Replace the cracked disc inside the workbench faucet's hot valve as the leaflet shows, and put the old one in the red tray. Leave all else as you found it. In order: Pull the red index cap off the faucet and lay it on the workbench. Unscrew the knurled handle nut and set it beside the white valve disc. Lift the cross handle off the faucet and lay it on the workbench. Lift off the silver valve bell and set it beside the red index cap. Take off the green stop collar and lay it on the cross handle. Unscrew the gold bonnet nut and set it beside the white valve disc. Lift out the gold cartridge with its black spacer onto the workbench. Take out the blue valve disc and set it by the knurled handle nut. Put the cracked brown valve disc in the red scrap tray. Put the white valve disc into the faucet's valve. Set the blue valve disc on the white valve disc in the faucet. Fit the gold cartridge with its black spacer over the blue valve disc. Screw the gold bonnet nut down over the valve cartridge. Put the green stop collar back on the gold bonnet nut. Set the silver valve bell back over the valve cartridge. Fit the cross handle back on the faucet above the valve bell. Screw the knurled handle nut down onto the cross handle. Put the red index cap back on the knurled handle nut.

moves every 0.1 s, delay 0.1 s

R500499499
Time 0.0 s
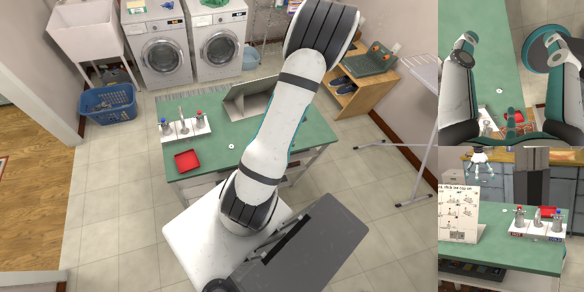C559 R568695382500600500422500438158t500410647i585472647m553573647r447573647l415472647e542548331

R500499499500510500500t500504500i496501500m498497500r502497500l504501500
R499499499500526500500t500507500i493502500m496494500r504494500l507502500
R499499499500535500500t500510500i491503500m494492500r506492500l509503500
R499500499500538500500t500510500i490503500m494491500r506491500l510503500
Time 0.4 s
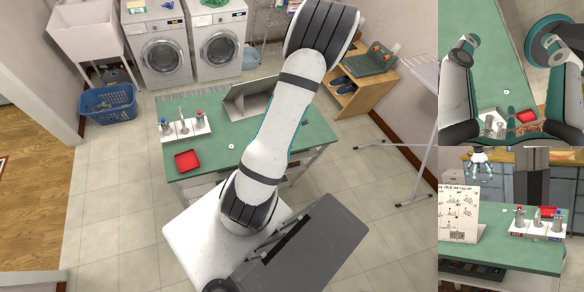C559 R568695382500600500408500460153t500415647i580474647m550568647r450568647l420474647e542548331

R500500499500538500500t500509500i490503500m494491500r506491500l510504500
R500499499500538500500t500506500i490504500m494491500r506491500l510504500
R499494500500533500500t500505500i490504500m493491500r507491500l510504500
R498487500501524500500t500505500i490504500m493491500r507491500l510503500
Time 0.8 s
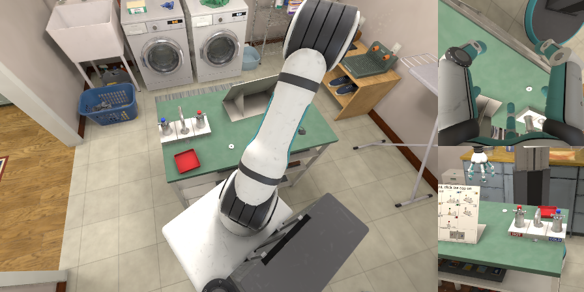C559 R568695382500600500401500516129t500426647i568478647m542558647r458558647l432478647e542548331

R495478502501519500500t500507500i490503500m493491500r507491500l510503500
R491470506501518500500t500508500i491503500m498497500r503497500l509502500
R486465512501518500500t500508500i496501500m497497500r503497500l504501500
R481464516502518501500t500508500i497501500m498498500r502498500l503501500
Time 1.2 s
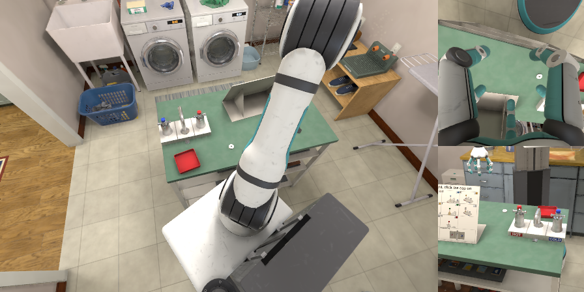C559 R565685384500600501411499545110t500434647i557482647m536549647r464549647l443481647e538543326

R476466520502518501500t500499500i496501500m497496500r502496500l503501500
R473468522501518501500t500502500i489503499m494491499r506491499l510504499
R472471524501518502500t500500499i499500500m500499500r500499500l501500500
R471473525501518502500t500504500i502499500
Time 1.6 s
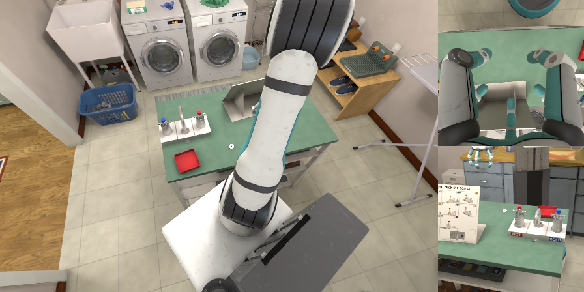C559 R554670393500600504427497568098t500438647i551483647m532544647r468544647l448483647e531538321

R469475526501518501500t500504500
R468477527501518501500t500503500
R468479527501518502500
R468480527502518502500
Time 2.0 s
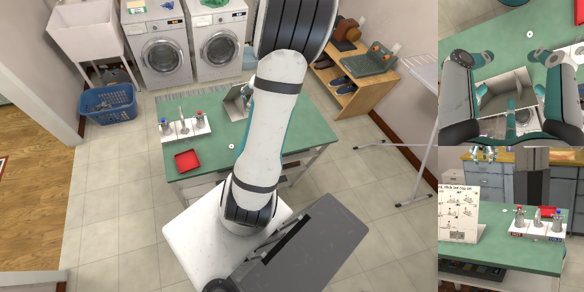C559 R541659405500600505449495586100t500442647i555482647m534546647r466546647l446482647e525538321

R468481527502518502500
R467482528501518502500
R467483528501518502500
R467484528501518503500
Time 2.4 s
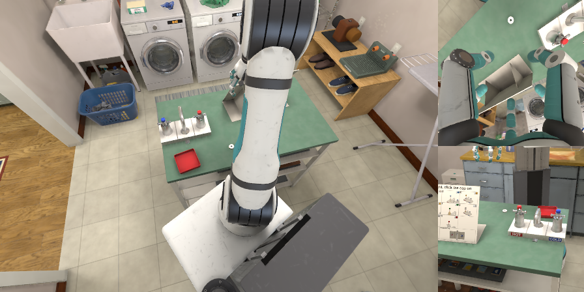C559 R526651418499600507474493596100t500442647i555482647m534547647r466547647l446482647e520539324

R467484528501518503500
R466485529502518502500
R466486529502518502500
R466487528501518502500
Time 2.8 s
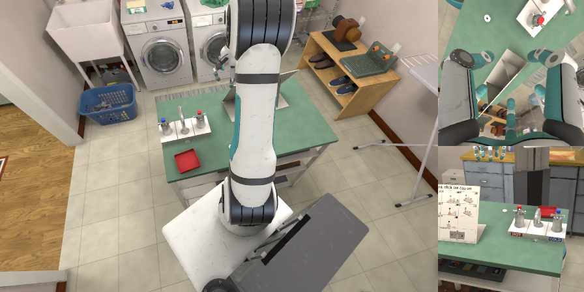C559 R511645432498600509502491600100t500442647i555482647m534547647r466547647l445482647e516543331

R466488528501518503500
R466488529502518503500
R466489529502518503500
R465491529501518503500
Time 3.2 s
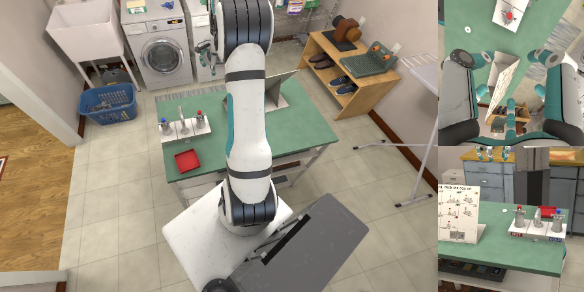C559 R495640445498599511530490595100t500442647i555482647m534547647r466547647l445482647e510550339

R466493528501518503500
R468495527502518503500
R474498522501513502500
R481502516
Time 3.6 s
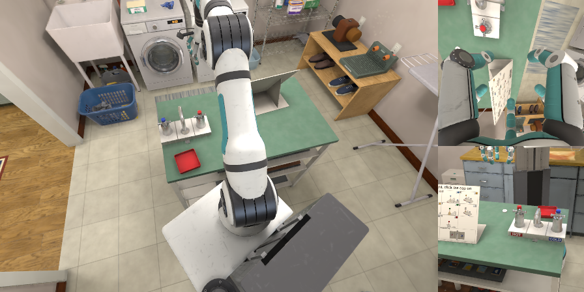C559 R481637458497599513555491583100t500442647i555482647m534547647r466547647l445482647e504561349

R489502510
R496500503
hold
R501499498501500500500
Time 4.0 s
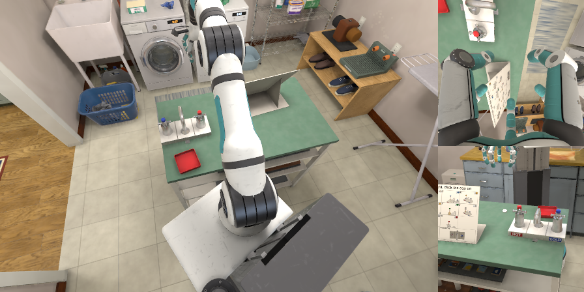C559 R477638461497599513557491582100t500442647i555482647m534547647r466547647l445482647e501569354

hold
R500499499
R500501499
R500506498e500509501
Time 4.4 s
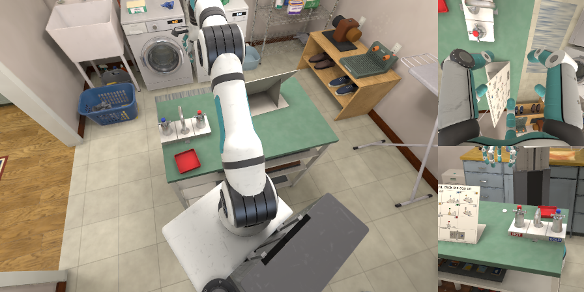C559 R477639462497599513557490582100t500442647i555482647m534547647r466547647l445482647e501568354

R501514498e500517501
R501520498e500522501
R500524499e500523501
R500523499e500523501
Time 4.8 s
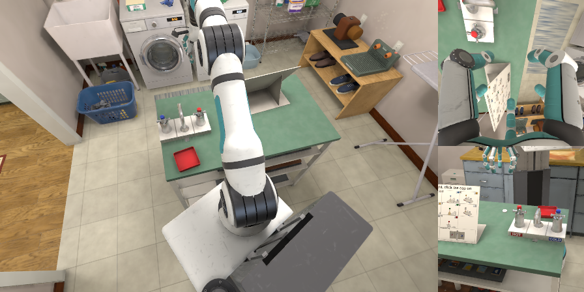C559 R477640462497599513557490582100t500442647i555482647m534547647r466547647l445482647e501568354

R500521499e500522501
R501518498e500521501
R501519498e500521501
R501518499e500521501
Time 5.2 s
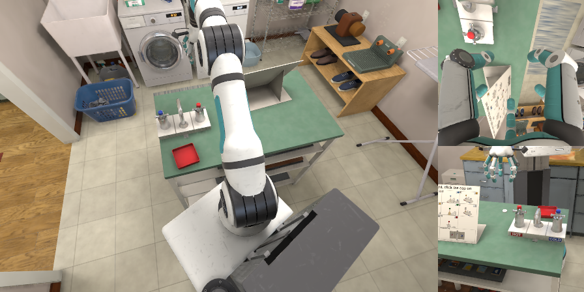C559 R477640461497599513557490582100t500442647i555482647m534547647r466547647l445482647e501567354

R500518499e500521501
R500518499e500521501
R500518498e500521501
R501515498e500521500
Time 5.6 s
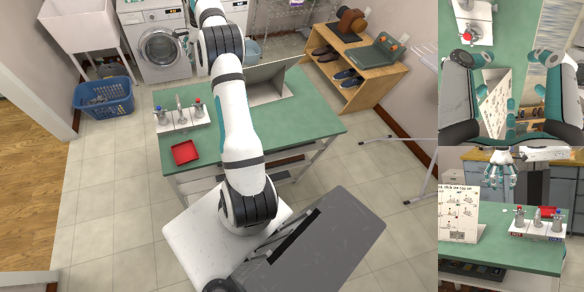C559 R477640462497599513557490582100t500442647i555482647m534547647r466547647l445482647e501567354

R501509499e500518500
hold
hold
hold
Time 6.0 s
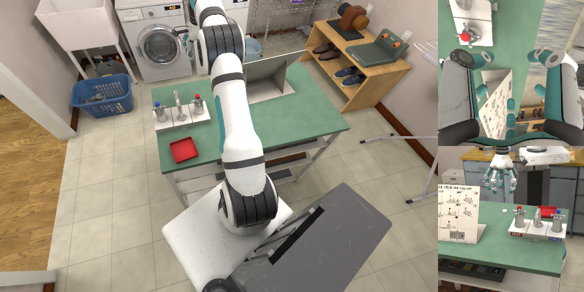C559 R477638462497599513557490582100t500442647i555482647m534547647r466547647l445482647e501568354

hold
hold
R499500494499492499500t500503500i498501500m498498500r502498500l502501500
R499500490499485498500t500506500i494502500m496495500r504495500l505502500
R499500488499482498500t500509500i491503500m494493500r506493500l509503500
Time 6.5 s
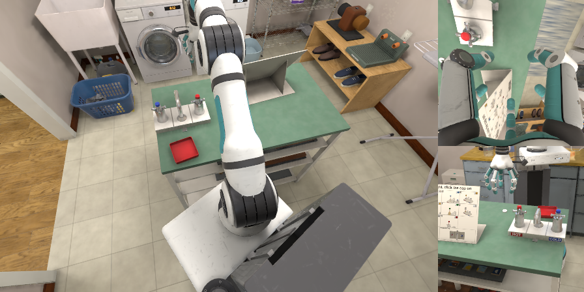C559 R477639461497599513552491585099t500443647i555482647m534546647r466546647l446482647e501568353

R499501487498482498500t500511500i489504500m494491500r506491500l511504500
R498502483498482498500t500511500i489504500m493491500r507491500l512504500
R497504479498482498500t500511500i489504500m493490500r507490500l512504500
R497504476498482498500t500511500i489504500m493490500r507490500l511504500
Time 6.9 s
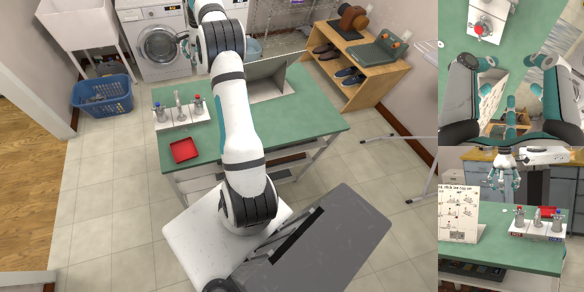C559 R476640454497600509524492597074t500456647i542486647m526536647r474536647l458486647e501562349

R497504476498482498500t500512500i488504500m493490500r507490500l511504500
R498506476498482498500t500503499i495501498m497496498r503496498l505502498
R498509476498482498500t500507498i490503497m494491497r506491497l510503497
R497510475498482498500t500502500i498500500m498498500r502498500l503501500
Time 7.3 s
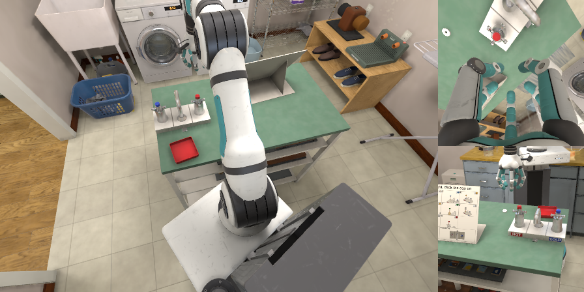C559 R474642445498600506499494600051t500467647i532490647m520527647r480527647l468490647e501557345

R497511475498482499500t500502500i498501500m498498500r502498500l502501500
R498512479498482499500t500505499i494502498m496495498r504495498l506502498
R498513485498482499500t500500501i500500501m500500501r500500501l499500501
R498515487497483499500t500502499i497501499m498497499r502497499l504501499
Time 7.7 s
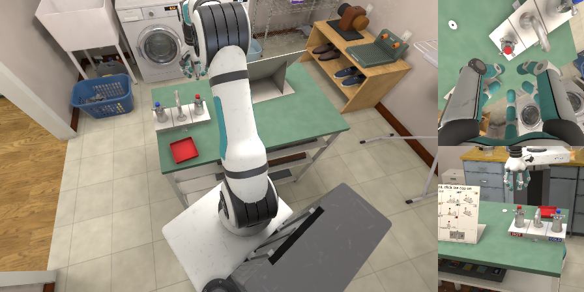C559 R473647435499600503471497596043t500470646i528491645m517524646r483524646l473491646e500552340

R499516487497484499500t500498501i503499502m502503502r498503502l497499502
R500516490499490500500
R500514494l497499501
R500508498
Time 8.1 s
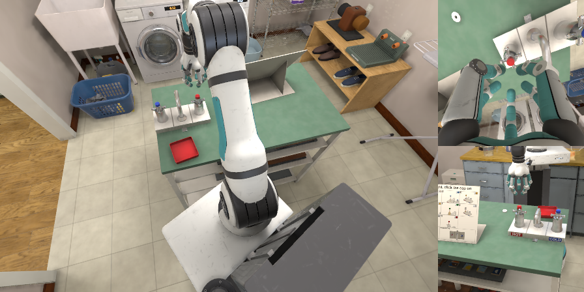C559 R472656430500600500451500587043t500470646i528491646m517524646r483524646l472491646e499552340

R501502499500500500500
hold
R501499499
hold
hold
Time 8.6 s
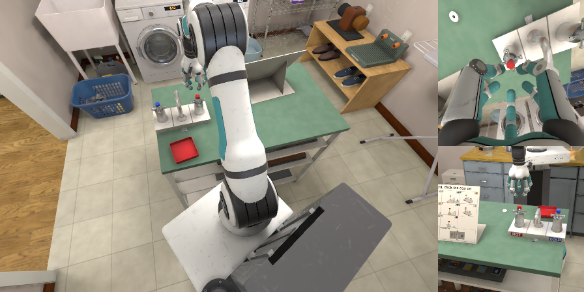C559 R472657430500600500451500587045t500470646i528491647m518524647r483524647l471491647e499553340

hold
R501498499
hold
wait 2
R501509499t500501500i499500500m500499500r500499500l501500500
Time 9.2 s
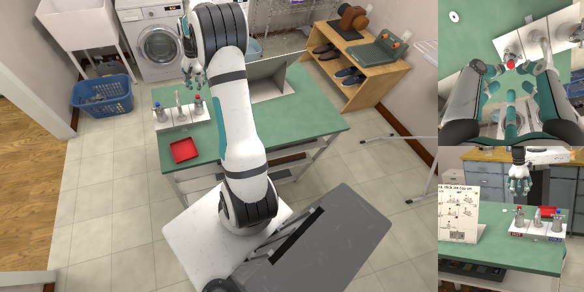C559 R472657429500600500451500587045t500470646i528491647m518524647r483524647l471491647e499553340

R501519499
R501528499
R501531499
R501527498
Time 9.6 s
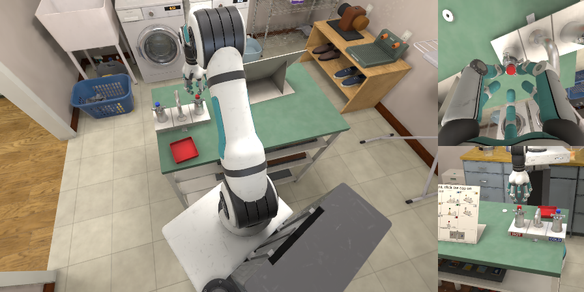C559 R472667429500600500451500587043t500471646i528491647m518524647r483524647l472491647e499555343

R501520499500500500500
R500512499
R500506499
R501502499
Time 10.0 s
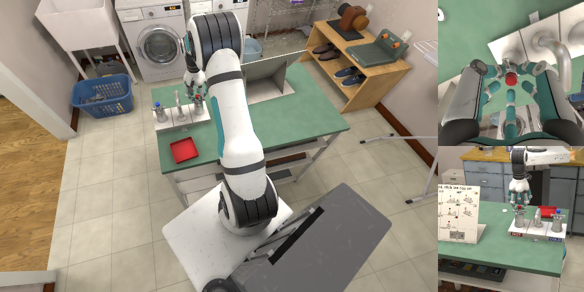C559 R472675429500600500451500587043t500471646i528491647m518524647r483524647l472491647e498559346

hold
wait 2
Rt500503500i497501500m498497500r502497500l503501500
Rt500506500i494502500m496494500r504494500l507502500
Rt500509500i491503500m494492500r506492500l509503500
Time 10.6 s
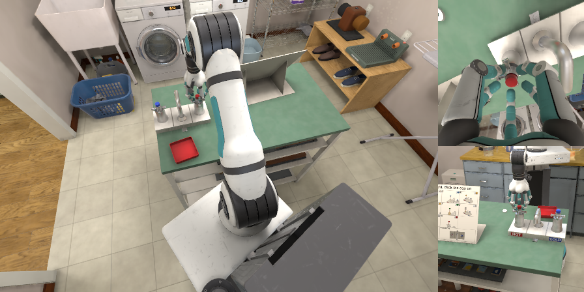C559 R473675429500600500451500587040t500472646i527491647m517523647r483523647l473491647e498559346

Rt500511500i489504500m493491500r507491500l511504500
R500499499t500503499i495502498m496495498r504495498l505502498
Rt500513493i482506489m488484489r512484489l519506489
Rt500501500i498501500m499499499r501499499l502500500
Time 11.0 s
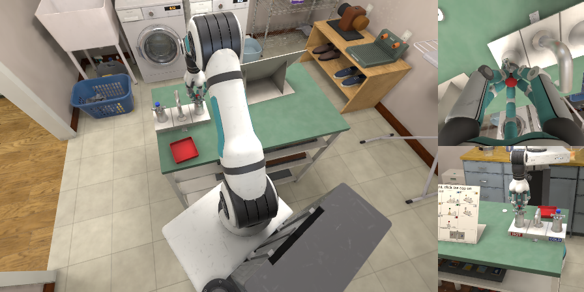C559 R472675429500600500451500587022t500481646i517495646m511515647r489515647l483494646e498559346

Rt500499502i503499502m501501501r500501501l498499502
Rt500506497i488504493m491488492r510488492l513505492
Rt500519487i473509479m482475478r519475478l528510478
Rt500522484i469510474m479472473r521471472l532510473
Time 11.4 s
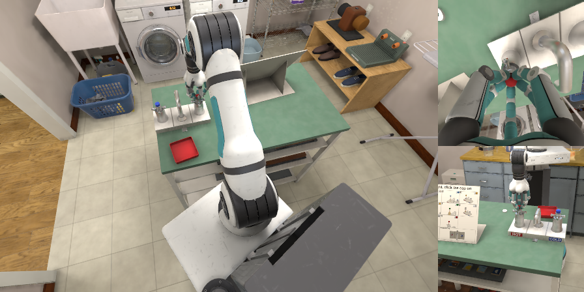C559 R472675429500600500451500587018t500484645i515495645m510513646r489514646l484495645e498559346

Rt500522484i468511473m478471471r522470470l533511472
R501497499i468511473m478472471r522470470l533511472
R501496499t500522484i468511472m477471470r523470469l533512471
R501494499r523470468
R501492499
R501489499
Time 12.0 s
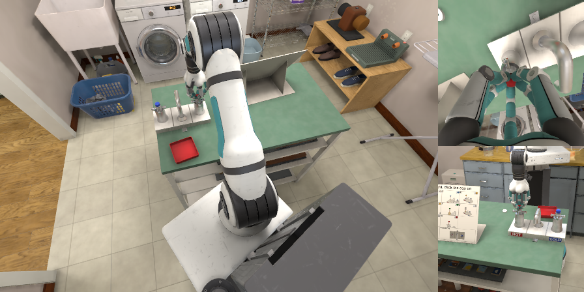C559 R473675429500600500451500587015t500486644i514495644m510512645r490513645l485495644e498559345

R501486499
R500492498
R500496500
R502494500500504500500
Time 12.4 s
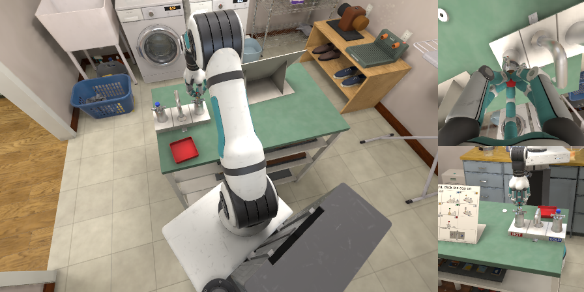C559 R472671429500600500451500587015t500486644i514495644m510512645r490513645l485495644e498557345

R506488498500512500500
R512485495500517500500
R519489493500518500500
R526496491500519500500t500517487i475509478m483477476r517476475l526509477
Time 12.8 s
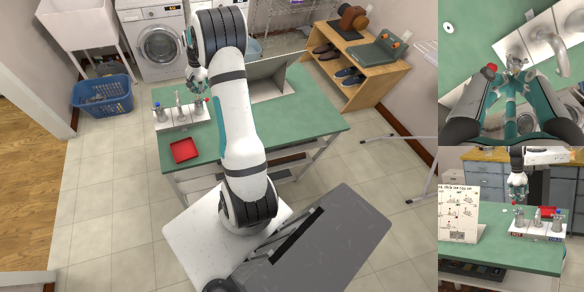C559 R476667428500600500468500595001t500491641i507497640m505506641r495507641l493497640e500555343

R531503490500519500500
R533508490500518500500
R534513489500518500500
R535516489500518500500i474509477m483477475
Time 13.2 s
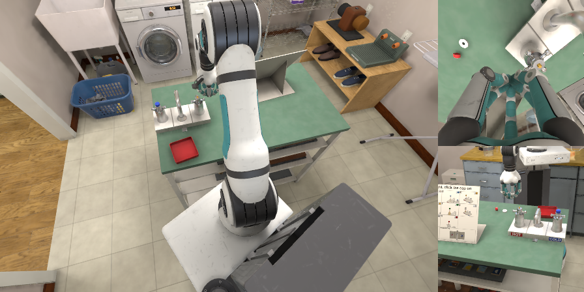C559 R489669424500600500496500600001t500491641i507497640m505506641r495507641l493497640e505551340

R534519489500518500500t500490506i510498507m505507506r495506505l491498506
R532522490500519500500t500494506i508498507m503506506r497505505l492498506
R530524490500519500500
R528526490500518500500t500499500i501501500m498499499r501499499l500501500
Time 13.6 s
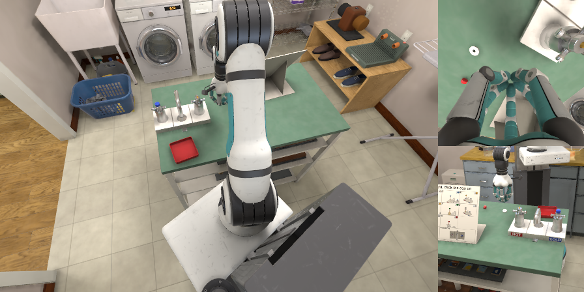C559 R504678420499600500525500597012t500484646i513495645m508511646r492511645l487496645e511551341

R526528491500518499500t500500501i501500500m500501500r499501501l499500501
R519522493500514499500t500501500
R508509497500506500500t500500501
hold
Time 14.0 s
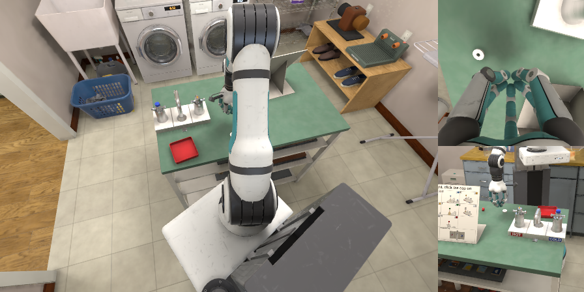C559 R513689417500600500546500589013t500485647i514496646m508512646r491512646l485496646e515554344

R500499499i500500501m501500501
R500499499500500500500l501500500
Rm501500500
hold
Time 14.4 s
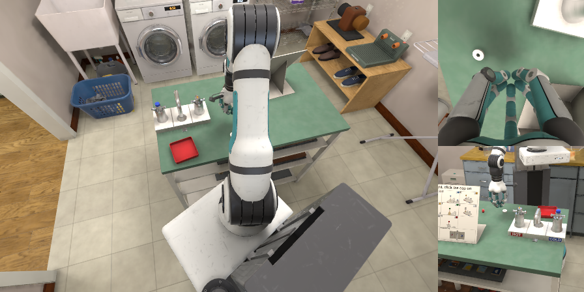C559 R513689417499600500546501589014t500485647i515495647m509512647r491512647l485495647e515554345

hold
hold
hold
hold
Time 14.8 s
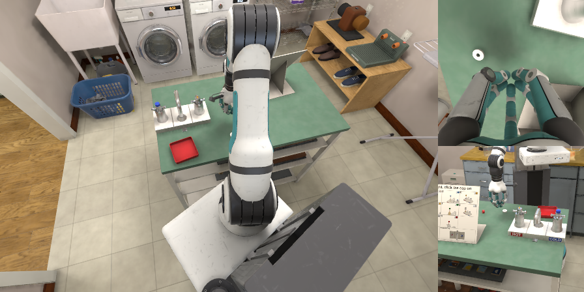C559 R513689417500600500546501589014t500485647i515495647m509512646r491512647l486496647e515554345

hold
hold
R499495499500507500500t500499500i501499500m501501500r499501500l498499500
R497491500500515500500t500495500i504498500m503504500r497504500l495498500
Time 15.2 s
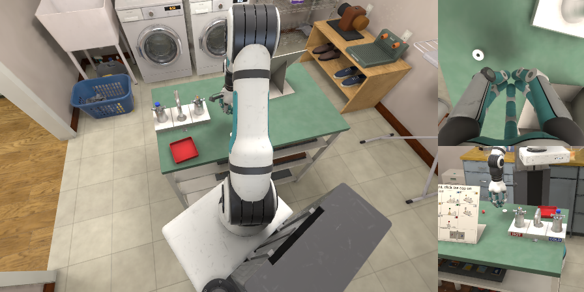C559 R513689417500600500547501588014t500485647i515495647m509512646r491512647l486496647e515554344

R496490500500517500500t500492500i508497500m505507500r495507500l492497500
R496490500500517500500t500491500i509497500m506508500r494508500l491497500
R495487501500517500500r496506500
R494484501500517500500
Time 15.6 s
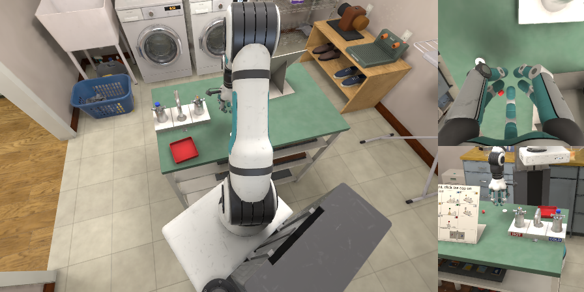C559 R511684417500600500569501573031t500476647i522493647m513519646r486518646l479493646e515553343

R493483501500517500500
R493482501500515500500
R493481501500509500500
R493483501
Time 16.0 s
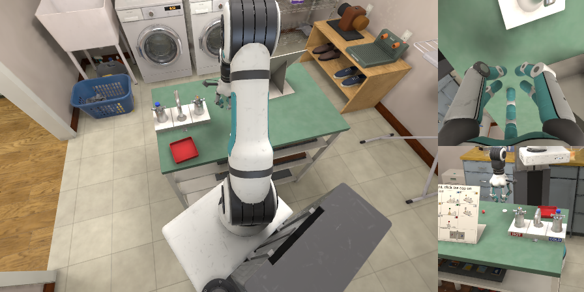C559 R508676418500600500584500554036t500474647i524492647m515521646r485521647l476492646e513549339

R496489501
R499496499500500500500
hold
hold
R508501498500497500500
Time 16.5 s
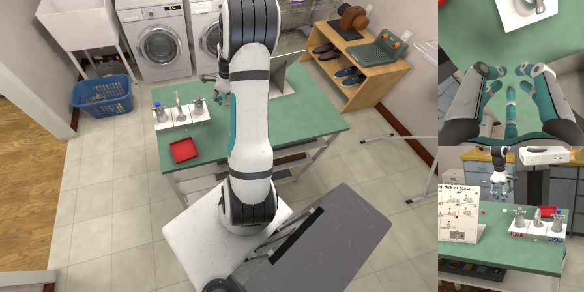C559 R507673419500600500584500554036t500474647i524492647m515521646r485521647l476492646e513549338

R516503495500494500500
R525507492500493500500
R533510491501493500500
R538515490501493500500
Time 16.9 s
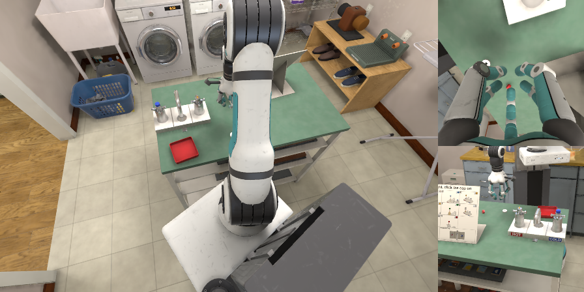C559 R513675417500600500580500560036t500474647i524492647m515521646r485521647l476492646e515548338

R540520489500493500500
R538527489500492500500
R533530491500492499500
R524531492500493499500
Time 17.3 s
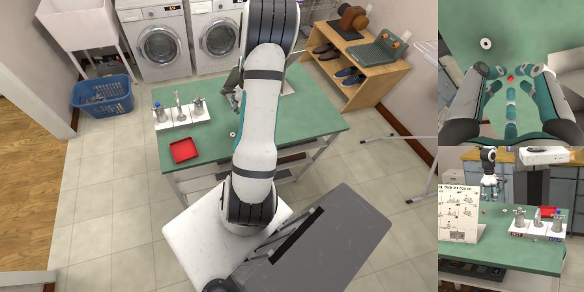C559 R530685413499600500573501568036t500474647i524492647m515521646r485521647l476492646e523551340

R514529495500494500500
R507523497500496500500
R503515498
R501507499
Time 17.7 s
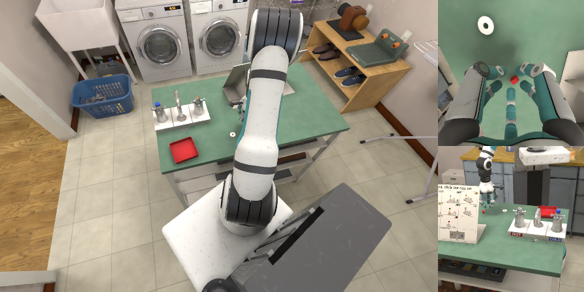C559 R537698411499600499566501575036t500474647i524492647m515521646r485521647l476492646e527557346

hold
hold
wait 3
R499498498
hold
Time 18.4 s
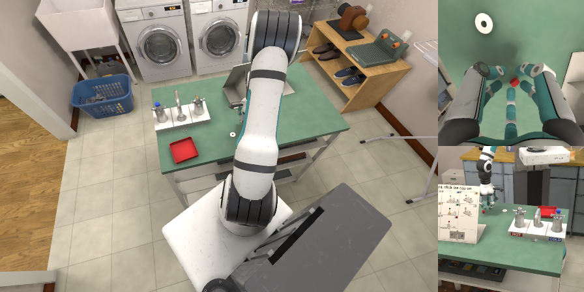C559 R537700411500600500566500575036t500474647i524492647m515521646r485521647l476492646e527558347

hold
hold
R502502496501501500500t500504500i496501500m498498500r502497500l503501500
R504504493501502500500t500505500i495502500m497496500r503496500l504502500
R504505493500503500500t500505500i495502500l504502500
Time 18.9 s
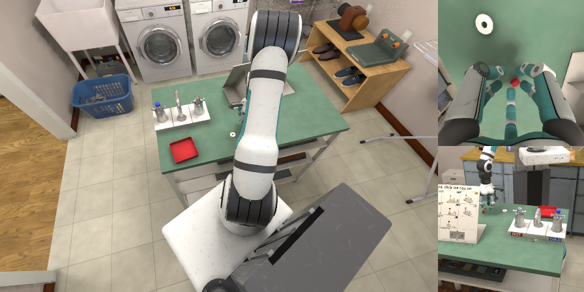C559 R537700410500600500567500574035t500475647i524492647m515521646r485520647l476492646e527558347

R503506495t500505500i495502500m497496500r503496500l505502500
R501508497t500501500i498501500m500499500r501499500l501500500
R500509498t500504498i494502497m497495497r504495497l506502497
R500507499t500501500i499500500m499499500r501499500l501500500
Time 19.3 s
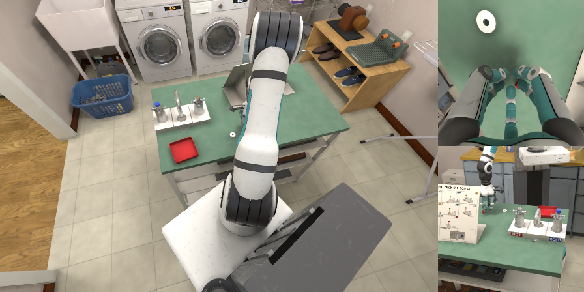C559 R538703408500600500569500573024t500481647i518494647m512517647r488516647l481494647e528559348

R500505499t500502499i497501499m499498499r501498499l502501499
R500504499t500505498i493502497m496495498r504495497l506502497
R501502499t500509496i487504493m493490494r507490494l512504494
R503500502t500509495i487504492m492490493r508489493l513504493
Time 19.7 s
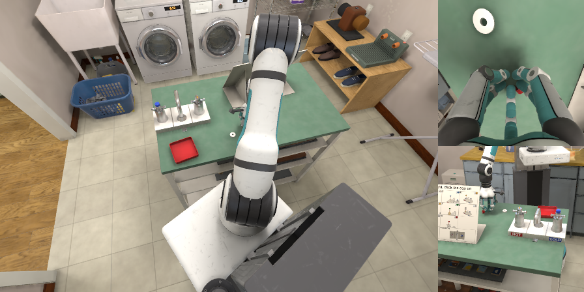C559 R538706408500600500569500573018t500483646i515495646m510514645r490513645l484495645e528561349

R506499505t500495502i506498503m502503503r497504503l495498503
R507499506t500494503m504505504
R507499506l493498504
R506499505
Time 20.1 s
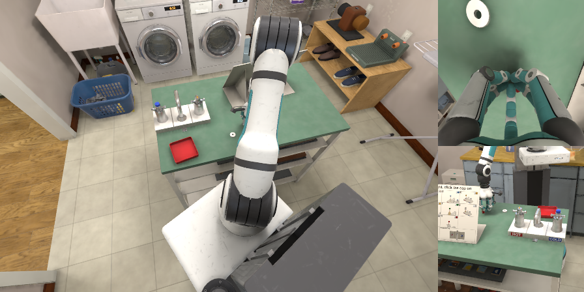C559 R541706411500600500569500573014t500484645i513496645m509512645r492512645l486495645e529562350

R504499503
R502499501
hold
hold
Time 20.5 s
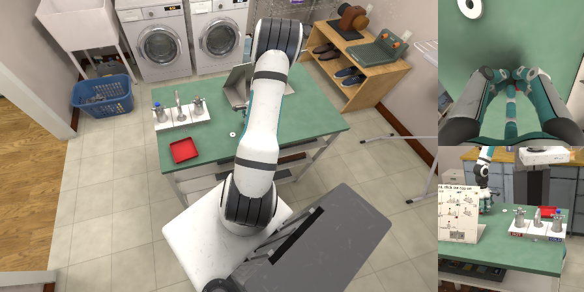C559 R542707412500600500569500573019t500482647i516494646m511514646r490514646l483494646e530563351

R500489499t500498500i502499500m501502500r498502500l498500500
R500479499500502500500t500495500i506498500m503505500r496505500l495499500
R495473500500508500500t500492500i508498500m504506500r495506500l493498500
R490471501500515500500
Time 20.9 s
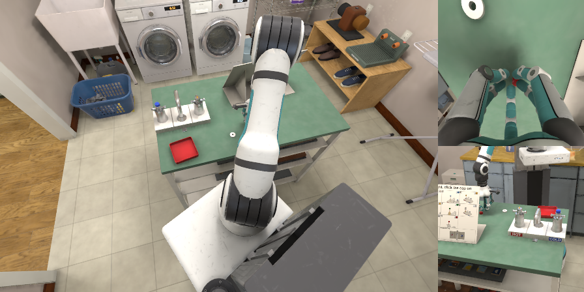C559 R542702413500600500570500572023t500480647i518494646m511516646r489516646l482494646e530561349

R485471503500518500500
R481473503500519500500
R477475504500519500500m501501500
R474476505500518500500
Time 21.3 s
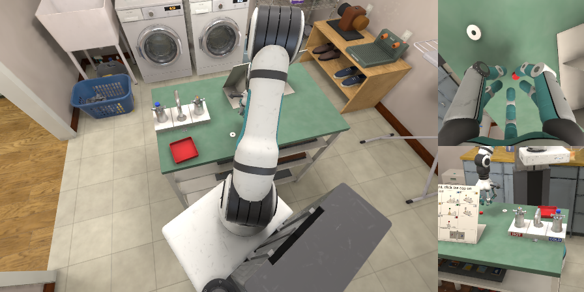C559 R536690414500600500586500552035t500474647i524492646m515520646r485520646l476492646e526554344

R472478506500518500500
R470480506500519500500
R469482506500519500500
R468483506500518501500
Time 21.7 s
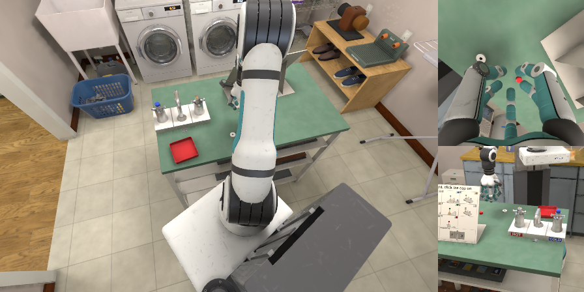C559 R524681417501600500597499526036t500474647i525492646m515521646r485520646l476492646e520551341

R468485507500518501500
R468485507500519500500
R468487507500519500500
R467488507500518500500
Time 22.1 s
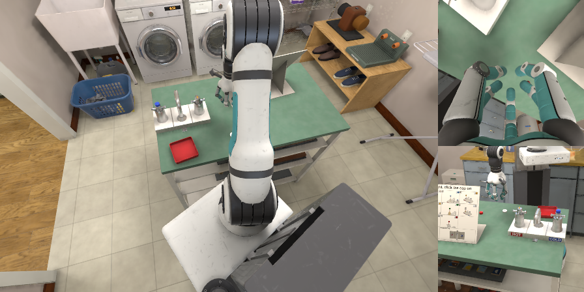C559 R508673421501600500600499494036t500474647i525492646m515521646r485520646l476492646e512550339

R466489506500518500500
R466490507501518501500
R467492507500519501500
R467494507500519500500
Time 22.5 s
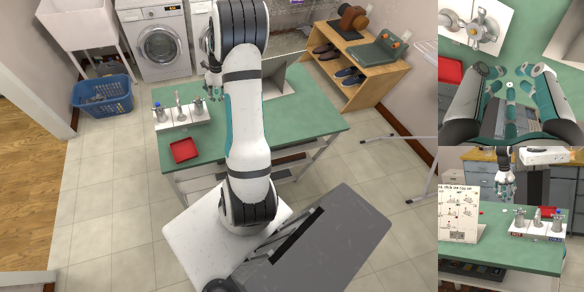C559 R495669424500600500595500470036t500474647i525492646m515521646r485520646l476492646e508551340

R466495507500518500500
R467497507500518501500
R473503506500519501500
R480508505501519500500
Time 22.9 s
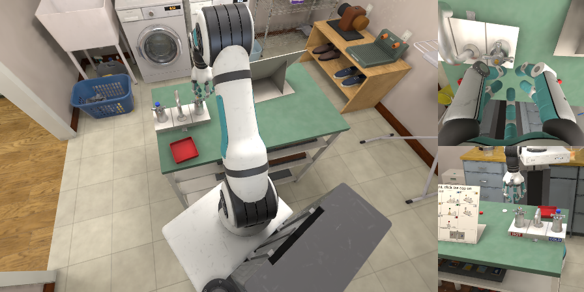C559 R480668428500600499583499444036t500474647i525492646m515521646r485520646l476492646e502554342

R486511503501518500500
R490512501500518500500
R495514500500519500500
R499515500500517501500
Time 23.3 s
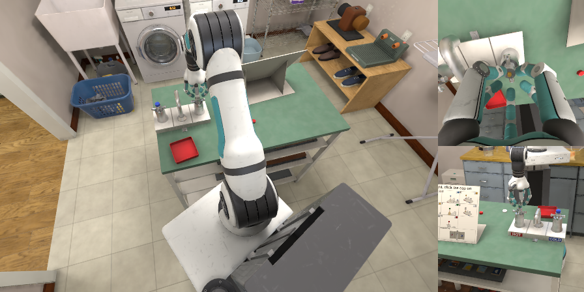C559 R473673429501600500563499423036t500474647i525492646m515521646r485520646l476492646e498558345

R501512499500510501500
R501507499
hold
hold
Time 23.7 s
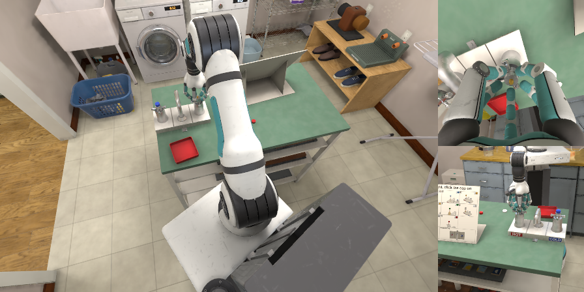C559 R472678429500600499550500413036t500474647i525492646m515521646r485520646l476492646e497560347

hold
Rt500503500i497501500m498498500r502498500l503501500
Rt500505500i495501500m497496500r503497500l504501500
Rl505501500
Rt500505500i495501500m497496500r503497500l505501500
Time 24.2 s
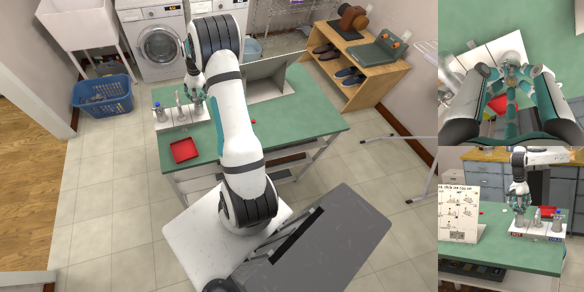C559 R472678429500600500550500413030t500477647i522493647m514519647r486519646l478493647e497561347

Rt500505500i495502500m497496500r502496500l505501500
Rr502496500
Rt500504498i494502497m496495497r503496498l506502497
Rt500508495i488504493m493490493r506492494l512504493
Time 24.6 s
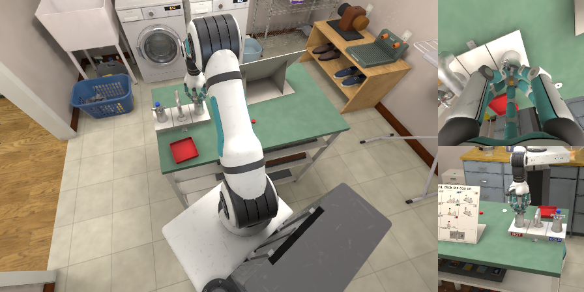C559 R472678429500600500550500413023t500481647i519494648m512516647r489515647l482494647e497561347

Rt500509494i485504491m491487491r508490492l514505491
Rt500509494l514505491
R500499499500489500500t500510494i485504491m491487491r507490493l514505491
R500499499501468500500
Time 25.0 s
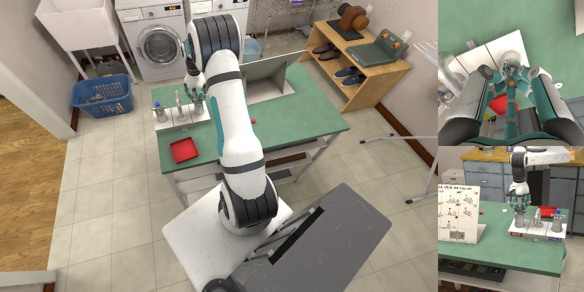C559 R472678429500600500552500415020t500482645i518494646m511515646r490514645l483494646e497561347

R500499499501453500500
R500498499500448500500i484504491m491487491r508490493l515506491
R500498499500448500500t500513493i480505488m489484488r511487490l519507488
R500498499500448500500t500514492i478505486m487482486r512486489l521507487
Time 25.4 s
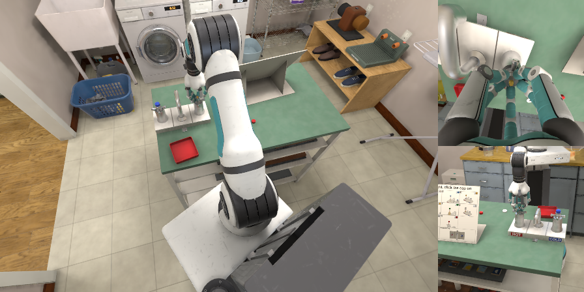C559 R472678429500600500595500468020t500482645i518495646m511515646r489514645l483494646e497561347

R500498499500448500500
R500498499500448500500
R500498499500448500500l520508487
R500498499500448500500
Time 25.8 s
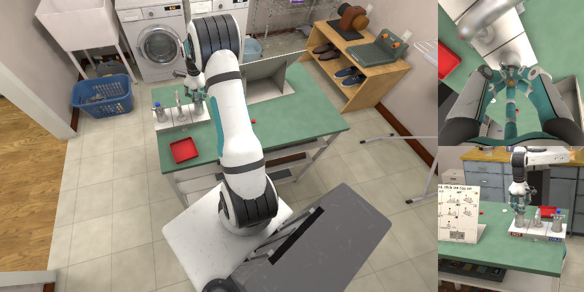C559 R472678429500600500589500545019t500483645i517495646m511515645r489514645l483494645e497560347

R500498499500448500500
R500498499500448500500
R500498499500448500500
R500498499500448500500
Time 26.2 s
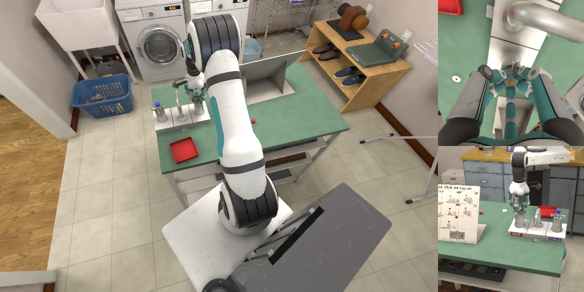C559 R472678429500600500531500595019t500483645i517495646m511515645r489514645l483494645e497560347

R500498499500448500500
R499498499500448500500i478503487
R499498499500448500500
R500498498500448500500
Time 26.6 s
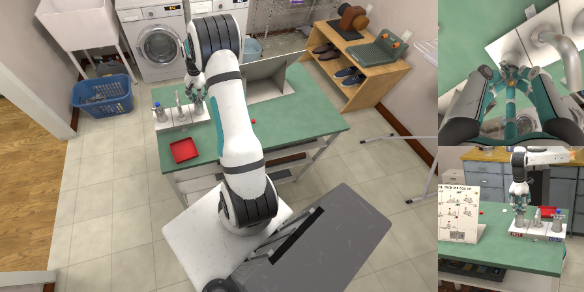C559 R472678430500600500454500589019t500482645i517495646m510515645r489513645l483494646e497560347

R500498498500448500500
R500498498500448500500
R500498498500448500500
R500498498500449500500
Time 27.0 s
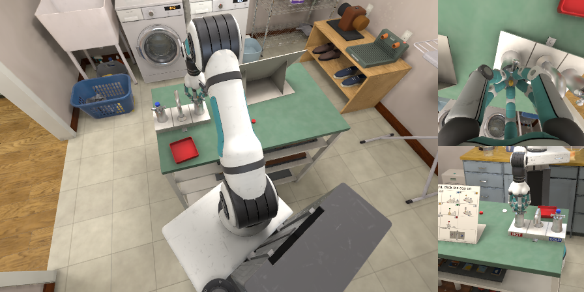C559 R472678429500600500404500529019t500482645i517495646m510515645r489513645l483494646e497560347

R500498498500449500500
R500498498500448500500
R500498498500448500500
R500498499500448500500
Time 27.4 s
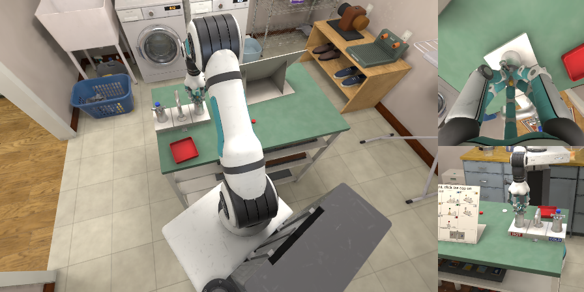C559 R472678429500600500412500453019t500482645i517494646m511515645r489513645l483494646e497560347

R500498499500448500500
R500498499500448500500
R500498499500448500500
R500498499500453500500
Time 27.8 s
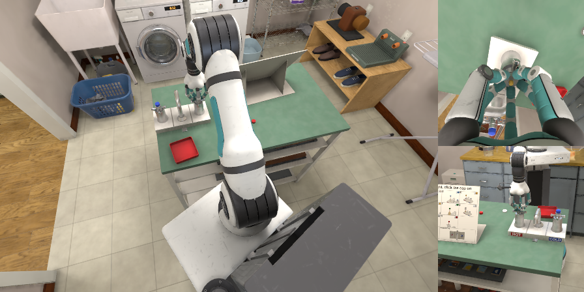C559 R472678430500600500472500404019t500482645i517494646m511515645r490513645l483494645e497561347

R500498499500472500500
hold
R500498499501499500500t500511494i481502489m488486489r510490492l518507489
Rt500510495i483501491m490488491r509492494l516506491
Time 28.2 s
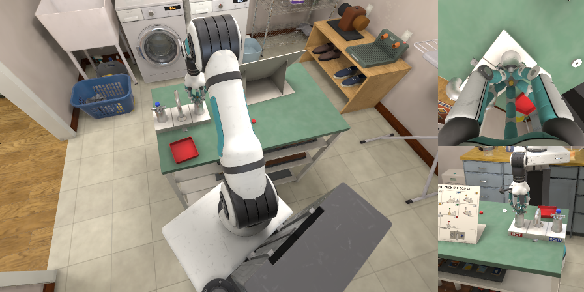C559 R472678430500600500506500400019t500482645i517494646m511515645r490514645l483494645e497561347

R500498499500500500500t500509495i484500491r508493494l515506491
Ri484501491
Rt500507497i488501494m493491494r505494496l510504494
R500499499500501500500t500502499i496501498m498497498r501498499l503501498
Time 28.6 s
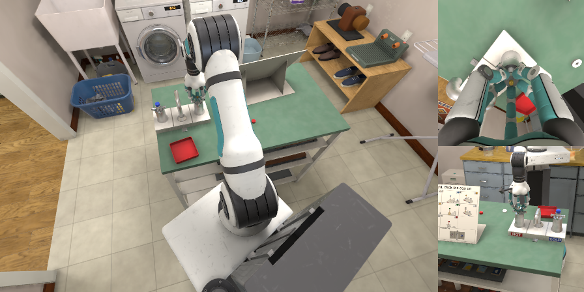C559 R472678430500600500507500400020t500482645i518494646m511515646r490514645l483494646e497561347

R500499499500502500500t500499500i500501500m500501500r499500500l500499500
Ri501500500l499500500
Rt500499500m500500499r499501500l499500500
Ri500499500m500500499l499500500
R501499499500505500500t500497500i502499500m501502500r498503500l497499500
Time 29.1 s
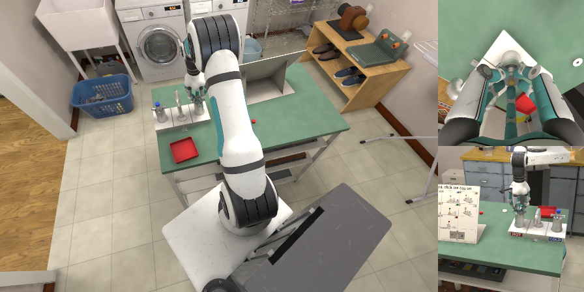C559 R472678430500600500505500400024t500480646i520494646m513517646r489515645l481494646e497561347

R501499499500524500500t500496500i503499500m501503500
R501499499500543500500t500497500i503499499r499502500
R500499499500550500500t500498500i502499500r499502501l498499500
R500499499500552500500t500499500i502500500r498502501l498499500
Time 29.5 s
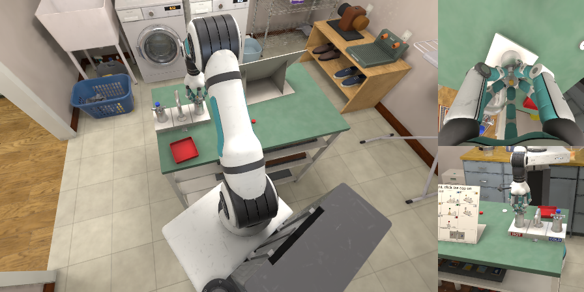C559 R472678430500600500470500404030t500477646i522493646m513519646r487518645l479493646e497561347

R501499499500552500500m501501501l498499501
R501499499500552500500t500499501
R501499499500552500500r499501501
R500499499500551500500l499500500
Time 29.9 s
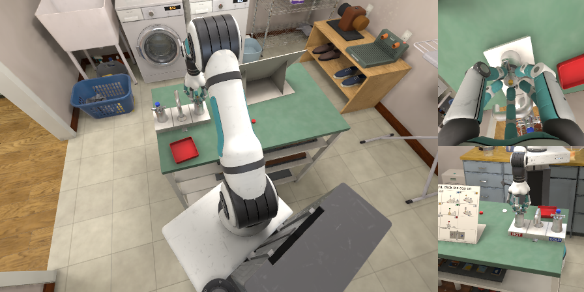C559 R472678430500600500411500454033t500476646i524493646m514520646r486519646l477492647e497561347

R500499499500551500500
R500499499500552500500
R501499499500552500500
R501499499500552500500
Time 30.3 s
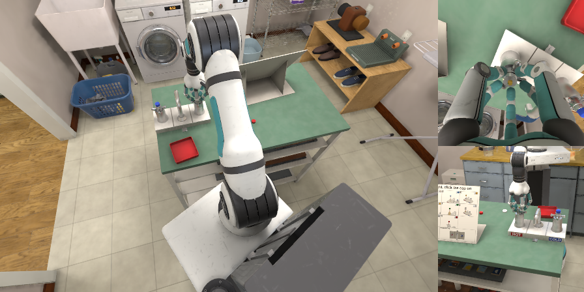C559 R472678429500600500405500531034t500475647i524493646m515520647r485520647l476492647e497560347

R501499500500552500500
R501499500500551500500
R501499499500551500500
R500499499500552500500
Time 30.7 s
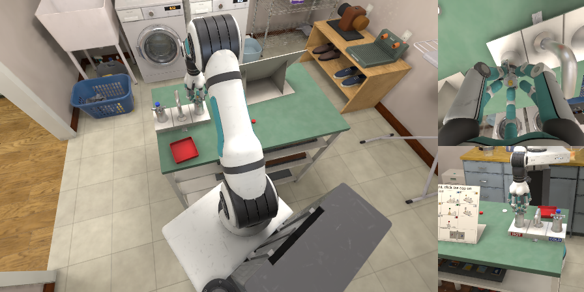C559 R472678430500600500455500589034t500475647i524493646m515520647r485520647l476492647e497561347

R500499499500552500500
R501499499500552500500
R501499499500552500500
R501499499500551500500
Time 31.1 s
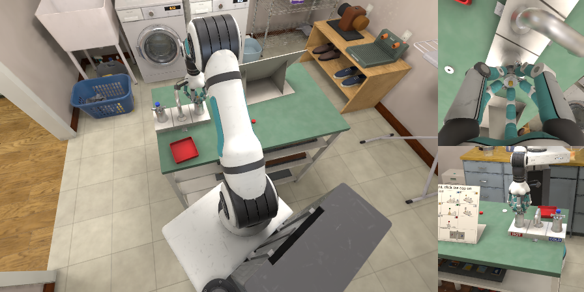C559 R472678430500600500532500595034t500475647i524493646m515520647r485520647l476492647e497561347

R500499499501551500500
R500499499501552500500
R500499499500552500500
R501499499500552500500
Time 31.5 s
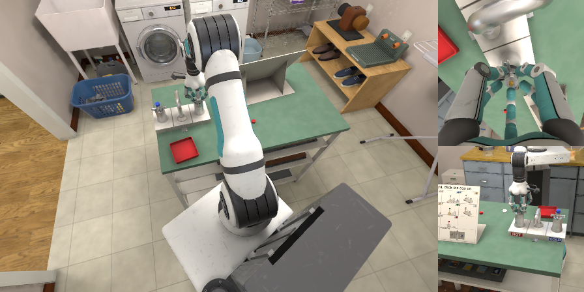C559 R472678429500600500590500544034t500475647i524493646m515520647r485520647l476492647e497560347

R501499499500552500500
R501499499500551500500
R501499500500551500500
R500499500501552500500
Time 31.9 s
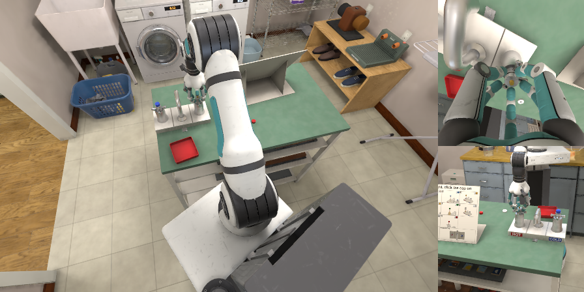C559 R472678429500600499591499459034t500475647i524493646m515520647r485520647l476492647e497561347

R500499499501551500500
R500499498500536500500
R501499499500515500500
hold
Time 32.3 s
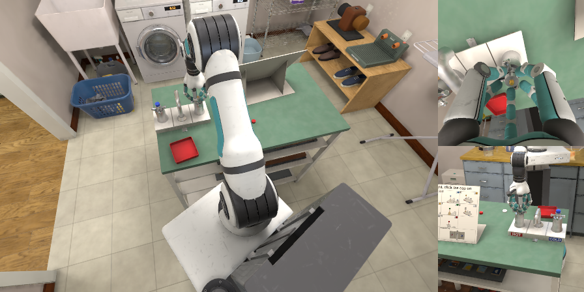C559 R472678429500600500552500415034t500475647i524493646m515520647r485520647l476492647e497560347

hold
Rt500501500m500499500r501499500l501500500
Rt500505500i497501500m498496500r503496500l504501500
Rt500506500i496501500m497496500r503495500l505502500
Rt500506500m497496500r503495500l505502500
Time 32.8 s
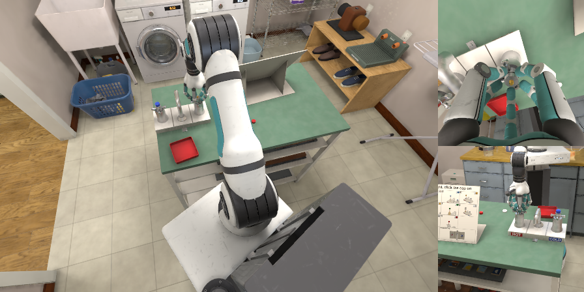C559 R472678430500600500550500413032t500477647i523493646m514520647r486519647l477492647e497560347

Ri496501501m497496500r503496500l505502500
Rt500501499i496501500
Rt500504498i497501498m497496498r503496497l504501498
Rt500509496i492503495m494492495r507491494l508503495
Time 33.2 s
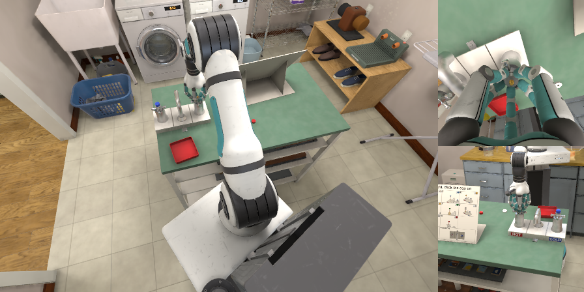C559 R472678430500600500550500413024t500480648i519494647m512516647r488516648l482494647e497560347

Rt500513494i488504492m491488491r509487491l513504492
R500499499500485500500i487504492r509487491
R500498499500463500500i488504493
R500498499500451500500m492488492
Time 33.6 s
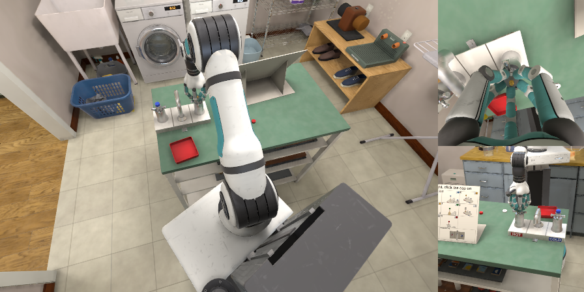C559 R472678429501600500564500423021t500482647i518494645m510515646r489514646l484494645e497561347

R500498499500448500500r510488492
R500498499500448500500
R500498499500448501500
R500498500500448501500i489502494m493487492l511505494
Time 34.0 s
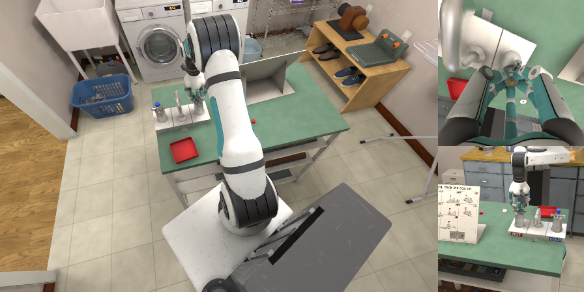C559 R472678429501600500598499481021t500482647i518495645m510516646r489514647l484494645e497560347

R500498500500448500500
R500498500500448500500
R500498499500448500500
R500498499501448500500
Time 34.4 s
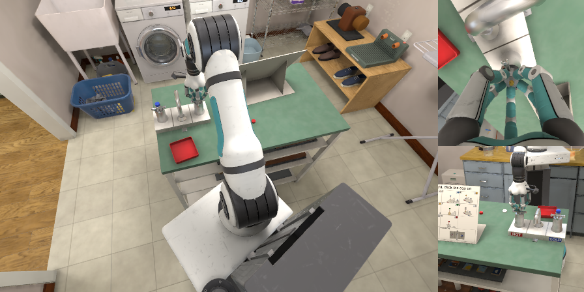C559 R472678429500600500582500557021t500482647i518495645m510516646r489515647l484495646e497561347

R499498499501448500500
R499498499500448500500
R499498500500448500500t500512494i490502495m494486492r510487491
R499498499500448500500
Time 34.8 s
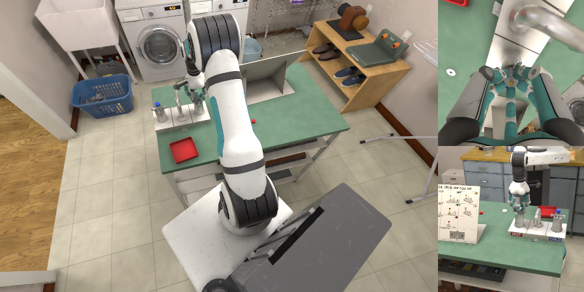C559 R472678429500600500517500598021t500482647i518494645m510515646r489515647l484495646e497560347

R499498499500448500500
R499498499500448500500
R499498499500448500500
R499498498500448500500
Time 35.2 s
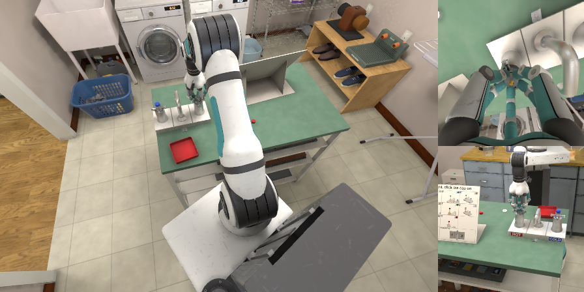C559 R472678430500600500442500581021t500482647i518494645m511515646r489515647l484495646e497560347

R499498498500448501500
R499498498500448500500
R499498498500448500500
R499498498500448500500
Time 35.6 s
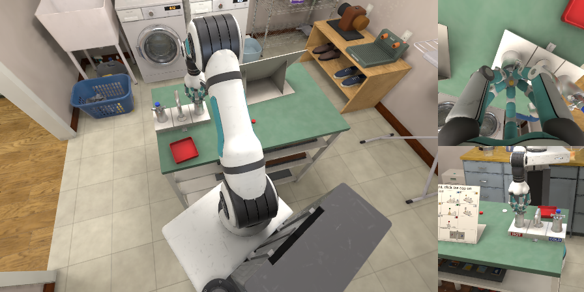C559 R472678430500600500401500516021t500482647i518494645m511515646r489515646l484495646e497560347

R500497498500448500500
R500497498500448500500t500513493i490504495m492487492r509487491l511503494
R500497498500448500500
R500496498500448500500
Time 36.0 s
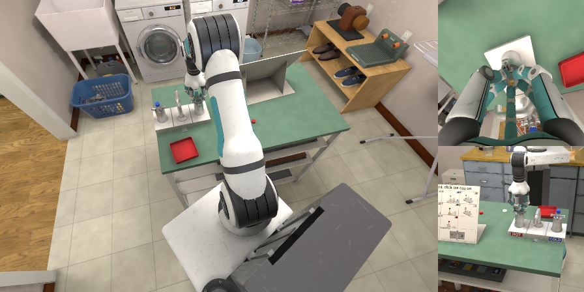C559 R472678430500600500420500441021t500482647i518494646m511515646r489515646l484495646e497560347

R500496498500448500500
R500496498500448500500
R500496498500457500500
R500496499500477500500
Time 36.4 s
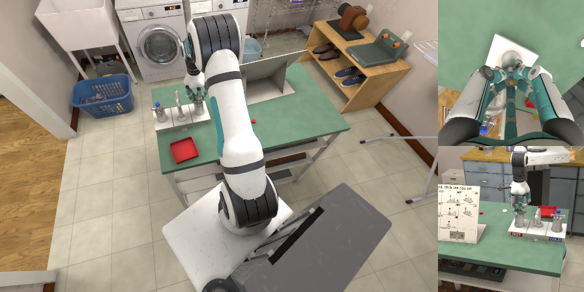C559 R472678429500600500486500401021t500482647i518494646m511515646r489514646l484494646e497560346

R501496499500493500500
hold
hold
R501496499500501500500t500508496i494502497m495492495r506492495l506503497
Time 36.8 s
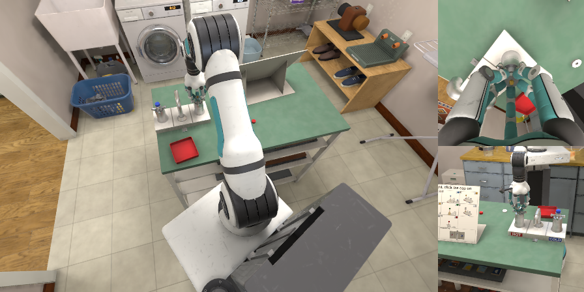C559 R472678429500600500507500400021t500482647i518494646m511515646r489514646l484494646e497560347

R500496499500502500500t500501499i499500499m499499499r501499499l501500499
Rt500499500i501500500m500501500r500501500l499500500
hold
Rt500499500i501500500m501500500r500500499l499500500
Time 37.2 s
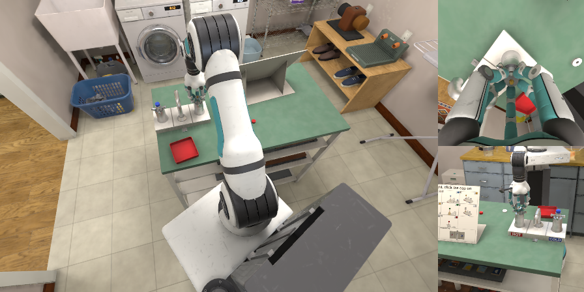C559 R472677429500600500505500400024t500480648i520494646m512516647r488516647l483494646e497560347

R501498499500504500500m501500500r499500500
R501500499500522500500t500496500i504499500m503503500r497503500l496498500
R501500499500541500500t500495499i505498500m503504500r497504500l495498500
R500500499500550500500i504499500l495498500
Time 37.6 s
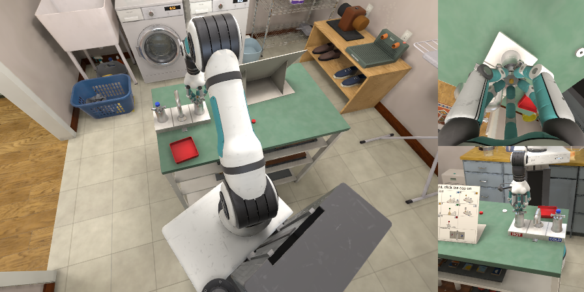C559 R472677430500600500482500402028t500478647i521493646m513518647r487517647l481493646e497560347

R500500499500552500500i502499500m501502500
R501500499500552500500l498500501
R501499499500552500500r500501500
R501499499500552501500
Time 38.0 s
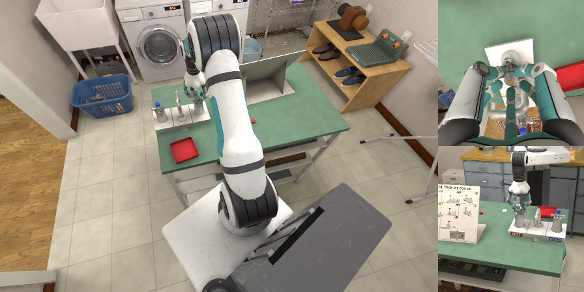C559 R472677430500600500417500444034t500474647i524492646m515520647r485520646l477492646e497560347

R500499499500551501500
R501499499500551500500
R501499499500552500500
R500499499500552500500
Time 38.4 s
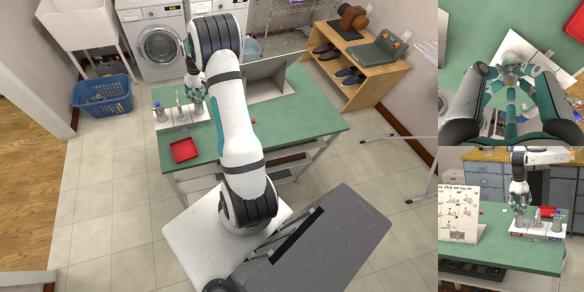C559 R472677430500600500402500519035t500474647i524492646m515520647r485520646l476492647e497560347

R500499499500551500500
R500500499500551500500
R501500499500552500500
R501499499500552500500
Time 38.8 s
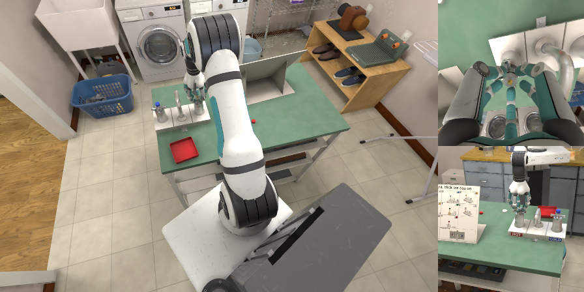C559 R472678430500600500453500588035t500474647i524492646m515520647r485520646l476492647e497560347

R501499499500552500500
R500499499500552501500
R500499499500552501500
R501499499500552500500
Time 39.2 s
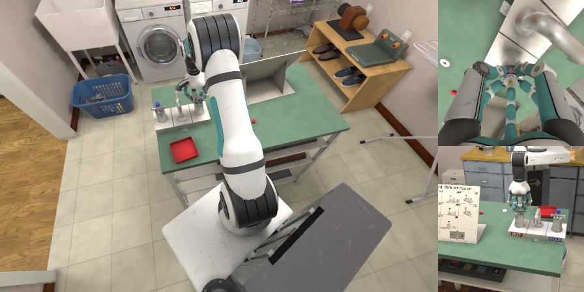C559 R472678429500600500520500598035t500474647i524492646m515520647r485520646l476492647e497560347

R501499499500551500500
R501499499500551500500
R501499500500552500500
R500499500500552500500
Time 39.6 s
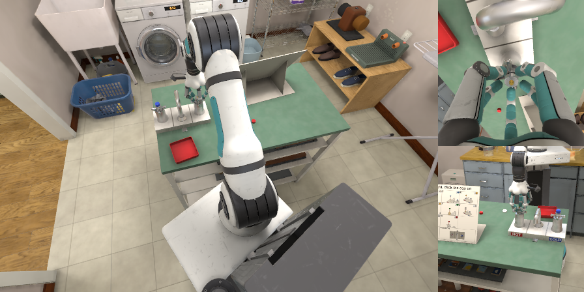C559 R472677430500600500589500546035t500474647i524492646m515520647r485520646l476492647e497560347

R500500499500552500500
R501500499500551500500
R501499499500551500500
R501499499500552500500
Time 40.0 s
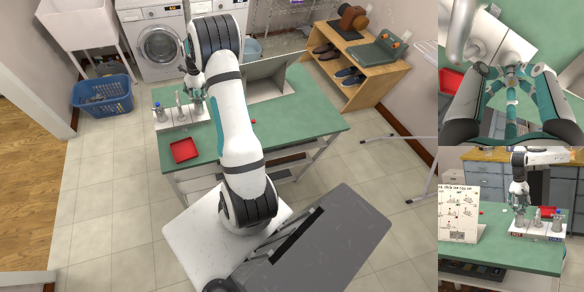C559 R472678430500600500595500470035t500474647i524492646m515520647r485520646l476492647e497560347

R500499499501552500500
R500499499501552500500
R500499499500538500500
R501499499500517500500
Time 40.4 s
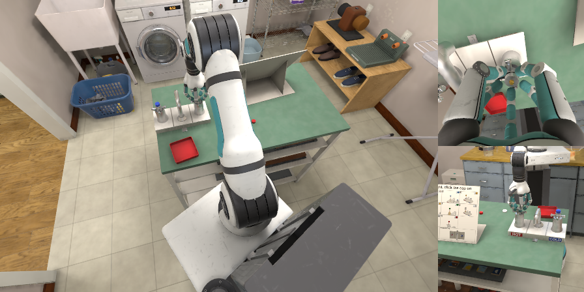C559 R472678430500600500556500417035t500474647i524492646m515520647r485520646l476492647e497560347

hold
hold
Ri501500501l501500500
Rt500504500i497501501m498497500r502497500l504501500
Rt500505500i496501500m497496500r503496500l505502500
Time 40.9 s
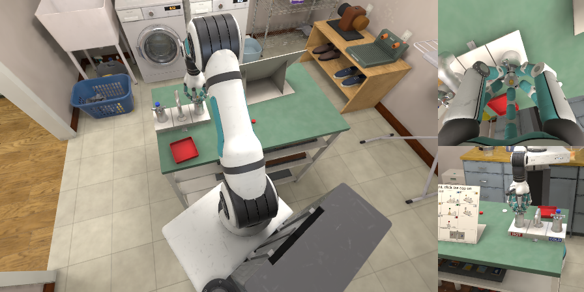C559 R472678430500600500549500413035t500474647i525492647m515520647r485520646l477492647e497560347

Rt500505500i495502500m497496500l506502500
Rt500505500i494502500m497496500r503496500l505502500
Rt500504500i495502500m497497500r502496500
Rt500502499i497501498m498497498r502497499l504501498
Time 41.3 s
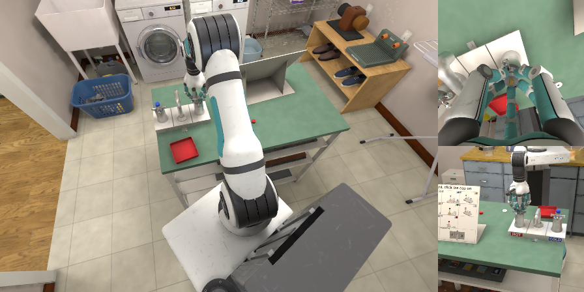C559 R472678430500600500549500413024t500480647i520493647m512516647r489516647l482494647e497560347

Rt500505496i492503494m494492494r505493495l510503494
Rt500509494i487504491m491488491r508489491l515505490
R500499499500486500500t500507496i488504494m493490494r506492494l513504493
R500498499500465500500t500505498i491503496m494493496r504495497l509502495
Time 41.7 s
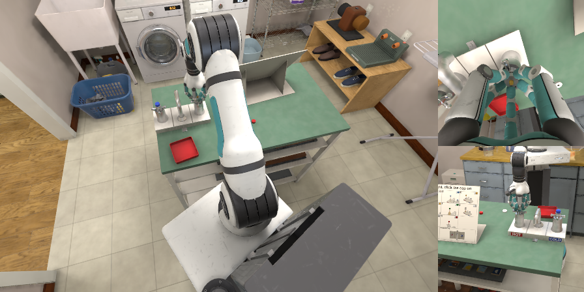C559 R472678429500600500552500415020t500482645i519494646m511515646r490514645l483495646e497560347

R500498499500452500500i491502496r505495497
R500498499500448500500i490502495m494492495r505494496l510503495
R500498499500448500500t500507496i488503493m493489493r507492494l512504493
R500498499500448500500t500508496i486503493m492488492r508491493l514504492
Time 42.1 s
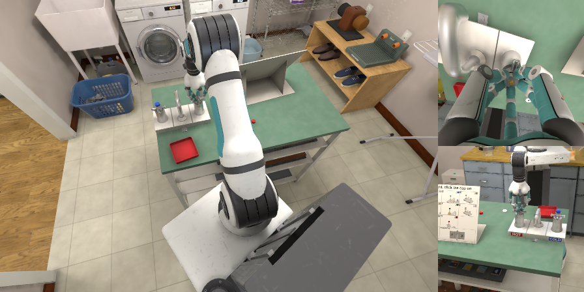C559 R472678429500600500595500470021t500482646i519494646m511515646r489514646l483495646e497560347

R500498500500448500500
R500498499500448500500
R500498499500448501500r509491493
R500498499500448501500i487502493
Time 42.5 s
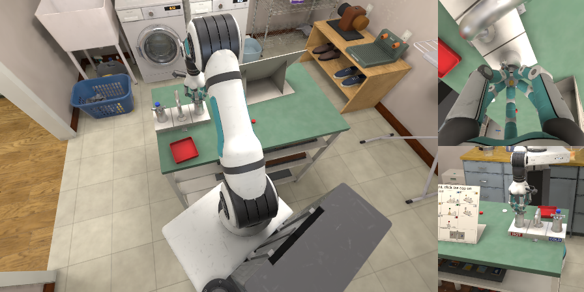C559 R472678429500600500588500547020t500482645i518495646m510515646r489514645l483495646e497560347

R500498499500448500500
R499498499500448500500
R499498499500448500500
R499498499500448500500
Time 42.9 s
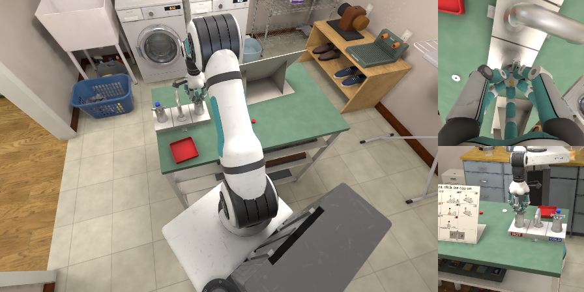C559 R472678429500600500529500596020t500482645i518494646m510515646r489514645l483495646e497560347

R499498499500448500500
R499498499500448500500
R499498499500448500500
R499498498500448500500
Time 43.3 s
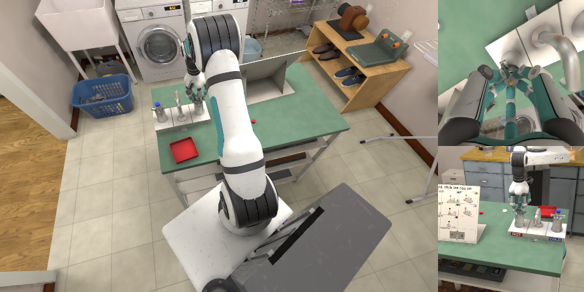C559 R472678430500600500452500588020t500482645i518494646m510515646r489514645l483495646e497560347

R499498498500448500500m494488493
R499498498500448500500
R500498498500448501500
R500498498500448501500
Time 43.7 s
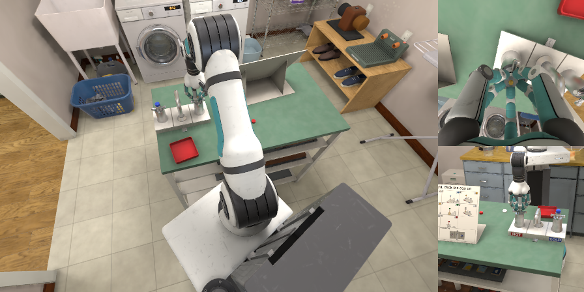C559 R472678430500600500404500527020t500482646i518494646m511514646r489514645l483495646e497560347

R500497498500448500500r510492494
R500497498500448500500
R500497498500448500500
R500497498500448500500
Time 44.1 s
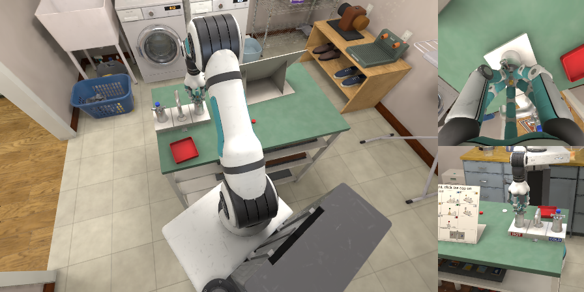C559 R472678429500600500413500450020t500482646i518494646m511514646r490514645l483495646e497560347

R500496498500448500500
R500496498500449500500
R500496499500449500500t500509495m492490493r508492494l515503492
R501496499500454500500
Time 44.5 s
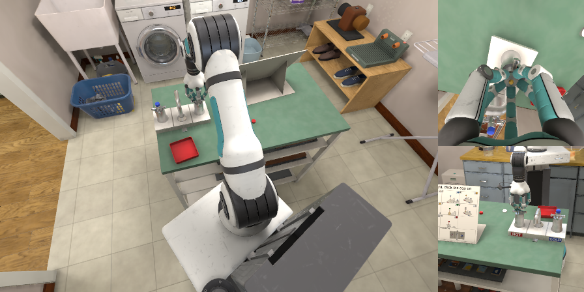C559 R472678429500600499474500404020t500482646i519493646m512514646r490514645l483495646e497560347

R501496499501474501500
hold
R500496499500499500500
hold
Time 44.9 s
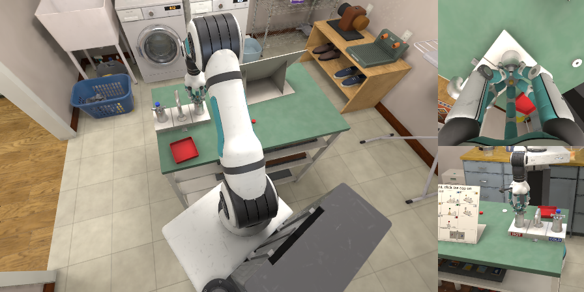C559 R472678429500600500506500400020t500482646i519493646m511514646r490514645l483495646e497560346

hold
R501496499500501500500t500506497i491502496m495493496r506495496l510502495
R501496499500502500500t500501499i498500499m499498499r501499499l502500499
Rt500499500i501500500m500501500r500501500l499500500
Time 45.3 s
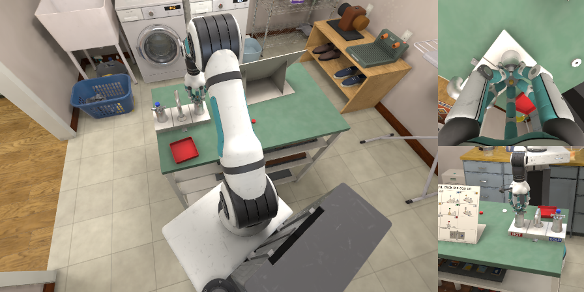C559 R472677429500600500506500400020t500482646i519493646m511515646r490514646l483495646e497560347

Rm500501500
Rt500499500i501500500r500501500
R500498499500504500500m501501499r499501499l500499499
R500500499500522500500t500496500i503499500m502503500r498503500l497499500
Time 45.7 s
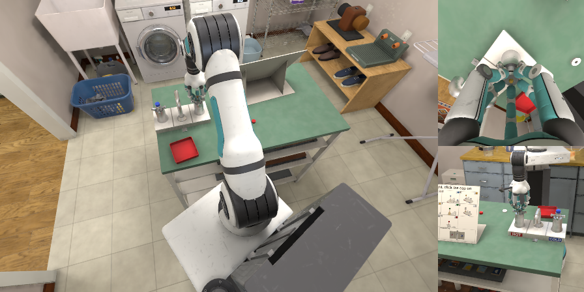C559 R472677430500600500504500400023t500480646i520493646m512516646r489515646l481494647e497560347

R500500499500541500500t500497500l497499500
R501500499500550500500i502499500r498503500l496499500
R501500499500552500500t500498500m501502500r498502500l497499500
R501500499500552500500i501500500l497499500
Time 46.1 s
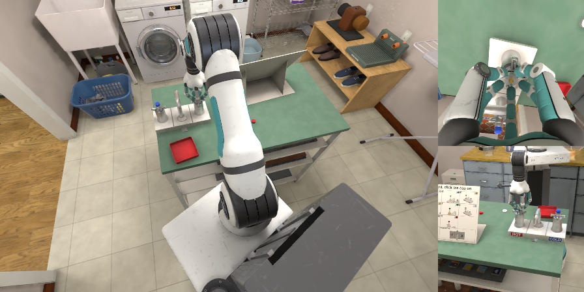C559 R472677430500600500446500416030t500477646i523492646m514519646r487518646l479493646e497560347

R500499499500552500500r498502501
R500499499500552500500
R501499499500551500500
R501499499500551500500
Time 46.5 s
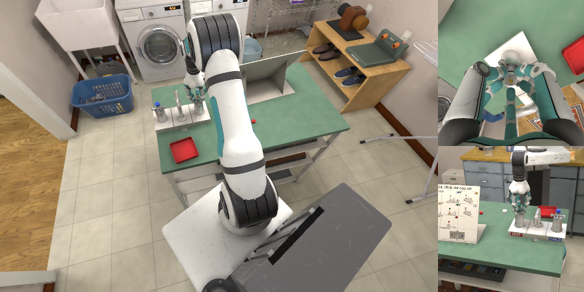C559 R472677430500600500401500489033t500475646i523492646m514520646r485520646l476492646e497560347

R501499499500552500500
R500499499500552500500
R500499499500552500500
R501500499500552500500
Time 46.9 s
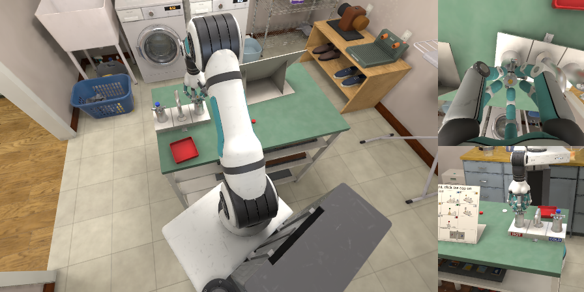C559 R472677429500600500417500555034t500475646i524492646m514520646r485520646l476492646e497560347

R501500499500552500500
R501499499500551500500
R500499499500551500500
R500499500501552500500
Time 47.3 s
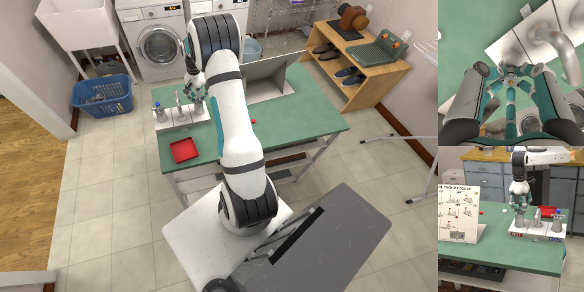C559 R472677429500600500481500598034t500475646i524492646m514520646r485520646l476492646e497560347

R501499500501552500500
R501499499500552501500
R501499499500552501500
R501499499500551500500
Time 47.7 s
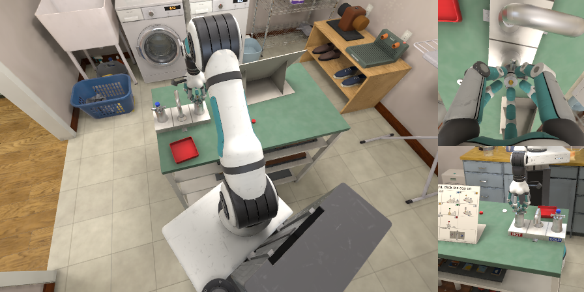C559 R472677430500600500557500582034t500475646i524492646m514520646r485520646l476492646e497560347

R500499499500551500500
R500500499500552500500
R500500499500552500500
R501499499500552500500
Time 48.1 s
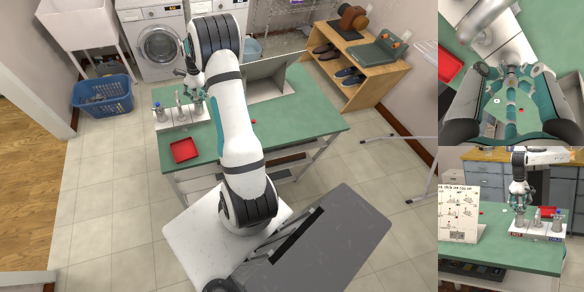C559 R472677430500600500598500518034t500475646i524492646m514520646r485520646l476492646e497560347

R501499499500552500500
R501499499500551500500
R500499499500551500500
R500499499500552500500
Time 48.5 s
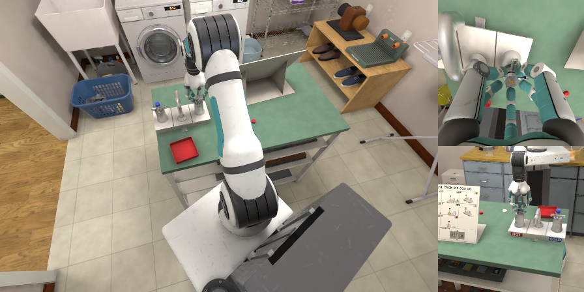C559 R472677429500600500582500443034t500475646i524492646m514520646r485520646l476492646e497560347

R501499499500538500500
R501499499501517500500
hold
R500499499500500500500
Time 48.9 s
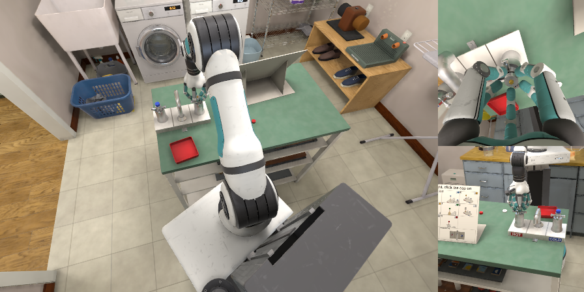C559 R472677429500600500549500413034t500475646i524492646m514520646r485520646l476492646e497560347

hold
Rt500499500
Rt500502500i497501500m498498500r502497500l503501500
Rt500504500i496501500m498497500r503497500l505501500
Rr503496500
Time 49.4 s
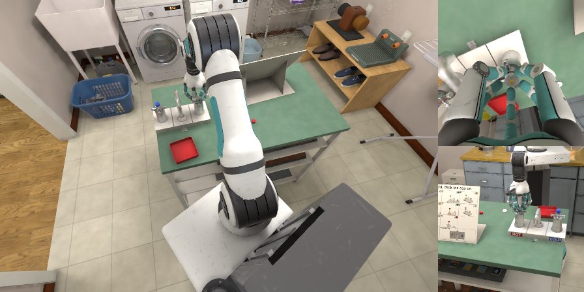C559 R472677429500600500549500413032t500476646i523493646m514519646r486519646l477493647e497560347

Rt500504500i496501500m498497500r503496500l505501500
Rt500504500i496502500m498497500r503496500l504502500
Rt500504501m497497500r502497500
Rt500501499i496501498m498497498r502497498l503501498
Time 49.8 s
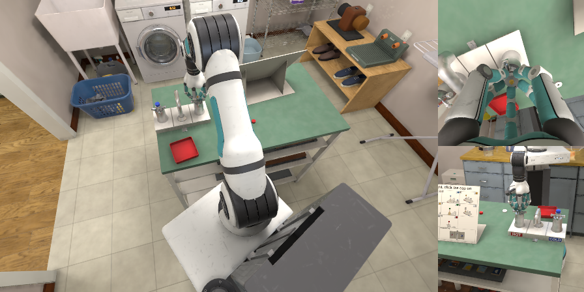C559 R472677430500600500549500413023t500481647i519494647m512517647r489515647l482494647e497560347

Rt500504497i492503495m495493495r505493495l508502495
Rt500505496i490503494m494491494r506492494l509503494
Rm495492495r505493495
R500498499500486500500l507503496
R500498499500465500500
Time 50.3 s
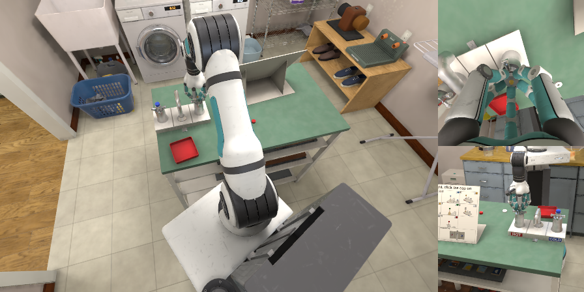C559 R472678429500600500549500413021t500481645i518494646m511516646r490514646l484494645e497560347

R500498500500452500500
R500498500500448500500t500505497i490503495l508503496
R500498499500448500500t500507496i488503493m494489494r507491494l510504494
R500498499500448500500t500508496i487504493m494488493r508489493l511504494
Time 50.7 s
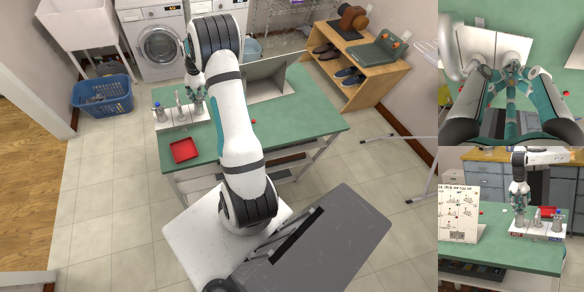C559 R472678429500600500592499460021t500481645i518494646m511516646r489514646l484494645e497560347

R500498500500448501500
R500498500500448501500i487503493l511505494
R500498499501448500500m494487493r508490493
R500498499501448500500
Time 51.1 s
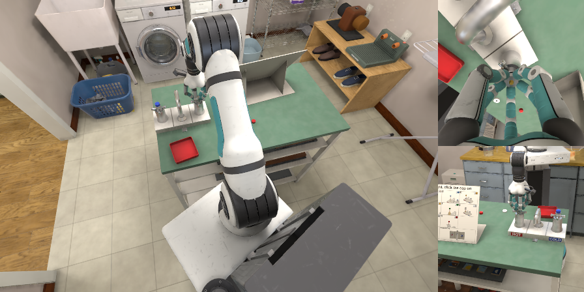C559 R472678429500600500593500538021t500482645i518495646m510516645r489514646l484494645e497560347

R499498499500448500500
R499498499500448500500
R499498499500448500500
R499498499500448500500
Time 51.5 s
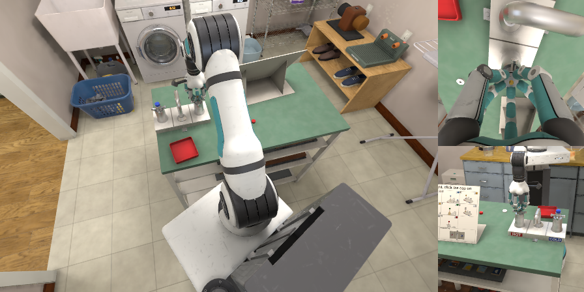C559 R472678429500600500538500592021t500482645i517494646m510516645r490514646l484494645e497560347

R499498499500448500500
R499499499500448500500
R499499499500448500500
R499499498500448500500m495488493
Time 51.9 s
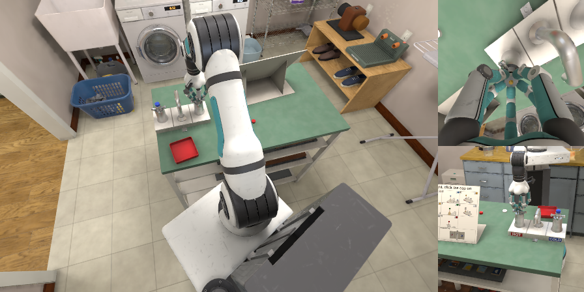C559 R472677430500600500452500588021t500482645i517494646m510515645r490514645l484494645e497560347

R500499498500449500500
R500499498500449500500
R500498498500448500500
R500498498500448500500
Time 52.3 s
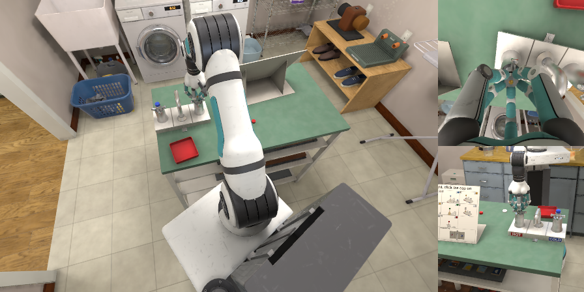C559 R472677430500600500407500537021t500481645i517494646m511515645r490514645l484494645e497560347

R500498498500448500500
R500498498500448500500
R500498498500448499500
R500498499500448499500
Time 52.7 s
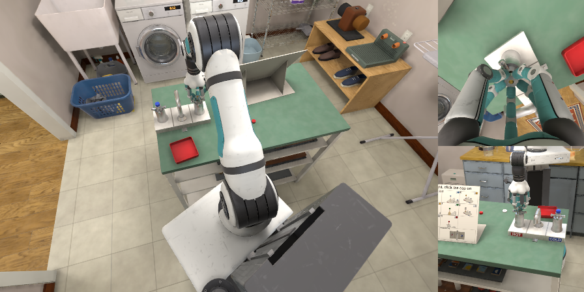C559 R472677430500600500413500451020t500481645i518494646m511515645r490514645l484494645e497560346

R500498499500448500500
R501498499500448500500
R501498499500449500500
R500499499500455500500
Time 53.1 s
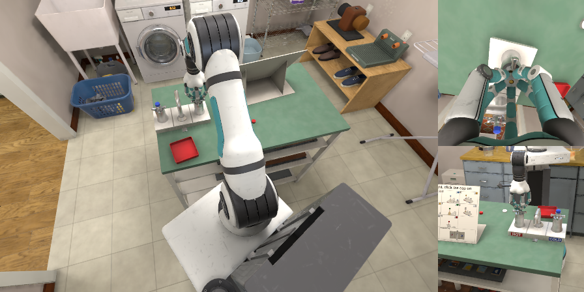C559 R472677430500600500465500406020t500481645i518493646m511515645r490514645l484495645e497560347

R500499499500474500500i487505492r506490494l510504494
R501499499
Rt500506496i490504494m497490495r504493496l507503496
Rt500505497i491503495m497491496r503494497l506503497
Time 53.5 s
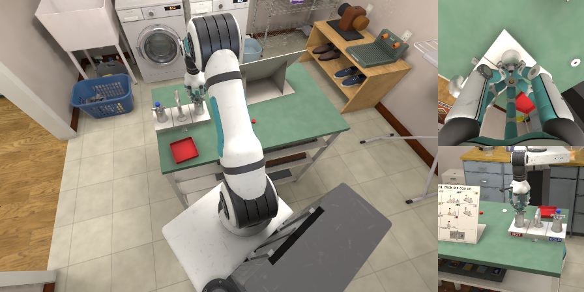C559 R472677429500600500507500400021t500481645i518494646m511515645r490514645l484494645e497560347

hold
Rm497492496
R500491499l506502497
R501481499
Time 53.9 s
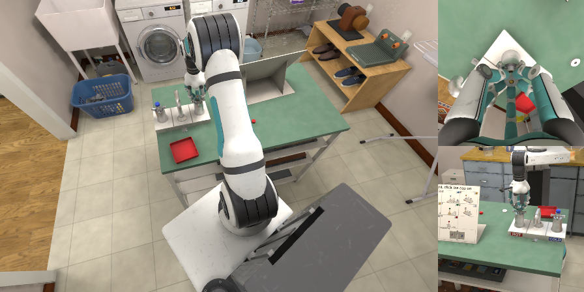C559 R472677429500600500506500400021t500481645i518493646m512515646r490514645l484494645e497560347

R504475496500503500500
R509475492500508500500
R516484486500512500500
R524498479500512500500
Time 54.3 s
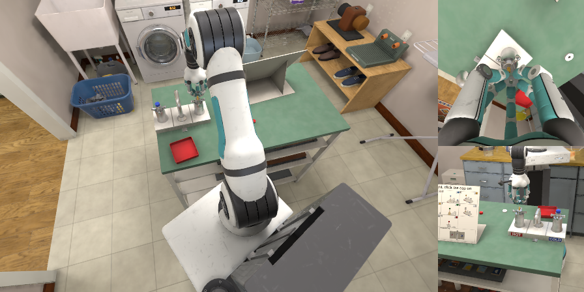C559 R474667428500600500501500400021t500481645i518493646m512515646r490514645l484494645e499555342

R529512475500512500500
R531522473500512500500
R530529474500512500500
R528533476500512500500t500506497i490504495m496491495
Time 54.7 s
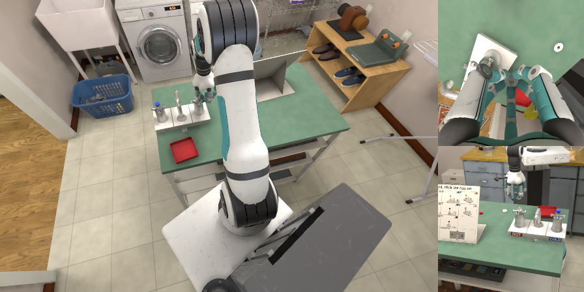C559 R485672418500600500482500402021t500481645i518493646m512515646r490514645l484494645e504549337

R525537478499512500500
R522539480499511500500
R519541483500511500500
R515542486501512500500t500507497m496490495r504493496l507503497
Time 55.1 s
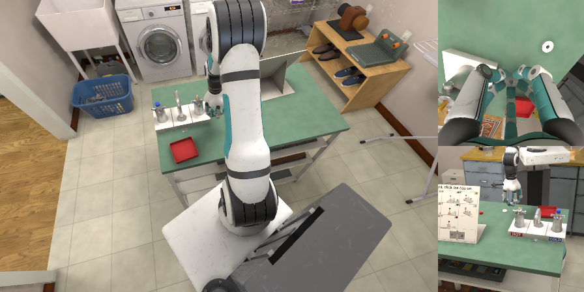C559 R497690408500600499463499407021t500481645i518494646m511515646r490514645l484494645e508552342

R510538491500512500500i488505494m495489494r505492496l508503496
R505531495500512500500t500509496i487505493m494488493r506491495l510504495
R502522498501512499500l509504495
R501513499501511499500t500507496i489505494m495490494r505493496l508503496
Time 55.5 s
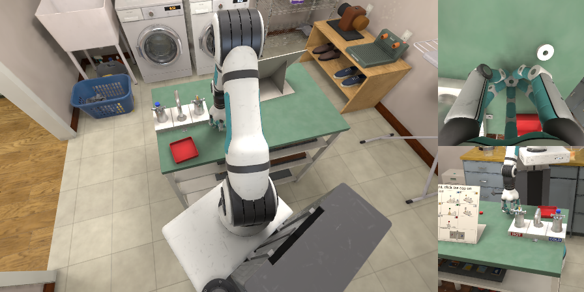C559 R501705404500600499448499415021t500481645i518494646m511515645r490514646l484494646e508558348

R500507499500508500500t500506497i491504495m497491495r503494497l505502497
R500504499
R500502499
Ri490504495m496491495r504494496l506503497
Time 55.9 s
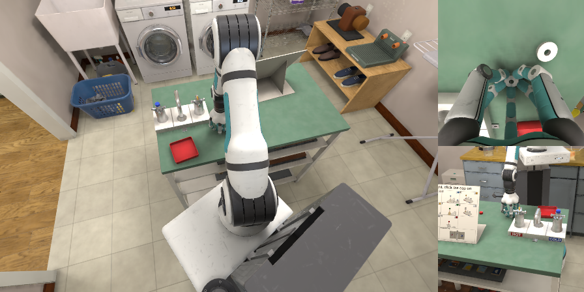C559 R501710404500600500438500422021t500481645i518494646m511515645r490514646l484494646e508561350

Rt500507496i489504494m495490494r505493495l508503496
Rt500508495i487505493m494488493r506491494l509504495
Rt500508496m495489494
R500500499500501500500t500504498i494502497m498495497r502496498l504502498
R500500499500502500500t500500501i501500500m500501500r500500501l499500500
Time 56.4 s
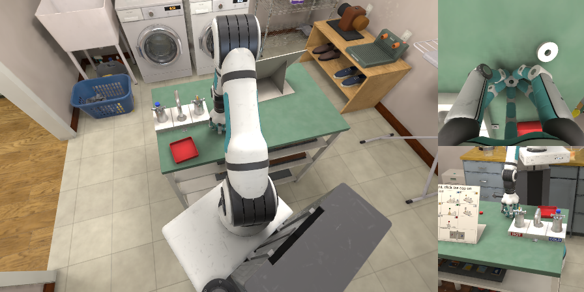C559 R501710404500600500438500421021t500481645i518494646m511515645r490514645l484494645e508561350

Rt500499500r499501500
Rt500499500i501500500m501501500l499500500
Rt500499500i501500500r499501500l499500500
Rt500498500i502499500m502501500r498502500l498499500
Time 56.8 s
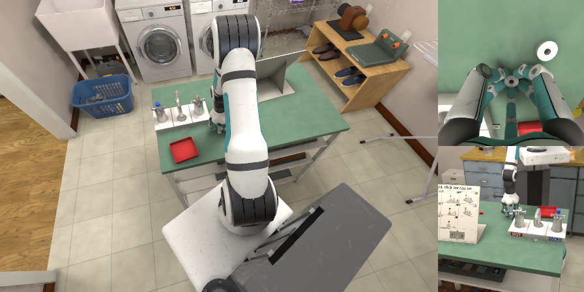C559 R501710404500600500437500423024t500480645i520493646m512517646r489515646l483494646e508561350

R501494499t500493500i506498500m504505500r495506500l492498500
R501487499t500487501i512496501m506508501r491511501l486496501
R499474500500505500500t500486501i513496501m507510501r491512501l486496501
R497462502500512500500t500487501i512496501m508511501r492511501l487496501
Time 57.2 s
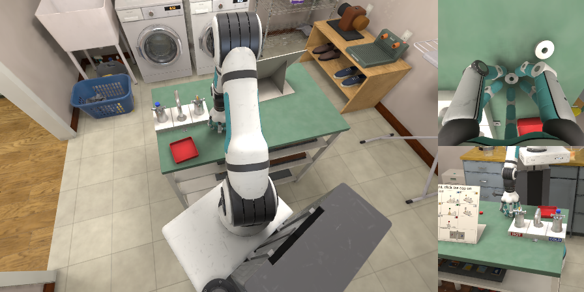C559 R501706404500600499436500423040t500471646i527491646m516522646r484522646l474491646e508560349

R492454507500516500500t500489500i511497500m507511500r493510500l488496500
R487451512500517500500t500491500i510497500m506509500r494509500l490497500
R481453519500516500500m504506500r496506500
R477458523500516500500
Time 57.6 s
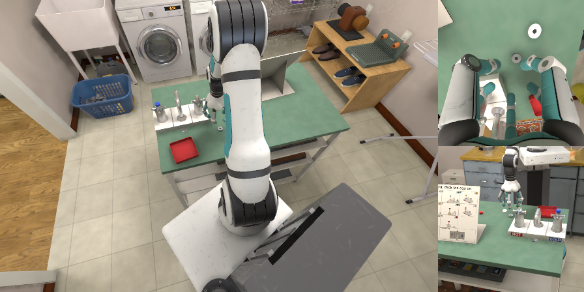C559 R496686409500600500420500441068t500457646i539487647m524534646r476534646l461487646e508550340

R472464527500516500500
R469470531500516501500
R468479531500516501500
R470488529500516500500
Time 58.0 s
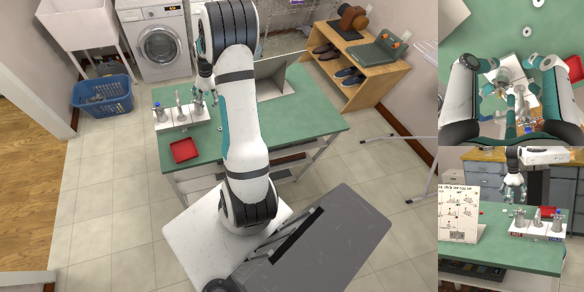C559 R484671422500600500407500462072t500456647i542486647m526535647r474535646l458486646e504550339

R477498522500512500500
R486505513
R494505505
R499502501
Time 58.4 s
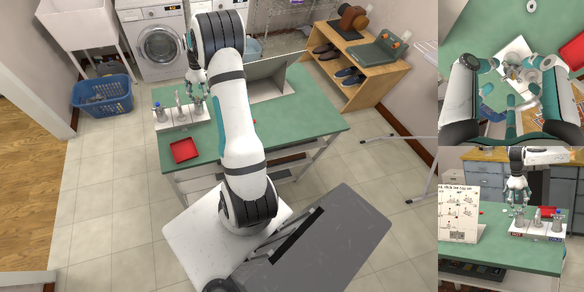C559 R475671430500600499403500475072t500456647i542486647m526535647r474535646l458486646e499557345

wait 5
R501499499
hold
hold
R501509500
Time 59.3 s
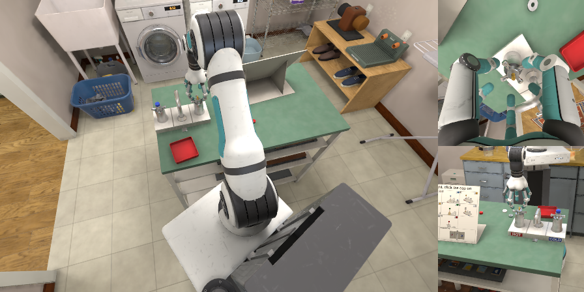C559 R475672430500600500403500475072t500456647i542486647m526535647r474535646l458486646e499558345

R501519500
R501523499
R501520499
R501514498
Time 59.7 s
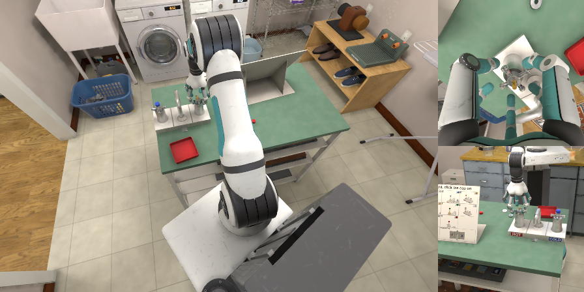C559 R475680430500600500403500475072t500456647i542486647m526536647r474535646l458486646e498561348

R500506499
R500502499
hold
hold
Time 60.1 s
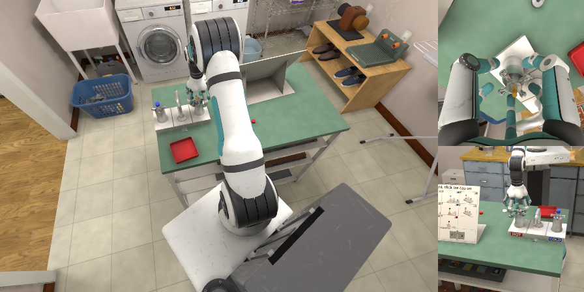C559 R475683430500600500403500475072t500456647i542486647m526536647r474535646l458486646e498563349

hold
Rt500503500i497501500m498497500r502497500l503501500
Rt500507500i493502500m496494500r504495500l506502500
Rt500510500i490503500m494492500r506492500l509503500
Rt500511500i489504500m493491500r507491500l511504500
Rt500511500i489504500m493490500r507490500l511504500
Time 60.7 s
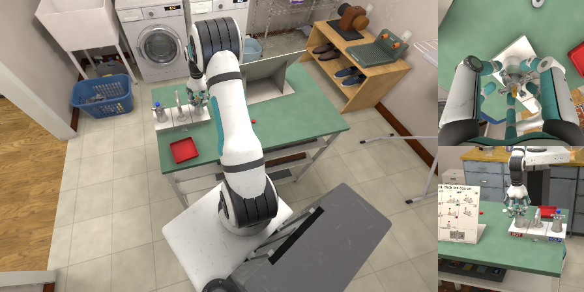C559 R475683430500600500403500475058t500464647i535488647m522530647r478530647l465488646e498563349

Rt500509500i488504500m493490500r507490500l511504500
Rt500498500i488504500m493490500r507490500l511503500
Rt500497499i488504500m500500499r500499500l512503500
Rt500504498i493502499m498497498r502497498l507502499
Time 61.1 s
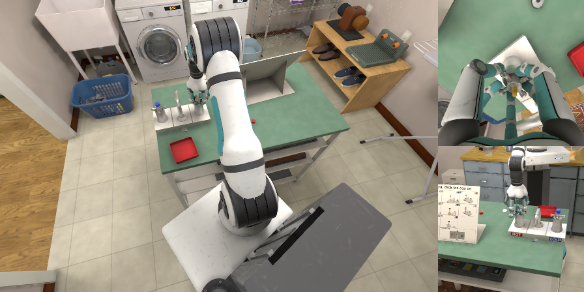C559 R475683430500600500403500475043t500466648i522493647m516522648r483522648l477493647e498563349

Rt500519494i488504492m490487492r510488492l512504493
Rt500528488i477507482m481476483r519476483l522507483
Rt500533482i471509475m476468473r524468473l528509475
R500494499t500532482i476508480l523508480
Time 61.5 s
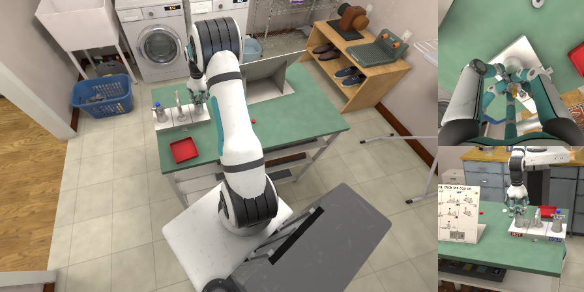C559 R475683430500600500403500475040t500469647i511495642m515521646r484521647l489495641e498563349

R500484499t500532482i482509485l518510485
R500474499500502500500t500531483r524468473l516510486
R500467499501507500500i483510486m477468473
R501465496500510500500
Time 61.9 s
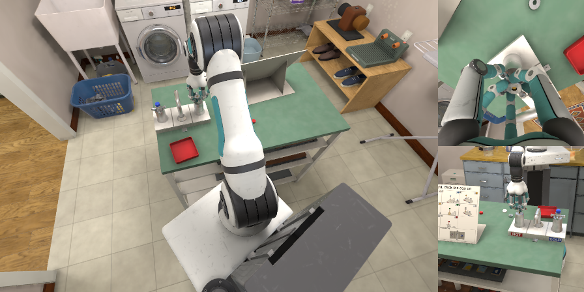C559 R475674430500600500402500480039t500469647i509495641m515521646r484521646l490494640e499559346

R504469491500510501500t500531482i484510487r524468472l516511487
R509480480500510501500
R514494468500510500500
R517504460500510500500
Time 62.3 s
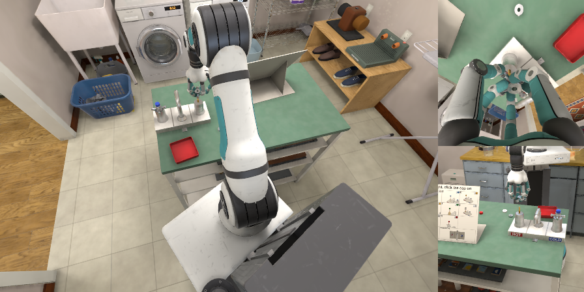C559 R477666424500600500400500494039t500470647i509495641m515521646r484521646l490495640e501552340

R518511457499511500500i485510487m477467472l515511487
R518517457499511500500
R517522458500510500500t500531482i485511488l514512488
R517525460500510500500
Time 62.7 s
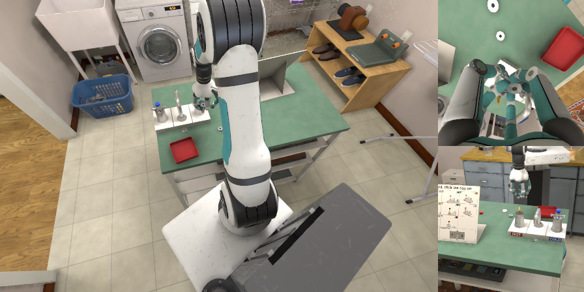C559 R485672406500600500400500510039t500470647i510495641m515521646r484521646l490495640e504544331

R517528462499510500500
R516531464499510500500i486511489r523467471l513512489
R514534466500510500500
R512536470500510500500
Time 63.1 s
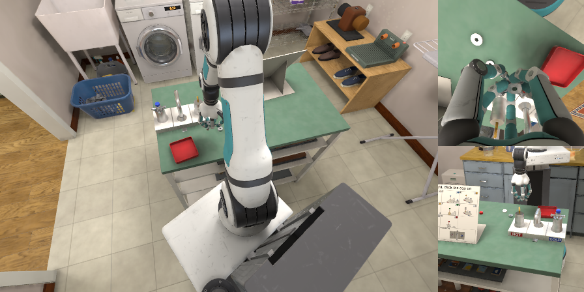C559 R492686389500600500403500525039t500470647i510495641m515521646r484521646l490495641e506542328

R511539475500510500500
R508538482500510500500
R505532490500510500500i487511489m477466470r524466470l512513489
R503523495500510500500
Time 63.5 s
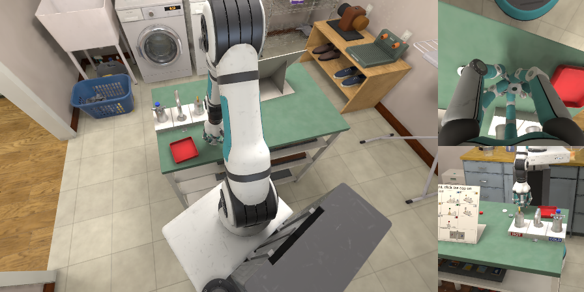C559 R495703380500600500408500540039t500470647i510495641m515521646r484521646l490495641e505547336

R501514498500511500500i488512490l512513490
R501508499500508500500
R500504499
R500502499500501500500
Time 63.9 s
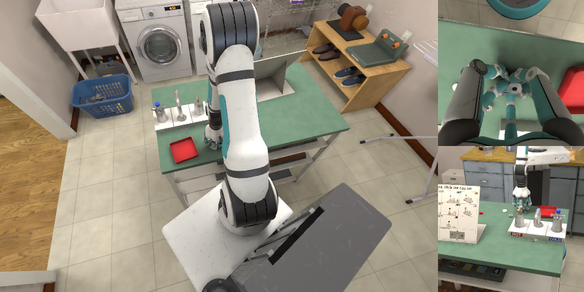C559 R496709379500600500414500552039t500470647i510495641m515521646r484521647l490495641e504552341

hold
Ri489512491r524466469l511513490
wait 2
R501500500500501500500t500517493i494505496m487480488r513480488l506506496
Rt500501500i499500500m500499500r500499500l501500500
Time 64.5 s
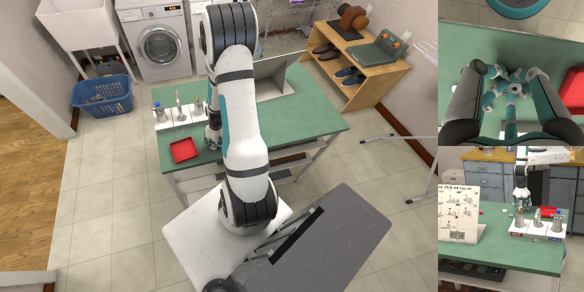C559 R496710379500600500415500552039t500470647i510495641m515521646r484521646l490495641e504553342

R501500499500501500500t500499500i501500500m500501500r499500500l499500500
R501500499r500501500
Rt500500499i501500499m500500499l499500499
Rt500500499r500500499l499500500
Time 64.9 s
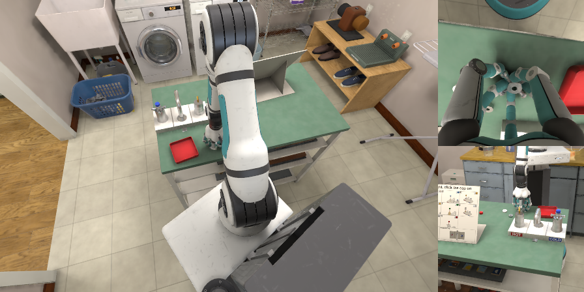C559 R496709379500600500415500553044t500467647i512494642m517523647r483523647l488494641e504553342

Rt500496499i506499500m503503499r497504499l494499500
R500498499t500491499i518496503m506508499r494508499l481495503
R500489499t500486500i527493504m509512500r491512500l474494504
R500477500t500492500i521494504m506508500r494508500l479495504
R499466504500504500500t500498501m503504501r497504501l488497503
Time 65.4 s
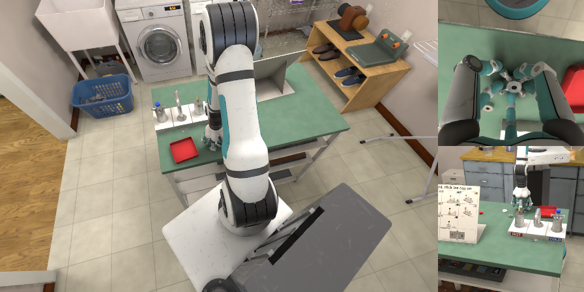C559 R496708379500600500415500553060t500459646i525491644m521529646r479529646l474491644e504551340

R496460511500509500500t500503500
R491460520500510500500t500504500i502500501m499499500r501499500
R487463528500510500500
R484467534500511500500l499500500
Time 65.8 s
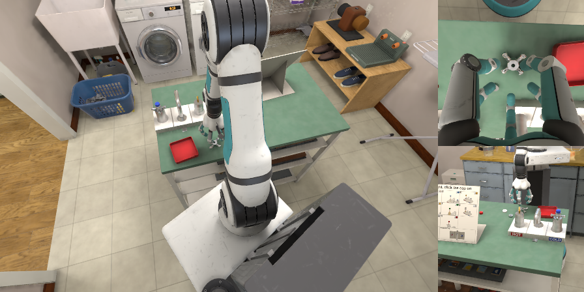C559 R493692385500600500422500562067t500458646i537487646m524533647r476533647l462488646e506544331

R483470536500511500500
R482474538500510500500
R482477540500510500500
R481480541500510501500
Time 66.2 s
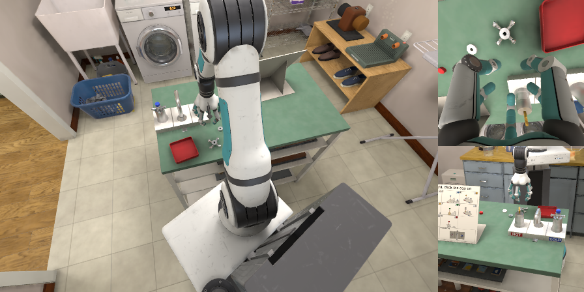C559 R486678400500600500433500574065t500459646i538488647m524533646r476533646l462488646e504544331

R481483542501510501500
R481489542501510500500
R482495540500510500500
R486504532500510500500
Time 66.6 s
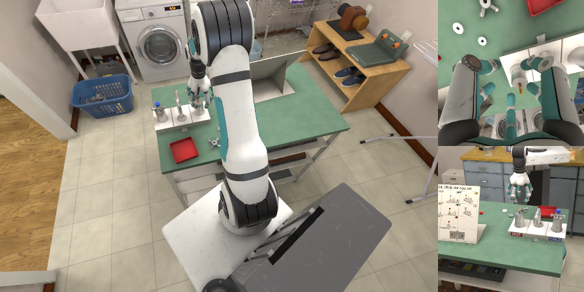C559 R476671422500600500447500585065t500459646i538488647m524533646r476533646l461488646e499554341

R490514522501510500500
R495525510501510501500
R499532502501510501500
R501529499501510500500
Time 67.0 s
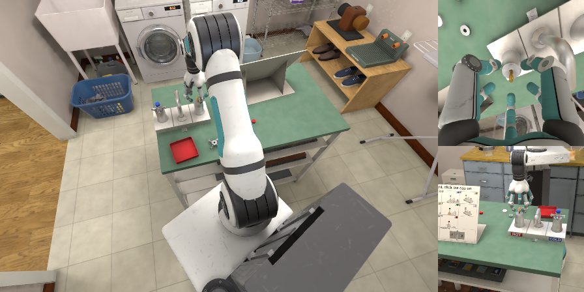C559 R472678430500600499459501591065t500459646i538488647m524533646r476533646l461488646e497560347

R501520499501510500500
R500512499500506500500
R500506499
R501502499
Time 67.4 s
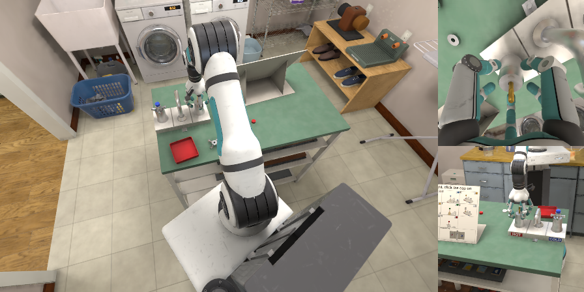C559 R473688430500600500471500596065t500459646i538488647m524533646r476533646l461488646e496565351

hold
R501499499
hold
Rt500501500i498500500m499499500r500499500l501500500
Rt500505500i495502500m497496500r503496500l505501500
Rt500508500i492503500m495494500r505494500l508502500
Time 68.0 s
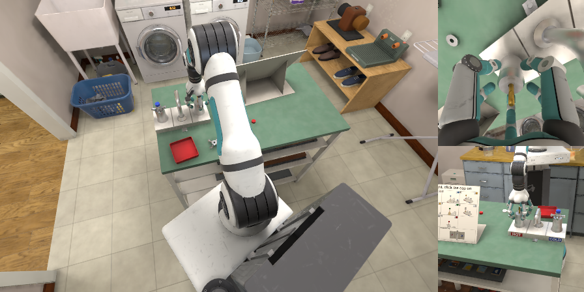C559 R473689430500600500471500596064t500460646i538488647m523532646r476532646l462488646e496566351

Rt500510500i490503500m494492500r506492500l510503500
Rt500501499i497501499m499498499r501498499l503501499
Rt500505498i492503497m495493497r504493497l508503497
Rt500509497i487504495m492489495r508489495l513504495
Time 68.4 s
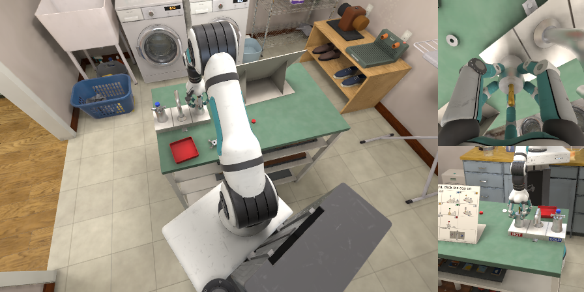C559 R473689430500600500471500596049t500467646i530490646m519526646r481526646l470490646e496566351

Rt500512497i484505494m491487495r509487495l515505495
R500497499
R500491499
R500482499t500509496l513504494
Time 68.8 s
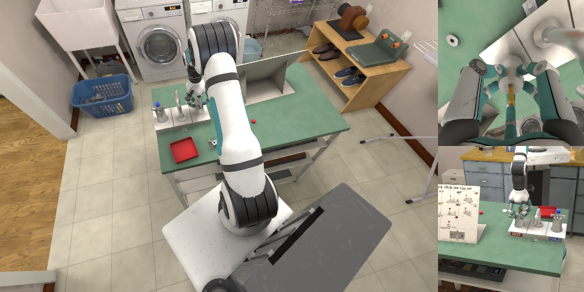C559 R472688430500600500471500596044t500470646i528491646m517524646r482524646l472491646e496565351

R501471499501503500500m492489494r509489494
R501463499500506500500
R500458499500508500500
R500458500500508500500
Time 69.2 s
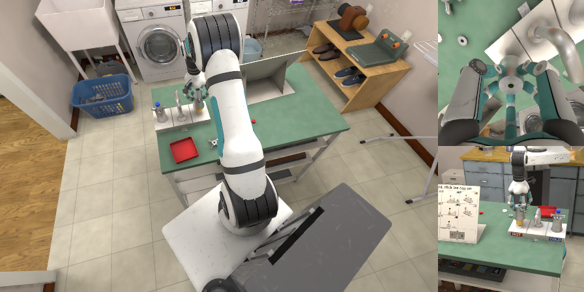C559 R473675430500600500477500597044t500470646i528491646m517524646r482524646l472491646e497560347

R501458500500507500500
R502460499500507500500
R509467495500507500500
R519475492500507500500
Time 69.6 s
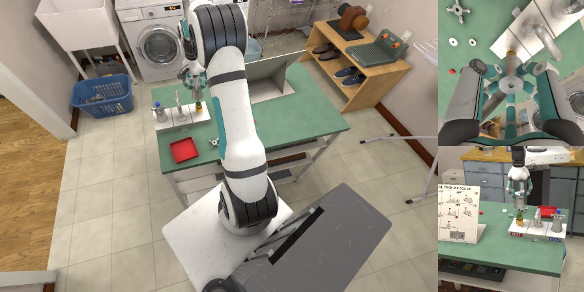C559 R473657429500600500488500599044t500470646i528491646m517524646r482524646l472491646e499553341

R533486487500508500500
R544495482499508500500
R549504480499507500500
R550509479500507500500
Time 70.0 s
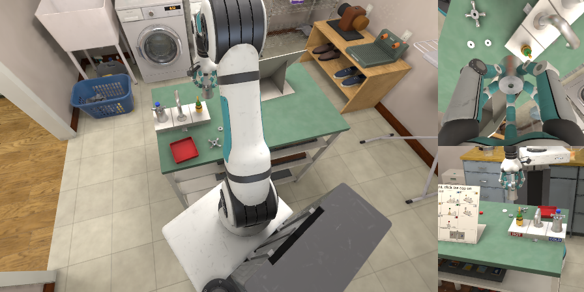C559 R488653423500600500500500600044t500470646i528491646m517524646r482524646l472491646e505546334

R549513480500507500500
R549515480500507500500
R548518480500507500500
R546520481500507499500
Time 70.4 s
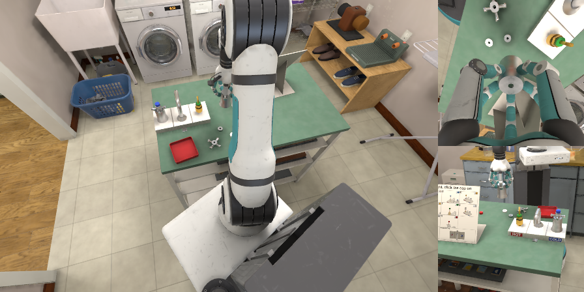C559 R510660415499600500511500599044t500470646i528491646m517524646r482524646l472491646e514542329

R545523481500507499500
R544526481500507500500
R543528482500508500500
R541531483500508499500
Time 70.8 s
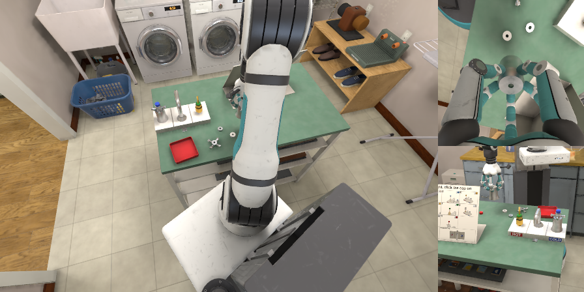C559 R530671407499600500522500598044t500470646i528491646m517524646r482524646l472491646e521542329

R536535485500507499500
R530538487500507499500
R520536491500507500500
R510530494500507500500
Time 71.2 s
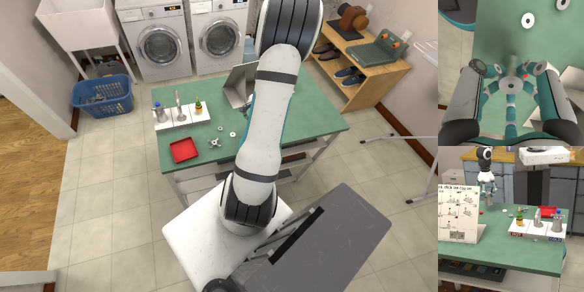C559 R544687401500600500533500594044t500470646i528491646m517524646r482524646l472491646e528547335

R504520497500507499500
R501511498500507499500
R499506499
R499503499501502500500
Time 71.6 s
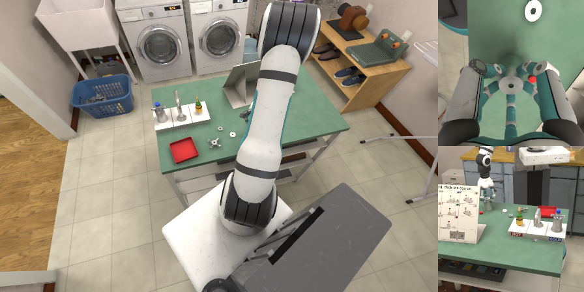C559 R546696400500600499542500591044t500470646i528491646m517524646r482524646l472491646e531552340

hold
hold
hold
Ri486504494m491489494r509490494l512505494
R500500499500499500500t500507497i489503496m493492496r507492496l509504496
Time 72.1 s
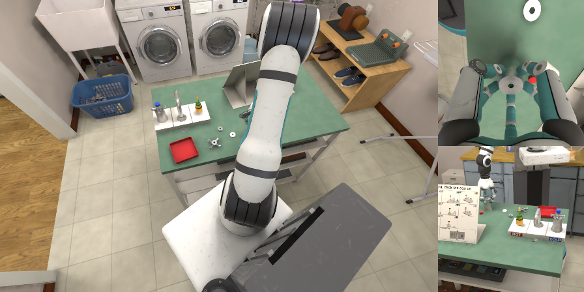C559 R546697400500600500543500590043t500470646i528491646m517524646r482524646l472491646e531552341

Rt500502499i496501499m498497499r502497499l503501499
R500500499500498500500t500499500i501500500m501500500r499500500l500499500
hold
Rt500499500i501500500m500501500r500501500l499500500
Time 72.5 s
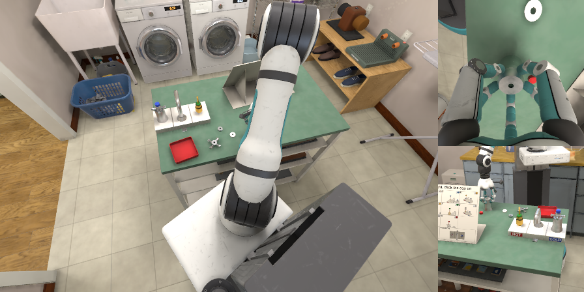C559 R546697400500600500541500591047t500468646i530491646m518525646r481525646l471490646e531552341

Rt500499500m500501500r500501500l499500500
R500498499t500497500i502499500m501502500r499503500l497499500
R500487499i503499500m502502500r498503500
R498475500500501500500t500499500r499502500
R491470502500504500500t500499500i503499500m501502500r499501500l498500500
R481471506500508500500m501502500l498500500
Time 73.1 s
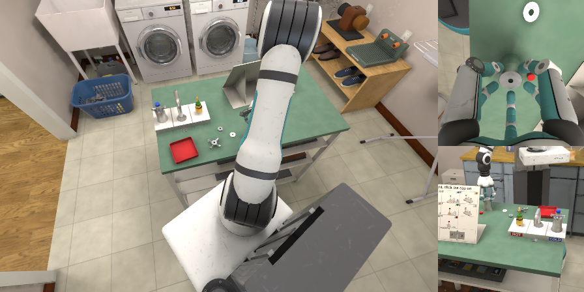C559 R546691400500600500542500591052t500466646i532490646m520527646r480528646l468489646e530549338

R469473512500509500500r499501500
R459476516500509500500t500499500
R454479517500510500500t500499501r499501501
R453482518500510501500
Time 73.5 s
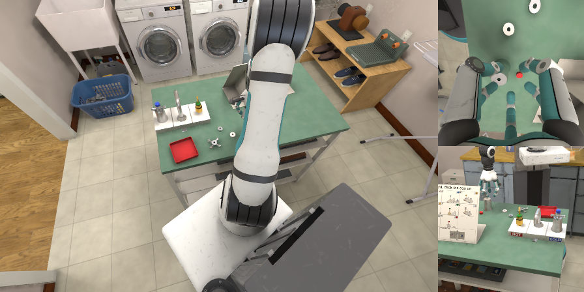C559 R530679406501600500555500584055t500465646i534489646m521529646r479528646l467489646e521545333

R453485518500509501500
R452488518500509500500
R452490519500509500500m500500501l499500501
R452491519500509501500
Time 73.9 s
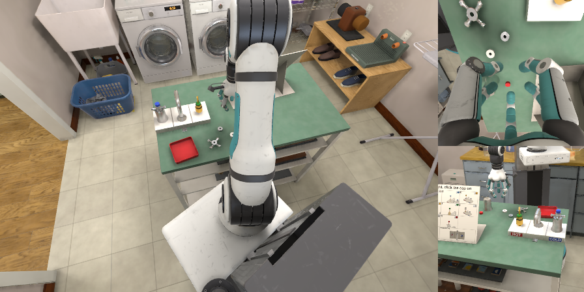C559 R509673415501600500566500575056t500464647i534489646m521529646r479529647l467489646e512547336

R452492518501509501500
R451494518501509501500
R451498518500510501500
R454502518500510500500
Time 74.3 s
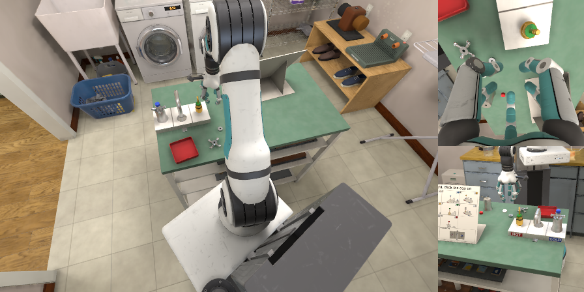C559 R490670423500600500575500566056t500464647i534489646m521529647r479529647l465489647e506550339

R463509515501509500500
R473516510501509501500
R487526505500509501500
R497532501500509501500
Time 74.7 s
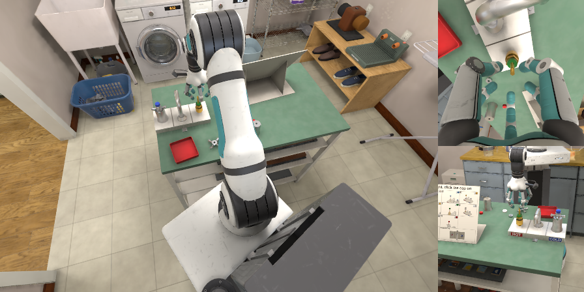C559 R474674429501600500584500554056t500464647i534489646m521529647r479529647l465489647e498558345

R501527499501510501500
R501519499501509500500
R501511499500505500500
R500506499
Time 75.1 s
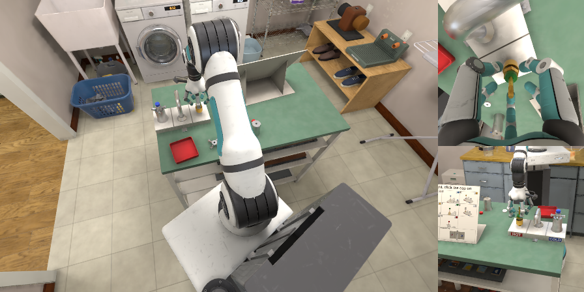C559 R472687430500600500591500541056t500464647i534489646m521529647r479529647l465489647e496565350

R501502499
R501500499
hold
hold
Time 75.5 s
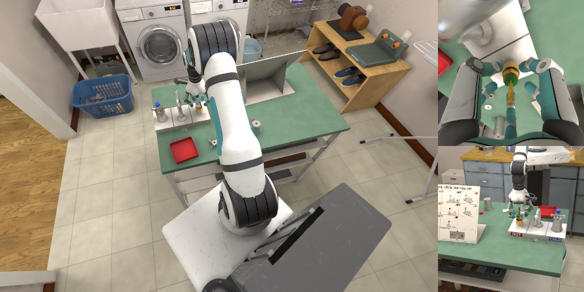C559 R473688430500600500591500540056t500464647i534489646m521529647r479529647l465489647e496565351

Rt500504500i497501500m497496500r503497500l504501500
Rt500508500i494502500m495494500r505494500l508502500
Rt500511500i491503501m494491500r506492500l511503500
Rt500511499i489503500m493490499r507490499l512504499
Rt500509500i488503500m493491500r507490500l511504500
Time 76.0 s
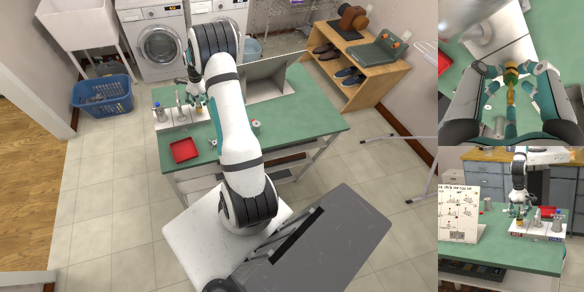C559 R473688430500600500591500541040t500473647i528491647m516523647r483523647l473491647e496565351

Ri494502500m496495500r503495500l506502500
Rt500504500i494502500m497496500r503496500l505501500
Rt500503498i495502497m497495497r503496497l505501497
R500493499t500504498i494502497m496495497r504495497l506502497
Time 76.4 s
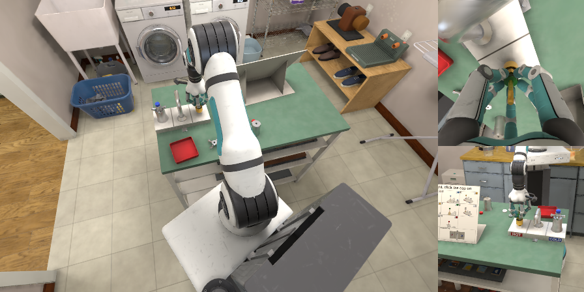C559 R473688430500600500591500541024t500480647i519494647m511516647r488516647l481494647e496565351

R500482499t500502498i497501497m497496497r502497497l505502497
R501469499500503500500t500503499m497496498r502498499
R501458499500507500500i497501499
R502457495500510500500i497501499
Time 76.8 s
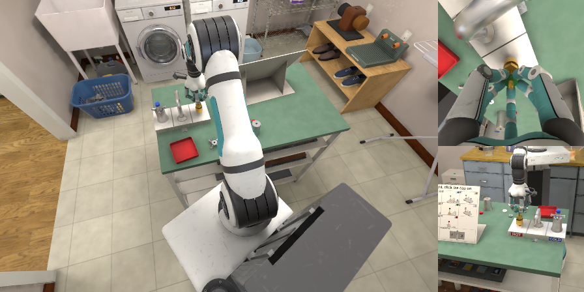C559 R473678429500600500593500537021t500481646i518494645m511515646r489515645l482494646e497562348

R505466489500510500500
R510479477500510500500
R516493464500511500500
R520505456500511500500i496501498m497495497r502497498l505502498
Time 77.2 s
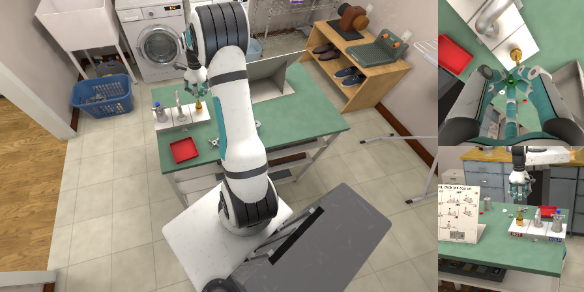C559 R477666420500600500598500520021t500481646i518494646m511515647r489515646l482494646e501549337

R521514453500510500500t500503498
R520521454500510500500
R519526456499511500500l504502498
R518529458499511500500
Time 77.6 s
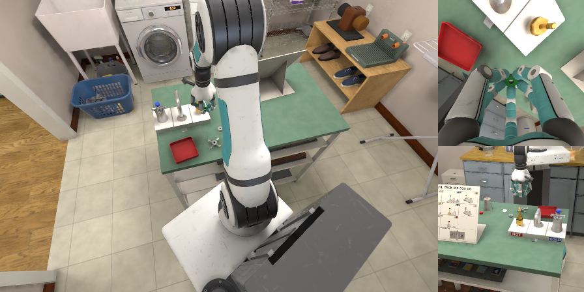C559 R484673403500600501600500506021t500481646i517494646m511515646r490515645l483494646e504543330

R517533460500511500500
R516537464500510500500
R514541469500510500500
R511540477500511500500
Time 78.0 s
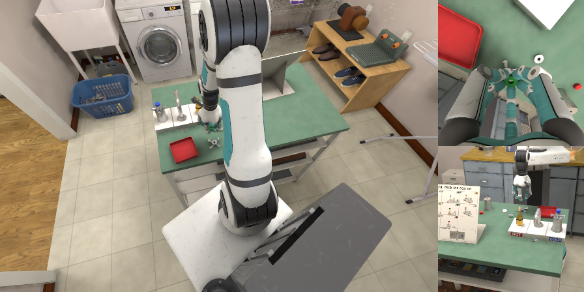C559 R491689386500600500599500490021t500481646i517494646m511515646r490515645l483494646e505542329

R507535487500511500500m497494497r501496499l505502498
R503526494500510500500t500504498i495502497m496493496r502496498l505502497
R501517497500510500500i495502498
R501509499500508500500
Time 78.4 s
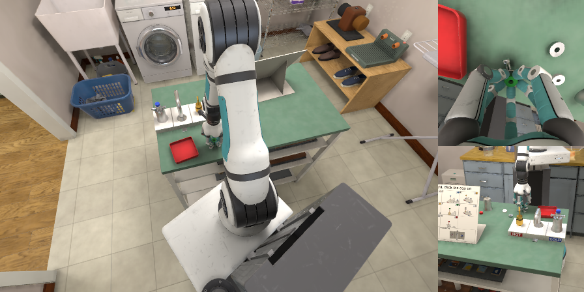C559 R493703381500600500596500474021t500481646i517494645m511515646r489514646l483494646e504548337

R501504500i495501498l505503497
R500502500
hold
hold
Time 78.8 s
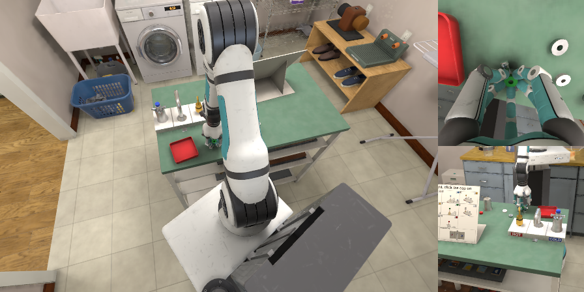C559 R493706381500600500595500469021t500481646i517494646m511515646r490514645l483494646e503550339

hold
R501499499500499500500t500502499i497501499m498496498r501498499l503501499
Rt500499500i499500500m500499500r500499500l501500500
R501500499500499500500i501500500m500501500r500501500l499500500
Rm501501500r499501500
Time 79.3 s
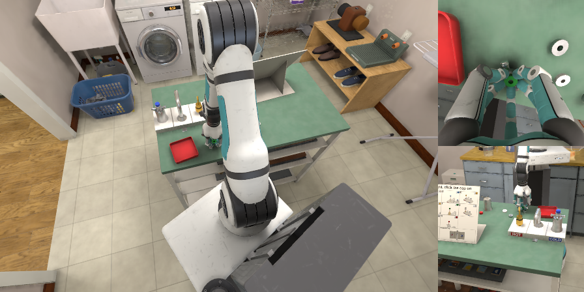C559 R493705381500600500595500470022t500480646i518494646m511515646r489514646l482493646e503550339

Rt500499500i501500500r499501500l499500500
R500498499i502499500m501501500r499501500l498500500
R500492499t500495500i506498500m503505500r497504500l494498500
R500484500t500491500i509497500m506508500r495508500l491497500
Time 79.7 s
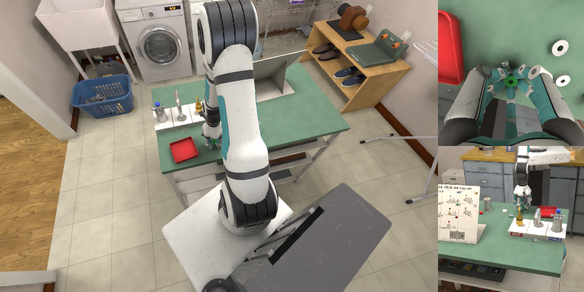C559 R493705381500600500595500470025t500479646i519494646m512517646r488516646l481493646e503550339

R499474504500505500500r495507500
R497466509500509500500r496506501
R493463518500510500500
R489464527500511500500
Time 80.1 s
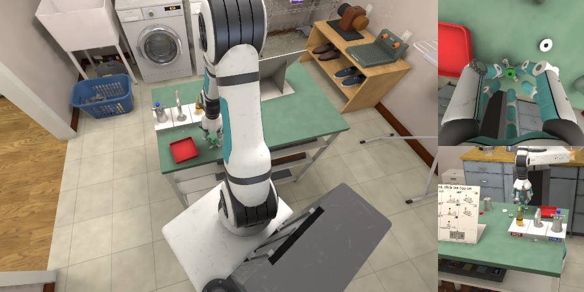C559 R492693384500600500592500462042t500470646i527491646m517524646r483523646l473491646e505545332

R486467533500511500500l499500500
R485471536500511500500
R484475538500511500500
R483478539500511500500
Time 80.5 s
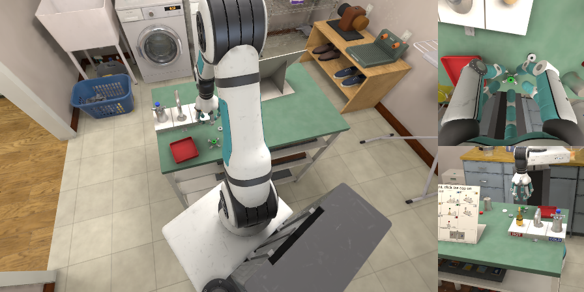C559 R486679399500600500585500447044t500470646i528491646m518524646r483524646l472491646e504543330

R483481540500511500500
R483484541500510500500
R483489542500510500500
R483495540501511501500
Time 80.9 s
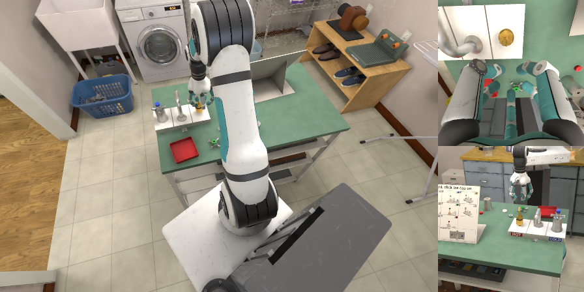C559 R478672417501600499575499434044t500470646i528491646m518524646r483524646l472491646e501549336

R487505531501511501500
R491515520501510500500
R496528509501510500500
R499537502500511500500
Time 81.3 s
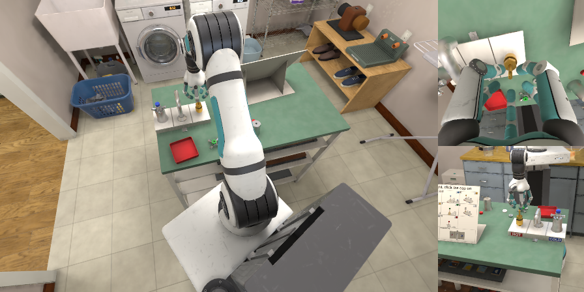C559 R472676429500600500563500422044t500470646i528491646m518524646r483524646l472491646e498559345

R501533500500511500500
R501524499501510500500
R501514498501506501500
R500508498
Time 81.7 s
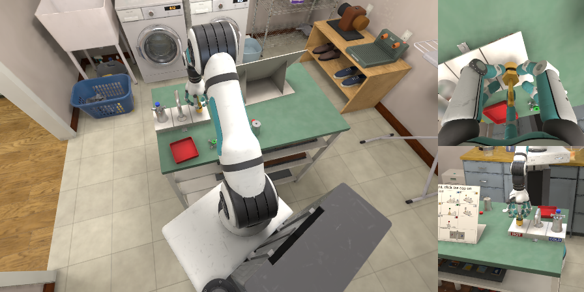C559 R473689430500600500550499413044t500470646i528491646m518524646r483524646l472491646e496566351

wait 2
R501499500
hold
Rm499499500r500499500l501500500
Rt500504500i496501500m497496500r503496500l504502500
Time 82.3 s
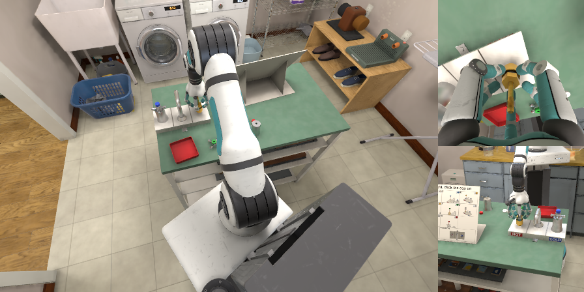C559 R473691430500600500550500413044t500470646i528491646m518524646r483524646l472491646e496567352

Rt500507500i493502500m495493500r505493500l507503500
Rt500509500i492503500m497496500r503496500
Rt500504500i496501500m497496500r503496500l504501500
Rt500504500i496501500m498497500r502497500l504501500
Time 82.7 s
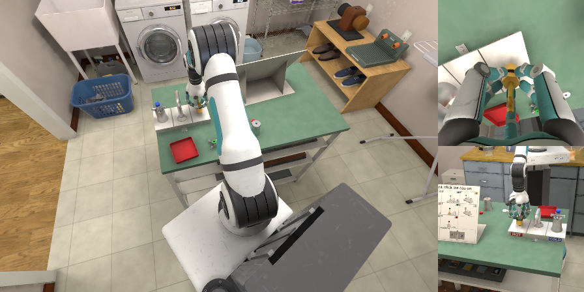C559 R473691430500600500550500413031t500477646i522493646m514519647r486519647l477493646e496567352

Rt500503498i495502497m496494497r504495497l505501497
Rt500507496i488504494m493490494r507490494l511503494
R500499499500497500500t500510494i484506490m490486490r510486490l515505491
R500498499500478500500i485505492m491487492r509488492l514505493
R500498499500458500500l513505493
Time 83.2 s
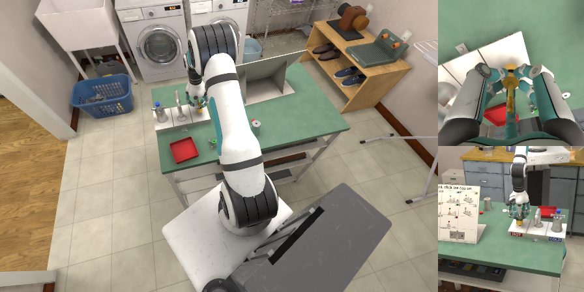C559 R473691430500600500555500417026t500479645i520493646m512518646r487516646l480493645e496567352

R500498499500450500500t500510495i483505491m492484491r512488491l515507492
R500498499500448500500t500513493i480506488m490482488r514485488l518508489
R500498499501448500500i479507487m489481487r514484487l519508488
R501498499501448500500t500514493
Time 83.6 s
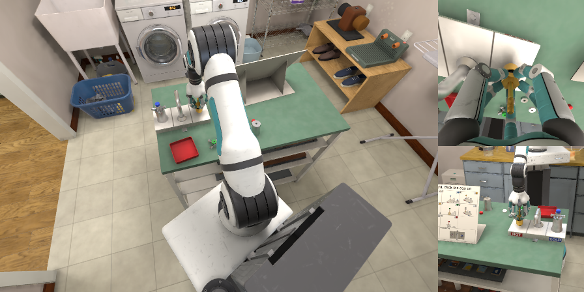C559 R472691430500600500595500468026t500479645i520493645m512518646r487516645l481493645e496567352

R501498499500448500500r513484488l518507489
R501497499500448500500
R501498499500448500500
R501498499500448500500
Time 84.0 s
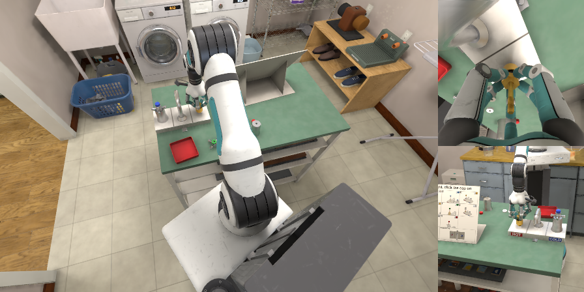C559 R473691429500600500584500553025t500480645i520493645m512517646r488516645l481493645e496566351

R501498499500448500500m490481487
R501498499500448500500
R501498499500448500500
R501498499500448500500
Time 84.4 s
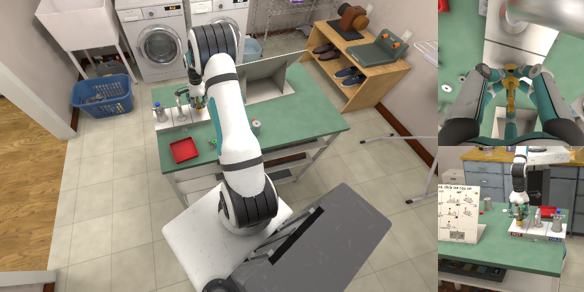C559 R473691430500600500531500595025t500480645i520493645m512517645r488516645l481493645e496566351

R501498499500448500500
R501498499500448500500
R501498499501448500500
R501498499501448500500i479508487m490480487
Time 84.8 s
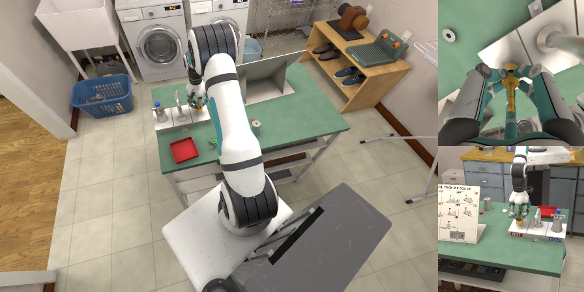C559 R473691429500600500454500589025t500480645i520493645m512517645r488516645l481494645e496567351

R501498500500448500500
R501498500500448500500
R501498500501448500500
R501498499501448500500
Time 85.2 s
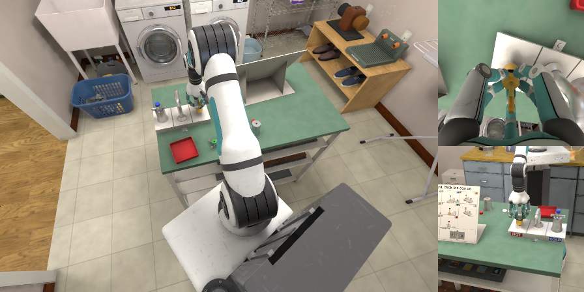C559 R473691430500600499404500529025t500480645i520493645m512517646r488516645l481494645e496567352

R500498499500448500500
R500498500500448500500
R501498500500448500500
R501498499501449500500
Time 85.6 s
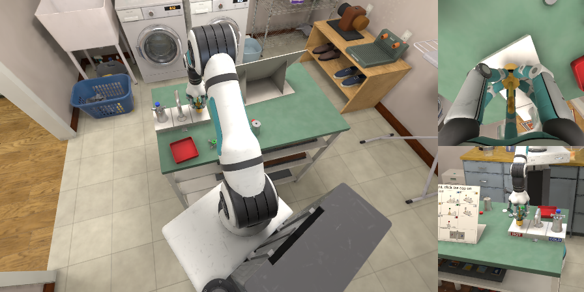C559 R472691430500600499412500452025t500480645i520493645m512517646r488516645l481494645e496567352

R501498499501449500500t500513492i479509487m491479487l517506490
R500498499500448500500
R500498499500448500500
R501498499500462500500
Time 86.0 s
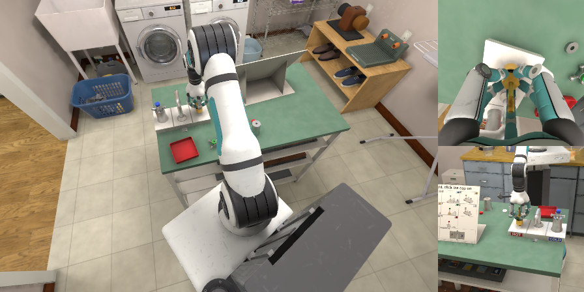C559 R473691430500600500472500404025t500480645i520493645m512517646r488516645l481494645e496567351

R501498499500483500500
Rt500511494i483508489m493482489r511487491l514505492
Rt500509496i486507492m495485492r509490494l510504495
hold
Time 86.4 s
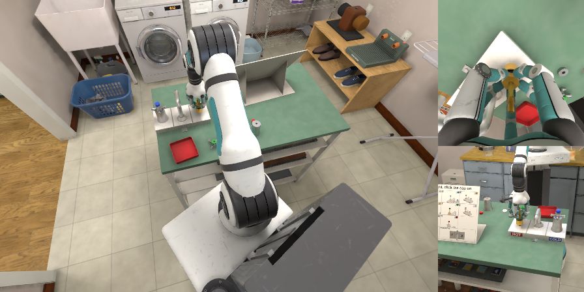C559 R473691429500600500506500400026t500479645i520493645m512517646r488516645l481494645e496567351

hold
hold
R500497499
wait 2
Rt500507496i488506494m495489494r507492495l509503496
R501497499500501500500t500502499i496502499m499496499r502498499l503501499
Rt500499500i501500500m500501500r500501500l499500500
R501498499500501500500r500501500
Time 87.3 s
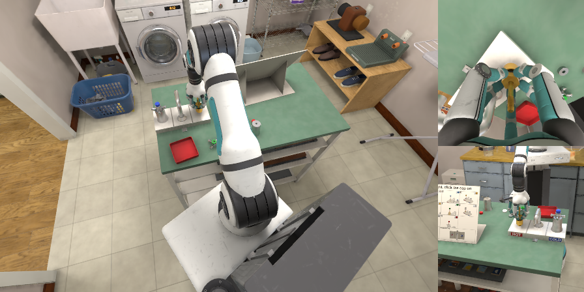C559 R473691429500600500505500400027t500478646i521492646m513518646r488517646l480493646e496566351

Rt500499499m501500499r500501499l499500499
R500498499500504500500i501500499m501500499r499501499
R500498499500522500500t500497500i503499500m502502500r498502500l497499500
R501499499500541500500t500495500i505499499m503504500r496505500l495498500
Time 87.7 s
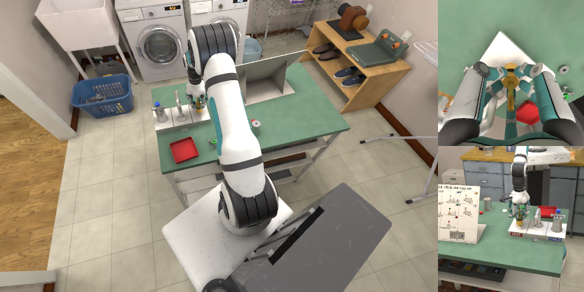C559 R472690430500600500498500400031t500476645i523492646m514519646r487519646l478493645e496566351

R501500499500550500500t500494501i505499500m503504501l495498501
R500500499500552500500t500496501m502503501r497504501l496499501
R500499499500552500500i502500501m501502501
R501499499500551500500
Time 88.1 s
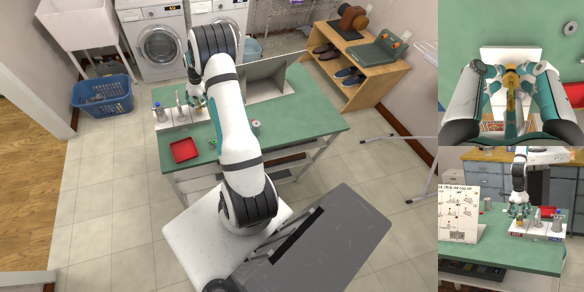C559 R472690430500600500430500429042t500471646i527491646m517522647r483523646l473491646e496566351

R501499499500551500500
R500499499500552500500
R500499500500552500500
R500499500500552500500
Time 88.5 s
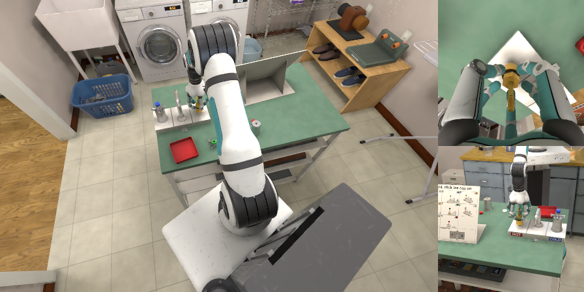C559 R472690430500600500400500499043t500470646i528491646m517523647r483524647l473491646e496566351

R501499499500552500500
R501499499500551500500
R501499499500551500500
R500499499500552500500
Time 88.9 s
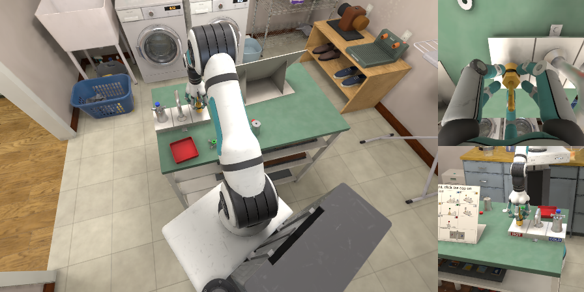C559 R472690430500600500429500570043t500470646i528491646m517523647r483524647l473491646e496566351

R500499499500552500500
R501499499500552500500
R501499499500552500500
R501499499501551500500
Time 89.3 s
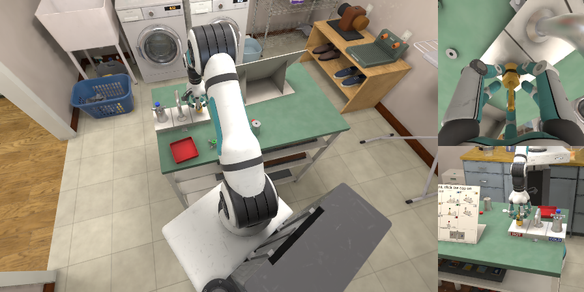C559 R473690430500600500511500599043t500470646i528491646m517523647r483524647l473491646e496566351

R500499499501551500500
R500499499500552500500
R500499500500552500500
R501499500500552500500
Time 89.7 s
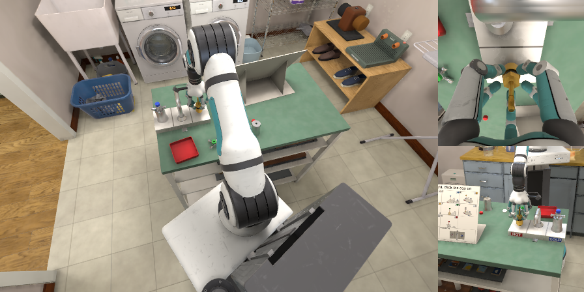C559 R472690430500600500571500570043t500470646i528491646m517523647r483524647l473491646e496566351

R501499499500551501500
R501499499500551500500
R501499499500552500500
R500499499500552500500
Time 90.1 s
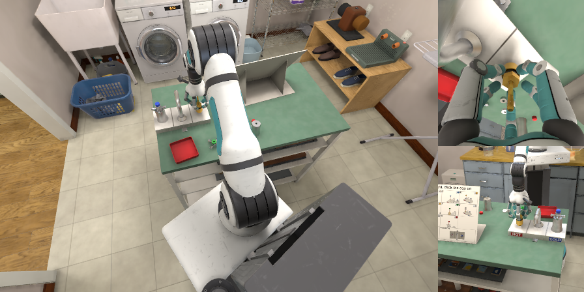C559 R473690430500600500600500499043t500470646i528491646m517523647r483524647l473491646e496566351

R500499499500552500500
R500499499500552500500
R501499499500551500500
R501499499500538500500
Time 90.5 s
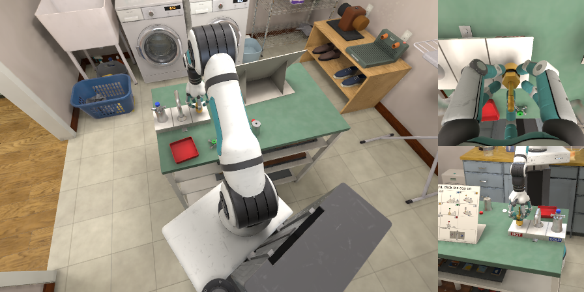C559 R472690430500600499569500428043t500470646i528491646m517523647r483524647l473491646e496566351

R500499499501517500500
hold
hold
Rm499499500
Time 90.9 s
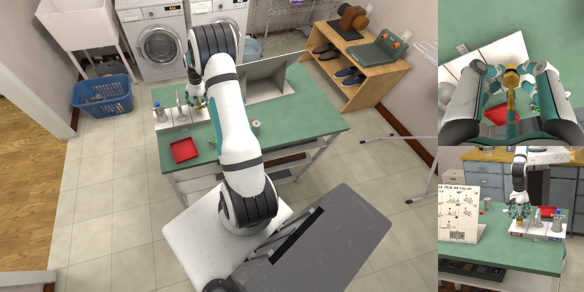C559 R472690430500600500549500413043t500470646i528491646m517523647r483524647l473491646e496566351

Rt500503500i497501500m497496500r502497500l503501500
Rt500507500i496502500r503496500l504501500
Rt500505500i495502500m497495500r503496500
Rt500505500i495502500m497496500r503496500l504501500
Rt500505500i495501500r503496500l504501500
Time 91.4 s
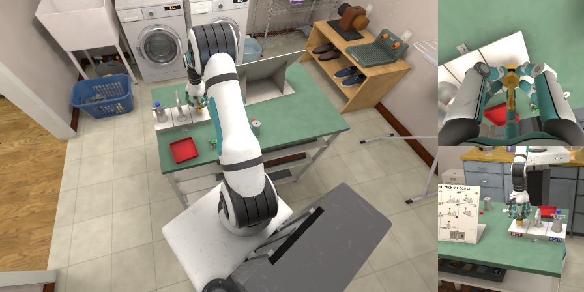C559 R472690430500600500550500413033t500476646i524492647m514519647r485520647l476492646e496566351

Rt500504500i495501500r503496500l504501500
Rt500502499i497501498m497496497r503496498l503501498
Rt500505496i492503495m493491494r506492494l508503495
Rt500509494i487504492m490486491r509487491l513505492
Rm490487492
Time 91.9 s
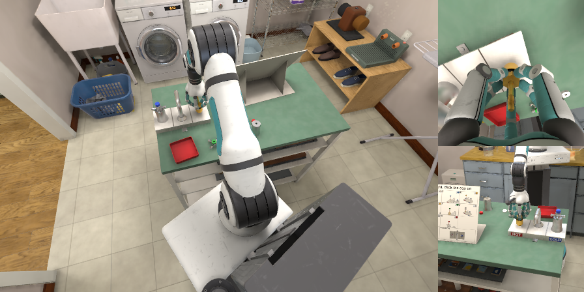C559 R472690430500600500550500413028t500478646i520493646m513517647r487518647l479493646e496566351

R501498500500486500500t500505498i493502497m493492496r505492496l508503497
R501497500500465500500
R501498499500452500500m494492495l508504496
R500498499500449500500t500507497i492503496m493491494r507491495l510505495
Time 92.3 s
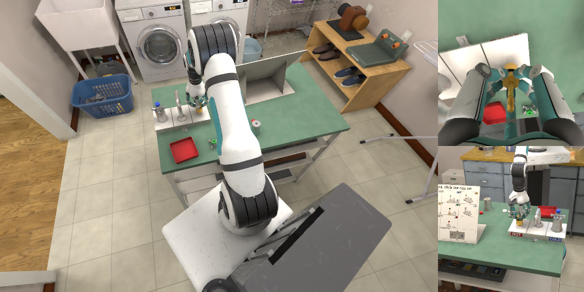C559 R473690430500600500576500435027t500478646i520494645m512516647r487518646l479492646e496566351

R500498499500448500500t500509496i490503495m492489493r508489493l512506493
R500498499500448500500i489504494m492488492l513506493
R500498499500448500500i489503494
R501498499500448500500
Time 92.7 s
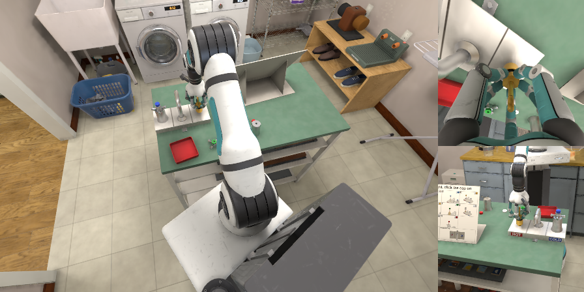C559 R472690429500600500600500499026t500479646i519494645m512516646r487518646l479492646e496566351

R501498499500448500500l512506493
R501498499500448500500
R500498499500448500500
R500498499500448500500
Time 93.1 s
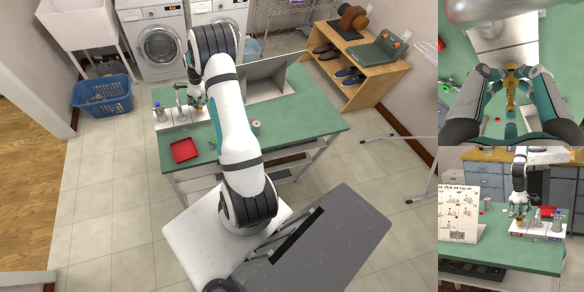C559 R473690430500600500571500570026t500479646i519493645m512516646r487518646l479493645e496566351

R501498499500448500500
R501498499500448500500
R501498499500448500500
R501498499500448500500
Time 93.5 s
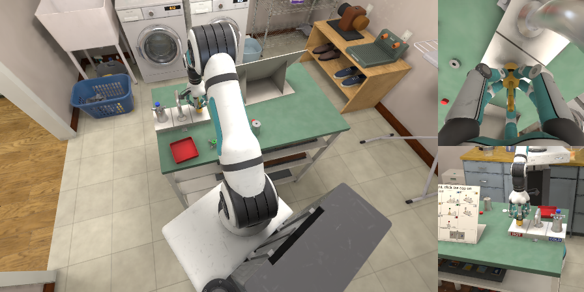C559 R473690430500600500499500600026t500479646i519493645m512516646r488518646l479493645e496566351

R501498499500448500500m491489493r507488493l512507494
R501498499500448500500
R501498499500448500500
R501498499500448500500
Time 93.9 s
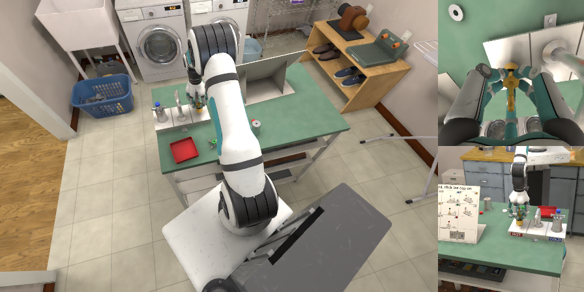C559 R473690430500600500428500570026t500479646i519494645m512516646r488518646l479493646e496566351

R501498499500448500500
R501498499500448500500
R501497499500448500500
R501497499500448500500
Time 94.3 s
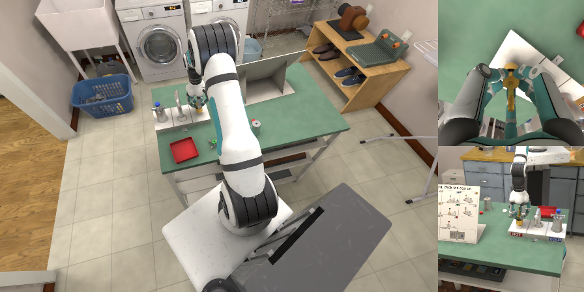C559 R473690429500600500400500498026t500479646i519494645m512516646r487518646l479493646e496566351

R501497499500448500500
R501496499500448500500
R501496499500449500500t500508495i490502495r507487492
R501496499500449500500
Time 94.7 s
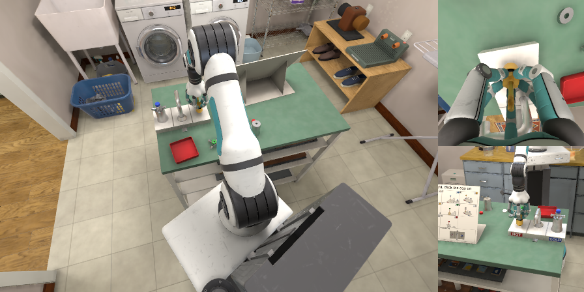C559 R473690429500600499439500421026t500479646i519494645m512516646r487518646l479493646e496566351

R501496499501448500500
R501495499501454500500
R500495500500474500500
Ri491503495m492489493r507488493l513508492
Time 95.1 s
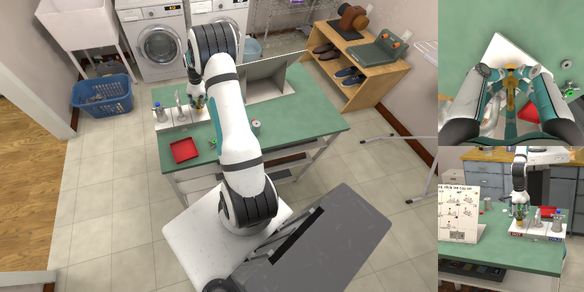C559 R473690429500600500504500400026t500479645i519493645m512516646r487517646l479492646e496566351

hold
hold
Rt500506497i494502497m495492495r505492495l508505495
R501496499500501500500t500501499i498500499m499498499r501498499l502501499
Rt500499500i500499500m500501500r499500500l499500500
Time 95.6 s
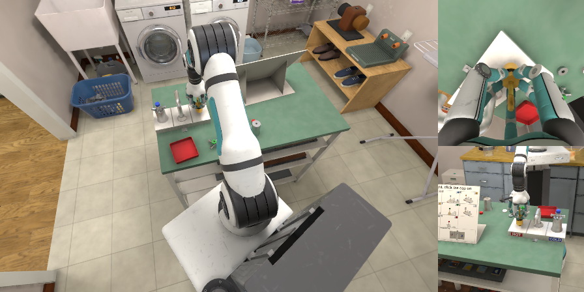C559 R473690429500600500506500400026t500479645i519494645m512516646r487517646l479493646e496566351

R501496499500501500500i501500500
Rt500499500i501500500m500501500r500500499
R500498499500504500500t500499500i501500500r500500499l499500500
R500499499500522500500t500496500i504499500m502503499r498502499l497499500
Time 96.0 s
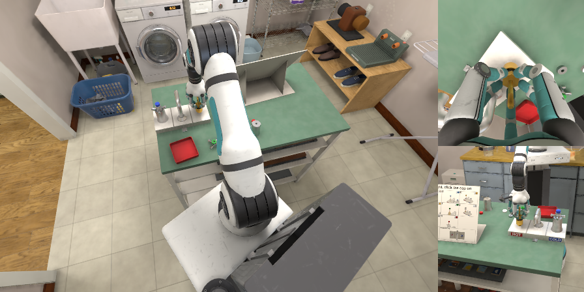C559 R473689430500600500505500400030t500477645i521493646m513518647r486519647l477492646e496566351

R500500499500541500500t500495500i506498500m505506499r497504500l495498500
R501500499500550500500t500495501m505507499r496505500l496499500
R501500499500552500500i504499501r498503501
R501500499500552500500t500498501m501502501
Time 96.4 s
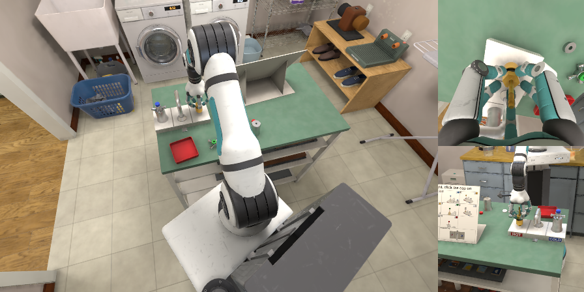C559 R472689430500600500454500411040t500473646i525492646m517522646r483522646l473491646e496566351

R500500499500552500500i502500501
R500499499500552500500
R500499499500551500500m499499500
R501499499500551500500
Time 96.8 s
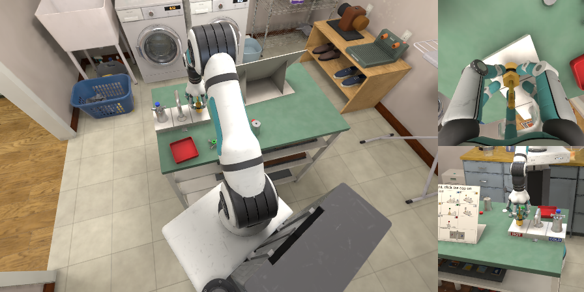C559 R472689430500600500404500471044t500471647i528491647m518525647r482524647l473491646e496566351

R501499499500552500500
R501499499500552500500
R500499499500551500500
R500499499500551500500
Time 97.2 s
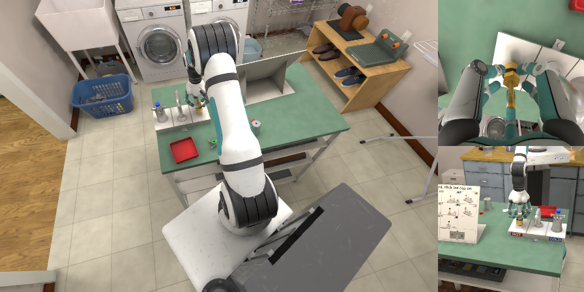C559 R473689430500600500412500547043t500471647i528491647m517524647r482524647l473491646e496566351

R500499499500552500500
R501499499500552500500
R501500499500552500500
R501500499500552500500
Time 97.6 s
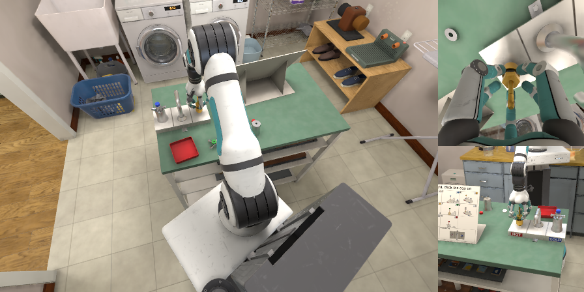C559 R472690430500600500481500598043t500471647i528491647m517524647r482524647l473491646e496566351

R500499499500552500500
R500499499501551500500
R501499500501551500500
R501499500500552500500
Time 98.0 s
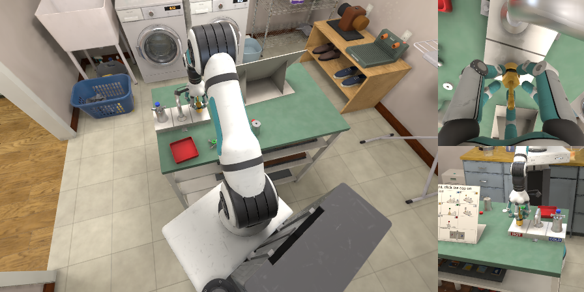C559 R472690429500600500548500588043t500471647i528491647m517524647r482524647l473491646e496566351

R501499499500552500500
R500499499500552500500
R500499499500551500500
R500499499500551500500
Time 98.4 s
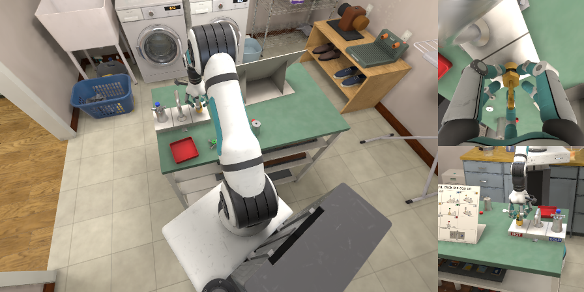C559 R472690430500600500596500528043t500471647i528491647m517524647r482524647l473491646e496566351

R501499499500552500500
R501499499501552500500
R501500499501552500500
R500499499500551500500
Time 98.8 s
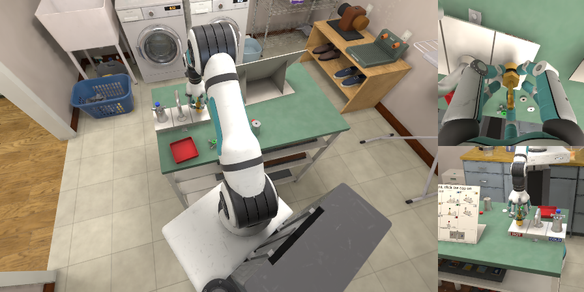C559 R473690430500600500587500451043t500471647i528491647m517524647r482524647l473491646e496566351

R500499499500538500500
R500499499500517500500
hold
R501499500
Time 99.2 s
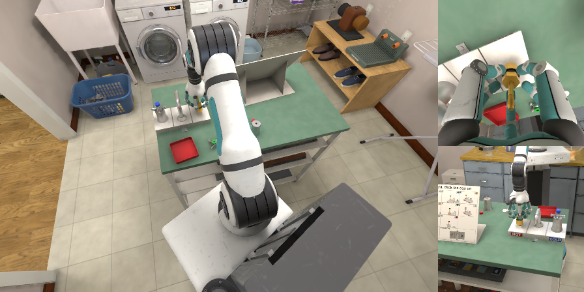C559 R472690429500600500550500413043t500471647i528491647m517524647r482524647l473491646e496566351

Ri499500500r501499500
Rt500504500i496501500m498497500r503497500l503501500
Rt500505500i495501500m497496500r504496500l504501500
Rt500505500i495501500m497496500r503495500
Rt500505500i495502500m497496500r503495500l504501500
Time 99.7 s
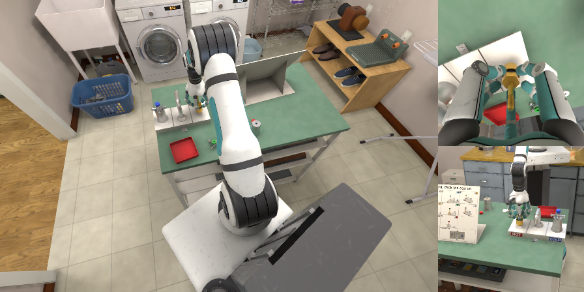C559 R473690430500600500550500413038t500474647i525492647m516522647r484522647l474492646e496566351

Rt500505500i495502500m497496500r503496500l504502500
Rm497496500l504502500
Rt500502499i496501498m498497499r503497498l502501499
Rt500506496i491503495m495493495r506492495l507502496
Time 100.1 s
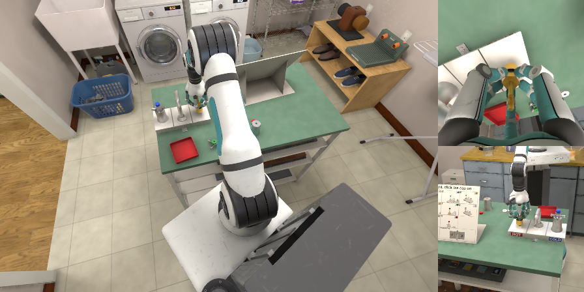C559 R473690430500600500550500413029t500478647i522493648m513518647r487518648l478493647e496566351

Rt500510494i486504491m492489492r509487491l512504493
Ri485505492
R500498499500487500500t500510495m493489493r509488492l512504494
R500498499500465500500t500510495
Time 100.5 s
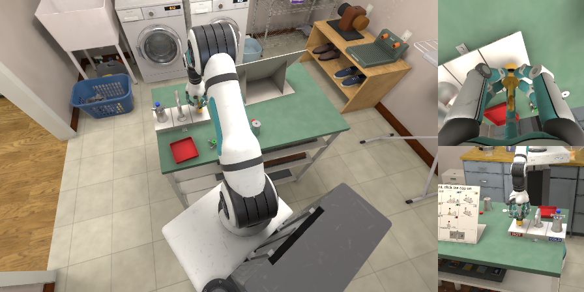C559 R473690430500600500552499415026t500478646i521494646m512517646r488516646l480493645e496566351

R500498499500452500500i485503492l511504494
R500498499500449500500
R501498499500448501500
R501498499500448501500
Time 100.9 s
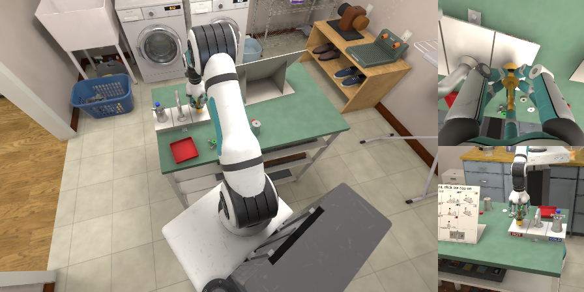C559 R472690430500600500598500479026t500478646i521494646m512517646r488516646l480493645e496566351

R501498499500448500500
R501498499500448500500
R501498499500448500500
R501498499500448500500
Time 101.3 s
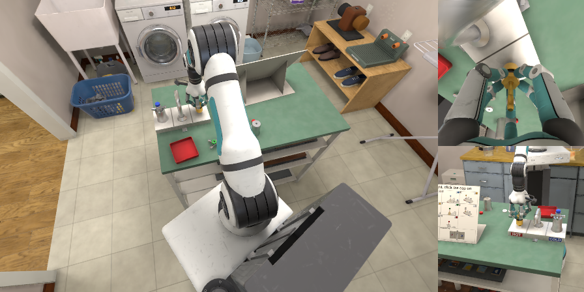C559 R473690430500600500589500546026t500478646i521494646m512517646r488516646l480493645e496566351

R501498499500448500500
R501498499500448500500
R501498499500448500500
R501498499500448500500
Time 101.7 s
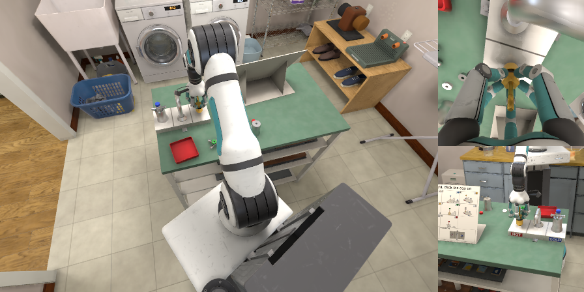C559 R472690430500600500529500596026t500478646i521494646m512517646r488516646l480493645e496566351

R501498499500448500500
R501498499500448500500
R501498499500448500500
R501498499500448500500
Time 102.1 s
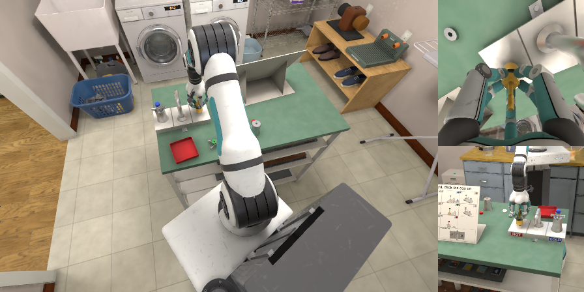C559 R472690429500600500452500588026t500478646i521494646m512517646r488516646l480493645e496566351

R501498499500448500500
R501498500500448500500i484502492m494489494
R501498500501448500500
R501498500501448500500
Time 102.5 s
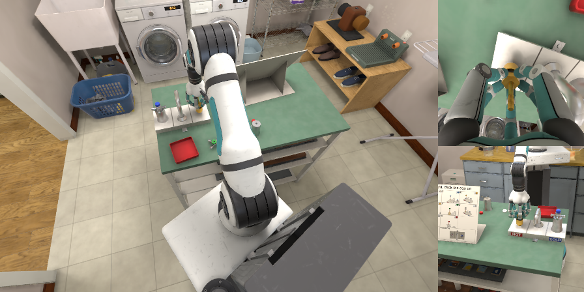C559 R473690429500600500404500527026t500478646i521493646m512517646r488516646l480493645e496566351

R501497500500448500500
R501497500500448500500
R501497500500448500500
R501497499500448500500t500511495l510503495
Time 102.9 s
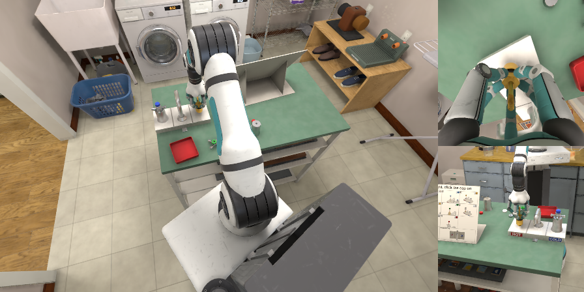C559 R473690430500600500418500442026t500478646i521493646m512517646r488517646l480494645e496566351

R500496499500448500500
R500496499500448500500
R500496499500448501500
R501496499500455501500
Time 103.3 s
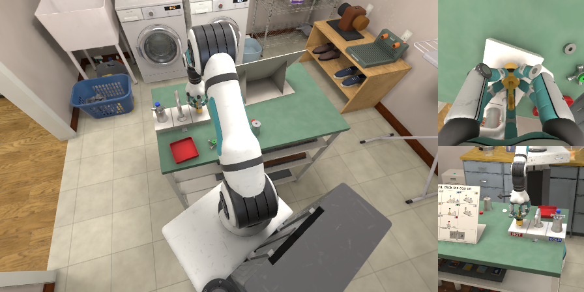C559 R473690429501600499474500403026t500478646i521493646m512517646r488516646l480493645e496566351

R501496499501475500500
R500496499501492500500
hold
hold
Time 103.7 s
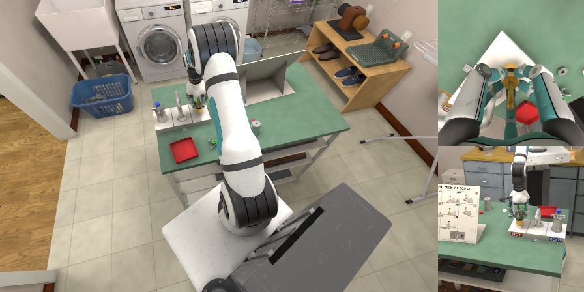C559 R473690429500600500507500400026t500478646i521493646m512517646r488516646l480493645e496566351

R500496499500501500500t500507497i489502495m496493497r506492496l507502497
R500496499500502500500t500502499i497500499m499498499r501498499l502500499
Rt500499500i501500500m500501500r499500500l499500500
Rr499500500
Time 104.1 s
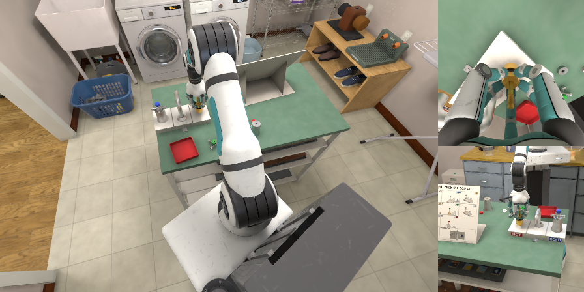C559 R473690429500600500505500400028t500477647i521493647m513517646r487517647l479493646e496566351

Rt500499499i500500499m500501499r499500499
R501498499500504500500i500500499m501500499r500501499l499499499
R501499499500522500500t500496499i503499499m502503499r498503499l496499499
R501500499500541500500t500495500i506498499m504504500r497506500l494498500
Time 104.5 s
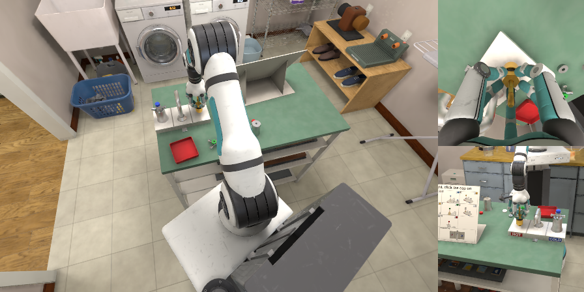C559 R472689430500600500498500400031t500476646i523493646m514519646r486518646l478493645e496565351

R501500499500550500500i505498500m503505500l494498501
R500500499500552500500m502503501
R500499499500552500500m501502501r499502501
R501499499500552500500
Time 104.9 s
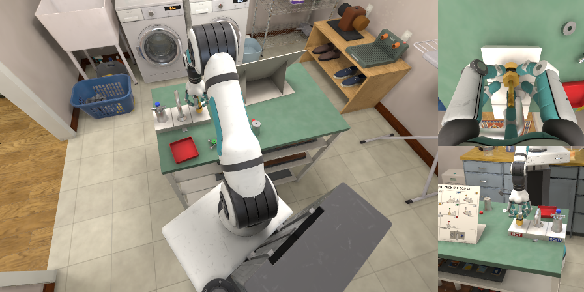C559 R472689430500600500430500429041t500471646i528491646m517523646r484523646l472491646e496566351

R501499499500552500500l500500501
R501500499500551501500
R500500499500551501500
R500499499500552500500
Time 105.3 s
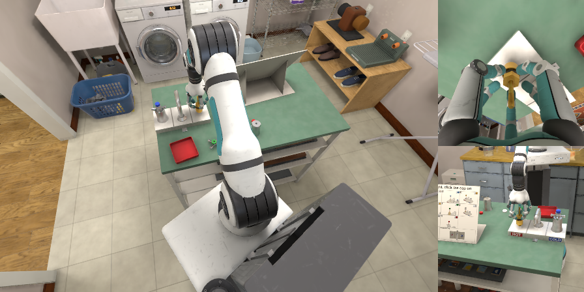C559 R473689430500600500400500499043t500471646i528491646m517524647r483524647l472491647e496566351

R500499499500552500500
R501499499500552500500
R501499500500552500500
R500499500500551500500
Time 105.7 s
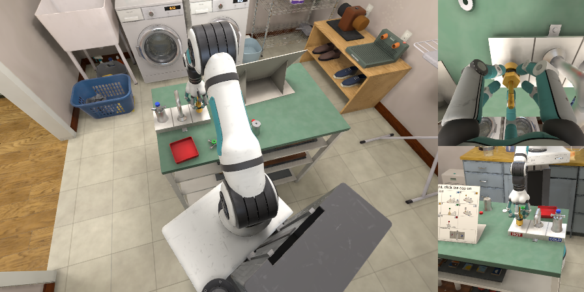C559 R473689430500600500429500571043t500471646i528491646m517524647r483524647l472491647e496566351

R500499499500551500500
R501499499500552500500
R501499499500552501500
R501500499500552501500
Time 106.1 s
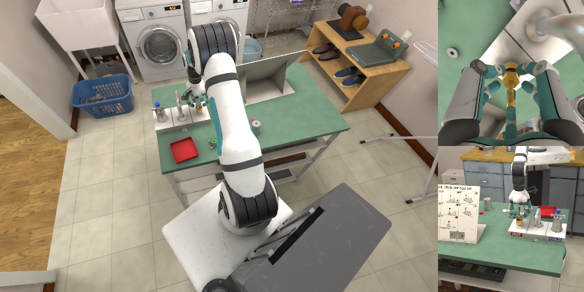C559 R472689430500600500510500599043t500471646i528491646m517524647r483524647l472491647e496566351

R501499499500552500500
R500499499500551500500
R500499499500551500500
R501499499500552500500
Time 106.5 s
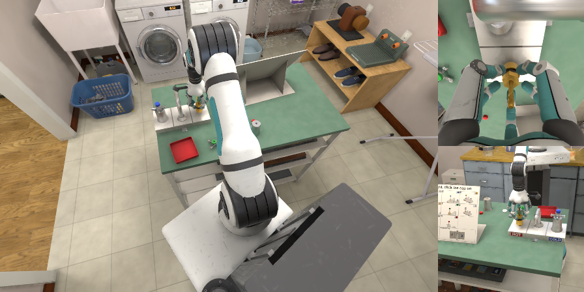C559 R472689430500600500571500570043t500471646i528491646m517524647r483524647l472491647e496566351

R501499499500552500500
R500499499500552500500
R500500499500551500500
R500500499500551500500
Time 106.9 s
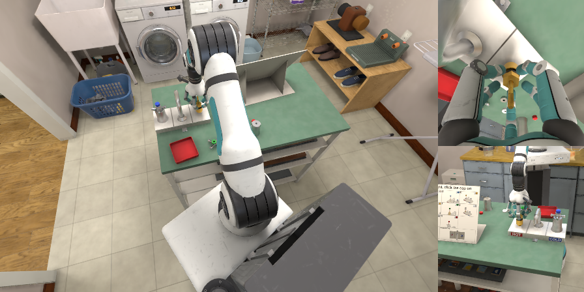C559 R472689430500600500600500498043t500471646i528491646m517524647r483524647l472491647e496566351

R501499499500552500500
R501499499500552500500
R501499499500551500500
R500499499500538500500
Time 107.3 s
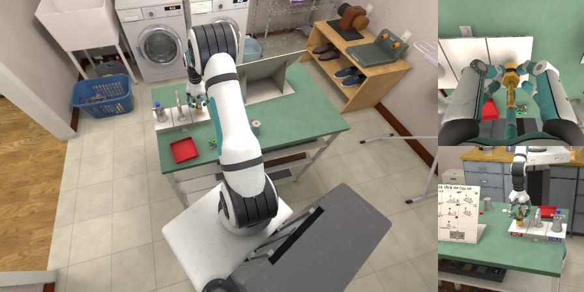C559 R472690430500600500569500428043t500471646i528491646m517524647r483524647l472491647e496566351

R500499499500517500500
hold
hold
hold
Ri501500501r500499500l501500500
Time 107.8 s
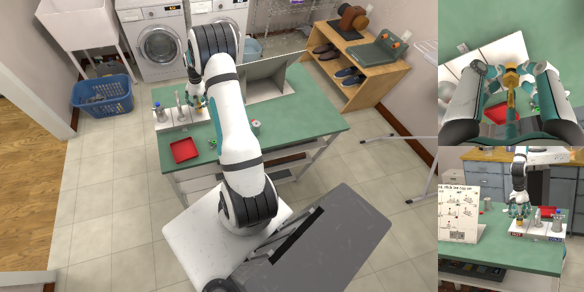C559 R472690429500600499550500413043t500471646i528491646m517524647r483524647l472491647e496566351

Rt500503501i498501501m498497500r502496500l504501500
Rt500504501i494502501m497496500r503495500l505502500
Rt500504500i495502500m497496500r503495500l505502500
Rt500506500i494502500m497496500r504495500l505502500
Rt500506500i495502500m497496500l505502500
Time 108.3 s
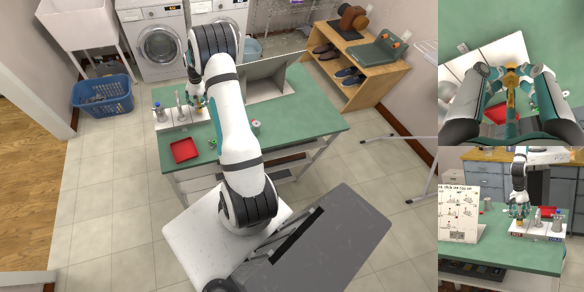C559 R472690429500600499550500413034t500475647i524492647m515520647r486519647l477492647e496566351

Rt500502499i496501498m498497499r503497498l503501498
R501499500t500504497i492502496m496494496r505493495l507502496
Rt500505496i491503495m494492495r506491494l509503495
R501499500501487500500
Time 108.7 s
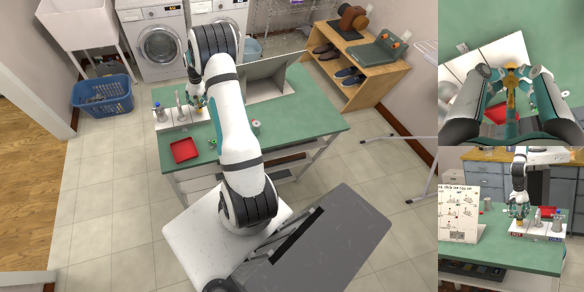C559 R472690429500600499550499413028t500478646i520493646m513518646r487518647l479493646e496566351

R501498500501465500500t500506497i491503495r507491494l509503495
R500498500500452500500t500507496i489504494m494491494r509489493l512505493
R500498500500449500500t500506497i491503495m495493495r508491494l510505495
R500498500501448500500t500507497i489504494m493491494r509489493l512505494
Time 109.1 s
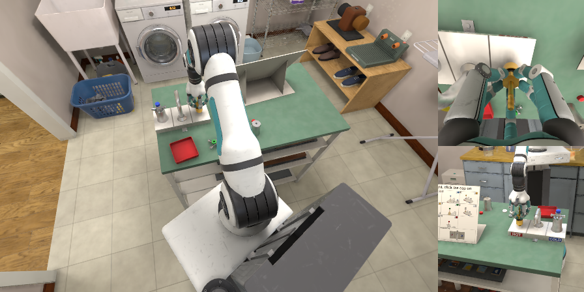C559 R473690430500600499587500451027t500479645i520494646m512517646r487517646l480493646e496566351

R500497499501448500500i488504494m493490494
R500497499500448500500t500508496r509488492l512505493
R500498500500448500500
R501498499500448500500
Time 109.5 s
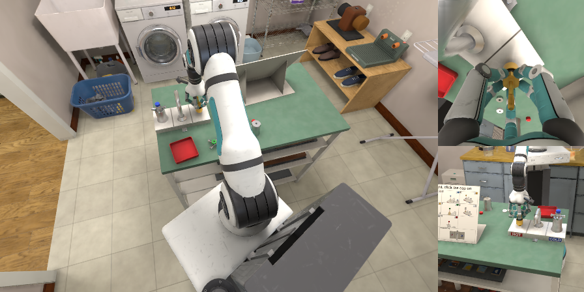C559 R472690429500600500596500528027t500479645i520494646m513517645r487517646l480493646e496566351

R501497499500448500500
R500498499500448500500
R500498499500448500500
R500497499500448500500
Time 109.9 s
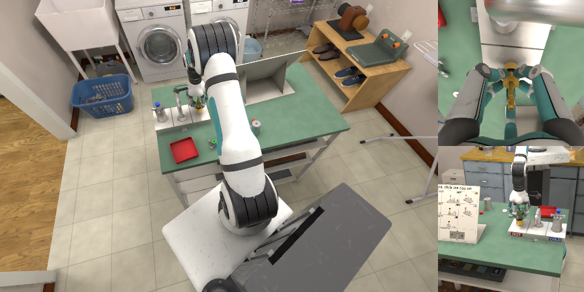C559 R473690429500600500538500592027t500479645i520494646m513517645r487517646l480493645e496566351

R500498499500448500500
R500498499500448500500
R501499499500448500500
R501499499500448500500
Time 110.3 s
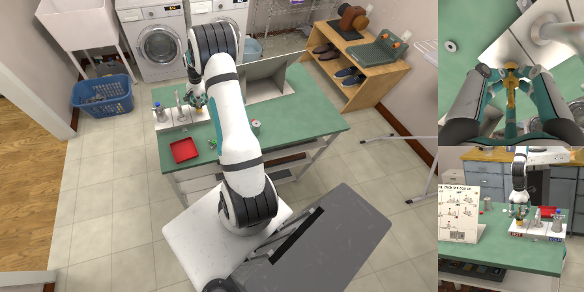C559 R472690430500600500470500595027t500479645i520493646m513517645r487517646l480493645e496566351

R501499499500448500500
R500499499500448500500i487504493m491491494l511506494
R500499499500448500500
R501498499500448500500
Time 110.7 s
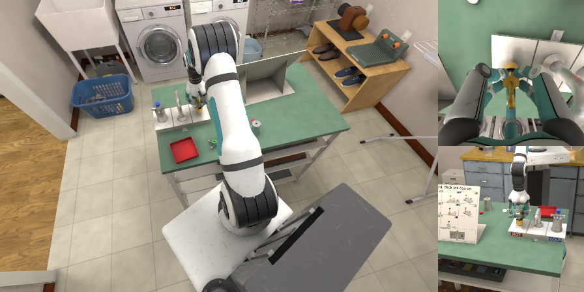C559 R472690430500600500411500546027t500479645i520493646m513517645r487517646l480494645e496566351

R501498499500448500500
R501498499500448500500
R500498499500449500500
R500498499501449500500
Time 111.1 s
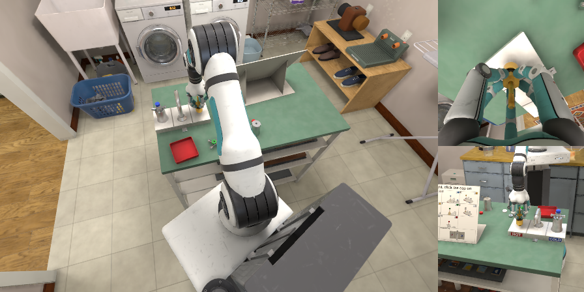C559 R472689430500600500405499469027t500479645i520493646m513517645r487517646l480494645e496566351

R501498499501448500500
R501498499500448500500
R500498499500448500500
R500498499500448500500
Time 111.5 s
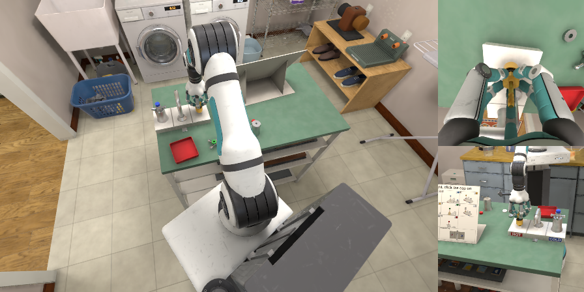C559 R472689430500600500455500411027t500479645i520493646m513517645r487517646l480494645e496566351

R501498499500455500500
R501498499500474500500
hold
Rt500504498i491503495m493493495r507490494l509504495
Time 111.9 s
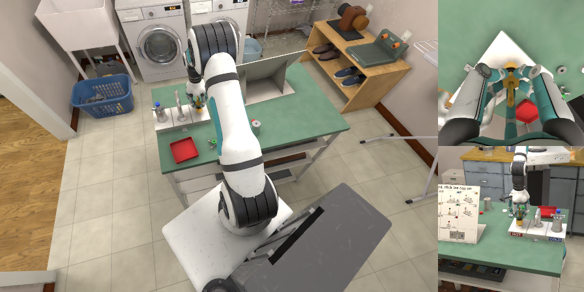C559 R473689430500600499507499400027t500479645i520493646m513517645r487517646l480494645e496566351

Ri492503496m494494496r507491495l508504496
R500496499
R500485499t500504498i492503496
R501471499
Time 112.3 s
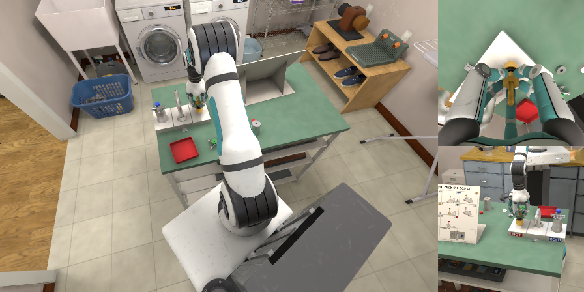C559 R472687429500600499506499400027t500479645i520493646m513517645r487517646l480493646e496565351

R501458499
R502454498t500506498i490503495m492493495r508490494l510505495
R505462493t500507497i489504494m491492494r509489493l511505494
R512476487i488504493m491491493r509488492l512506493
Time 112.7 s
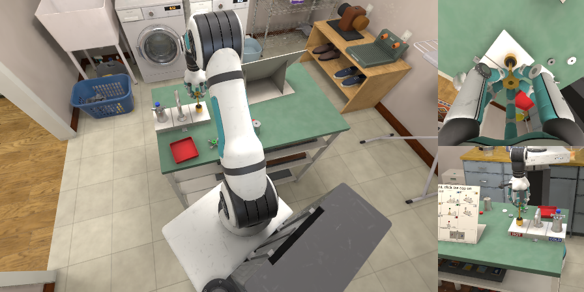C559 R473670429500600500506500400027t500479646i520493646m512517645r487517646l480493646e498558345

R522489480
R530499476500502500500
R534507478500508500500m491491494
R533512482500514500500
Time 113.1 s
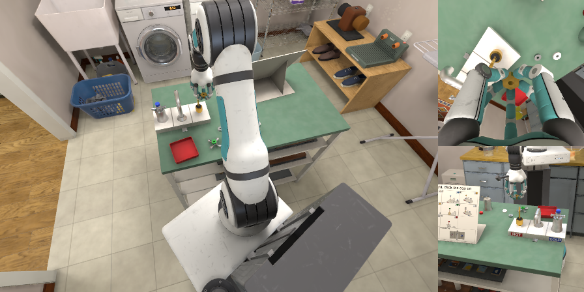C559 R483667420500600500504500400027t500479645i519493645m512517645r487517646l480493645e503550338

R532516486500516500500
R532519488500516500500
R532521491500517499500
R531522493500517499500
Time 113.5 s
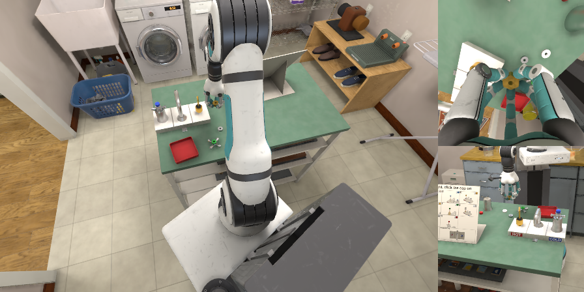C559 R497675415500600500479500402027t500479645i519493645m512517645r487517646l480493645e508547336

R530524495500516500500
R529526497500516500500
R527527500500516500500
R525530501500514500500
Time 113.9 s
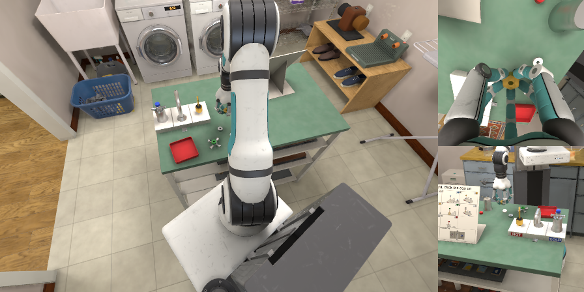C559 R510686413500600500455500411027t500479645i519493645m512517645r487517646l480493645e513551341

R523534502500508500500
R520536503
R513533502
R506526501
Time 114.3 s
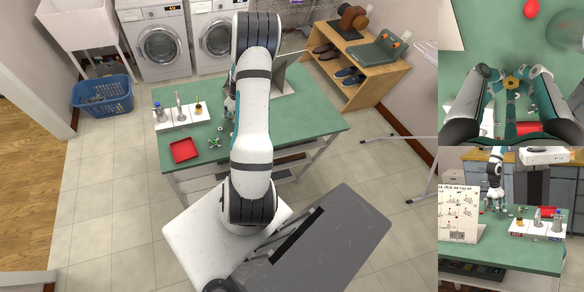C559 R519702414499600499446499416027t500479645i519493645m512517645r487517646l480493645e518559349

R501516500
R500509499i490504495m492492495r509489493l512506494
R500505499t499504498i493503497m494494496r507491495l509505496
R500503498t499505497i492503496m493493495r508490494l510505495
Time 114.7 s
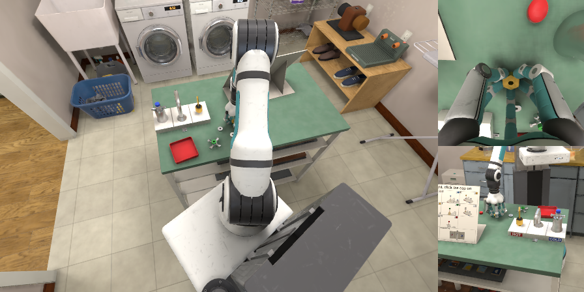C559 R520710415500600499446499416027t500479646i520493646m512517645r487517646l480493646e519565354

Rt499507497i490504495m491492494r509488493l512506494
R500499499t499508496i489504494m491491494l513506493
Rr509488492
Rt499507496r509488493
hold
Rt499507497
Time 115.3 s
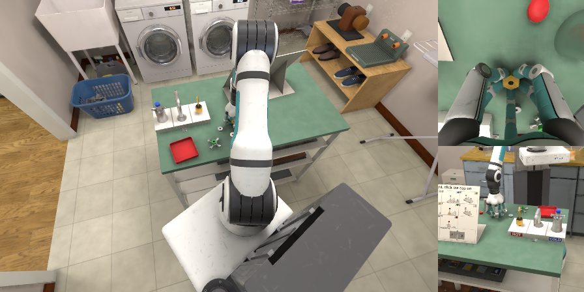C559 R520710415500600500446499416027t500479645i520493645m512517645r487517646l480493646e519566354

R500500499
hold
hold
R500500499500501499500t500505498i493503497m494494497r506492496l508504496
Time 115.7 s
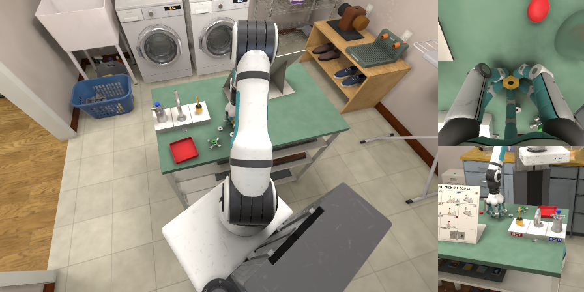C559 R520710415500600500447499416027t500479645i520493645m512517645r487517646l480493646e519566354

R500500499500502499500t500501499i498501499m499499499r501498499l502501499
Rt500499500i501500500m500501500r500501500l499500500
Rr499501500
Rt500499500i501500500m500501500l499500500
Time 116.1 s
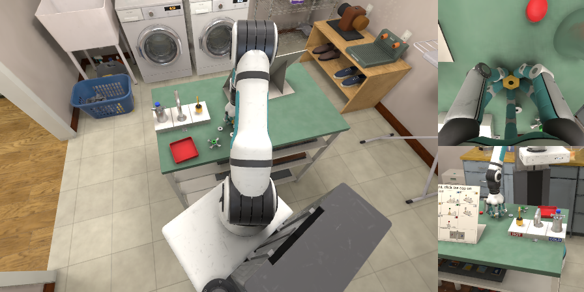C559 R520710415500600499445500416029t500478646i521493646m513518646r487518646l479493646e518566354

R500499499t500499500r499501500l499500500
R500492499t500496500i504499500m502503500r497503500l496499500
R499482499t500492500i509497500m505507500r494507500l491497500
R495470497i508497500r495507500
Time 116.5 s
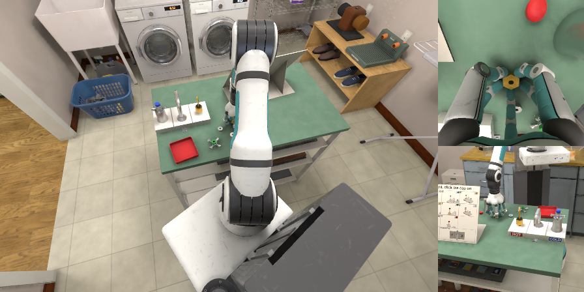C559 R520709415500600499445500416032t500476646i522493646m514519646r486520646l478493646e518565353

R489463495t500495501m503505501r497505501l494498501
R480460495
R472461495t500499501
R466464497500499501500t500499500
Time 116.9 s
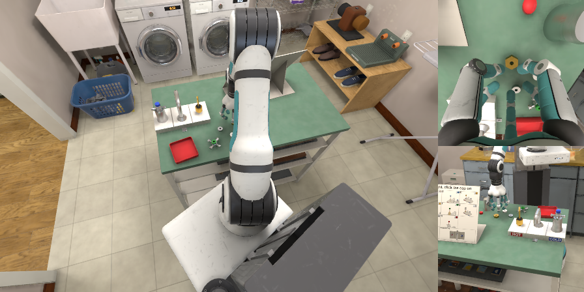C559 R515694414500600500445500416047t500469646i530490646m518526646r481526647l470490646e516555346

R463468500
R460472504
R459474508
R459477513
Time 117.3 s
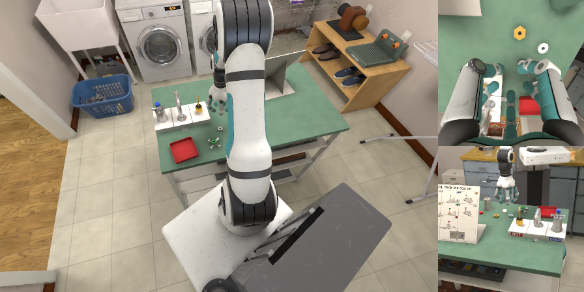C559 R499680414500600500446500416048t500468646i530490646m519526647r481526647l470490647e509549339

R459481517
R461487522
R465494525
R474504522
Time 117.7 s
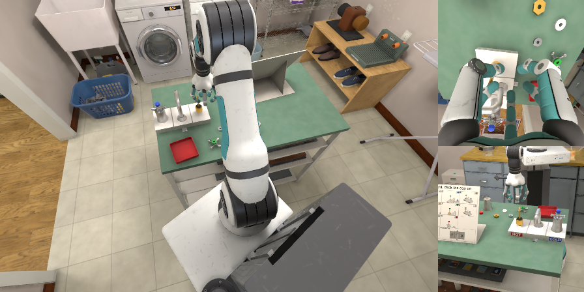C559 R479671424500600500446500416048t500468646i530490646m519526647r481526647l470490647e500554342

R483514516
R493526508
R498535502501499500500
R500538500
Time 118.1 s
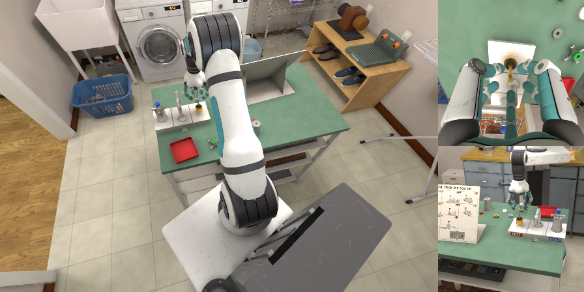C559 R472680430500600499446500416048t500468646i530490646m518526647r481526647l470490647e497563349

R501535499
R501527499
R501518499
R501510499
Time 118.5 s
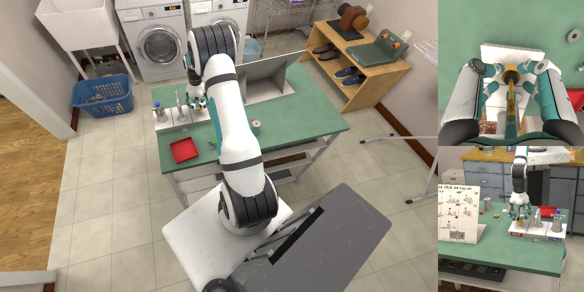C559 R472693430500600500446500416048t500468646i530490646m518526647r481526647l470490647e496568352

R501505499
hold
hold
hold
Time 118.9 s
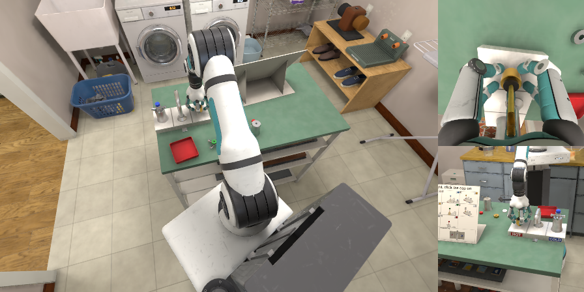C559 R472697430500600500446500416048t500468646i530490646m518526647r481526647l470490647e495570353

Rt500503500i498501501m498497500r502497500l503501500
Rt500505500i495502501m497496500r503496500l505502500
Ri491503500m497496500r503496500
Rt500505500i495502500m497495500r503495500l505502500
Rt500505500i495502500m497495500r503495500l505502500
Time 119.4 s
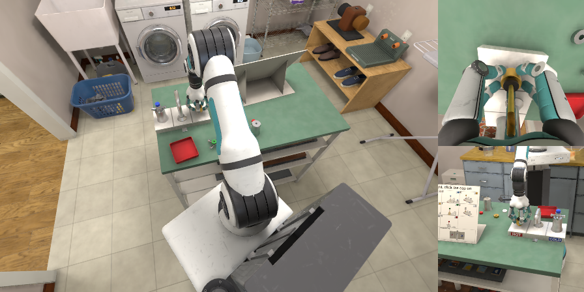C559 R472697430500600500446500416038t500473646i524492647m516522647r484522647l474492647e495570353

Rt500501500i499501500m499499500r501499500l501500500
Rt500507496i488504494m493491494r507491494l511503494
Rt500514492i479507487m488483488r513483488l519506488
Rt500516491i476508485m486480486r514480486l522507487
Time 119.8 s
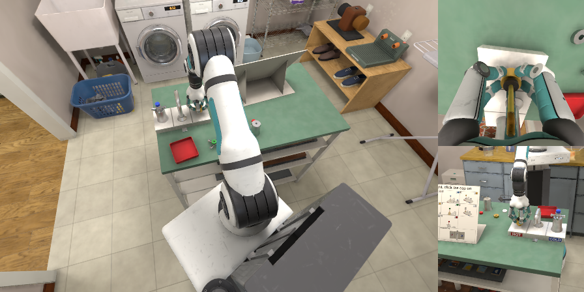C559 R472697430500600500446500416032t500476646i522493646m513519646r486520646l478493645e495570353

Rt500517491i475508484m486479485r515479485l523508486
R500494499t500517491m486479485r515479485l523508486
R500486499
R500477500t500519490i474510483m485478484r516477483l525508484
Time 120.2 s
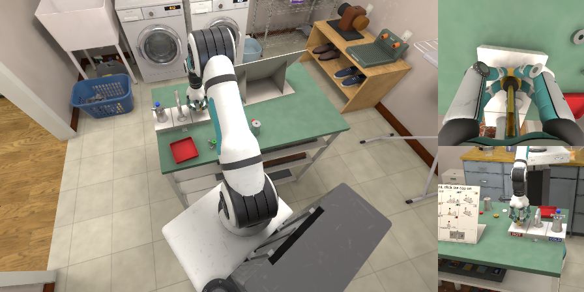C559 R473696429500600500446500416031t500476645i521492645m513519645r486519646l478493645e495569353

R500470500t500521488i471511480m483476481r517474480l528509481
R500468499t500524485i468512476m481473477r519472476l531510478
R500464499
R500464500
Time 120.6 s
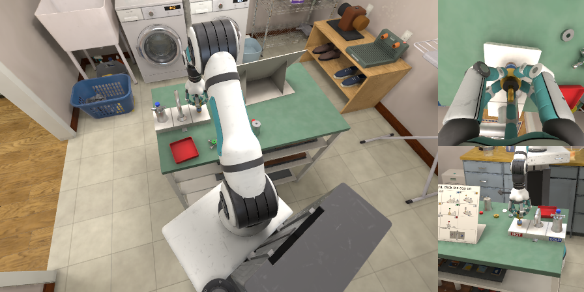C559 R473685429500600500446500416030t500476645i521492645m513518645r487519645l478493645e496564350

R500467500
R500469500
R500469499
R503471498i470512478r517471477l531509479
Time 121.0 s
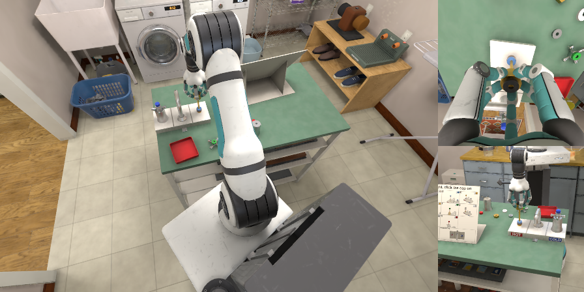C559 R472672430500600501446501416030t500476645i519493645m514518645r488519645l479494644e498558345

R508479498499500500500
R517486498
R526496498
R533509497
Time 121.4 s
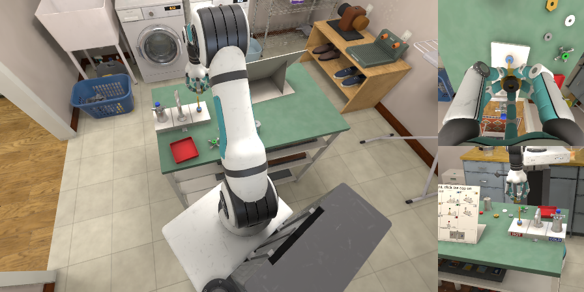C559 R477664429500600500446500416030t500476645i519493645m514518645r487519645l479493644e500554342

R537521497i470513477r516471477
R537529497
R534534497
R529537497r516470477l529509480
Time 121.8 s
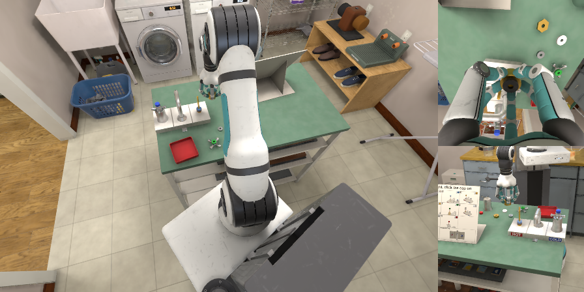C559 R493674428500600500446500416030t500476645i519493645m513518645r487519645l479493644e506555344

R526538498
R522540498
R517541498
R511538498
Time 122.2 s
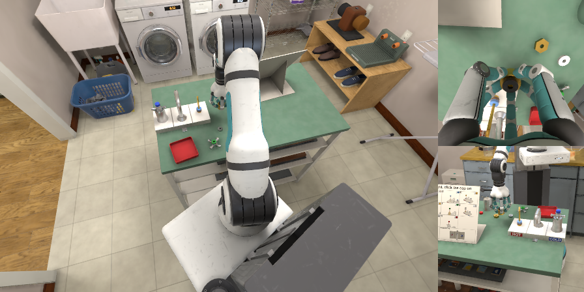C559 R504695428500600499446499416030t500476645i519493645m513518645r486519645l479493644e511564352

R506531498
R503522498
R501514499
R500507499
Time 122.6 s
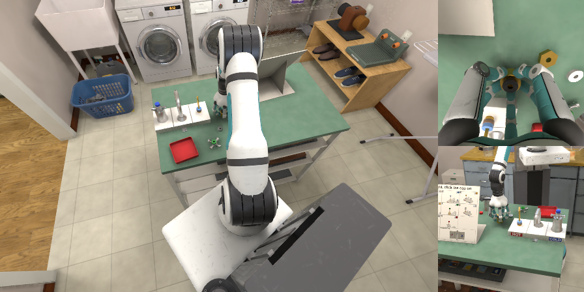C559 R506705427500600499446499416030t500476645i519493645m513518645r486519645l479493644e511569356

R500504499i471513478
R500501499
hold
hold
R500500499500501500500t500513493i484507491m490485491r509484491l516505492
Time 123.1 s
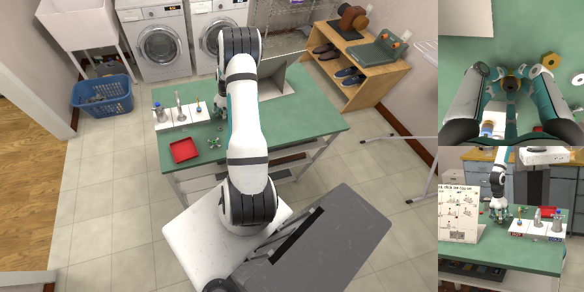C559 R506707428500600500446500416030t500476645i519493645m513518645r486519645l479493644e511571357

Rt500501500i499500500m500499500r500499500l501500500
R500500499500501500500t500499500i501500500m500501500r499500500l499500500
Rl499500500
Rt500499499i501500500m500500499r500500499l500500499
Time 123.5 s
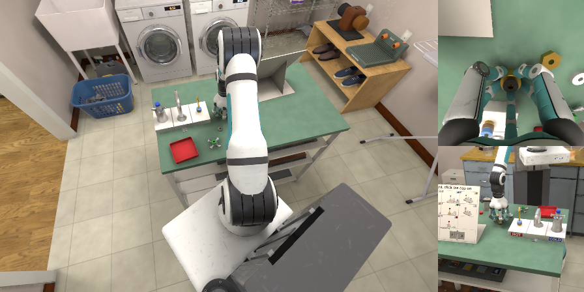C559 R506707428500600500445500416034t500475646i519493645m514520646r485520646l477492645e511571357

R500498499i502499500m500500499r500500499l500500499
R500486499t500497499i505498500m502502499r498502499l498499499
R499472499t500497500i505498500l498499500
R495459499
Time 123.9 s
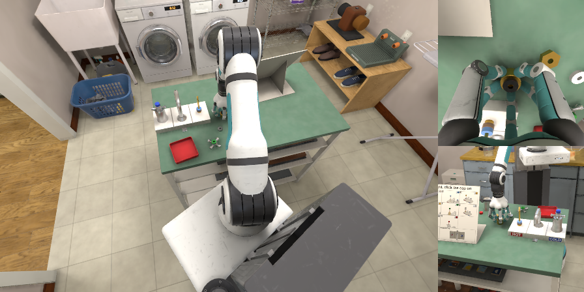C559 R506705427500600500445500416037t500473645i522492645m514521645r484521646l476491645e511570356

R489454499t500499501i504499501m502502501r499502501l498500501
R479454500t500499501i504500501m502502501r499502501l497500501
R470458501t500499501m502502501l497500501
R463463502l497499501
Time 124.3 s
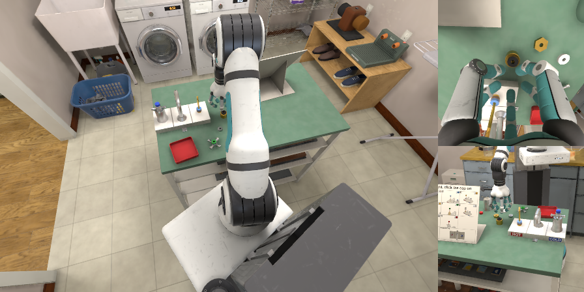C559 R500687428500600500445500416042t500470646i527491645m517523646r483523646l474491645e509560349

R460468502t500499500i502500501m501502501r499501501
R458475502m501501501
R459484501500499501500
R467499501
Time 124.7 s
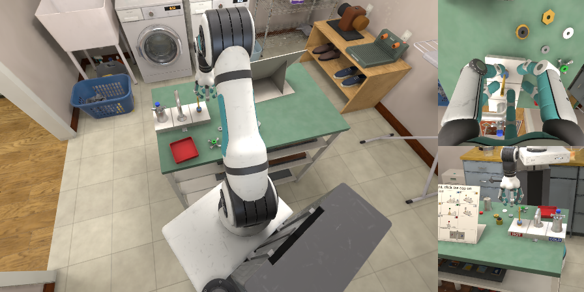C559 R483673429501600500445500416045t500469646i529491646m518525646r482525647l471490646e502556345

R477514501
R489529500500500500500
R498538499
R501540499
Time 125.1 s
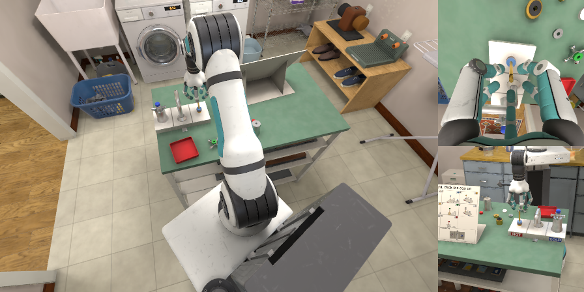C559 R472678430500600500446500416046t500469646i529491647m518525647r482525647l471490646e497561347

R501538499
R501529499
R501520499
R500511499500499500500
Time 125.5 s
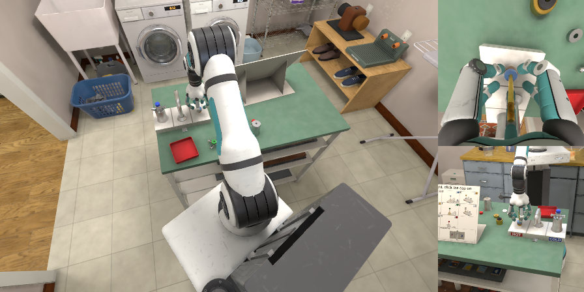C559 R472695429500600500446500416046t500469646i529491647m518525647r482525647l471490646e496569353

R500506499
hold
hold
hold
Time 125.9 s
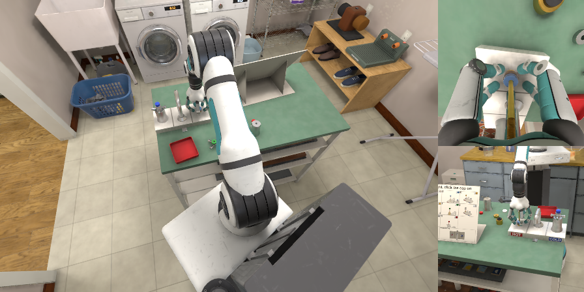C559 R472698430500600499447500415046t500469646i529491647m518525647r482525647l471490646e495571354

hold
Rt500501500i498500500m499498500r501498500
Rt500504500i495501500m497495500r504495500l504502500
Rt500508501i492502500m495493500r505493500l507503501
Rt500510501i490503500m496496500r504495500l510504501
Rt500505500i495502500m496495500r504495500l504501500
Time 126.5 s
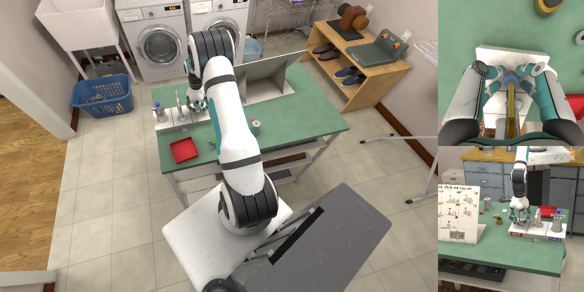C559 R472698430500600500447500415035t500474647i524492647m515520647r485520647l475492647e495571354

Rt500505500i495502500m497496500r503496500l505501500
Rt500503498i497501498m497496498r503496498l505501498
Rt500507497i492502496m495494496r505493496l509503496
R501498499i493502496m496494496l508503496
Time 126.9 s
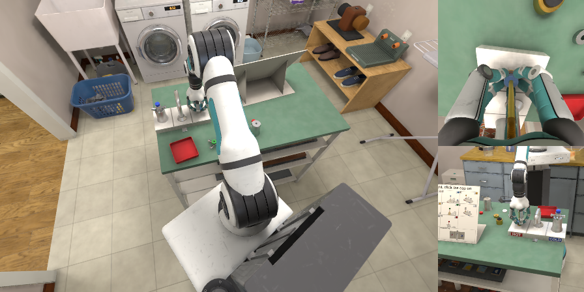C559 R472698430500600500447500415025t500480647i519494646m512517646r488516647l481494646e495571354

R501489499
R501477500t500504498i496502498m498496498r503495497l504502498
R500464499t500503499i497501499m498497499r502496498l503501499
R500455498
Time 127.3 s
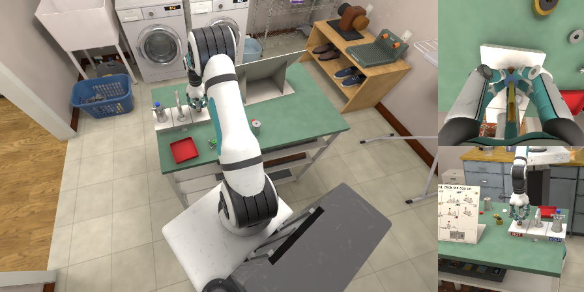C559 R472689430500600500447500415024t500481646i518494646m511516646r488516646l482494646e496566351

R500451499
R501452499t500504498r503496498l504501498
R505461496
R511473491
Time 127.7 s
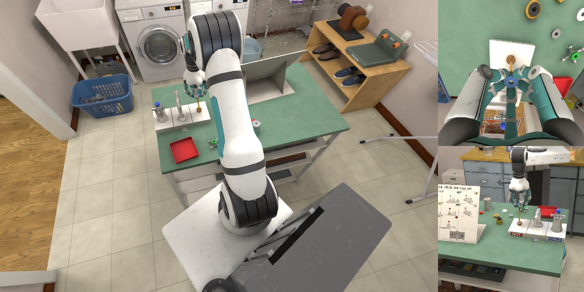C559 R473671429500600500447500415024t500480646i519494646m511516646r488516646l482494646e498558345

R518488484
R525500477
R530513474
R531522473
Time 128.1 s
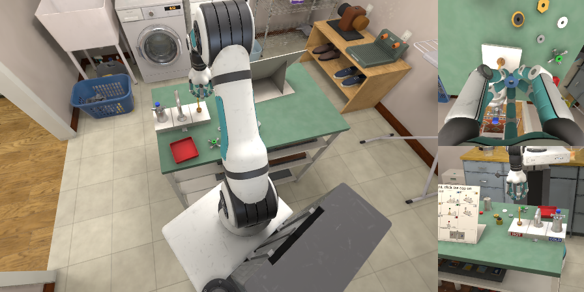C559 R481668422500600500447500415024t500481646i519494646m512516646r488516646l482494646e502551339

R529529474
R527532476
R525536478
R522539480
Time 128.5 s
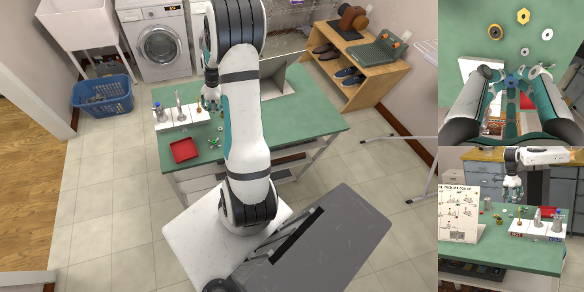C559 R494681411500600500447500415024t500481646i519494646m512516646r488516646l482494646e506549337

R518540484
R513540488
R509535492i496502498m498496498l504502498
R504528496
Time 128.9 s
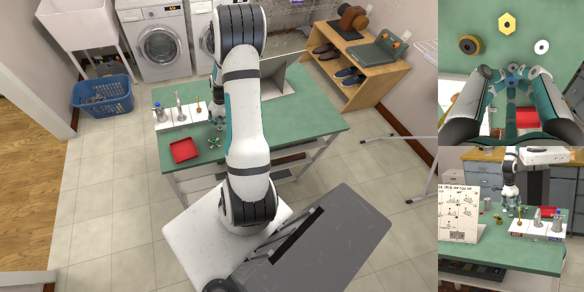C559 R500699405500600499447499415024t500481646i519494646m512516646r488516646l482494646e508554344

R502518498m499496498r502496498l503501498
R501511499
R500506499
R500503499m498496498
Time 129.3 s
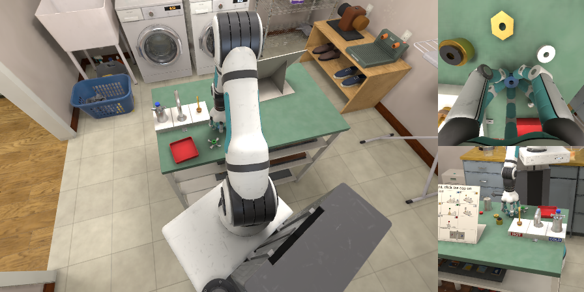C559 R501707404500600499447500415024t500481646i519494646m512516646r488516646l482494645e508560349

R500501499
hold
hold
R500499499500501500500t500503499i497501499m498497499r502497499l503501499
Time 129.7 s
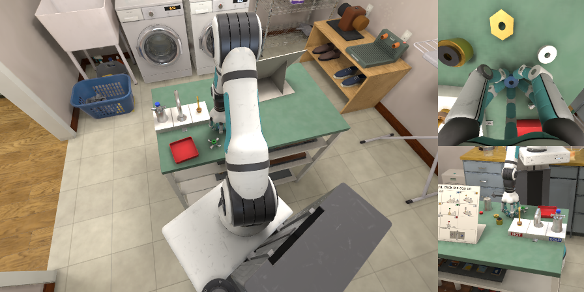C559 R501708404500600500447500415024t500481646i519494646m512516646r488516646l482494645e508560349

R500499499500502500500t500501500i499500500m499499500r501499500l501500500
Rt500499500i501500500m501500500r500501500l499500500
Rm501500500
Rt500499500i501500500m501501500r499501500l499500500
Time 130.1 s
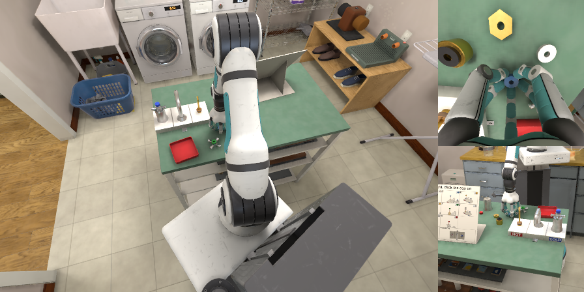C559 R501708404500600499445500416026t500480647i519494646m512517647r488517647l481494646e508560349

R501498499t500499500i501500500l499499500
R501492499t500497500i503499500m502503500r498502500l497499500
R500484500t500494500i506498500m503505500r496504500l494498500
R498473502
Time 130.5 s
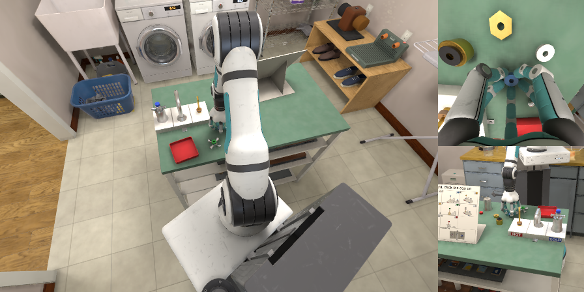C559 R501706404500600499445500416029t500478646i521493646m514518647r487518647l480493646e508559348

R494464504t500496500m502503500r497503500l495499501
R488459509l497499501
R482458515
R478461520
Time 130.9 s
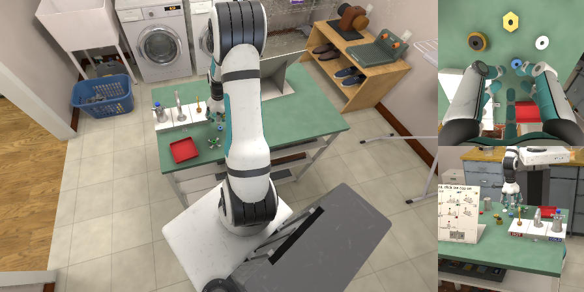C559 R497690408500600500445500416039t500473646i526492646m516522647r484522647l474492646e508552341

R474465523
R471470525
R470474526
R469481527500499501500
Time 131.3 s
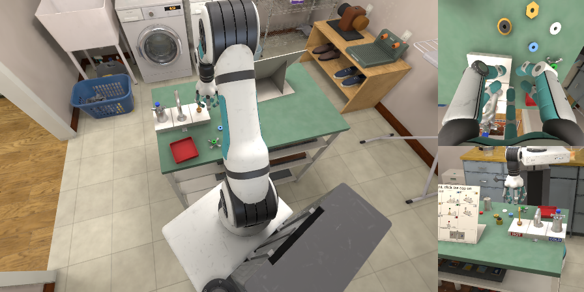C559 R485675418501600499445500416039t500473646i526492646m516522647r484522647l474492647e504550339

R470488526
R477501520
R484514514501500500500
R493528507
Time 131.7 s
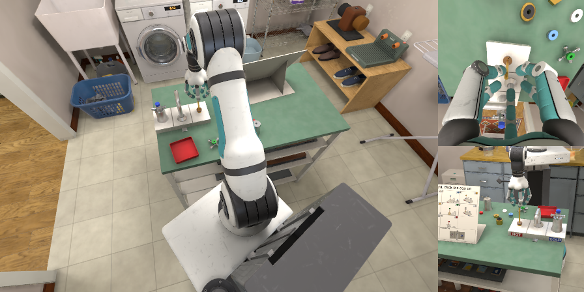C559 R474673428500600499446499416039t500473646i526492646m516522647r484522647l474492647e499557344

R498539501
R501544499
R501542499
R501533499
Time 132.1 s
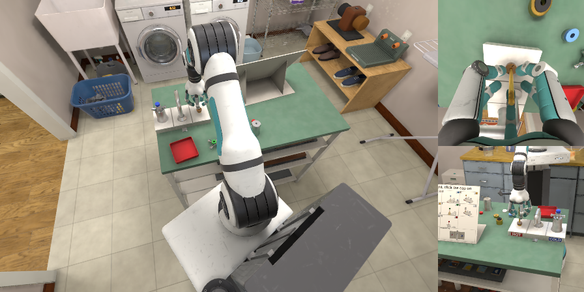C559 R472691430500600500446500416039t500473646i526492646m516522647r484522647l474492647e496565351

R500523499
R500513499
R500507499
R501502499500499500500
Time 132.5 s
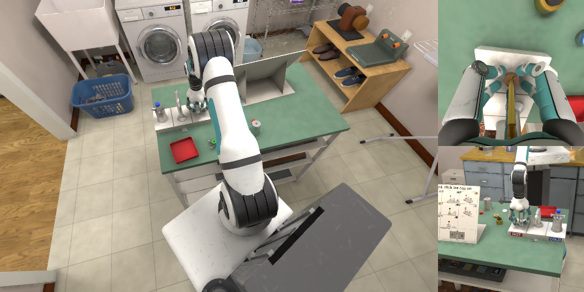C559 R472700430500600500446500416039t500473646i526492646m516522647r484522647l474492647e495572354

hold
R501501499500500500500
hold
Rt500502500i499500500m499499500r501499500l502500500
Rt500505500i496501500m497496500r503496500l505501500
hold
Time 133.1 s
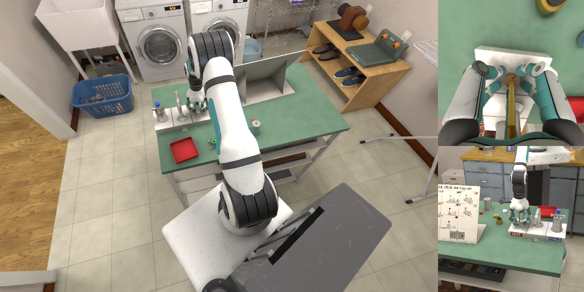C559 R472700430500600500447500415036t500474647i525492646m515521647r484521647l475492647e495572355

Rt500505500i496501500m497496500r503496500l505502500
Ri496501500m498497500r503497500
Rt500503499i496501498m497496498r503496498l505502498
Rt500505497i493502496m495493496r505493496l508503496
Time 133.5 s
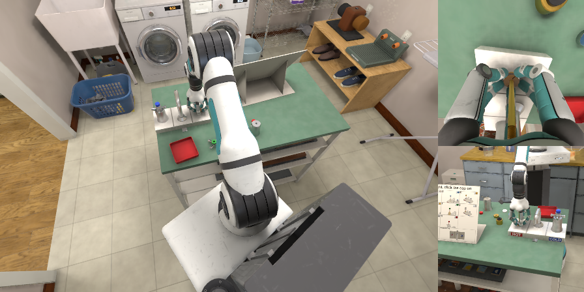C559 R472700430500600500447500415027t500479647i521493646m513518647r487517647l480494647e495572355

R501498499i494502497
R501494499t500506498i494502498
R501485499t500505498
R501474499t500504499i496502499m497495498r503495498l504501499
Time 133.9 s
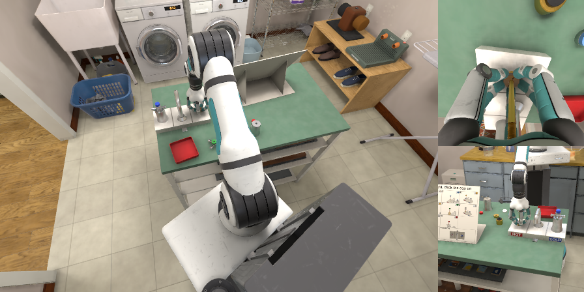C559 R472699430500600500447500415025t500479646i520493646m512517646r488516646l482494646e495571354

R500461499500499500500i497501499m497496499r503496499l503501499
R500453498m497496498r503496498
R500450499500499500500i496501498l504501498
R500452498500498500500i496502498m497495497
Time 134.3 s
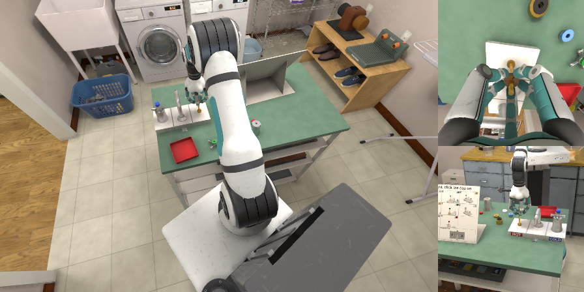C559 R472678430500600500448500415026t500479647i520493646m512517647r488516647l482494646e497561347

R499461492t500505498i495502498m497494497r504495497l505502498
R496472483499499500500
R492485469499498500500
R489495458500498500500
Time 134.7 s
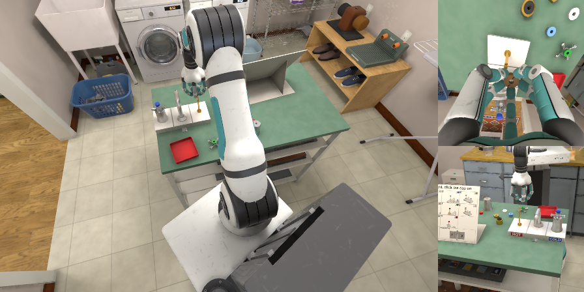C559 R471666424500600500450500414025t500479647i520493646m512517646r488516646l482494646e498554341

R488505451
R487511450500499500500
R487517451500498500500
R488520453
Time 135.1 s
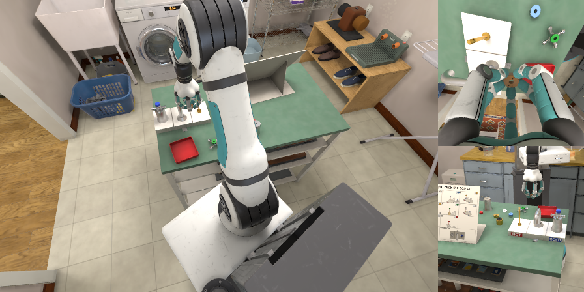C559 R465669404500600500452501413025t500479647i520493646m512517646r488517646l482494646e497545330

R489524454499498500500
R490527456t500506497i494502497m496494497r504494497l506501497
R490530459500499501500
R491533463500499501500
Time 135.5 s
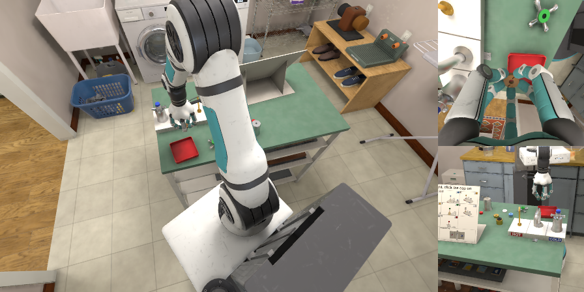C559 R460681384501600500454500411025t500479646i520493646m512517646r488516646l482494646e494543324

R493535470499498500500
R495534478
R498526487
R500517494
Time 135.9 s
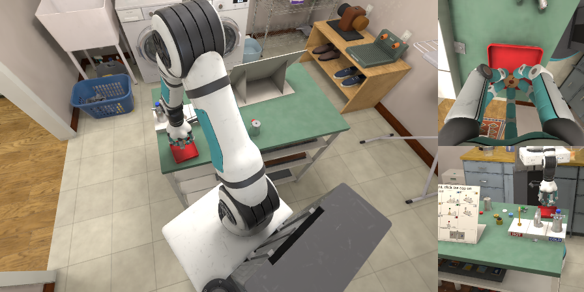C559 R457696372501600499456500410025t500480646i519493646m512517646r488516646l482494646e487546327

R501508498
R501502500
hold
hold
hold
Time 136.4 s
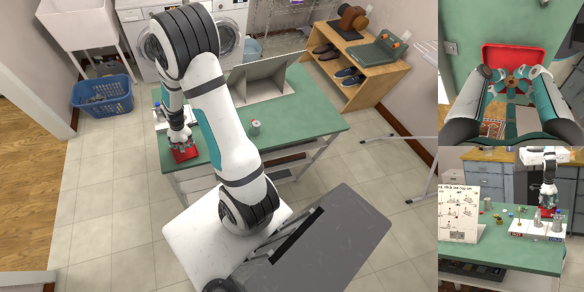C559 R456700371500600499455500411025t500480646i519493646m512517646r488516646l482494646e485549329

hold
R502499501
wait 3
R502508499
R503516499
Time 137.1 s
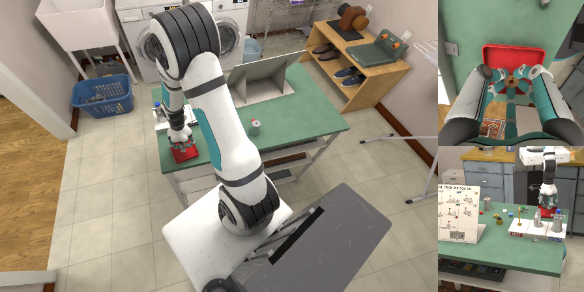C559 R457700372500600499455500411025t500480646i519493646m512517646r488516646l482494646e485549329

R502518500
R501515500
R501511499
R501506500
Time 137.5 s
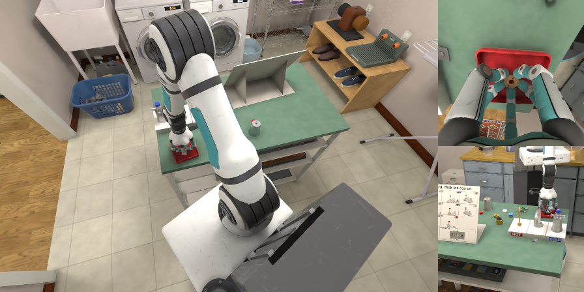C559 R457707371501600499455500411025t500480646i519493646m512517646r488516646l482494646e483553333

hold
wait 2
Rt500503499i497501499m498497499r502497499l503501499
R501499499500501500500t500499500i499500500m500499500r500499500l501500500
Ri501500500m500501500r500501500l499500500
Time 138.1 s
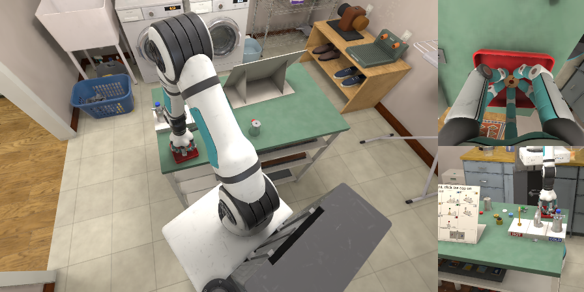C559 R457709372500600499455500411025t500480646i520493646m512517647r488517646l482494646e482555334

Rm501501500r500501500
R501500500t500499500i501500500r499501500l499500500
R501498500i501500500m501501500r499501500l499499500
R501487500t500495500i505498500m503504500r497504500l496498500
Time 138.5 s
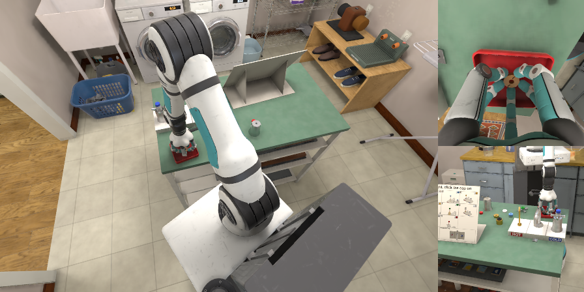C559 R457709372500600499455500411028t500478647i521493646m513518647r487518647l481494646e482555334

R501476500i504499500
R501475499t500497500i503499500l496499500
R502482499500499500500m501501500l497499500
R501490500
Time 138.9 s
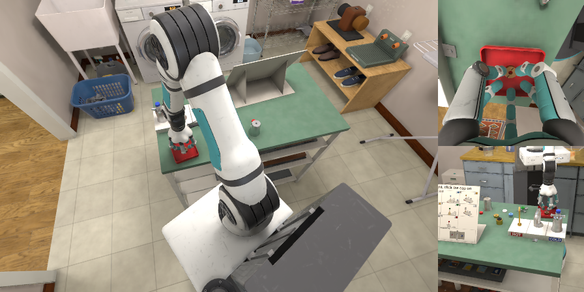C559 R457700371500600500455500411037t500474647i525492646m516522647r485521647l477492646e485550330

Rl498500500
Ri501500500
hold
Rt500499500l499500501
Rt500491503i512496504m505507503r494508503l488496504
Rt500470506i540487506m517524506r483524506l461487506
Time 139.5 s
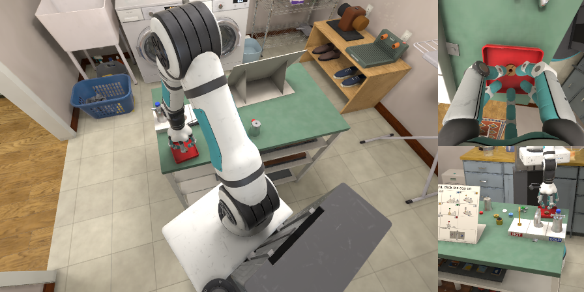C559 R457699371500600500455500410038t500473647i526492647m516522647r484522647l474492647e486548329

Rt500451503i562480498m530541503r471541503l438480497
Rt500451498i569478484m532544497r470541498l431478484
Rt500464494r477531494
Rt500481495l475492487
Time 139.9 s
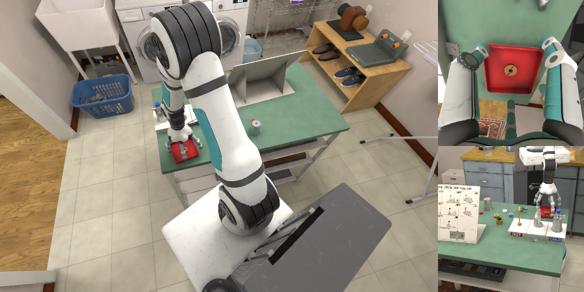C559 R457699371500600500455500411138t500422650i590471645m545562651r456561651l410471645e486548329

Ri512496491l488496491
Ri509497492r498503499l491497493
Ri507497494
R502498500t500505500i505498496m500499500r501499500l495498496
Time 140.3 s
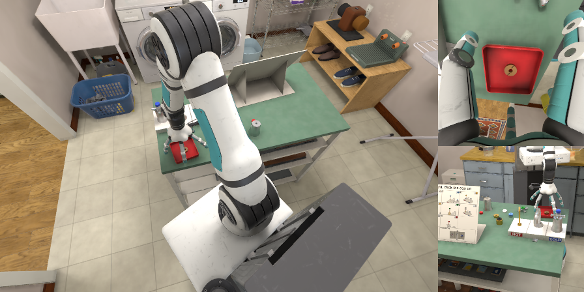C559 R457699372500600500455500411158t500410647i609465632m552572647r447572647l391465632e486548329

R505493501500501501500t500509500m498497500r503496500
R510487503500503501500t500511500m495494500r505493500
R522484508500504500500t500510500m494492500r506492500
R533484512500504500500t500508499m494492499r506492499
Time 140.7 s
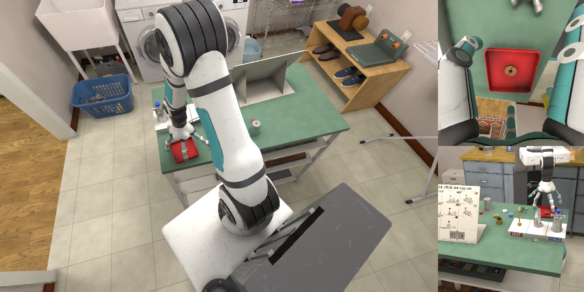C559 R460695373500600500453500412148t500420647i613463629m549567647r451567647l387463629e488546327

R541487515500504500500t500506499m494492499r506492499
R545490517500504500500t500505500m494492500r506492500
R547493517500504499500t500505500m494492500r506491500
R547494517500504499500t500506500m494491500r507491500
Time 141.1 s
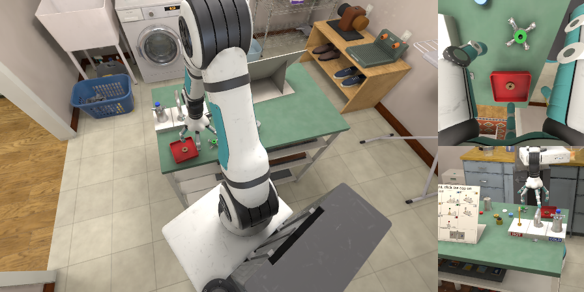C559 R478690380499600499447499415127t500428646i613463629m542558647r458557647l387463629e498543327

R548496518500503499500t500507500m494491500r507491500
R548498518501503500500t500507500m493491500r507491500
R547500517501504500500t500508500m493491500r507490500
R546501517500504499500t500508500m493491500r507490500
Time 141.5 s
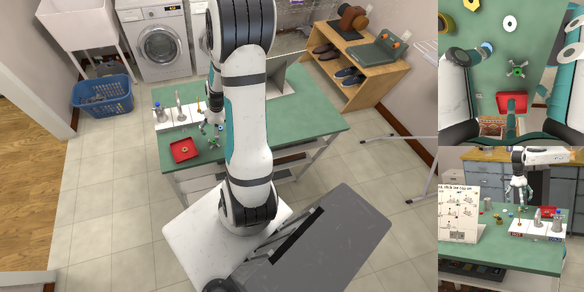C559 R499689387499600500443499418104t500436646i613463629m534547647r466547647l387463629e508543329

R541503515500504499500t500508501m493490500r507490500
R534506512500504499500t500508501m493490497r507490496
R524507508t500509500m493490492r507490491
R514507505t500510499m493490489r507491488
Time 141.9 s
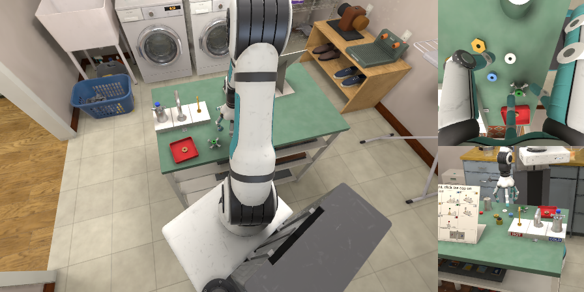C559 R515691394500600499438499421078t500446647i613463629m526536645r475535645l387463629e515545334

R506504502t500511497m494491489r506492490
Rt500511493m494492492
Rt500511491m498497496r502497497
Rt500510489m498497499r502497499
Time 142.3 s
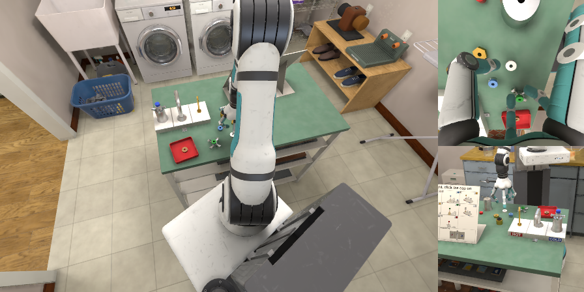C559 R518693395500600499438500421053t500460642i613463629m518525633r482525634l387463629e517547336

Rt500510492
Rt500506498m499498499r501498499
R500499498t500501502i498501502m497496498r502496498l503501502
R499499498t500497501i500501500m499499500r501499500l500500499
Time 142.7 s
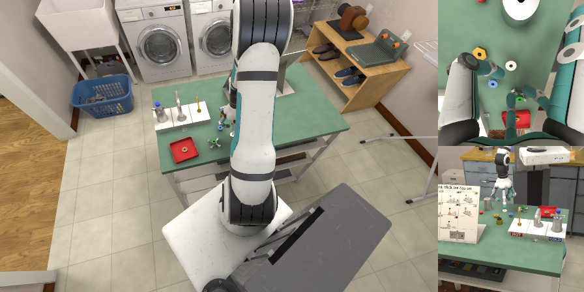C559 R518693395500600499438500421042t500470634i613463629m517523632r483523633l388463629e517547336

Rt500501498i500500499l499500499
Rt500503497i501499499
Rt500502497i500499500m499499499r501499499l499500500
Rt500502499i501500500m500501500r499500500
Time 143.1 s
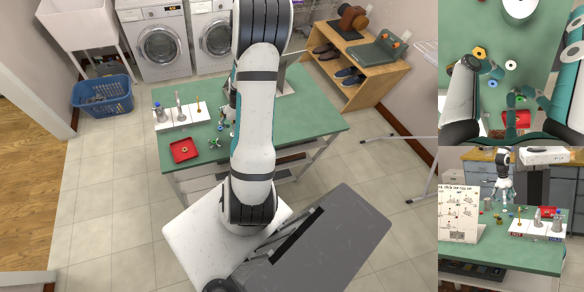C559 R517693395500600499438500421040t500471633i613463629m516522633r484522633l387463629e517547336

R501505499
R501515499
R500525499t500501500r500501500
R500532500
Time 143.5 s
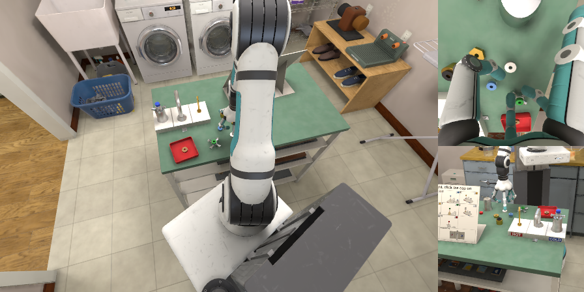C559 R518697395500600499438500421039t500472632i612464630m516522632r483522632l387464630e517549338

R500532500l500500499
R500526499
R500517499
R501510499l496499496
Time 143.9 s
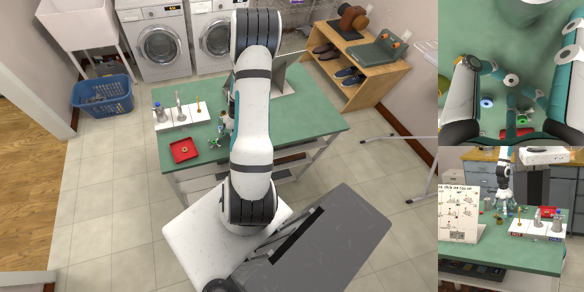C559 R517710395500600499438499421039t500472632i612464630m516522632r484523632l390464632e517557347

R501504499l496499496
hold
hold
R500499499t500502500m500499500r501499500l497499497
Rt500505500m497496500r503496500
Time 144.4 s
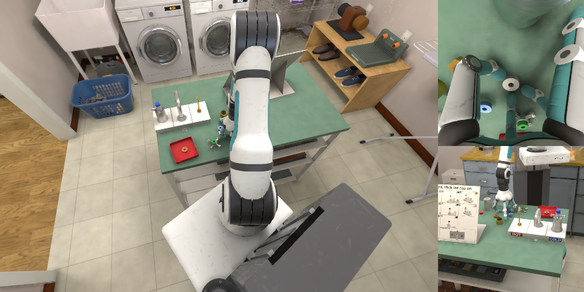C559 R518712395500600499438500421039t500472632i612464630m516522632r484523632l390465632e517559349

Rt500508500m495493500r505493500
Rt500510500m494491500r506491500
Rt500501499i500499500m499499499r501499499l498499498
Rt500499500i501499499m500500499r500499500l497499497
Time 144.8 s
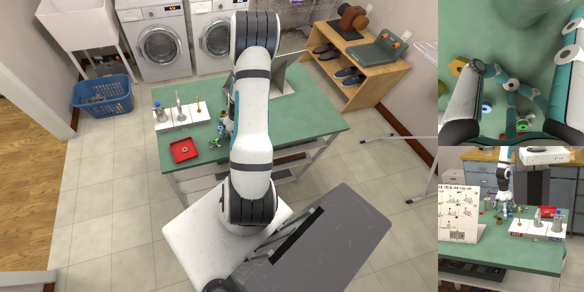C559 R517712395500600499438500421025t500480633i612464630m512517633r488517633l390465632e517559349

Rt500501498i500500499m499498498r501499498l498499498
Rt500504498i497501502m498496498r502497498l501500501
Ri494502505m498497499l504501503
Rt500503499i494502505l505502504
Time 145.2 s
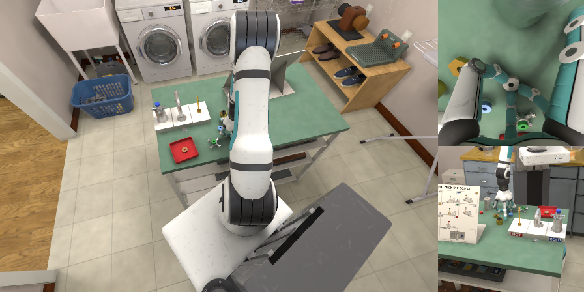C559 R517712395500600499438500421024t500480632i610464631m512516632r488516632l391464632e517559349

Ri494502505l505502504
R500498499i494502505r502498499l506502505
R500495499i494502504m498497498l506502504
R500491499i494502504
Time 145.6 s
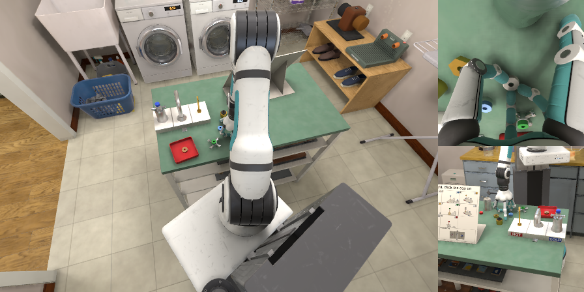C559 R517712395500600499438500421024t500480632i603466637m512516632r488516632l397467637e517559349

R500486499i494502504l502500501
R498476501i494502504l503501502
R495467504i495502503r501498499l504501503
R488462508
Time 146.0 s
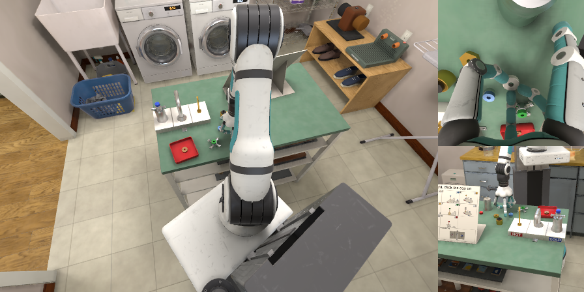C559 R517704395500600500438500421024t500480632i596469642m512516632r489516632l401468640e517554345

R481461513l502501501
R476462518i499500500l499500499
R473465520
R471469522l501500500
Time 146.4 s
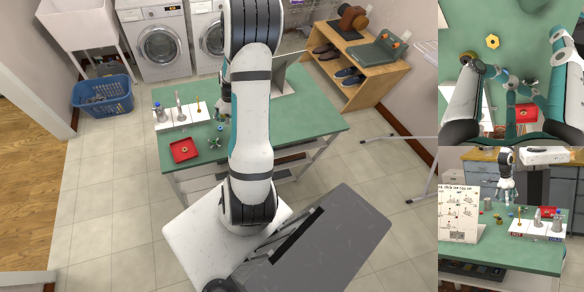C559 R508687402500600500438500421024t500480632i593470643m511516632r488516632l404469642e513547337

R469472524
R467475525
R466477525l502501501
R466480526
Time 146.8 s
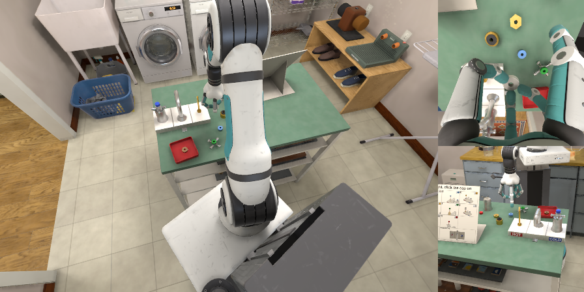C559 R494675413501600499438500421024t500480632i593470643m511516632r488516632l405469642e508547336

R465483527
R465490526
R468495525
R476504519
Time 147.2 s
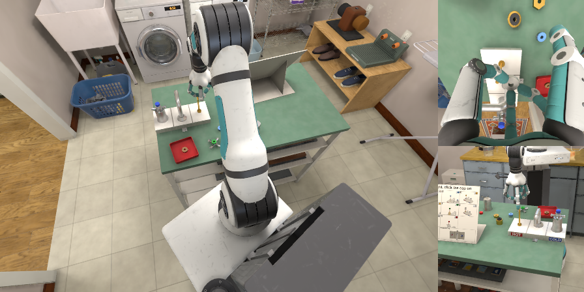C559 R478670425501600499438500421024t500480632i593470643m511516632r488516632l406470643e502552341

R485511511
R493512504
R498508501
R501504499501500501500
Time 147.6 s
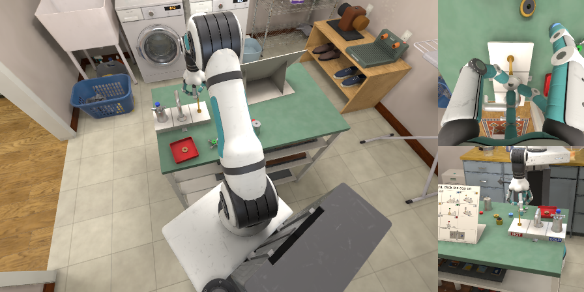C559 R472674430501600499438500421024t500480632i593470643m511516632r488516632l406470643e498559346

hold
hold
hold
R500500500
R501502499
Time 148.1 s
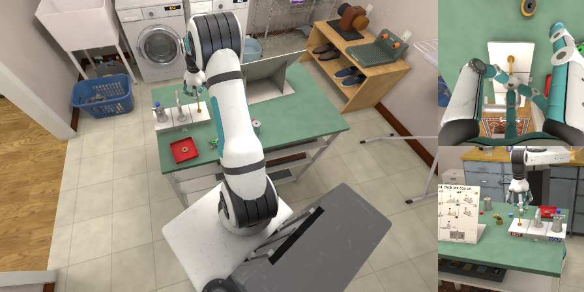C559 R472675430500600500438500421024t500480632i593470643m511516632r488516632l406470643e498559346

R501506499
R501509499
R500517499
R500525499
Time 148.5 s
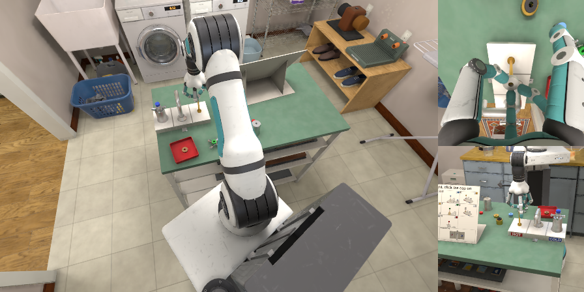C559 R472678430500600500438500421024t500480632i593470643m511516632r488516632l406470643e497560347

R500534499
R501538499
R501533499
R501524499
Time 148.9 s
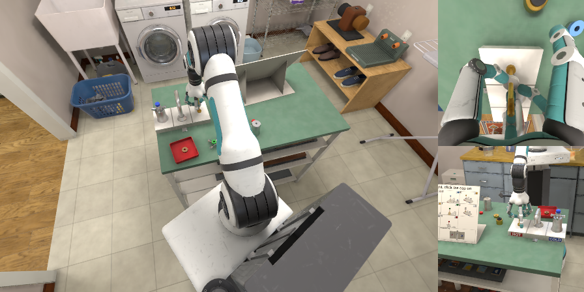C559 R472694429500600500438500421024t500480632i593470643m511516632r488516632l406470643e496567352

R501514499
R500507499
R500502499
hold
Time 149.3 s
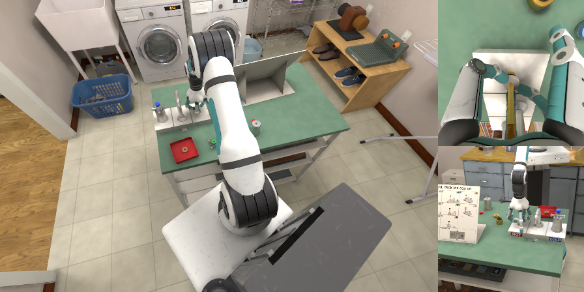C559 R472700429500600500438500421024t500480632i593470643m511516632r488516632l406470643e495571354

hold
R501500499500501500500t500501499m499498499r501499500
R501500500500502500500t500499500m500499500r500499500
Rm500501500r500501500
R500499499t500499500m501501500r499501500
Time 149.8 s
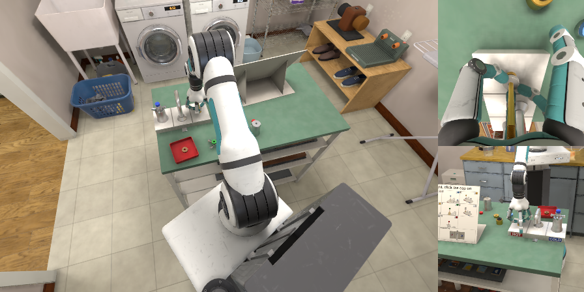C559 R472700430500600500437500422024t500479632i593470643m511516632r488516633l406470643e495572355

Rt500499500m501502500r499502500
Rt500496500i510497494m503504500r497504500l491497494
Rt500494500i512496492m504505500r496505500l486495491
R501498499t500495500i513496492r497504500l485495490
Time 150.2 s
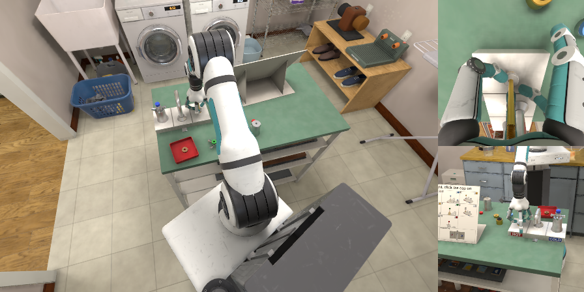C559 R472700430500600500437500423030t500477633i597468641m513519632r487518632l403469641e495572355

R501490499i510497493l489496491
R501479499i508497494l494498495
R500466499i505498495l497499497
R500458499500499500500l496499496
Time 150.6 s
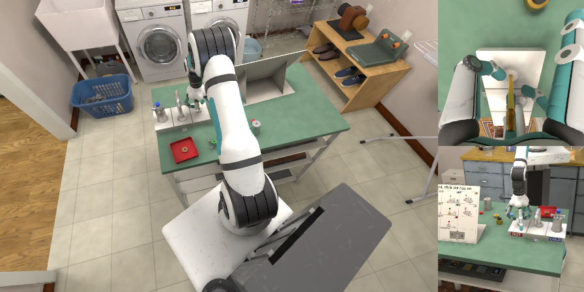C559 R472694429500600500437500423038t500473632i610464632m516522632r484521633l391464632e496569353

R500455499l497499497
R502457498500499500500l497499497
R510467492i501500499l496499496
R516479486l497499497
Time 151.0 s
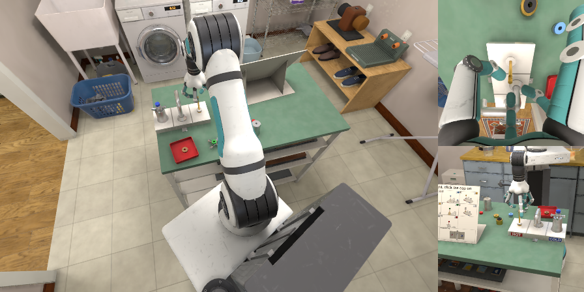C559 R473675429500600501438500422038t500473633i612463629m516522632r484521633l389464631e498560346

R512490489l497499497
R505496496
hold
hold
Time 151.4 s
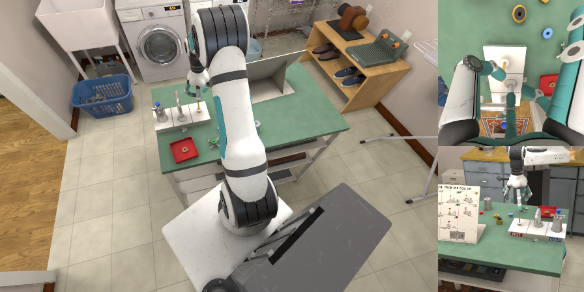C559 R477671426500600500438500422038t500473633i613463629m516522632r484521633l389464631e500554342

Rr500501500
Rt500493506i496501503m504506506r495506506l502500501
Rt500477514i488504510m516521515r484522515l510503508
Rt500457516i479507515m527537516r473537516l520506513
Rt500450509i477508514m532543508r469543508l521507512
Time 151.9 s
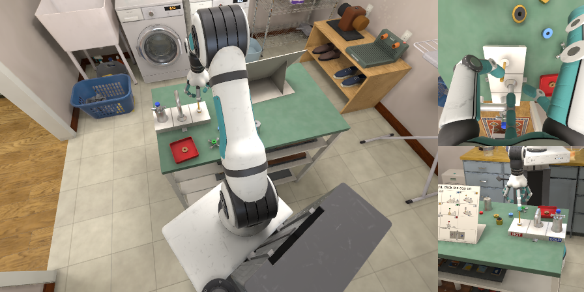C559 R477671426500600500438500422066t500459643i606465634m524533643r476533643l396466637e500554342

Rt500462502i482506510m522530501r478530501
Rt500476497m513518497r487518497
hold
hold
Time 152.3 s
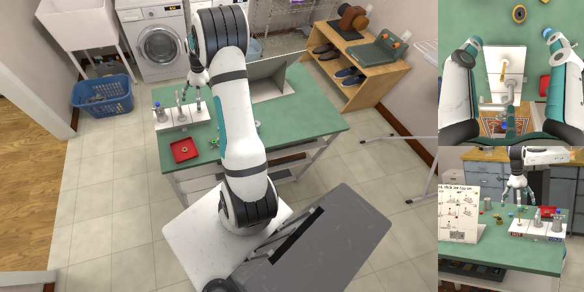C559 R477671426500600500438500422155t500415648i587472646m550569648r450569648l414472647e500554342

Rr499502499
R502499499t500505500i498500500m499499500r500500499l502501500
R508500499t500510500i495501500m497496500r503497500l505502500
R516501499t500512500i492502500m495494500r505494500l508503500
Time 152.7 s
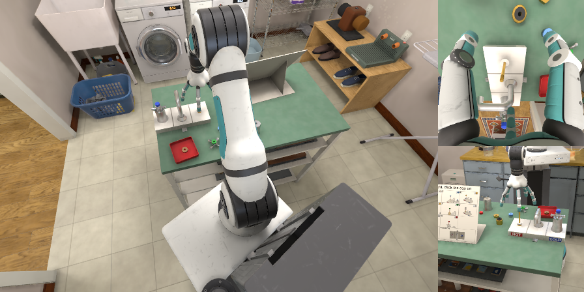C559 R477671426500600500438500422158t500411647i585472647m552572647r448572647l415472647e500554342

R526502495t500510500i491503500m494492500r506492500l510503500
R534504490t500507500i490504500m494492500r506491500l510503500
R537508482t500505500i490504500m494492500r506491500l510503500
R535512474t500504500i490504500m494492500r506491500l510503500
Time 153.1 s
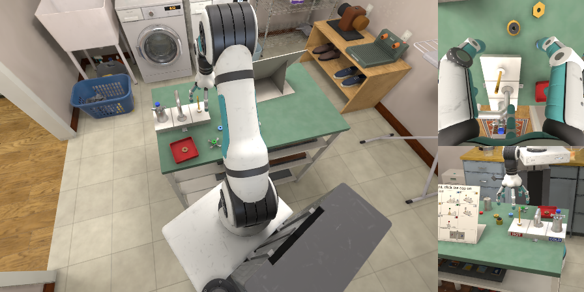C559 R490673423499600500438500422136t500425647i573476647m545562647r455562647l427476647e506551340

R528517468t500504500i490503500m494492500r506491500l511504500
R519521465t500505500i490503500m494492500r506491500l511504500
R511523469t500506500i490503500m494492500r507491500l511504500
R505523476t500508500i489503500m494491500r507491500l511503500
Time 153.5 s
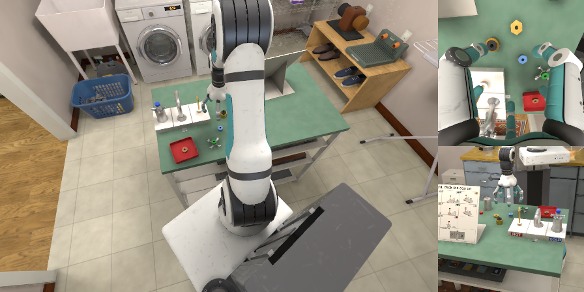C559 R500681411499600500438500422119t500430647i563480647m539554647r461553647l438480647e510548337

R502519486t500508500i489503500m494491500r507491500l511503500
R501514494t500508500i489504500m494491500r507491500l511503500
R501507497t500508500i489504500m493491500r507490500l511504500
Rt500508500i489504500m493491500r507490500l511504500
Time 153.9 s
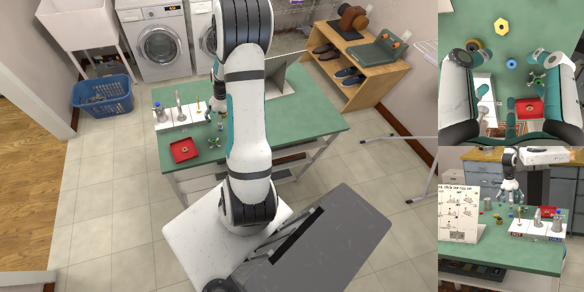C559 R501689404500600500438500422096t500439647i550483647m532544647r469543647l450484647e510549338

Rt500509500i488504500m493490500r507490500l512504500
Rt500510500i488504500m493490500r507490500l512504500
Rt500511500i488504500m493490500r507490500l512504500
R500500500t500512499i489504499m493490499r507490499l511504499
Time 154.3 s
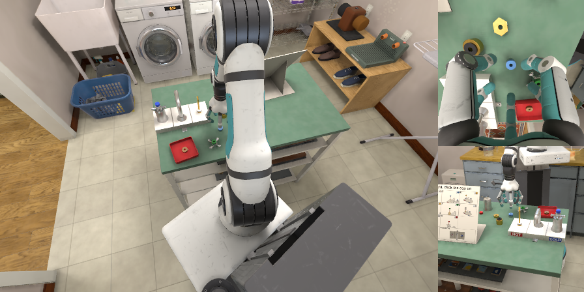C559 R501690404500600500438500422071t500450647i537488647m524533647r477532647l463488647e510549339

Rt500512499i494502499m496494499r504495499l506502499
Rt500512500i495502500m496495500r503496500l505501500
Rt500511500i497501500m497496500
Rt500501499i498500499m498498499r501498499l502500499
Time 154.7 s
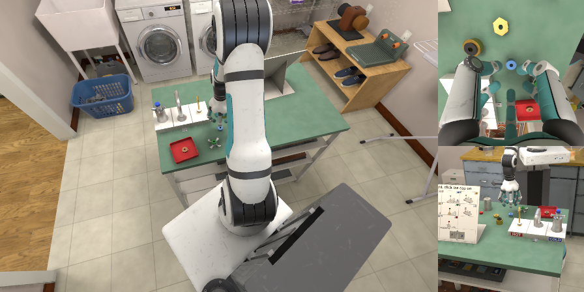C559 R501690404500600500438500422048t500464647i528491646m518524647r483523646l473491646e510549339

Rt500504498i492502497m494492497r505493497l508503497
Rt500503500i499500500m499499500r501499500l500501500
R501507498t500503501l499500501
R501517498t500503501m502503501
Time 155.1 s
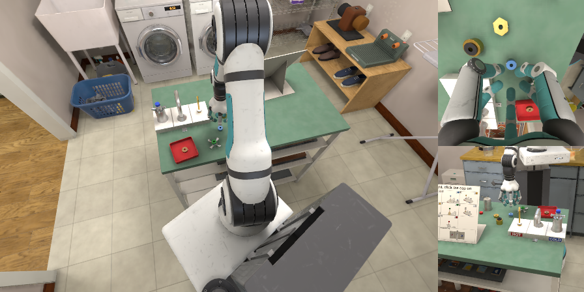C559 R501690404500600500438500422035t500470646i522493645m514519645r486519645l478493645e510549339

R501526498t500501499i498501499m499498499r501498499l502500499
R500531499t500502500i501500500m501501500r499501500l499500500
R500527499
R501520499
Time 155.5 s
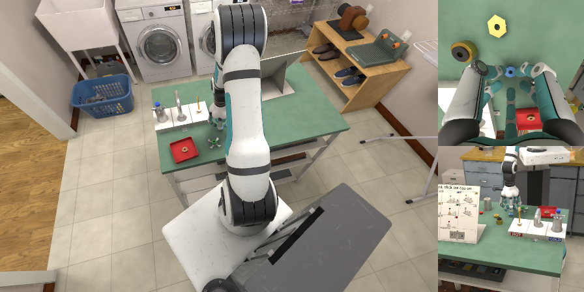C559 R501701404500600500438500422035t500472646i523492646m514520646r486520646l477492646e509555345

R501512499
R500506499
R500502499
hold
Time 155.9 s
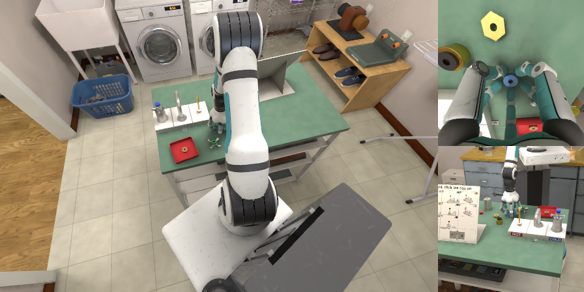C559 R501707403500600500438500422037t500473647i525492646m516521646r484521646l475492646e508559348

hold
Rt500501500m500499500r501499500l501500500
Rt500505500i496501500m497497500r503497500l504501500
Rr503496500
Rt500505500m497496500r503496500l504501500
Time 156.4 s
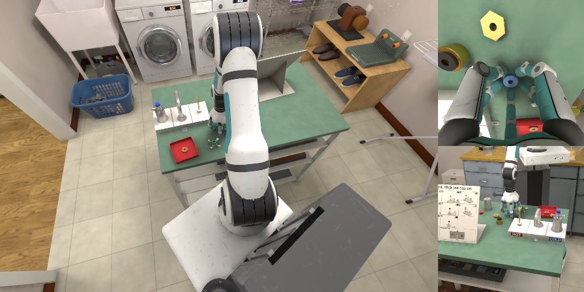C559 R501708403500600500438500422033t500476647i524492646m515520646r486520646l477493646e508559349

Rt500504500i496501500m497496500r503496500l504501500
Rt500502499i498501499m499498499r501498499l502501499
Rt500505498i493502497m496494497r504494497l507502497
Rt500505497r504494496
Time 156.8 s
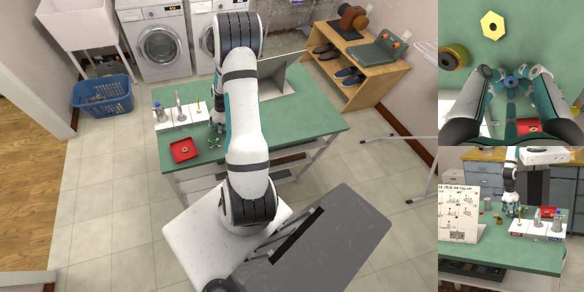C559 R501708403500600500438500422024t500480646i519494646m512516646r488517646l481494646e508559349

hold
R500494499i495502498
R500487499
R499475501
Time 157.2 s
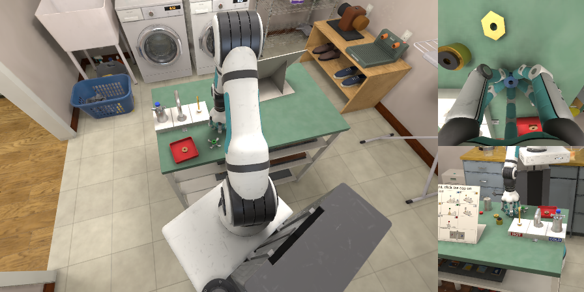C559 R501706403500600500438500422023t500480646i518494645m511515645r489516646l482494645e508559348

R496465503
R490458508
R484455514
R478455520
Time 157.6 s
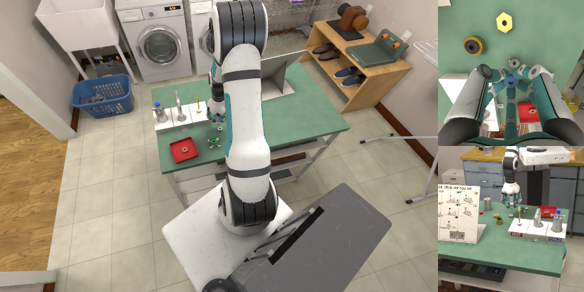C559 R498690407500600500438500422023t500480646i518494645m511515645r489516646l482494645e508552341

R474459523
R471464526
R469469528
R467476529
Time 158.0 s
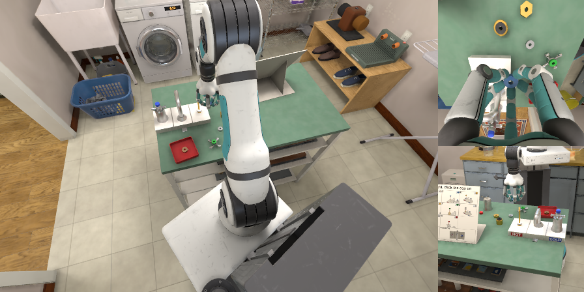C559 R486673418500600500438500422023t500480646i518494645m511515645r489516646l482494645e505549338

R468484528
R476498522500500500500
R484509514
R492512506
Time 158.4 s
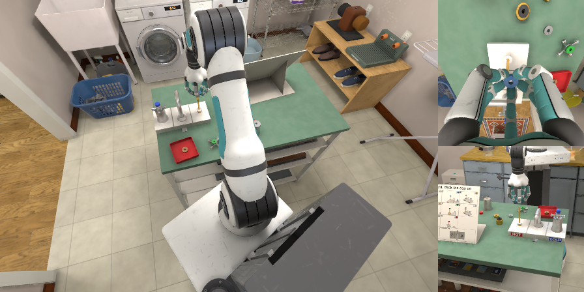C559 R474669429500600499438500422023t500480646i518494645m511515645r489516646l482494645e499555343

R498509501
R501505499
hold
hold
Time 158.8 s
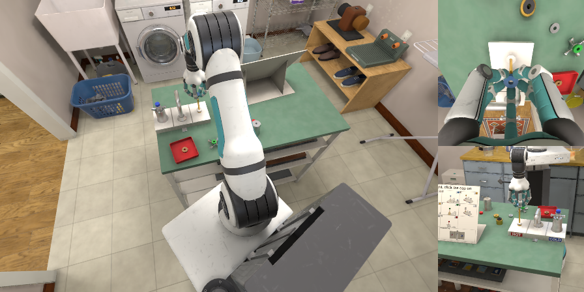C559 R472673430500600500438500422023t500480646i518494645m511515645r489516646l482494645e498558345

hold
R501500499
R501502499
R501506499
R501510499
R501517499
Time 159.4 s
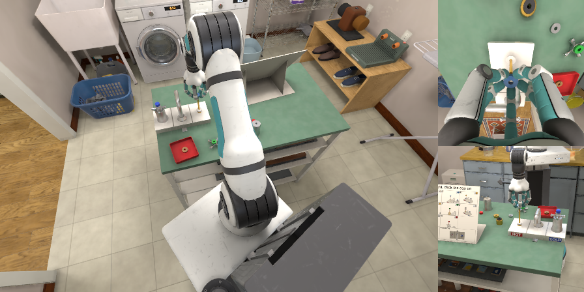C559 R472675430500600500438500422023t500480646i518494645m511515645r489516646l482494645e498559346

R500524500
R500534500
R500538499
R501533499
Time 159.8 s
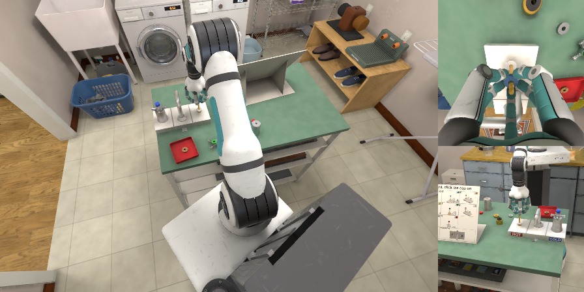C559 R472686430500600500438500422023t500481646i518494645m511515645r489516646l482494645e496564350

R501524499t500504499m497496498r502495498l505501498
R501514499
R501507499
R500502499
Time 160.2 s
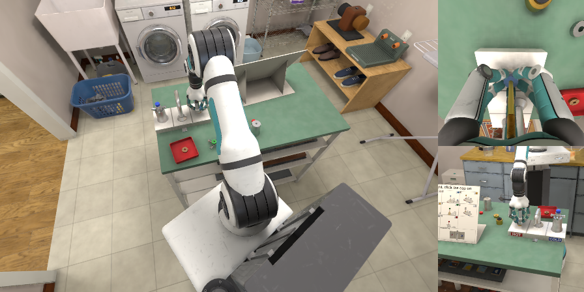C559 R473698429500600500438500422023t500480646i518494645m511515646r488516646l482494645e495570354

R500500499
hold
hold
hold
R501499499500501500500t500502499i497501499m499498499r502498499l503501499
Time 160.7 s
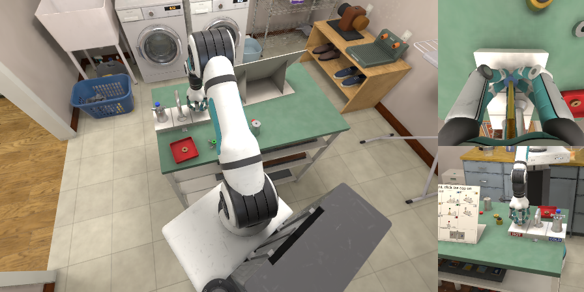C559 R472698430500600500438500422023t500481646i518494645m511515646r488516646l482494645e495571354

R501499499500502500500t500499500i499500500m500499500r500499500l501500500
Ri501500500m500501500r500501500l499500500
Rt500499500m501501500r499501500
Rt500499500i501500500l499500500
R500498499i502500500m501501500r499501500l498499500
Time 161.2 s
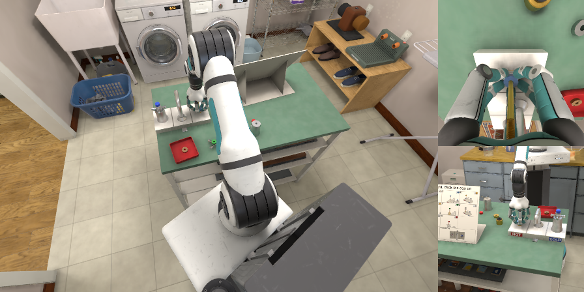C559 R473698430500600500437500423026t500479647i520494646m512517646r487517646l481494646e495571354

R500491499t500495500i505498500m503504500r497504500l495498500
R500481500t500491500i509497500m505507500r495507500l491497500
R501469500t500491500i509497501m506508501r495507500l491497501
R501461499
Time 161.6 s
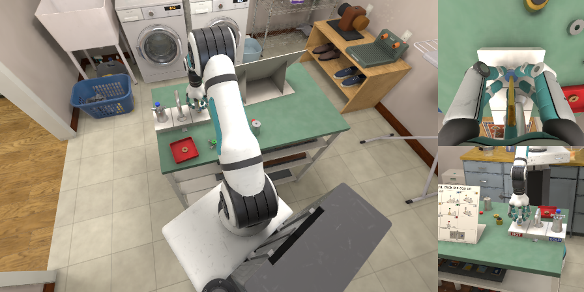C559 R472693430500600500437500423037t500473647i525492646m515521646r484521646l475492646e496568353

R501457499t500497500
R502459499500499500500r499502500
R508467499m501501500
R517478498
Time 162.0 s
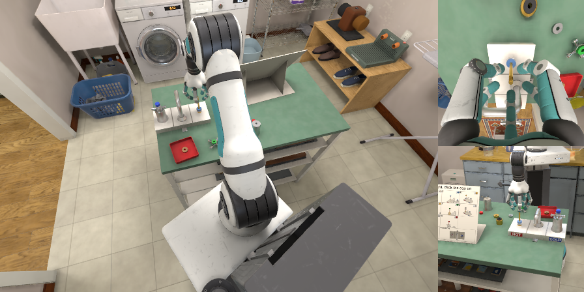C559 R473675430500600500437500422047t500468647i530490647m518525647r482525646l470490647e498560347

R529493498l499500500
R539506498
R543517498
R542525497
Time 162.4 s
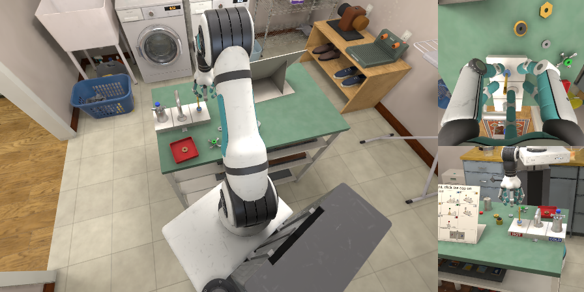C559 R487674429500600500437500422048t500468647i530490647m519526647r481526646l470490647e503556345

R538532497500499500500
R533535497
R525535497
R517532498
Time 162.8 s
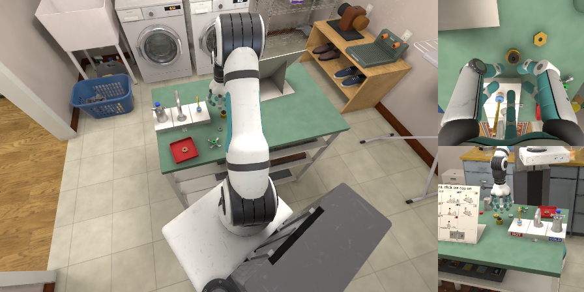C559 R503691428499600500438499422048t500468647i530490647m519526647r481526646l470490647e511562351

R509525499
R504516499
R501507499
hold
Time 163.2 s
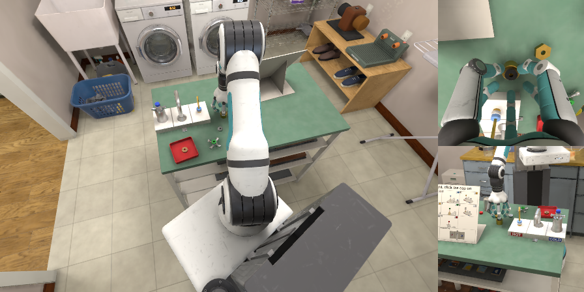C559 R506699428500600500438500422048t500468647i530490647m519526647r481526646l470490647e512566354

hold
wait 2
R500507499
R500515499
R500517499
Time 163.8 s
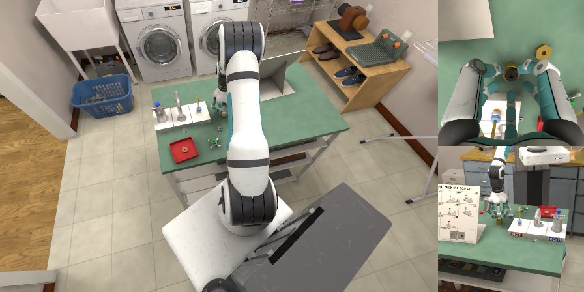C559 R506700428500600500438500422048t500468647i530490647m519526647r481526646l470490647e511567355

R500513500
R500509499
R500505499
hold
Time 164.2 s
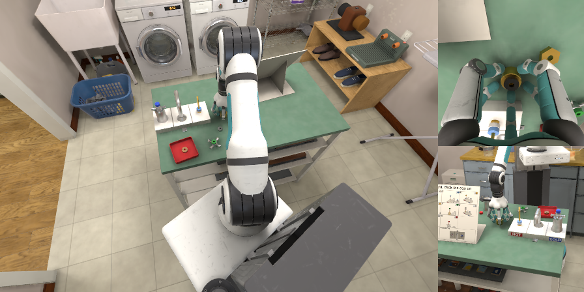C559 R506707428500600500438500422048t500468647i530490647m519526647r481526646l470490647e511571357

hold
R501499499
hold
Rt500502500i498501500m499498500r500499500l502500500
Rt500505500i495502500m497496500r502496500l505501500
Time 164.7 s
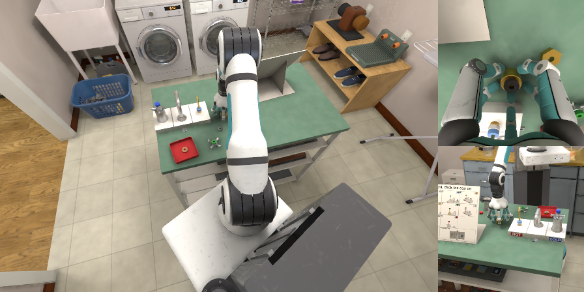C559 R506707428500600500438500422048t500468647i530490647m519526647r481526646l470490647e511571357

Rt500505500m497496500r505493500
Rt500505500i495502500m497496500r503497500l505502500
Rt500505500i495501500m497496500r503496500l505502500
Rt500501500i499500500m499499500r501499500l501501500
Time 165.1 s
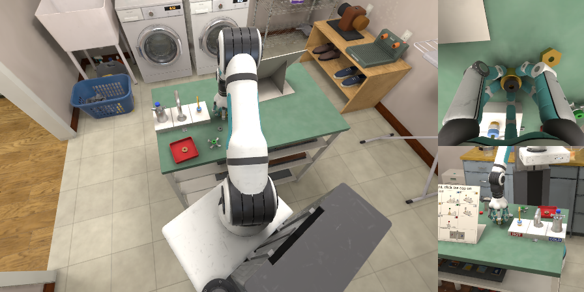C559 R506707428500600500438500422037t500474647i525492647m516522647r485521646l475492647e511571357

Rt500509495i487504493m492489493r508488493l513504493
Rt500517490i476508485m486480486r515479485l523507486
R500498499t500518490i475508484m485479485r516478484l524508485
R500493499i477508486m487481487r515479486l522507487
R500486498500499500500m487481487
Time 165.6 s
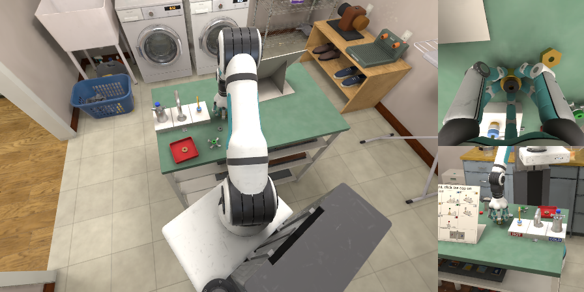C559 R506707428500600500438500422031t500476645i522493645m513519645r486520645l478493645e511571357

R498474497500493500500r514479486
R494463495500487500500
R488456491500485500500t500519489i474509483m485479484r516476483l525508484
R482453487500484500500t500522487i471510480m483476481r518474480l528509481
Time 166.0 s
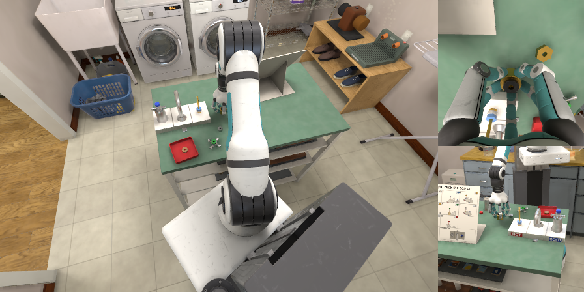C559 R505697427500600500446500416031t500476646i522493645m513518645r486520645l478493645e511564353

R476454486500484500500t500524485i468511477m481474478r519471476l531510478
R471457488500484500500
R466460494499484500500
R463464500499484500500i469511478m482474479
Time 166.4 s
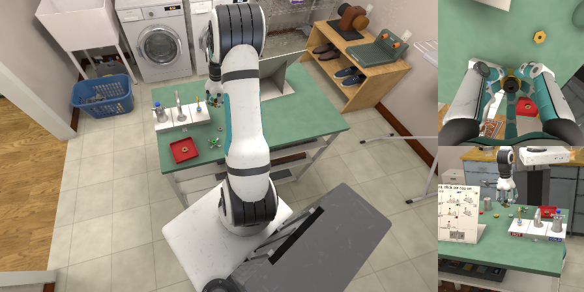C559 R493675422500600500471500404030t500477645i521493645m512518645r486519645l478493645e506551340

R461471508500484500500
R462480514500485500500
R470496516500485500500
R481510515500485501500
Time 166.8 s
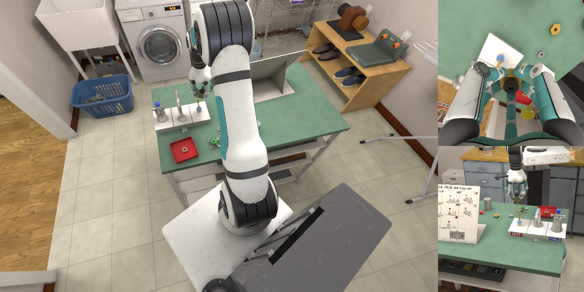C559 R476665427501600500495500400030t500477645i521493645m512518645r486519645l478493645e499554341

R492519509500491501500
R498521502
R501514499
hold
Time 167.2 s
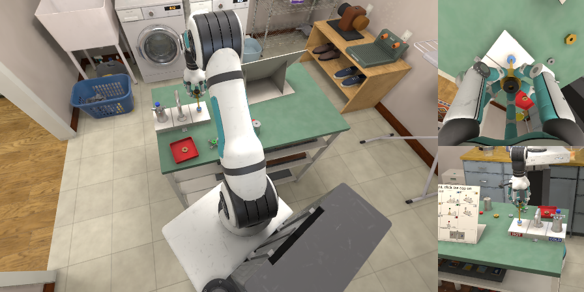C559 R472672430500600500506500400030t500477645i521493645m512518645r486519645l478493645e498558345

R501499499500500500500i470512478m483473479r519470476l531511478
hold
hold
R501500499
R501502499
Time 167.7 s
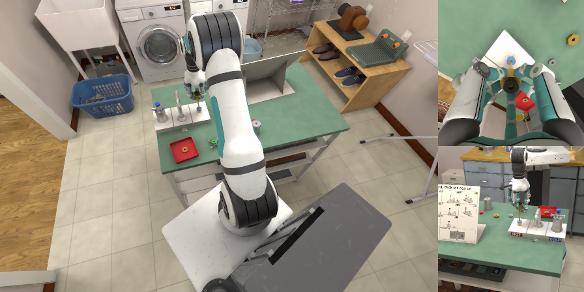C559 R472674430500600500506500400030t500477645i521493645m513518645r486519645l478493645e498559346

R501506499
R500509499
R500511499
R500513499
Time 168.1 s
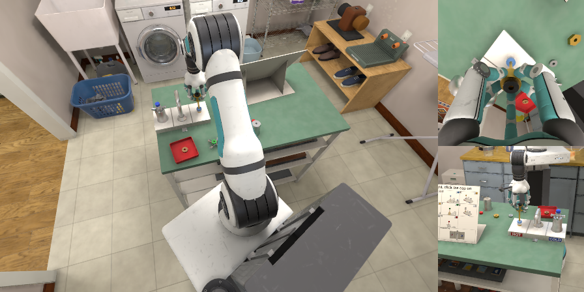C559 R472676430500600500506500400030t500477645i521493645m513518645r486519645l478493645e497560347

R500520499
R500527499
R501532499
R501534499m483473479r518469475
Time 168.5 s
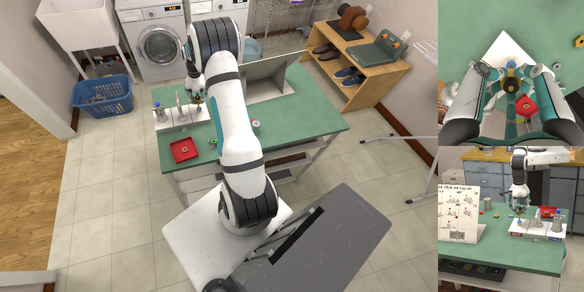C559 R472685430500600500506500400030t500477645i521493645m513519645r486519645l478493645e496565351

R500530499
R500524499
R501517499
R501511499
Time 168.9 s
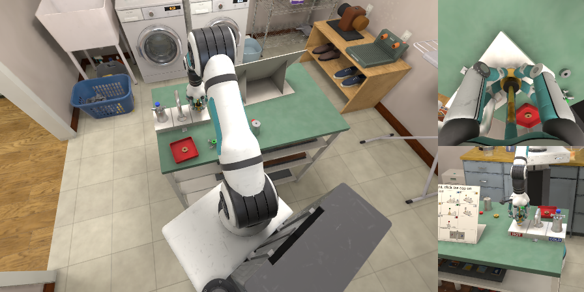C559 R472695430500600500506500400030t500477645i521493645m513519645r486519645l478493645e495569354

hold
R500504499
hold
hold
R500506499
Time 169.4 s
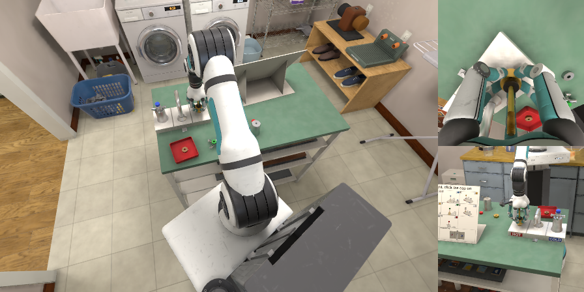C559 R472696430500600500506500400030t500477645i521493645m513518645r486519645l478493645e495570354

R500508499
hold
hold
R500503499500501500500t500512494i483506491m491485491r510482490l517506491
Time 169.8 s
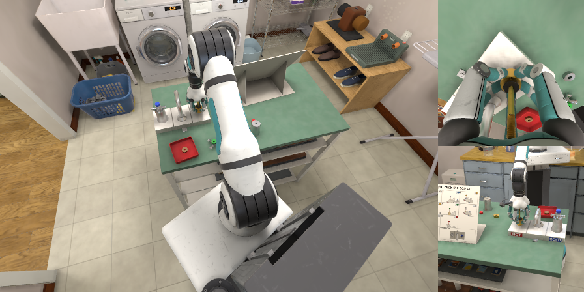C559 R472697430500600500506500400030t500477645i521493645m513519645r486519645l478493645e495571354

R500500499t500501500i499500500m500499500r500499500l501500500
R500500499500501500500t500499500i501500500m500501500r500501500l499500500
R501500499
Rt500500499i500500499m500500499r500500499
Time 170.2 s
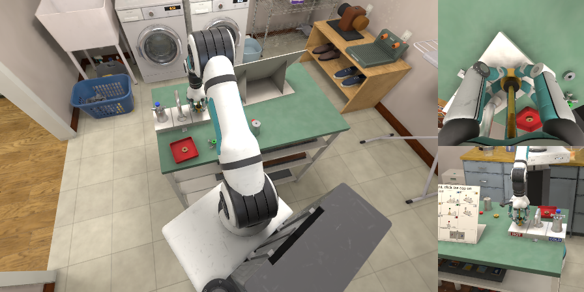C559 R472697430500600500505500400035t500475646i523492645m514520646r485521646l476493645e495570354

R501499499t500499499m500500499l500500499
R500492499t500497500i502500500m501502500r498502500l498499500
R500482499500501500500t500497500i503500500m501502500l497499500
R501469499500504500500t500498500
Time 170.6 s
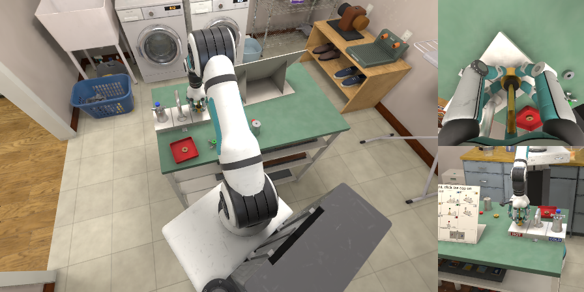C559 R472693430500600500504500400039t500472645i525492645m515522645r484523646l475492645e496568352

R501462499500507500500i503499500m502502500r499501500
R501460499500509500500t500499501i503499501m502502501r499501501l498499501
R501462497500509500500t500498501i503499501m502502501r499501501l498499501
R504470488500509500500t500498501i502499501m502502501r499501501l498499501
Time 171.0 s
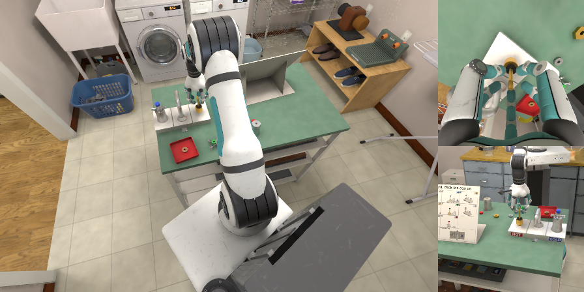C559 R473679430500600500494500400042t500471646i527492646m516523646r483524646l473491645e497562348

R508480477500509500500r499501500l498499501
R515490465500509500500
R523498458499508500500
R531506460499508500500t500499500
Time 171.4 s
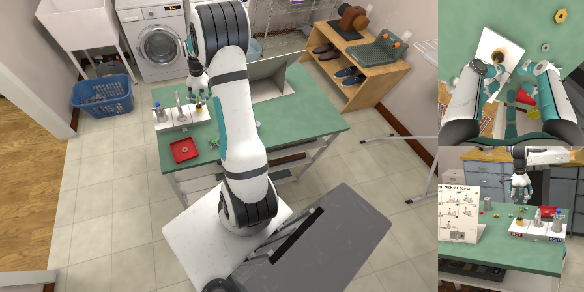C559 R477672418500600500480500402045t500470646i529491646m518525646r482525646l471491646e500551339

R537512467500509500500
R542518477500509500500
R545522488499509500500
R545526498499509500500
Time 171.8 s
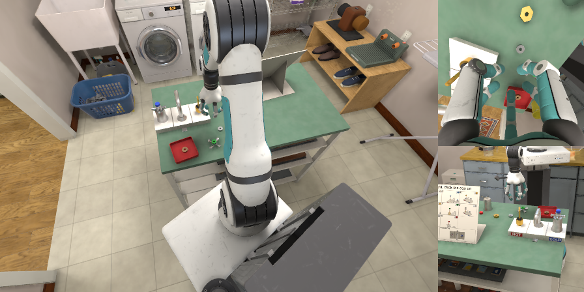C559 R494678406500600500467500406046t500469646i529491646m518525646r482525646l471490647e507545333

R543527506500508500500
R540529513500508499500
R536530517500509499500
R529531517501509500500
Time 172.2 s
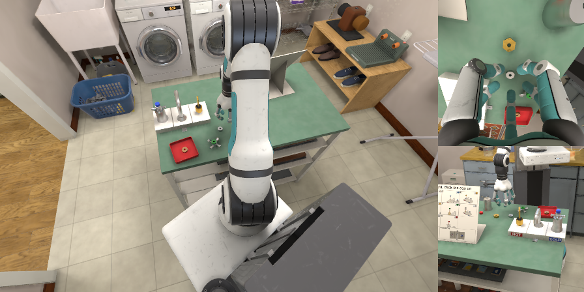C559 R514693410500600499453499412046t500469646i529491646m518525646r482525646l471490647e515553344

R521529514501508500500
R512523508
R506516503501502499500
R502508500
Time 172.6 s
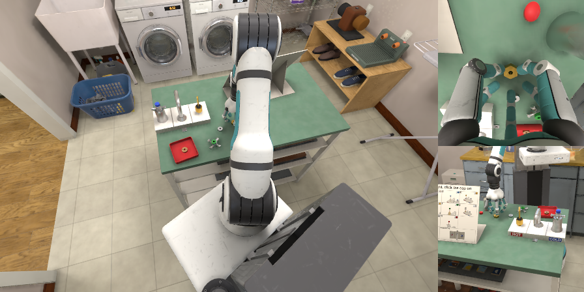C559 R520704415500600500446500416046t500469646i529491646m518525646r482525646l471490647e518562351

hold
hold
hold
hold
R500507499
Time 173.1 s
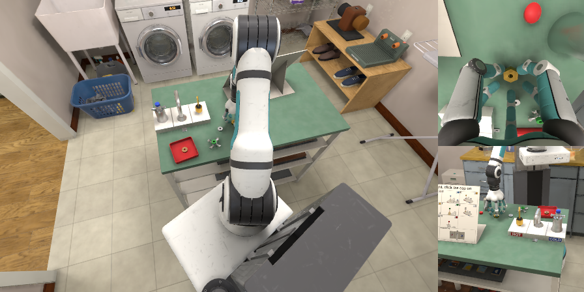C559 R520704415500600500446500416046t500469646i529491646m518525646r482525646l471490647e519562351

R500514499
R500513499
R500508499
hold
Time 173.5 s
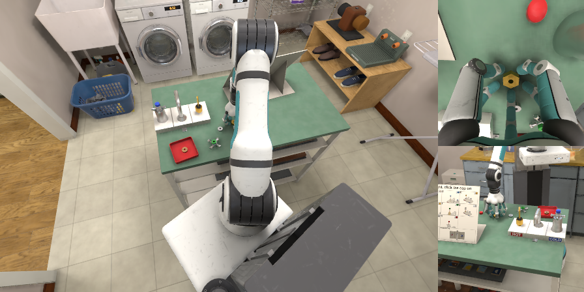C559 R520709415500600500446500416046t500469646i529491646m518525646r482525646l471490647e519565353

hold
Rt500501500i499500500m500499500r500499500l501501500
Rt500504500i496501500m498496500r502496500l504502500
Rt500508500i493502500m496494500r504493500l508503500
Rt500510500i491503500m494492500r506492500l509503500
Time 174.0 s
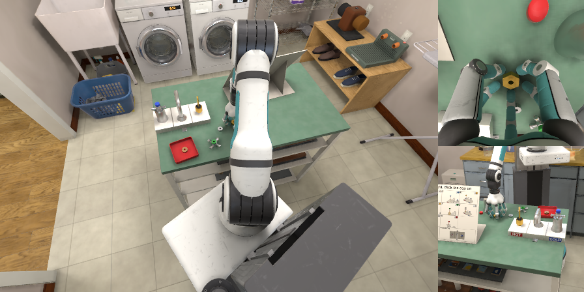C559 R520710415500600500446500416042t500471646i527491646m517523646r483523646l473491646e519565354

Rt500503499i496501498m497496498r503497498l505501498
Rt500506498i490503496m494492496r506492496l510503496
Rt500509495i486504493m491488493r509488493l514505493
hold
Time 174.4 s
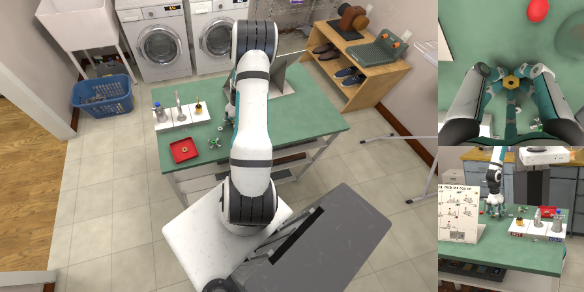C559 R520710415500600500446500416028t500478645i521493645m513517645r487518645l479493645e519565354

R500498499i487505494l513505493
R500493499
R500486499
R497475498
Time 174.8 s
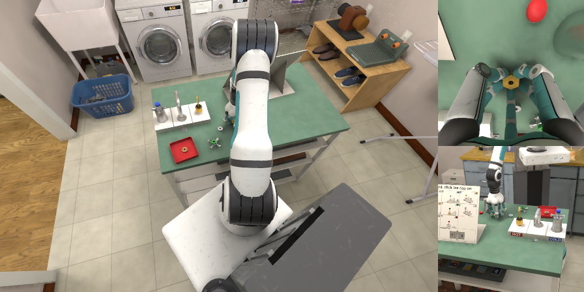C559 R520708415500600500446500416027t500479645i520493645m513517645r487517645l480493645e519565353

R491464497r508489493
R482457496
R475457494499499500500
R474464496499493500500
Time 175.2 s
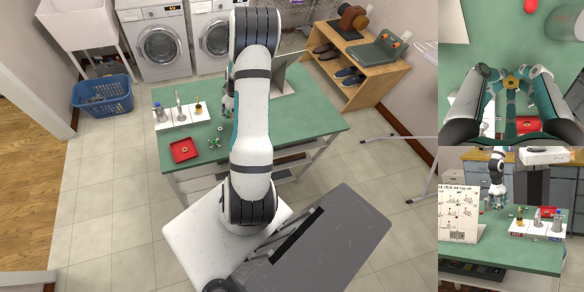C559 R514693414500600500446500416027t500479645i520493646m513517645r487517645l480493645e516556346

R475473498500486500500
R476478500500484501500
R476478501500484501500
R476479503500484500500
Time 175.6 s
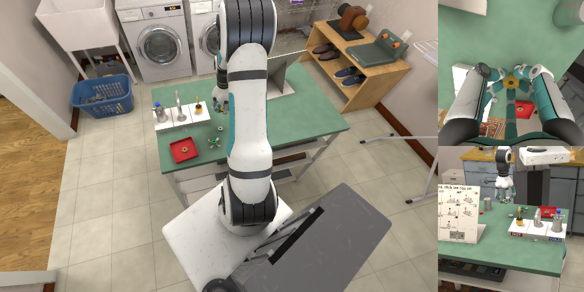C559 R502680413500600500467500406027t500479645i520493646m513517645r487517645l480493645e510549338

R475481505500483500500
R474483506500483500500
R474483508500484500500
R474484510500484500500
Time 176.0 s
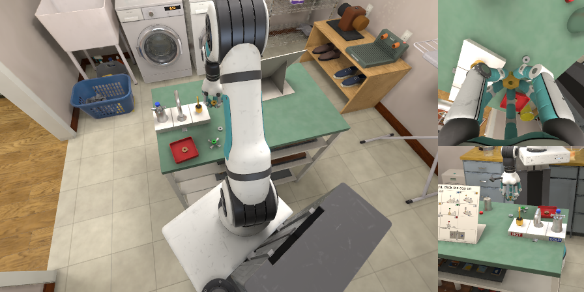C559 R492673416501600500489500401027t500479645i520493646m513517645r487517645l480493645e507548337

R474486512500485501500
R469489519500491501500
R466492525
R473501522500500500500
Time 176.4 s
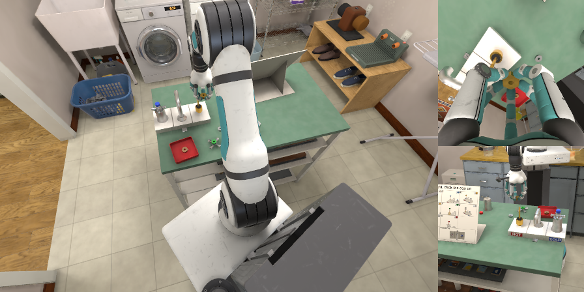C559 R479667424500600500507500400027t500479645i520493646m513517645r487517645l480493645e502551339

R483510516
R493512508
R499509501
hold
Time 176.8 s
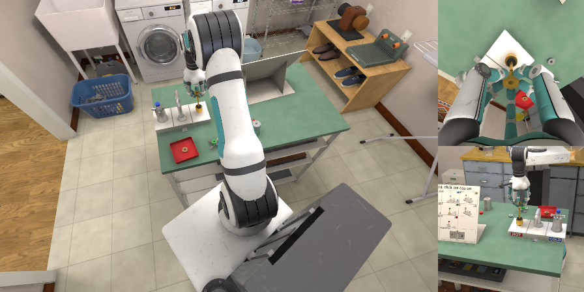C559 R472672430500600500507500400027t500479645i520493646m513517645r487517645l480493645e498558345

R501500499t500507497i487505493m491491493
hold
hold
R501501499
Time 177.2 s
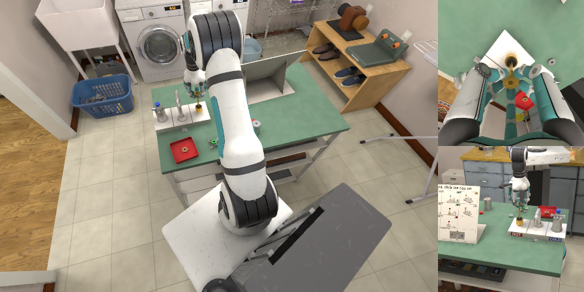C559 R472672430500600500506500400027t500479645i520493645m512517645r487517645l480493645e498558345

R501503499
R501505499
R501509499
R501518499
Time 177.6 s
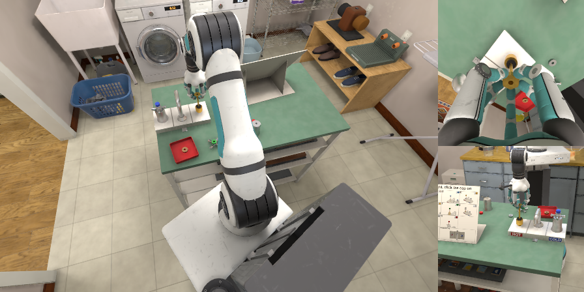C559 R472674430500600500506500400027t500479645i520493645m512517645r487517645l480493645e498559346

R500526499
R500528499
R500527499t500508496i488504494m493490494
R501517500
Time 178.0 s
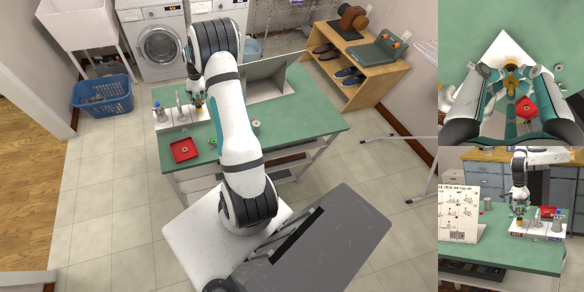C559 R472686430500600500506500400027t500479645i520494645m512517645r487517645l480493645e497563349

R501508499
R501502499
hold
hold
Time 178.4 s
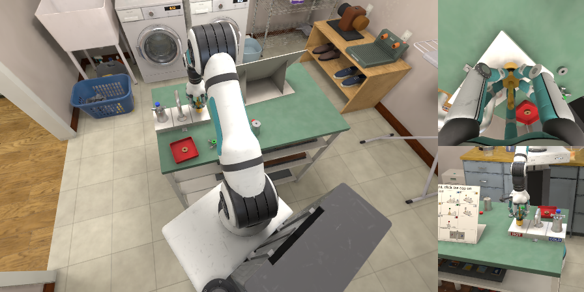C559 R472690430500600500506500400027t500479645i520493645m513517645r487517645l480493645e496566351

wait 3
R501499500
hold
hold
R501498500500522500500
R501498500500544500500
R501499500500551500500
R501499500500552500500m491490494l513504494
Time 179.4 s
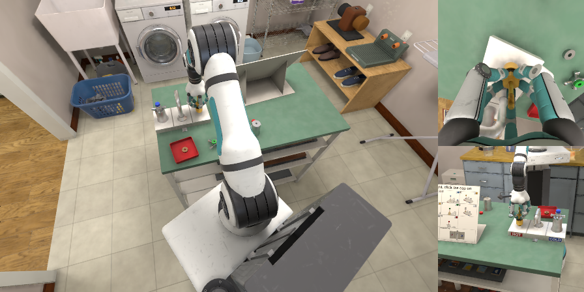C559 R472690430500600500465500406027t500479645i520493645m513517645r487517645l480493645e496566351

R501499500500553500500
R501499499500553500500
R501499499500553500500
R501499499500552500500
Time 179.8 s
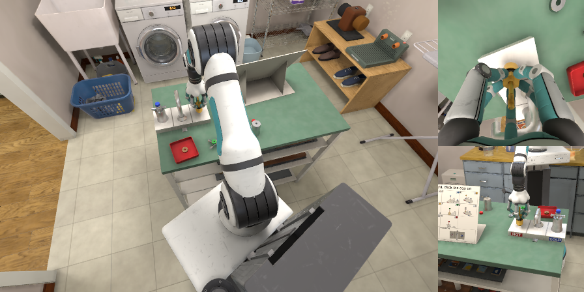C559 R472690430500600500409500459027t500479645i520494645m512517645r487517645l480493646e496566351

R501499499500552500500
R501499499500552500500
R501499499500552500500
R501499499500552500500
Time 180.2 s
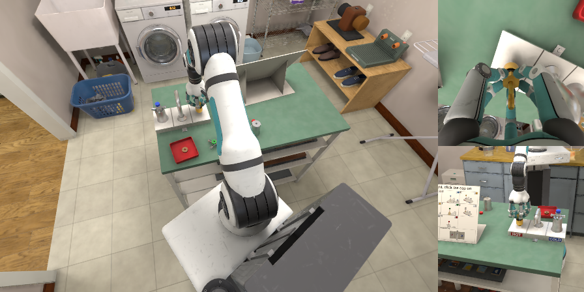C559 R472690430500600500407500537027t500479645i520494645m512517645r487517645l480493646e496566351

R501499499500552500500
R501498499500552500500
R501498499500552500500
R501498499500552500500
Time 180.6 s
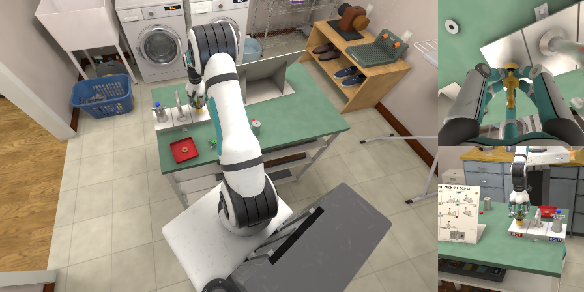C559 R473690430500600500461500592027t500479645i520494645m513517646r487518645l480493646e496566351

R501498499500552500500
R501498499500552500500
R501498499501552500500
R500499499501552500500
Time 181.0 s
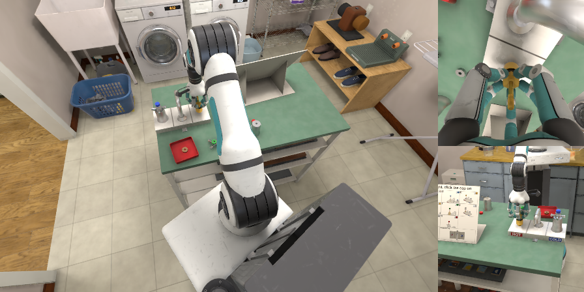C559 R473690430500600500539500592027t500479645i520493645m513517645r487518645l480493646e496566351

R500498499500552501500
R500498500500551501500
R500499500500551500500
R500498499500552500500
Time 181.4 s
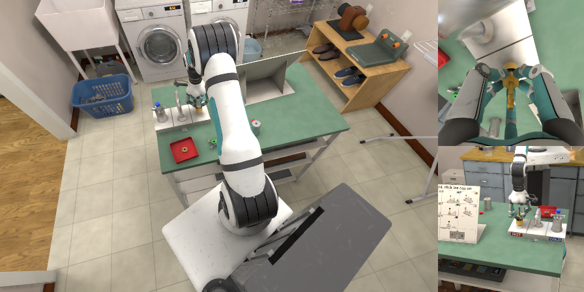C559 R473690430500600500593500538027t500479645i520493645m512517645r487518645l480493646e496566351

R500498500500552500500
R500499500500552500500
R500498500501552500500t500507497i488505494m491490493l514504493
R501498500501552500500
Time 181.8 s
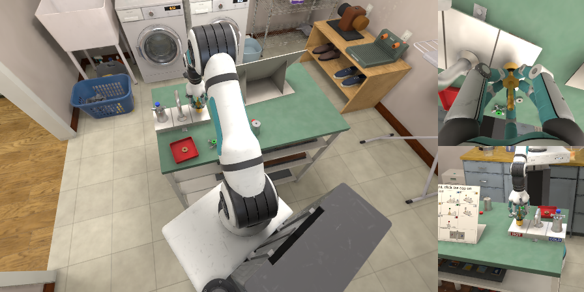C559 R472690430500600500592500460027t500479645i519494645m512517645r487518645l480493646e496566351

R501498500500552500500
R501498500500539500500
R501498500500517500500
hold
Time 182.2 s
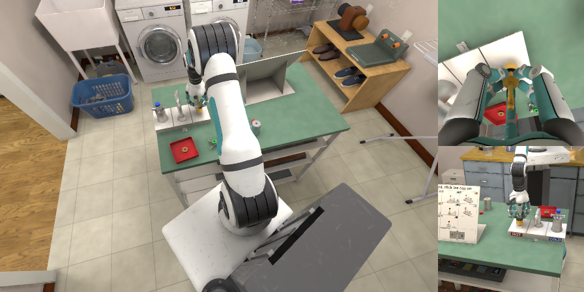C559 R473690430500600500549500413027t500479645i520494646m512517645r487518646l480493646e496566351

hold
R501499500t500505498i492503496m494493496r506492496l510503495
R501499500500498500500t500501500i497501499m498498499r502498499l503501499
Rt500499500i501500500m500501500r500501500l499500500
hold
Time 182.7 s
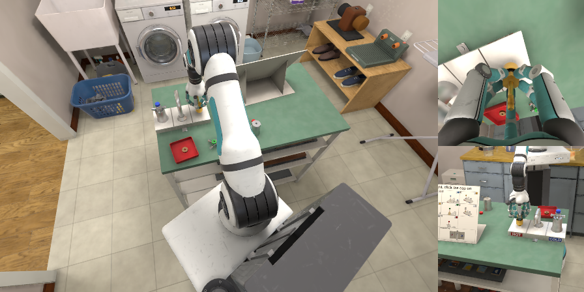C559 R473690430500600500550500414028t500478646i520494646m512518646r486518646l479493646e496566351

Rt500499500i501499500m501500500r500500499
R501499499500496500500t500499500i501499500m501500500r500500499l500500499
R501499499500478500500t500496500i503499500m502502500r499502500l497499500
R501499499500458500500t500495500i506498500m503504500r497504500l494498500
R500499499500449500500t500495500m503504500l494499500
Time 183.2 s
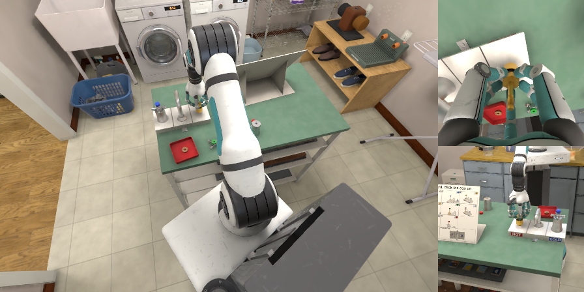C559 R473690430500600500562500422032t500477646i522493646m513519646r485520646l477492646e496566351

R500499499500448500500m503503500
R500499499500449500500t500498501i503499501
R501499499500449500500m501501501r500501501l500500501
R501499499500448500500
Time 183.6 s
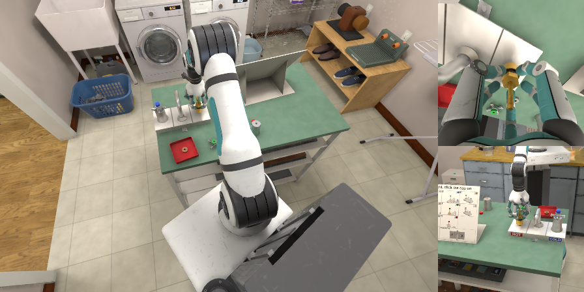C559 R472690430500600500599500488041t500472646i527491646m517523646r483523646l472491646e496566351

R501499499500448501500
R500499499500448501500
R500499499500449500500
R500499499501449500500
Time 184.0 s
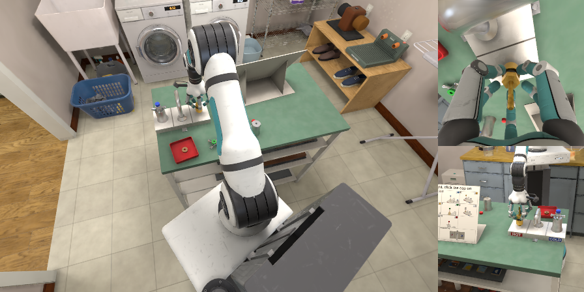C559 R473690430500600500578500563043t500471647i528491647m517524647r483524647l472491647e496566351

R501499500500448500500
R501499500500448500500
R501500499500448500500
R501499499500448500500
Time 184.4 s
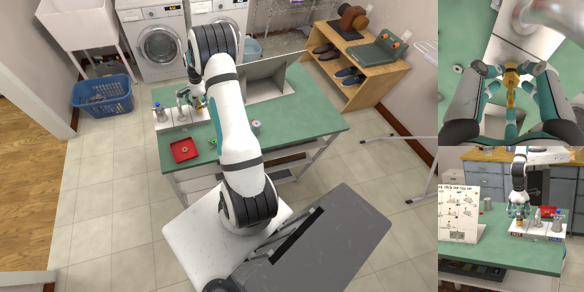C559 R473690430500600500501500600043t500471647i528491647m517523647r483524647l472491647e496566351

R500499499500449500500
R500499499500449500500
R500499499500448500500
R500499499500448500500
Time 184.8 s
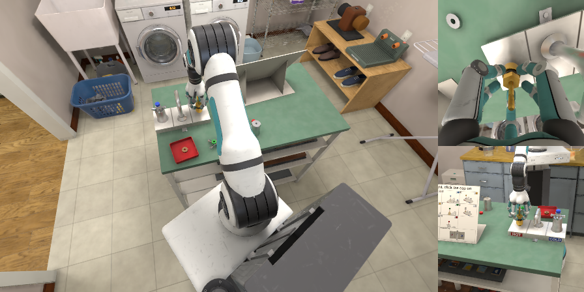C559 R472690430500600500437500578043t500471647i528491647m517523647r483524647l472491647e496566351

R501499499500448500500
R501499499500448500500
R501499499500448500500
R500499499500449500500
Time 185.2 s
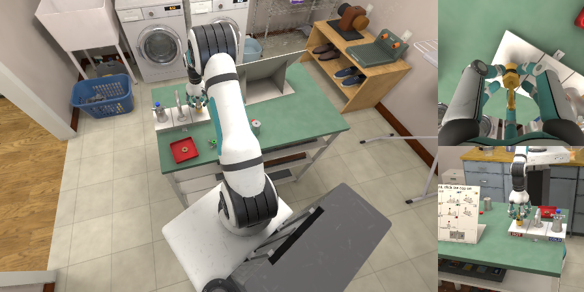C559 R473690430500600500400500509043t500471647i528491647m517523647r483524647l472491647e496566351

R500499499500449500500
R500499499500448500500
R501499499500448500500
R501499499500448500500
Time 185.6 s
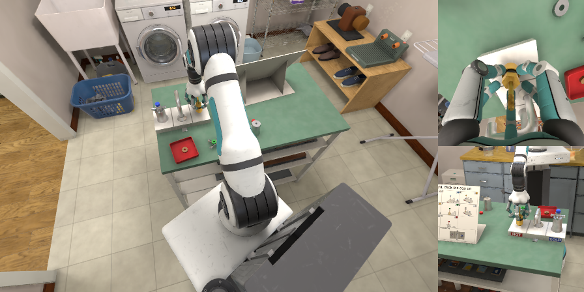C559 R472690430500600499423500436043t500471647i528491647m517523647r483524647l472491647e496566351

R501499499500449501500
R500499499500449501500
R500499500501462500500
R500499500501483500500
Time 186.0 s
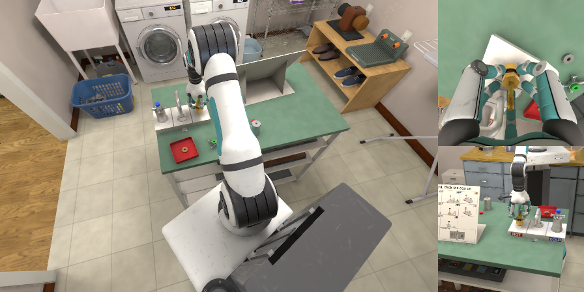C559 R472690430500600499491499400043t500471647i528491647m517523647r483524647l472491647e496566351

R501499499500496500500
hold
Rt500501500i499500500m499499500r501499500l501501500
Rt500504500i496501500m497496500r503496500l505502500
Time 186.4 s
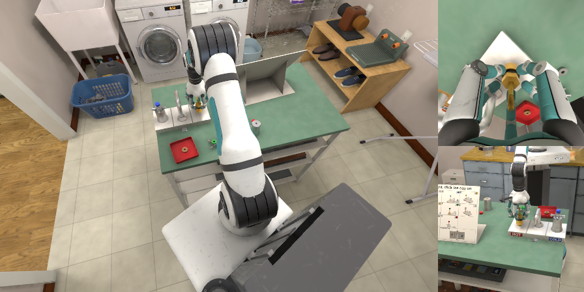C559 R473690430500600500507500400043t500471647i528491647m517523647r483524647l472491647e496566351

Rt500505500i495501500m497495500r503495500l506502500
Rt500505500i495502500m497495500r503495500l506502500
Rt500505500i495502500m497495500r503495500l506502500
Rt500503499i497501499m499498499r502498499l502500499
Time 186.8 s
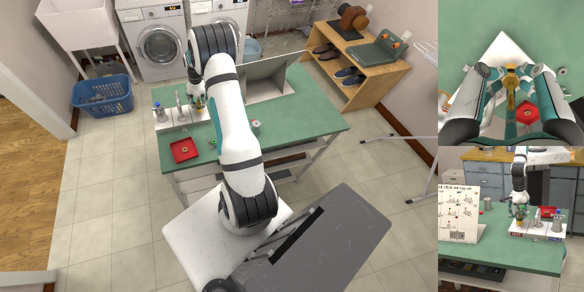C559 R473690430500600500506500400032t500476647i523492647m514519647r486519647l478493647e496566351

Rt500504498i494502497m496495497r504495497l506502497
Rt500507496i489503494m492490493r507491494l512504493
Rt500510494i486505492m490487491r509488492l516505491
R500498499500514500500t500510495m491487492l515505492
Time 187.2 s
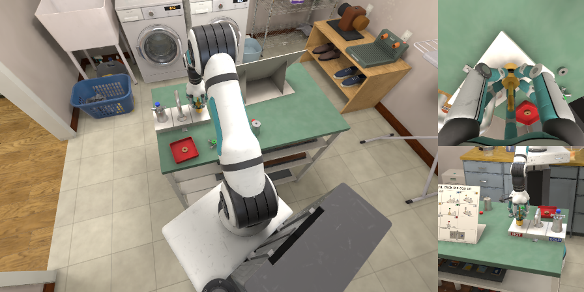C559 R473690430500600500506500400027t500478646i521493646m513517646r487517646l480494646e496566351

R500498499500535500500l514504493
R500498499500548500500t500509496
R501498499500552500500r507489494
R501498499500552500500
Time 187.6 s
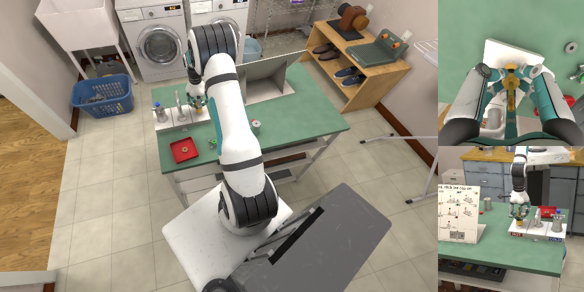C559 R472690430500600499454500411026t500479646i521493646m513517646r488517646l481494646e496566351

R500498499500552500500
R500498499500552500500
R500498500500552500500
R501498500500552500500
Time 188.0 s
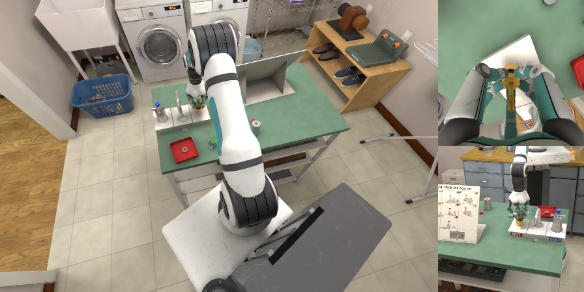C559 R472690429500600500404500471026t500479646i521493646m513517646r488516646l481494646e496566351

R501498500500552500500
R501498499500552500500
R501498499500552500500
R500498500500552500500
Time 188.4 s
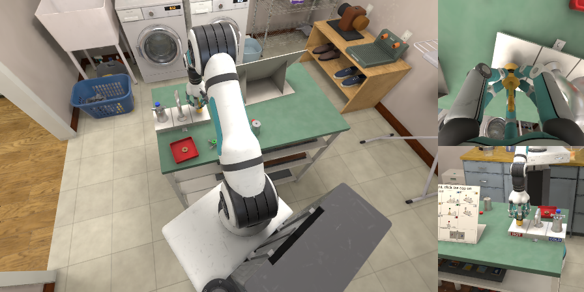C559 R473690430500600500412500548026t500479646i521493646m513517646r488517646l481494646e496566351

R500498500500552500500
R501498499500552500500
R501498499500552500500
R501498499500552500500
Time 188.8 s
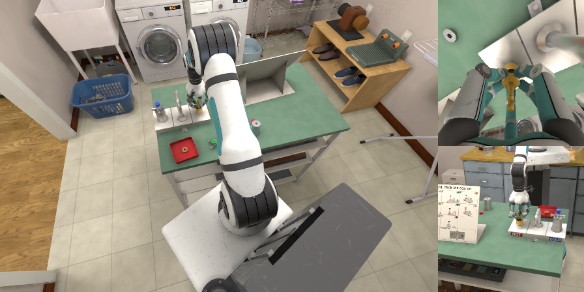C559 R472690430500600500473500596026t500479646i521493646m513517646r488516646l481494646e496566351

R501498499500551500500
R501498499500552500500
R501498499500552500500
R501498499500552500500
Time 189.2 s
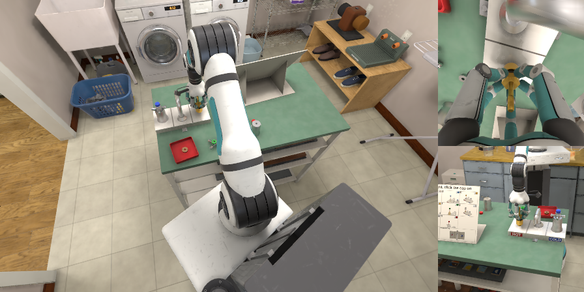C559 R473690429500600500549500587026t500479646i521493646m513517646r488516646l481494646e496566351

R501498499500552500500
R501498499500552500500
R501498499501552500500
R501498499501552500500
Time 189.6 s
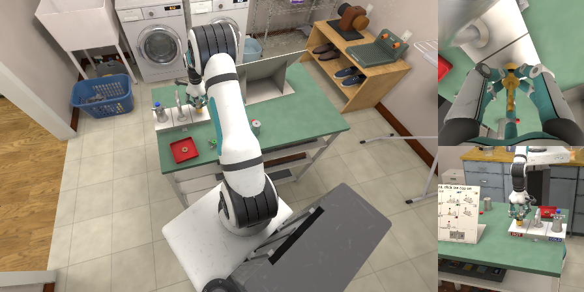C559 R473691430500600500597500526026t500479646i521493646m513517646r488516646l481494646e496566351

R500498499500552500500
R500498499500552500500t500510495i486504493m492488493r507490494
R501498499500552500500
R501498499500552500500
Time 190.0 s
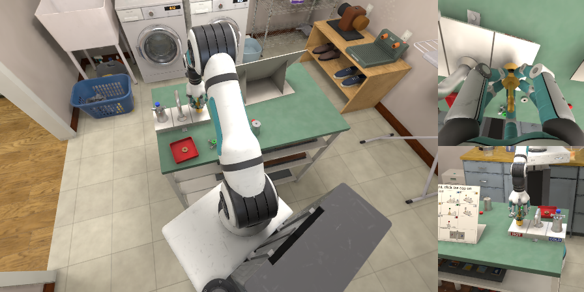C559 R472691429500600500586500450026t500479646i521493646m513517646r488516646l481494646e496566351

R501498499500545500500
R501498499500525500500
R500498499500508500500
hold
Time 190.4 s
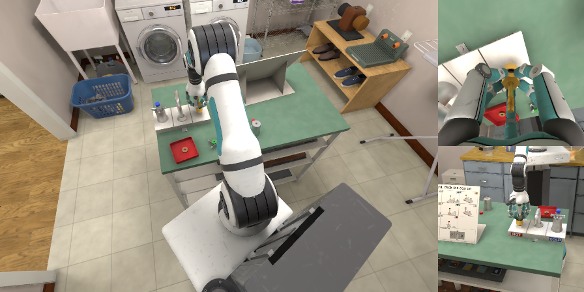C559 R473691429500600500550500413026t500479646i521493646m513517646r488516646l481494646e496566351

hold
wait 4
R500497499500499500500t500507497i491503496m495492496r504493497l509502496
R500497499500498500500t500502499i498501499m499498499r501498499l502501499
Rt500499500i501500500m500501500r500501500l499500500
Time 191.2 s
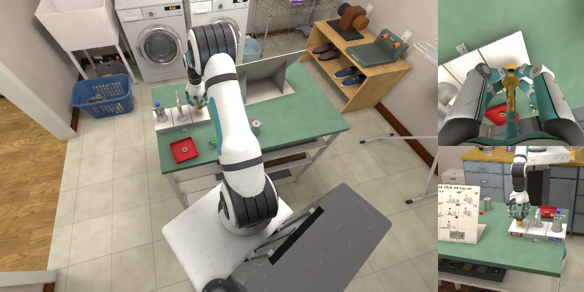C559 R472691429500600500550500413026t500479646i521493646m513517646r488516646l481494646e496566351

R500498499
Rt500499500m500500499r500501500l499500500
R500499499500496500500i500499499m501500499r499501499
R501499499500478500500t500496499i503498499m502502499r498503499l497499499
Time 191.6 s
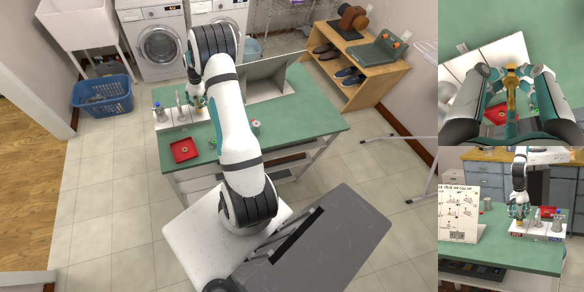C559 R472690430500600500552500414030t500477646i523493646m514519647r487518646l479493646e496566351

R501499499500459500500t500495500i506498500m504505500r496505500l494498500
R501499499500450500500t500495500m504505500l494498500
R500499499500448500500t500497501i503499501
R500499499500448500500m501501501
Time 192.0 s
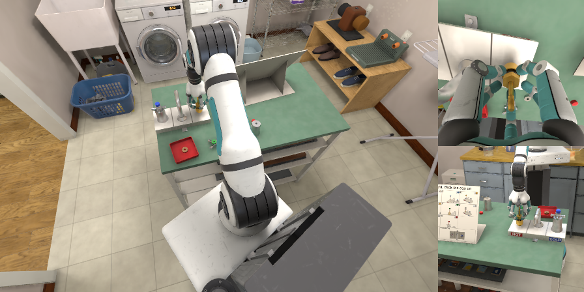C559 R472690430500600500592499460041t500472646i528491646m517523646r484522646l474492646e496566351

R501499499500448500500
R501499499500448501500m499500500l499500500
R501499499500449501500
R501499500500449500500
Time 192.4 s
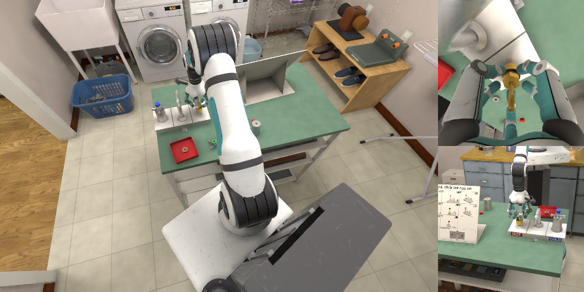C559 R472690429500600500593500537042t500471647i528490647m518524647r483523646l472491646e496566351

R500499500500448500500
R500499499500448500500
R501499499500449500500
R501499499500449500500
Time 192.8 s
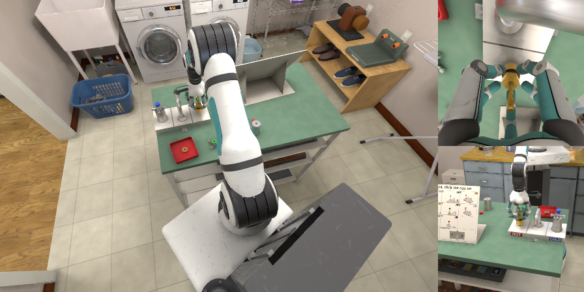C559 R472690430500600500539500592042t500471647i528490647m517524646r483523646l472491646e496566351

R500499499500448500500
R500499499500448500500
R500499499500448500500
R501499499500448500500
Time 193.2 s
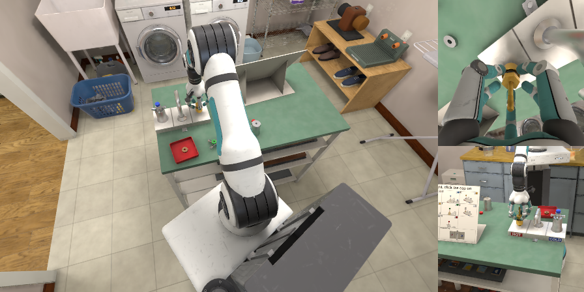C559 R472690430500600500462500593042t500471647i528490647m517524646r483523646l472491646e496566351

R501499499500448500500
R501498499500449500500
R500498499500449500500
R500499499500448500500
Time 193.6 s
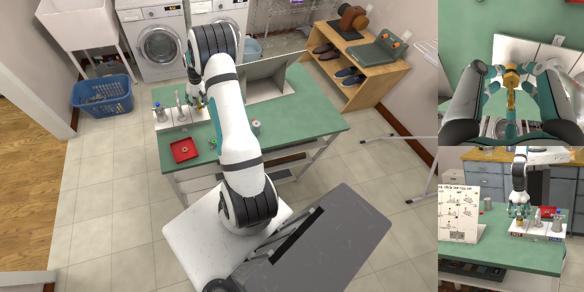C559 R472690429500600500408500538042t500471647i528490647m517524646r483523646l472491646e496566351

R500499500500448500500
R501499500500448500500
R501499499500448500500
R501499499500449500500
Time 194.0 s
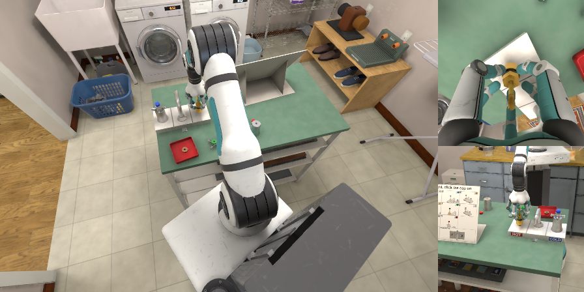C559 R472690430500600500412500452042t500471647i528490647m517524646r483523646l472491646e496566351

R500499499500449500500
R500499499500448501500
R501499499500448501500
R501499499500449500500
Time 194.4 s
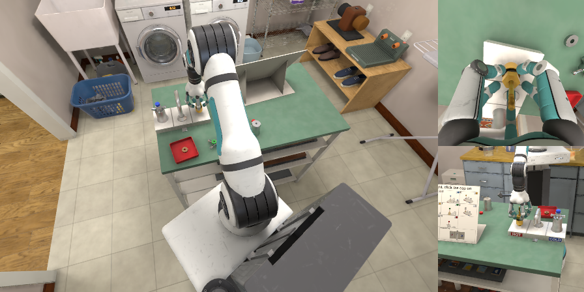C559 R472690430500600499463499407042t500471647i528490647m517524646r483523646l472491646e496566351

R500499499501462500500
R500499499501483500500
hold
R501499499500500500500
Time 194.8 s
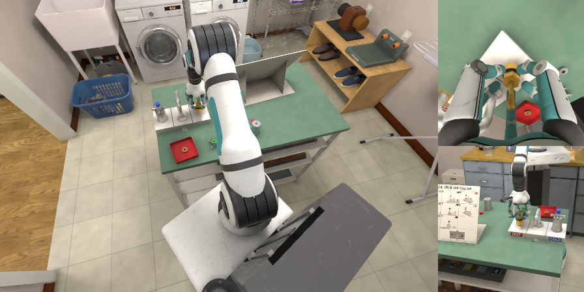C559 R472690430500600500507500400042t500471647i528490647m517524646r483523646l472491646e496566351

hold
Rt500504500i497501500m498497500r502497500l503501500
Rt500505500i493503500m496494500l504501500
Rt500505500i495502500m498496500r503496500l504501500
Rt500505500i495502500m497496500r503496500l504501500
Rt500505500i495502500m497496500r503496500l504501500
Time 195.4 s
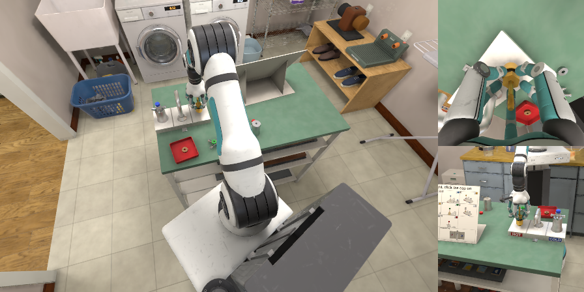C559 R472690429500600500507500400034t500475647i524492647m514520647r485521646l475492646e496566351

Rl504501500
Rt500502499i498501499m499499499r501499499l501500499
Rt500505497i494502496m496495496r504494496l507502496
Rt500508495i490503494m494492494r506491494l510503494
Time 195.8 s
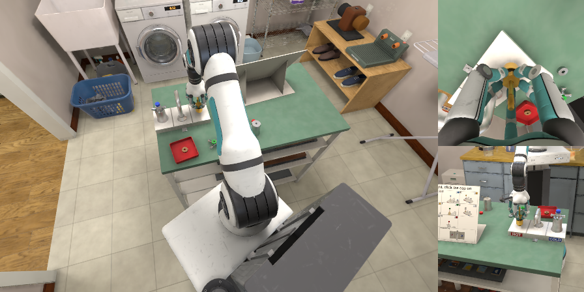C559 R472690430500600500506500400029t500478647i521493647m513518647r487519647l477493647e496566351

Rt500508496i491503495m495492495l510503495
R500498499500514500500m495493496r505492496l509503496
R500498499500535500500i492502496
R500498499500548500500
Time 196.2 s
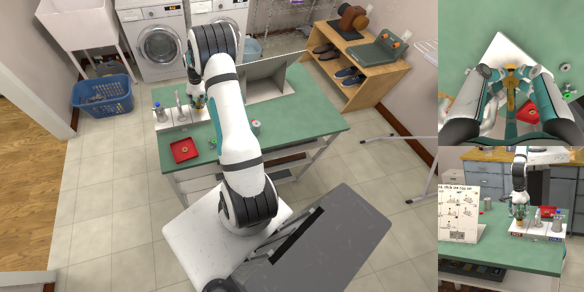C559 R472690429500600500490500400026t500479646i520494646m512517645r488518646l479493645e496566351

R500498499500551500500t500508496i491503495m494493496r505490495l510503495
R500498499500552500500t500510495i488504494m493491494r507488493l512504494
R501498499500552500500m492490494l513504494
R501498499500552500500
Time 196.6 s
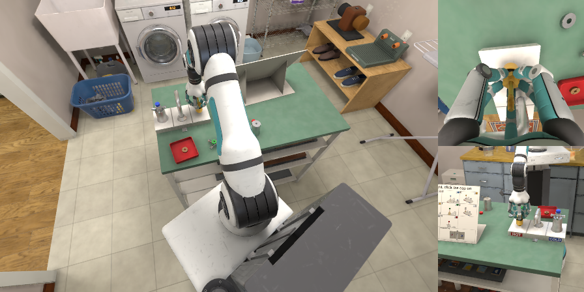C559 R472690429500600500423500436026t500479646i519494646m512516645r488517646l479493646e496566351

R500498499500552500500t500510495r507488493
R500498499500552500500
R500498499500552500500
R500498499500552500500
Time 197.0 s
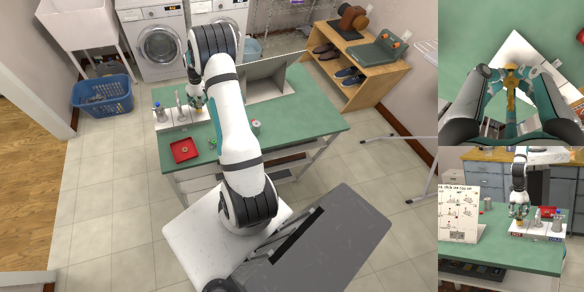C559 R472690429500600500400500510026t500479646i519494646m512516645r488517646l479493646e496566351

R501498499500552500500
R501498499500552500500
R500498499500552500500
R500498499500552500500
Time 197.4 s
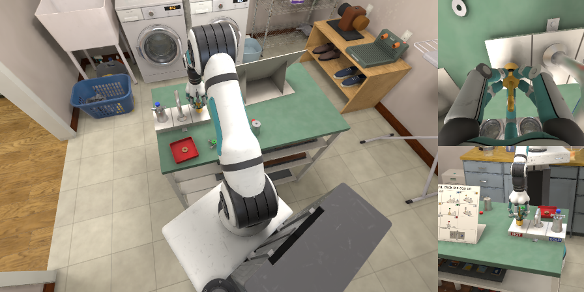C559 R472690429500600500437500578026t500479646i519494646m512516645r488517646l479493646e496566351

R500498499500552500500
R500498499500552500500
R500498499501552500500m492491494r506487493l513504493
R500498499501552500500
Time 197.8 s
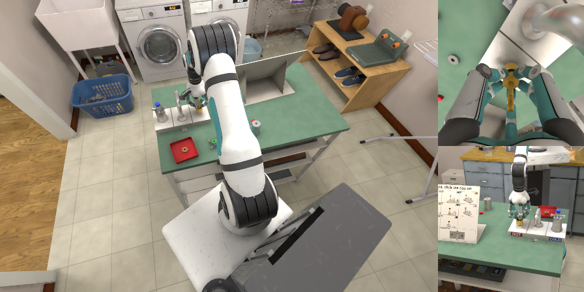C559 R472690430500600500512500599026t500479646i519494646m512516645r488517646l479493646e496567351

R500498499500552501500
R500498499500552501500
R500498499500552500500
R500498499500552500500
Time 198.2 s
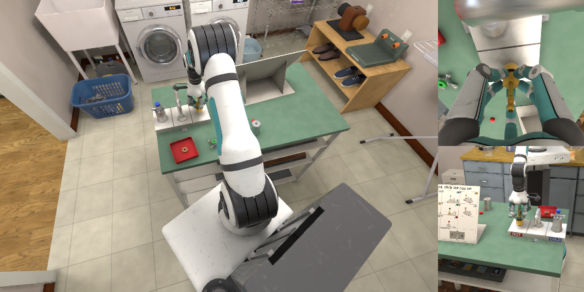C559 R472690430500600500579500561026t500479646i519494646m511517645r487517646l479493646e496566351

R500498499500552500500
R500498499500552500500
R500498499501552500500
R500498499501552500500
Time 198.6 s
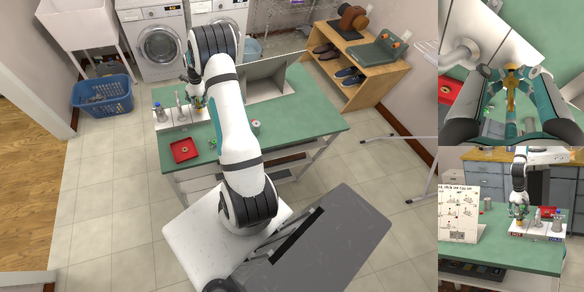C559 R472691430500600500599500487026t500479646i519494646m511517645r487517646l479493646e496567351

R500498499500552500500
R500498499500552500500
R500498499500545500500
R500498499500525500500
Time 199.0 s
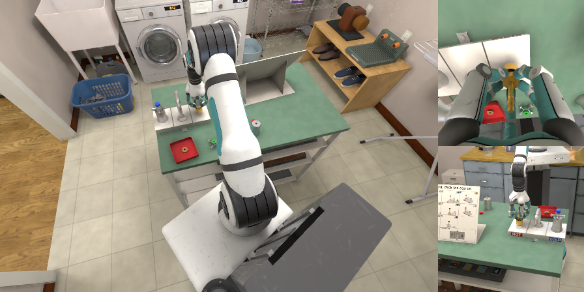C559 R472691429500600500561500421026t500479646i519494646m512517645r487517646l479493646e496566351

R500498499500508500500
Rt500508496i492501496m495493496r505489494l510504495
hold
Rt500505498i494501498m497496498r503493497l507503497
R500498499500498500500t500501499i498501499m499499499r501498499l502501499
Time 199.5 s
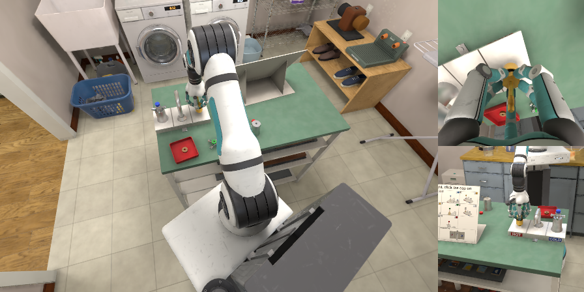C559 R472691429500600500549500413026t500479646i520494646m512517646r487517646l479493646e496567351

Rt500499500i500501500m500500499r500501500l499500500
Ri500500499m500500499
Rt500499500i500499500m500500499r499500500l499500500
Ri501499500m500501500r499500500
R500499499500493500500t500496500i503498500m502503500r497503500l497499500
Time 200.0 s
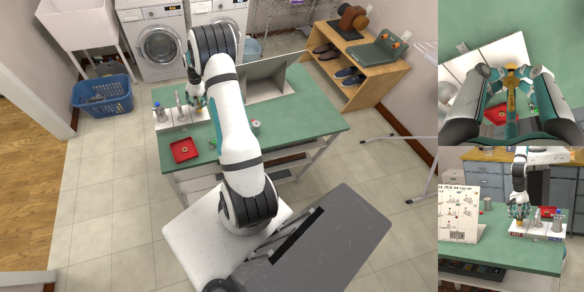C559 R472690430500600500551499414030t500477646i521494646m513518646r487519646l477493646e496567351

R500499499500473500500t500494500i507497500m504505501r496505500l495498500
R501499499500456500500i506498500
R501499499500450500500
R501499499500449500500
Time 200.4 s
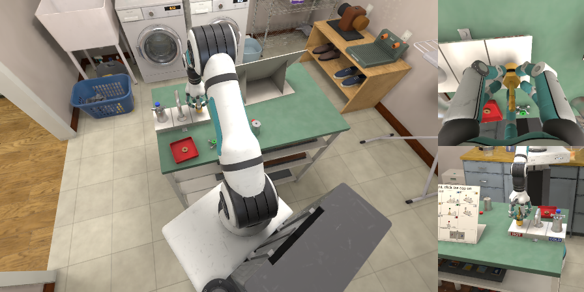C559 R472690430500600500579499438040t500472646i526492646m516522646r484523646l473491646e496566351

R501499499500448501500
R501499499500448501500
R501499499500448500500
R500499499500448500500
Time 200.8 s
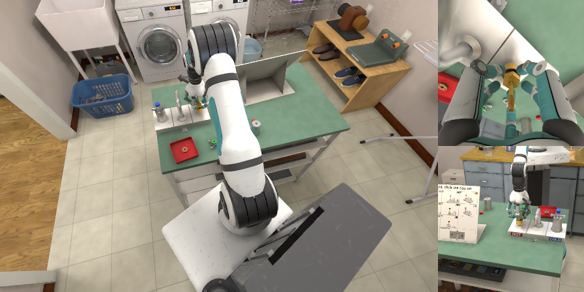C559 R472690429500600500599500512043t500471646i528491646m517523646r483524646l472491646e496566351

R500499500500449500500
R501499500500449500500
R501499499500448500500
R501499499500448500500
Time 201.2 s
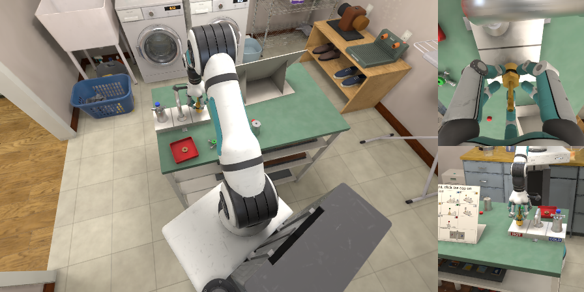C559 R472690430500600500561500579043t500471646i528491646m517523646r483524646l472491646e496566351

R500499499500448500500
R500499499500448501500
R500499499500448501500
R501499499500449500500
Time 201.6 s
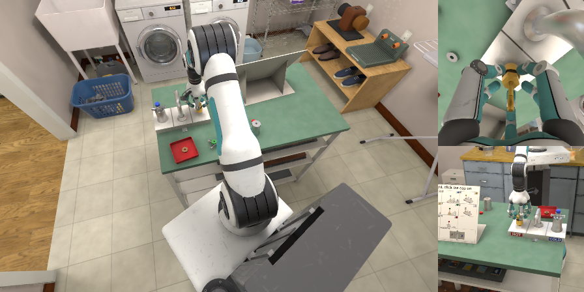C559 R472690430500600500486500599043t500471646i528491646m517523646r483524646l472491646e496566351

R501499499500449500500
R500499500500448500500
R500499500501448500500
R501499499501448500500
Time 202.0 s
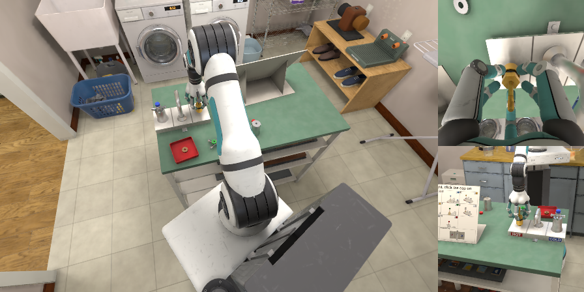C559 R472690430500600500420500560043t500471646i528491646m517523646r483524646l472491646e496566351

R501499499500448500500
R500499499500449500500
R500499499500449500500
R501499499500448500500
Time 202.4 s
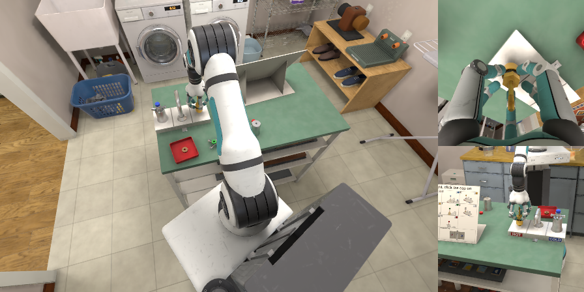C559 R472690430500600500401500486043t500471646i528491646m517523646r483524646l472491646e496566351

R501499499500448500500
R501499499500448500500
R500499499501448500500
R500499499501449500500
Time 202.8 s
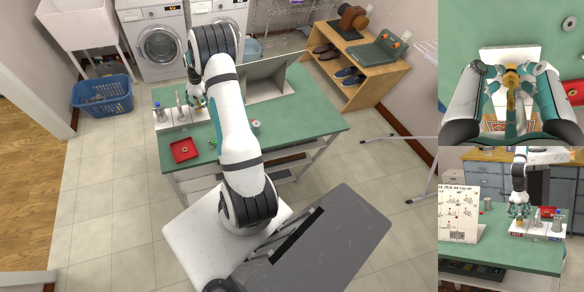C559 R472690430500600499441500419043t500471646i528491646m517523646r483524646l472491646e496566351

R500499499500450500500
R501499499500466500500
R501499499500487500500
hold
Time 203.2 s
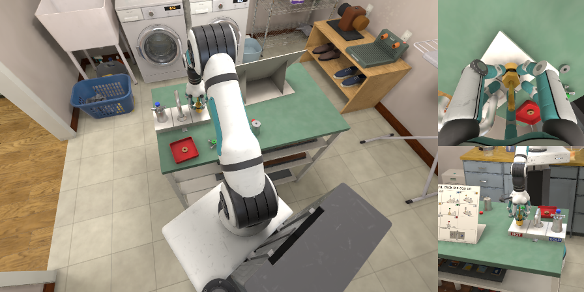C559 R472690429500600500504500400043t500471646i528491646m517523646r483524646l472491646e496566351

hold
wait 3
R501500500
hold
hold
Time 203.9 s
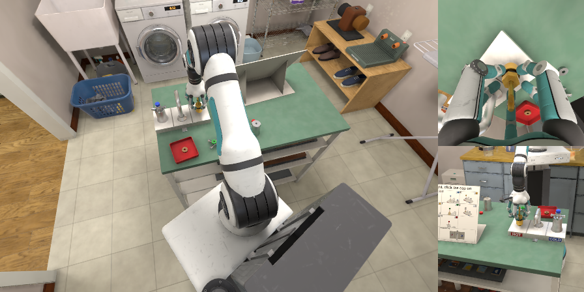C559 R472690430500600500506500400043t500471646i528491646m517523646r483524646l472491646e496566351

hold
Rt500502500i498500500m499498500r501498500l502501500
Rt500505500i496501500m497496500r503495500l505502500
Rr505493500l508503500
Rt500505500i496501500m497496500r503496500l504501500
Rt500505500i496501500m497496500r503496500l504501500
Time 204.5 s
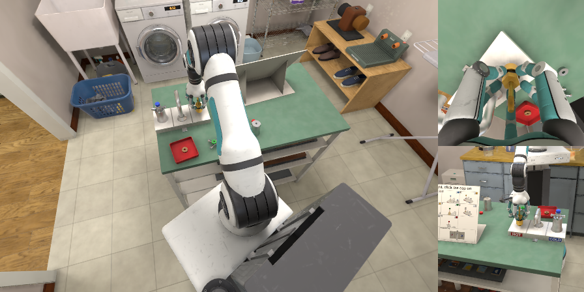C559 R472691430500600500506500400035t500475646i525492646m515521647r485521647l476492646e496567351

Ri496501500l503501500
Ri496502500m500500499
Rt500503498i496502498m496495497r503496497l504502498
Rt500507496i491503495m493490494r507491494l509503495
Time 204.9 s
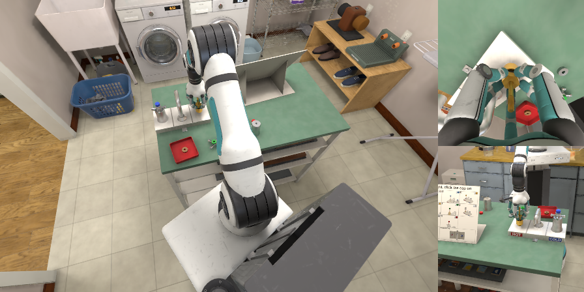C559 R472690430500600500506500400029t500478647i522493647m514519647r487518647l479493647e496567352

Rt500510494i486504492m490486491r510487491l514504492
R500499499500508500500t500506497i491503495m493490495r507491495l509503495
R500499499500528500500i492503496m494491495r506492496l507503496
R501498499500545500500i493504496
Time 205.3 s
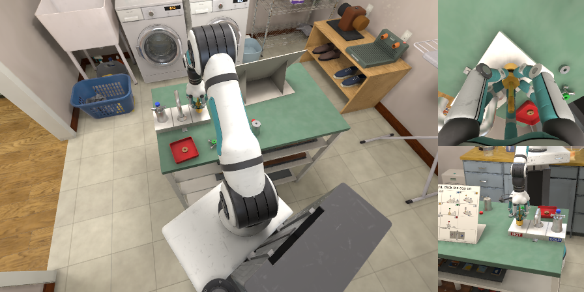C559 R472691430500600500495500400027t500479646i521492646m513518646r488517646l481494645e496567352

R501498499500551500500t500507497i491504495m493490495r506492495l508503496
R500499499500552500500t500508496i489505494m492489493r507490493l511503494
R500499499500552500500t500509495i488506493m491488492r508489492l512503493
R501498499500552500500r508489493
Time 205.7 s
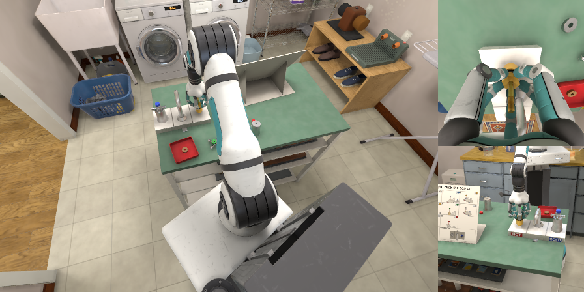C559 R472691430500600499427500432026t500479646i521492646m513518646r488516646l481494645e496567352

R501498499500552500500m492488493l511504494
R501498499501552500500
R501498499501552500500
R500498499500552500500
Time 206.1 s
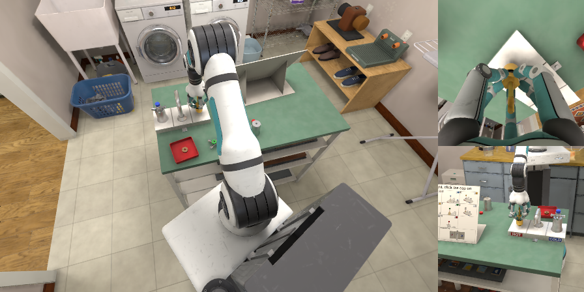C559 R473691429500600500400500504026t500479645i520493645m512518646r488517646l481494645e496566351

R500498499500552500500
R500498499500552500500
R501498499500552500500
R501498499500552500500
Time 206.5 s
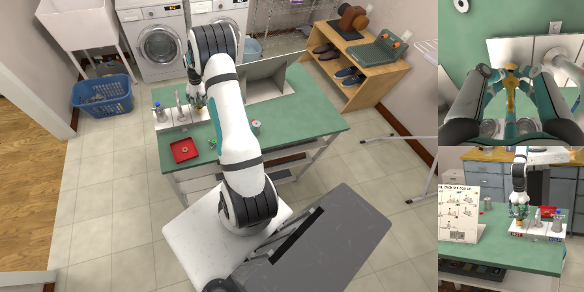C559 R472691429500600500433500574026t500479645i520493645m512518646r488516646l481494645e496566351

R501498499500552500500
R501498499500552500500
R501498499500552500500
R500498499500552500500
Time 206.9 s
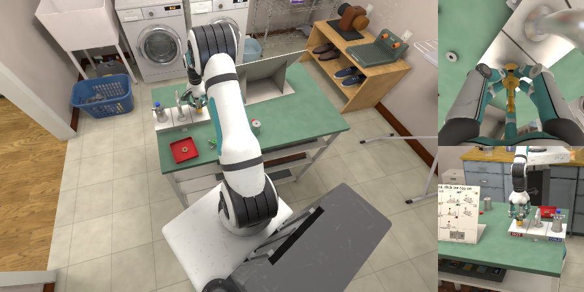C559 R473691429500600500506500600026t500479645i520493645m513518646r488517646l481494645e496567351

R500498499500552500500
R501498499500552500500
R501498499500552500500
R501498499501552500500
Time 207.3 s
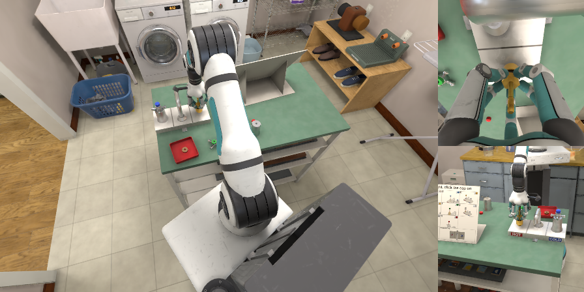C559 R472691429500600500575500566026t500479645i520493645m513518646r488516646l481494645e496567351

R500498499501552500500i489507494m492487493
R500498499500552500500i490507494m493488493r507490494l510503495
R501498499500552500500t500506497i493506496m495491495r505493496l507501497
R501498499500552500500l507500497
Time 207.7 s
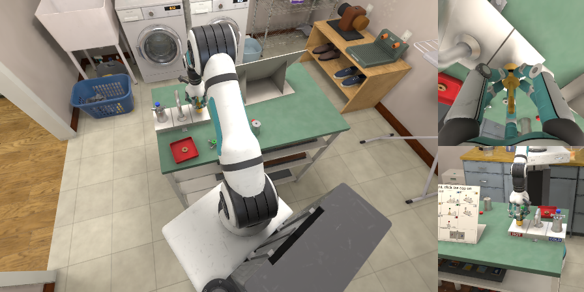C559 R472691429500600500600500493026t500479645i521492646m514517646r489517646l481494645e496567351

R501498500500552500500t500507497i491508495m492491494r505491495l509500496
R501498500500552500500t500508496i489509493m490490493r504489494l510500495
R501498500500550500500t500510496i488511493m488490493r504487494l512499495
R501498500500533500500m487491493r502486494l511497495
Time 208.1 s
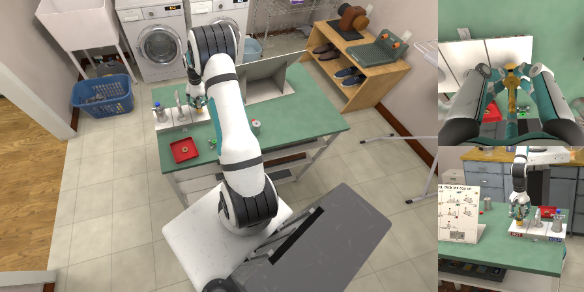C559 R472691429500600500566499425027t500479646i521490646m516515646r491518645l481496645e496567352

R502498499500513500500t500510495i489513492m485492492r500485494l511494495
Ri491509494m485495493l514492494
hold
Ri492507496m486497495r500485494l516491494
hold
Rt500511494r499484493
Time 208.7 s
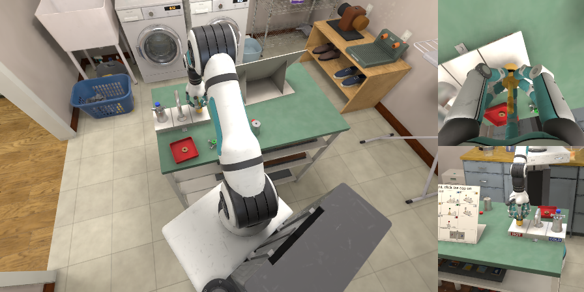C559 R473691429500600499551499414025t500478646i519495645m514514645r491518645l479497645e496567352

R499498499
Rt501512494m487497495r498484494l516491493
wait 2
Rt500507497i496504498m494498498r501492497l509497497
R499498499501500500500t500501500i499500500m500499500r500499500l501500500
Rt500499500i501500500m501500500r499500500l499500500
Rr499500500l499499500
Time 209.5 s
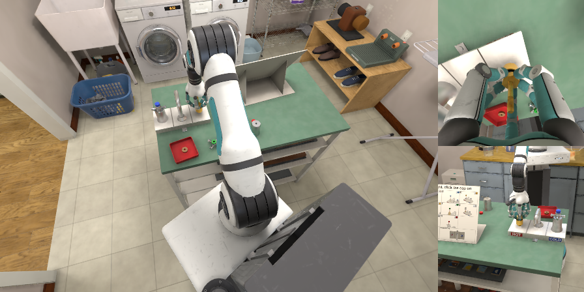C559 R472691429501600500551500414026t500477647i520494646m513515646r491518646l479498646e496567351

Rt500499499i501500499m500501499r498500499
R500497499l499498499
R500488499t500496499i503499499m501503499r497502499l497498499
R500477499500499500500t500497500l497498500
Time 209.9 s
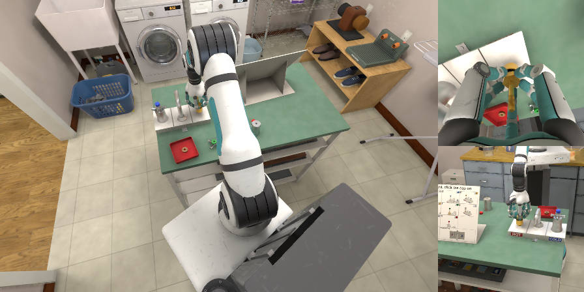C559 R472690429501600500551500414030t500476646i522493645m515517646r490520645l477497645e496566351

R501465499500494500500i503499500m502503500r497503500
R502459497499489500500i502499501m501503501r497502501l498498501
R505465490499487500500i502499501m501503501r497501501l499497501
R509478480500487500500i502499501r497501501l499497501
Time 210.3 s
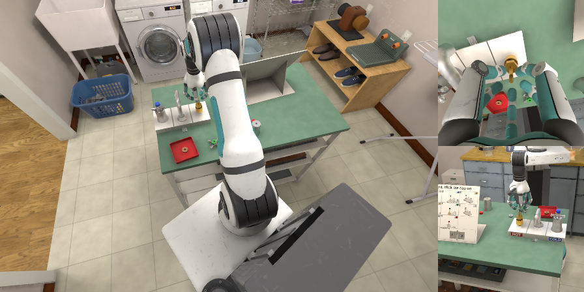C559 R473675429500600500560500420037t500473646i525492645m516520646r487522645l474495646e497560346

R515491467500487500500m500502501
R519501457500487500500
R521509453500487500500
R521515452499486500500t500499500l499499500
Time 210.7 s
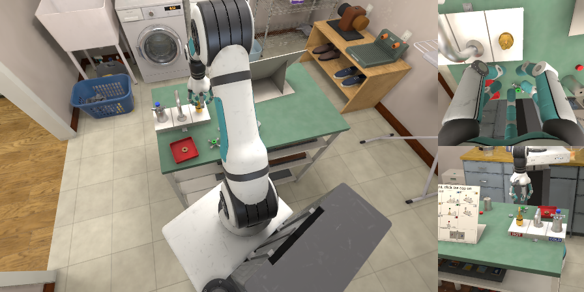C559 R479673414500600501575500434039t500473646i526492646m516522647r484523646l474492646e501549337

R520520454499486500500
R519523456500487500500
R518527458500487500500
R517531461500487500500
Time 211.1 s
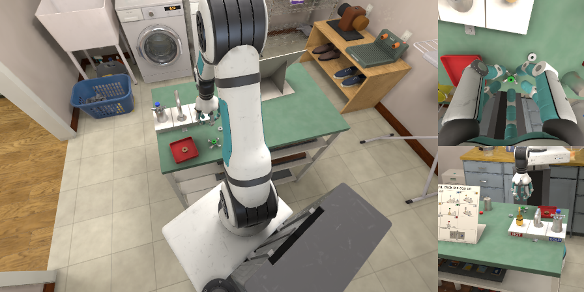C559 R488682394500600500587500451040t500472646i526492646m516522647r484523646l473491646e504543329

R514533469500487500500
R511532477499488500500
R507526487499493500500
R503518495500498500500
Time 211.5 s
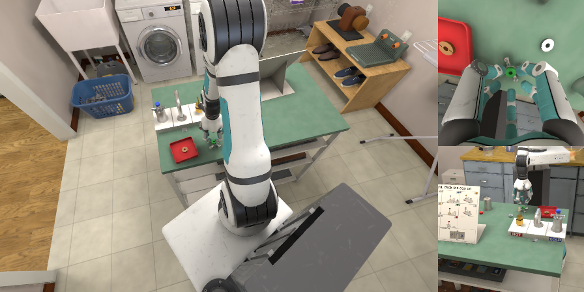C559 R493696381500600500595500468040t500472646i526492646m516522647r484523646l473491646e505545332

R501509498
hold
hold
R501499499
hold
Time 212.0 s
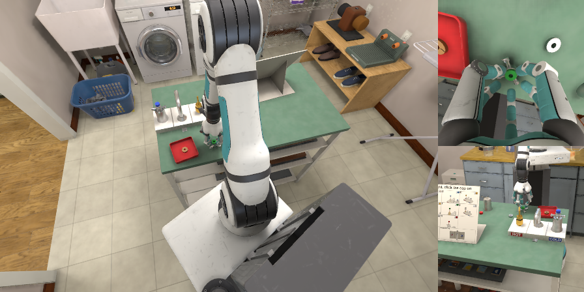C559 R493700381500600500595500469040t500472646i526492646m516522647r484523646l473491646e504547335

R501500499
R501501500
hold
hold
hold
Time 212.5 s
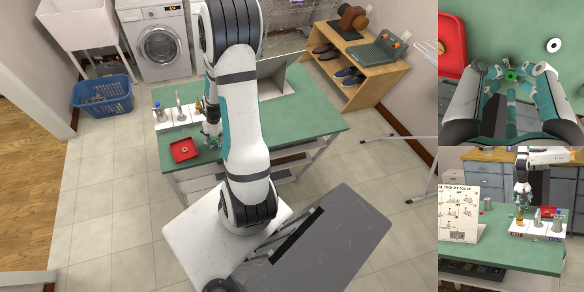C559 R493701381500600500595500469040t500472646i526492646m516522647r484523646l473491646e504547335

R501506498
R500512498
R500512499
R501507500
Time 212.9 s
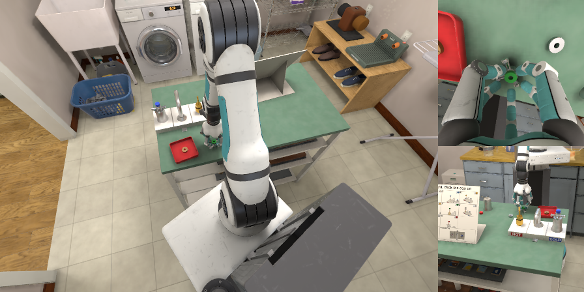C559 R493703381500600500595500469040t500472646i526492646m516522647r484523646l473491646e504549338

R501503500
R501500499
hold
hold
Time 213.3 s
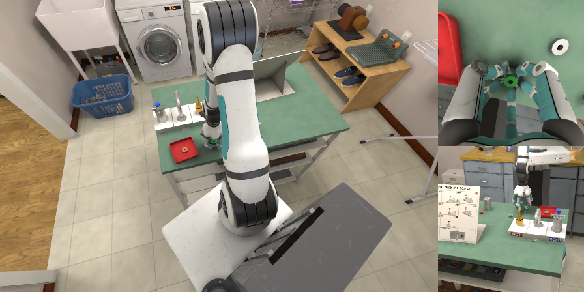C559 R493706381500600500595500469040t500472646i526492646m516522647r484523646l473491646e503550339

Rt500501500m499498500r500499500l501500500
Rt500504500i496501500m497496500r502496500l504501500
Rt500508500i493502500m497496500r504494500l508502500
Ri491503501m497496500l506502501
Ri496501500m497496500l505502500
Rt500504500i496501500m497496500r502496500l504502500
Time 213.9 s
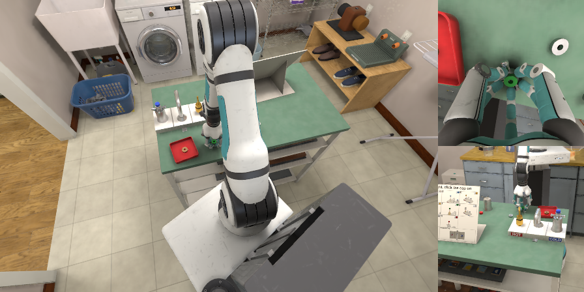C559 R493706381500600500595500469029t500478646i521493647m514519647r487518646l478493647e503550339

Rt500503499i496501498m497496498r502496499l505502498
Rt500500501i499500500m499499500r500500501l502500500
Rt500501500i499500500m499498499r501500500l502500499
Rt500504498i495502497m496494497r503496497l506502497
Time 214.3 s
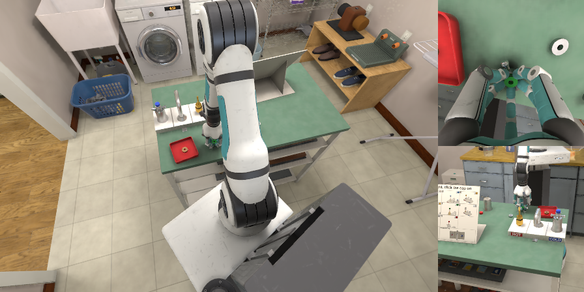C559 R493706381500600500595500469023t500481646i518494646m511516647r488516646l482494647e503550339

R500499499t500506497i493502496m495492496r505493496l508503496
R500494499m495493496
R500486500500499500500r504495497
R499475503500494500500
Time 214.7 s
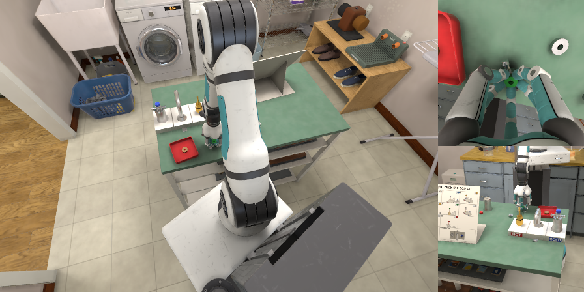C559 R493704380500600500595500469021t500482646i517494646m511515646r490515646l483494646e504549337

R497466508500489500500
R494461516500487500500r503495498
R490460525500486500500
R486462532500486500500
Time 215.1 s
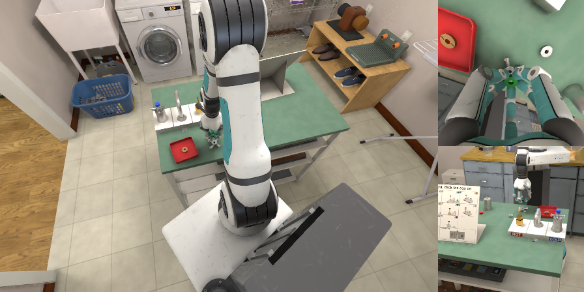C559 R492691385500600500598500482021t500482646i517494646m511515646r490515646l483494646e505543330

R485466536500487500500
R484470539500487500500
R483474541500486500500
R482477543500486500500
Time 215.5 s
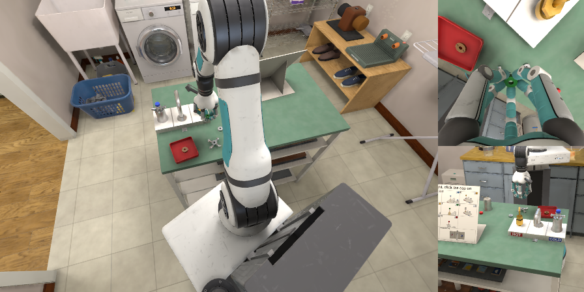C559 R485676400500600500600500503021t500482646i517494646m511515646r489515646l483494646e504543329

R482481543500487500500
R482487543500487501500
R483494541500486501500
R487504531501487500500
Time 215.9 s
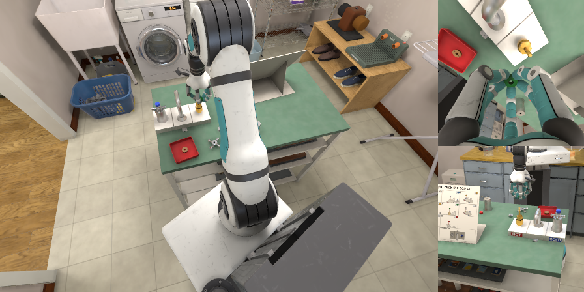C559 R477668420500600499597500524021t500482646i517494646m511515646r489515646l483494646e501550338

R492512519501488500500
R497512508501492500500
R500509502
hold
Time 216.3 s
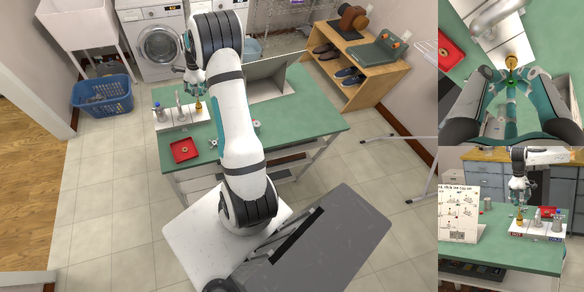C559 R473672429501600500592500540021t500482646i517494646m511515646r489515646l483494646e498558345

hold
hold
R500501499
R500503499
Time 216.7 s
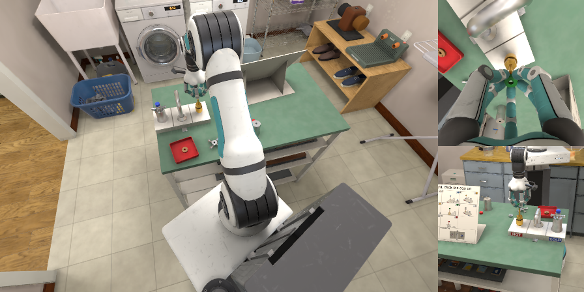C559 R473673430500600500592499540021t500482646i517494646m511515646r489515646l483494646e498558345

R500506499
R500509499
R501516499
R501523499
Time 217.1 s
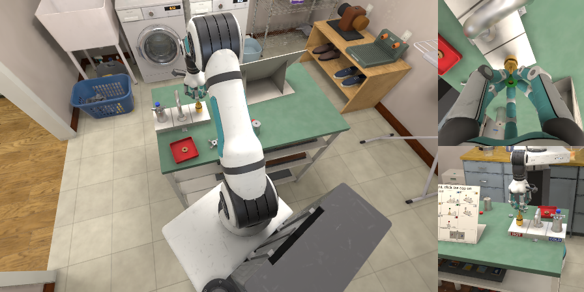C559 R472678430500600500592499540021t500482646i517494646m511515646r489515646l483494646e497560347

R501524499i495502498m496493496r503495497l506503497
R500520500
R500514499
R500507499
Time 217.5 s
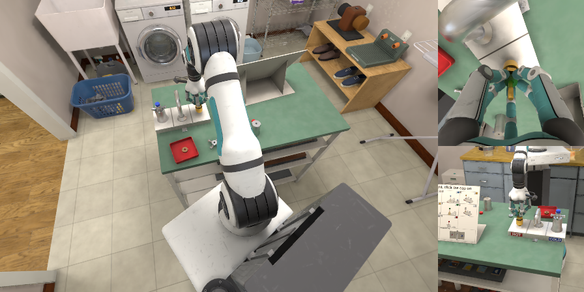C559 R472687430500600500592500540021t500482646i517494646m511515646r490515646l483494646e496565350

R501503499
hold
R501500499
hold
Rt500504498i496501498m497495497r502496498l504502498
R501500499500499500500t500501499i499501499m499498499r501499499l502501499
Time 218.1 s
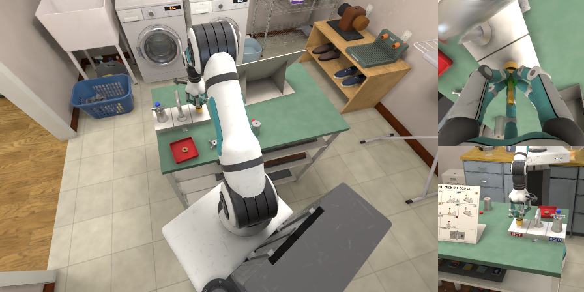C559 R472688430500600500592499540021t500482646i517494646m511515646r489515646l483494646e496565351

R501500499500498500500t500499500i501500500m500501500r500501500l499500500
hold
Rt500499500i501500500m501501500r499501500l499500500
Rt500499500i501499500l499500500
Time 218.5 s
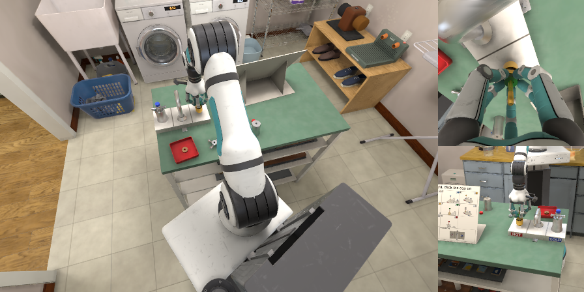C559 R472688430500600500591499542024t500480646i518494646m512516647r489516646l482494646e496565351

R501498499t500497500i504499500m502502500r498502500l497499500
R501491499t500493500i508497500m504506500r496505500l492497500
R500481499500499500500t500490500i511496500m506508500r494508500l490497500
R500470499500496500500t500488500i512496501m507510500r493510500l488496500
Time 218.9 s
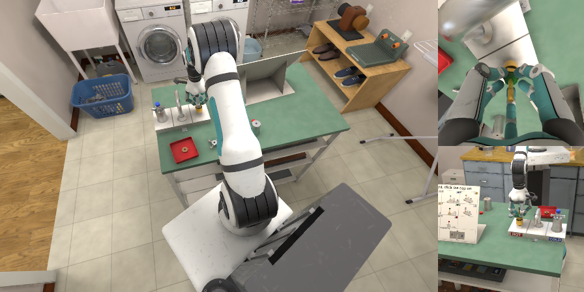C559 R473686430500600500591499542032t500476646i523493646m514519646r487519646l477492646e496564350

R502465499500492500500t500490500i511497501m506509500r493510500l489497500
R511470495500490500500
R521478491500490500500
R533486487500490500500
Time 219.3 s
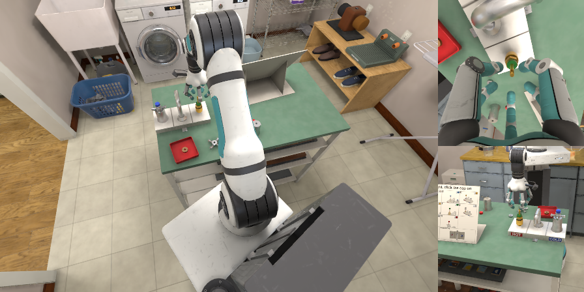C559 R476673428500600501585499553055t500464646i534489647m521529646r479529646l466489646e499558345

R543493483499490500500
R547498480499490500500
R548501481500490500500
R548504481500490500500
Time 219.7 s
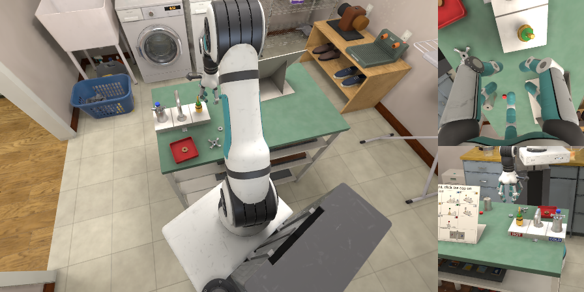C559 R494670421500600500576500565057t500464646i535489647m521529647r479530646l465489646e506550339

R547505481500490500500
R547507480500490499500
R547508480500490499500
R546510481500490500500
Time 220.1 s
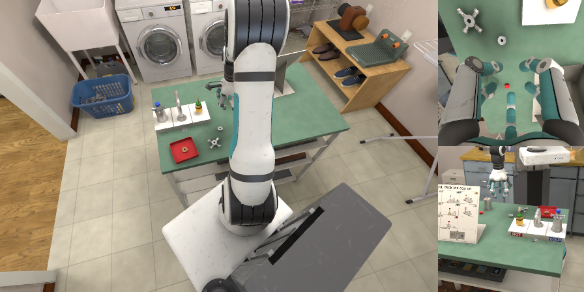C559 R515674413500600500565500576057t500464646i535489647m521529647r479530646l465489646e515546335

R546512481500491500500
R545514481500491499500
R544516482500490499500
R538518484500490499500
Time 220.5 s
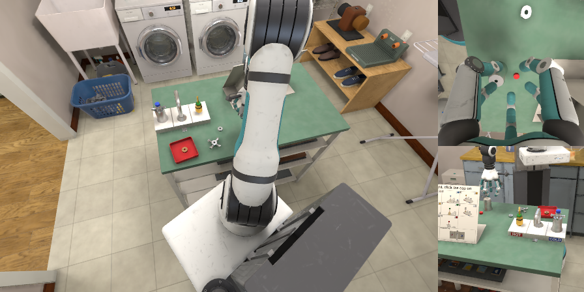C559 R535680405500600501553500585057t500464646i535489647m521529647r479530646l465489646e523545333

R530519487500491500500
R519517491500494500500
R509513496
R503507498
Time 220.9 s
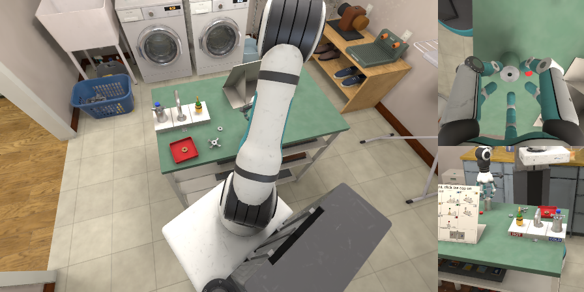C559 R546688400499600500543500590057t500464646i535489647m521529647r479530646l465489646e530547335

R501501499500500499500
hold
hold
hold
hold
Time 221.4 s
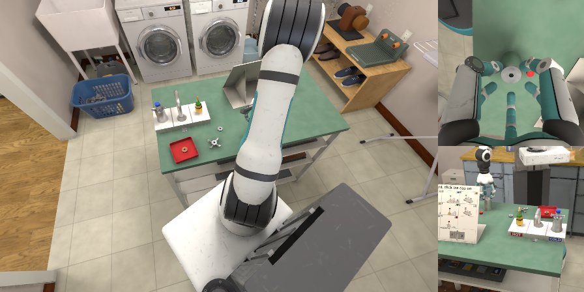C559 R546689400500600500543500590057t500464646i535489647m521529647r479530646l465489646e530548336

R499499499
R498499499
hold
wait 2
R500506499
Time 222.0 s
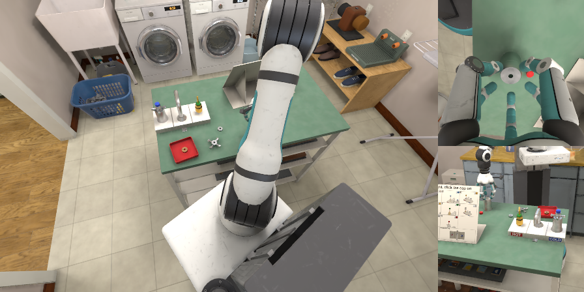C559 R546689400500600500543500590057t500464646i535489647m521529647r479530646l465489646e530548336

R500514499
R500515499
R501512499
R500509499
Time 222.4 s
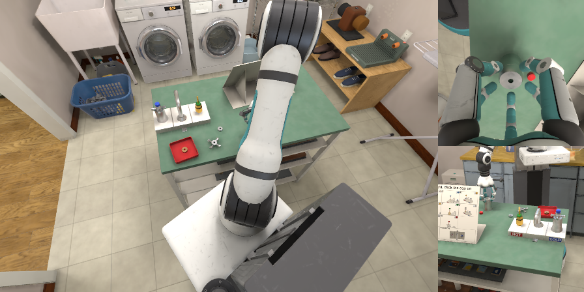C559 R546694400500600500543500590057t500464646i535489647m521529647r479530646l465489646e531551339

R500505499
hold
hold
hold
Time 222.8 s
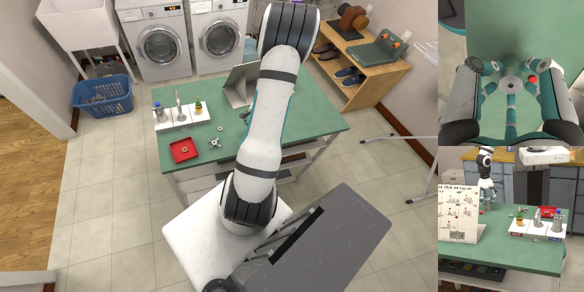C559 R546696400500600500543500590057t500464646i535489647m521529647r479530646l465489646e531552341

Rt500503500i496501500m498497500r501498500l503501500
Rt500504500i495501500m497496500r502497500l504501500
Rt500504500
Rt500504500i495502500m497496500r502497500l504501500
Rt500504500i495502500m497496500r502497500l504501500
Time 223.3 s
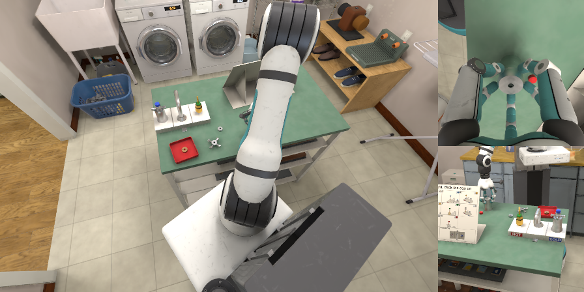C559 R546696400500600500543500590049t500468646i530490647m519526647r480527646l469490646e531552341

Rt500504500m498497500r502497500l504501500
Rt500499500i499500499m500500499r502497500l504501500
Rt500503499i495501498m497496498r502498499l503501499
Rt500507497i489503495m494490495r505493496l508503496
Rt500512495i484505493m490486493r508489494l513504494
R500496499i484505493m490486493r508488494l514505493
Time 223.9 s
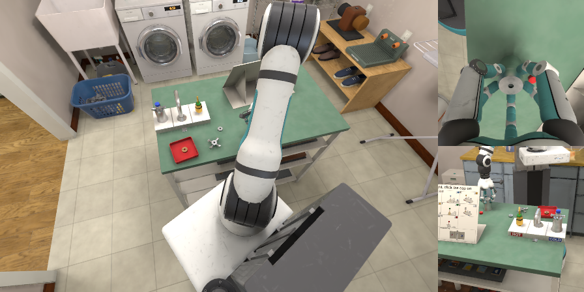C559 R546696400500600500543500590045t500470646i528491646m517524646r482525646l471491646e531552340

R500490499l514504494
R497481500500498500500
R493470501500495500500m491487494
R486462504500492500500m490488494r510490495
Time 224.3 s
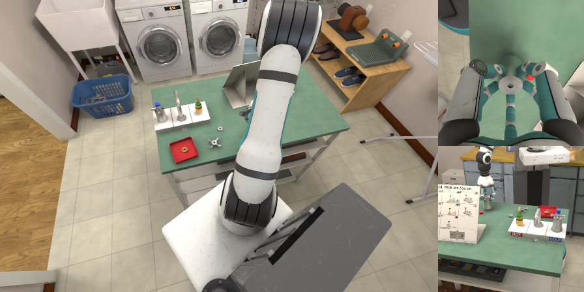C559 R545691400500600500540500591043t500471646i526491646m518523646r481524646l471491646e530550338

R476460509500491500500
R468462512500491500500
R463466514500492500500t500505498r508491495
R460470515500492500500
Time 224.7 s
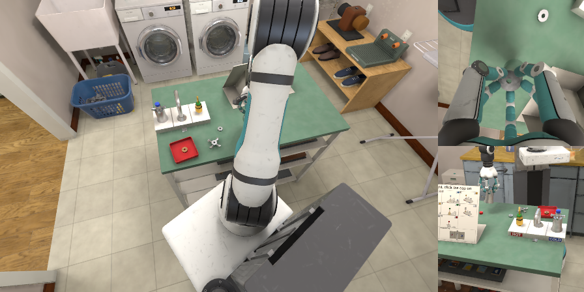C559 R534674405500600500528500596037t500476644i523491645m517520646r482522645l473490645e524543331

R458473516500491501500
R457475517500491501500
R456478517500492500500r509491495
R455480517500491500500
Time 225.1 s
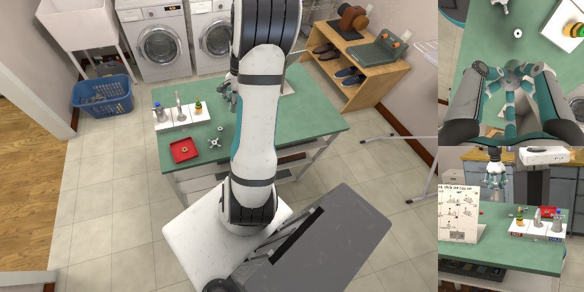C559 R515663413500600500515500599037t500477644i523491645m517520646r482522645l473490645e517542329

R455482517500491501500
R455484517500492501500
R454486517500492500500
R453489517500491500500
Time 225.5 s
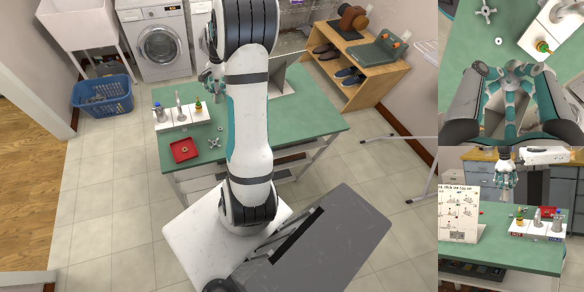C559 R495656421500600500502500600037t500477644i523491645m517520646r482522645l473490645e510544332

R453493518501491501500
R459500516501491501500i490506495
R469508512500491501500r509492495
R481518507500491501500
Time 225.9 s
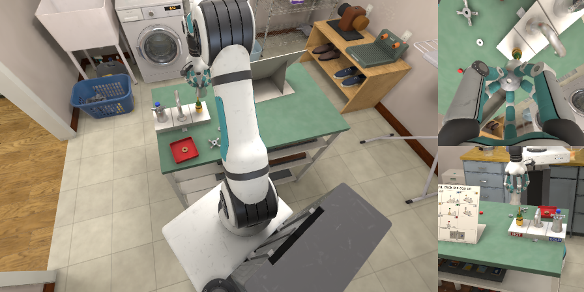C559 R476655428500600500488500599037t500477644i523491645m517520646r482522645l473490645e502550338

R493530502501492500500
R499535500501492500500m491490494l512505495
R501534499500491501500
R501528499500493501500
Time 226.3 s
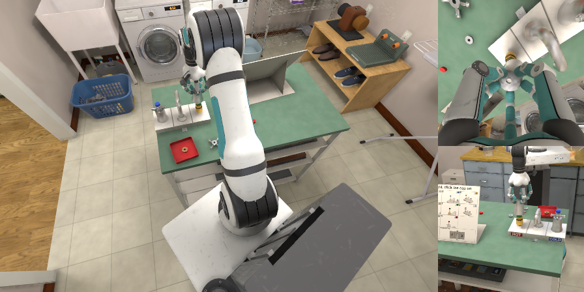C559 R472668430500600500475500597037t500477644i523491645m517520646r482523645l473490646e498556343

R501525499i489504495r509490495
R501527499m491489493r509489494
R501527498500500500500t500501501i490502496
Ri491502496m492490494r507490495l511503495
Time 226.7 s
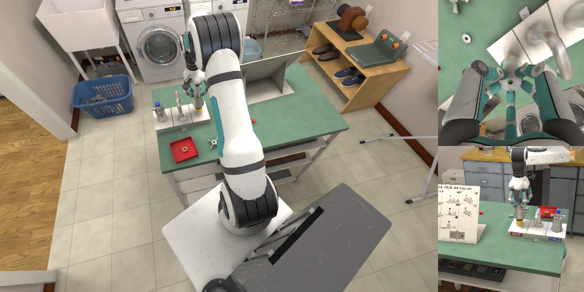C558 R472674430500600499471501596030t500479642i519494643m513518644r486520644l478493644e497559347

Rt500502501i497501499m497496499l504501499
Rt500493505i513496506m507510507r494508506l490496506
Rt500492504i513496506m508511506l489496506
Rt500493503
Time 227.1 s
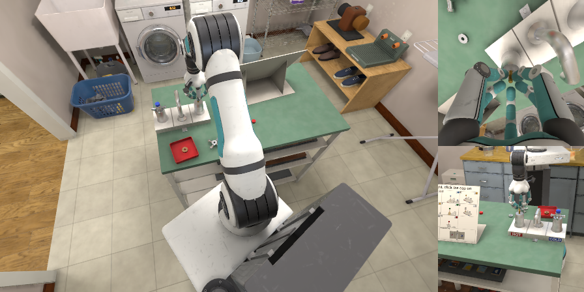C559 R472676430500600500471500596032t500475646i522493645m513518645r486520645l478493645e497560347

hold
Rt500498500r499502500l498499500
R501495499t500495500i505498500m503504500r497504500l495499500
R501490497500499500500t500492500i508497500m505507500r495506500l492498500
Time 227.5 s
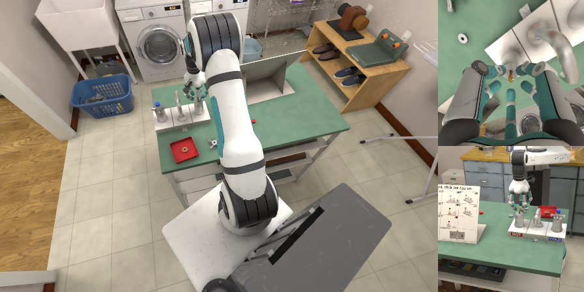C559 R472676429500600500471500596040t500472647i526492646m516523646r483523647l473491646e497560346

R504485491500494500500t500490500i510496500m506509500r494509500l490497500
R508484483500489500500t500489500i511496500m507510500r493509500l489496500
R514491471500487500500t500491500i510497500m506508500r494508500l491497500
R518500462500486500500
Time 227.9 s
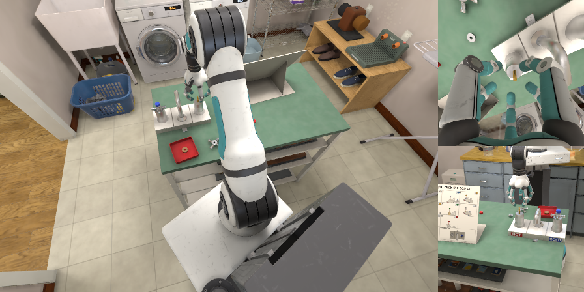C559 R475670424500600500460500592063t500460647i537488646m523532646r477532647l463488647e499555342

R520507458500486500500
R521512457500487500500
R520517458499487500500
R519520459499487500500
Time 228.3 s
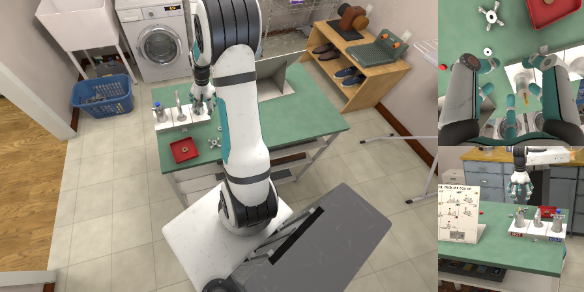C559 R484676404499600500440500580072t500456647i542486646m526536646r474535647l458487647e504544331

R519523461500487500500
R518525462500487500500
R517529465500486499500
R515532469500486499500
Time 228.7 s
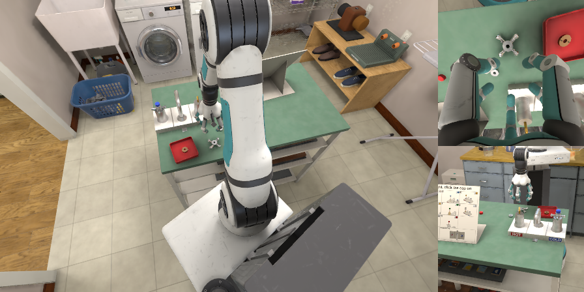C559 R491685389499600500427499568072t500456647i542486646m526536646r474536647l458487647e506542328

R512533476500487500500
R508530483500488500500
R505523490500492500500
R502516496
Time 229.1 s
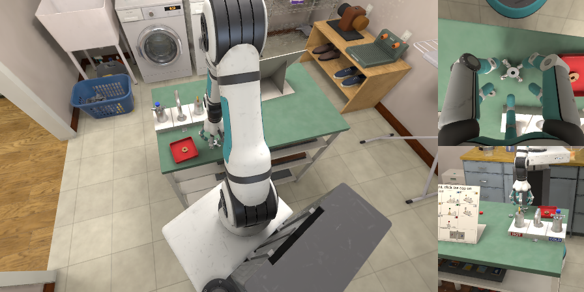C559 R495699380500600500415500552072t500456647i542486646m526536646r474536647l458487647e505546333

R501508499
hold
hold
hold
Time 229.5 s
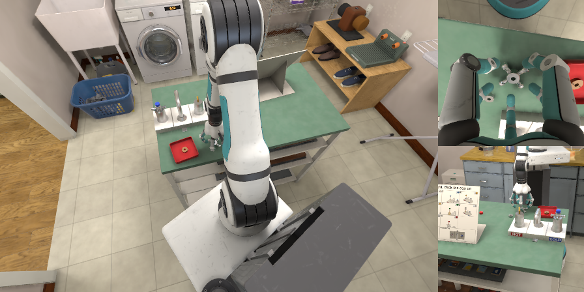C559 R495703380500600500414500552072t500456647i542486646m526536646r474536647l458487647e505548336

hold
hold
R501499499
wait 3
R501506500500501500500
R501512500500502500500
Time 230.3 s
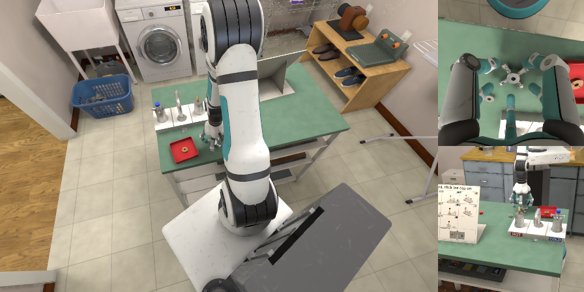C559 R495703380500600500415500552072t500456647i542486646m526536646r474536647l458487647e505548336

R501514500500502500500
R501511499
R501507499
R501504499
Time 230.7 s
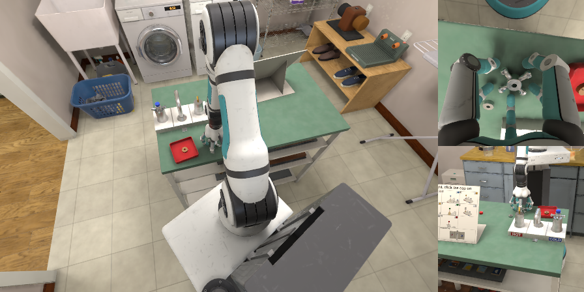C559 R496709380500600500416500554072t500456647i542486646m526536646r474536647l458487647e504552341

hold
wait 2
Rt500504500i497501500m498498500r502497500l503501500
Rt500507500i494502500m496495500r504494500l507502500
Rt500510500i491503500m494492500r506492500l510503500
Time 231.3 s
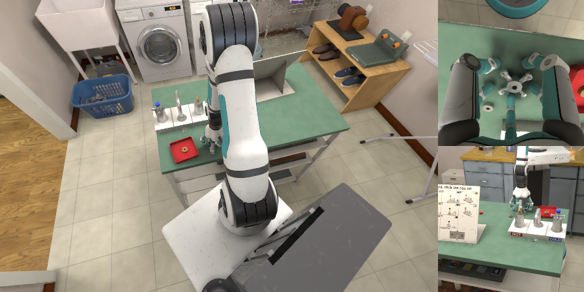C559 R496709380500600500416500554072t500457647i542486646m526536646r474535647l459487647e504553341

Rt500511500i489503500m494491500r507491500l511504500
Rt500511500i489504500m494491500r507490500l511504500
Rt500506500i489504500m493491500r507490500l511504500
Rt500497500i489504500m493491500l512504500
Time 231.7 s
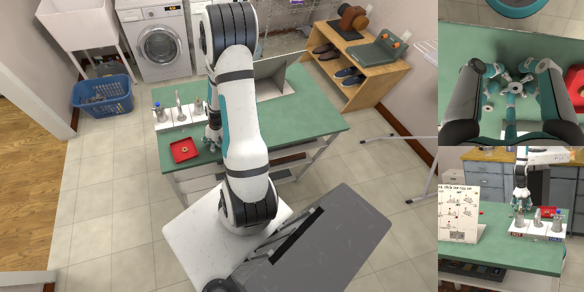C559 R496709380500600500416500554048t500469647i531490647m519527646r481526647l470490647e504553341

Ri488504500m500501500r500501499l512504500
Ri488504500l508502500
Ri495502500l506502499
Ri495501500l504501500
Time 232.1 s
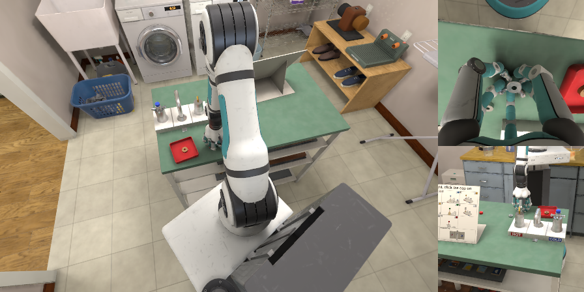C559 R496709380500600500416500554046t500466647i519494647m517524647r482524647l482495647e504553341

Rt500512496i487504492m490486494r510486494l514505492
Rt500502500i498500500m499498500r501499500l501500500
Rt500501500i499500500m500499500r500499500l501500500
Rt500511495i486505491m491487492r509488493l514505491
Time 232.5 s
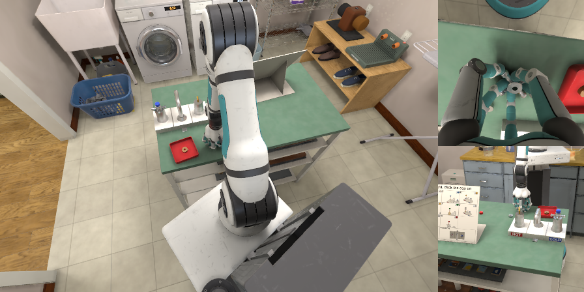C559 R496709380500600500416500554043t500468646i513495646m517523646r484523646l488496646e504553342

Rt500522489i472510478m482475482r517476483l528510478
Rt500528484i466512470m478469475r522470475l534512470
Rt500526485i468511472l531512472
R501496500t500526486i469511473r521471477l530512474
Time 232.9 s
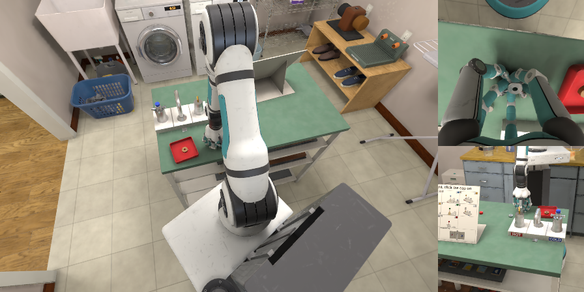C559 R496709380500600500416500554040t500470645i511496645m516523645r484522645l490496644e504553341

R501490499
R500480501500496500500
R498468504500490500500
R495459511500485500500
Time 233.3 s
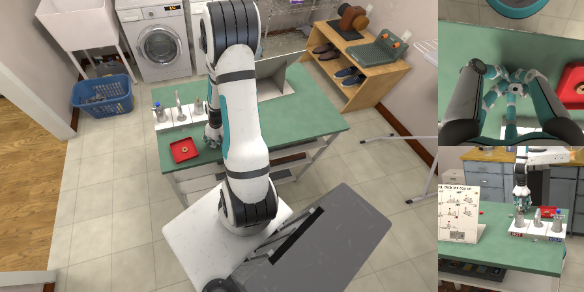C559 R496705380500600500414500552040t500471645i511497645m516523645r485522645l491497644e505550338

R491455521500483500500
R488456529500483500500
R486460534500484500500
R485464538499484500500
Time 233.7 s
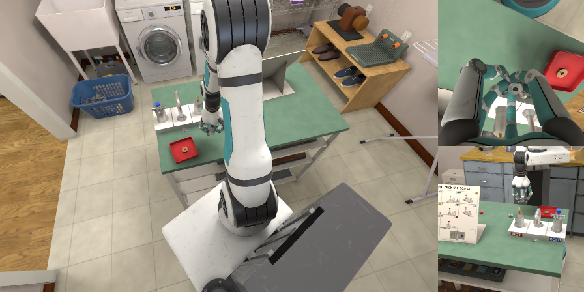C559 R492687389500600500404500530040t500471645i511497645m516523645r485522645l491497644e506543329

R484468541500484500500
R483472543500484501500i470511474r520470476l529512474
R482475545500483501500
R481480546500483500500
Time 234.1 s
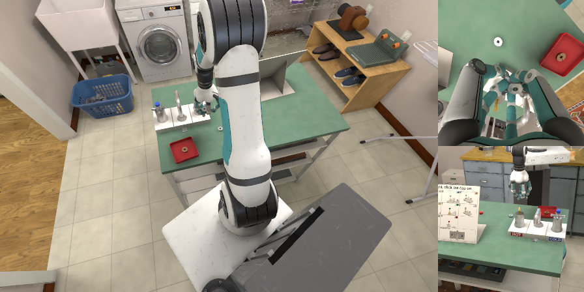C559 R485673407500600499400500505040t500471645i511497645m516523645r485522645l491497644e504544331

R481486545501484500500
R484495539501484500500l528513475
R489506528501484500500
R494512515501487501500
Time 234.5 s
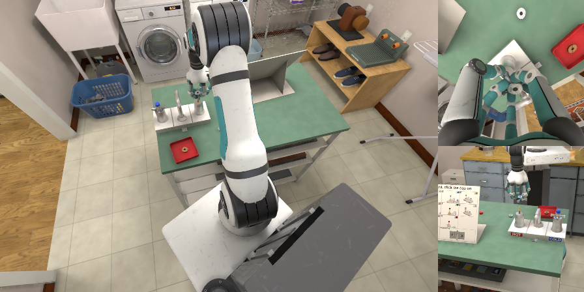C559 R477667426500600499402500479040t500471645i511497644m516523645r485522645l490497644e500553341

R498511505
R501506500
hold
hold
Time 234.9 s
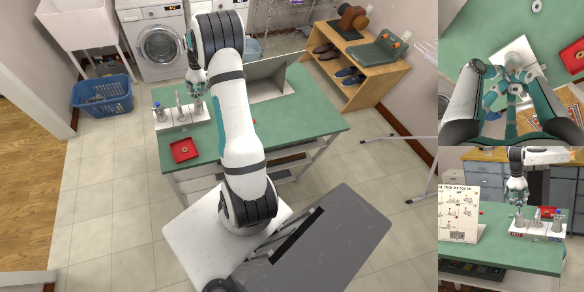C559 R475672430500600500405500468040t500471645i511497644m516523645r485522645l490497644e499558345

hold
R502500500
R503502500
R503505500
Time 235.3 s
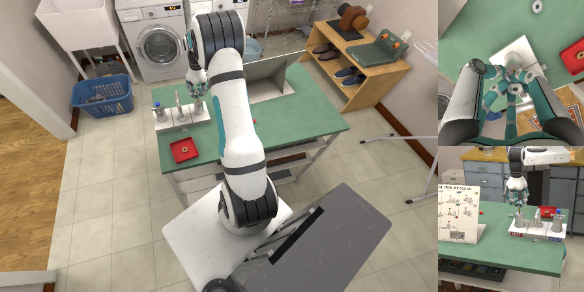C559 R475672431500600500405500468040t500471645i511497644m516523645r485522645l490497644e499558345

R502508499m478470475l527514475
R501512499
R501515499
R501515500i471511476m479469476l527514476
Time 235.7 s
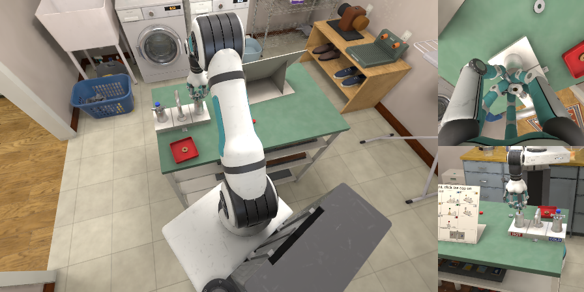C559 R476677431500600500405500469040t500471645i510497644m516523645r485522645l490497644e499560347

R501515499
R501511499
R501506499
R501502499
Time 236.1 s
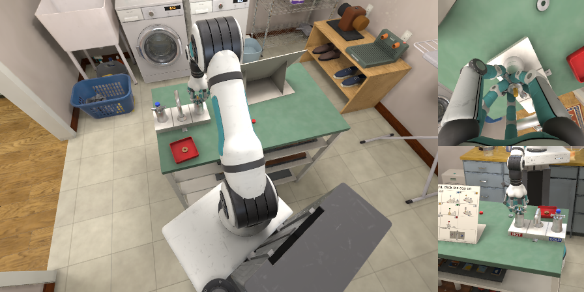C559 R476683431499600500405500469040t500471645i510497645m516523645r485523645l490497644e499562349

hold
hold
R501501500
R501502500
hold
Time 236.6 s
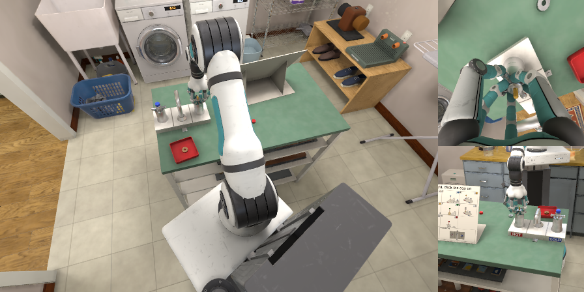C559 R476683431500600500405500468040t500471645i511497645m516523645r485523645l490497644e498563350

R501502499
Rm479469475r520469475l526515476
hold
Rt500519491i477509483m483476483r516475483l521511484
R501502499500501499500t500507497i492503495m494491495r506491495l508504495
Rt500499500i500500501m500500501r500500501l499500500
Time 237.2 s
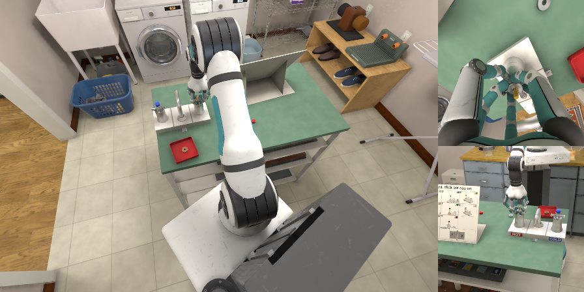C559 R476683431499600500405499468040t500471645i511497645m516523645r485523645l490497644e498563350

R501502499500501500500i501500500m500501500r500501500
Rt500499500
Ri501500499m500500499r500500499l500500499
Rt500498500i502499500m501501500r498501500l497499500
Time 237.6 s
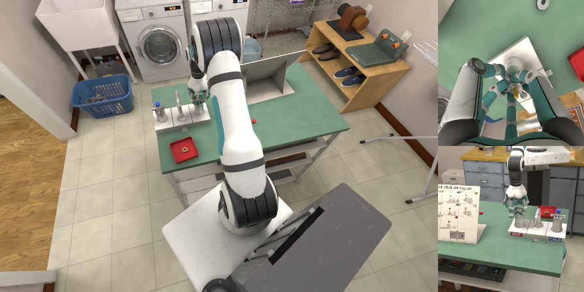C559 R476683431499600500405499470045t500469645i512496645m517525646r484525645l489496645e498563350

Rt500492500i510497500m504505500r495505500l490497500
R501499499t500487501i519493501m508510501r491510501l480494501
R501484499i527491500m510512501r489512501l478493501
R501469498500499499500t500494501i521493501m509511501r493509501l481494502
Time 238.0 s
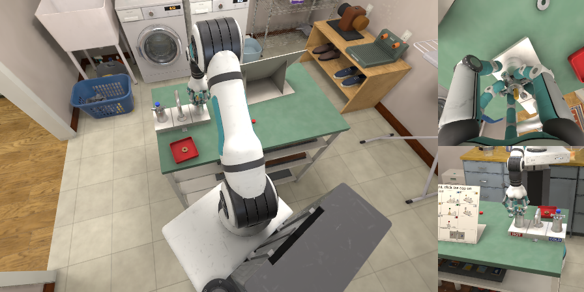C559 R476683431499600500405499470061t500459646i523493645m521530646r478530646l477493645e498563350

R504468494500493499500t500499501i511496501m502503501r498502501
R509478490500487500500t500501500i503499501m499498500r502498500l494498501
R516489484500484500500t500502500m497495500r503496500
R521496478500483500500t500503500
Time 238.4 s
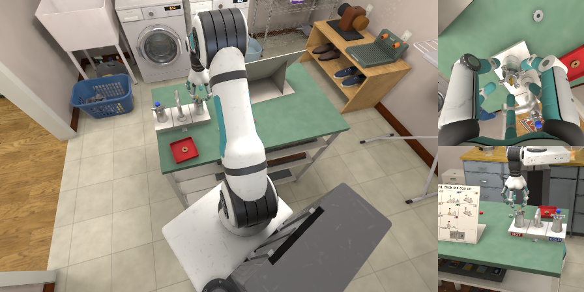C559 R480671427500600500411500454070t500457647i539487646m525535646r475534646l462488646e501555343

R524503475500483500500
R526509474500484500500m499499500
R526514473499484500500
R525517474499483500500
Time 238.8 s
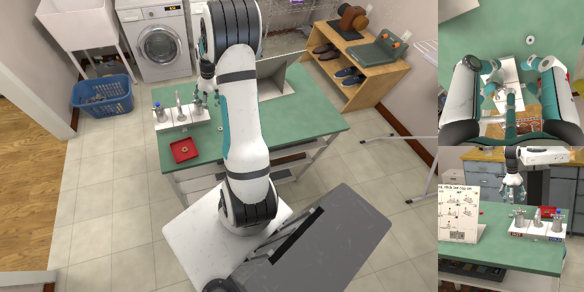C559 R489674417500600500423500436065t500459647i538487646m524533646r476532646l462488646e505550338

R523521476500483500500
R521523478500483500500
R517524482500483500500
R513523487500485500500
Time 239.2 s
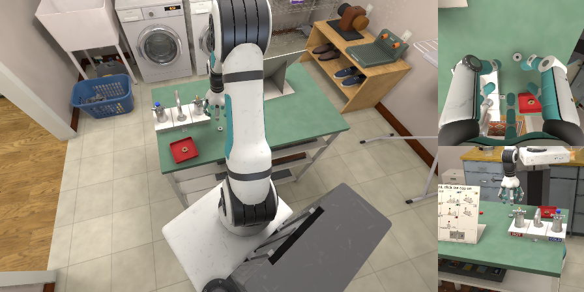C559 R498684407500600500443499418065t500459647i538487646m524532646r476532646l462488646e509548337

R508519492500491499500
R503514496
R501508498
hold
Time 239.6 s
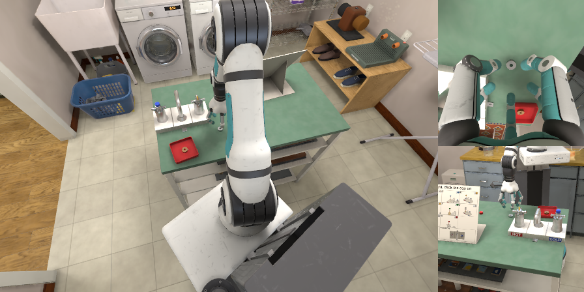C559 R501692404500600499453500412065t500459647i538487646m524532646r476532646l462488646e509551340

hold
hold
R500504499t500504500i497501500m498498500r502498500l503501500
R500510498t500508500i494502500m496495500r504495500l506502500
R500513499t500510500i491503500m494492500r506492500l509503500
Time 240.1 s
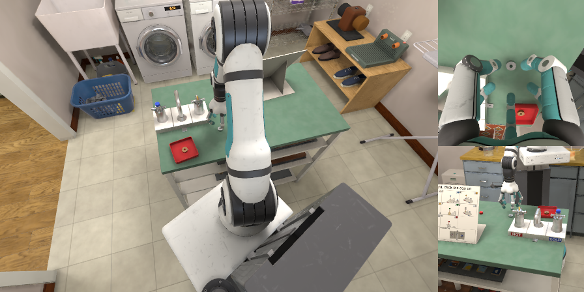C559 R501693404501600499453500412064t500460647i538488646m523532646r477532646l462488646e509551341

R500513499t500506500i490503500m494492500r506492500l510503500
R501516499t500506500i496501500m497496500r503496500l505501500
R501518499i496501500m498496500r502497500l504501500
R501517499t500504499i497501499m498497499r502497499l504501499
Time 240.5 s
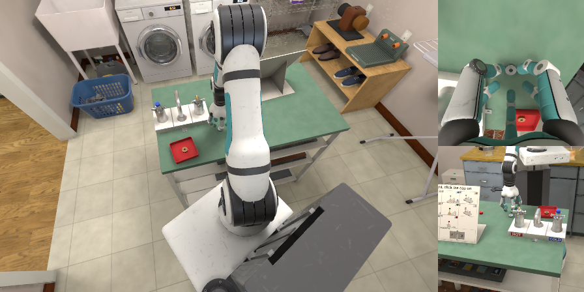C559 R501700404501600499453500412045t500469647i529491646m518524646r482524646l472491647e509555345

R500514499t500501500i499500500m500499500r500499500l501501500
R500512499i499501500m499499500r501499500l501500500
R500510499
R500507499
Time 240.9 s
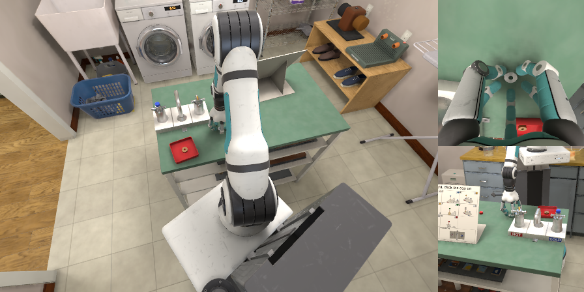C559 R501707404501600499452500412040t500472647i527491646m517523646r483523646l474491646e508560349

R500504500
R501503499
R501503499
hold
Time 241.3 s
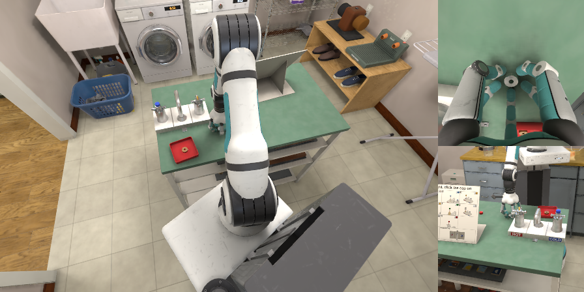C559 R501710404501600499453500412039t500472647i527492646m516522646r484522646l474491646e508561350

hold
Rt500501500i499500500m499499500r500499500l501500500
Rt500505500i496501500m497496500r502496500l504501500
Rt500508500i492502500m495494500r504494500l508502500
Rt500505500i490503500m497496500r506492500l509503500
Rt500505500i496501500m497496500r503497500l504502500
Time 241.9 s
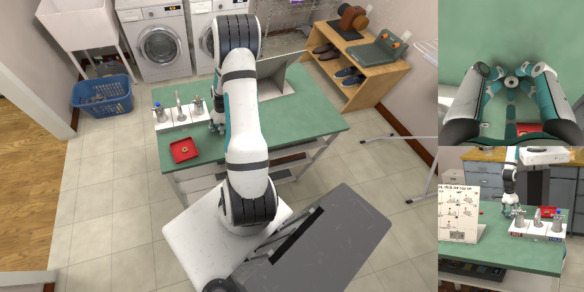C559 R501710404501600500452500412032t500477647i524492646m514519646r485520646l477492646e508561350

Rt500504500i495502500m497496500r503496500l504502500
Rt500503499i497501498m498497498r502498498l503501498
Rt500505497i491503495m495493495r505493495l509503495
Rt500509495i487504492m492488492r509489492l514505492
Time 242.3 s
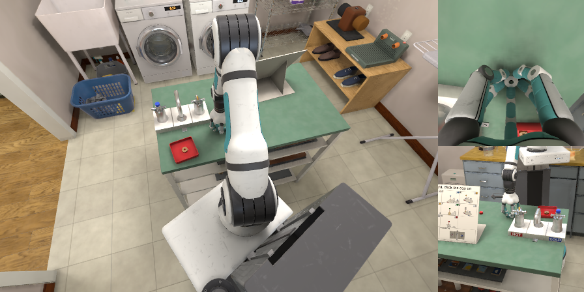C559 R501710404500600500452500412023t500481647i518494647m512516647r488516647l481494647e508561350

Rt500508495r508489493
R500499498m492490493
R500494498
R500486499500499500500l512505493
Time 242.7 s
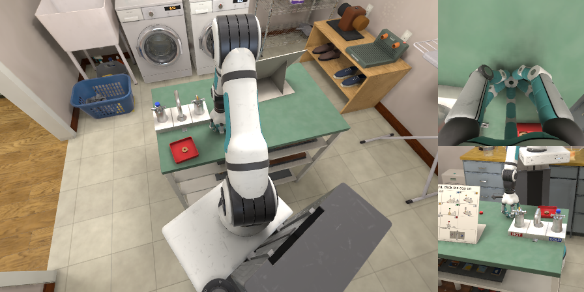C559 R501710404500600500452500412020t500483645i517494645m512515645r489515645l483494645e508561350

R499474501500495501500
R496462504500490501500
R490454509500488500500
R483452514500488500500
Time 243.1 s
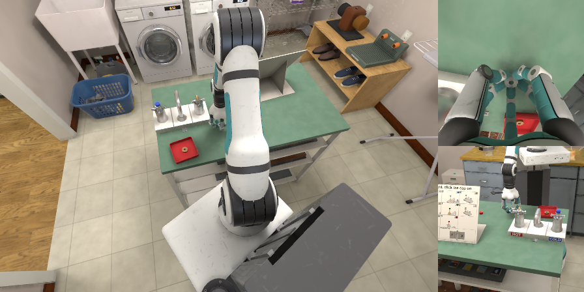C559 R500699405500600500460500409020t500483645i517494645m512515645r489515645l483494645e509555344

R478453518500488500500
R475457522500488500500
R471461525500488500500m491491493
R468466528500488500500
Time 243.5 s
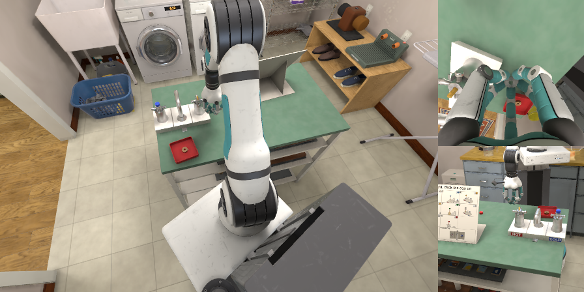C559 R491679413500600500477500403020t500483645i517494645m512515645r489515645l483494645e506549338

R467473529500488500500
R468482528500488500500
R476497521500488500500
R484510514500489501500
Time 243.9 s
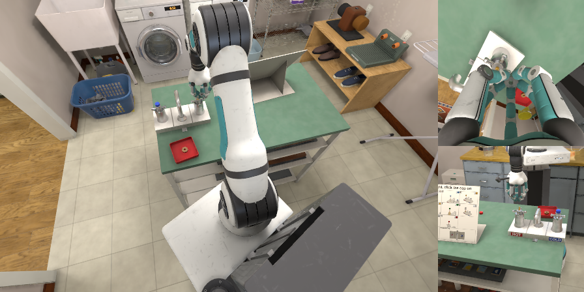C559 R477667426501600500496500400020t500483645i517494645m511515645r489515645l483494645e500553341

R493512506500493501500
R498509501
hold
hold
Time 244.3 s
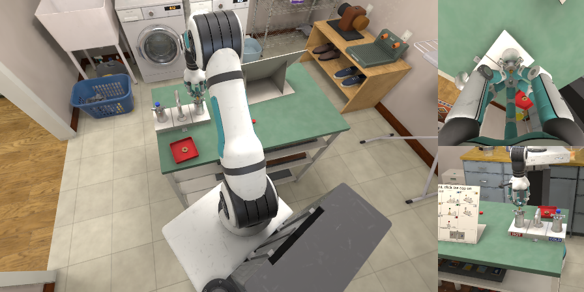C559 R472672430500600499507499400020t500483645i517494645m511515645r489515645l483494645e498558345

R501499499
hold
hold
R501501500m491492494l512506493
R501503500
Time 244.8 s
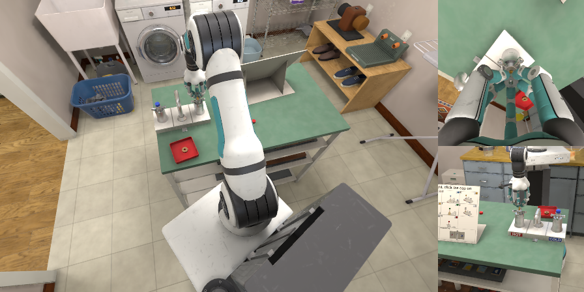C559 R472672430500600499507499400020t500483645i517494645m511515645r489515645l483494645e498558345

R501505500
R501507500
R501509499
R500509499
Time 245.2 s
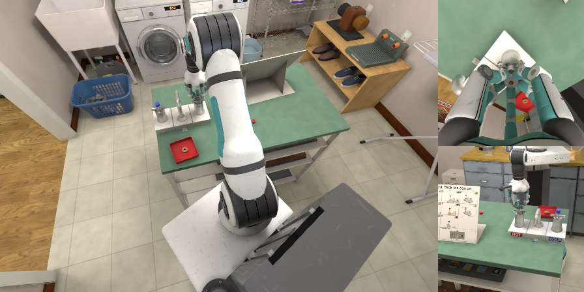C559 R473675430500600499507499400020t500483645i517495645m511515645r489515645l483494645e498560346

hold
hold
R501499499
hold
R501499499500504500500
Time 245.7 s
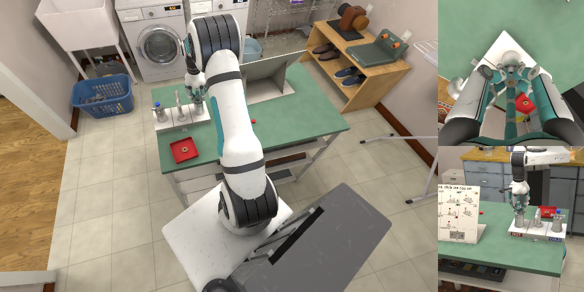C559 R472677430500600499507499400021t500483645i517495645m511515645r489515645l483494645e497561347

R501499500500522500500
R501499500500541500500
R501499499500550500500
R500499499501552500500
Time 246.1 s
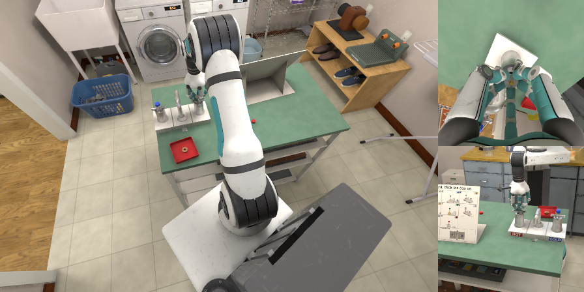C559 R473677430500600499474499403021t500483645i517495645m511515645r489515645l483494645e497561347

R500499499500552500500t500506497i488502493m491491494l512507492
R501499500500552500500
R501499500500552500500
R500499500500552500500
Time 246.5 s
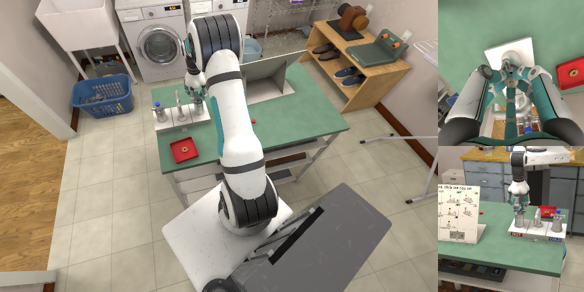C559 R473678430500600500413500451021t500483645i517494645m511516646r489515645l483495645e497560347

R500499500500552500500
R500499500500552500500
R500499500500552500500
R500499500500552500500
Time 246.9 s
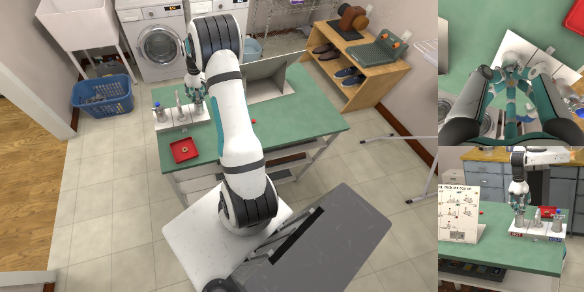C559 R472678430500600500404500528021t500483645i517494645m512515646r490515645l483495645e497561347

R500499500500551500500
R501499500500551500500
R501498500501552500500
R500498500501552500500i488505493m489492493l512505493
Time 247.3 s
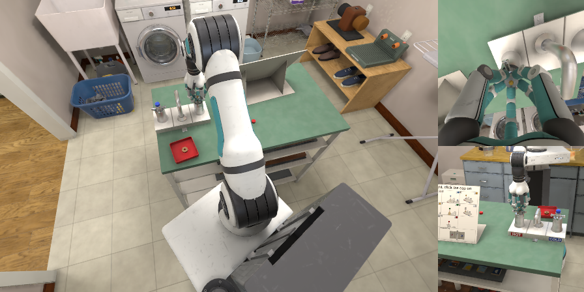C559 R473678430500600500461500592020t500482645i517493645m512515645r490514645l483495645e497560347

R500498501500552500500
R501498501500552500500
R501498501501552500500
R501498500501552500500
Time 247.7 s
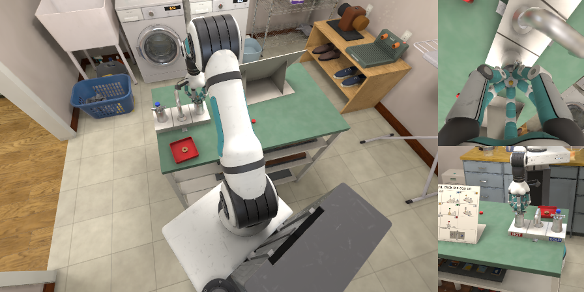C559 R472678430500600500529500596020t500482645i517494645m511515645r489514645l483494645e497561347

R501498500500552501500
R501498501500552501500
R501498501501552500500
R501498500501552500500
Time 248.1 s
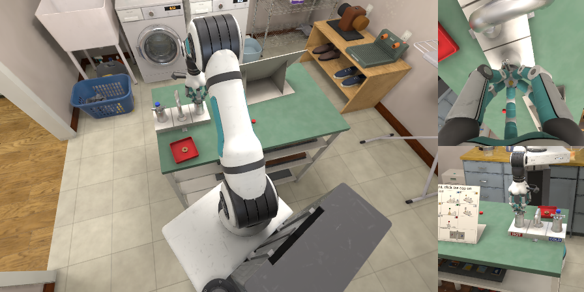C559 R472678430500600500588500547020t500482645i517494645m511515645r489514645l483494645e497561347

R501498500500552500500i489504494m491493494
R501498500500552500500
R501498500500552500500
R501498500500552500500
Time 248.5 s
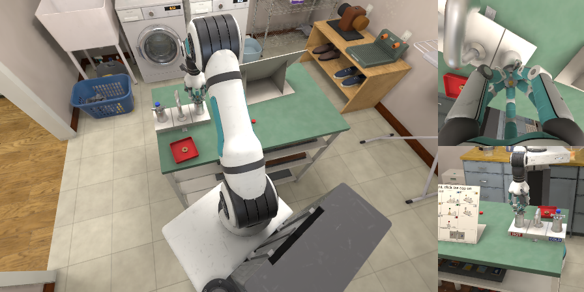C559 R472678430500600500595500470020t500482645i517494645m511515645r489514645l483494645e497560347

R501498500500552500500
R501498500501538500500
R501498500501517500500
hold
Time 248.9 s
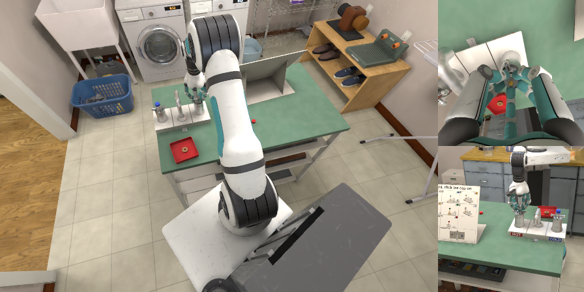C559 R473678430500600500552500415021t500482645i517494645m511515645r489515645l482494645e497561347

hold
R501498500500498500500t500505498i492502496m493494496r506492495l509504495
Rt500501500i498501499m498498499r502498499l503501499
Rt500499500i501500500m501500500r500501500l499500500
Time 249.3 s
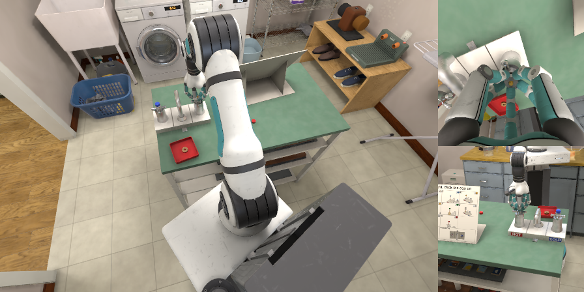C559 R472678430500600500550500413021t500482645i517494645m511515645r489515646l482494645e497561347

R501499500500499500500m501500500
Rt500499499m500501499r500500499
R501499499500496500500t500499499i501499499m500501499r500500499l499500499
R501499499500477500500t500497500i503499500m502502500r499502500l498499500
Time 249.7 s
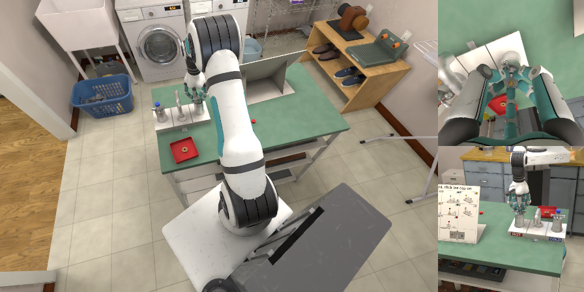C559 R472678430500600500551500414024t500481645i518494645m512517646r487516646l480493646e497561347

R501499499500458500500m502502500r499502500l498499500
R501499499500450500500i502499500m501501500
R500499499500448500500
R500499499500448500500t500498500i501499500m501501500r499502500l499500500
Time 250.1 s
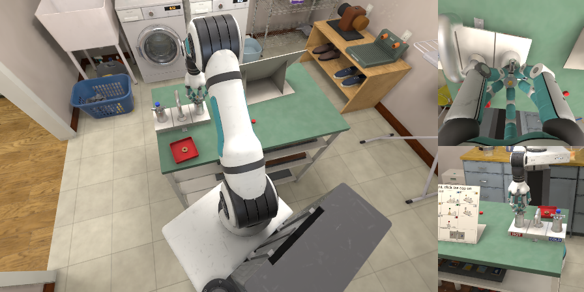C559 R473678430500600500592500460029t500478645i521493645m513518645r486518646l479493646e497561347

R500499499500448500500t500497501i502499501m501501501l498500500
R501499499500449500500i502499502m501502501r499502501l498500501
R501499499500449500500i502500502m501501501
R501499499500448501500
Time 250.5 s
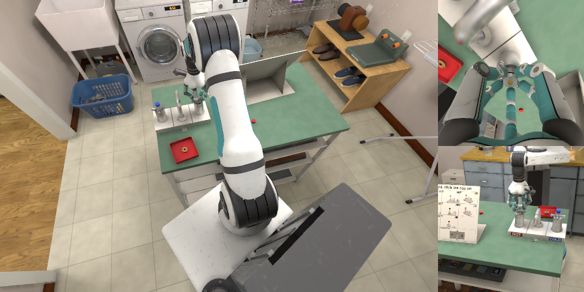C559 R473678430501600500593499537033t500476646i523492646m514520646r485520646l477492646e497561347

R500499499500448501500i501500500
R501500499500448500500
R501500499500448500500
R500499499500449500500
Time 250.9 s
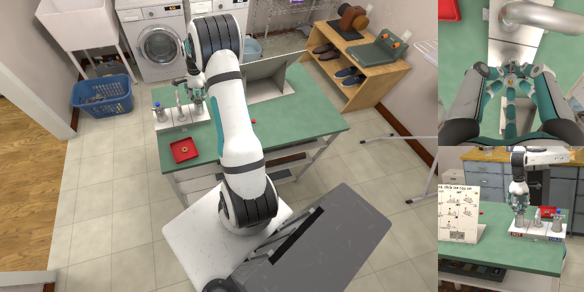C559 R473678430500600500539500592034t500475646i524492647m514520646r485520647l476492647e497560347

R500498499500449500500
R500499499500448500500
R501499499500448500500
R501499499500448500500
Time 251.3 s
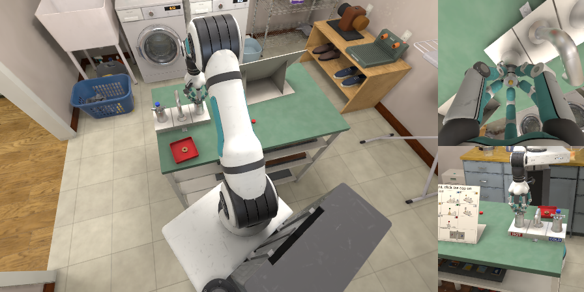C559 R472678430500600500462500593034t500475646i524492647m514520646r485520647l476492647e497561347

R501499499500448500500
R500499499500448500500
R500499499500449500500
R500499499500449500500
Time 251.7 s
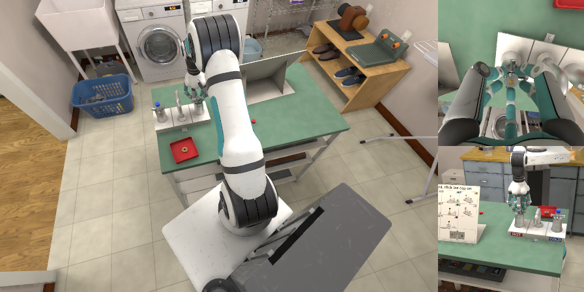C559 R472678430500600500407500538034t500475646i524492647m514520646r485520647l476492647e497561347

R501499499500448500500
R501499499500448501500
R501499499500449501500
R500499499501449500500
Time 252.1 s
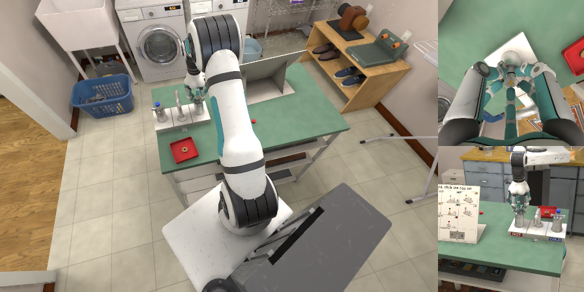C559 R472678430500600499408499461034t500475646i524492647m514520646r485520647l476492647e497561347

R500499499501448500500
R500499499500448500500
R501499499500448500500
R501499499500448500500
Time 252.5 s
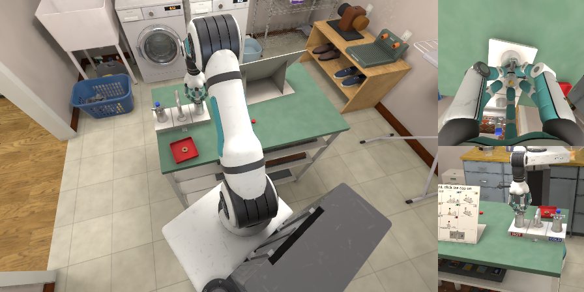C559 R472678430500600499463500407034t500475646i524492647m514520646r485520647l476492647e497561347

R501499499500462500500
R500499499500483500500
hold
hold
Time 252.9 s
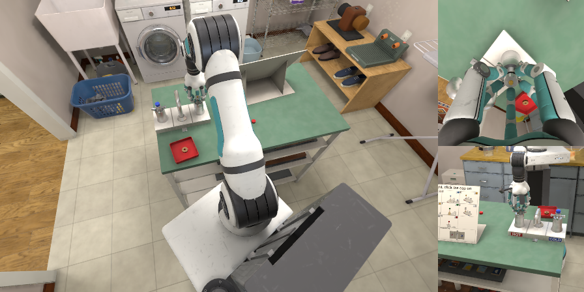C559 R472678430500600499507499400034t500475646i524492647m514520646r485520647l476492647e497561347

hold
Rt500503500i496501500m498497500r503497500l504501500
Rt500504500i495501500r503496500l505502500
Rt500504500m497496500r503496500l505502500
Rt500504500i495502500m497496500r503495500l505502500
Ri498501500m499498500r501498500l502500500
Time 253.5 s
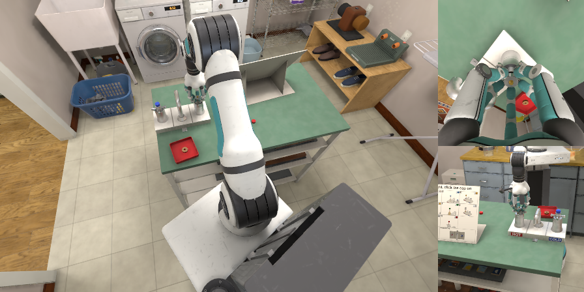C559 R472678430500600499507499400027t500479646i520493647m513517646r487517647l480494647e497561347

Rt500503498i494502497m497496497r504495497l506502497
Rt500507496i489504493m494492494r507491493l511503493
Rt500509495i485505491m492488492r510487491l515505491
R501499499501514500500i486505492m492490493r509488492l513504492
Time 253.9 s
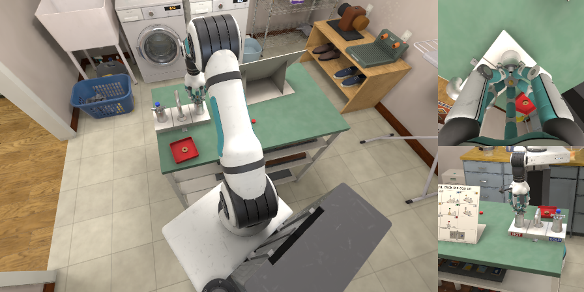C559 R472678430500600499507499400022t500481646i518494646m511515646r489515646l483495646e497561347

R501498499501535500500i487505493
R501498500500548500500
R501499500500552500500l513503493
R501498499500552500500
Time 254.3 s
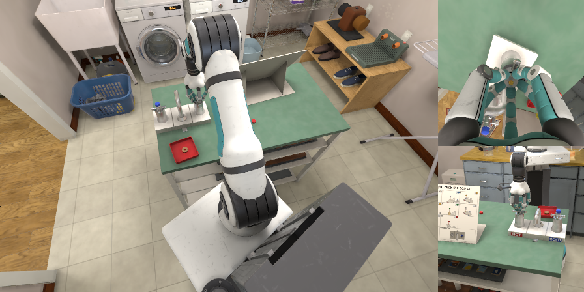C559 R472678430500600500463500407021t500482645i517493646m511514645r489515646l483495646e497561347

R501498499500552500500
R501499499500552500500
R501498499500552500500
R501498499500552500500
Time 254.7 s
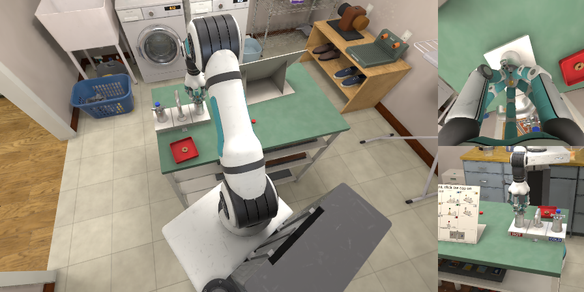C559 R472678430500600500408500462021t500482645i517493646m511514645r489515646l483495646e497561347

R501499499500552500500
R501498499500552500500
R501498499500552500500i487507493l513502493
R500499499500552500500
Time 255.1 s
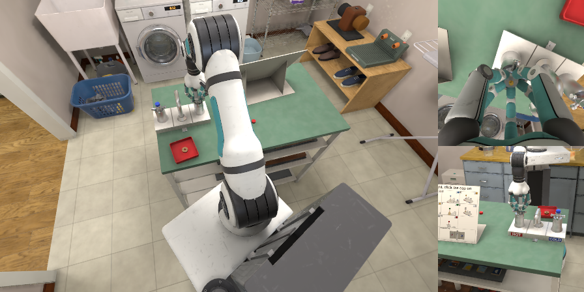C559 R473678430500600500408500539021t500482645i517493646m511514645r489515646l483495646e497561347

R500498499501552500500
R500498499501552500500
R500499499500552501500
R500499499500552501500
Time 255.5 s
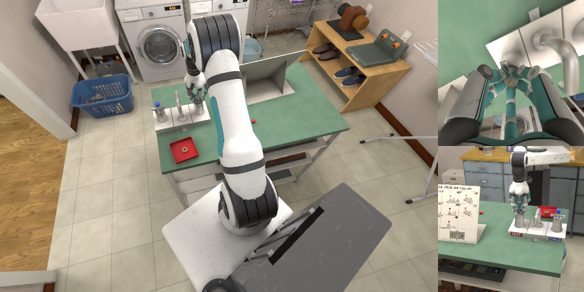C559 R472678430500600500463500593021t500482645i517494646m511515645r489515646l483495646e497560347

R500498499500552500500
R500498499500552500500
R500499499500552500500
R500499500500551500500
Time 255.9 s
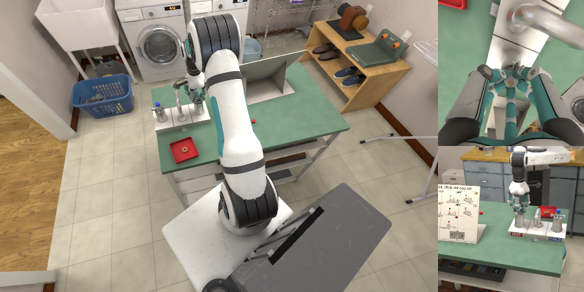C559 R472678430500600500540500591021t500482645i517494646m510515645r489515646l483495646e497560347

R500498500500551500500
R501498499500552500500
R501499499500552500500
R500499500500552500500
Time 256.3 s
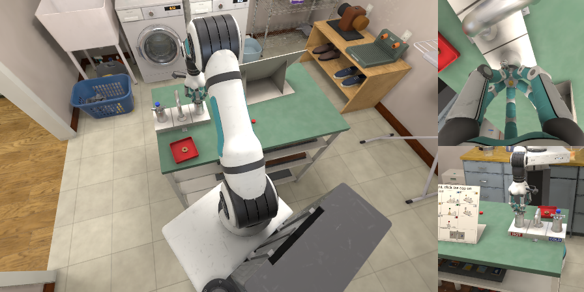C559 R472678430500600500596500527021t500482645i517494646m510515645r489515646l483495646e497561347

R500498500501552500500
R500498499501552500500
R501499499500552500500i487506492m494491494
R501499500500552500500
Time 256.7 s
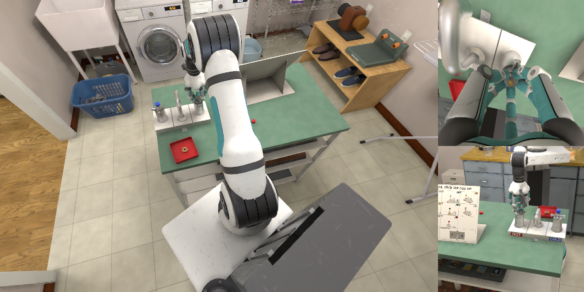C559 R472678430500600500591500459021t500482645i517494646m510515645r489515646l483495646e497560347

R501498500500546500500
R501498499500526500500
hold
hold
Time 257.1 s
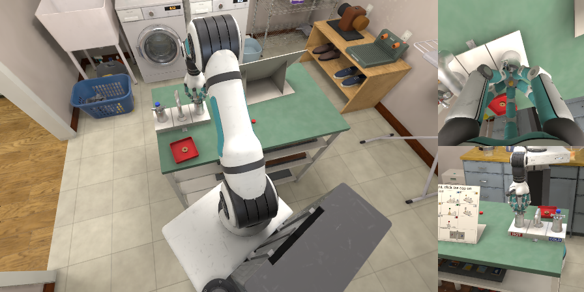C559 R472678430500600500550500413021t500482645i517494646m510515645r489515646l483495646e497561347

hold
hold
R501498499500499500500t500505497i492504495m496494497r506493495l508502496
Rt500501499i498501499m499499499r501498499l502500499
R501498500500499500500t500499500i501500500m500501500r500501500l499500500
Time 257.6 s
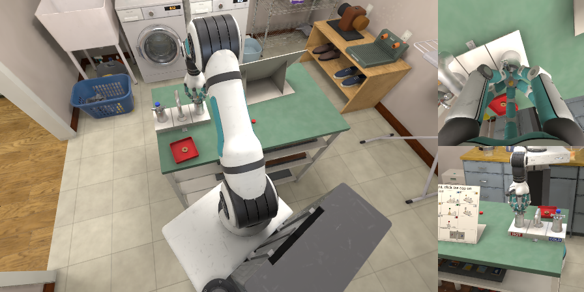C559 R473678430500600500550499414021t500482645i517494646m510515645r489515646l483495646e497561347

Rm500501500
R500499499t500499500i501500500m501500500r500501500
R500499499500496500500t500499500m501500500l500500499
R501499499500478500500t500497500i503499500m502502500r498502500l497499500
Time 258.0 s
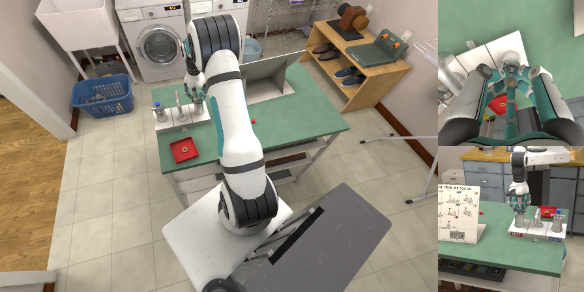C559 R472678430500600500551499414025t500480646i519493646m511516646r488517647l481494646e497561347

R501499499500459500500m502503499r498502499l497498499
R501499499500450500500m502502500l498499500
R500499499500448500500t500499500i502499500r499502500l498499500
R500499499500448501500t500498501i502500500m501501501l498499501
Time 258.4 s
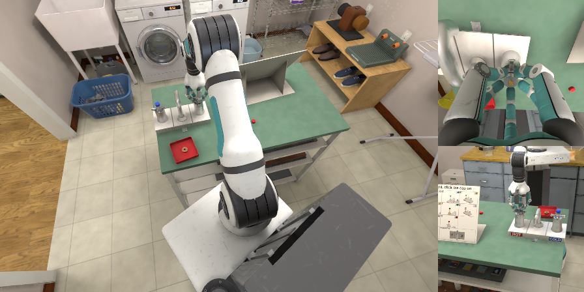C559 R472678430501600500587499451030t500477646i521493646m513518645r486518646l479493645e497561347

R501499499500448501500i502500500m501501501r499502501l498499501
R501499499500449500500m501501501l498499501
R500499499500449500500
R500500499500448500500t500499500m501501500
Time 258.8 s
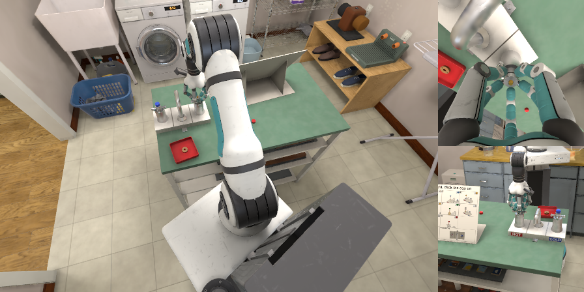C559 R472678430500600500596500528033t500476647i523493646m514519646r485520647l477492646e497560347

R501500499500448500500
R501499499500448500500
R501498500500448500500
R501499500500449500500
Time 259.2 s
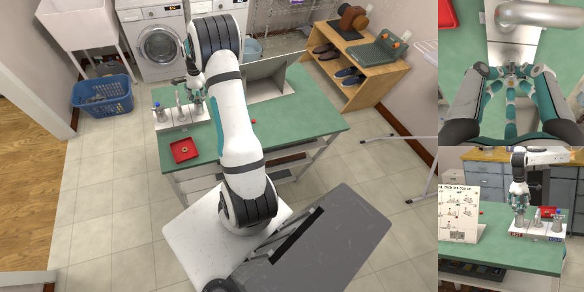C559 R472678430500600500548500588035t500475647i524492646m515520646r485520647l476492647e497560347

R500499499500449500500
R500499499500448500500
R500499499500448500500
R501499499500448500500
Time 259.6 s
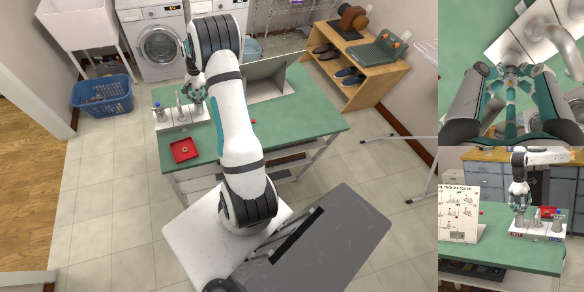C559 R472678430500600500471500596035t500475647i524492646m515520646r485520647l476492647e497560347

R501499499500448500500
R501499499500448500500
R500499499500449500500
R500499499500449500500
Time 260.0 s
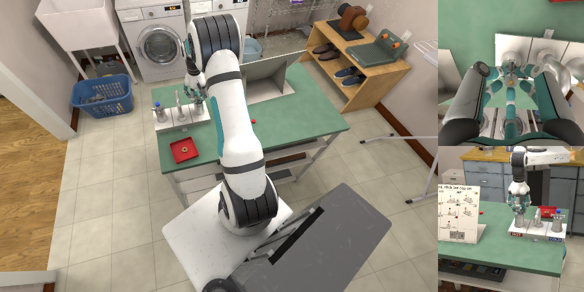C559 R472678430500600500407500538035t500475647i524492646m515520646r485520647l476492647e497560347

R501499499500448500500
R501499499500448500500
R501499499500448500500
R500499499500448500500
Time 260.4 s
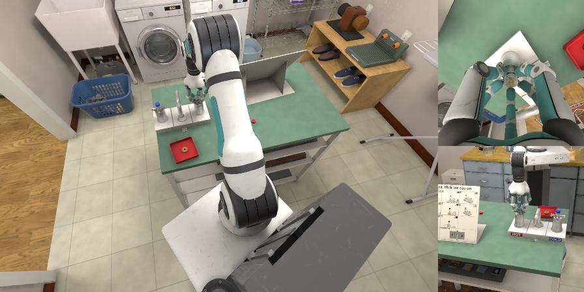C559 R472678430500600500408500461035t500475647i524492646m515520646r485520647l476492647e497561347

R500499500500449500500
R500499500500449500500
R501499499500448500500
R501499499500448500500
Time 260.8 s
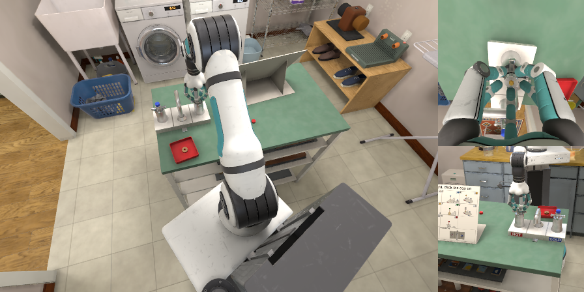C559 R472678430500600499454500411035t500475647i524492646m515520646r485520647l476492647e497561347

R501499499501462501500
R500499499500483501500
hold
hold
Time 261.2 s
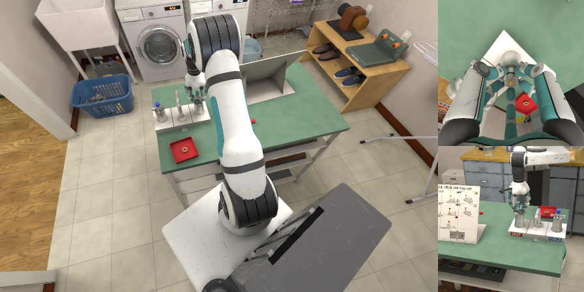C559 R472678430500600500507500400035t500475647i524492646m515520646r485520647l476492647e497561347

Rr501500500
R501499499t500504500i497501500m498498500r503497500l504501500
Rt500505500i496501500m497497500r503496500l505502500
Rt500505500m497497500r503496500
Rt500505500i496501500m497496500r503495500l505502500
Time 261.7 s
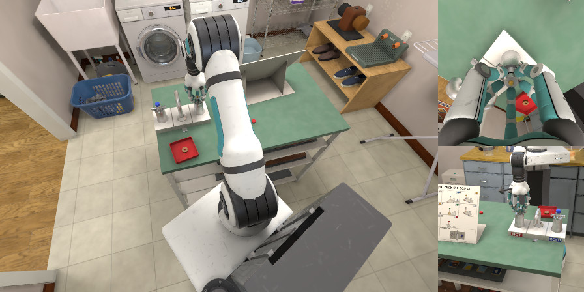C559 R472678430500600499507499400030t500477647i522493646m514519646r487518647l479493647e497561347

Rt500504500i496501500m498496500
Rt500501500i499500500m500499500r501498499l502501499
Rt500504497i495502497m497496497r504495496l506502496
Rt500507496i491503495m494492495r506491494l510503494
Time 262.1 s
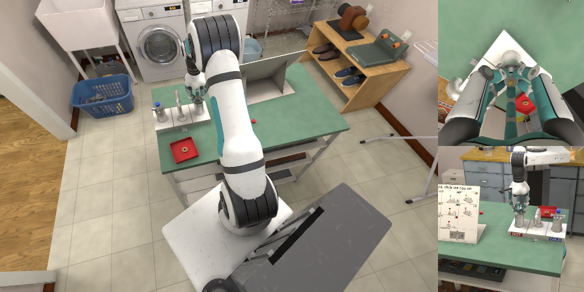C559 R472678430500600499507499400024t500481647i519494647m512517647r489516647l482494647e497561347

R501499499501514500500t500507496m494492494r506491494
R501498499501535500500
R501498499500548500500m495493495
R501498499500552500500l510504495
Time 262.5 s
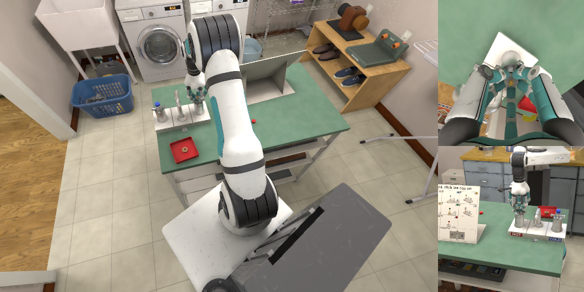C559 R472678430500600500482500402021t500481646i517494646m511516645r490515646l483494646e497560347

R501498499500552500500t500508495i490504494m493491494r507490493l512504493
R501498499500552500500t500509495i488504493m492489493r508488492l513505492
R501498499500552500500
R500498499500552500500r507488493l513504493
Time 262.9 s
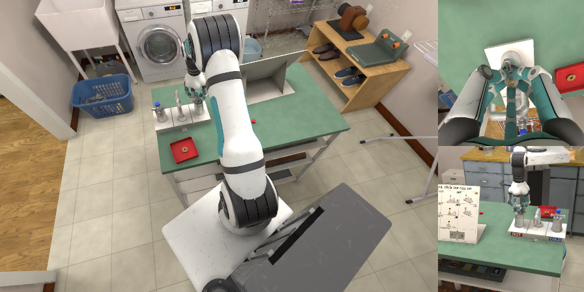C559 R473678430500600500417500444021t500482646i517494645m511516645r490515646l483494646e497560347

R500498499500552500500i489504494
R501498499500552500500
R501498499500552501500
R500498499500552501500
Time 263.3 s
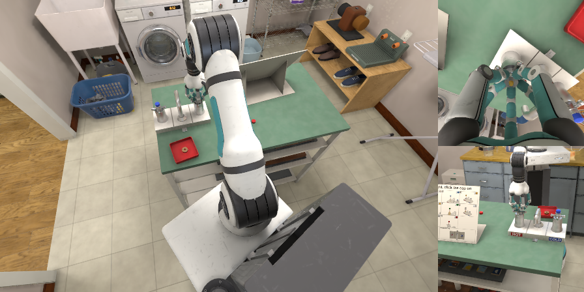C559 R472678430500600500402500520021t500482646i517494645m511516645r490515646l483494646e497561347

R500498499500552500500
R500498499500552500500
R500498499500552500500
R500498499500552500500
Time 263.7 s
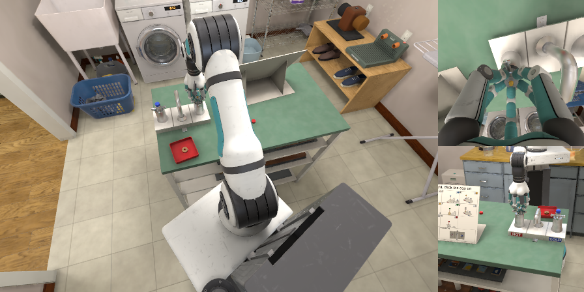C559 R472678430500600500445500584021t500482646i517494645m511515645r490514646l483494646e497560347

R500498499500552500500
R500498499500552501500
R500498499500552501500
R500498500500552500500
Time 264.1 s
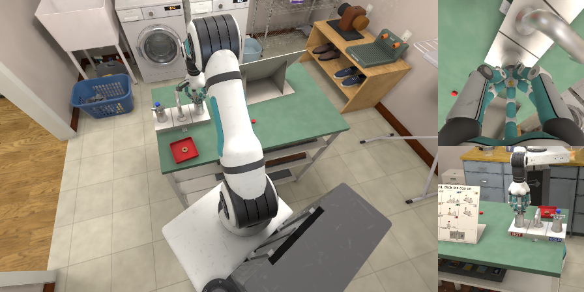C559 R472679430500600500521500598021t500482646i517494645m511515645r490514646l483494646e497561347

R500498500500552500500
R500498499500552500500
R500498499500552500500
R500498500501551500500
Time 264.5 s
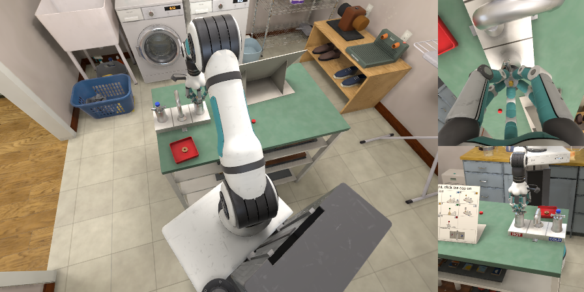C559 R472679430500600500585500553021t500482646i517494645m511515645r490514646l483494646e497561347

R501498500501552500500
R501498500500552500500m493490494l513506493
R501498500500552500500
R501498499500552500500
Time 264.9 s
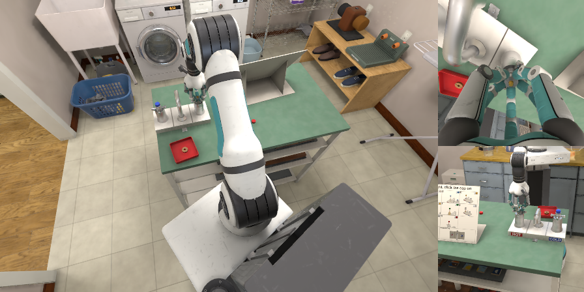C559 R472679430500600500597500477021t500482646i517494645m511516645r490514646l483494646e497561347

R501498499500552500500
R501498500500545500500
R501498499501526500500
hold
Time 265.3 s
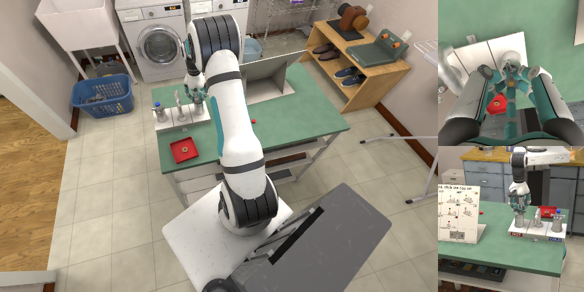C559 R472679430500600499556499417021t500482646i517494645m511516645r490515646l483495646e497561347

Rr506488493l512504493
Rt500506497i493502496m495494496r503491495l508503495
Rt500504498i495502497m496496497r502494497l505502497
R501498500500499500500t500501499i499500499m499499499r501499499l501501499
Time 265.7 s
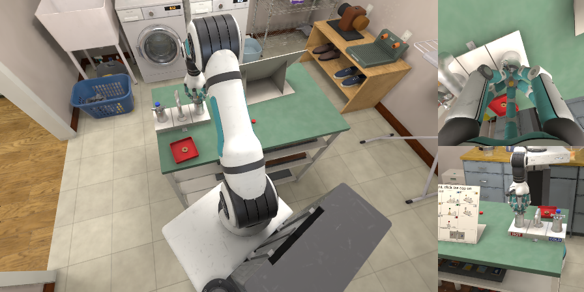C559 R472679430500600500550500413021t500482646i517494645m511516645r490514646l483494646e497561347

R501498500500498500500t500500499i501500500m501500500r501500500l500501500
Rt500499500m501500500r500501500l500501500
Ri501500500m501500500l500500499
Rt500499500m501501500l499500500
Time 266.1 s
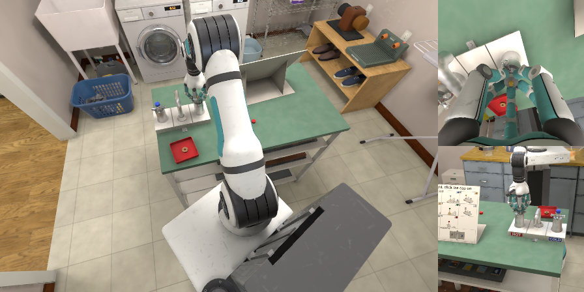C559 R472678430500600500551500414025t500480646i519494646m512517646r488516647l481494646e497561347

R501499499500494500500t500497500i503499500m502503499r499503499l497499499
R500499499500474500500m502502500r498503499
R500499499500456500500m501501500
R501499499500449500500t500499500l498499500
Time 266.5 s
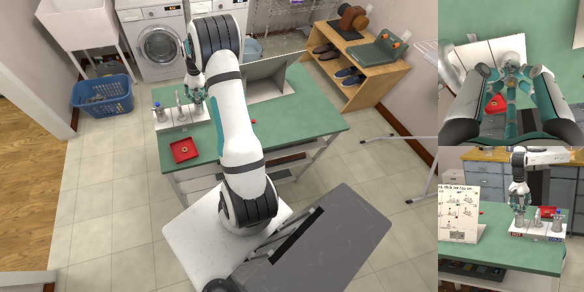C559 R472678430500600500578500438030t500477646i521493646m514519646r487519646l479493645e497561347

R501500499500448500500t500498501i502499501m500501501r499501501l498499501
R501499499500448500500m501501501r499501501
R500499499500448500500i502499501l498500501
R500499499500449500500t500499500
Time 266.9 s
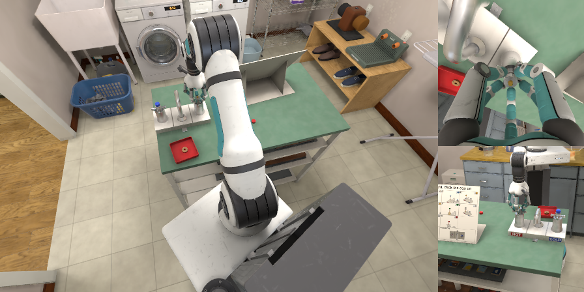C559 R472678430500600500600500503033t500476647i523492646m514520646r486520646l477492646e497561347

R500499499500449500500l499500500
R501499499500448500500
R501499499500448500500
R501499499500448500500
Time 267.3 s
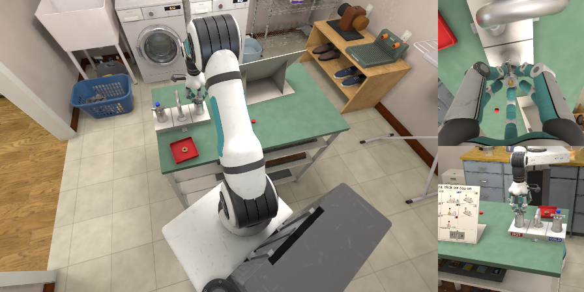C559 R472678430500600500561500579034t500475646i523492647m514520647r486520646l476493646e497561347

R500499499500448500500
R500499499500449500500
R501499499500449500500
R501499499500448500500
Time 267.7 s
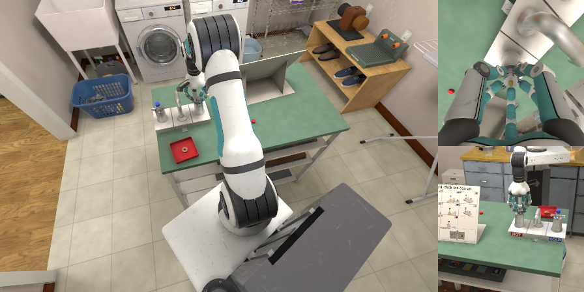C559 R472678430500600500487500599034t500475646i523492647m514520647r486520646l476493646e497560347

R501499499500448500500
R500499499500448500500
R500499500500448500500
R500499500500449500500
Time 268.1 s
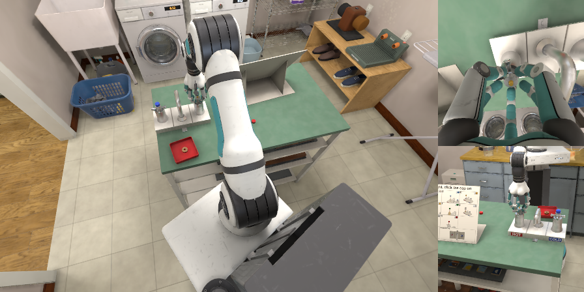C559 R472678430500600500426500568034t500475646i523492647m514520647r486520646l476493646e497561347

R501499499500449500500
R501499499500448500500
R501499499500448500500
R501499499500448500500
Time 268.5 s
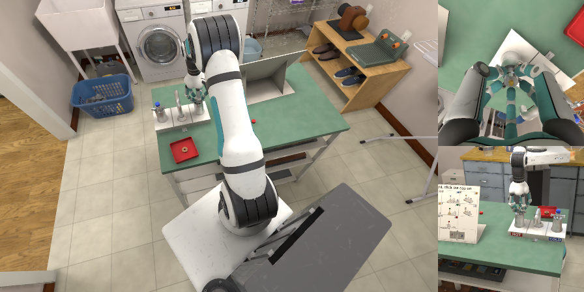C559 R472678430500600499400500496034t500475646i523492647m514520647r486520646l476493646e497561347

R500499499500448500500
R500499499501448500500
R500499499501449500500
R501499499500449500500
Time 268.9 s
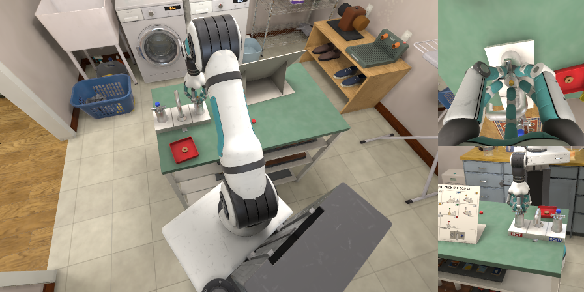C559 R472678430500600500433500426034t500475646i523492647m514520647r486520646l476493646e497561347

R501499499500448500500
R501499499500449500500
R500499499500466500500
R500499499500487500500
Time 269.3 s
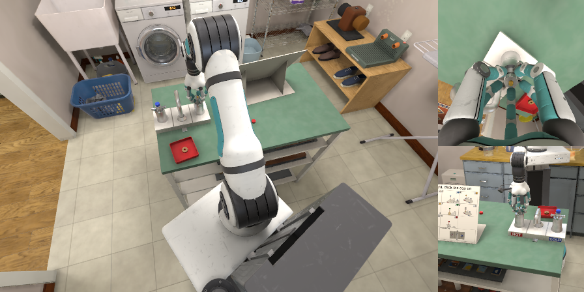C559 R472678430500600500501500400034t500475646i523492647m514520647r486520646l476493646e497561347

hold
hold
Rt500503500i498501500m498498500r501498500l502500500
Rt500505500i495502500m497496500r503496500l504501500
Rl504501500
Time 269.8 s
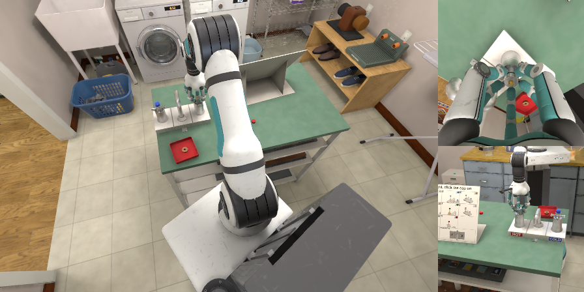C559 R472678430500600500507500400032t500476647i523492647m514519647r486519647l477492646e497561347

Rt500505500i495502500m497496500r503496500l504501500
Rt500504500i496501500m498497500r502496500l505501500
Rt500501499i498501499m499498499r501498499l501500499
Rt500503497i493502496m496495496r504495496l505502497
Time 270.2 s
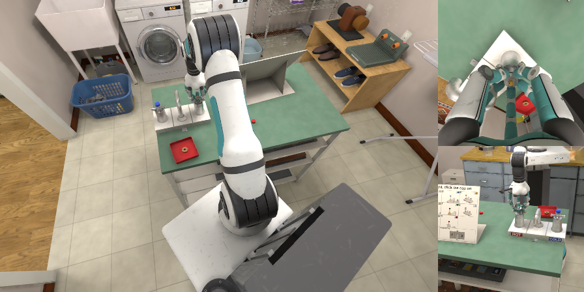C559 R472678430500600500507500400023t500481647i519494647m511516647r488516647l481494647e497561347

Rt500507496i489504494m494491494r507491494l509503495
R501499500500508500500
R501498500500528500500t500506497r506492495
R501498499500545500500
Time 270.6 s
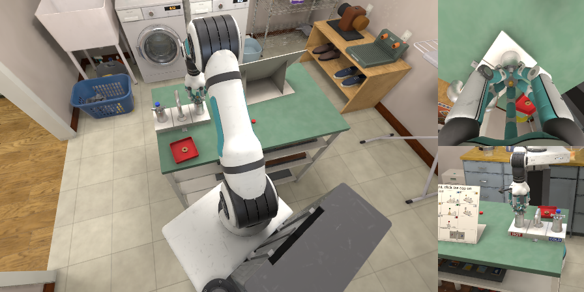C559 R472678430501600500496500400021t500482646i518494646m511515646r489515646l482495646e497561347

R500499499500551500500t500506497i489504494m494492495r506491494l509502495
R500499499500552500500t500507496i487504493m492491494r508490493l511502494
R501498499501552500500t500508496i486505492m491489493r508489493l512502494
R501498499501552500500
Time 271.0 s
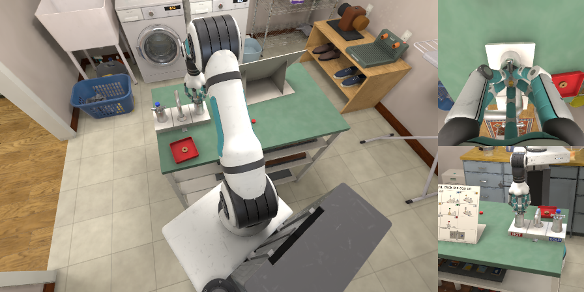C559 R472679430500600499427500431020t500482645i518494646m511514646r489515646l482495645e497561347

R500498500500552500500l512502494
R501498500500552500500m492490493
R501498500500552500500
R501498499500552501500
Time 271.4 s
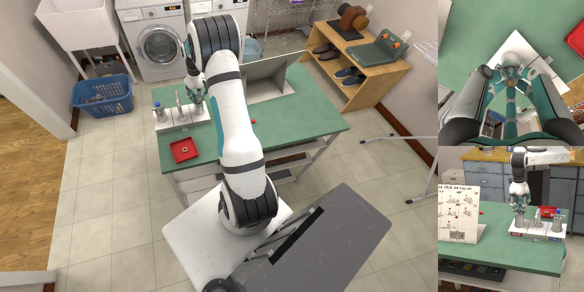C559 R472679430500600500400500504020t500482646i518494646m511514646r489515646l482494645e497561347

R501498499500552501500
R501498499500552500500
R501498499500552499500
R501498499500552500500
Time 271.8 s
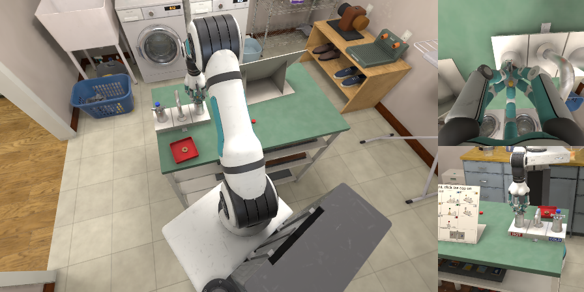C559 R472679430500600500440500580020t500482646i518494646m510514646r489515646l482494645e497561347

R501498499500552500500
R501498499500552500500
R501498499500552500500
R501498499500552500500
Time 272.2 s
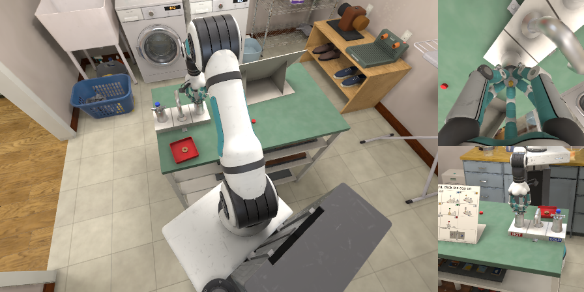C559 R473679430500600500505500600020t500482646i518494646m510514646r489515646l482494645e497561347

R501498499500552500500
R500498499500552500500
R500498499500552500500
R500498499501552500500
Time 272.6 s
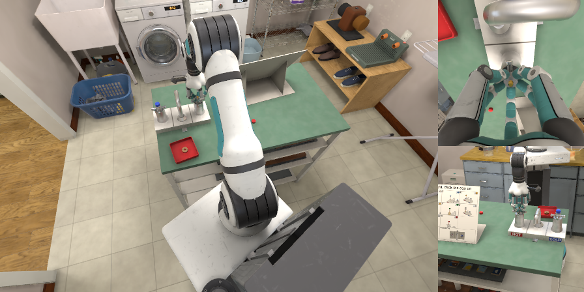C559 R472679430500600500581500558020t500482646i518494646m510514646r489514646l482494645e497561347

R500498499501552500500r509490493l512501494
R500498499500552500500
R500498499500552500500
R500498499500552500500t500507496i488505493m492493494r507491494l510500495
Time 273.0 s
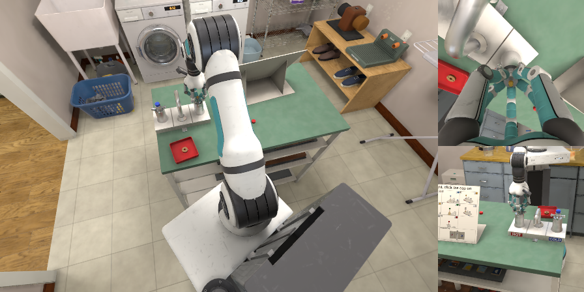C559 R472679430500600500600500493020t500482646i517494646m511513646r491515646l482495645e497561347

R500498500500552500500t500506497i489505494m492494495r506492495l509499496
R501498500500552500500t500507496i487505493m491492494r507491494l511499495
R501498499500550500500t500508496i486505492m490491493r508489493l513500494
R500498499501532500500
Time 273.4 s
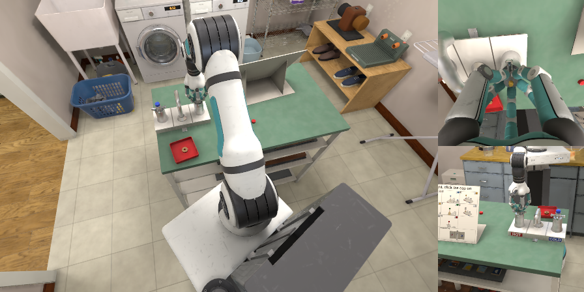C559 R472679430500600499566499425020t500482645i517494646m511514646r491515646l482495646e497561348

R500498499501512500500i488506493m490493494r505490494l511499495
Ri486507492m488492493r505488493l513499494
R501498500l513498494
Ri486508492m487493493
hold
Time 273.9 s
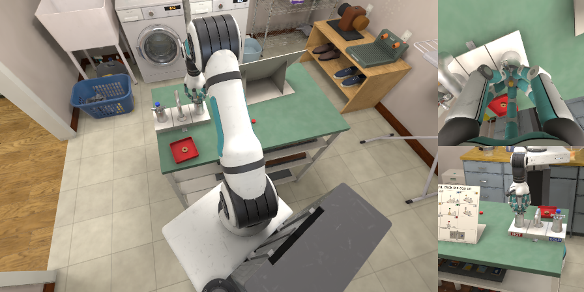C559 R472679430500600500550500413020t500482645i517493646m512513646r491515646l482495645e497561347

R501498500500500500500t500505498i492505496m493496497r503493497l507499497
R501498500500499500500t500501500i499500500m500499500r500499500l501500500
Rt500499500i500499500m501500500r500501500l499500500
Ri501499500
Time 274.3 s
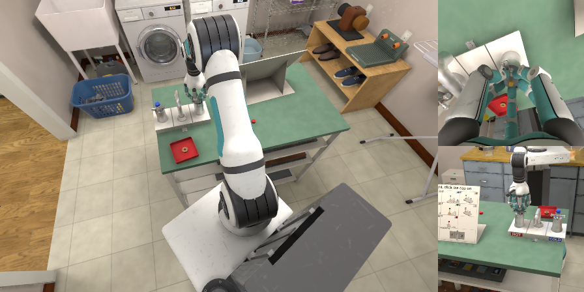C559 R472679430500600500551500414021t500482646i518493647m512514646r491516646l482495646e497561347

Rt500499499i501500499m500501499r500500499l500499499
Rt500499499i501500499m500501499r500500499l500499499
R500499499500490500500t500496500i503499500m502503500r498502499l497498500
R500499499500470500500i503499500r498502499l497498500
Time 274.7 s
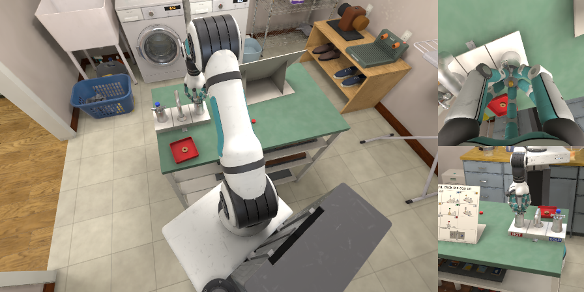C559 R472679430500600500553500415025t500480645i519492646m513515646r490518646l480495646e497561347

R501499499500455500500t500498500r498502499
R501499499500450500500m501501500r500501500l500499500
R501499499500449500500t500499500i502500500m500502500r499501501l500499500
R500499499500449500500t500498501r498501501l499500500
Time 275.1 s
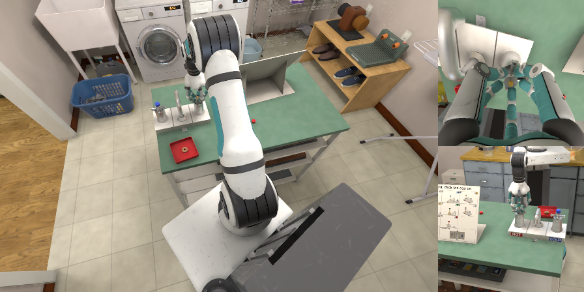C559 R472679430500600500594500466030t500477645i522492646m515518646r488520645l477493646e497561347

R500499499500449500500m500502500l499500501
R501499499500449500500r498500501
R501499499500459500500i501501500m500501500
R501499499500479500500
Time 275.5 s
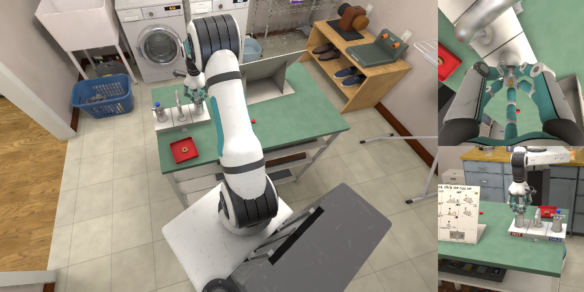C559 R472678430500600500592500540034t500475646i523492646m515519646r486520646l476493647e497561347

hold
hold
Rt500501501i499500501r501498500l502500500
Rt500504501i496501501m497497501r503495500l505501500
Rt500505500i496501500
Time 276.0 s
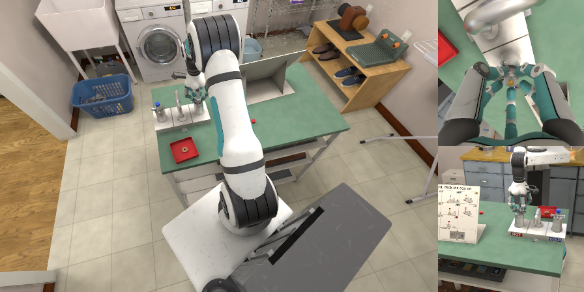C559 R472678430500600500587500550034t500475647i524492646m515520646r486520647l477493647e497561347

Rt500506500i494502500r503495500l505502500
Rt500503499i497501499m498497499r501498499l502501499
Rt500504498i494502497m497495497r503496497l505502497
Rt500507496i491503495m494492495r506492495l510503495
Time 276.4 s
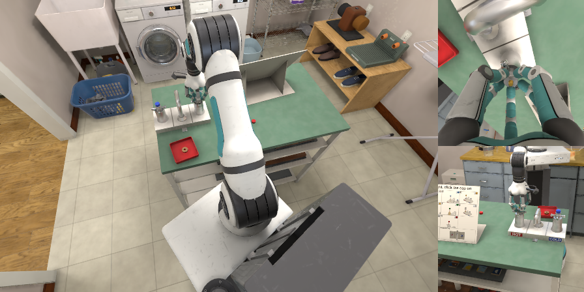C559 R472678430500600500587500550024t500480647i519494647m512517647r488516647l481494647e497561347

Rt500507496i490503495m494492495r506491494l511503494
R500499499500502500500i491503496r506492495l510503495
R500499499500520500500i492502496
R501498499500540500500
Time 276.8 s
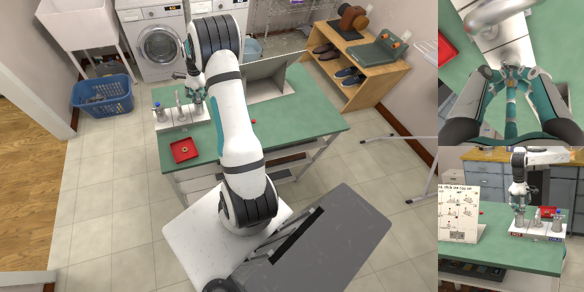C559 R472679430500600500587500549021t500482646i517495646m511515646r489515646l482494646e497561347

R501498500500549500500t500507497i492504495m493494495r504491495l510502495
R500498500500551500500t500509495i491507494m490494494r502488494l511499494
R500498499500552500500i491510494m488494494r501485494l514497494
R501498499501552500500t500509495i492512494m487495494r500484493l515494493
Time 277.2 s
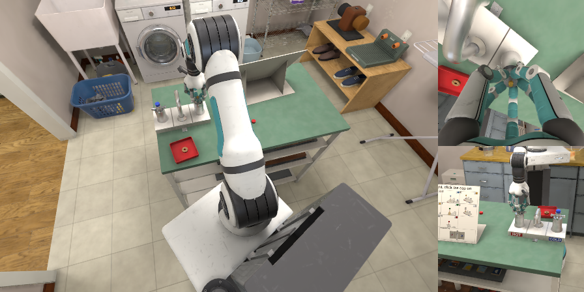C559 R472679430500600500599499483021t500482646i515490645m513512645r494517645l482499645e497561347

R501498499501552500500i492513494r499482493l515493493
R500498499500550500500t500509495i493515494m486497494r497482493l515491493
R500498500500534500500i494517494r495481493l516489493
R501498500m483500495
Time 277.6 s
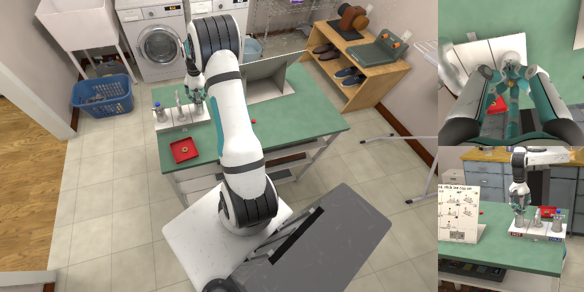C559 R472679429500600500560500420020t500482645i514488645m515510645r496518645l483501644e497561347

Rm481500494r496481492
hold
Rt501507496i494513495m486498495r500485494l512492495
Rt500503499i498504499m495499499r500495499l504497499
R502498500500500500500t500499500i501500500m500501500r500500501l500499500
Rm500501500r499500500l499499500
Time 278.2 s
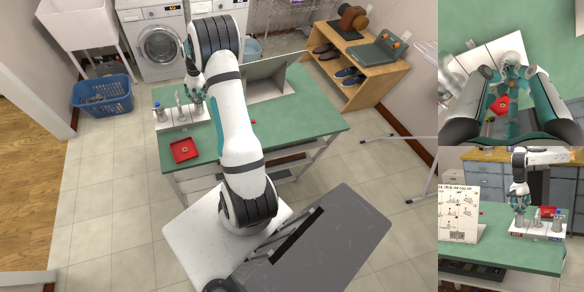C559 R472679430500600500551500414021t500482645i514487645m516509645r495517645l483502644e497561347

Ri502501500m500502500
Rt500499500i502501500r498500499l500498500
R501498499t500498499i503500500m501503500r497501499l498497499
R501491499t500497499i504500500r497502499
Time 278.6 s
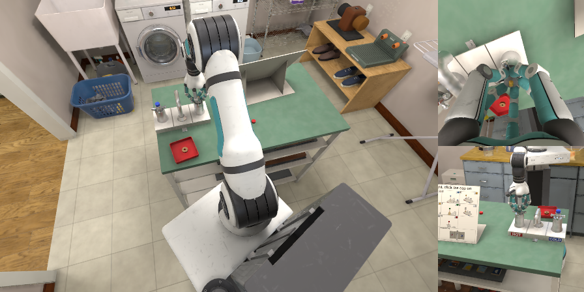C559 R472679430501600500551499414024t500480646i515487645m517511645r494519646l481502645e497561348

R501484499t500497499i503500500l498497499
R507478495500501500500i503501501m500503501r497502501l498497501
R515475490500502500500t500499501i503503501m498505501r496500501l498495502
R527477484t500499501i504504501m498505501r495500501l498495502
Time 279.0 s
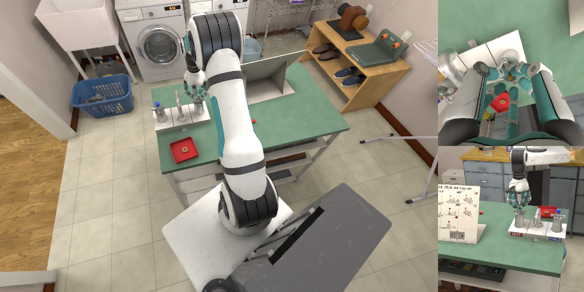C559 R474673429501600500551500414030t500477645i519487645m518513645r491521645l479499644e498558345

R539483480500502500500t500499501i503504501m498505501r496499501l498495502
R546491480t500499501i503503501r497500501
R549496482500502500500
R551501484499502500500
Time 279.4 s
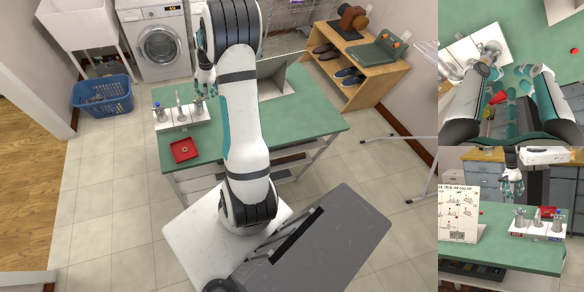C559 R489666422500600500548500412033t500476646i523491646m515519646r486520646l477493646e506548337

R551504487500502500500
R551507490500502500500
R551509492500502499500
R551512495500502499500
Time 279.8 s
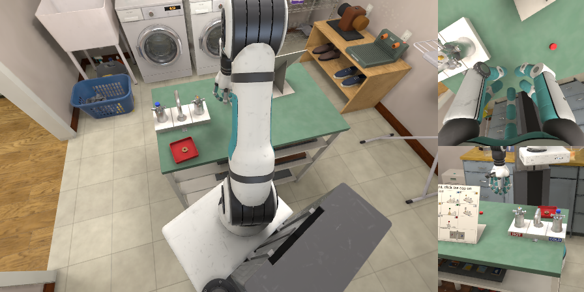C559 R511667416499600500545500411034t500475647i523492647m515519646r486520647l477493646e515545333

R550515498500502500500
R548518500500502500500
R546521503500502499500
R539524504500502499500
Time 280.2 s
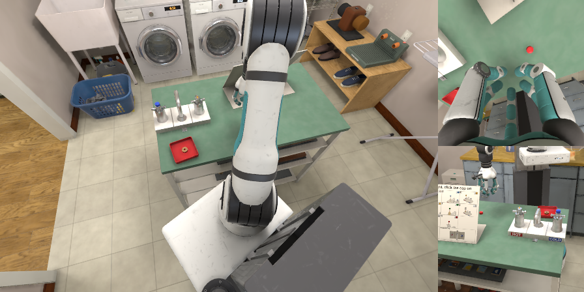C559 R533674415499600500543500410034t500475647i523492647m515519646r486520647l477493646e523547336

R530525504
R518521503500501499500
R509516501
R503508500
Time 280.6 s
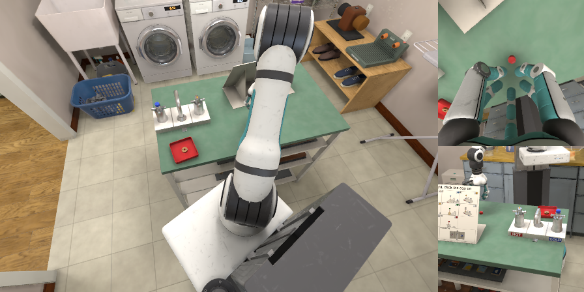C559 R547686417500600499540499409034t500475647i523492647m515519646r486520647l477493646e530555344

R500502499501500500500
hold
hold
hold
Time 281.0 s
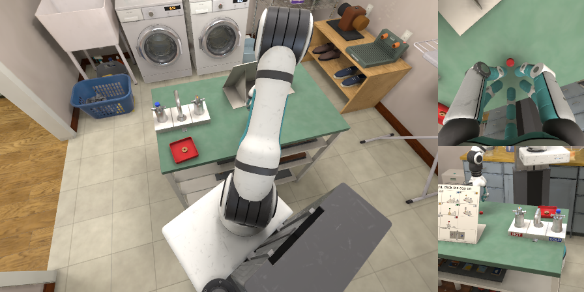C559 R547688417500600500540500409034t500475647i523492647m515519646r486520647l477493646e531556344

hold
hold
R499498498
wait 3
R500507499
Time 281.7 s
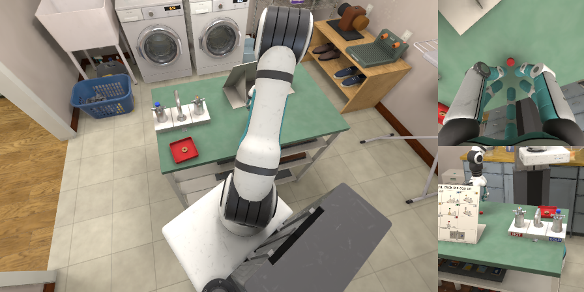C559 R547687417500600500540500409034t500475647i523492647m515519646r486520647l477493646e530555344

R499516498
R499524498
R500529499
R500531499
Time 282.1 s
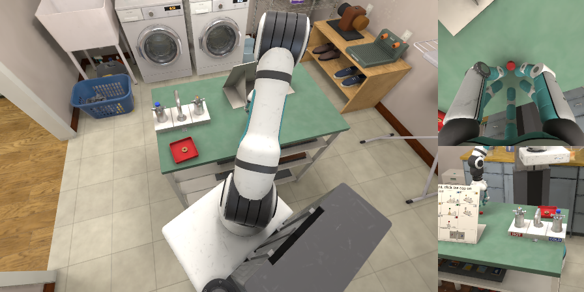C559 R547696417500600500540500409034t500475647i523492647m515519646r486520647l477493646e531559347

R500529499
R500522498
R500514498
R500508499
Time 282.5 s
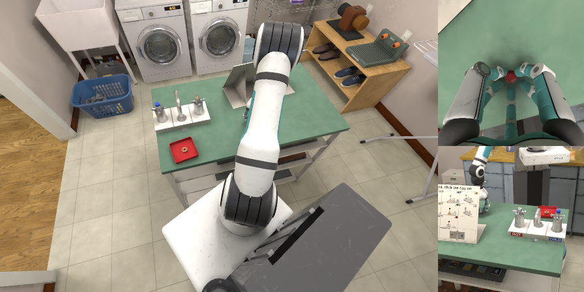C559 R547708417500600500540500409034t500475647i523492647m515519646r486520647l477493646e532566352

R500505499
hold
hold
Rt500502500i498501500m499500500r500498500l502500500
Rt500505500i495502500m497497500r502496500l505501500
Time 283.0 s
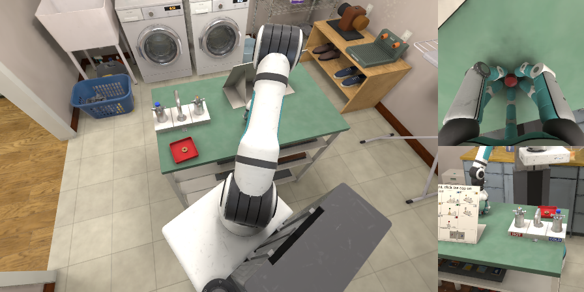C559 R547710417500600500540500409034t500475647i523492647m515519646r486520647l477493646e533568354

hold
Rt500505500i495502500m497497500r503496500l505501500
Rt500505500i495502500m497496500r503496500l505501500
Ri496501500r503496500l504501500
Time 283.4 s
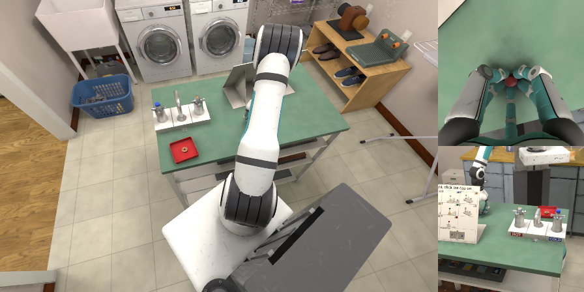C559 R547710417500600500540500409024t500481647i518494647m512517646r488516647l481494647e533568354

Rt500501500i499500500m500499500r501499500l501501500
Rt500504497i493502496m497496497r504495496l506502496
Rt500508495i488504493m493491494r507490493l511504493
Rt500510494i485505491m491488492r509488491l514505491
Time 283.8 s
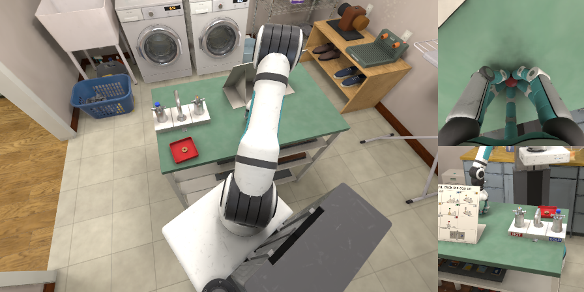C559 R547710417500600500540500409019t500483646i516495647m511515646r489515646l484495646e533568354

R500498499
R500493499m492490493l513504493
R500486498r508489493
R499475498
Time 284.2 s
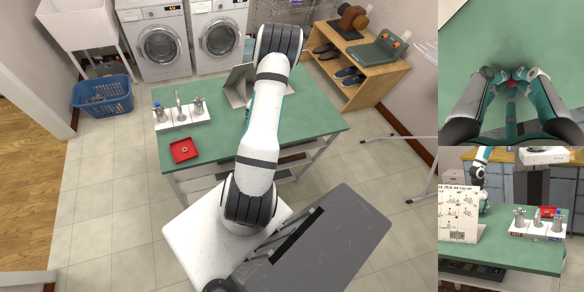C559 R547708417500600500540500409018t500484645i516495646m510514646r490514646l485495645e532567353

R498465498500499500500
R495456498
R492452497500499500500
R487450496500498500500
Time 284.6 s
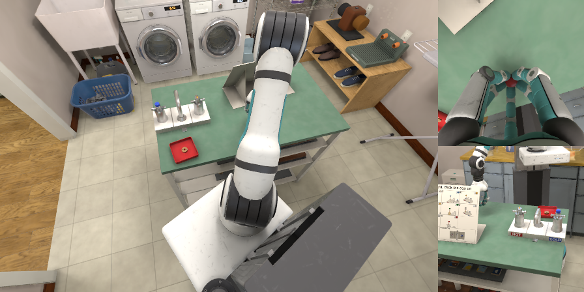C559 R545692417500600500541500409018t500484645i516495646m510514645r490514646l485495646e531559347

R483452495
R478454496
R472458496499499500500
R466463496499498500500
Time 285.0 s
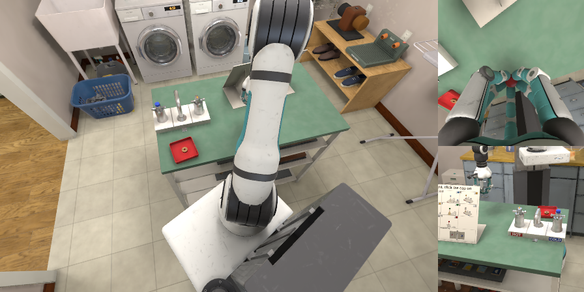C559 R537671415501600500543500410017t500484645i516495646m510514645r490514646l485495646e525548336

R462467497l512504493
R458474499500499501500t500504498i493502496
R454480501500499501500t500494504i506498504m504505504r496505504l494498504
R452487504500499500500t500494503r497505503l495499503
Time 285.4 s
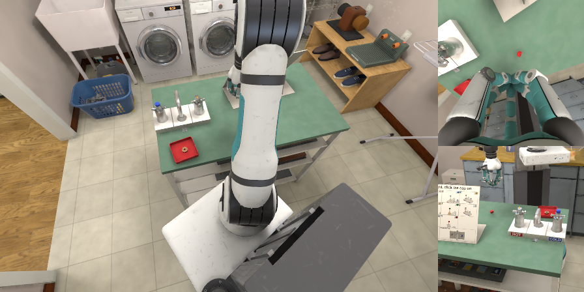C559 R519658415500600500545500411006t500489643i509497643m506509642r494508643l491497643e518542329

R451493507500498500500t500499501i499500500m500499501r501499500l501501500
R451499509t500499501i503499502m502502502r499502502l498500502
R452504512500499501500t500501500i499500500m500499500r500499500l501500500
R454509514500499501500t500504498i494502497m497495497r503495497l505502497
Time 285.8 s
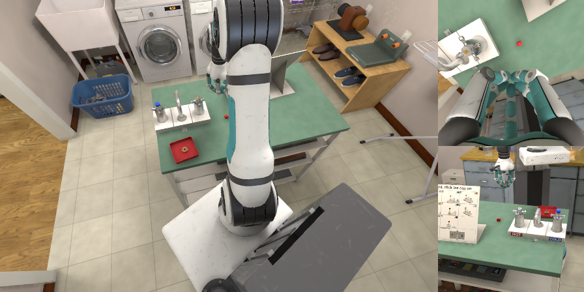C559 R497656419501600500547499412013t500485646i513496645m509512646r492511645l487496645e511543330

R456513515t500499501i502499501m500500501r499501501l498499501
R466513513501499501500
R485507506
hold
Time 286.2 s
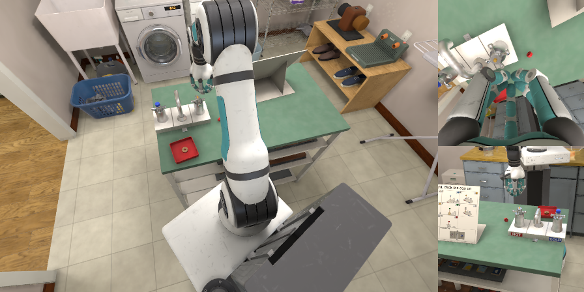C559 R481662424501600500548499412014t500485647i514495646m509512646r491512646l486495646e503549337

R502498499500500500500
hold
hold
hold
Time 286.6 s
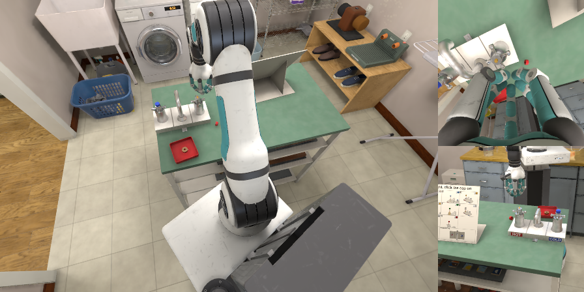C559 R481662425501600500548499412015t500484647i515495647m509512647r491512647l485495647e503550338

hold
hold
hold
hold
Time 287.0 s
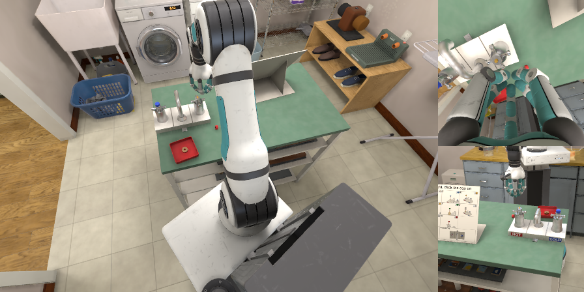C559 R481662425501600500548499412015t500484647i515495647m509512647r491512647l485495647e503550338

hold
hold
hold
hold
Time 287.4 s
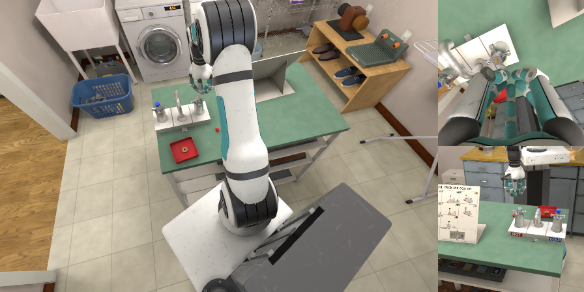C559 R481662425501600500548499412015t500484647i515495647m509512647r491512647l485495647e503550338

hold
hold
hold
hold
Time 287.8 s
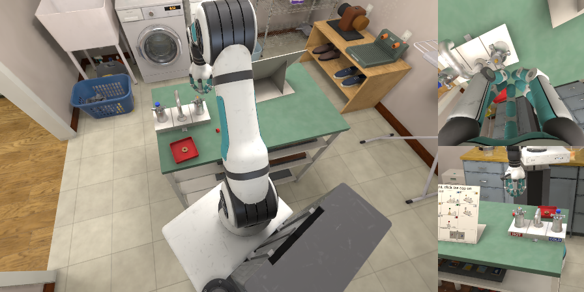C559 R481662425501600500548499412015t500484647i515495647m509512647r491512647l485495647e503550338

R507501494500492500500t500499500i502500500m501502500r499501500l498500500
R514504488500484500500t500498500i502499500m502502500r498502500l497499500
R522508481500481500500
R528513476500481500500
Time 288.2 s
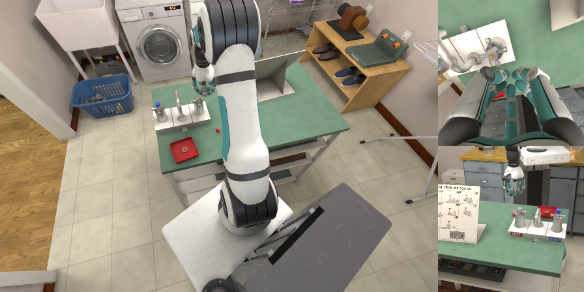C559 R485663421501600500561499421018t500483647i516495647m510514647r490513646l484495647e504549337

R532520473500481500500i501500500
R533525472500481500500
R531530475500481500500
R527535478500482500500
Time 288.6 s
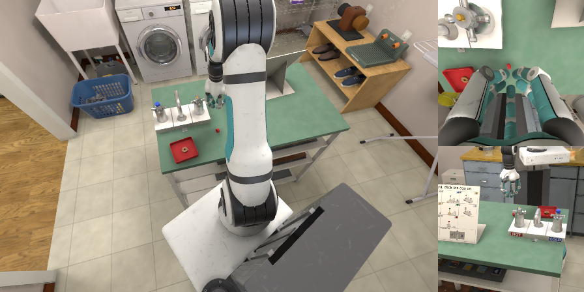C559 R498673410500600500582500442020t500482647i517494647m511514647r489514647l483494647e509545333

R519537484500482500500
R512534489500482500500
R506525494500489500500
R503517497
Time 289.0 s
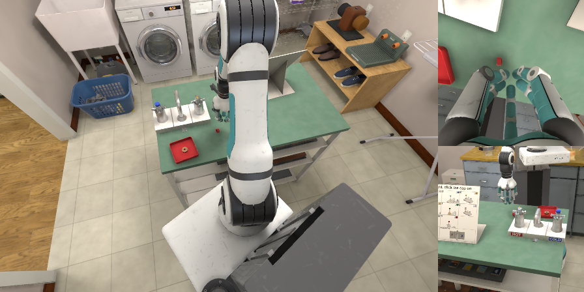C559 R506689404500600500594500466020t500482647i517494647m511514647r489514647l482494647e512548337

R501508498
R501501499
hold
hold
R499506501500492500500
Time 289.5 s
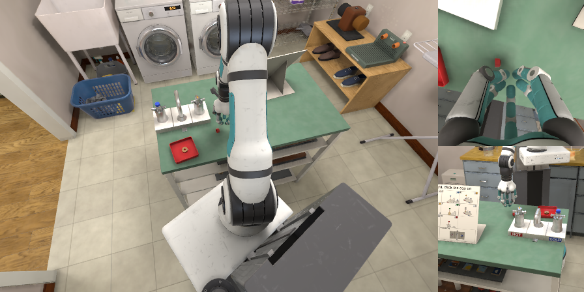C559 R506692404500600500594500466020t500482647i517494647m511514647r489514647l482494647e512550340

R497513503500484500500
R498521503500482500500
R499525502501484500500
R500524500500490500500
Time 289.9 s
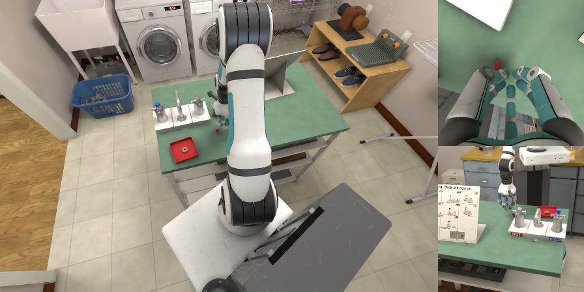C559 R505698405500600500599500485020t500482647i517494647m511514647r489514647l482494647e511554344

R501518499
R501511499
R500506498
R496502497
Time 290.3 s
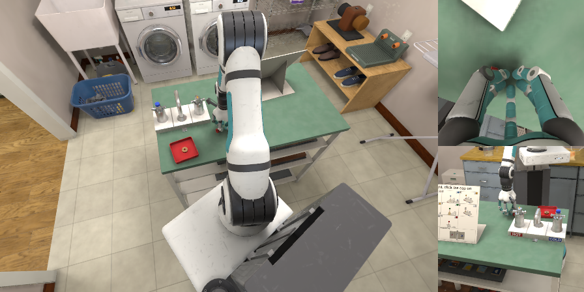C559 R505707405500600499600500493020t500482647i517494647m511514647r489514647l482494647e510559349

R493499495
R492498494
R492499494
R493499494
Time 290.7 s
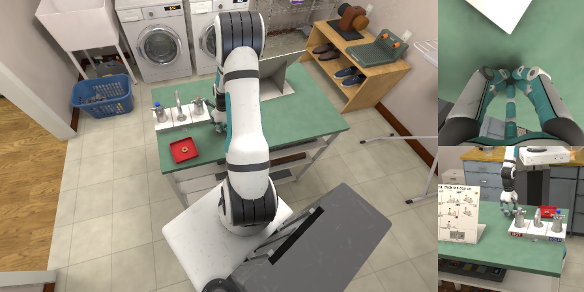C559 R502707403500600500600500493020t500482647i517494647m511514647r489514647l482494647e509559348

R495499495
R497499497
hold
hold
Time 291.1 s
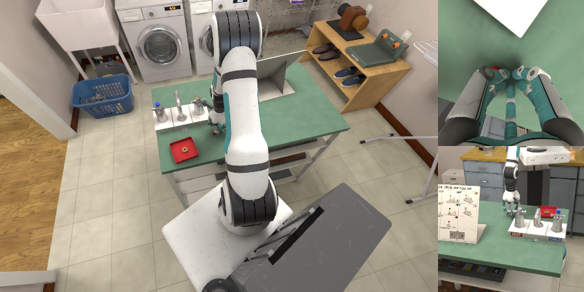C559 R500707402500600500600500493020t500482647i517494647m511514647r489514647l482494647e508558348

hold
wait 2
R501500500
hold
hold
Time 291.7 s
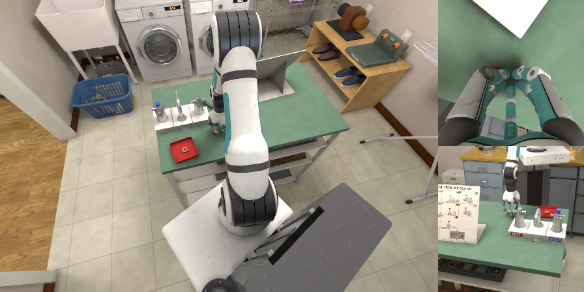C559 R500707402500600500600500493020t500482647i517494647m511514647r489514647l482494647e508558348

hold
R500493499t500497500i503499500m502503500r498503500l497499500
R498489498t500493500i506498500m504506500r496506500l494498500
R488494491t500493500i507498500m504506500l494498500
R479502486
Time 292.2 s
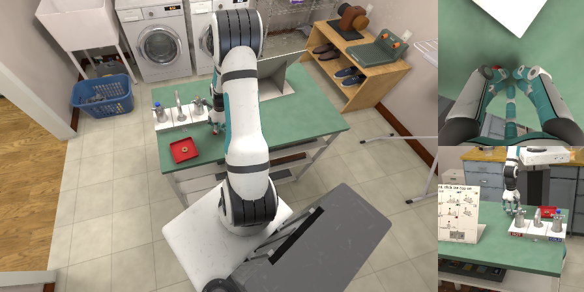C559 R500705402500600500600500493025t500480647i519494646m512516647r488516646l481494647e508557346

R484510489
R495513495
R500510499
R501506500
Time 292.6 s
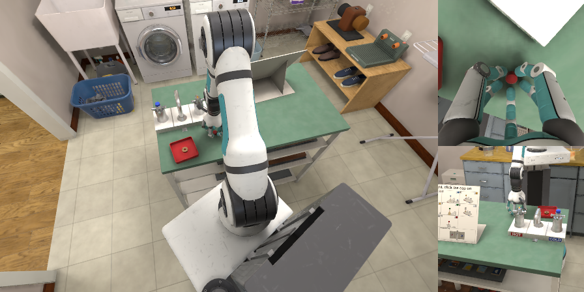C559 R494708398501600500600499493034t500475647i524492647m515520647r485520647l476492647e504558347

hold
hold
Rt500503500i497501500m498497500r502497500l503501500
Rt500505500i496501500m497496500r503496500l505502500
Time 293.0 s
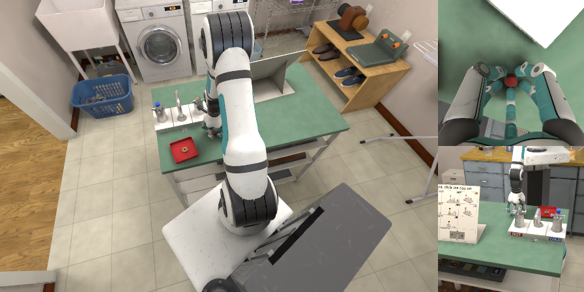C559 R494710398500600500600500493034t500475647i524492646m515520647r485520647l476492647e504559348

Ri495501500
Rt500505500i495501500m497496500r503496500l505502500
Rt500505500i495502500m497496500r503496500l505502500
Ri495502500m497496500r503496500
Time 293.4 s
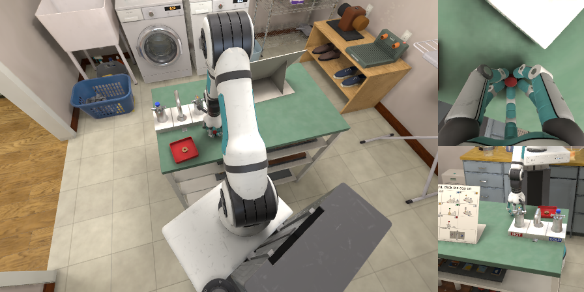C559 R494710398500600500600500493024t500481647i519494647m512516647r488516647l481494647e504559348

Rt500503499i495502498m497496498r503496498l505501498
R501502499t500507496i490503494m493491494r507491494l511503494
Rt500512492i484505489m490486489r511486489l517505489
Rm490486490
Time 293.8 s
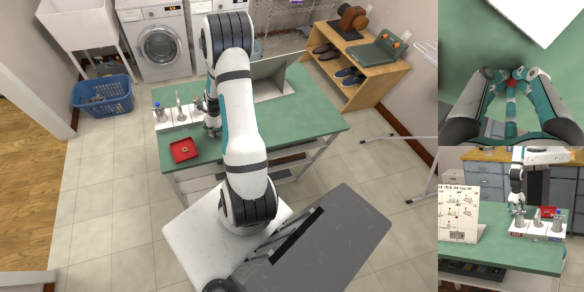C559 R494710398500600500600500493018t500483646i516494646m510514646r490514646l484495646e504559348

R501500499t500511494l516505490
R501498499r509487491
R501495499i485506491l515505491
R501491499
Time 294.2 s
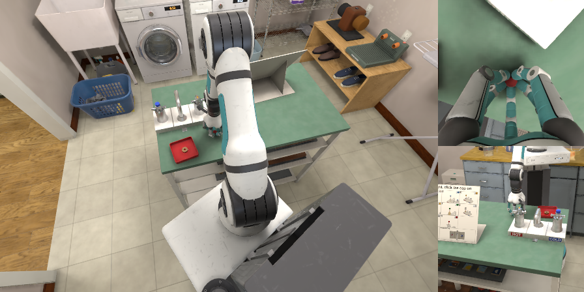C559 R494709398500600500600500493017t500484646i516494645m510513646r491513646l485495646e504559347

R500492499
R500496499
hold
hold
R500490500
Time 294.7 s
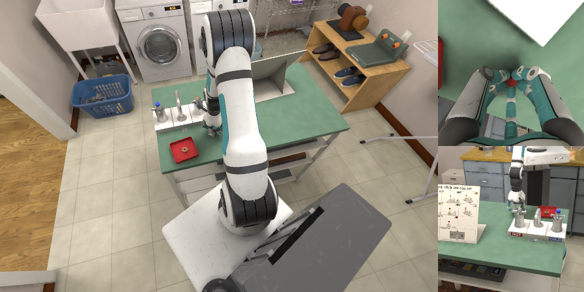C559 R494707398500600500600500493017t500484646i516494645m510513646r490513646l485495646e504557346

R499480501
R497470504
R494463508
R490458515
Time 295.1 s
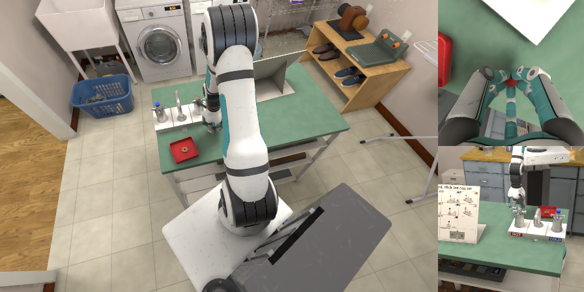C559 R493700399500600500600500493017t500484646i516494645m510513646r490513646l485495646e505553342

R487457520
R484459524
R481463527
R479467530
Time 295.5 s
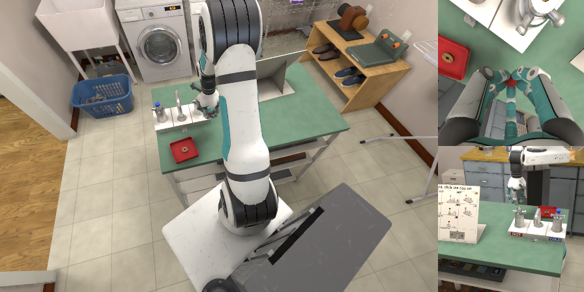C559 R486679409500600500600500493017t500484646i516494645m510513646r490513646l485495646e503548336

R478471533
R478478533
R478486531
R484499524t500511494i486506492m489488491r508486491l516504491
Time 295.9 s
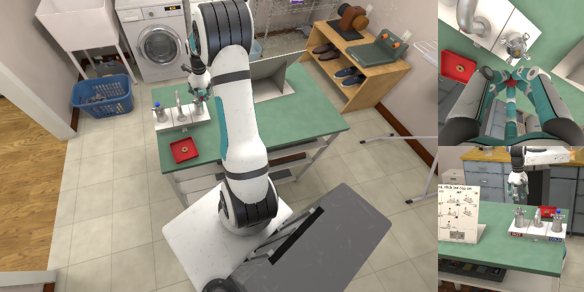C559 R478669422501600499600499493017t500484646i516494645m510513646r490513646l485495646e501552339

R490510515
R496512506501500501500
R499509501
R501504499
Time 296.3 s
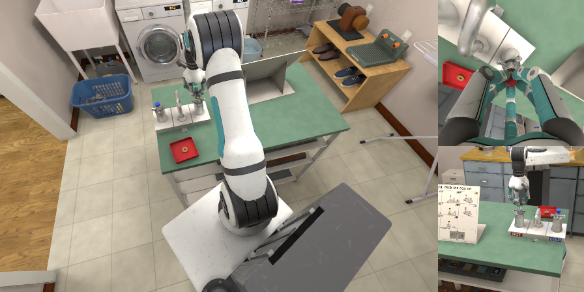C559 R472671430500600500600500493017t500484646i516495645m509514646r490513646l485494646e498558345

hold
hold
R501501499t500514492i482506489m488484488r511484488l519507488
R501503499t500522485i472509479m482475478r518476478l529510477
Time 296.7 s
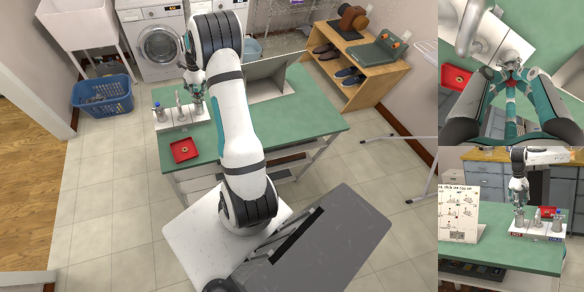C559 R472673430500600500600500493017t500484646i516495645m509514646r490513646l485494646e498558345

R501506499t500524484i469510476m481473475r519473475l532511474
R500508499t500524483i469510475m481473474r519473474
R500509499
R501509500t500523484i470511476
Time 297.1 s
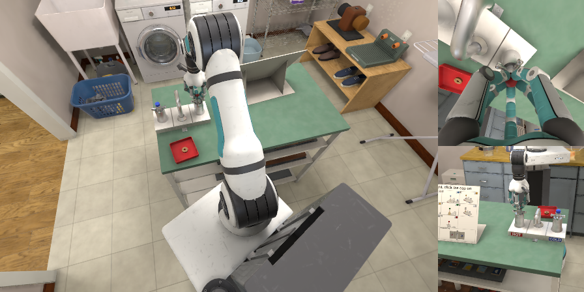C559 R472675430500600500600500493016t500485645i515494645m509513645r490513645l485495645e498559346

R501512499r519473475
R501516499i469511475r520473475l532510474
R501518499
R501519499
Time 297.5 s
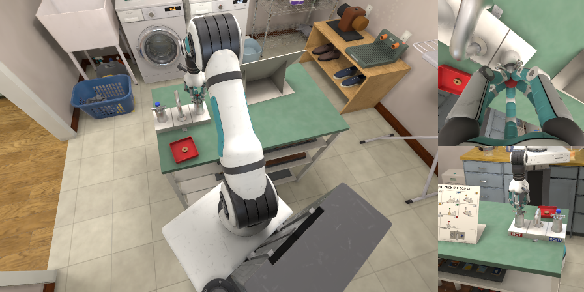C558 R472676431500600501600501493016t500485645i515495645m509513645r490513645l485495645e497560348

hold
hold
R501513500
R501508500
R501505500
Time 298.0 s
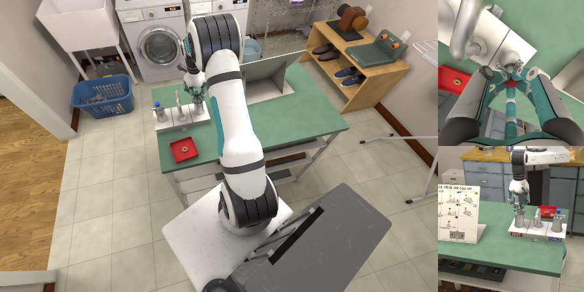C558 R472676431500600501600500493016t500485645i515495645m509513645r490513645l485495645e497560348

R501501500
R501500500
R501499500
hold
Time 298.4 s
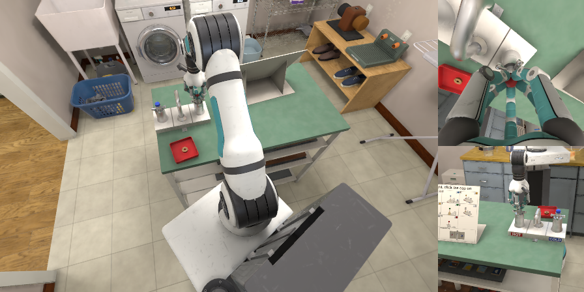C559 R472676430500600500600500493016t500485645i515495645m509513645r490513645l485495645e497560347

hold
R501499500500499500500t500512493i483506489m489485489r511485489l518506489
R501499500500498500500t500501500i499500500m500499500r500499500l501500500
Rt500499500i501500500m500501500r500501500l499500500
hold
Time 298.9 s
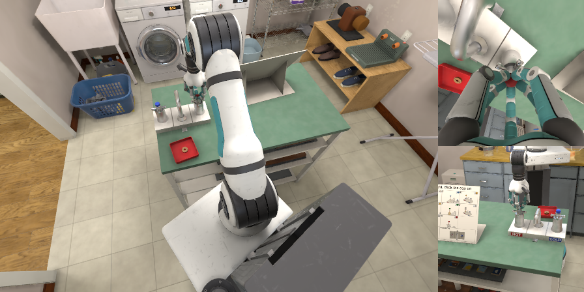C559 R472676430500600500600500495017t500484645i515494645m509514645r490513646l484495646e498560347

Rt500500499i500500499m500500499r500500499l500500499
Rt500500499i500500499m501500499r500500499l500500499
R501499499t500496499i504499499m503503499r498504499l496499499
R501498499t500489500i510497500m507508500r495509500l490497500
R501490499t500485501i514496502m508511502r492512501l486495501
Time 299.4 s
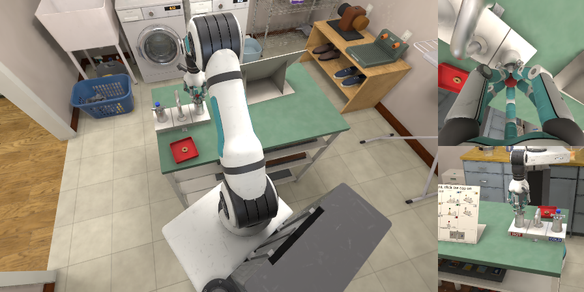C559 R472675430500600500600500495024t500480645i518493645m512516645r488516645l481494645e498560346

R501480499t500486501i514496502m509512502r492512501l486495501
R501469497t500488501i513496501m508511501r492510501l488496501
R501462495t500489501i512496501m507510501r493510501l489497501
R503457491500501500500t500489500i512496500m507510500r493510500l489497500
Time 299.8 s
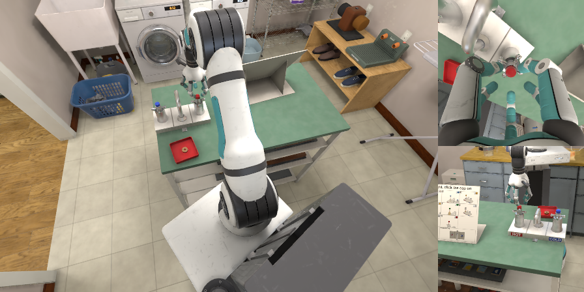C559 R473663429500600500600500495060t500461646i535488646m522531646r478530646l464488646e499554342

R504456487t500489500i512496500m507510500r493510500l488496500
R505461485500501500500t500489500i512496500m507510500r493510500l488496500
R505470484t500488500i512496500m507510500r493510500l488496500
R504482486t500491500i509497500m506508500r494508500l490497500
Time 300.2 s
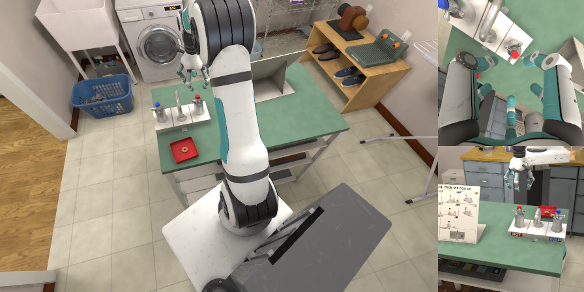C559 R474648424500600500600500493084t500450647i547484647m529540647r471540646l453485647e501547334

R503491489t500494500l494498500
R502497494i503499500
hold
hold
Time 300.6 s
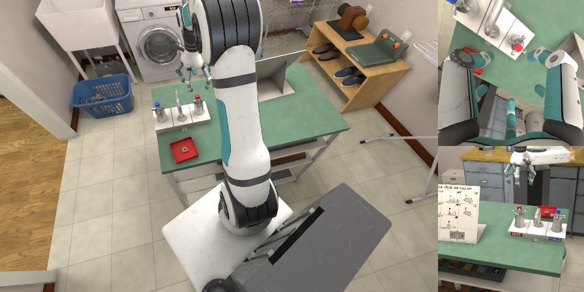C559 R475644420500600500600500493099t500442647i554482647m534547647r466546646l445482647e502544330

hold
R501499499
hold
hold
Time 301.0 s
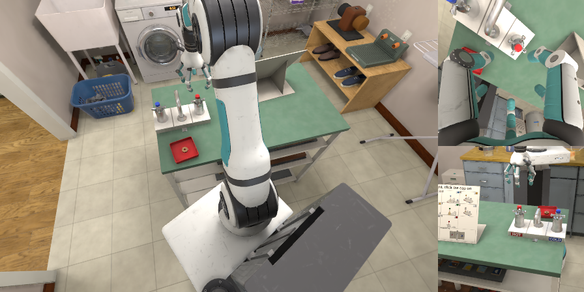C559 R475645420500600500600500493100t500442647i555482647m534547647r466547646l445482647e503544330

hold
hold
hold
hold
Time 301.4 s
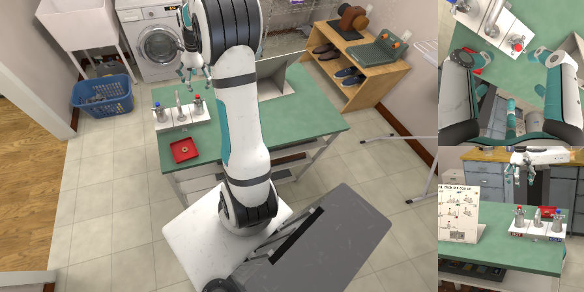C559 R475645420500600500600500493100t500442647i555482647m534547647r466547646l445482647e503544330

done
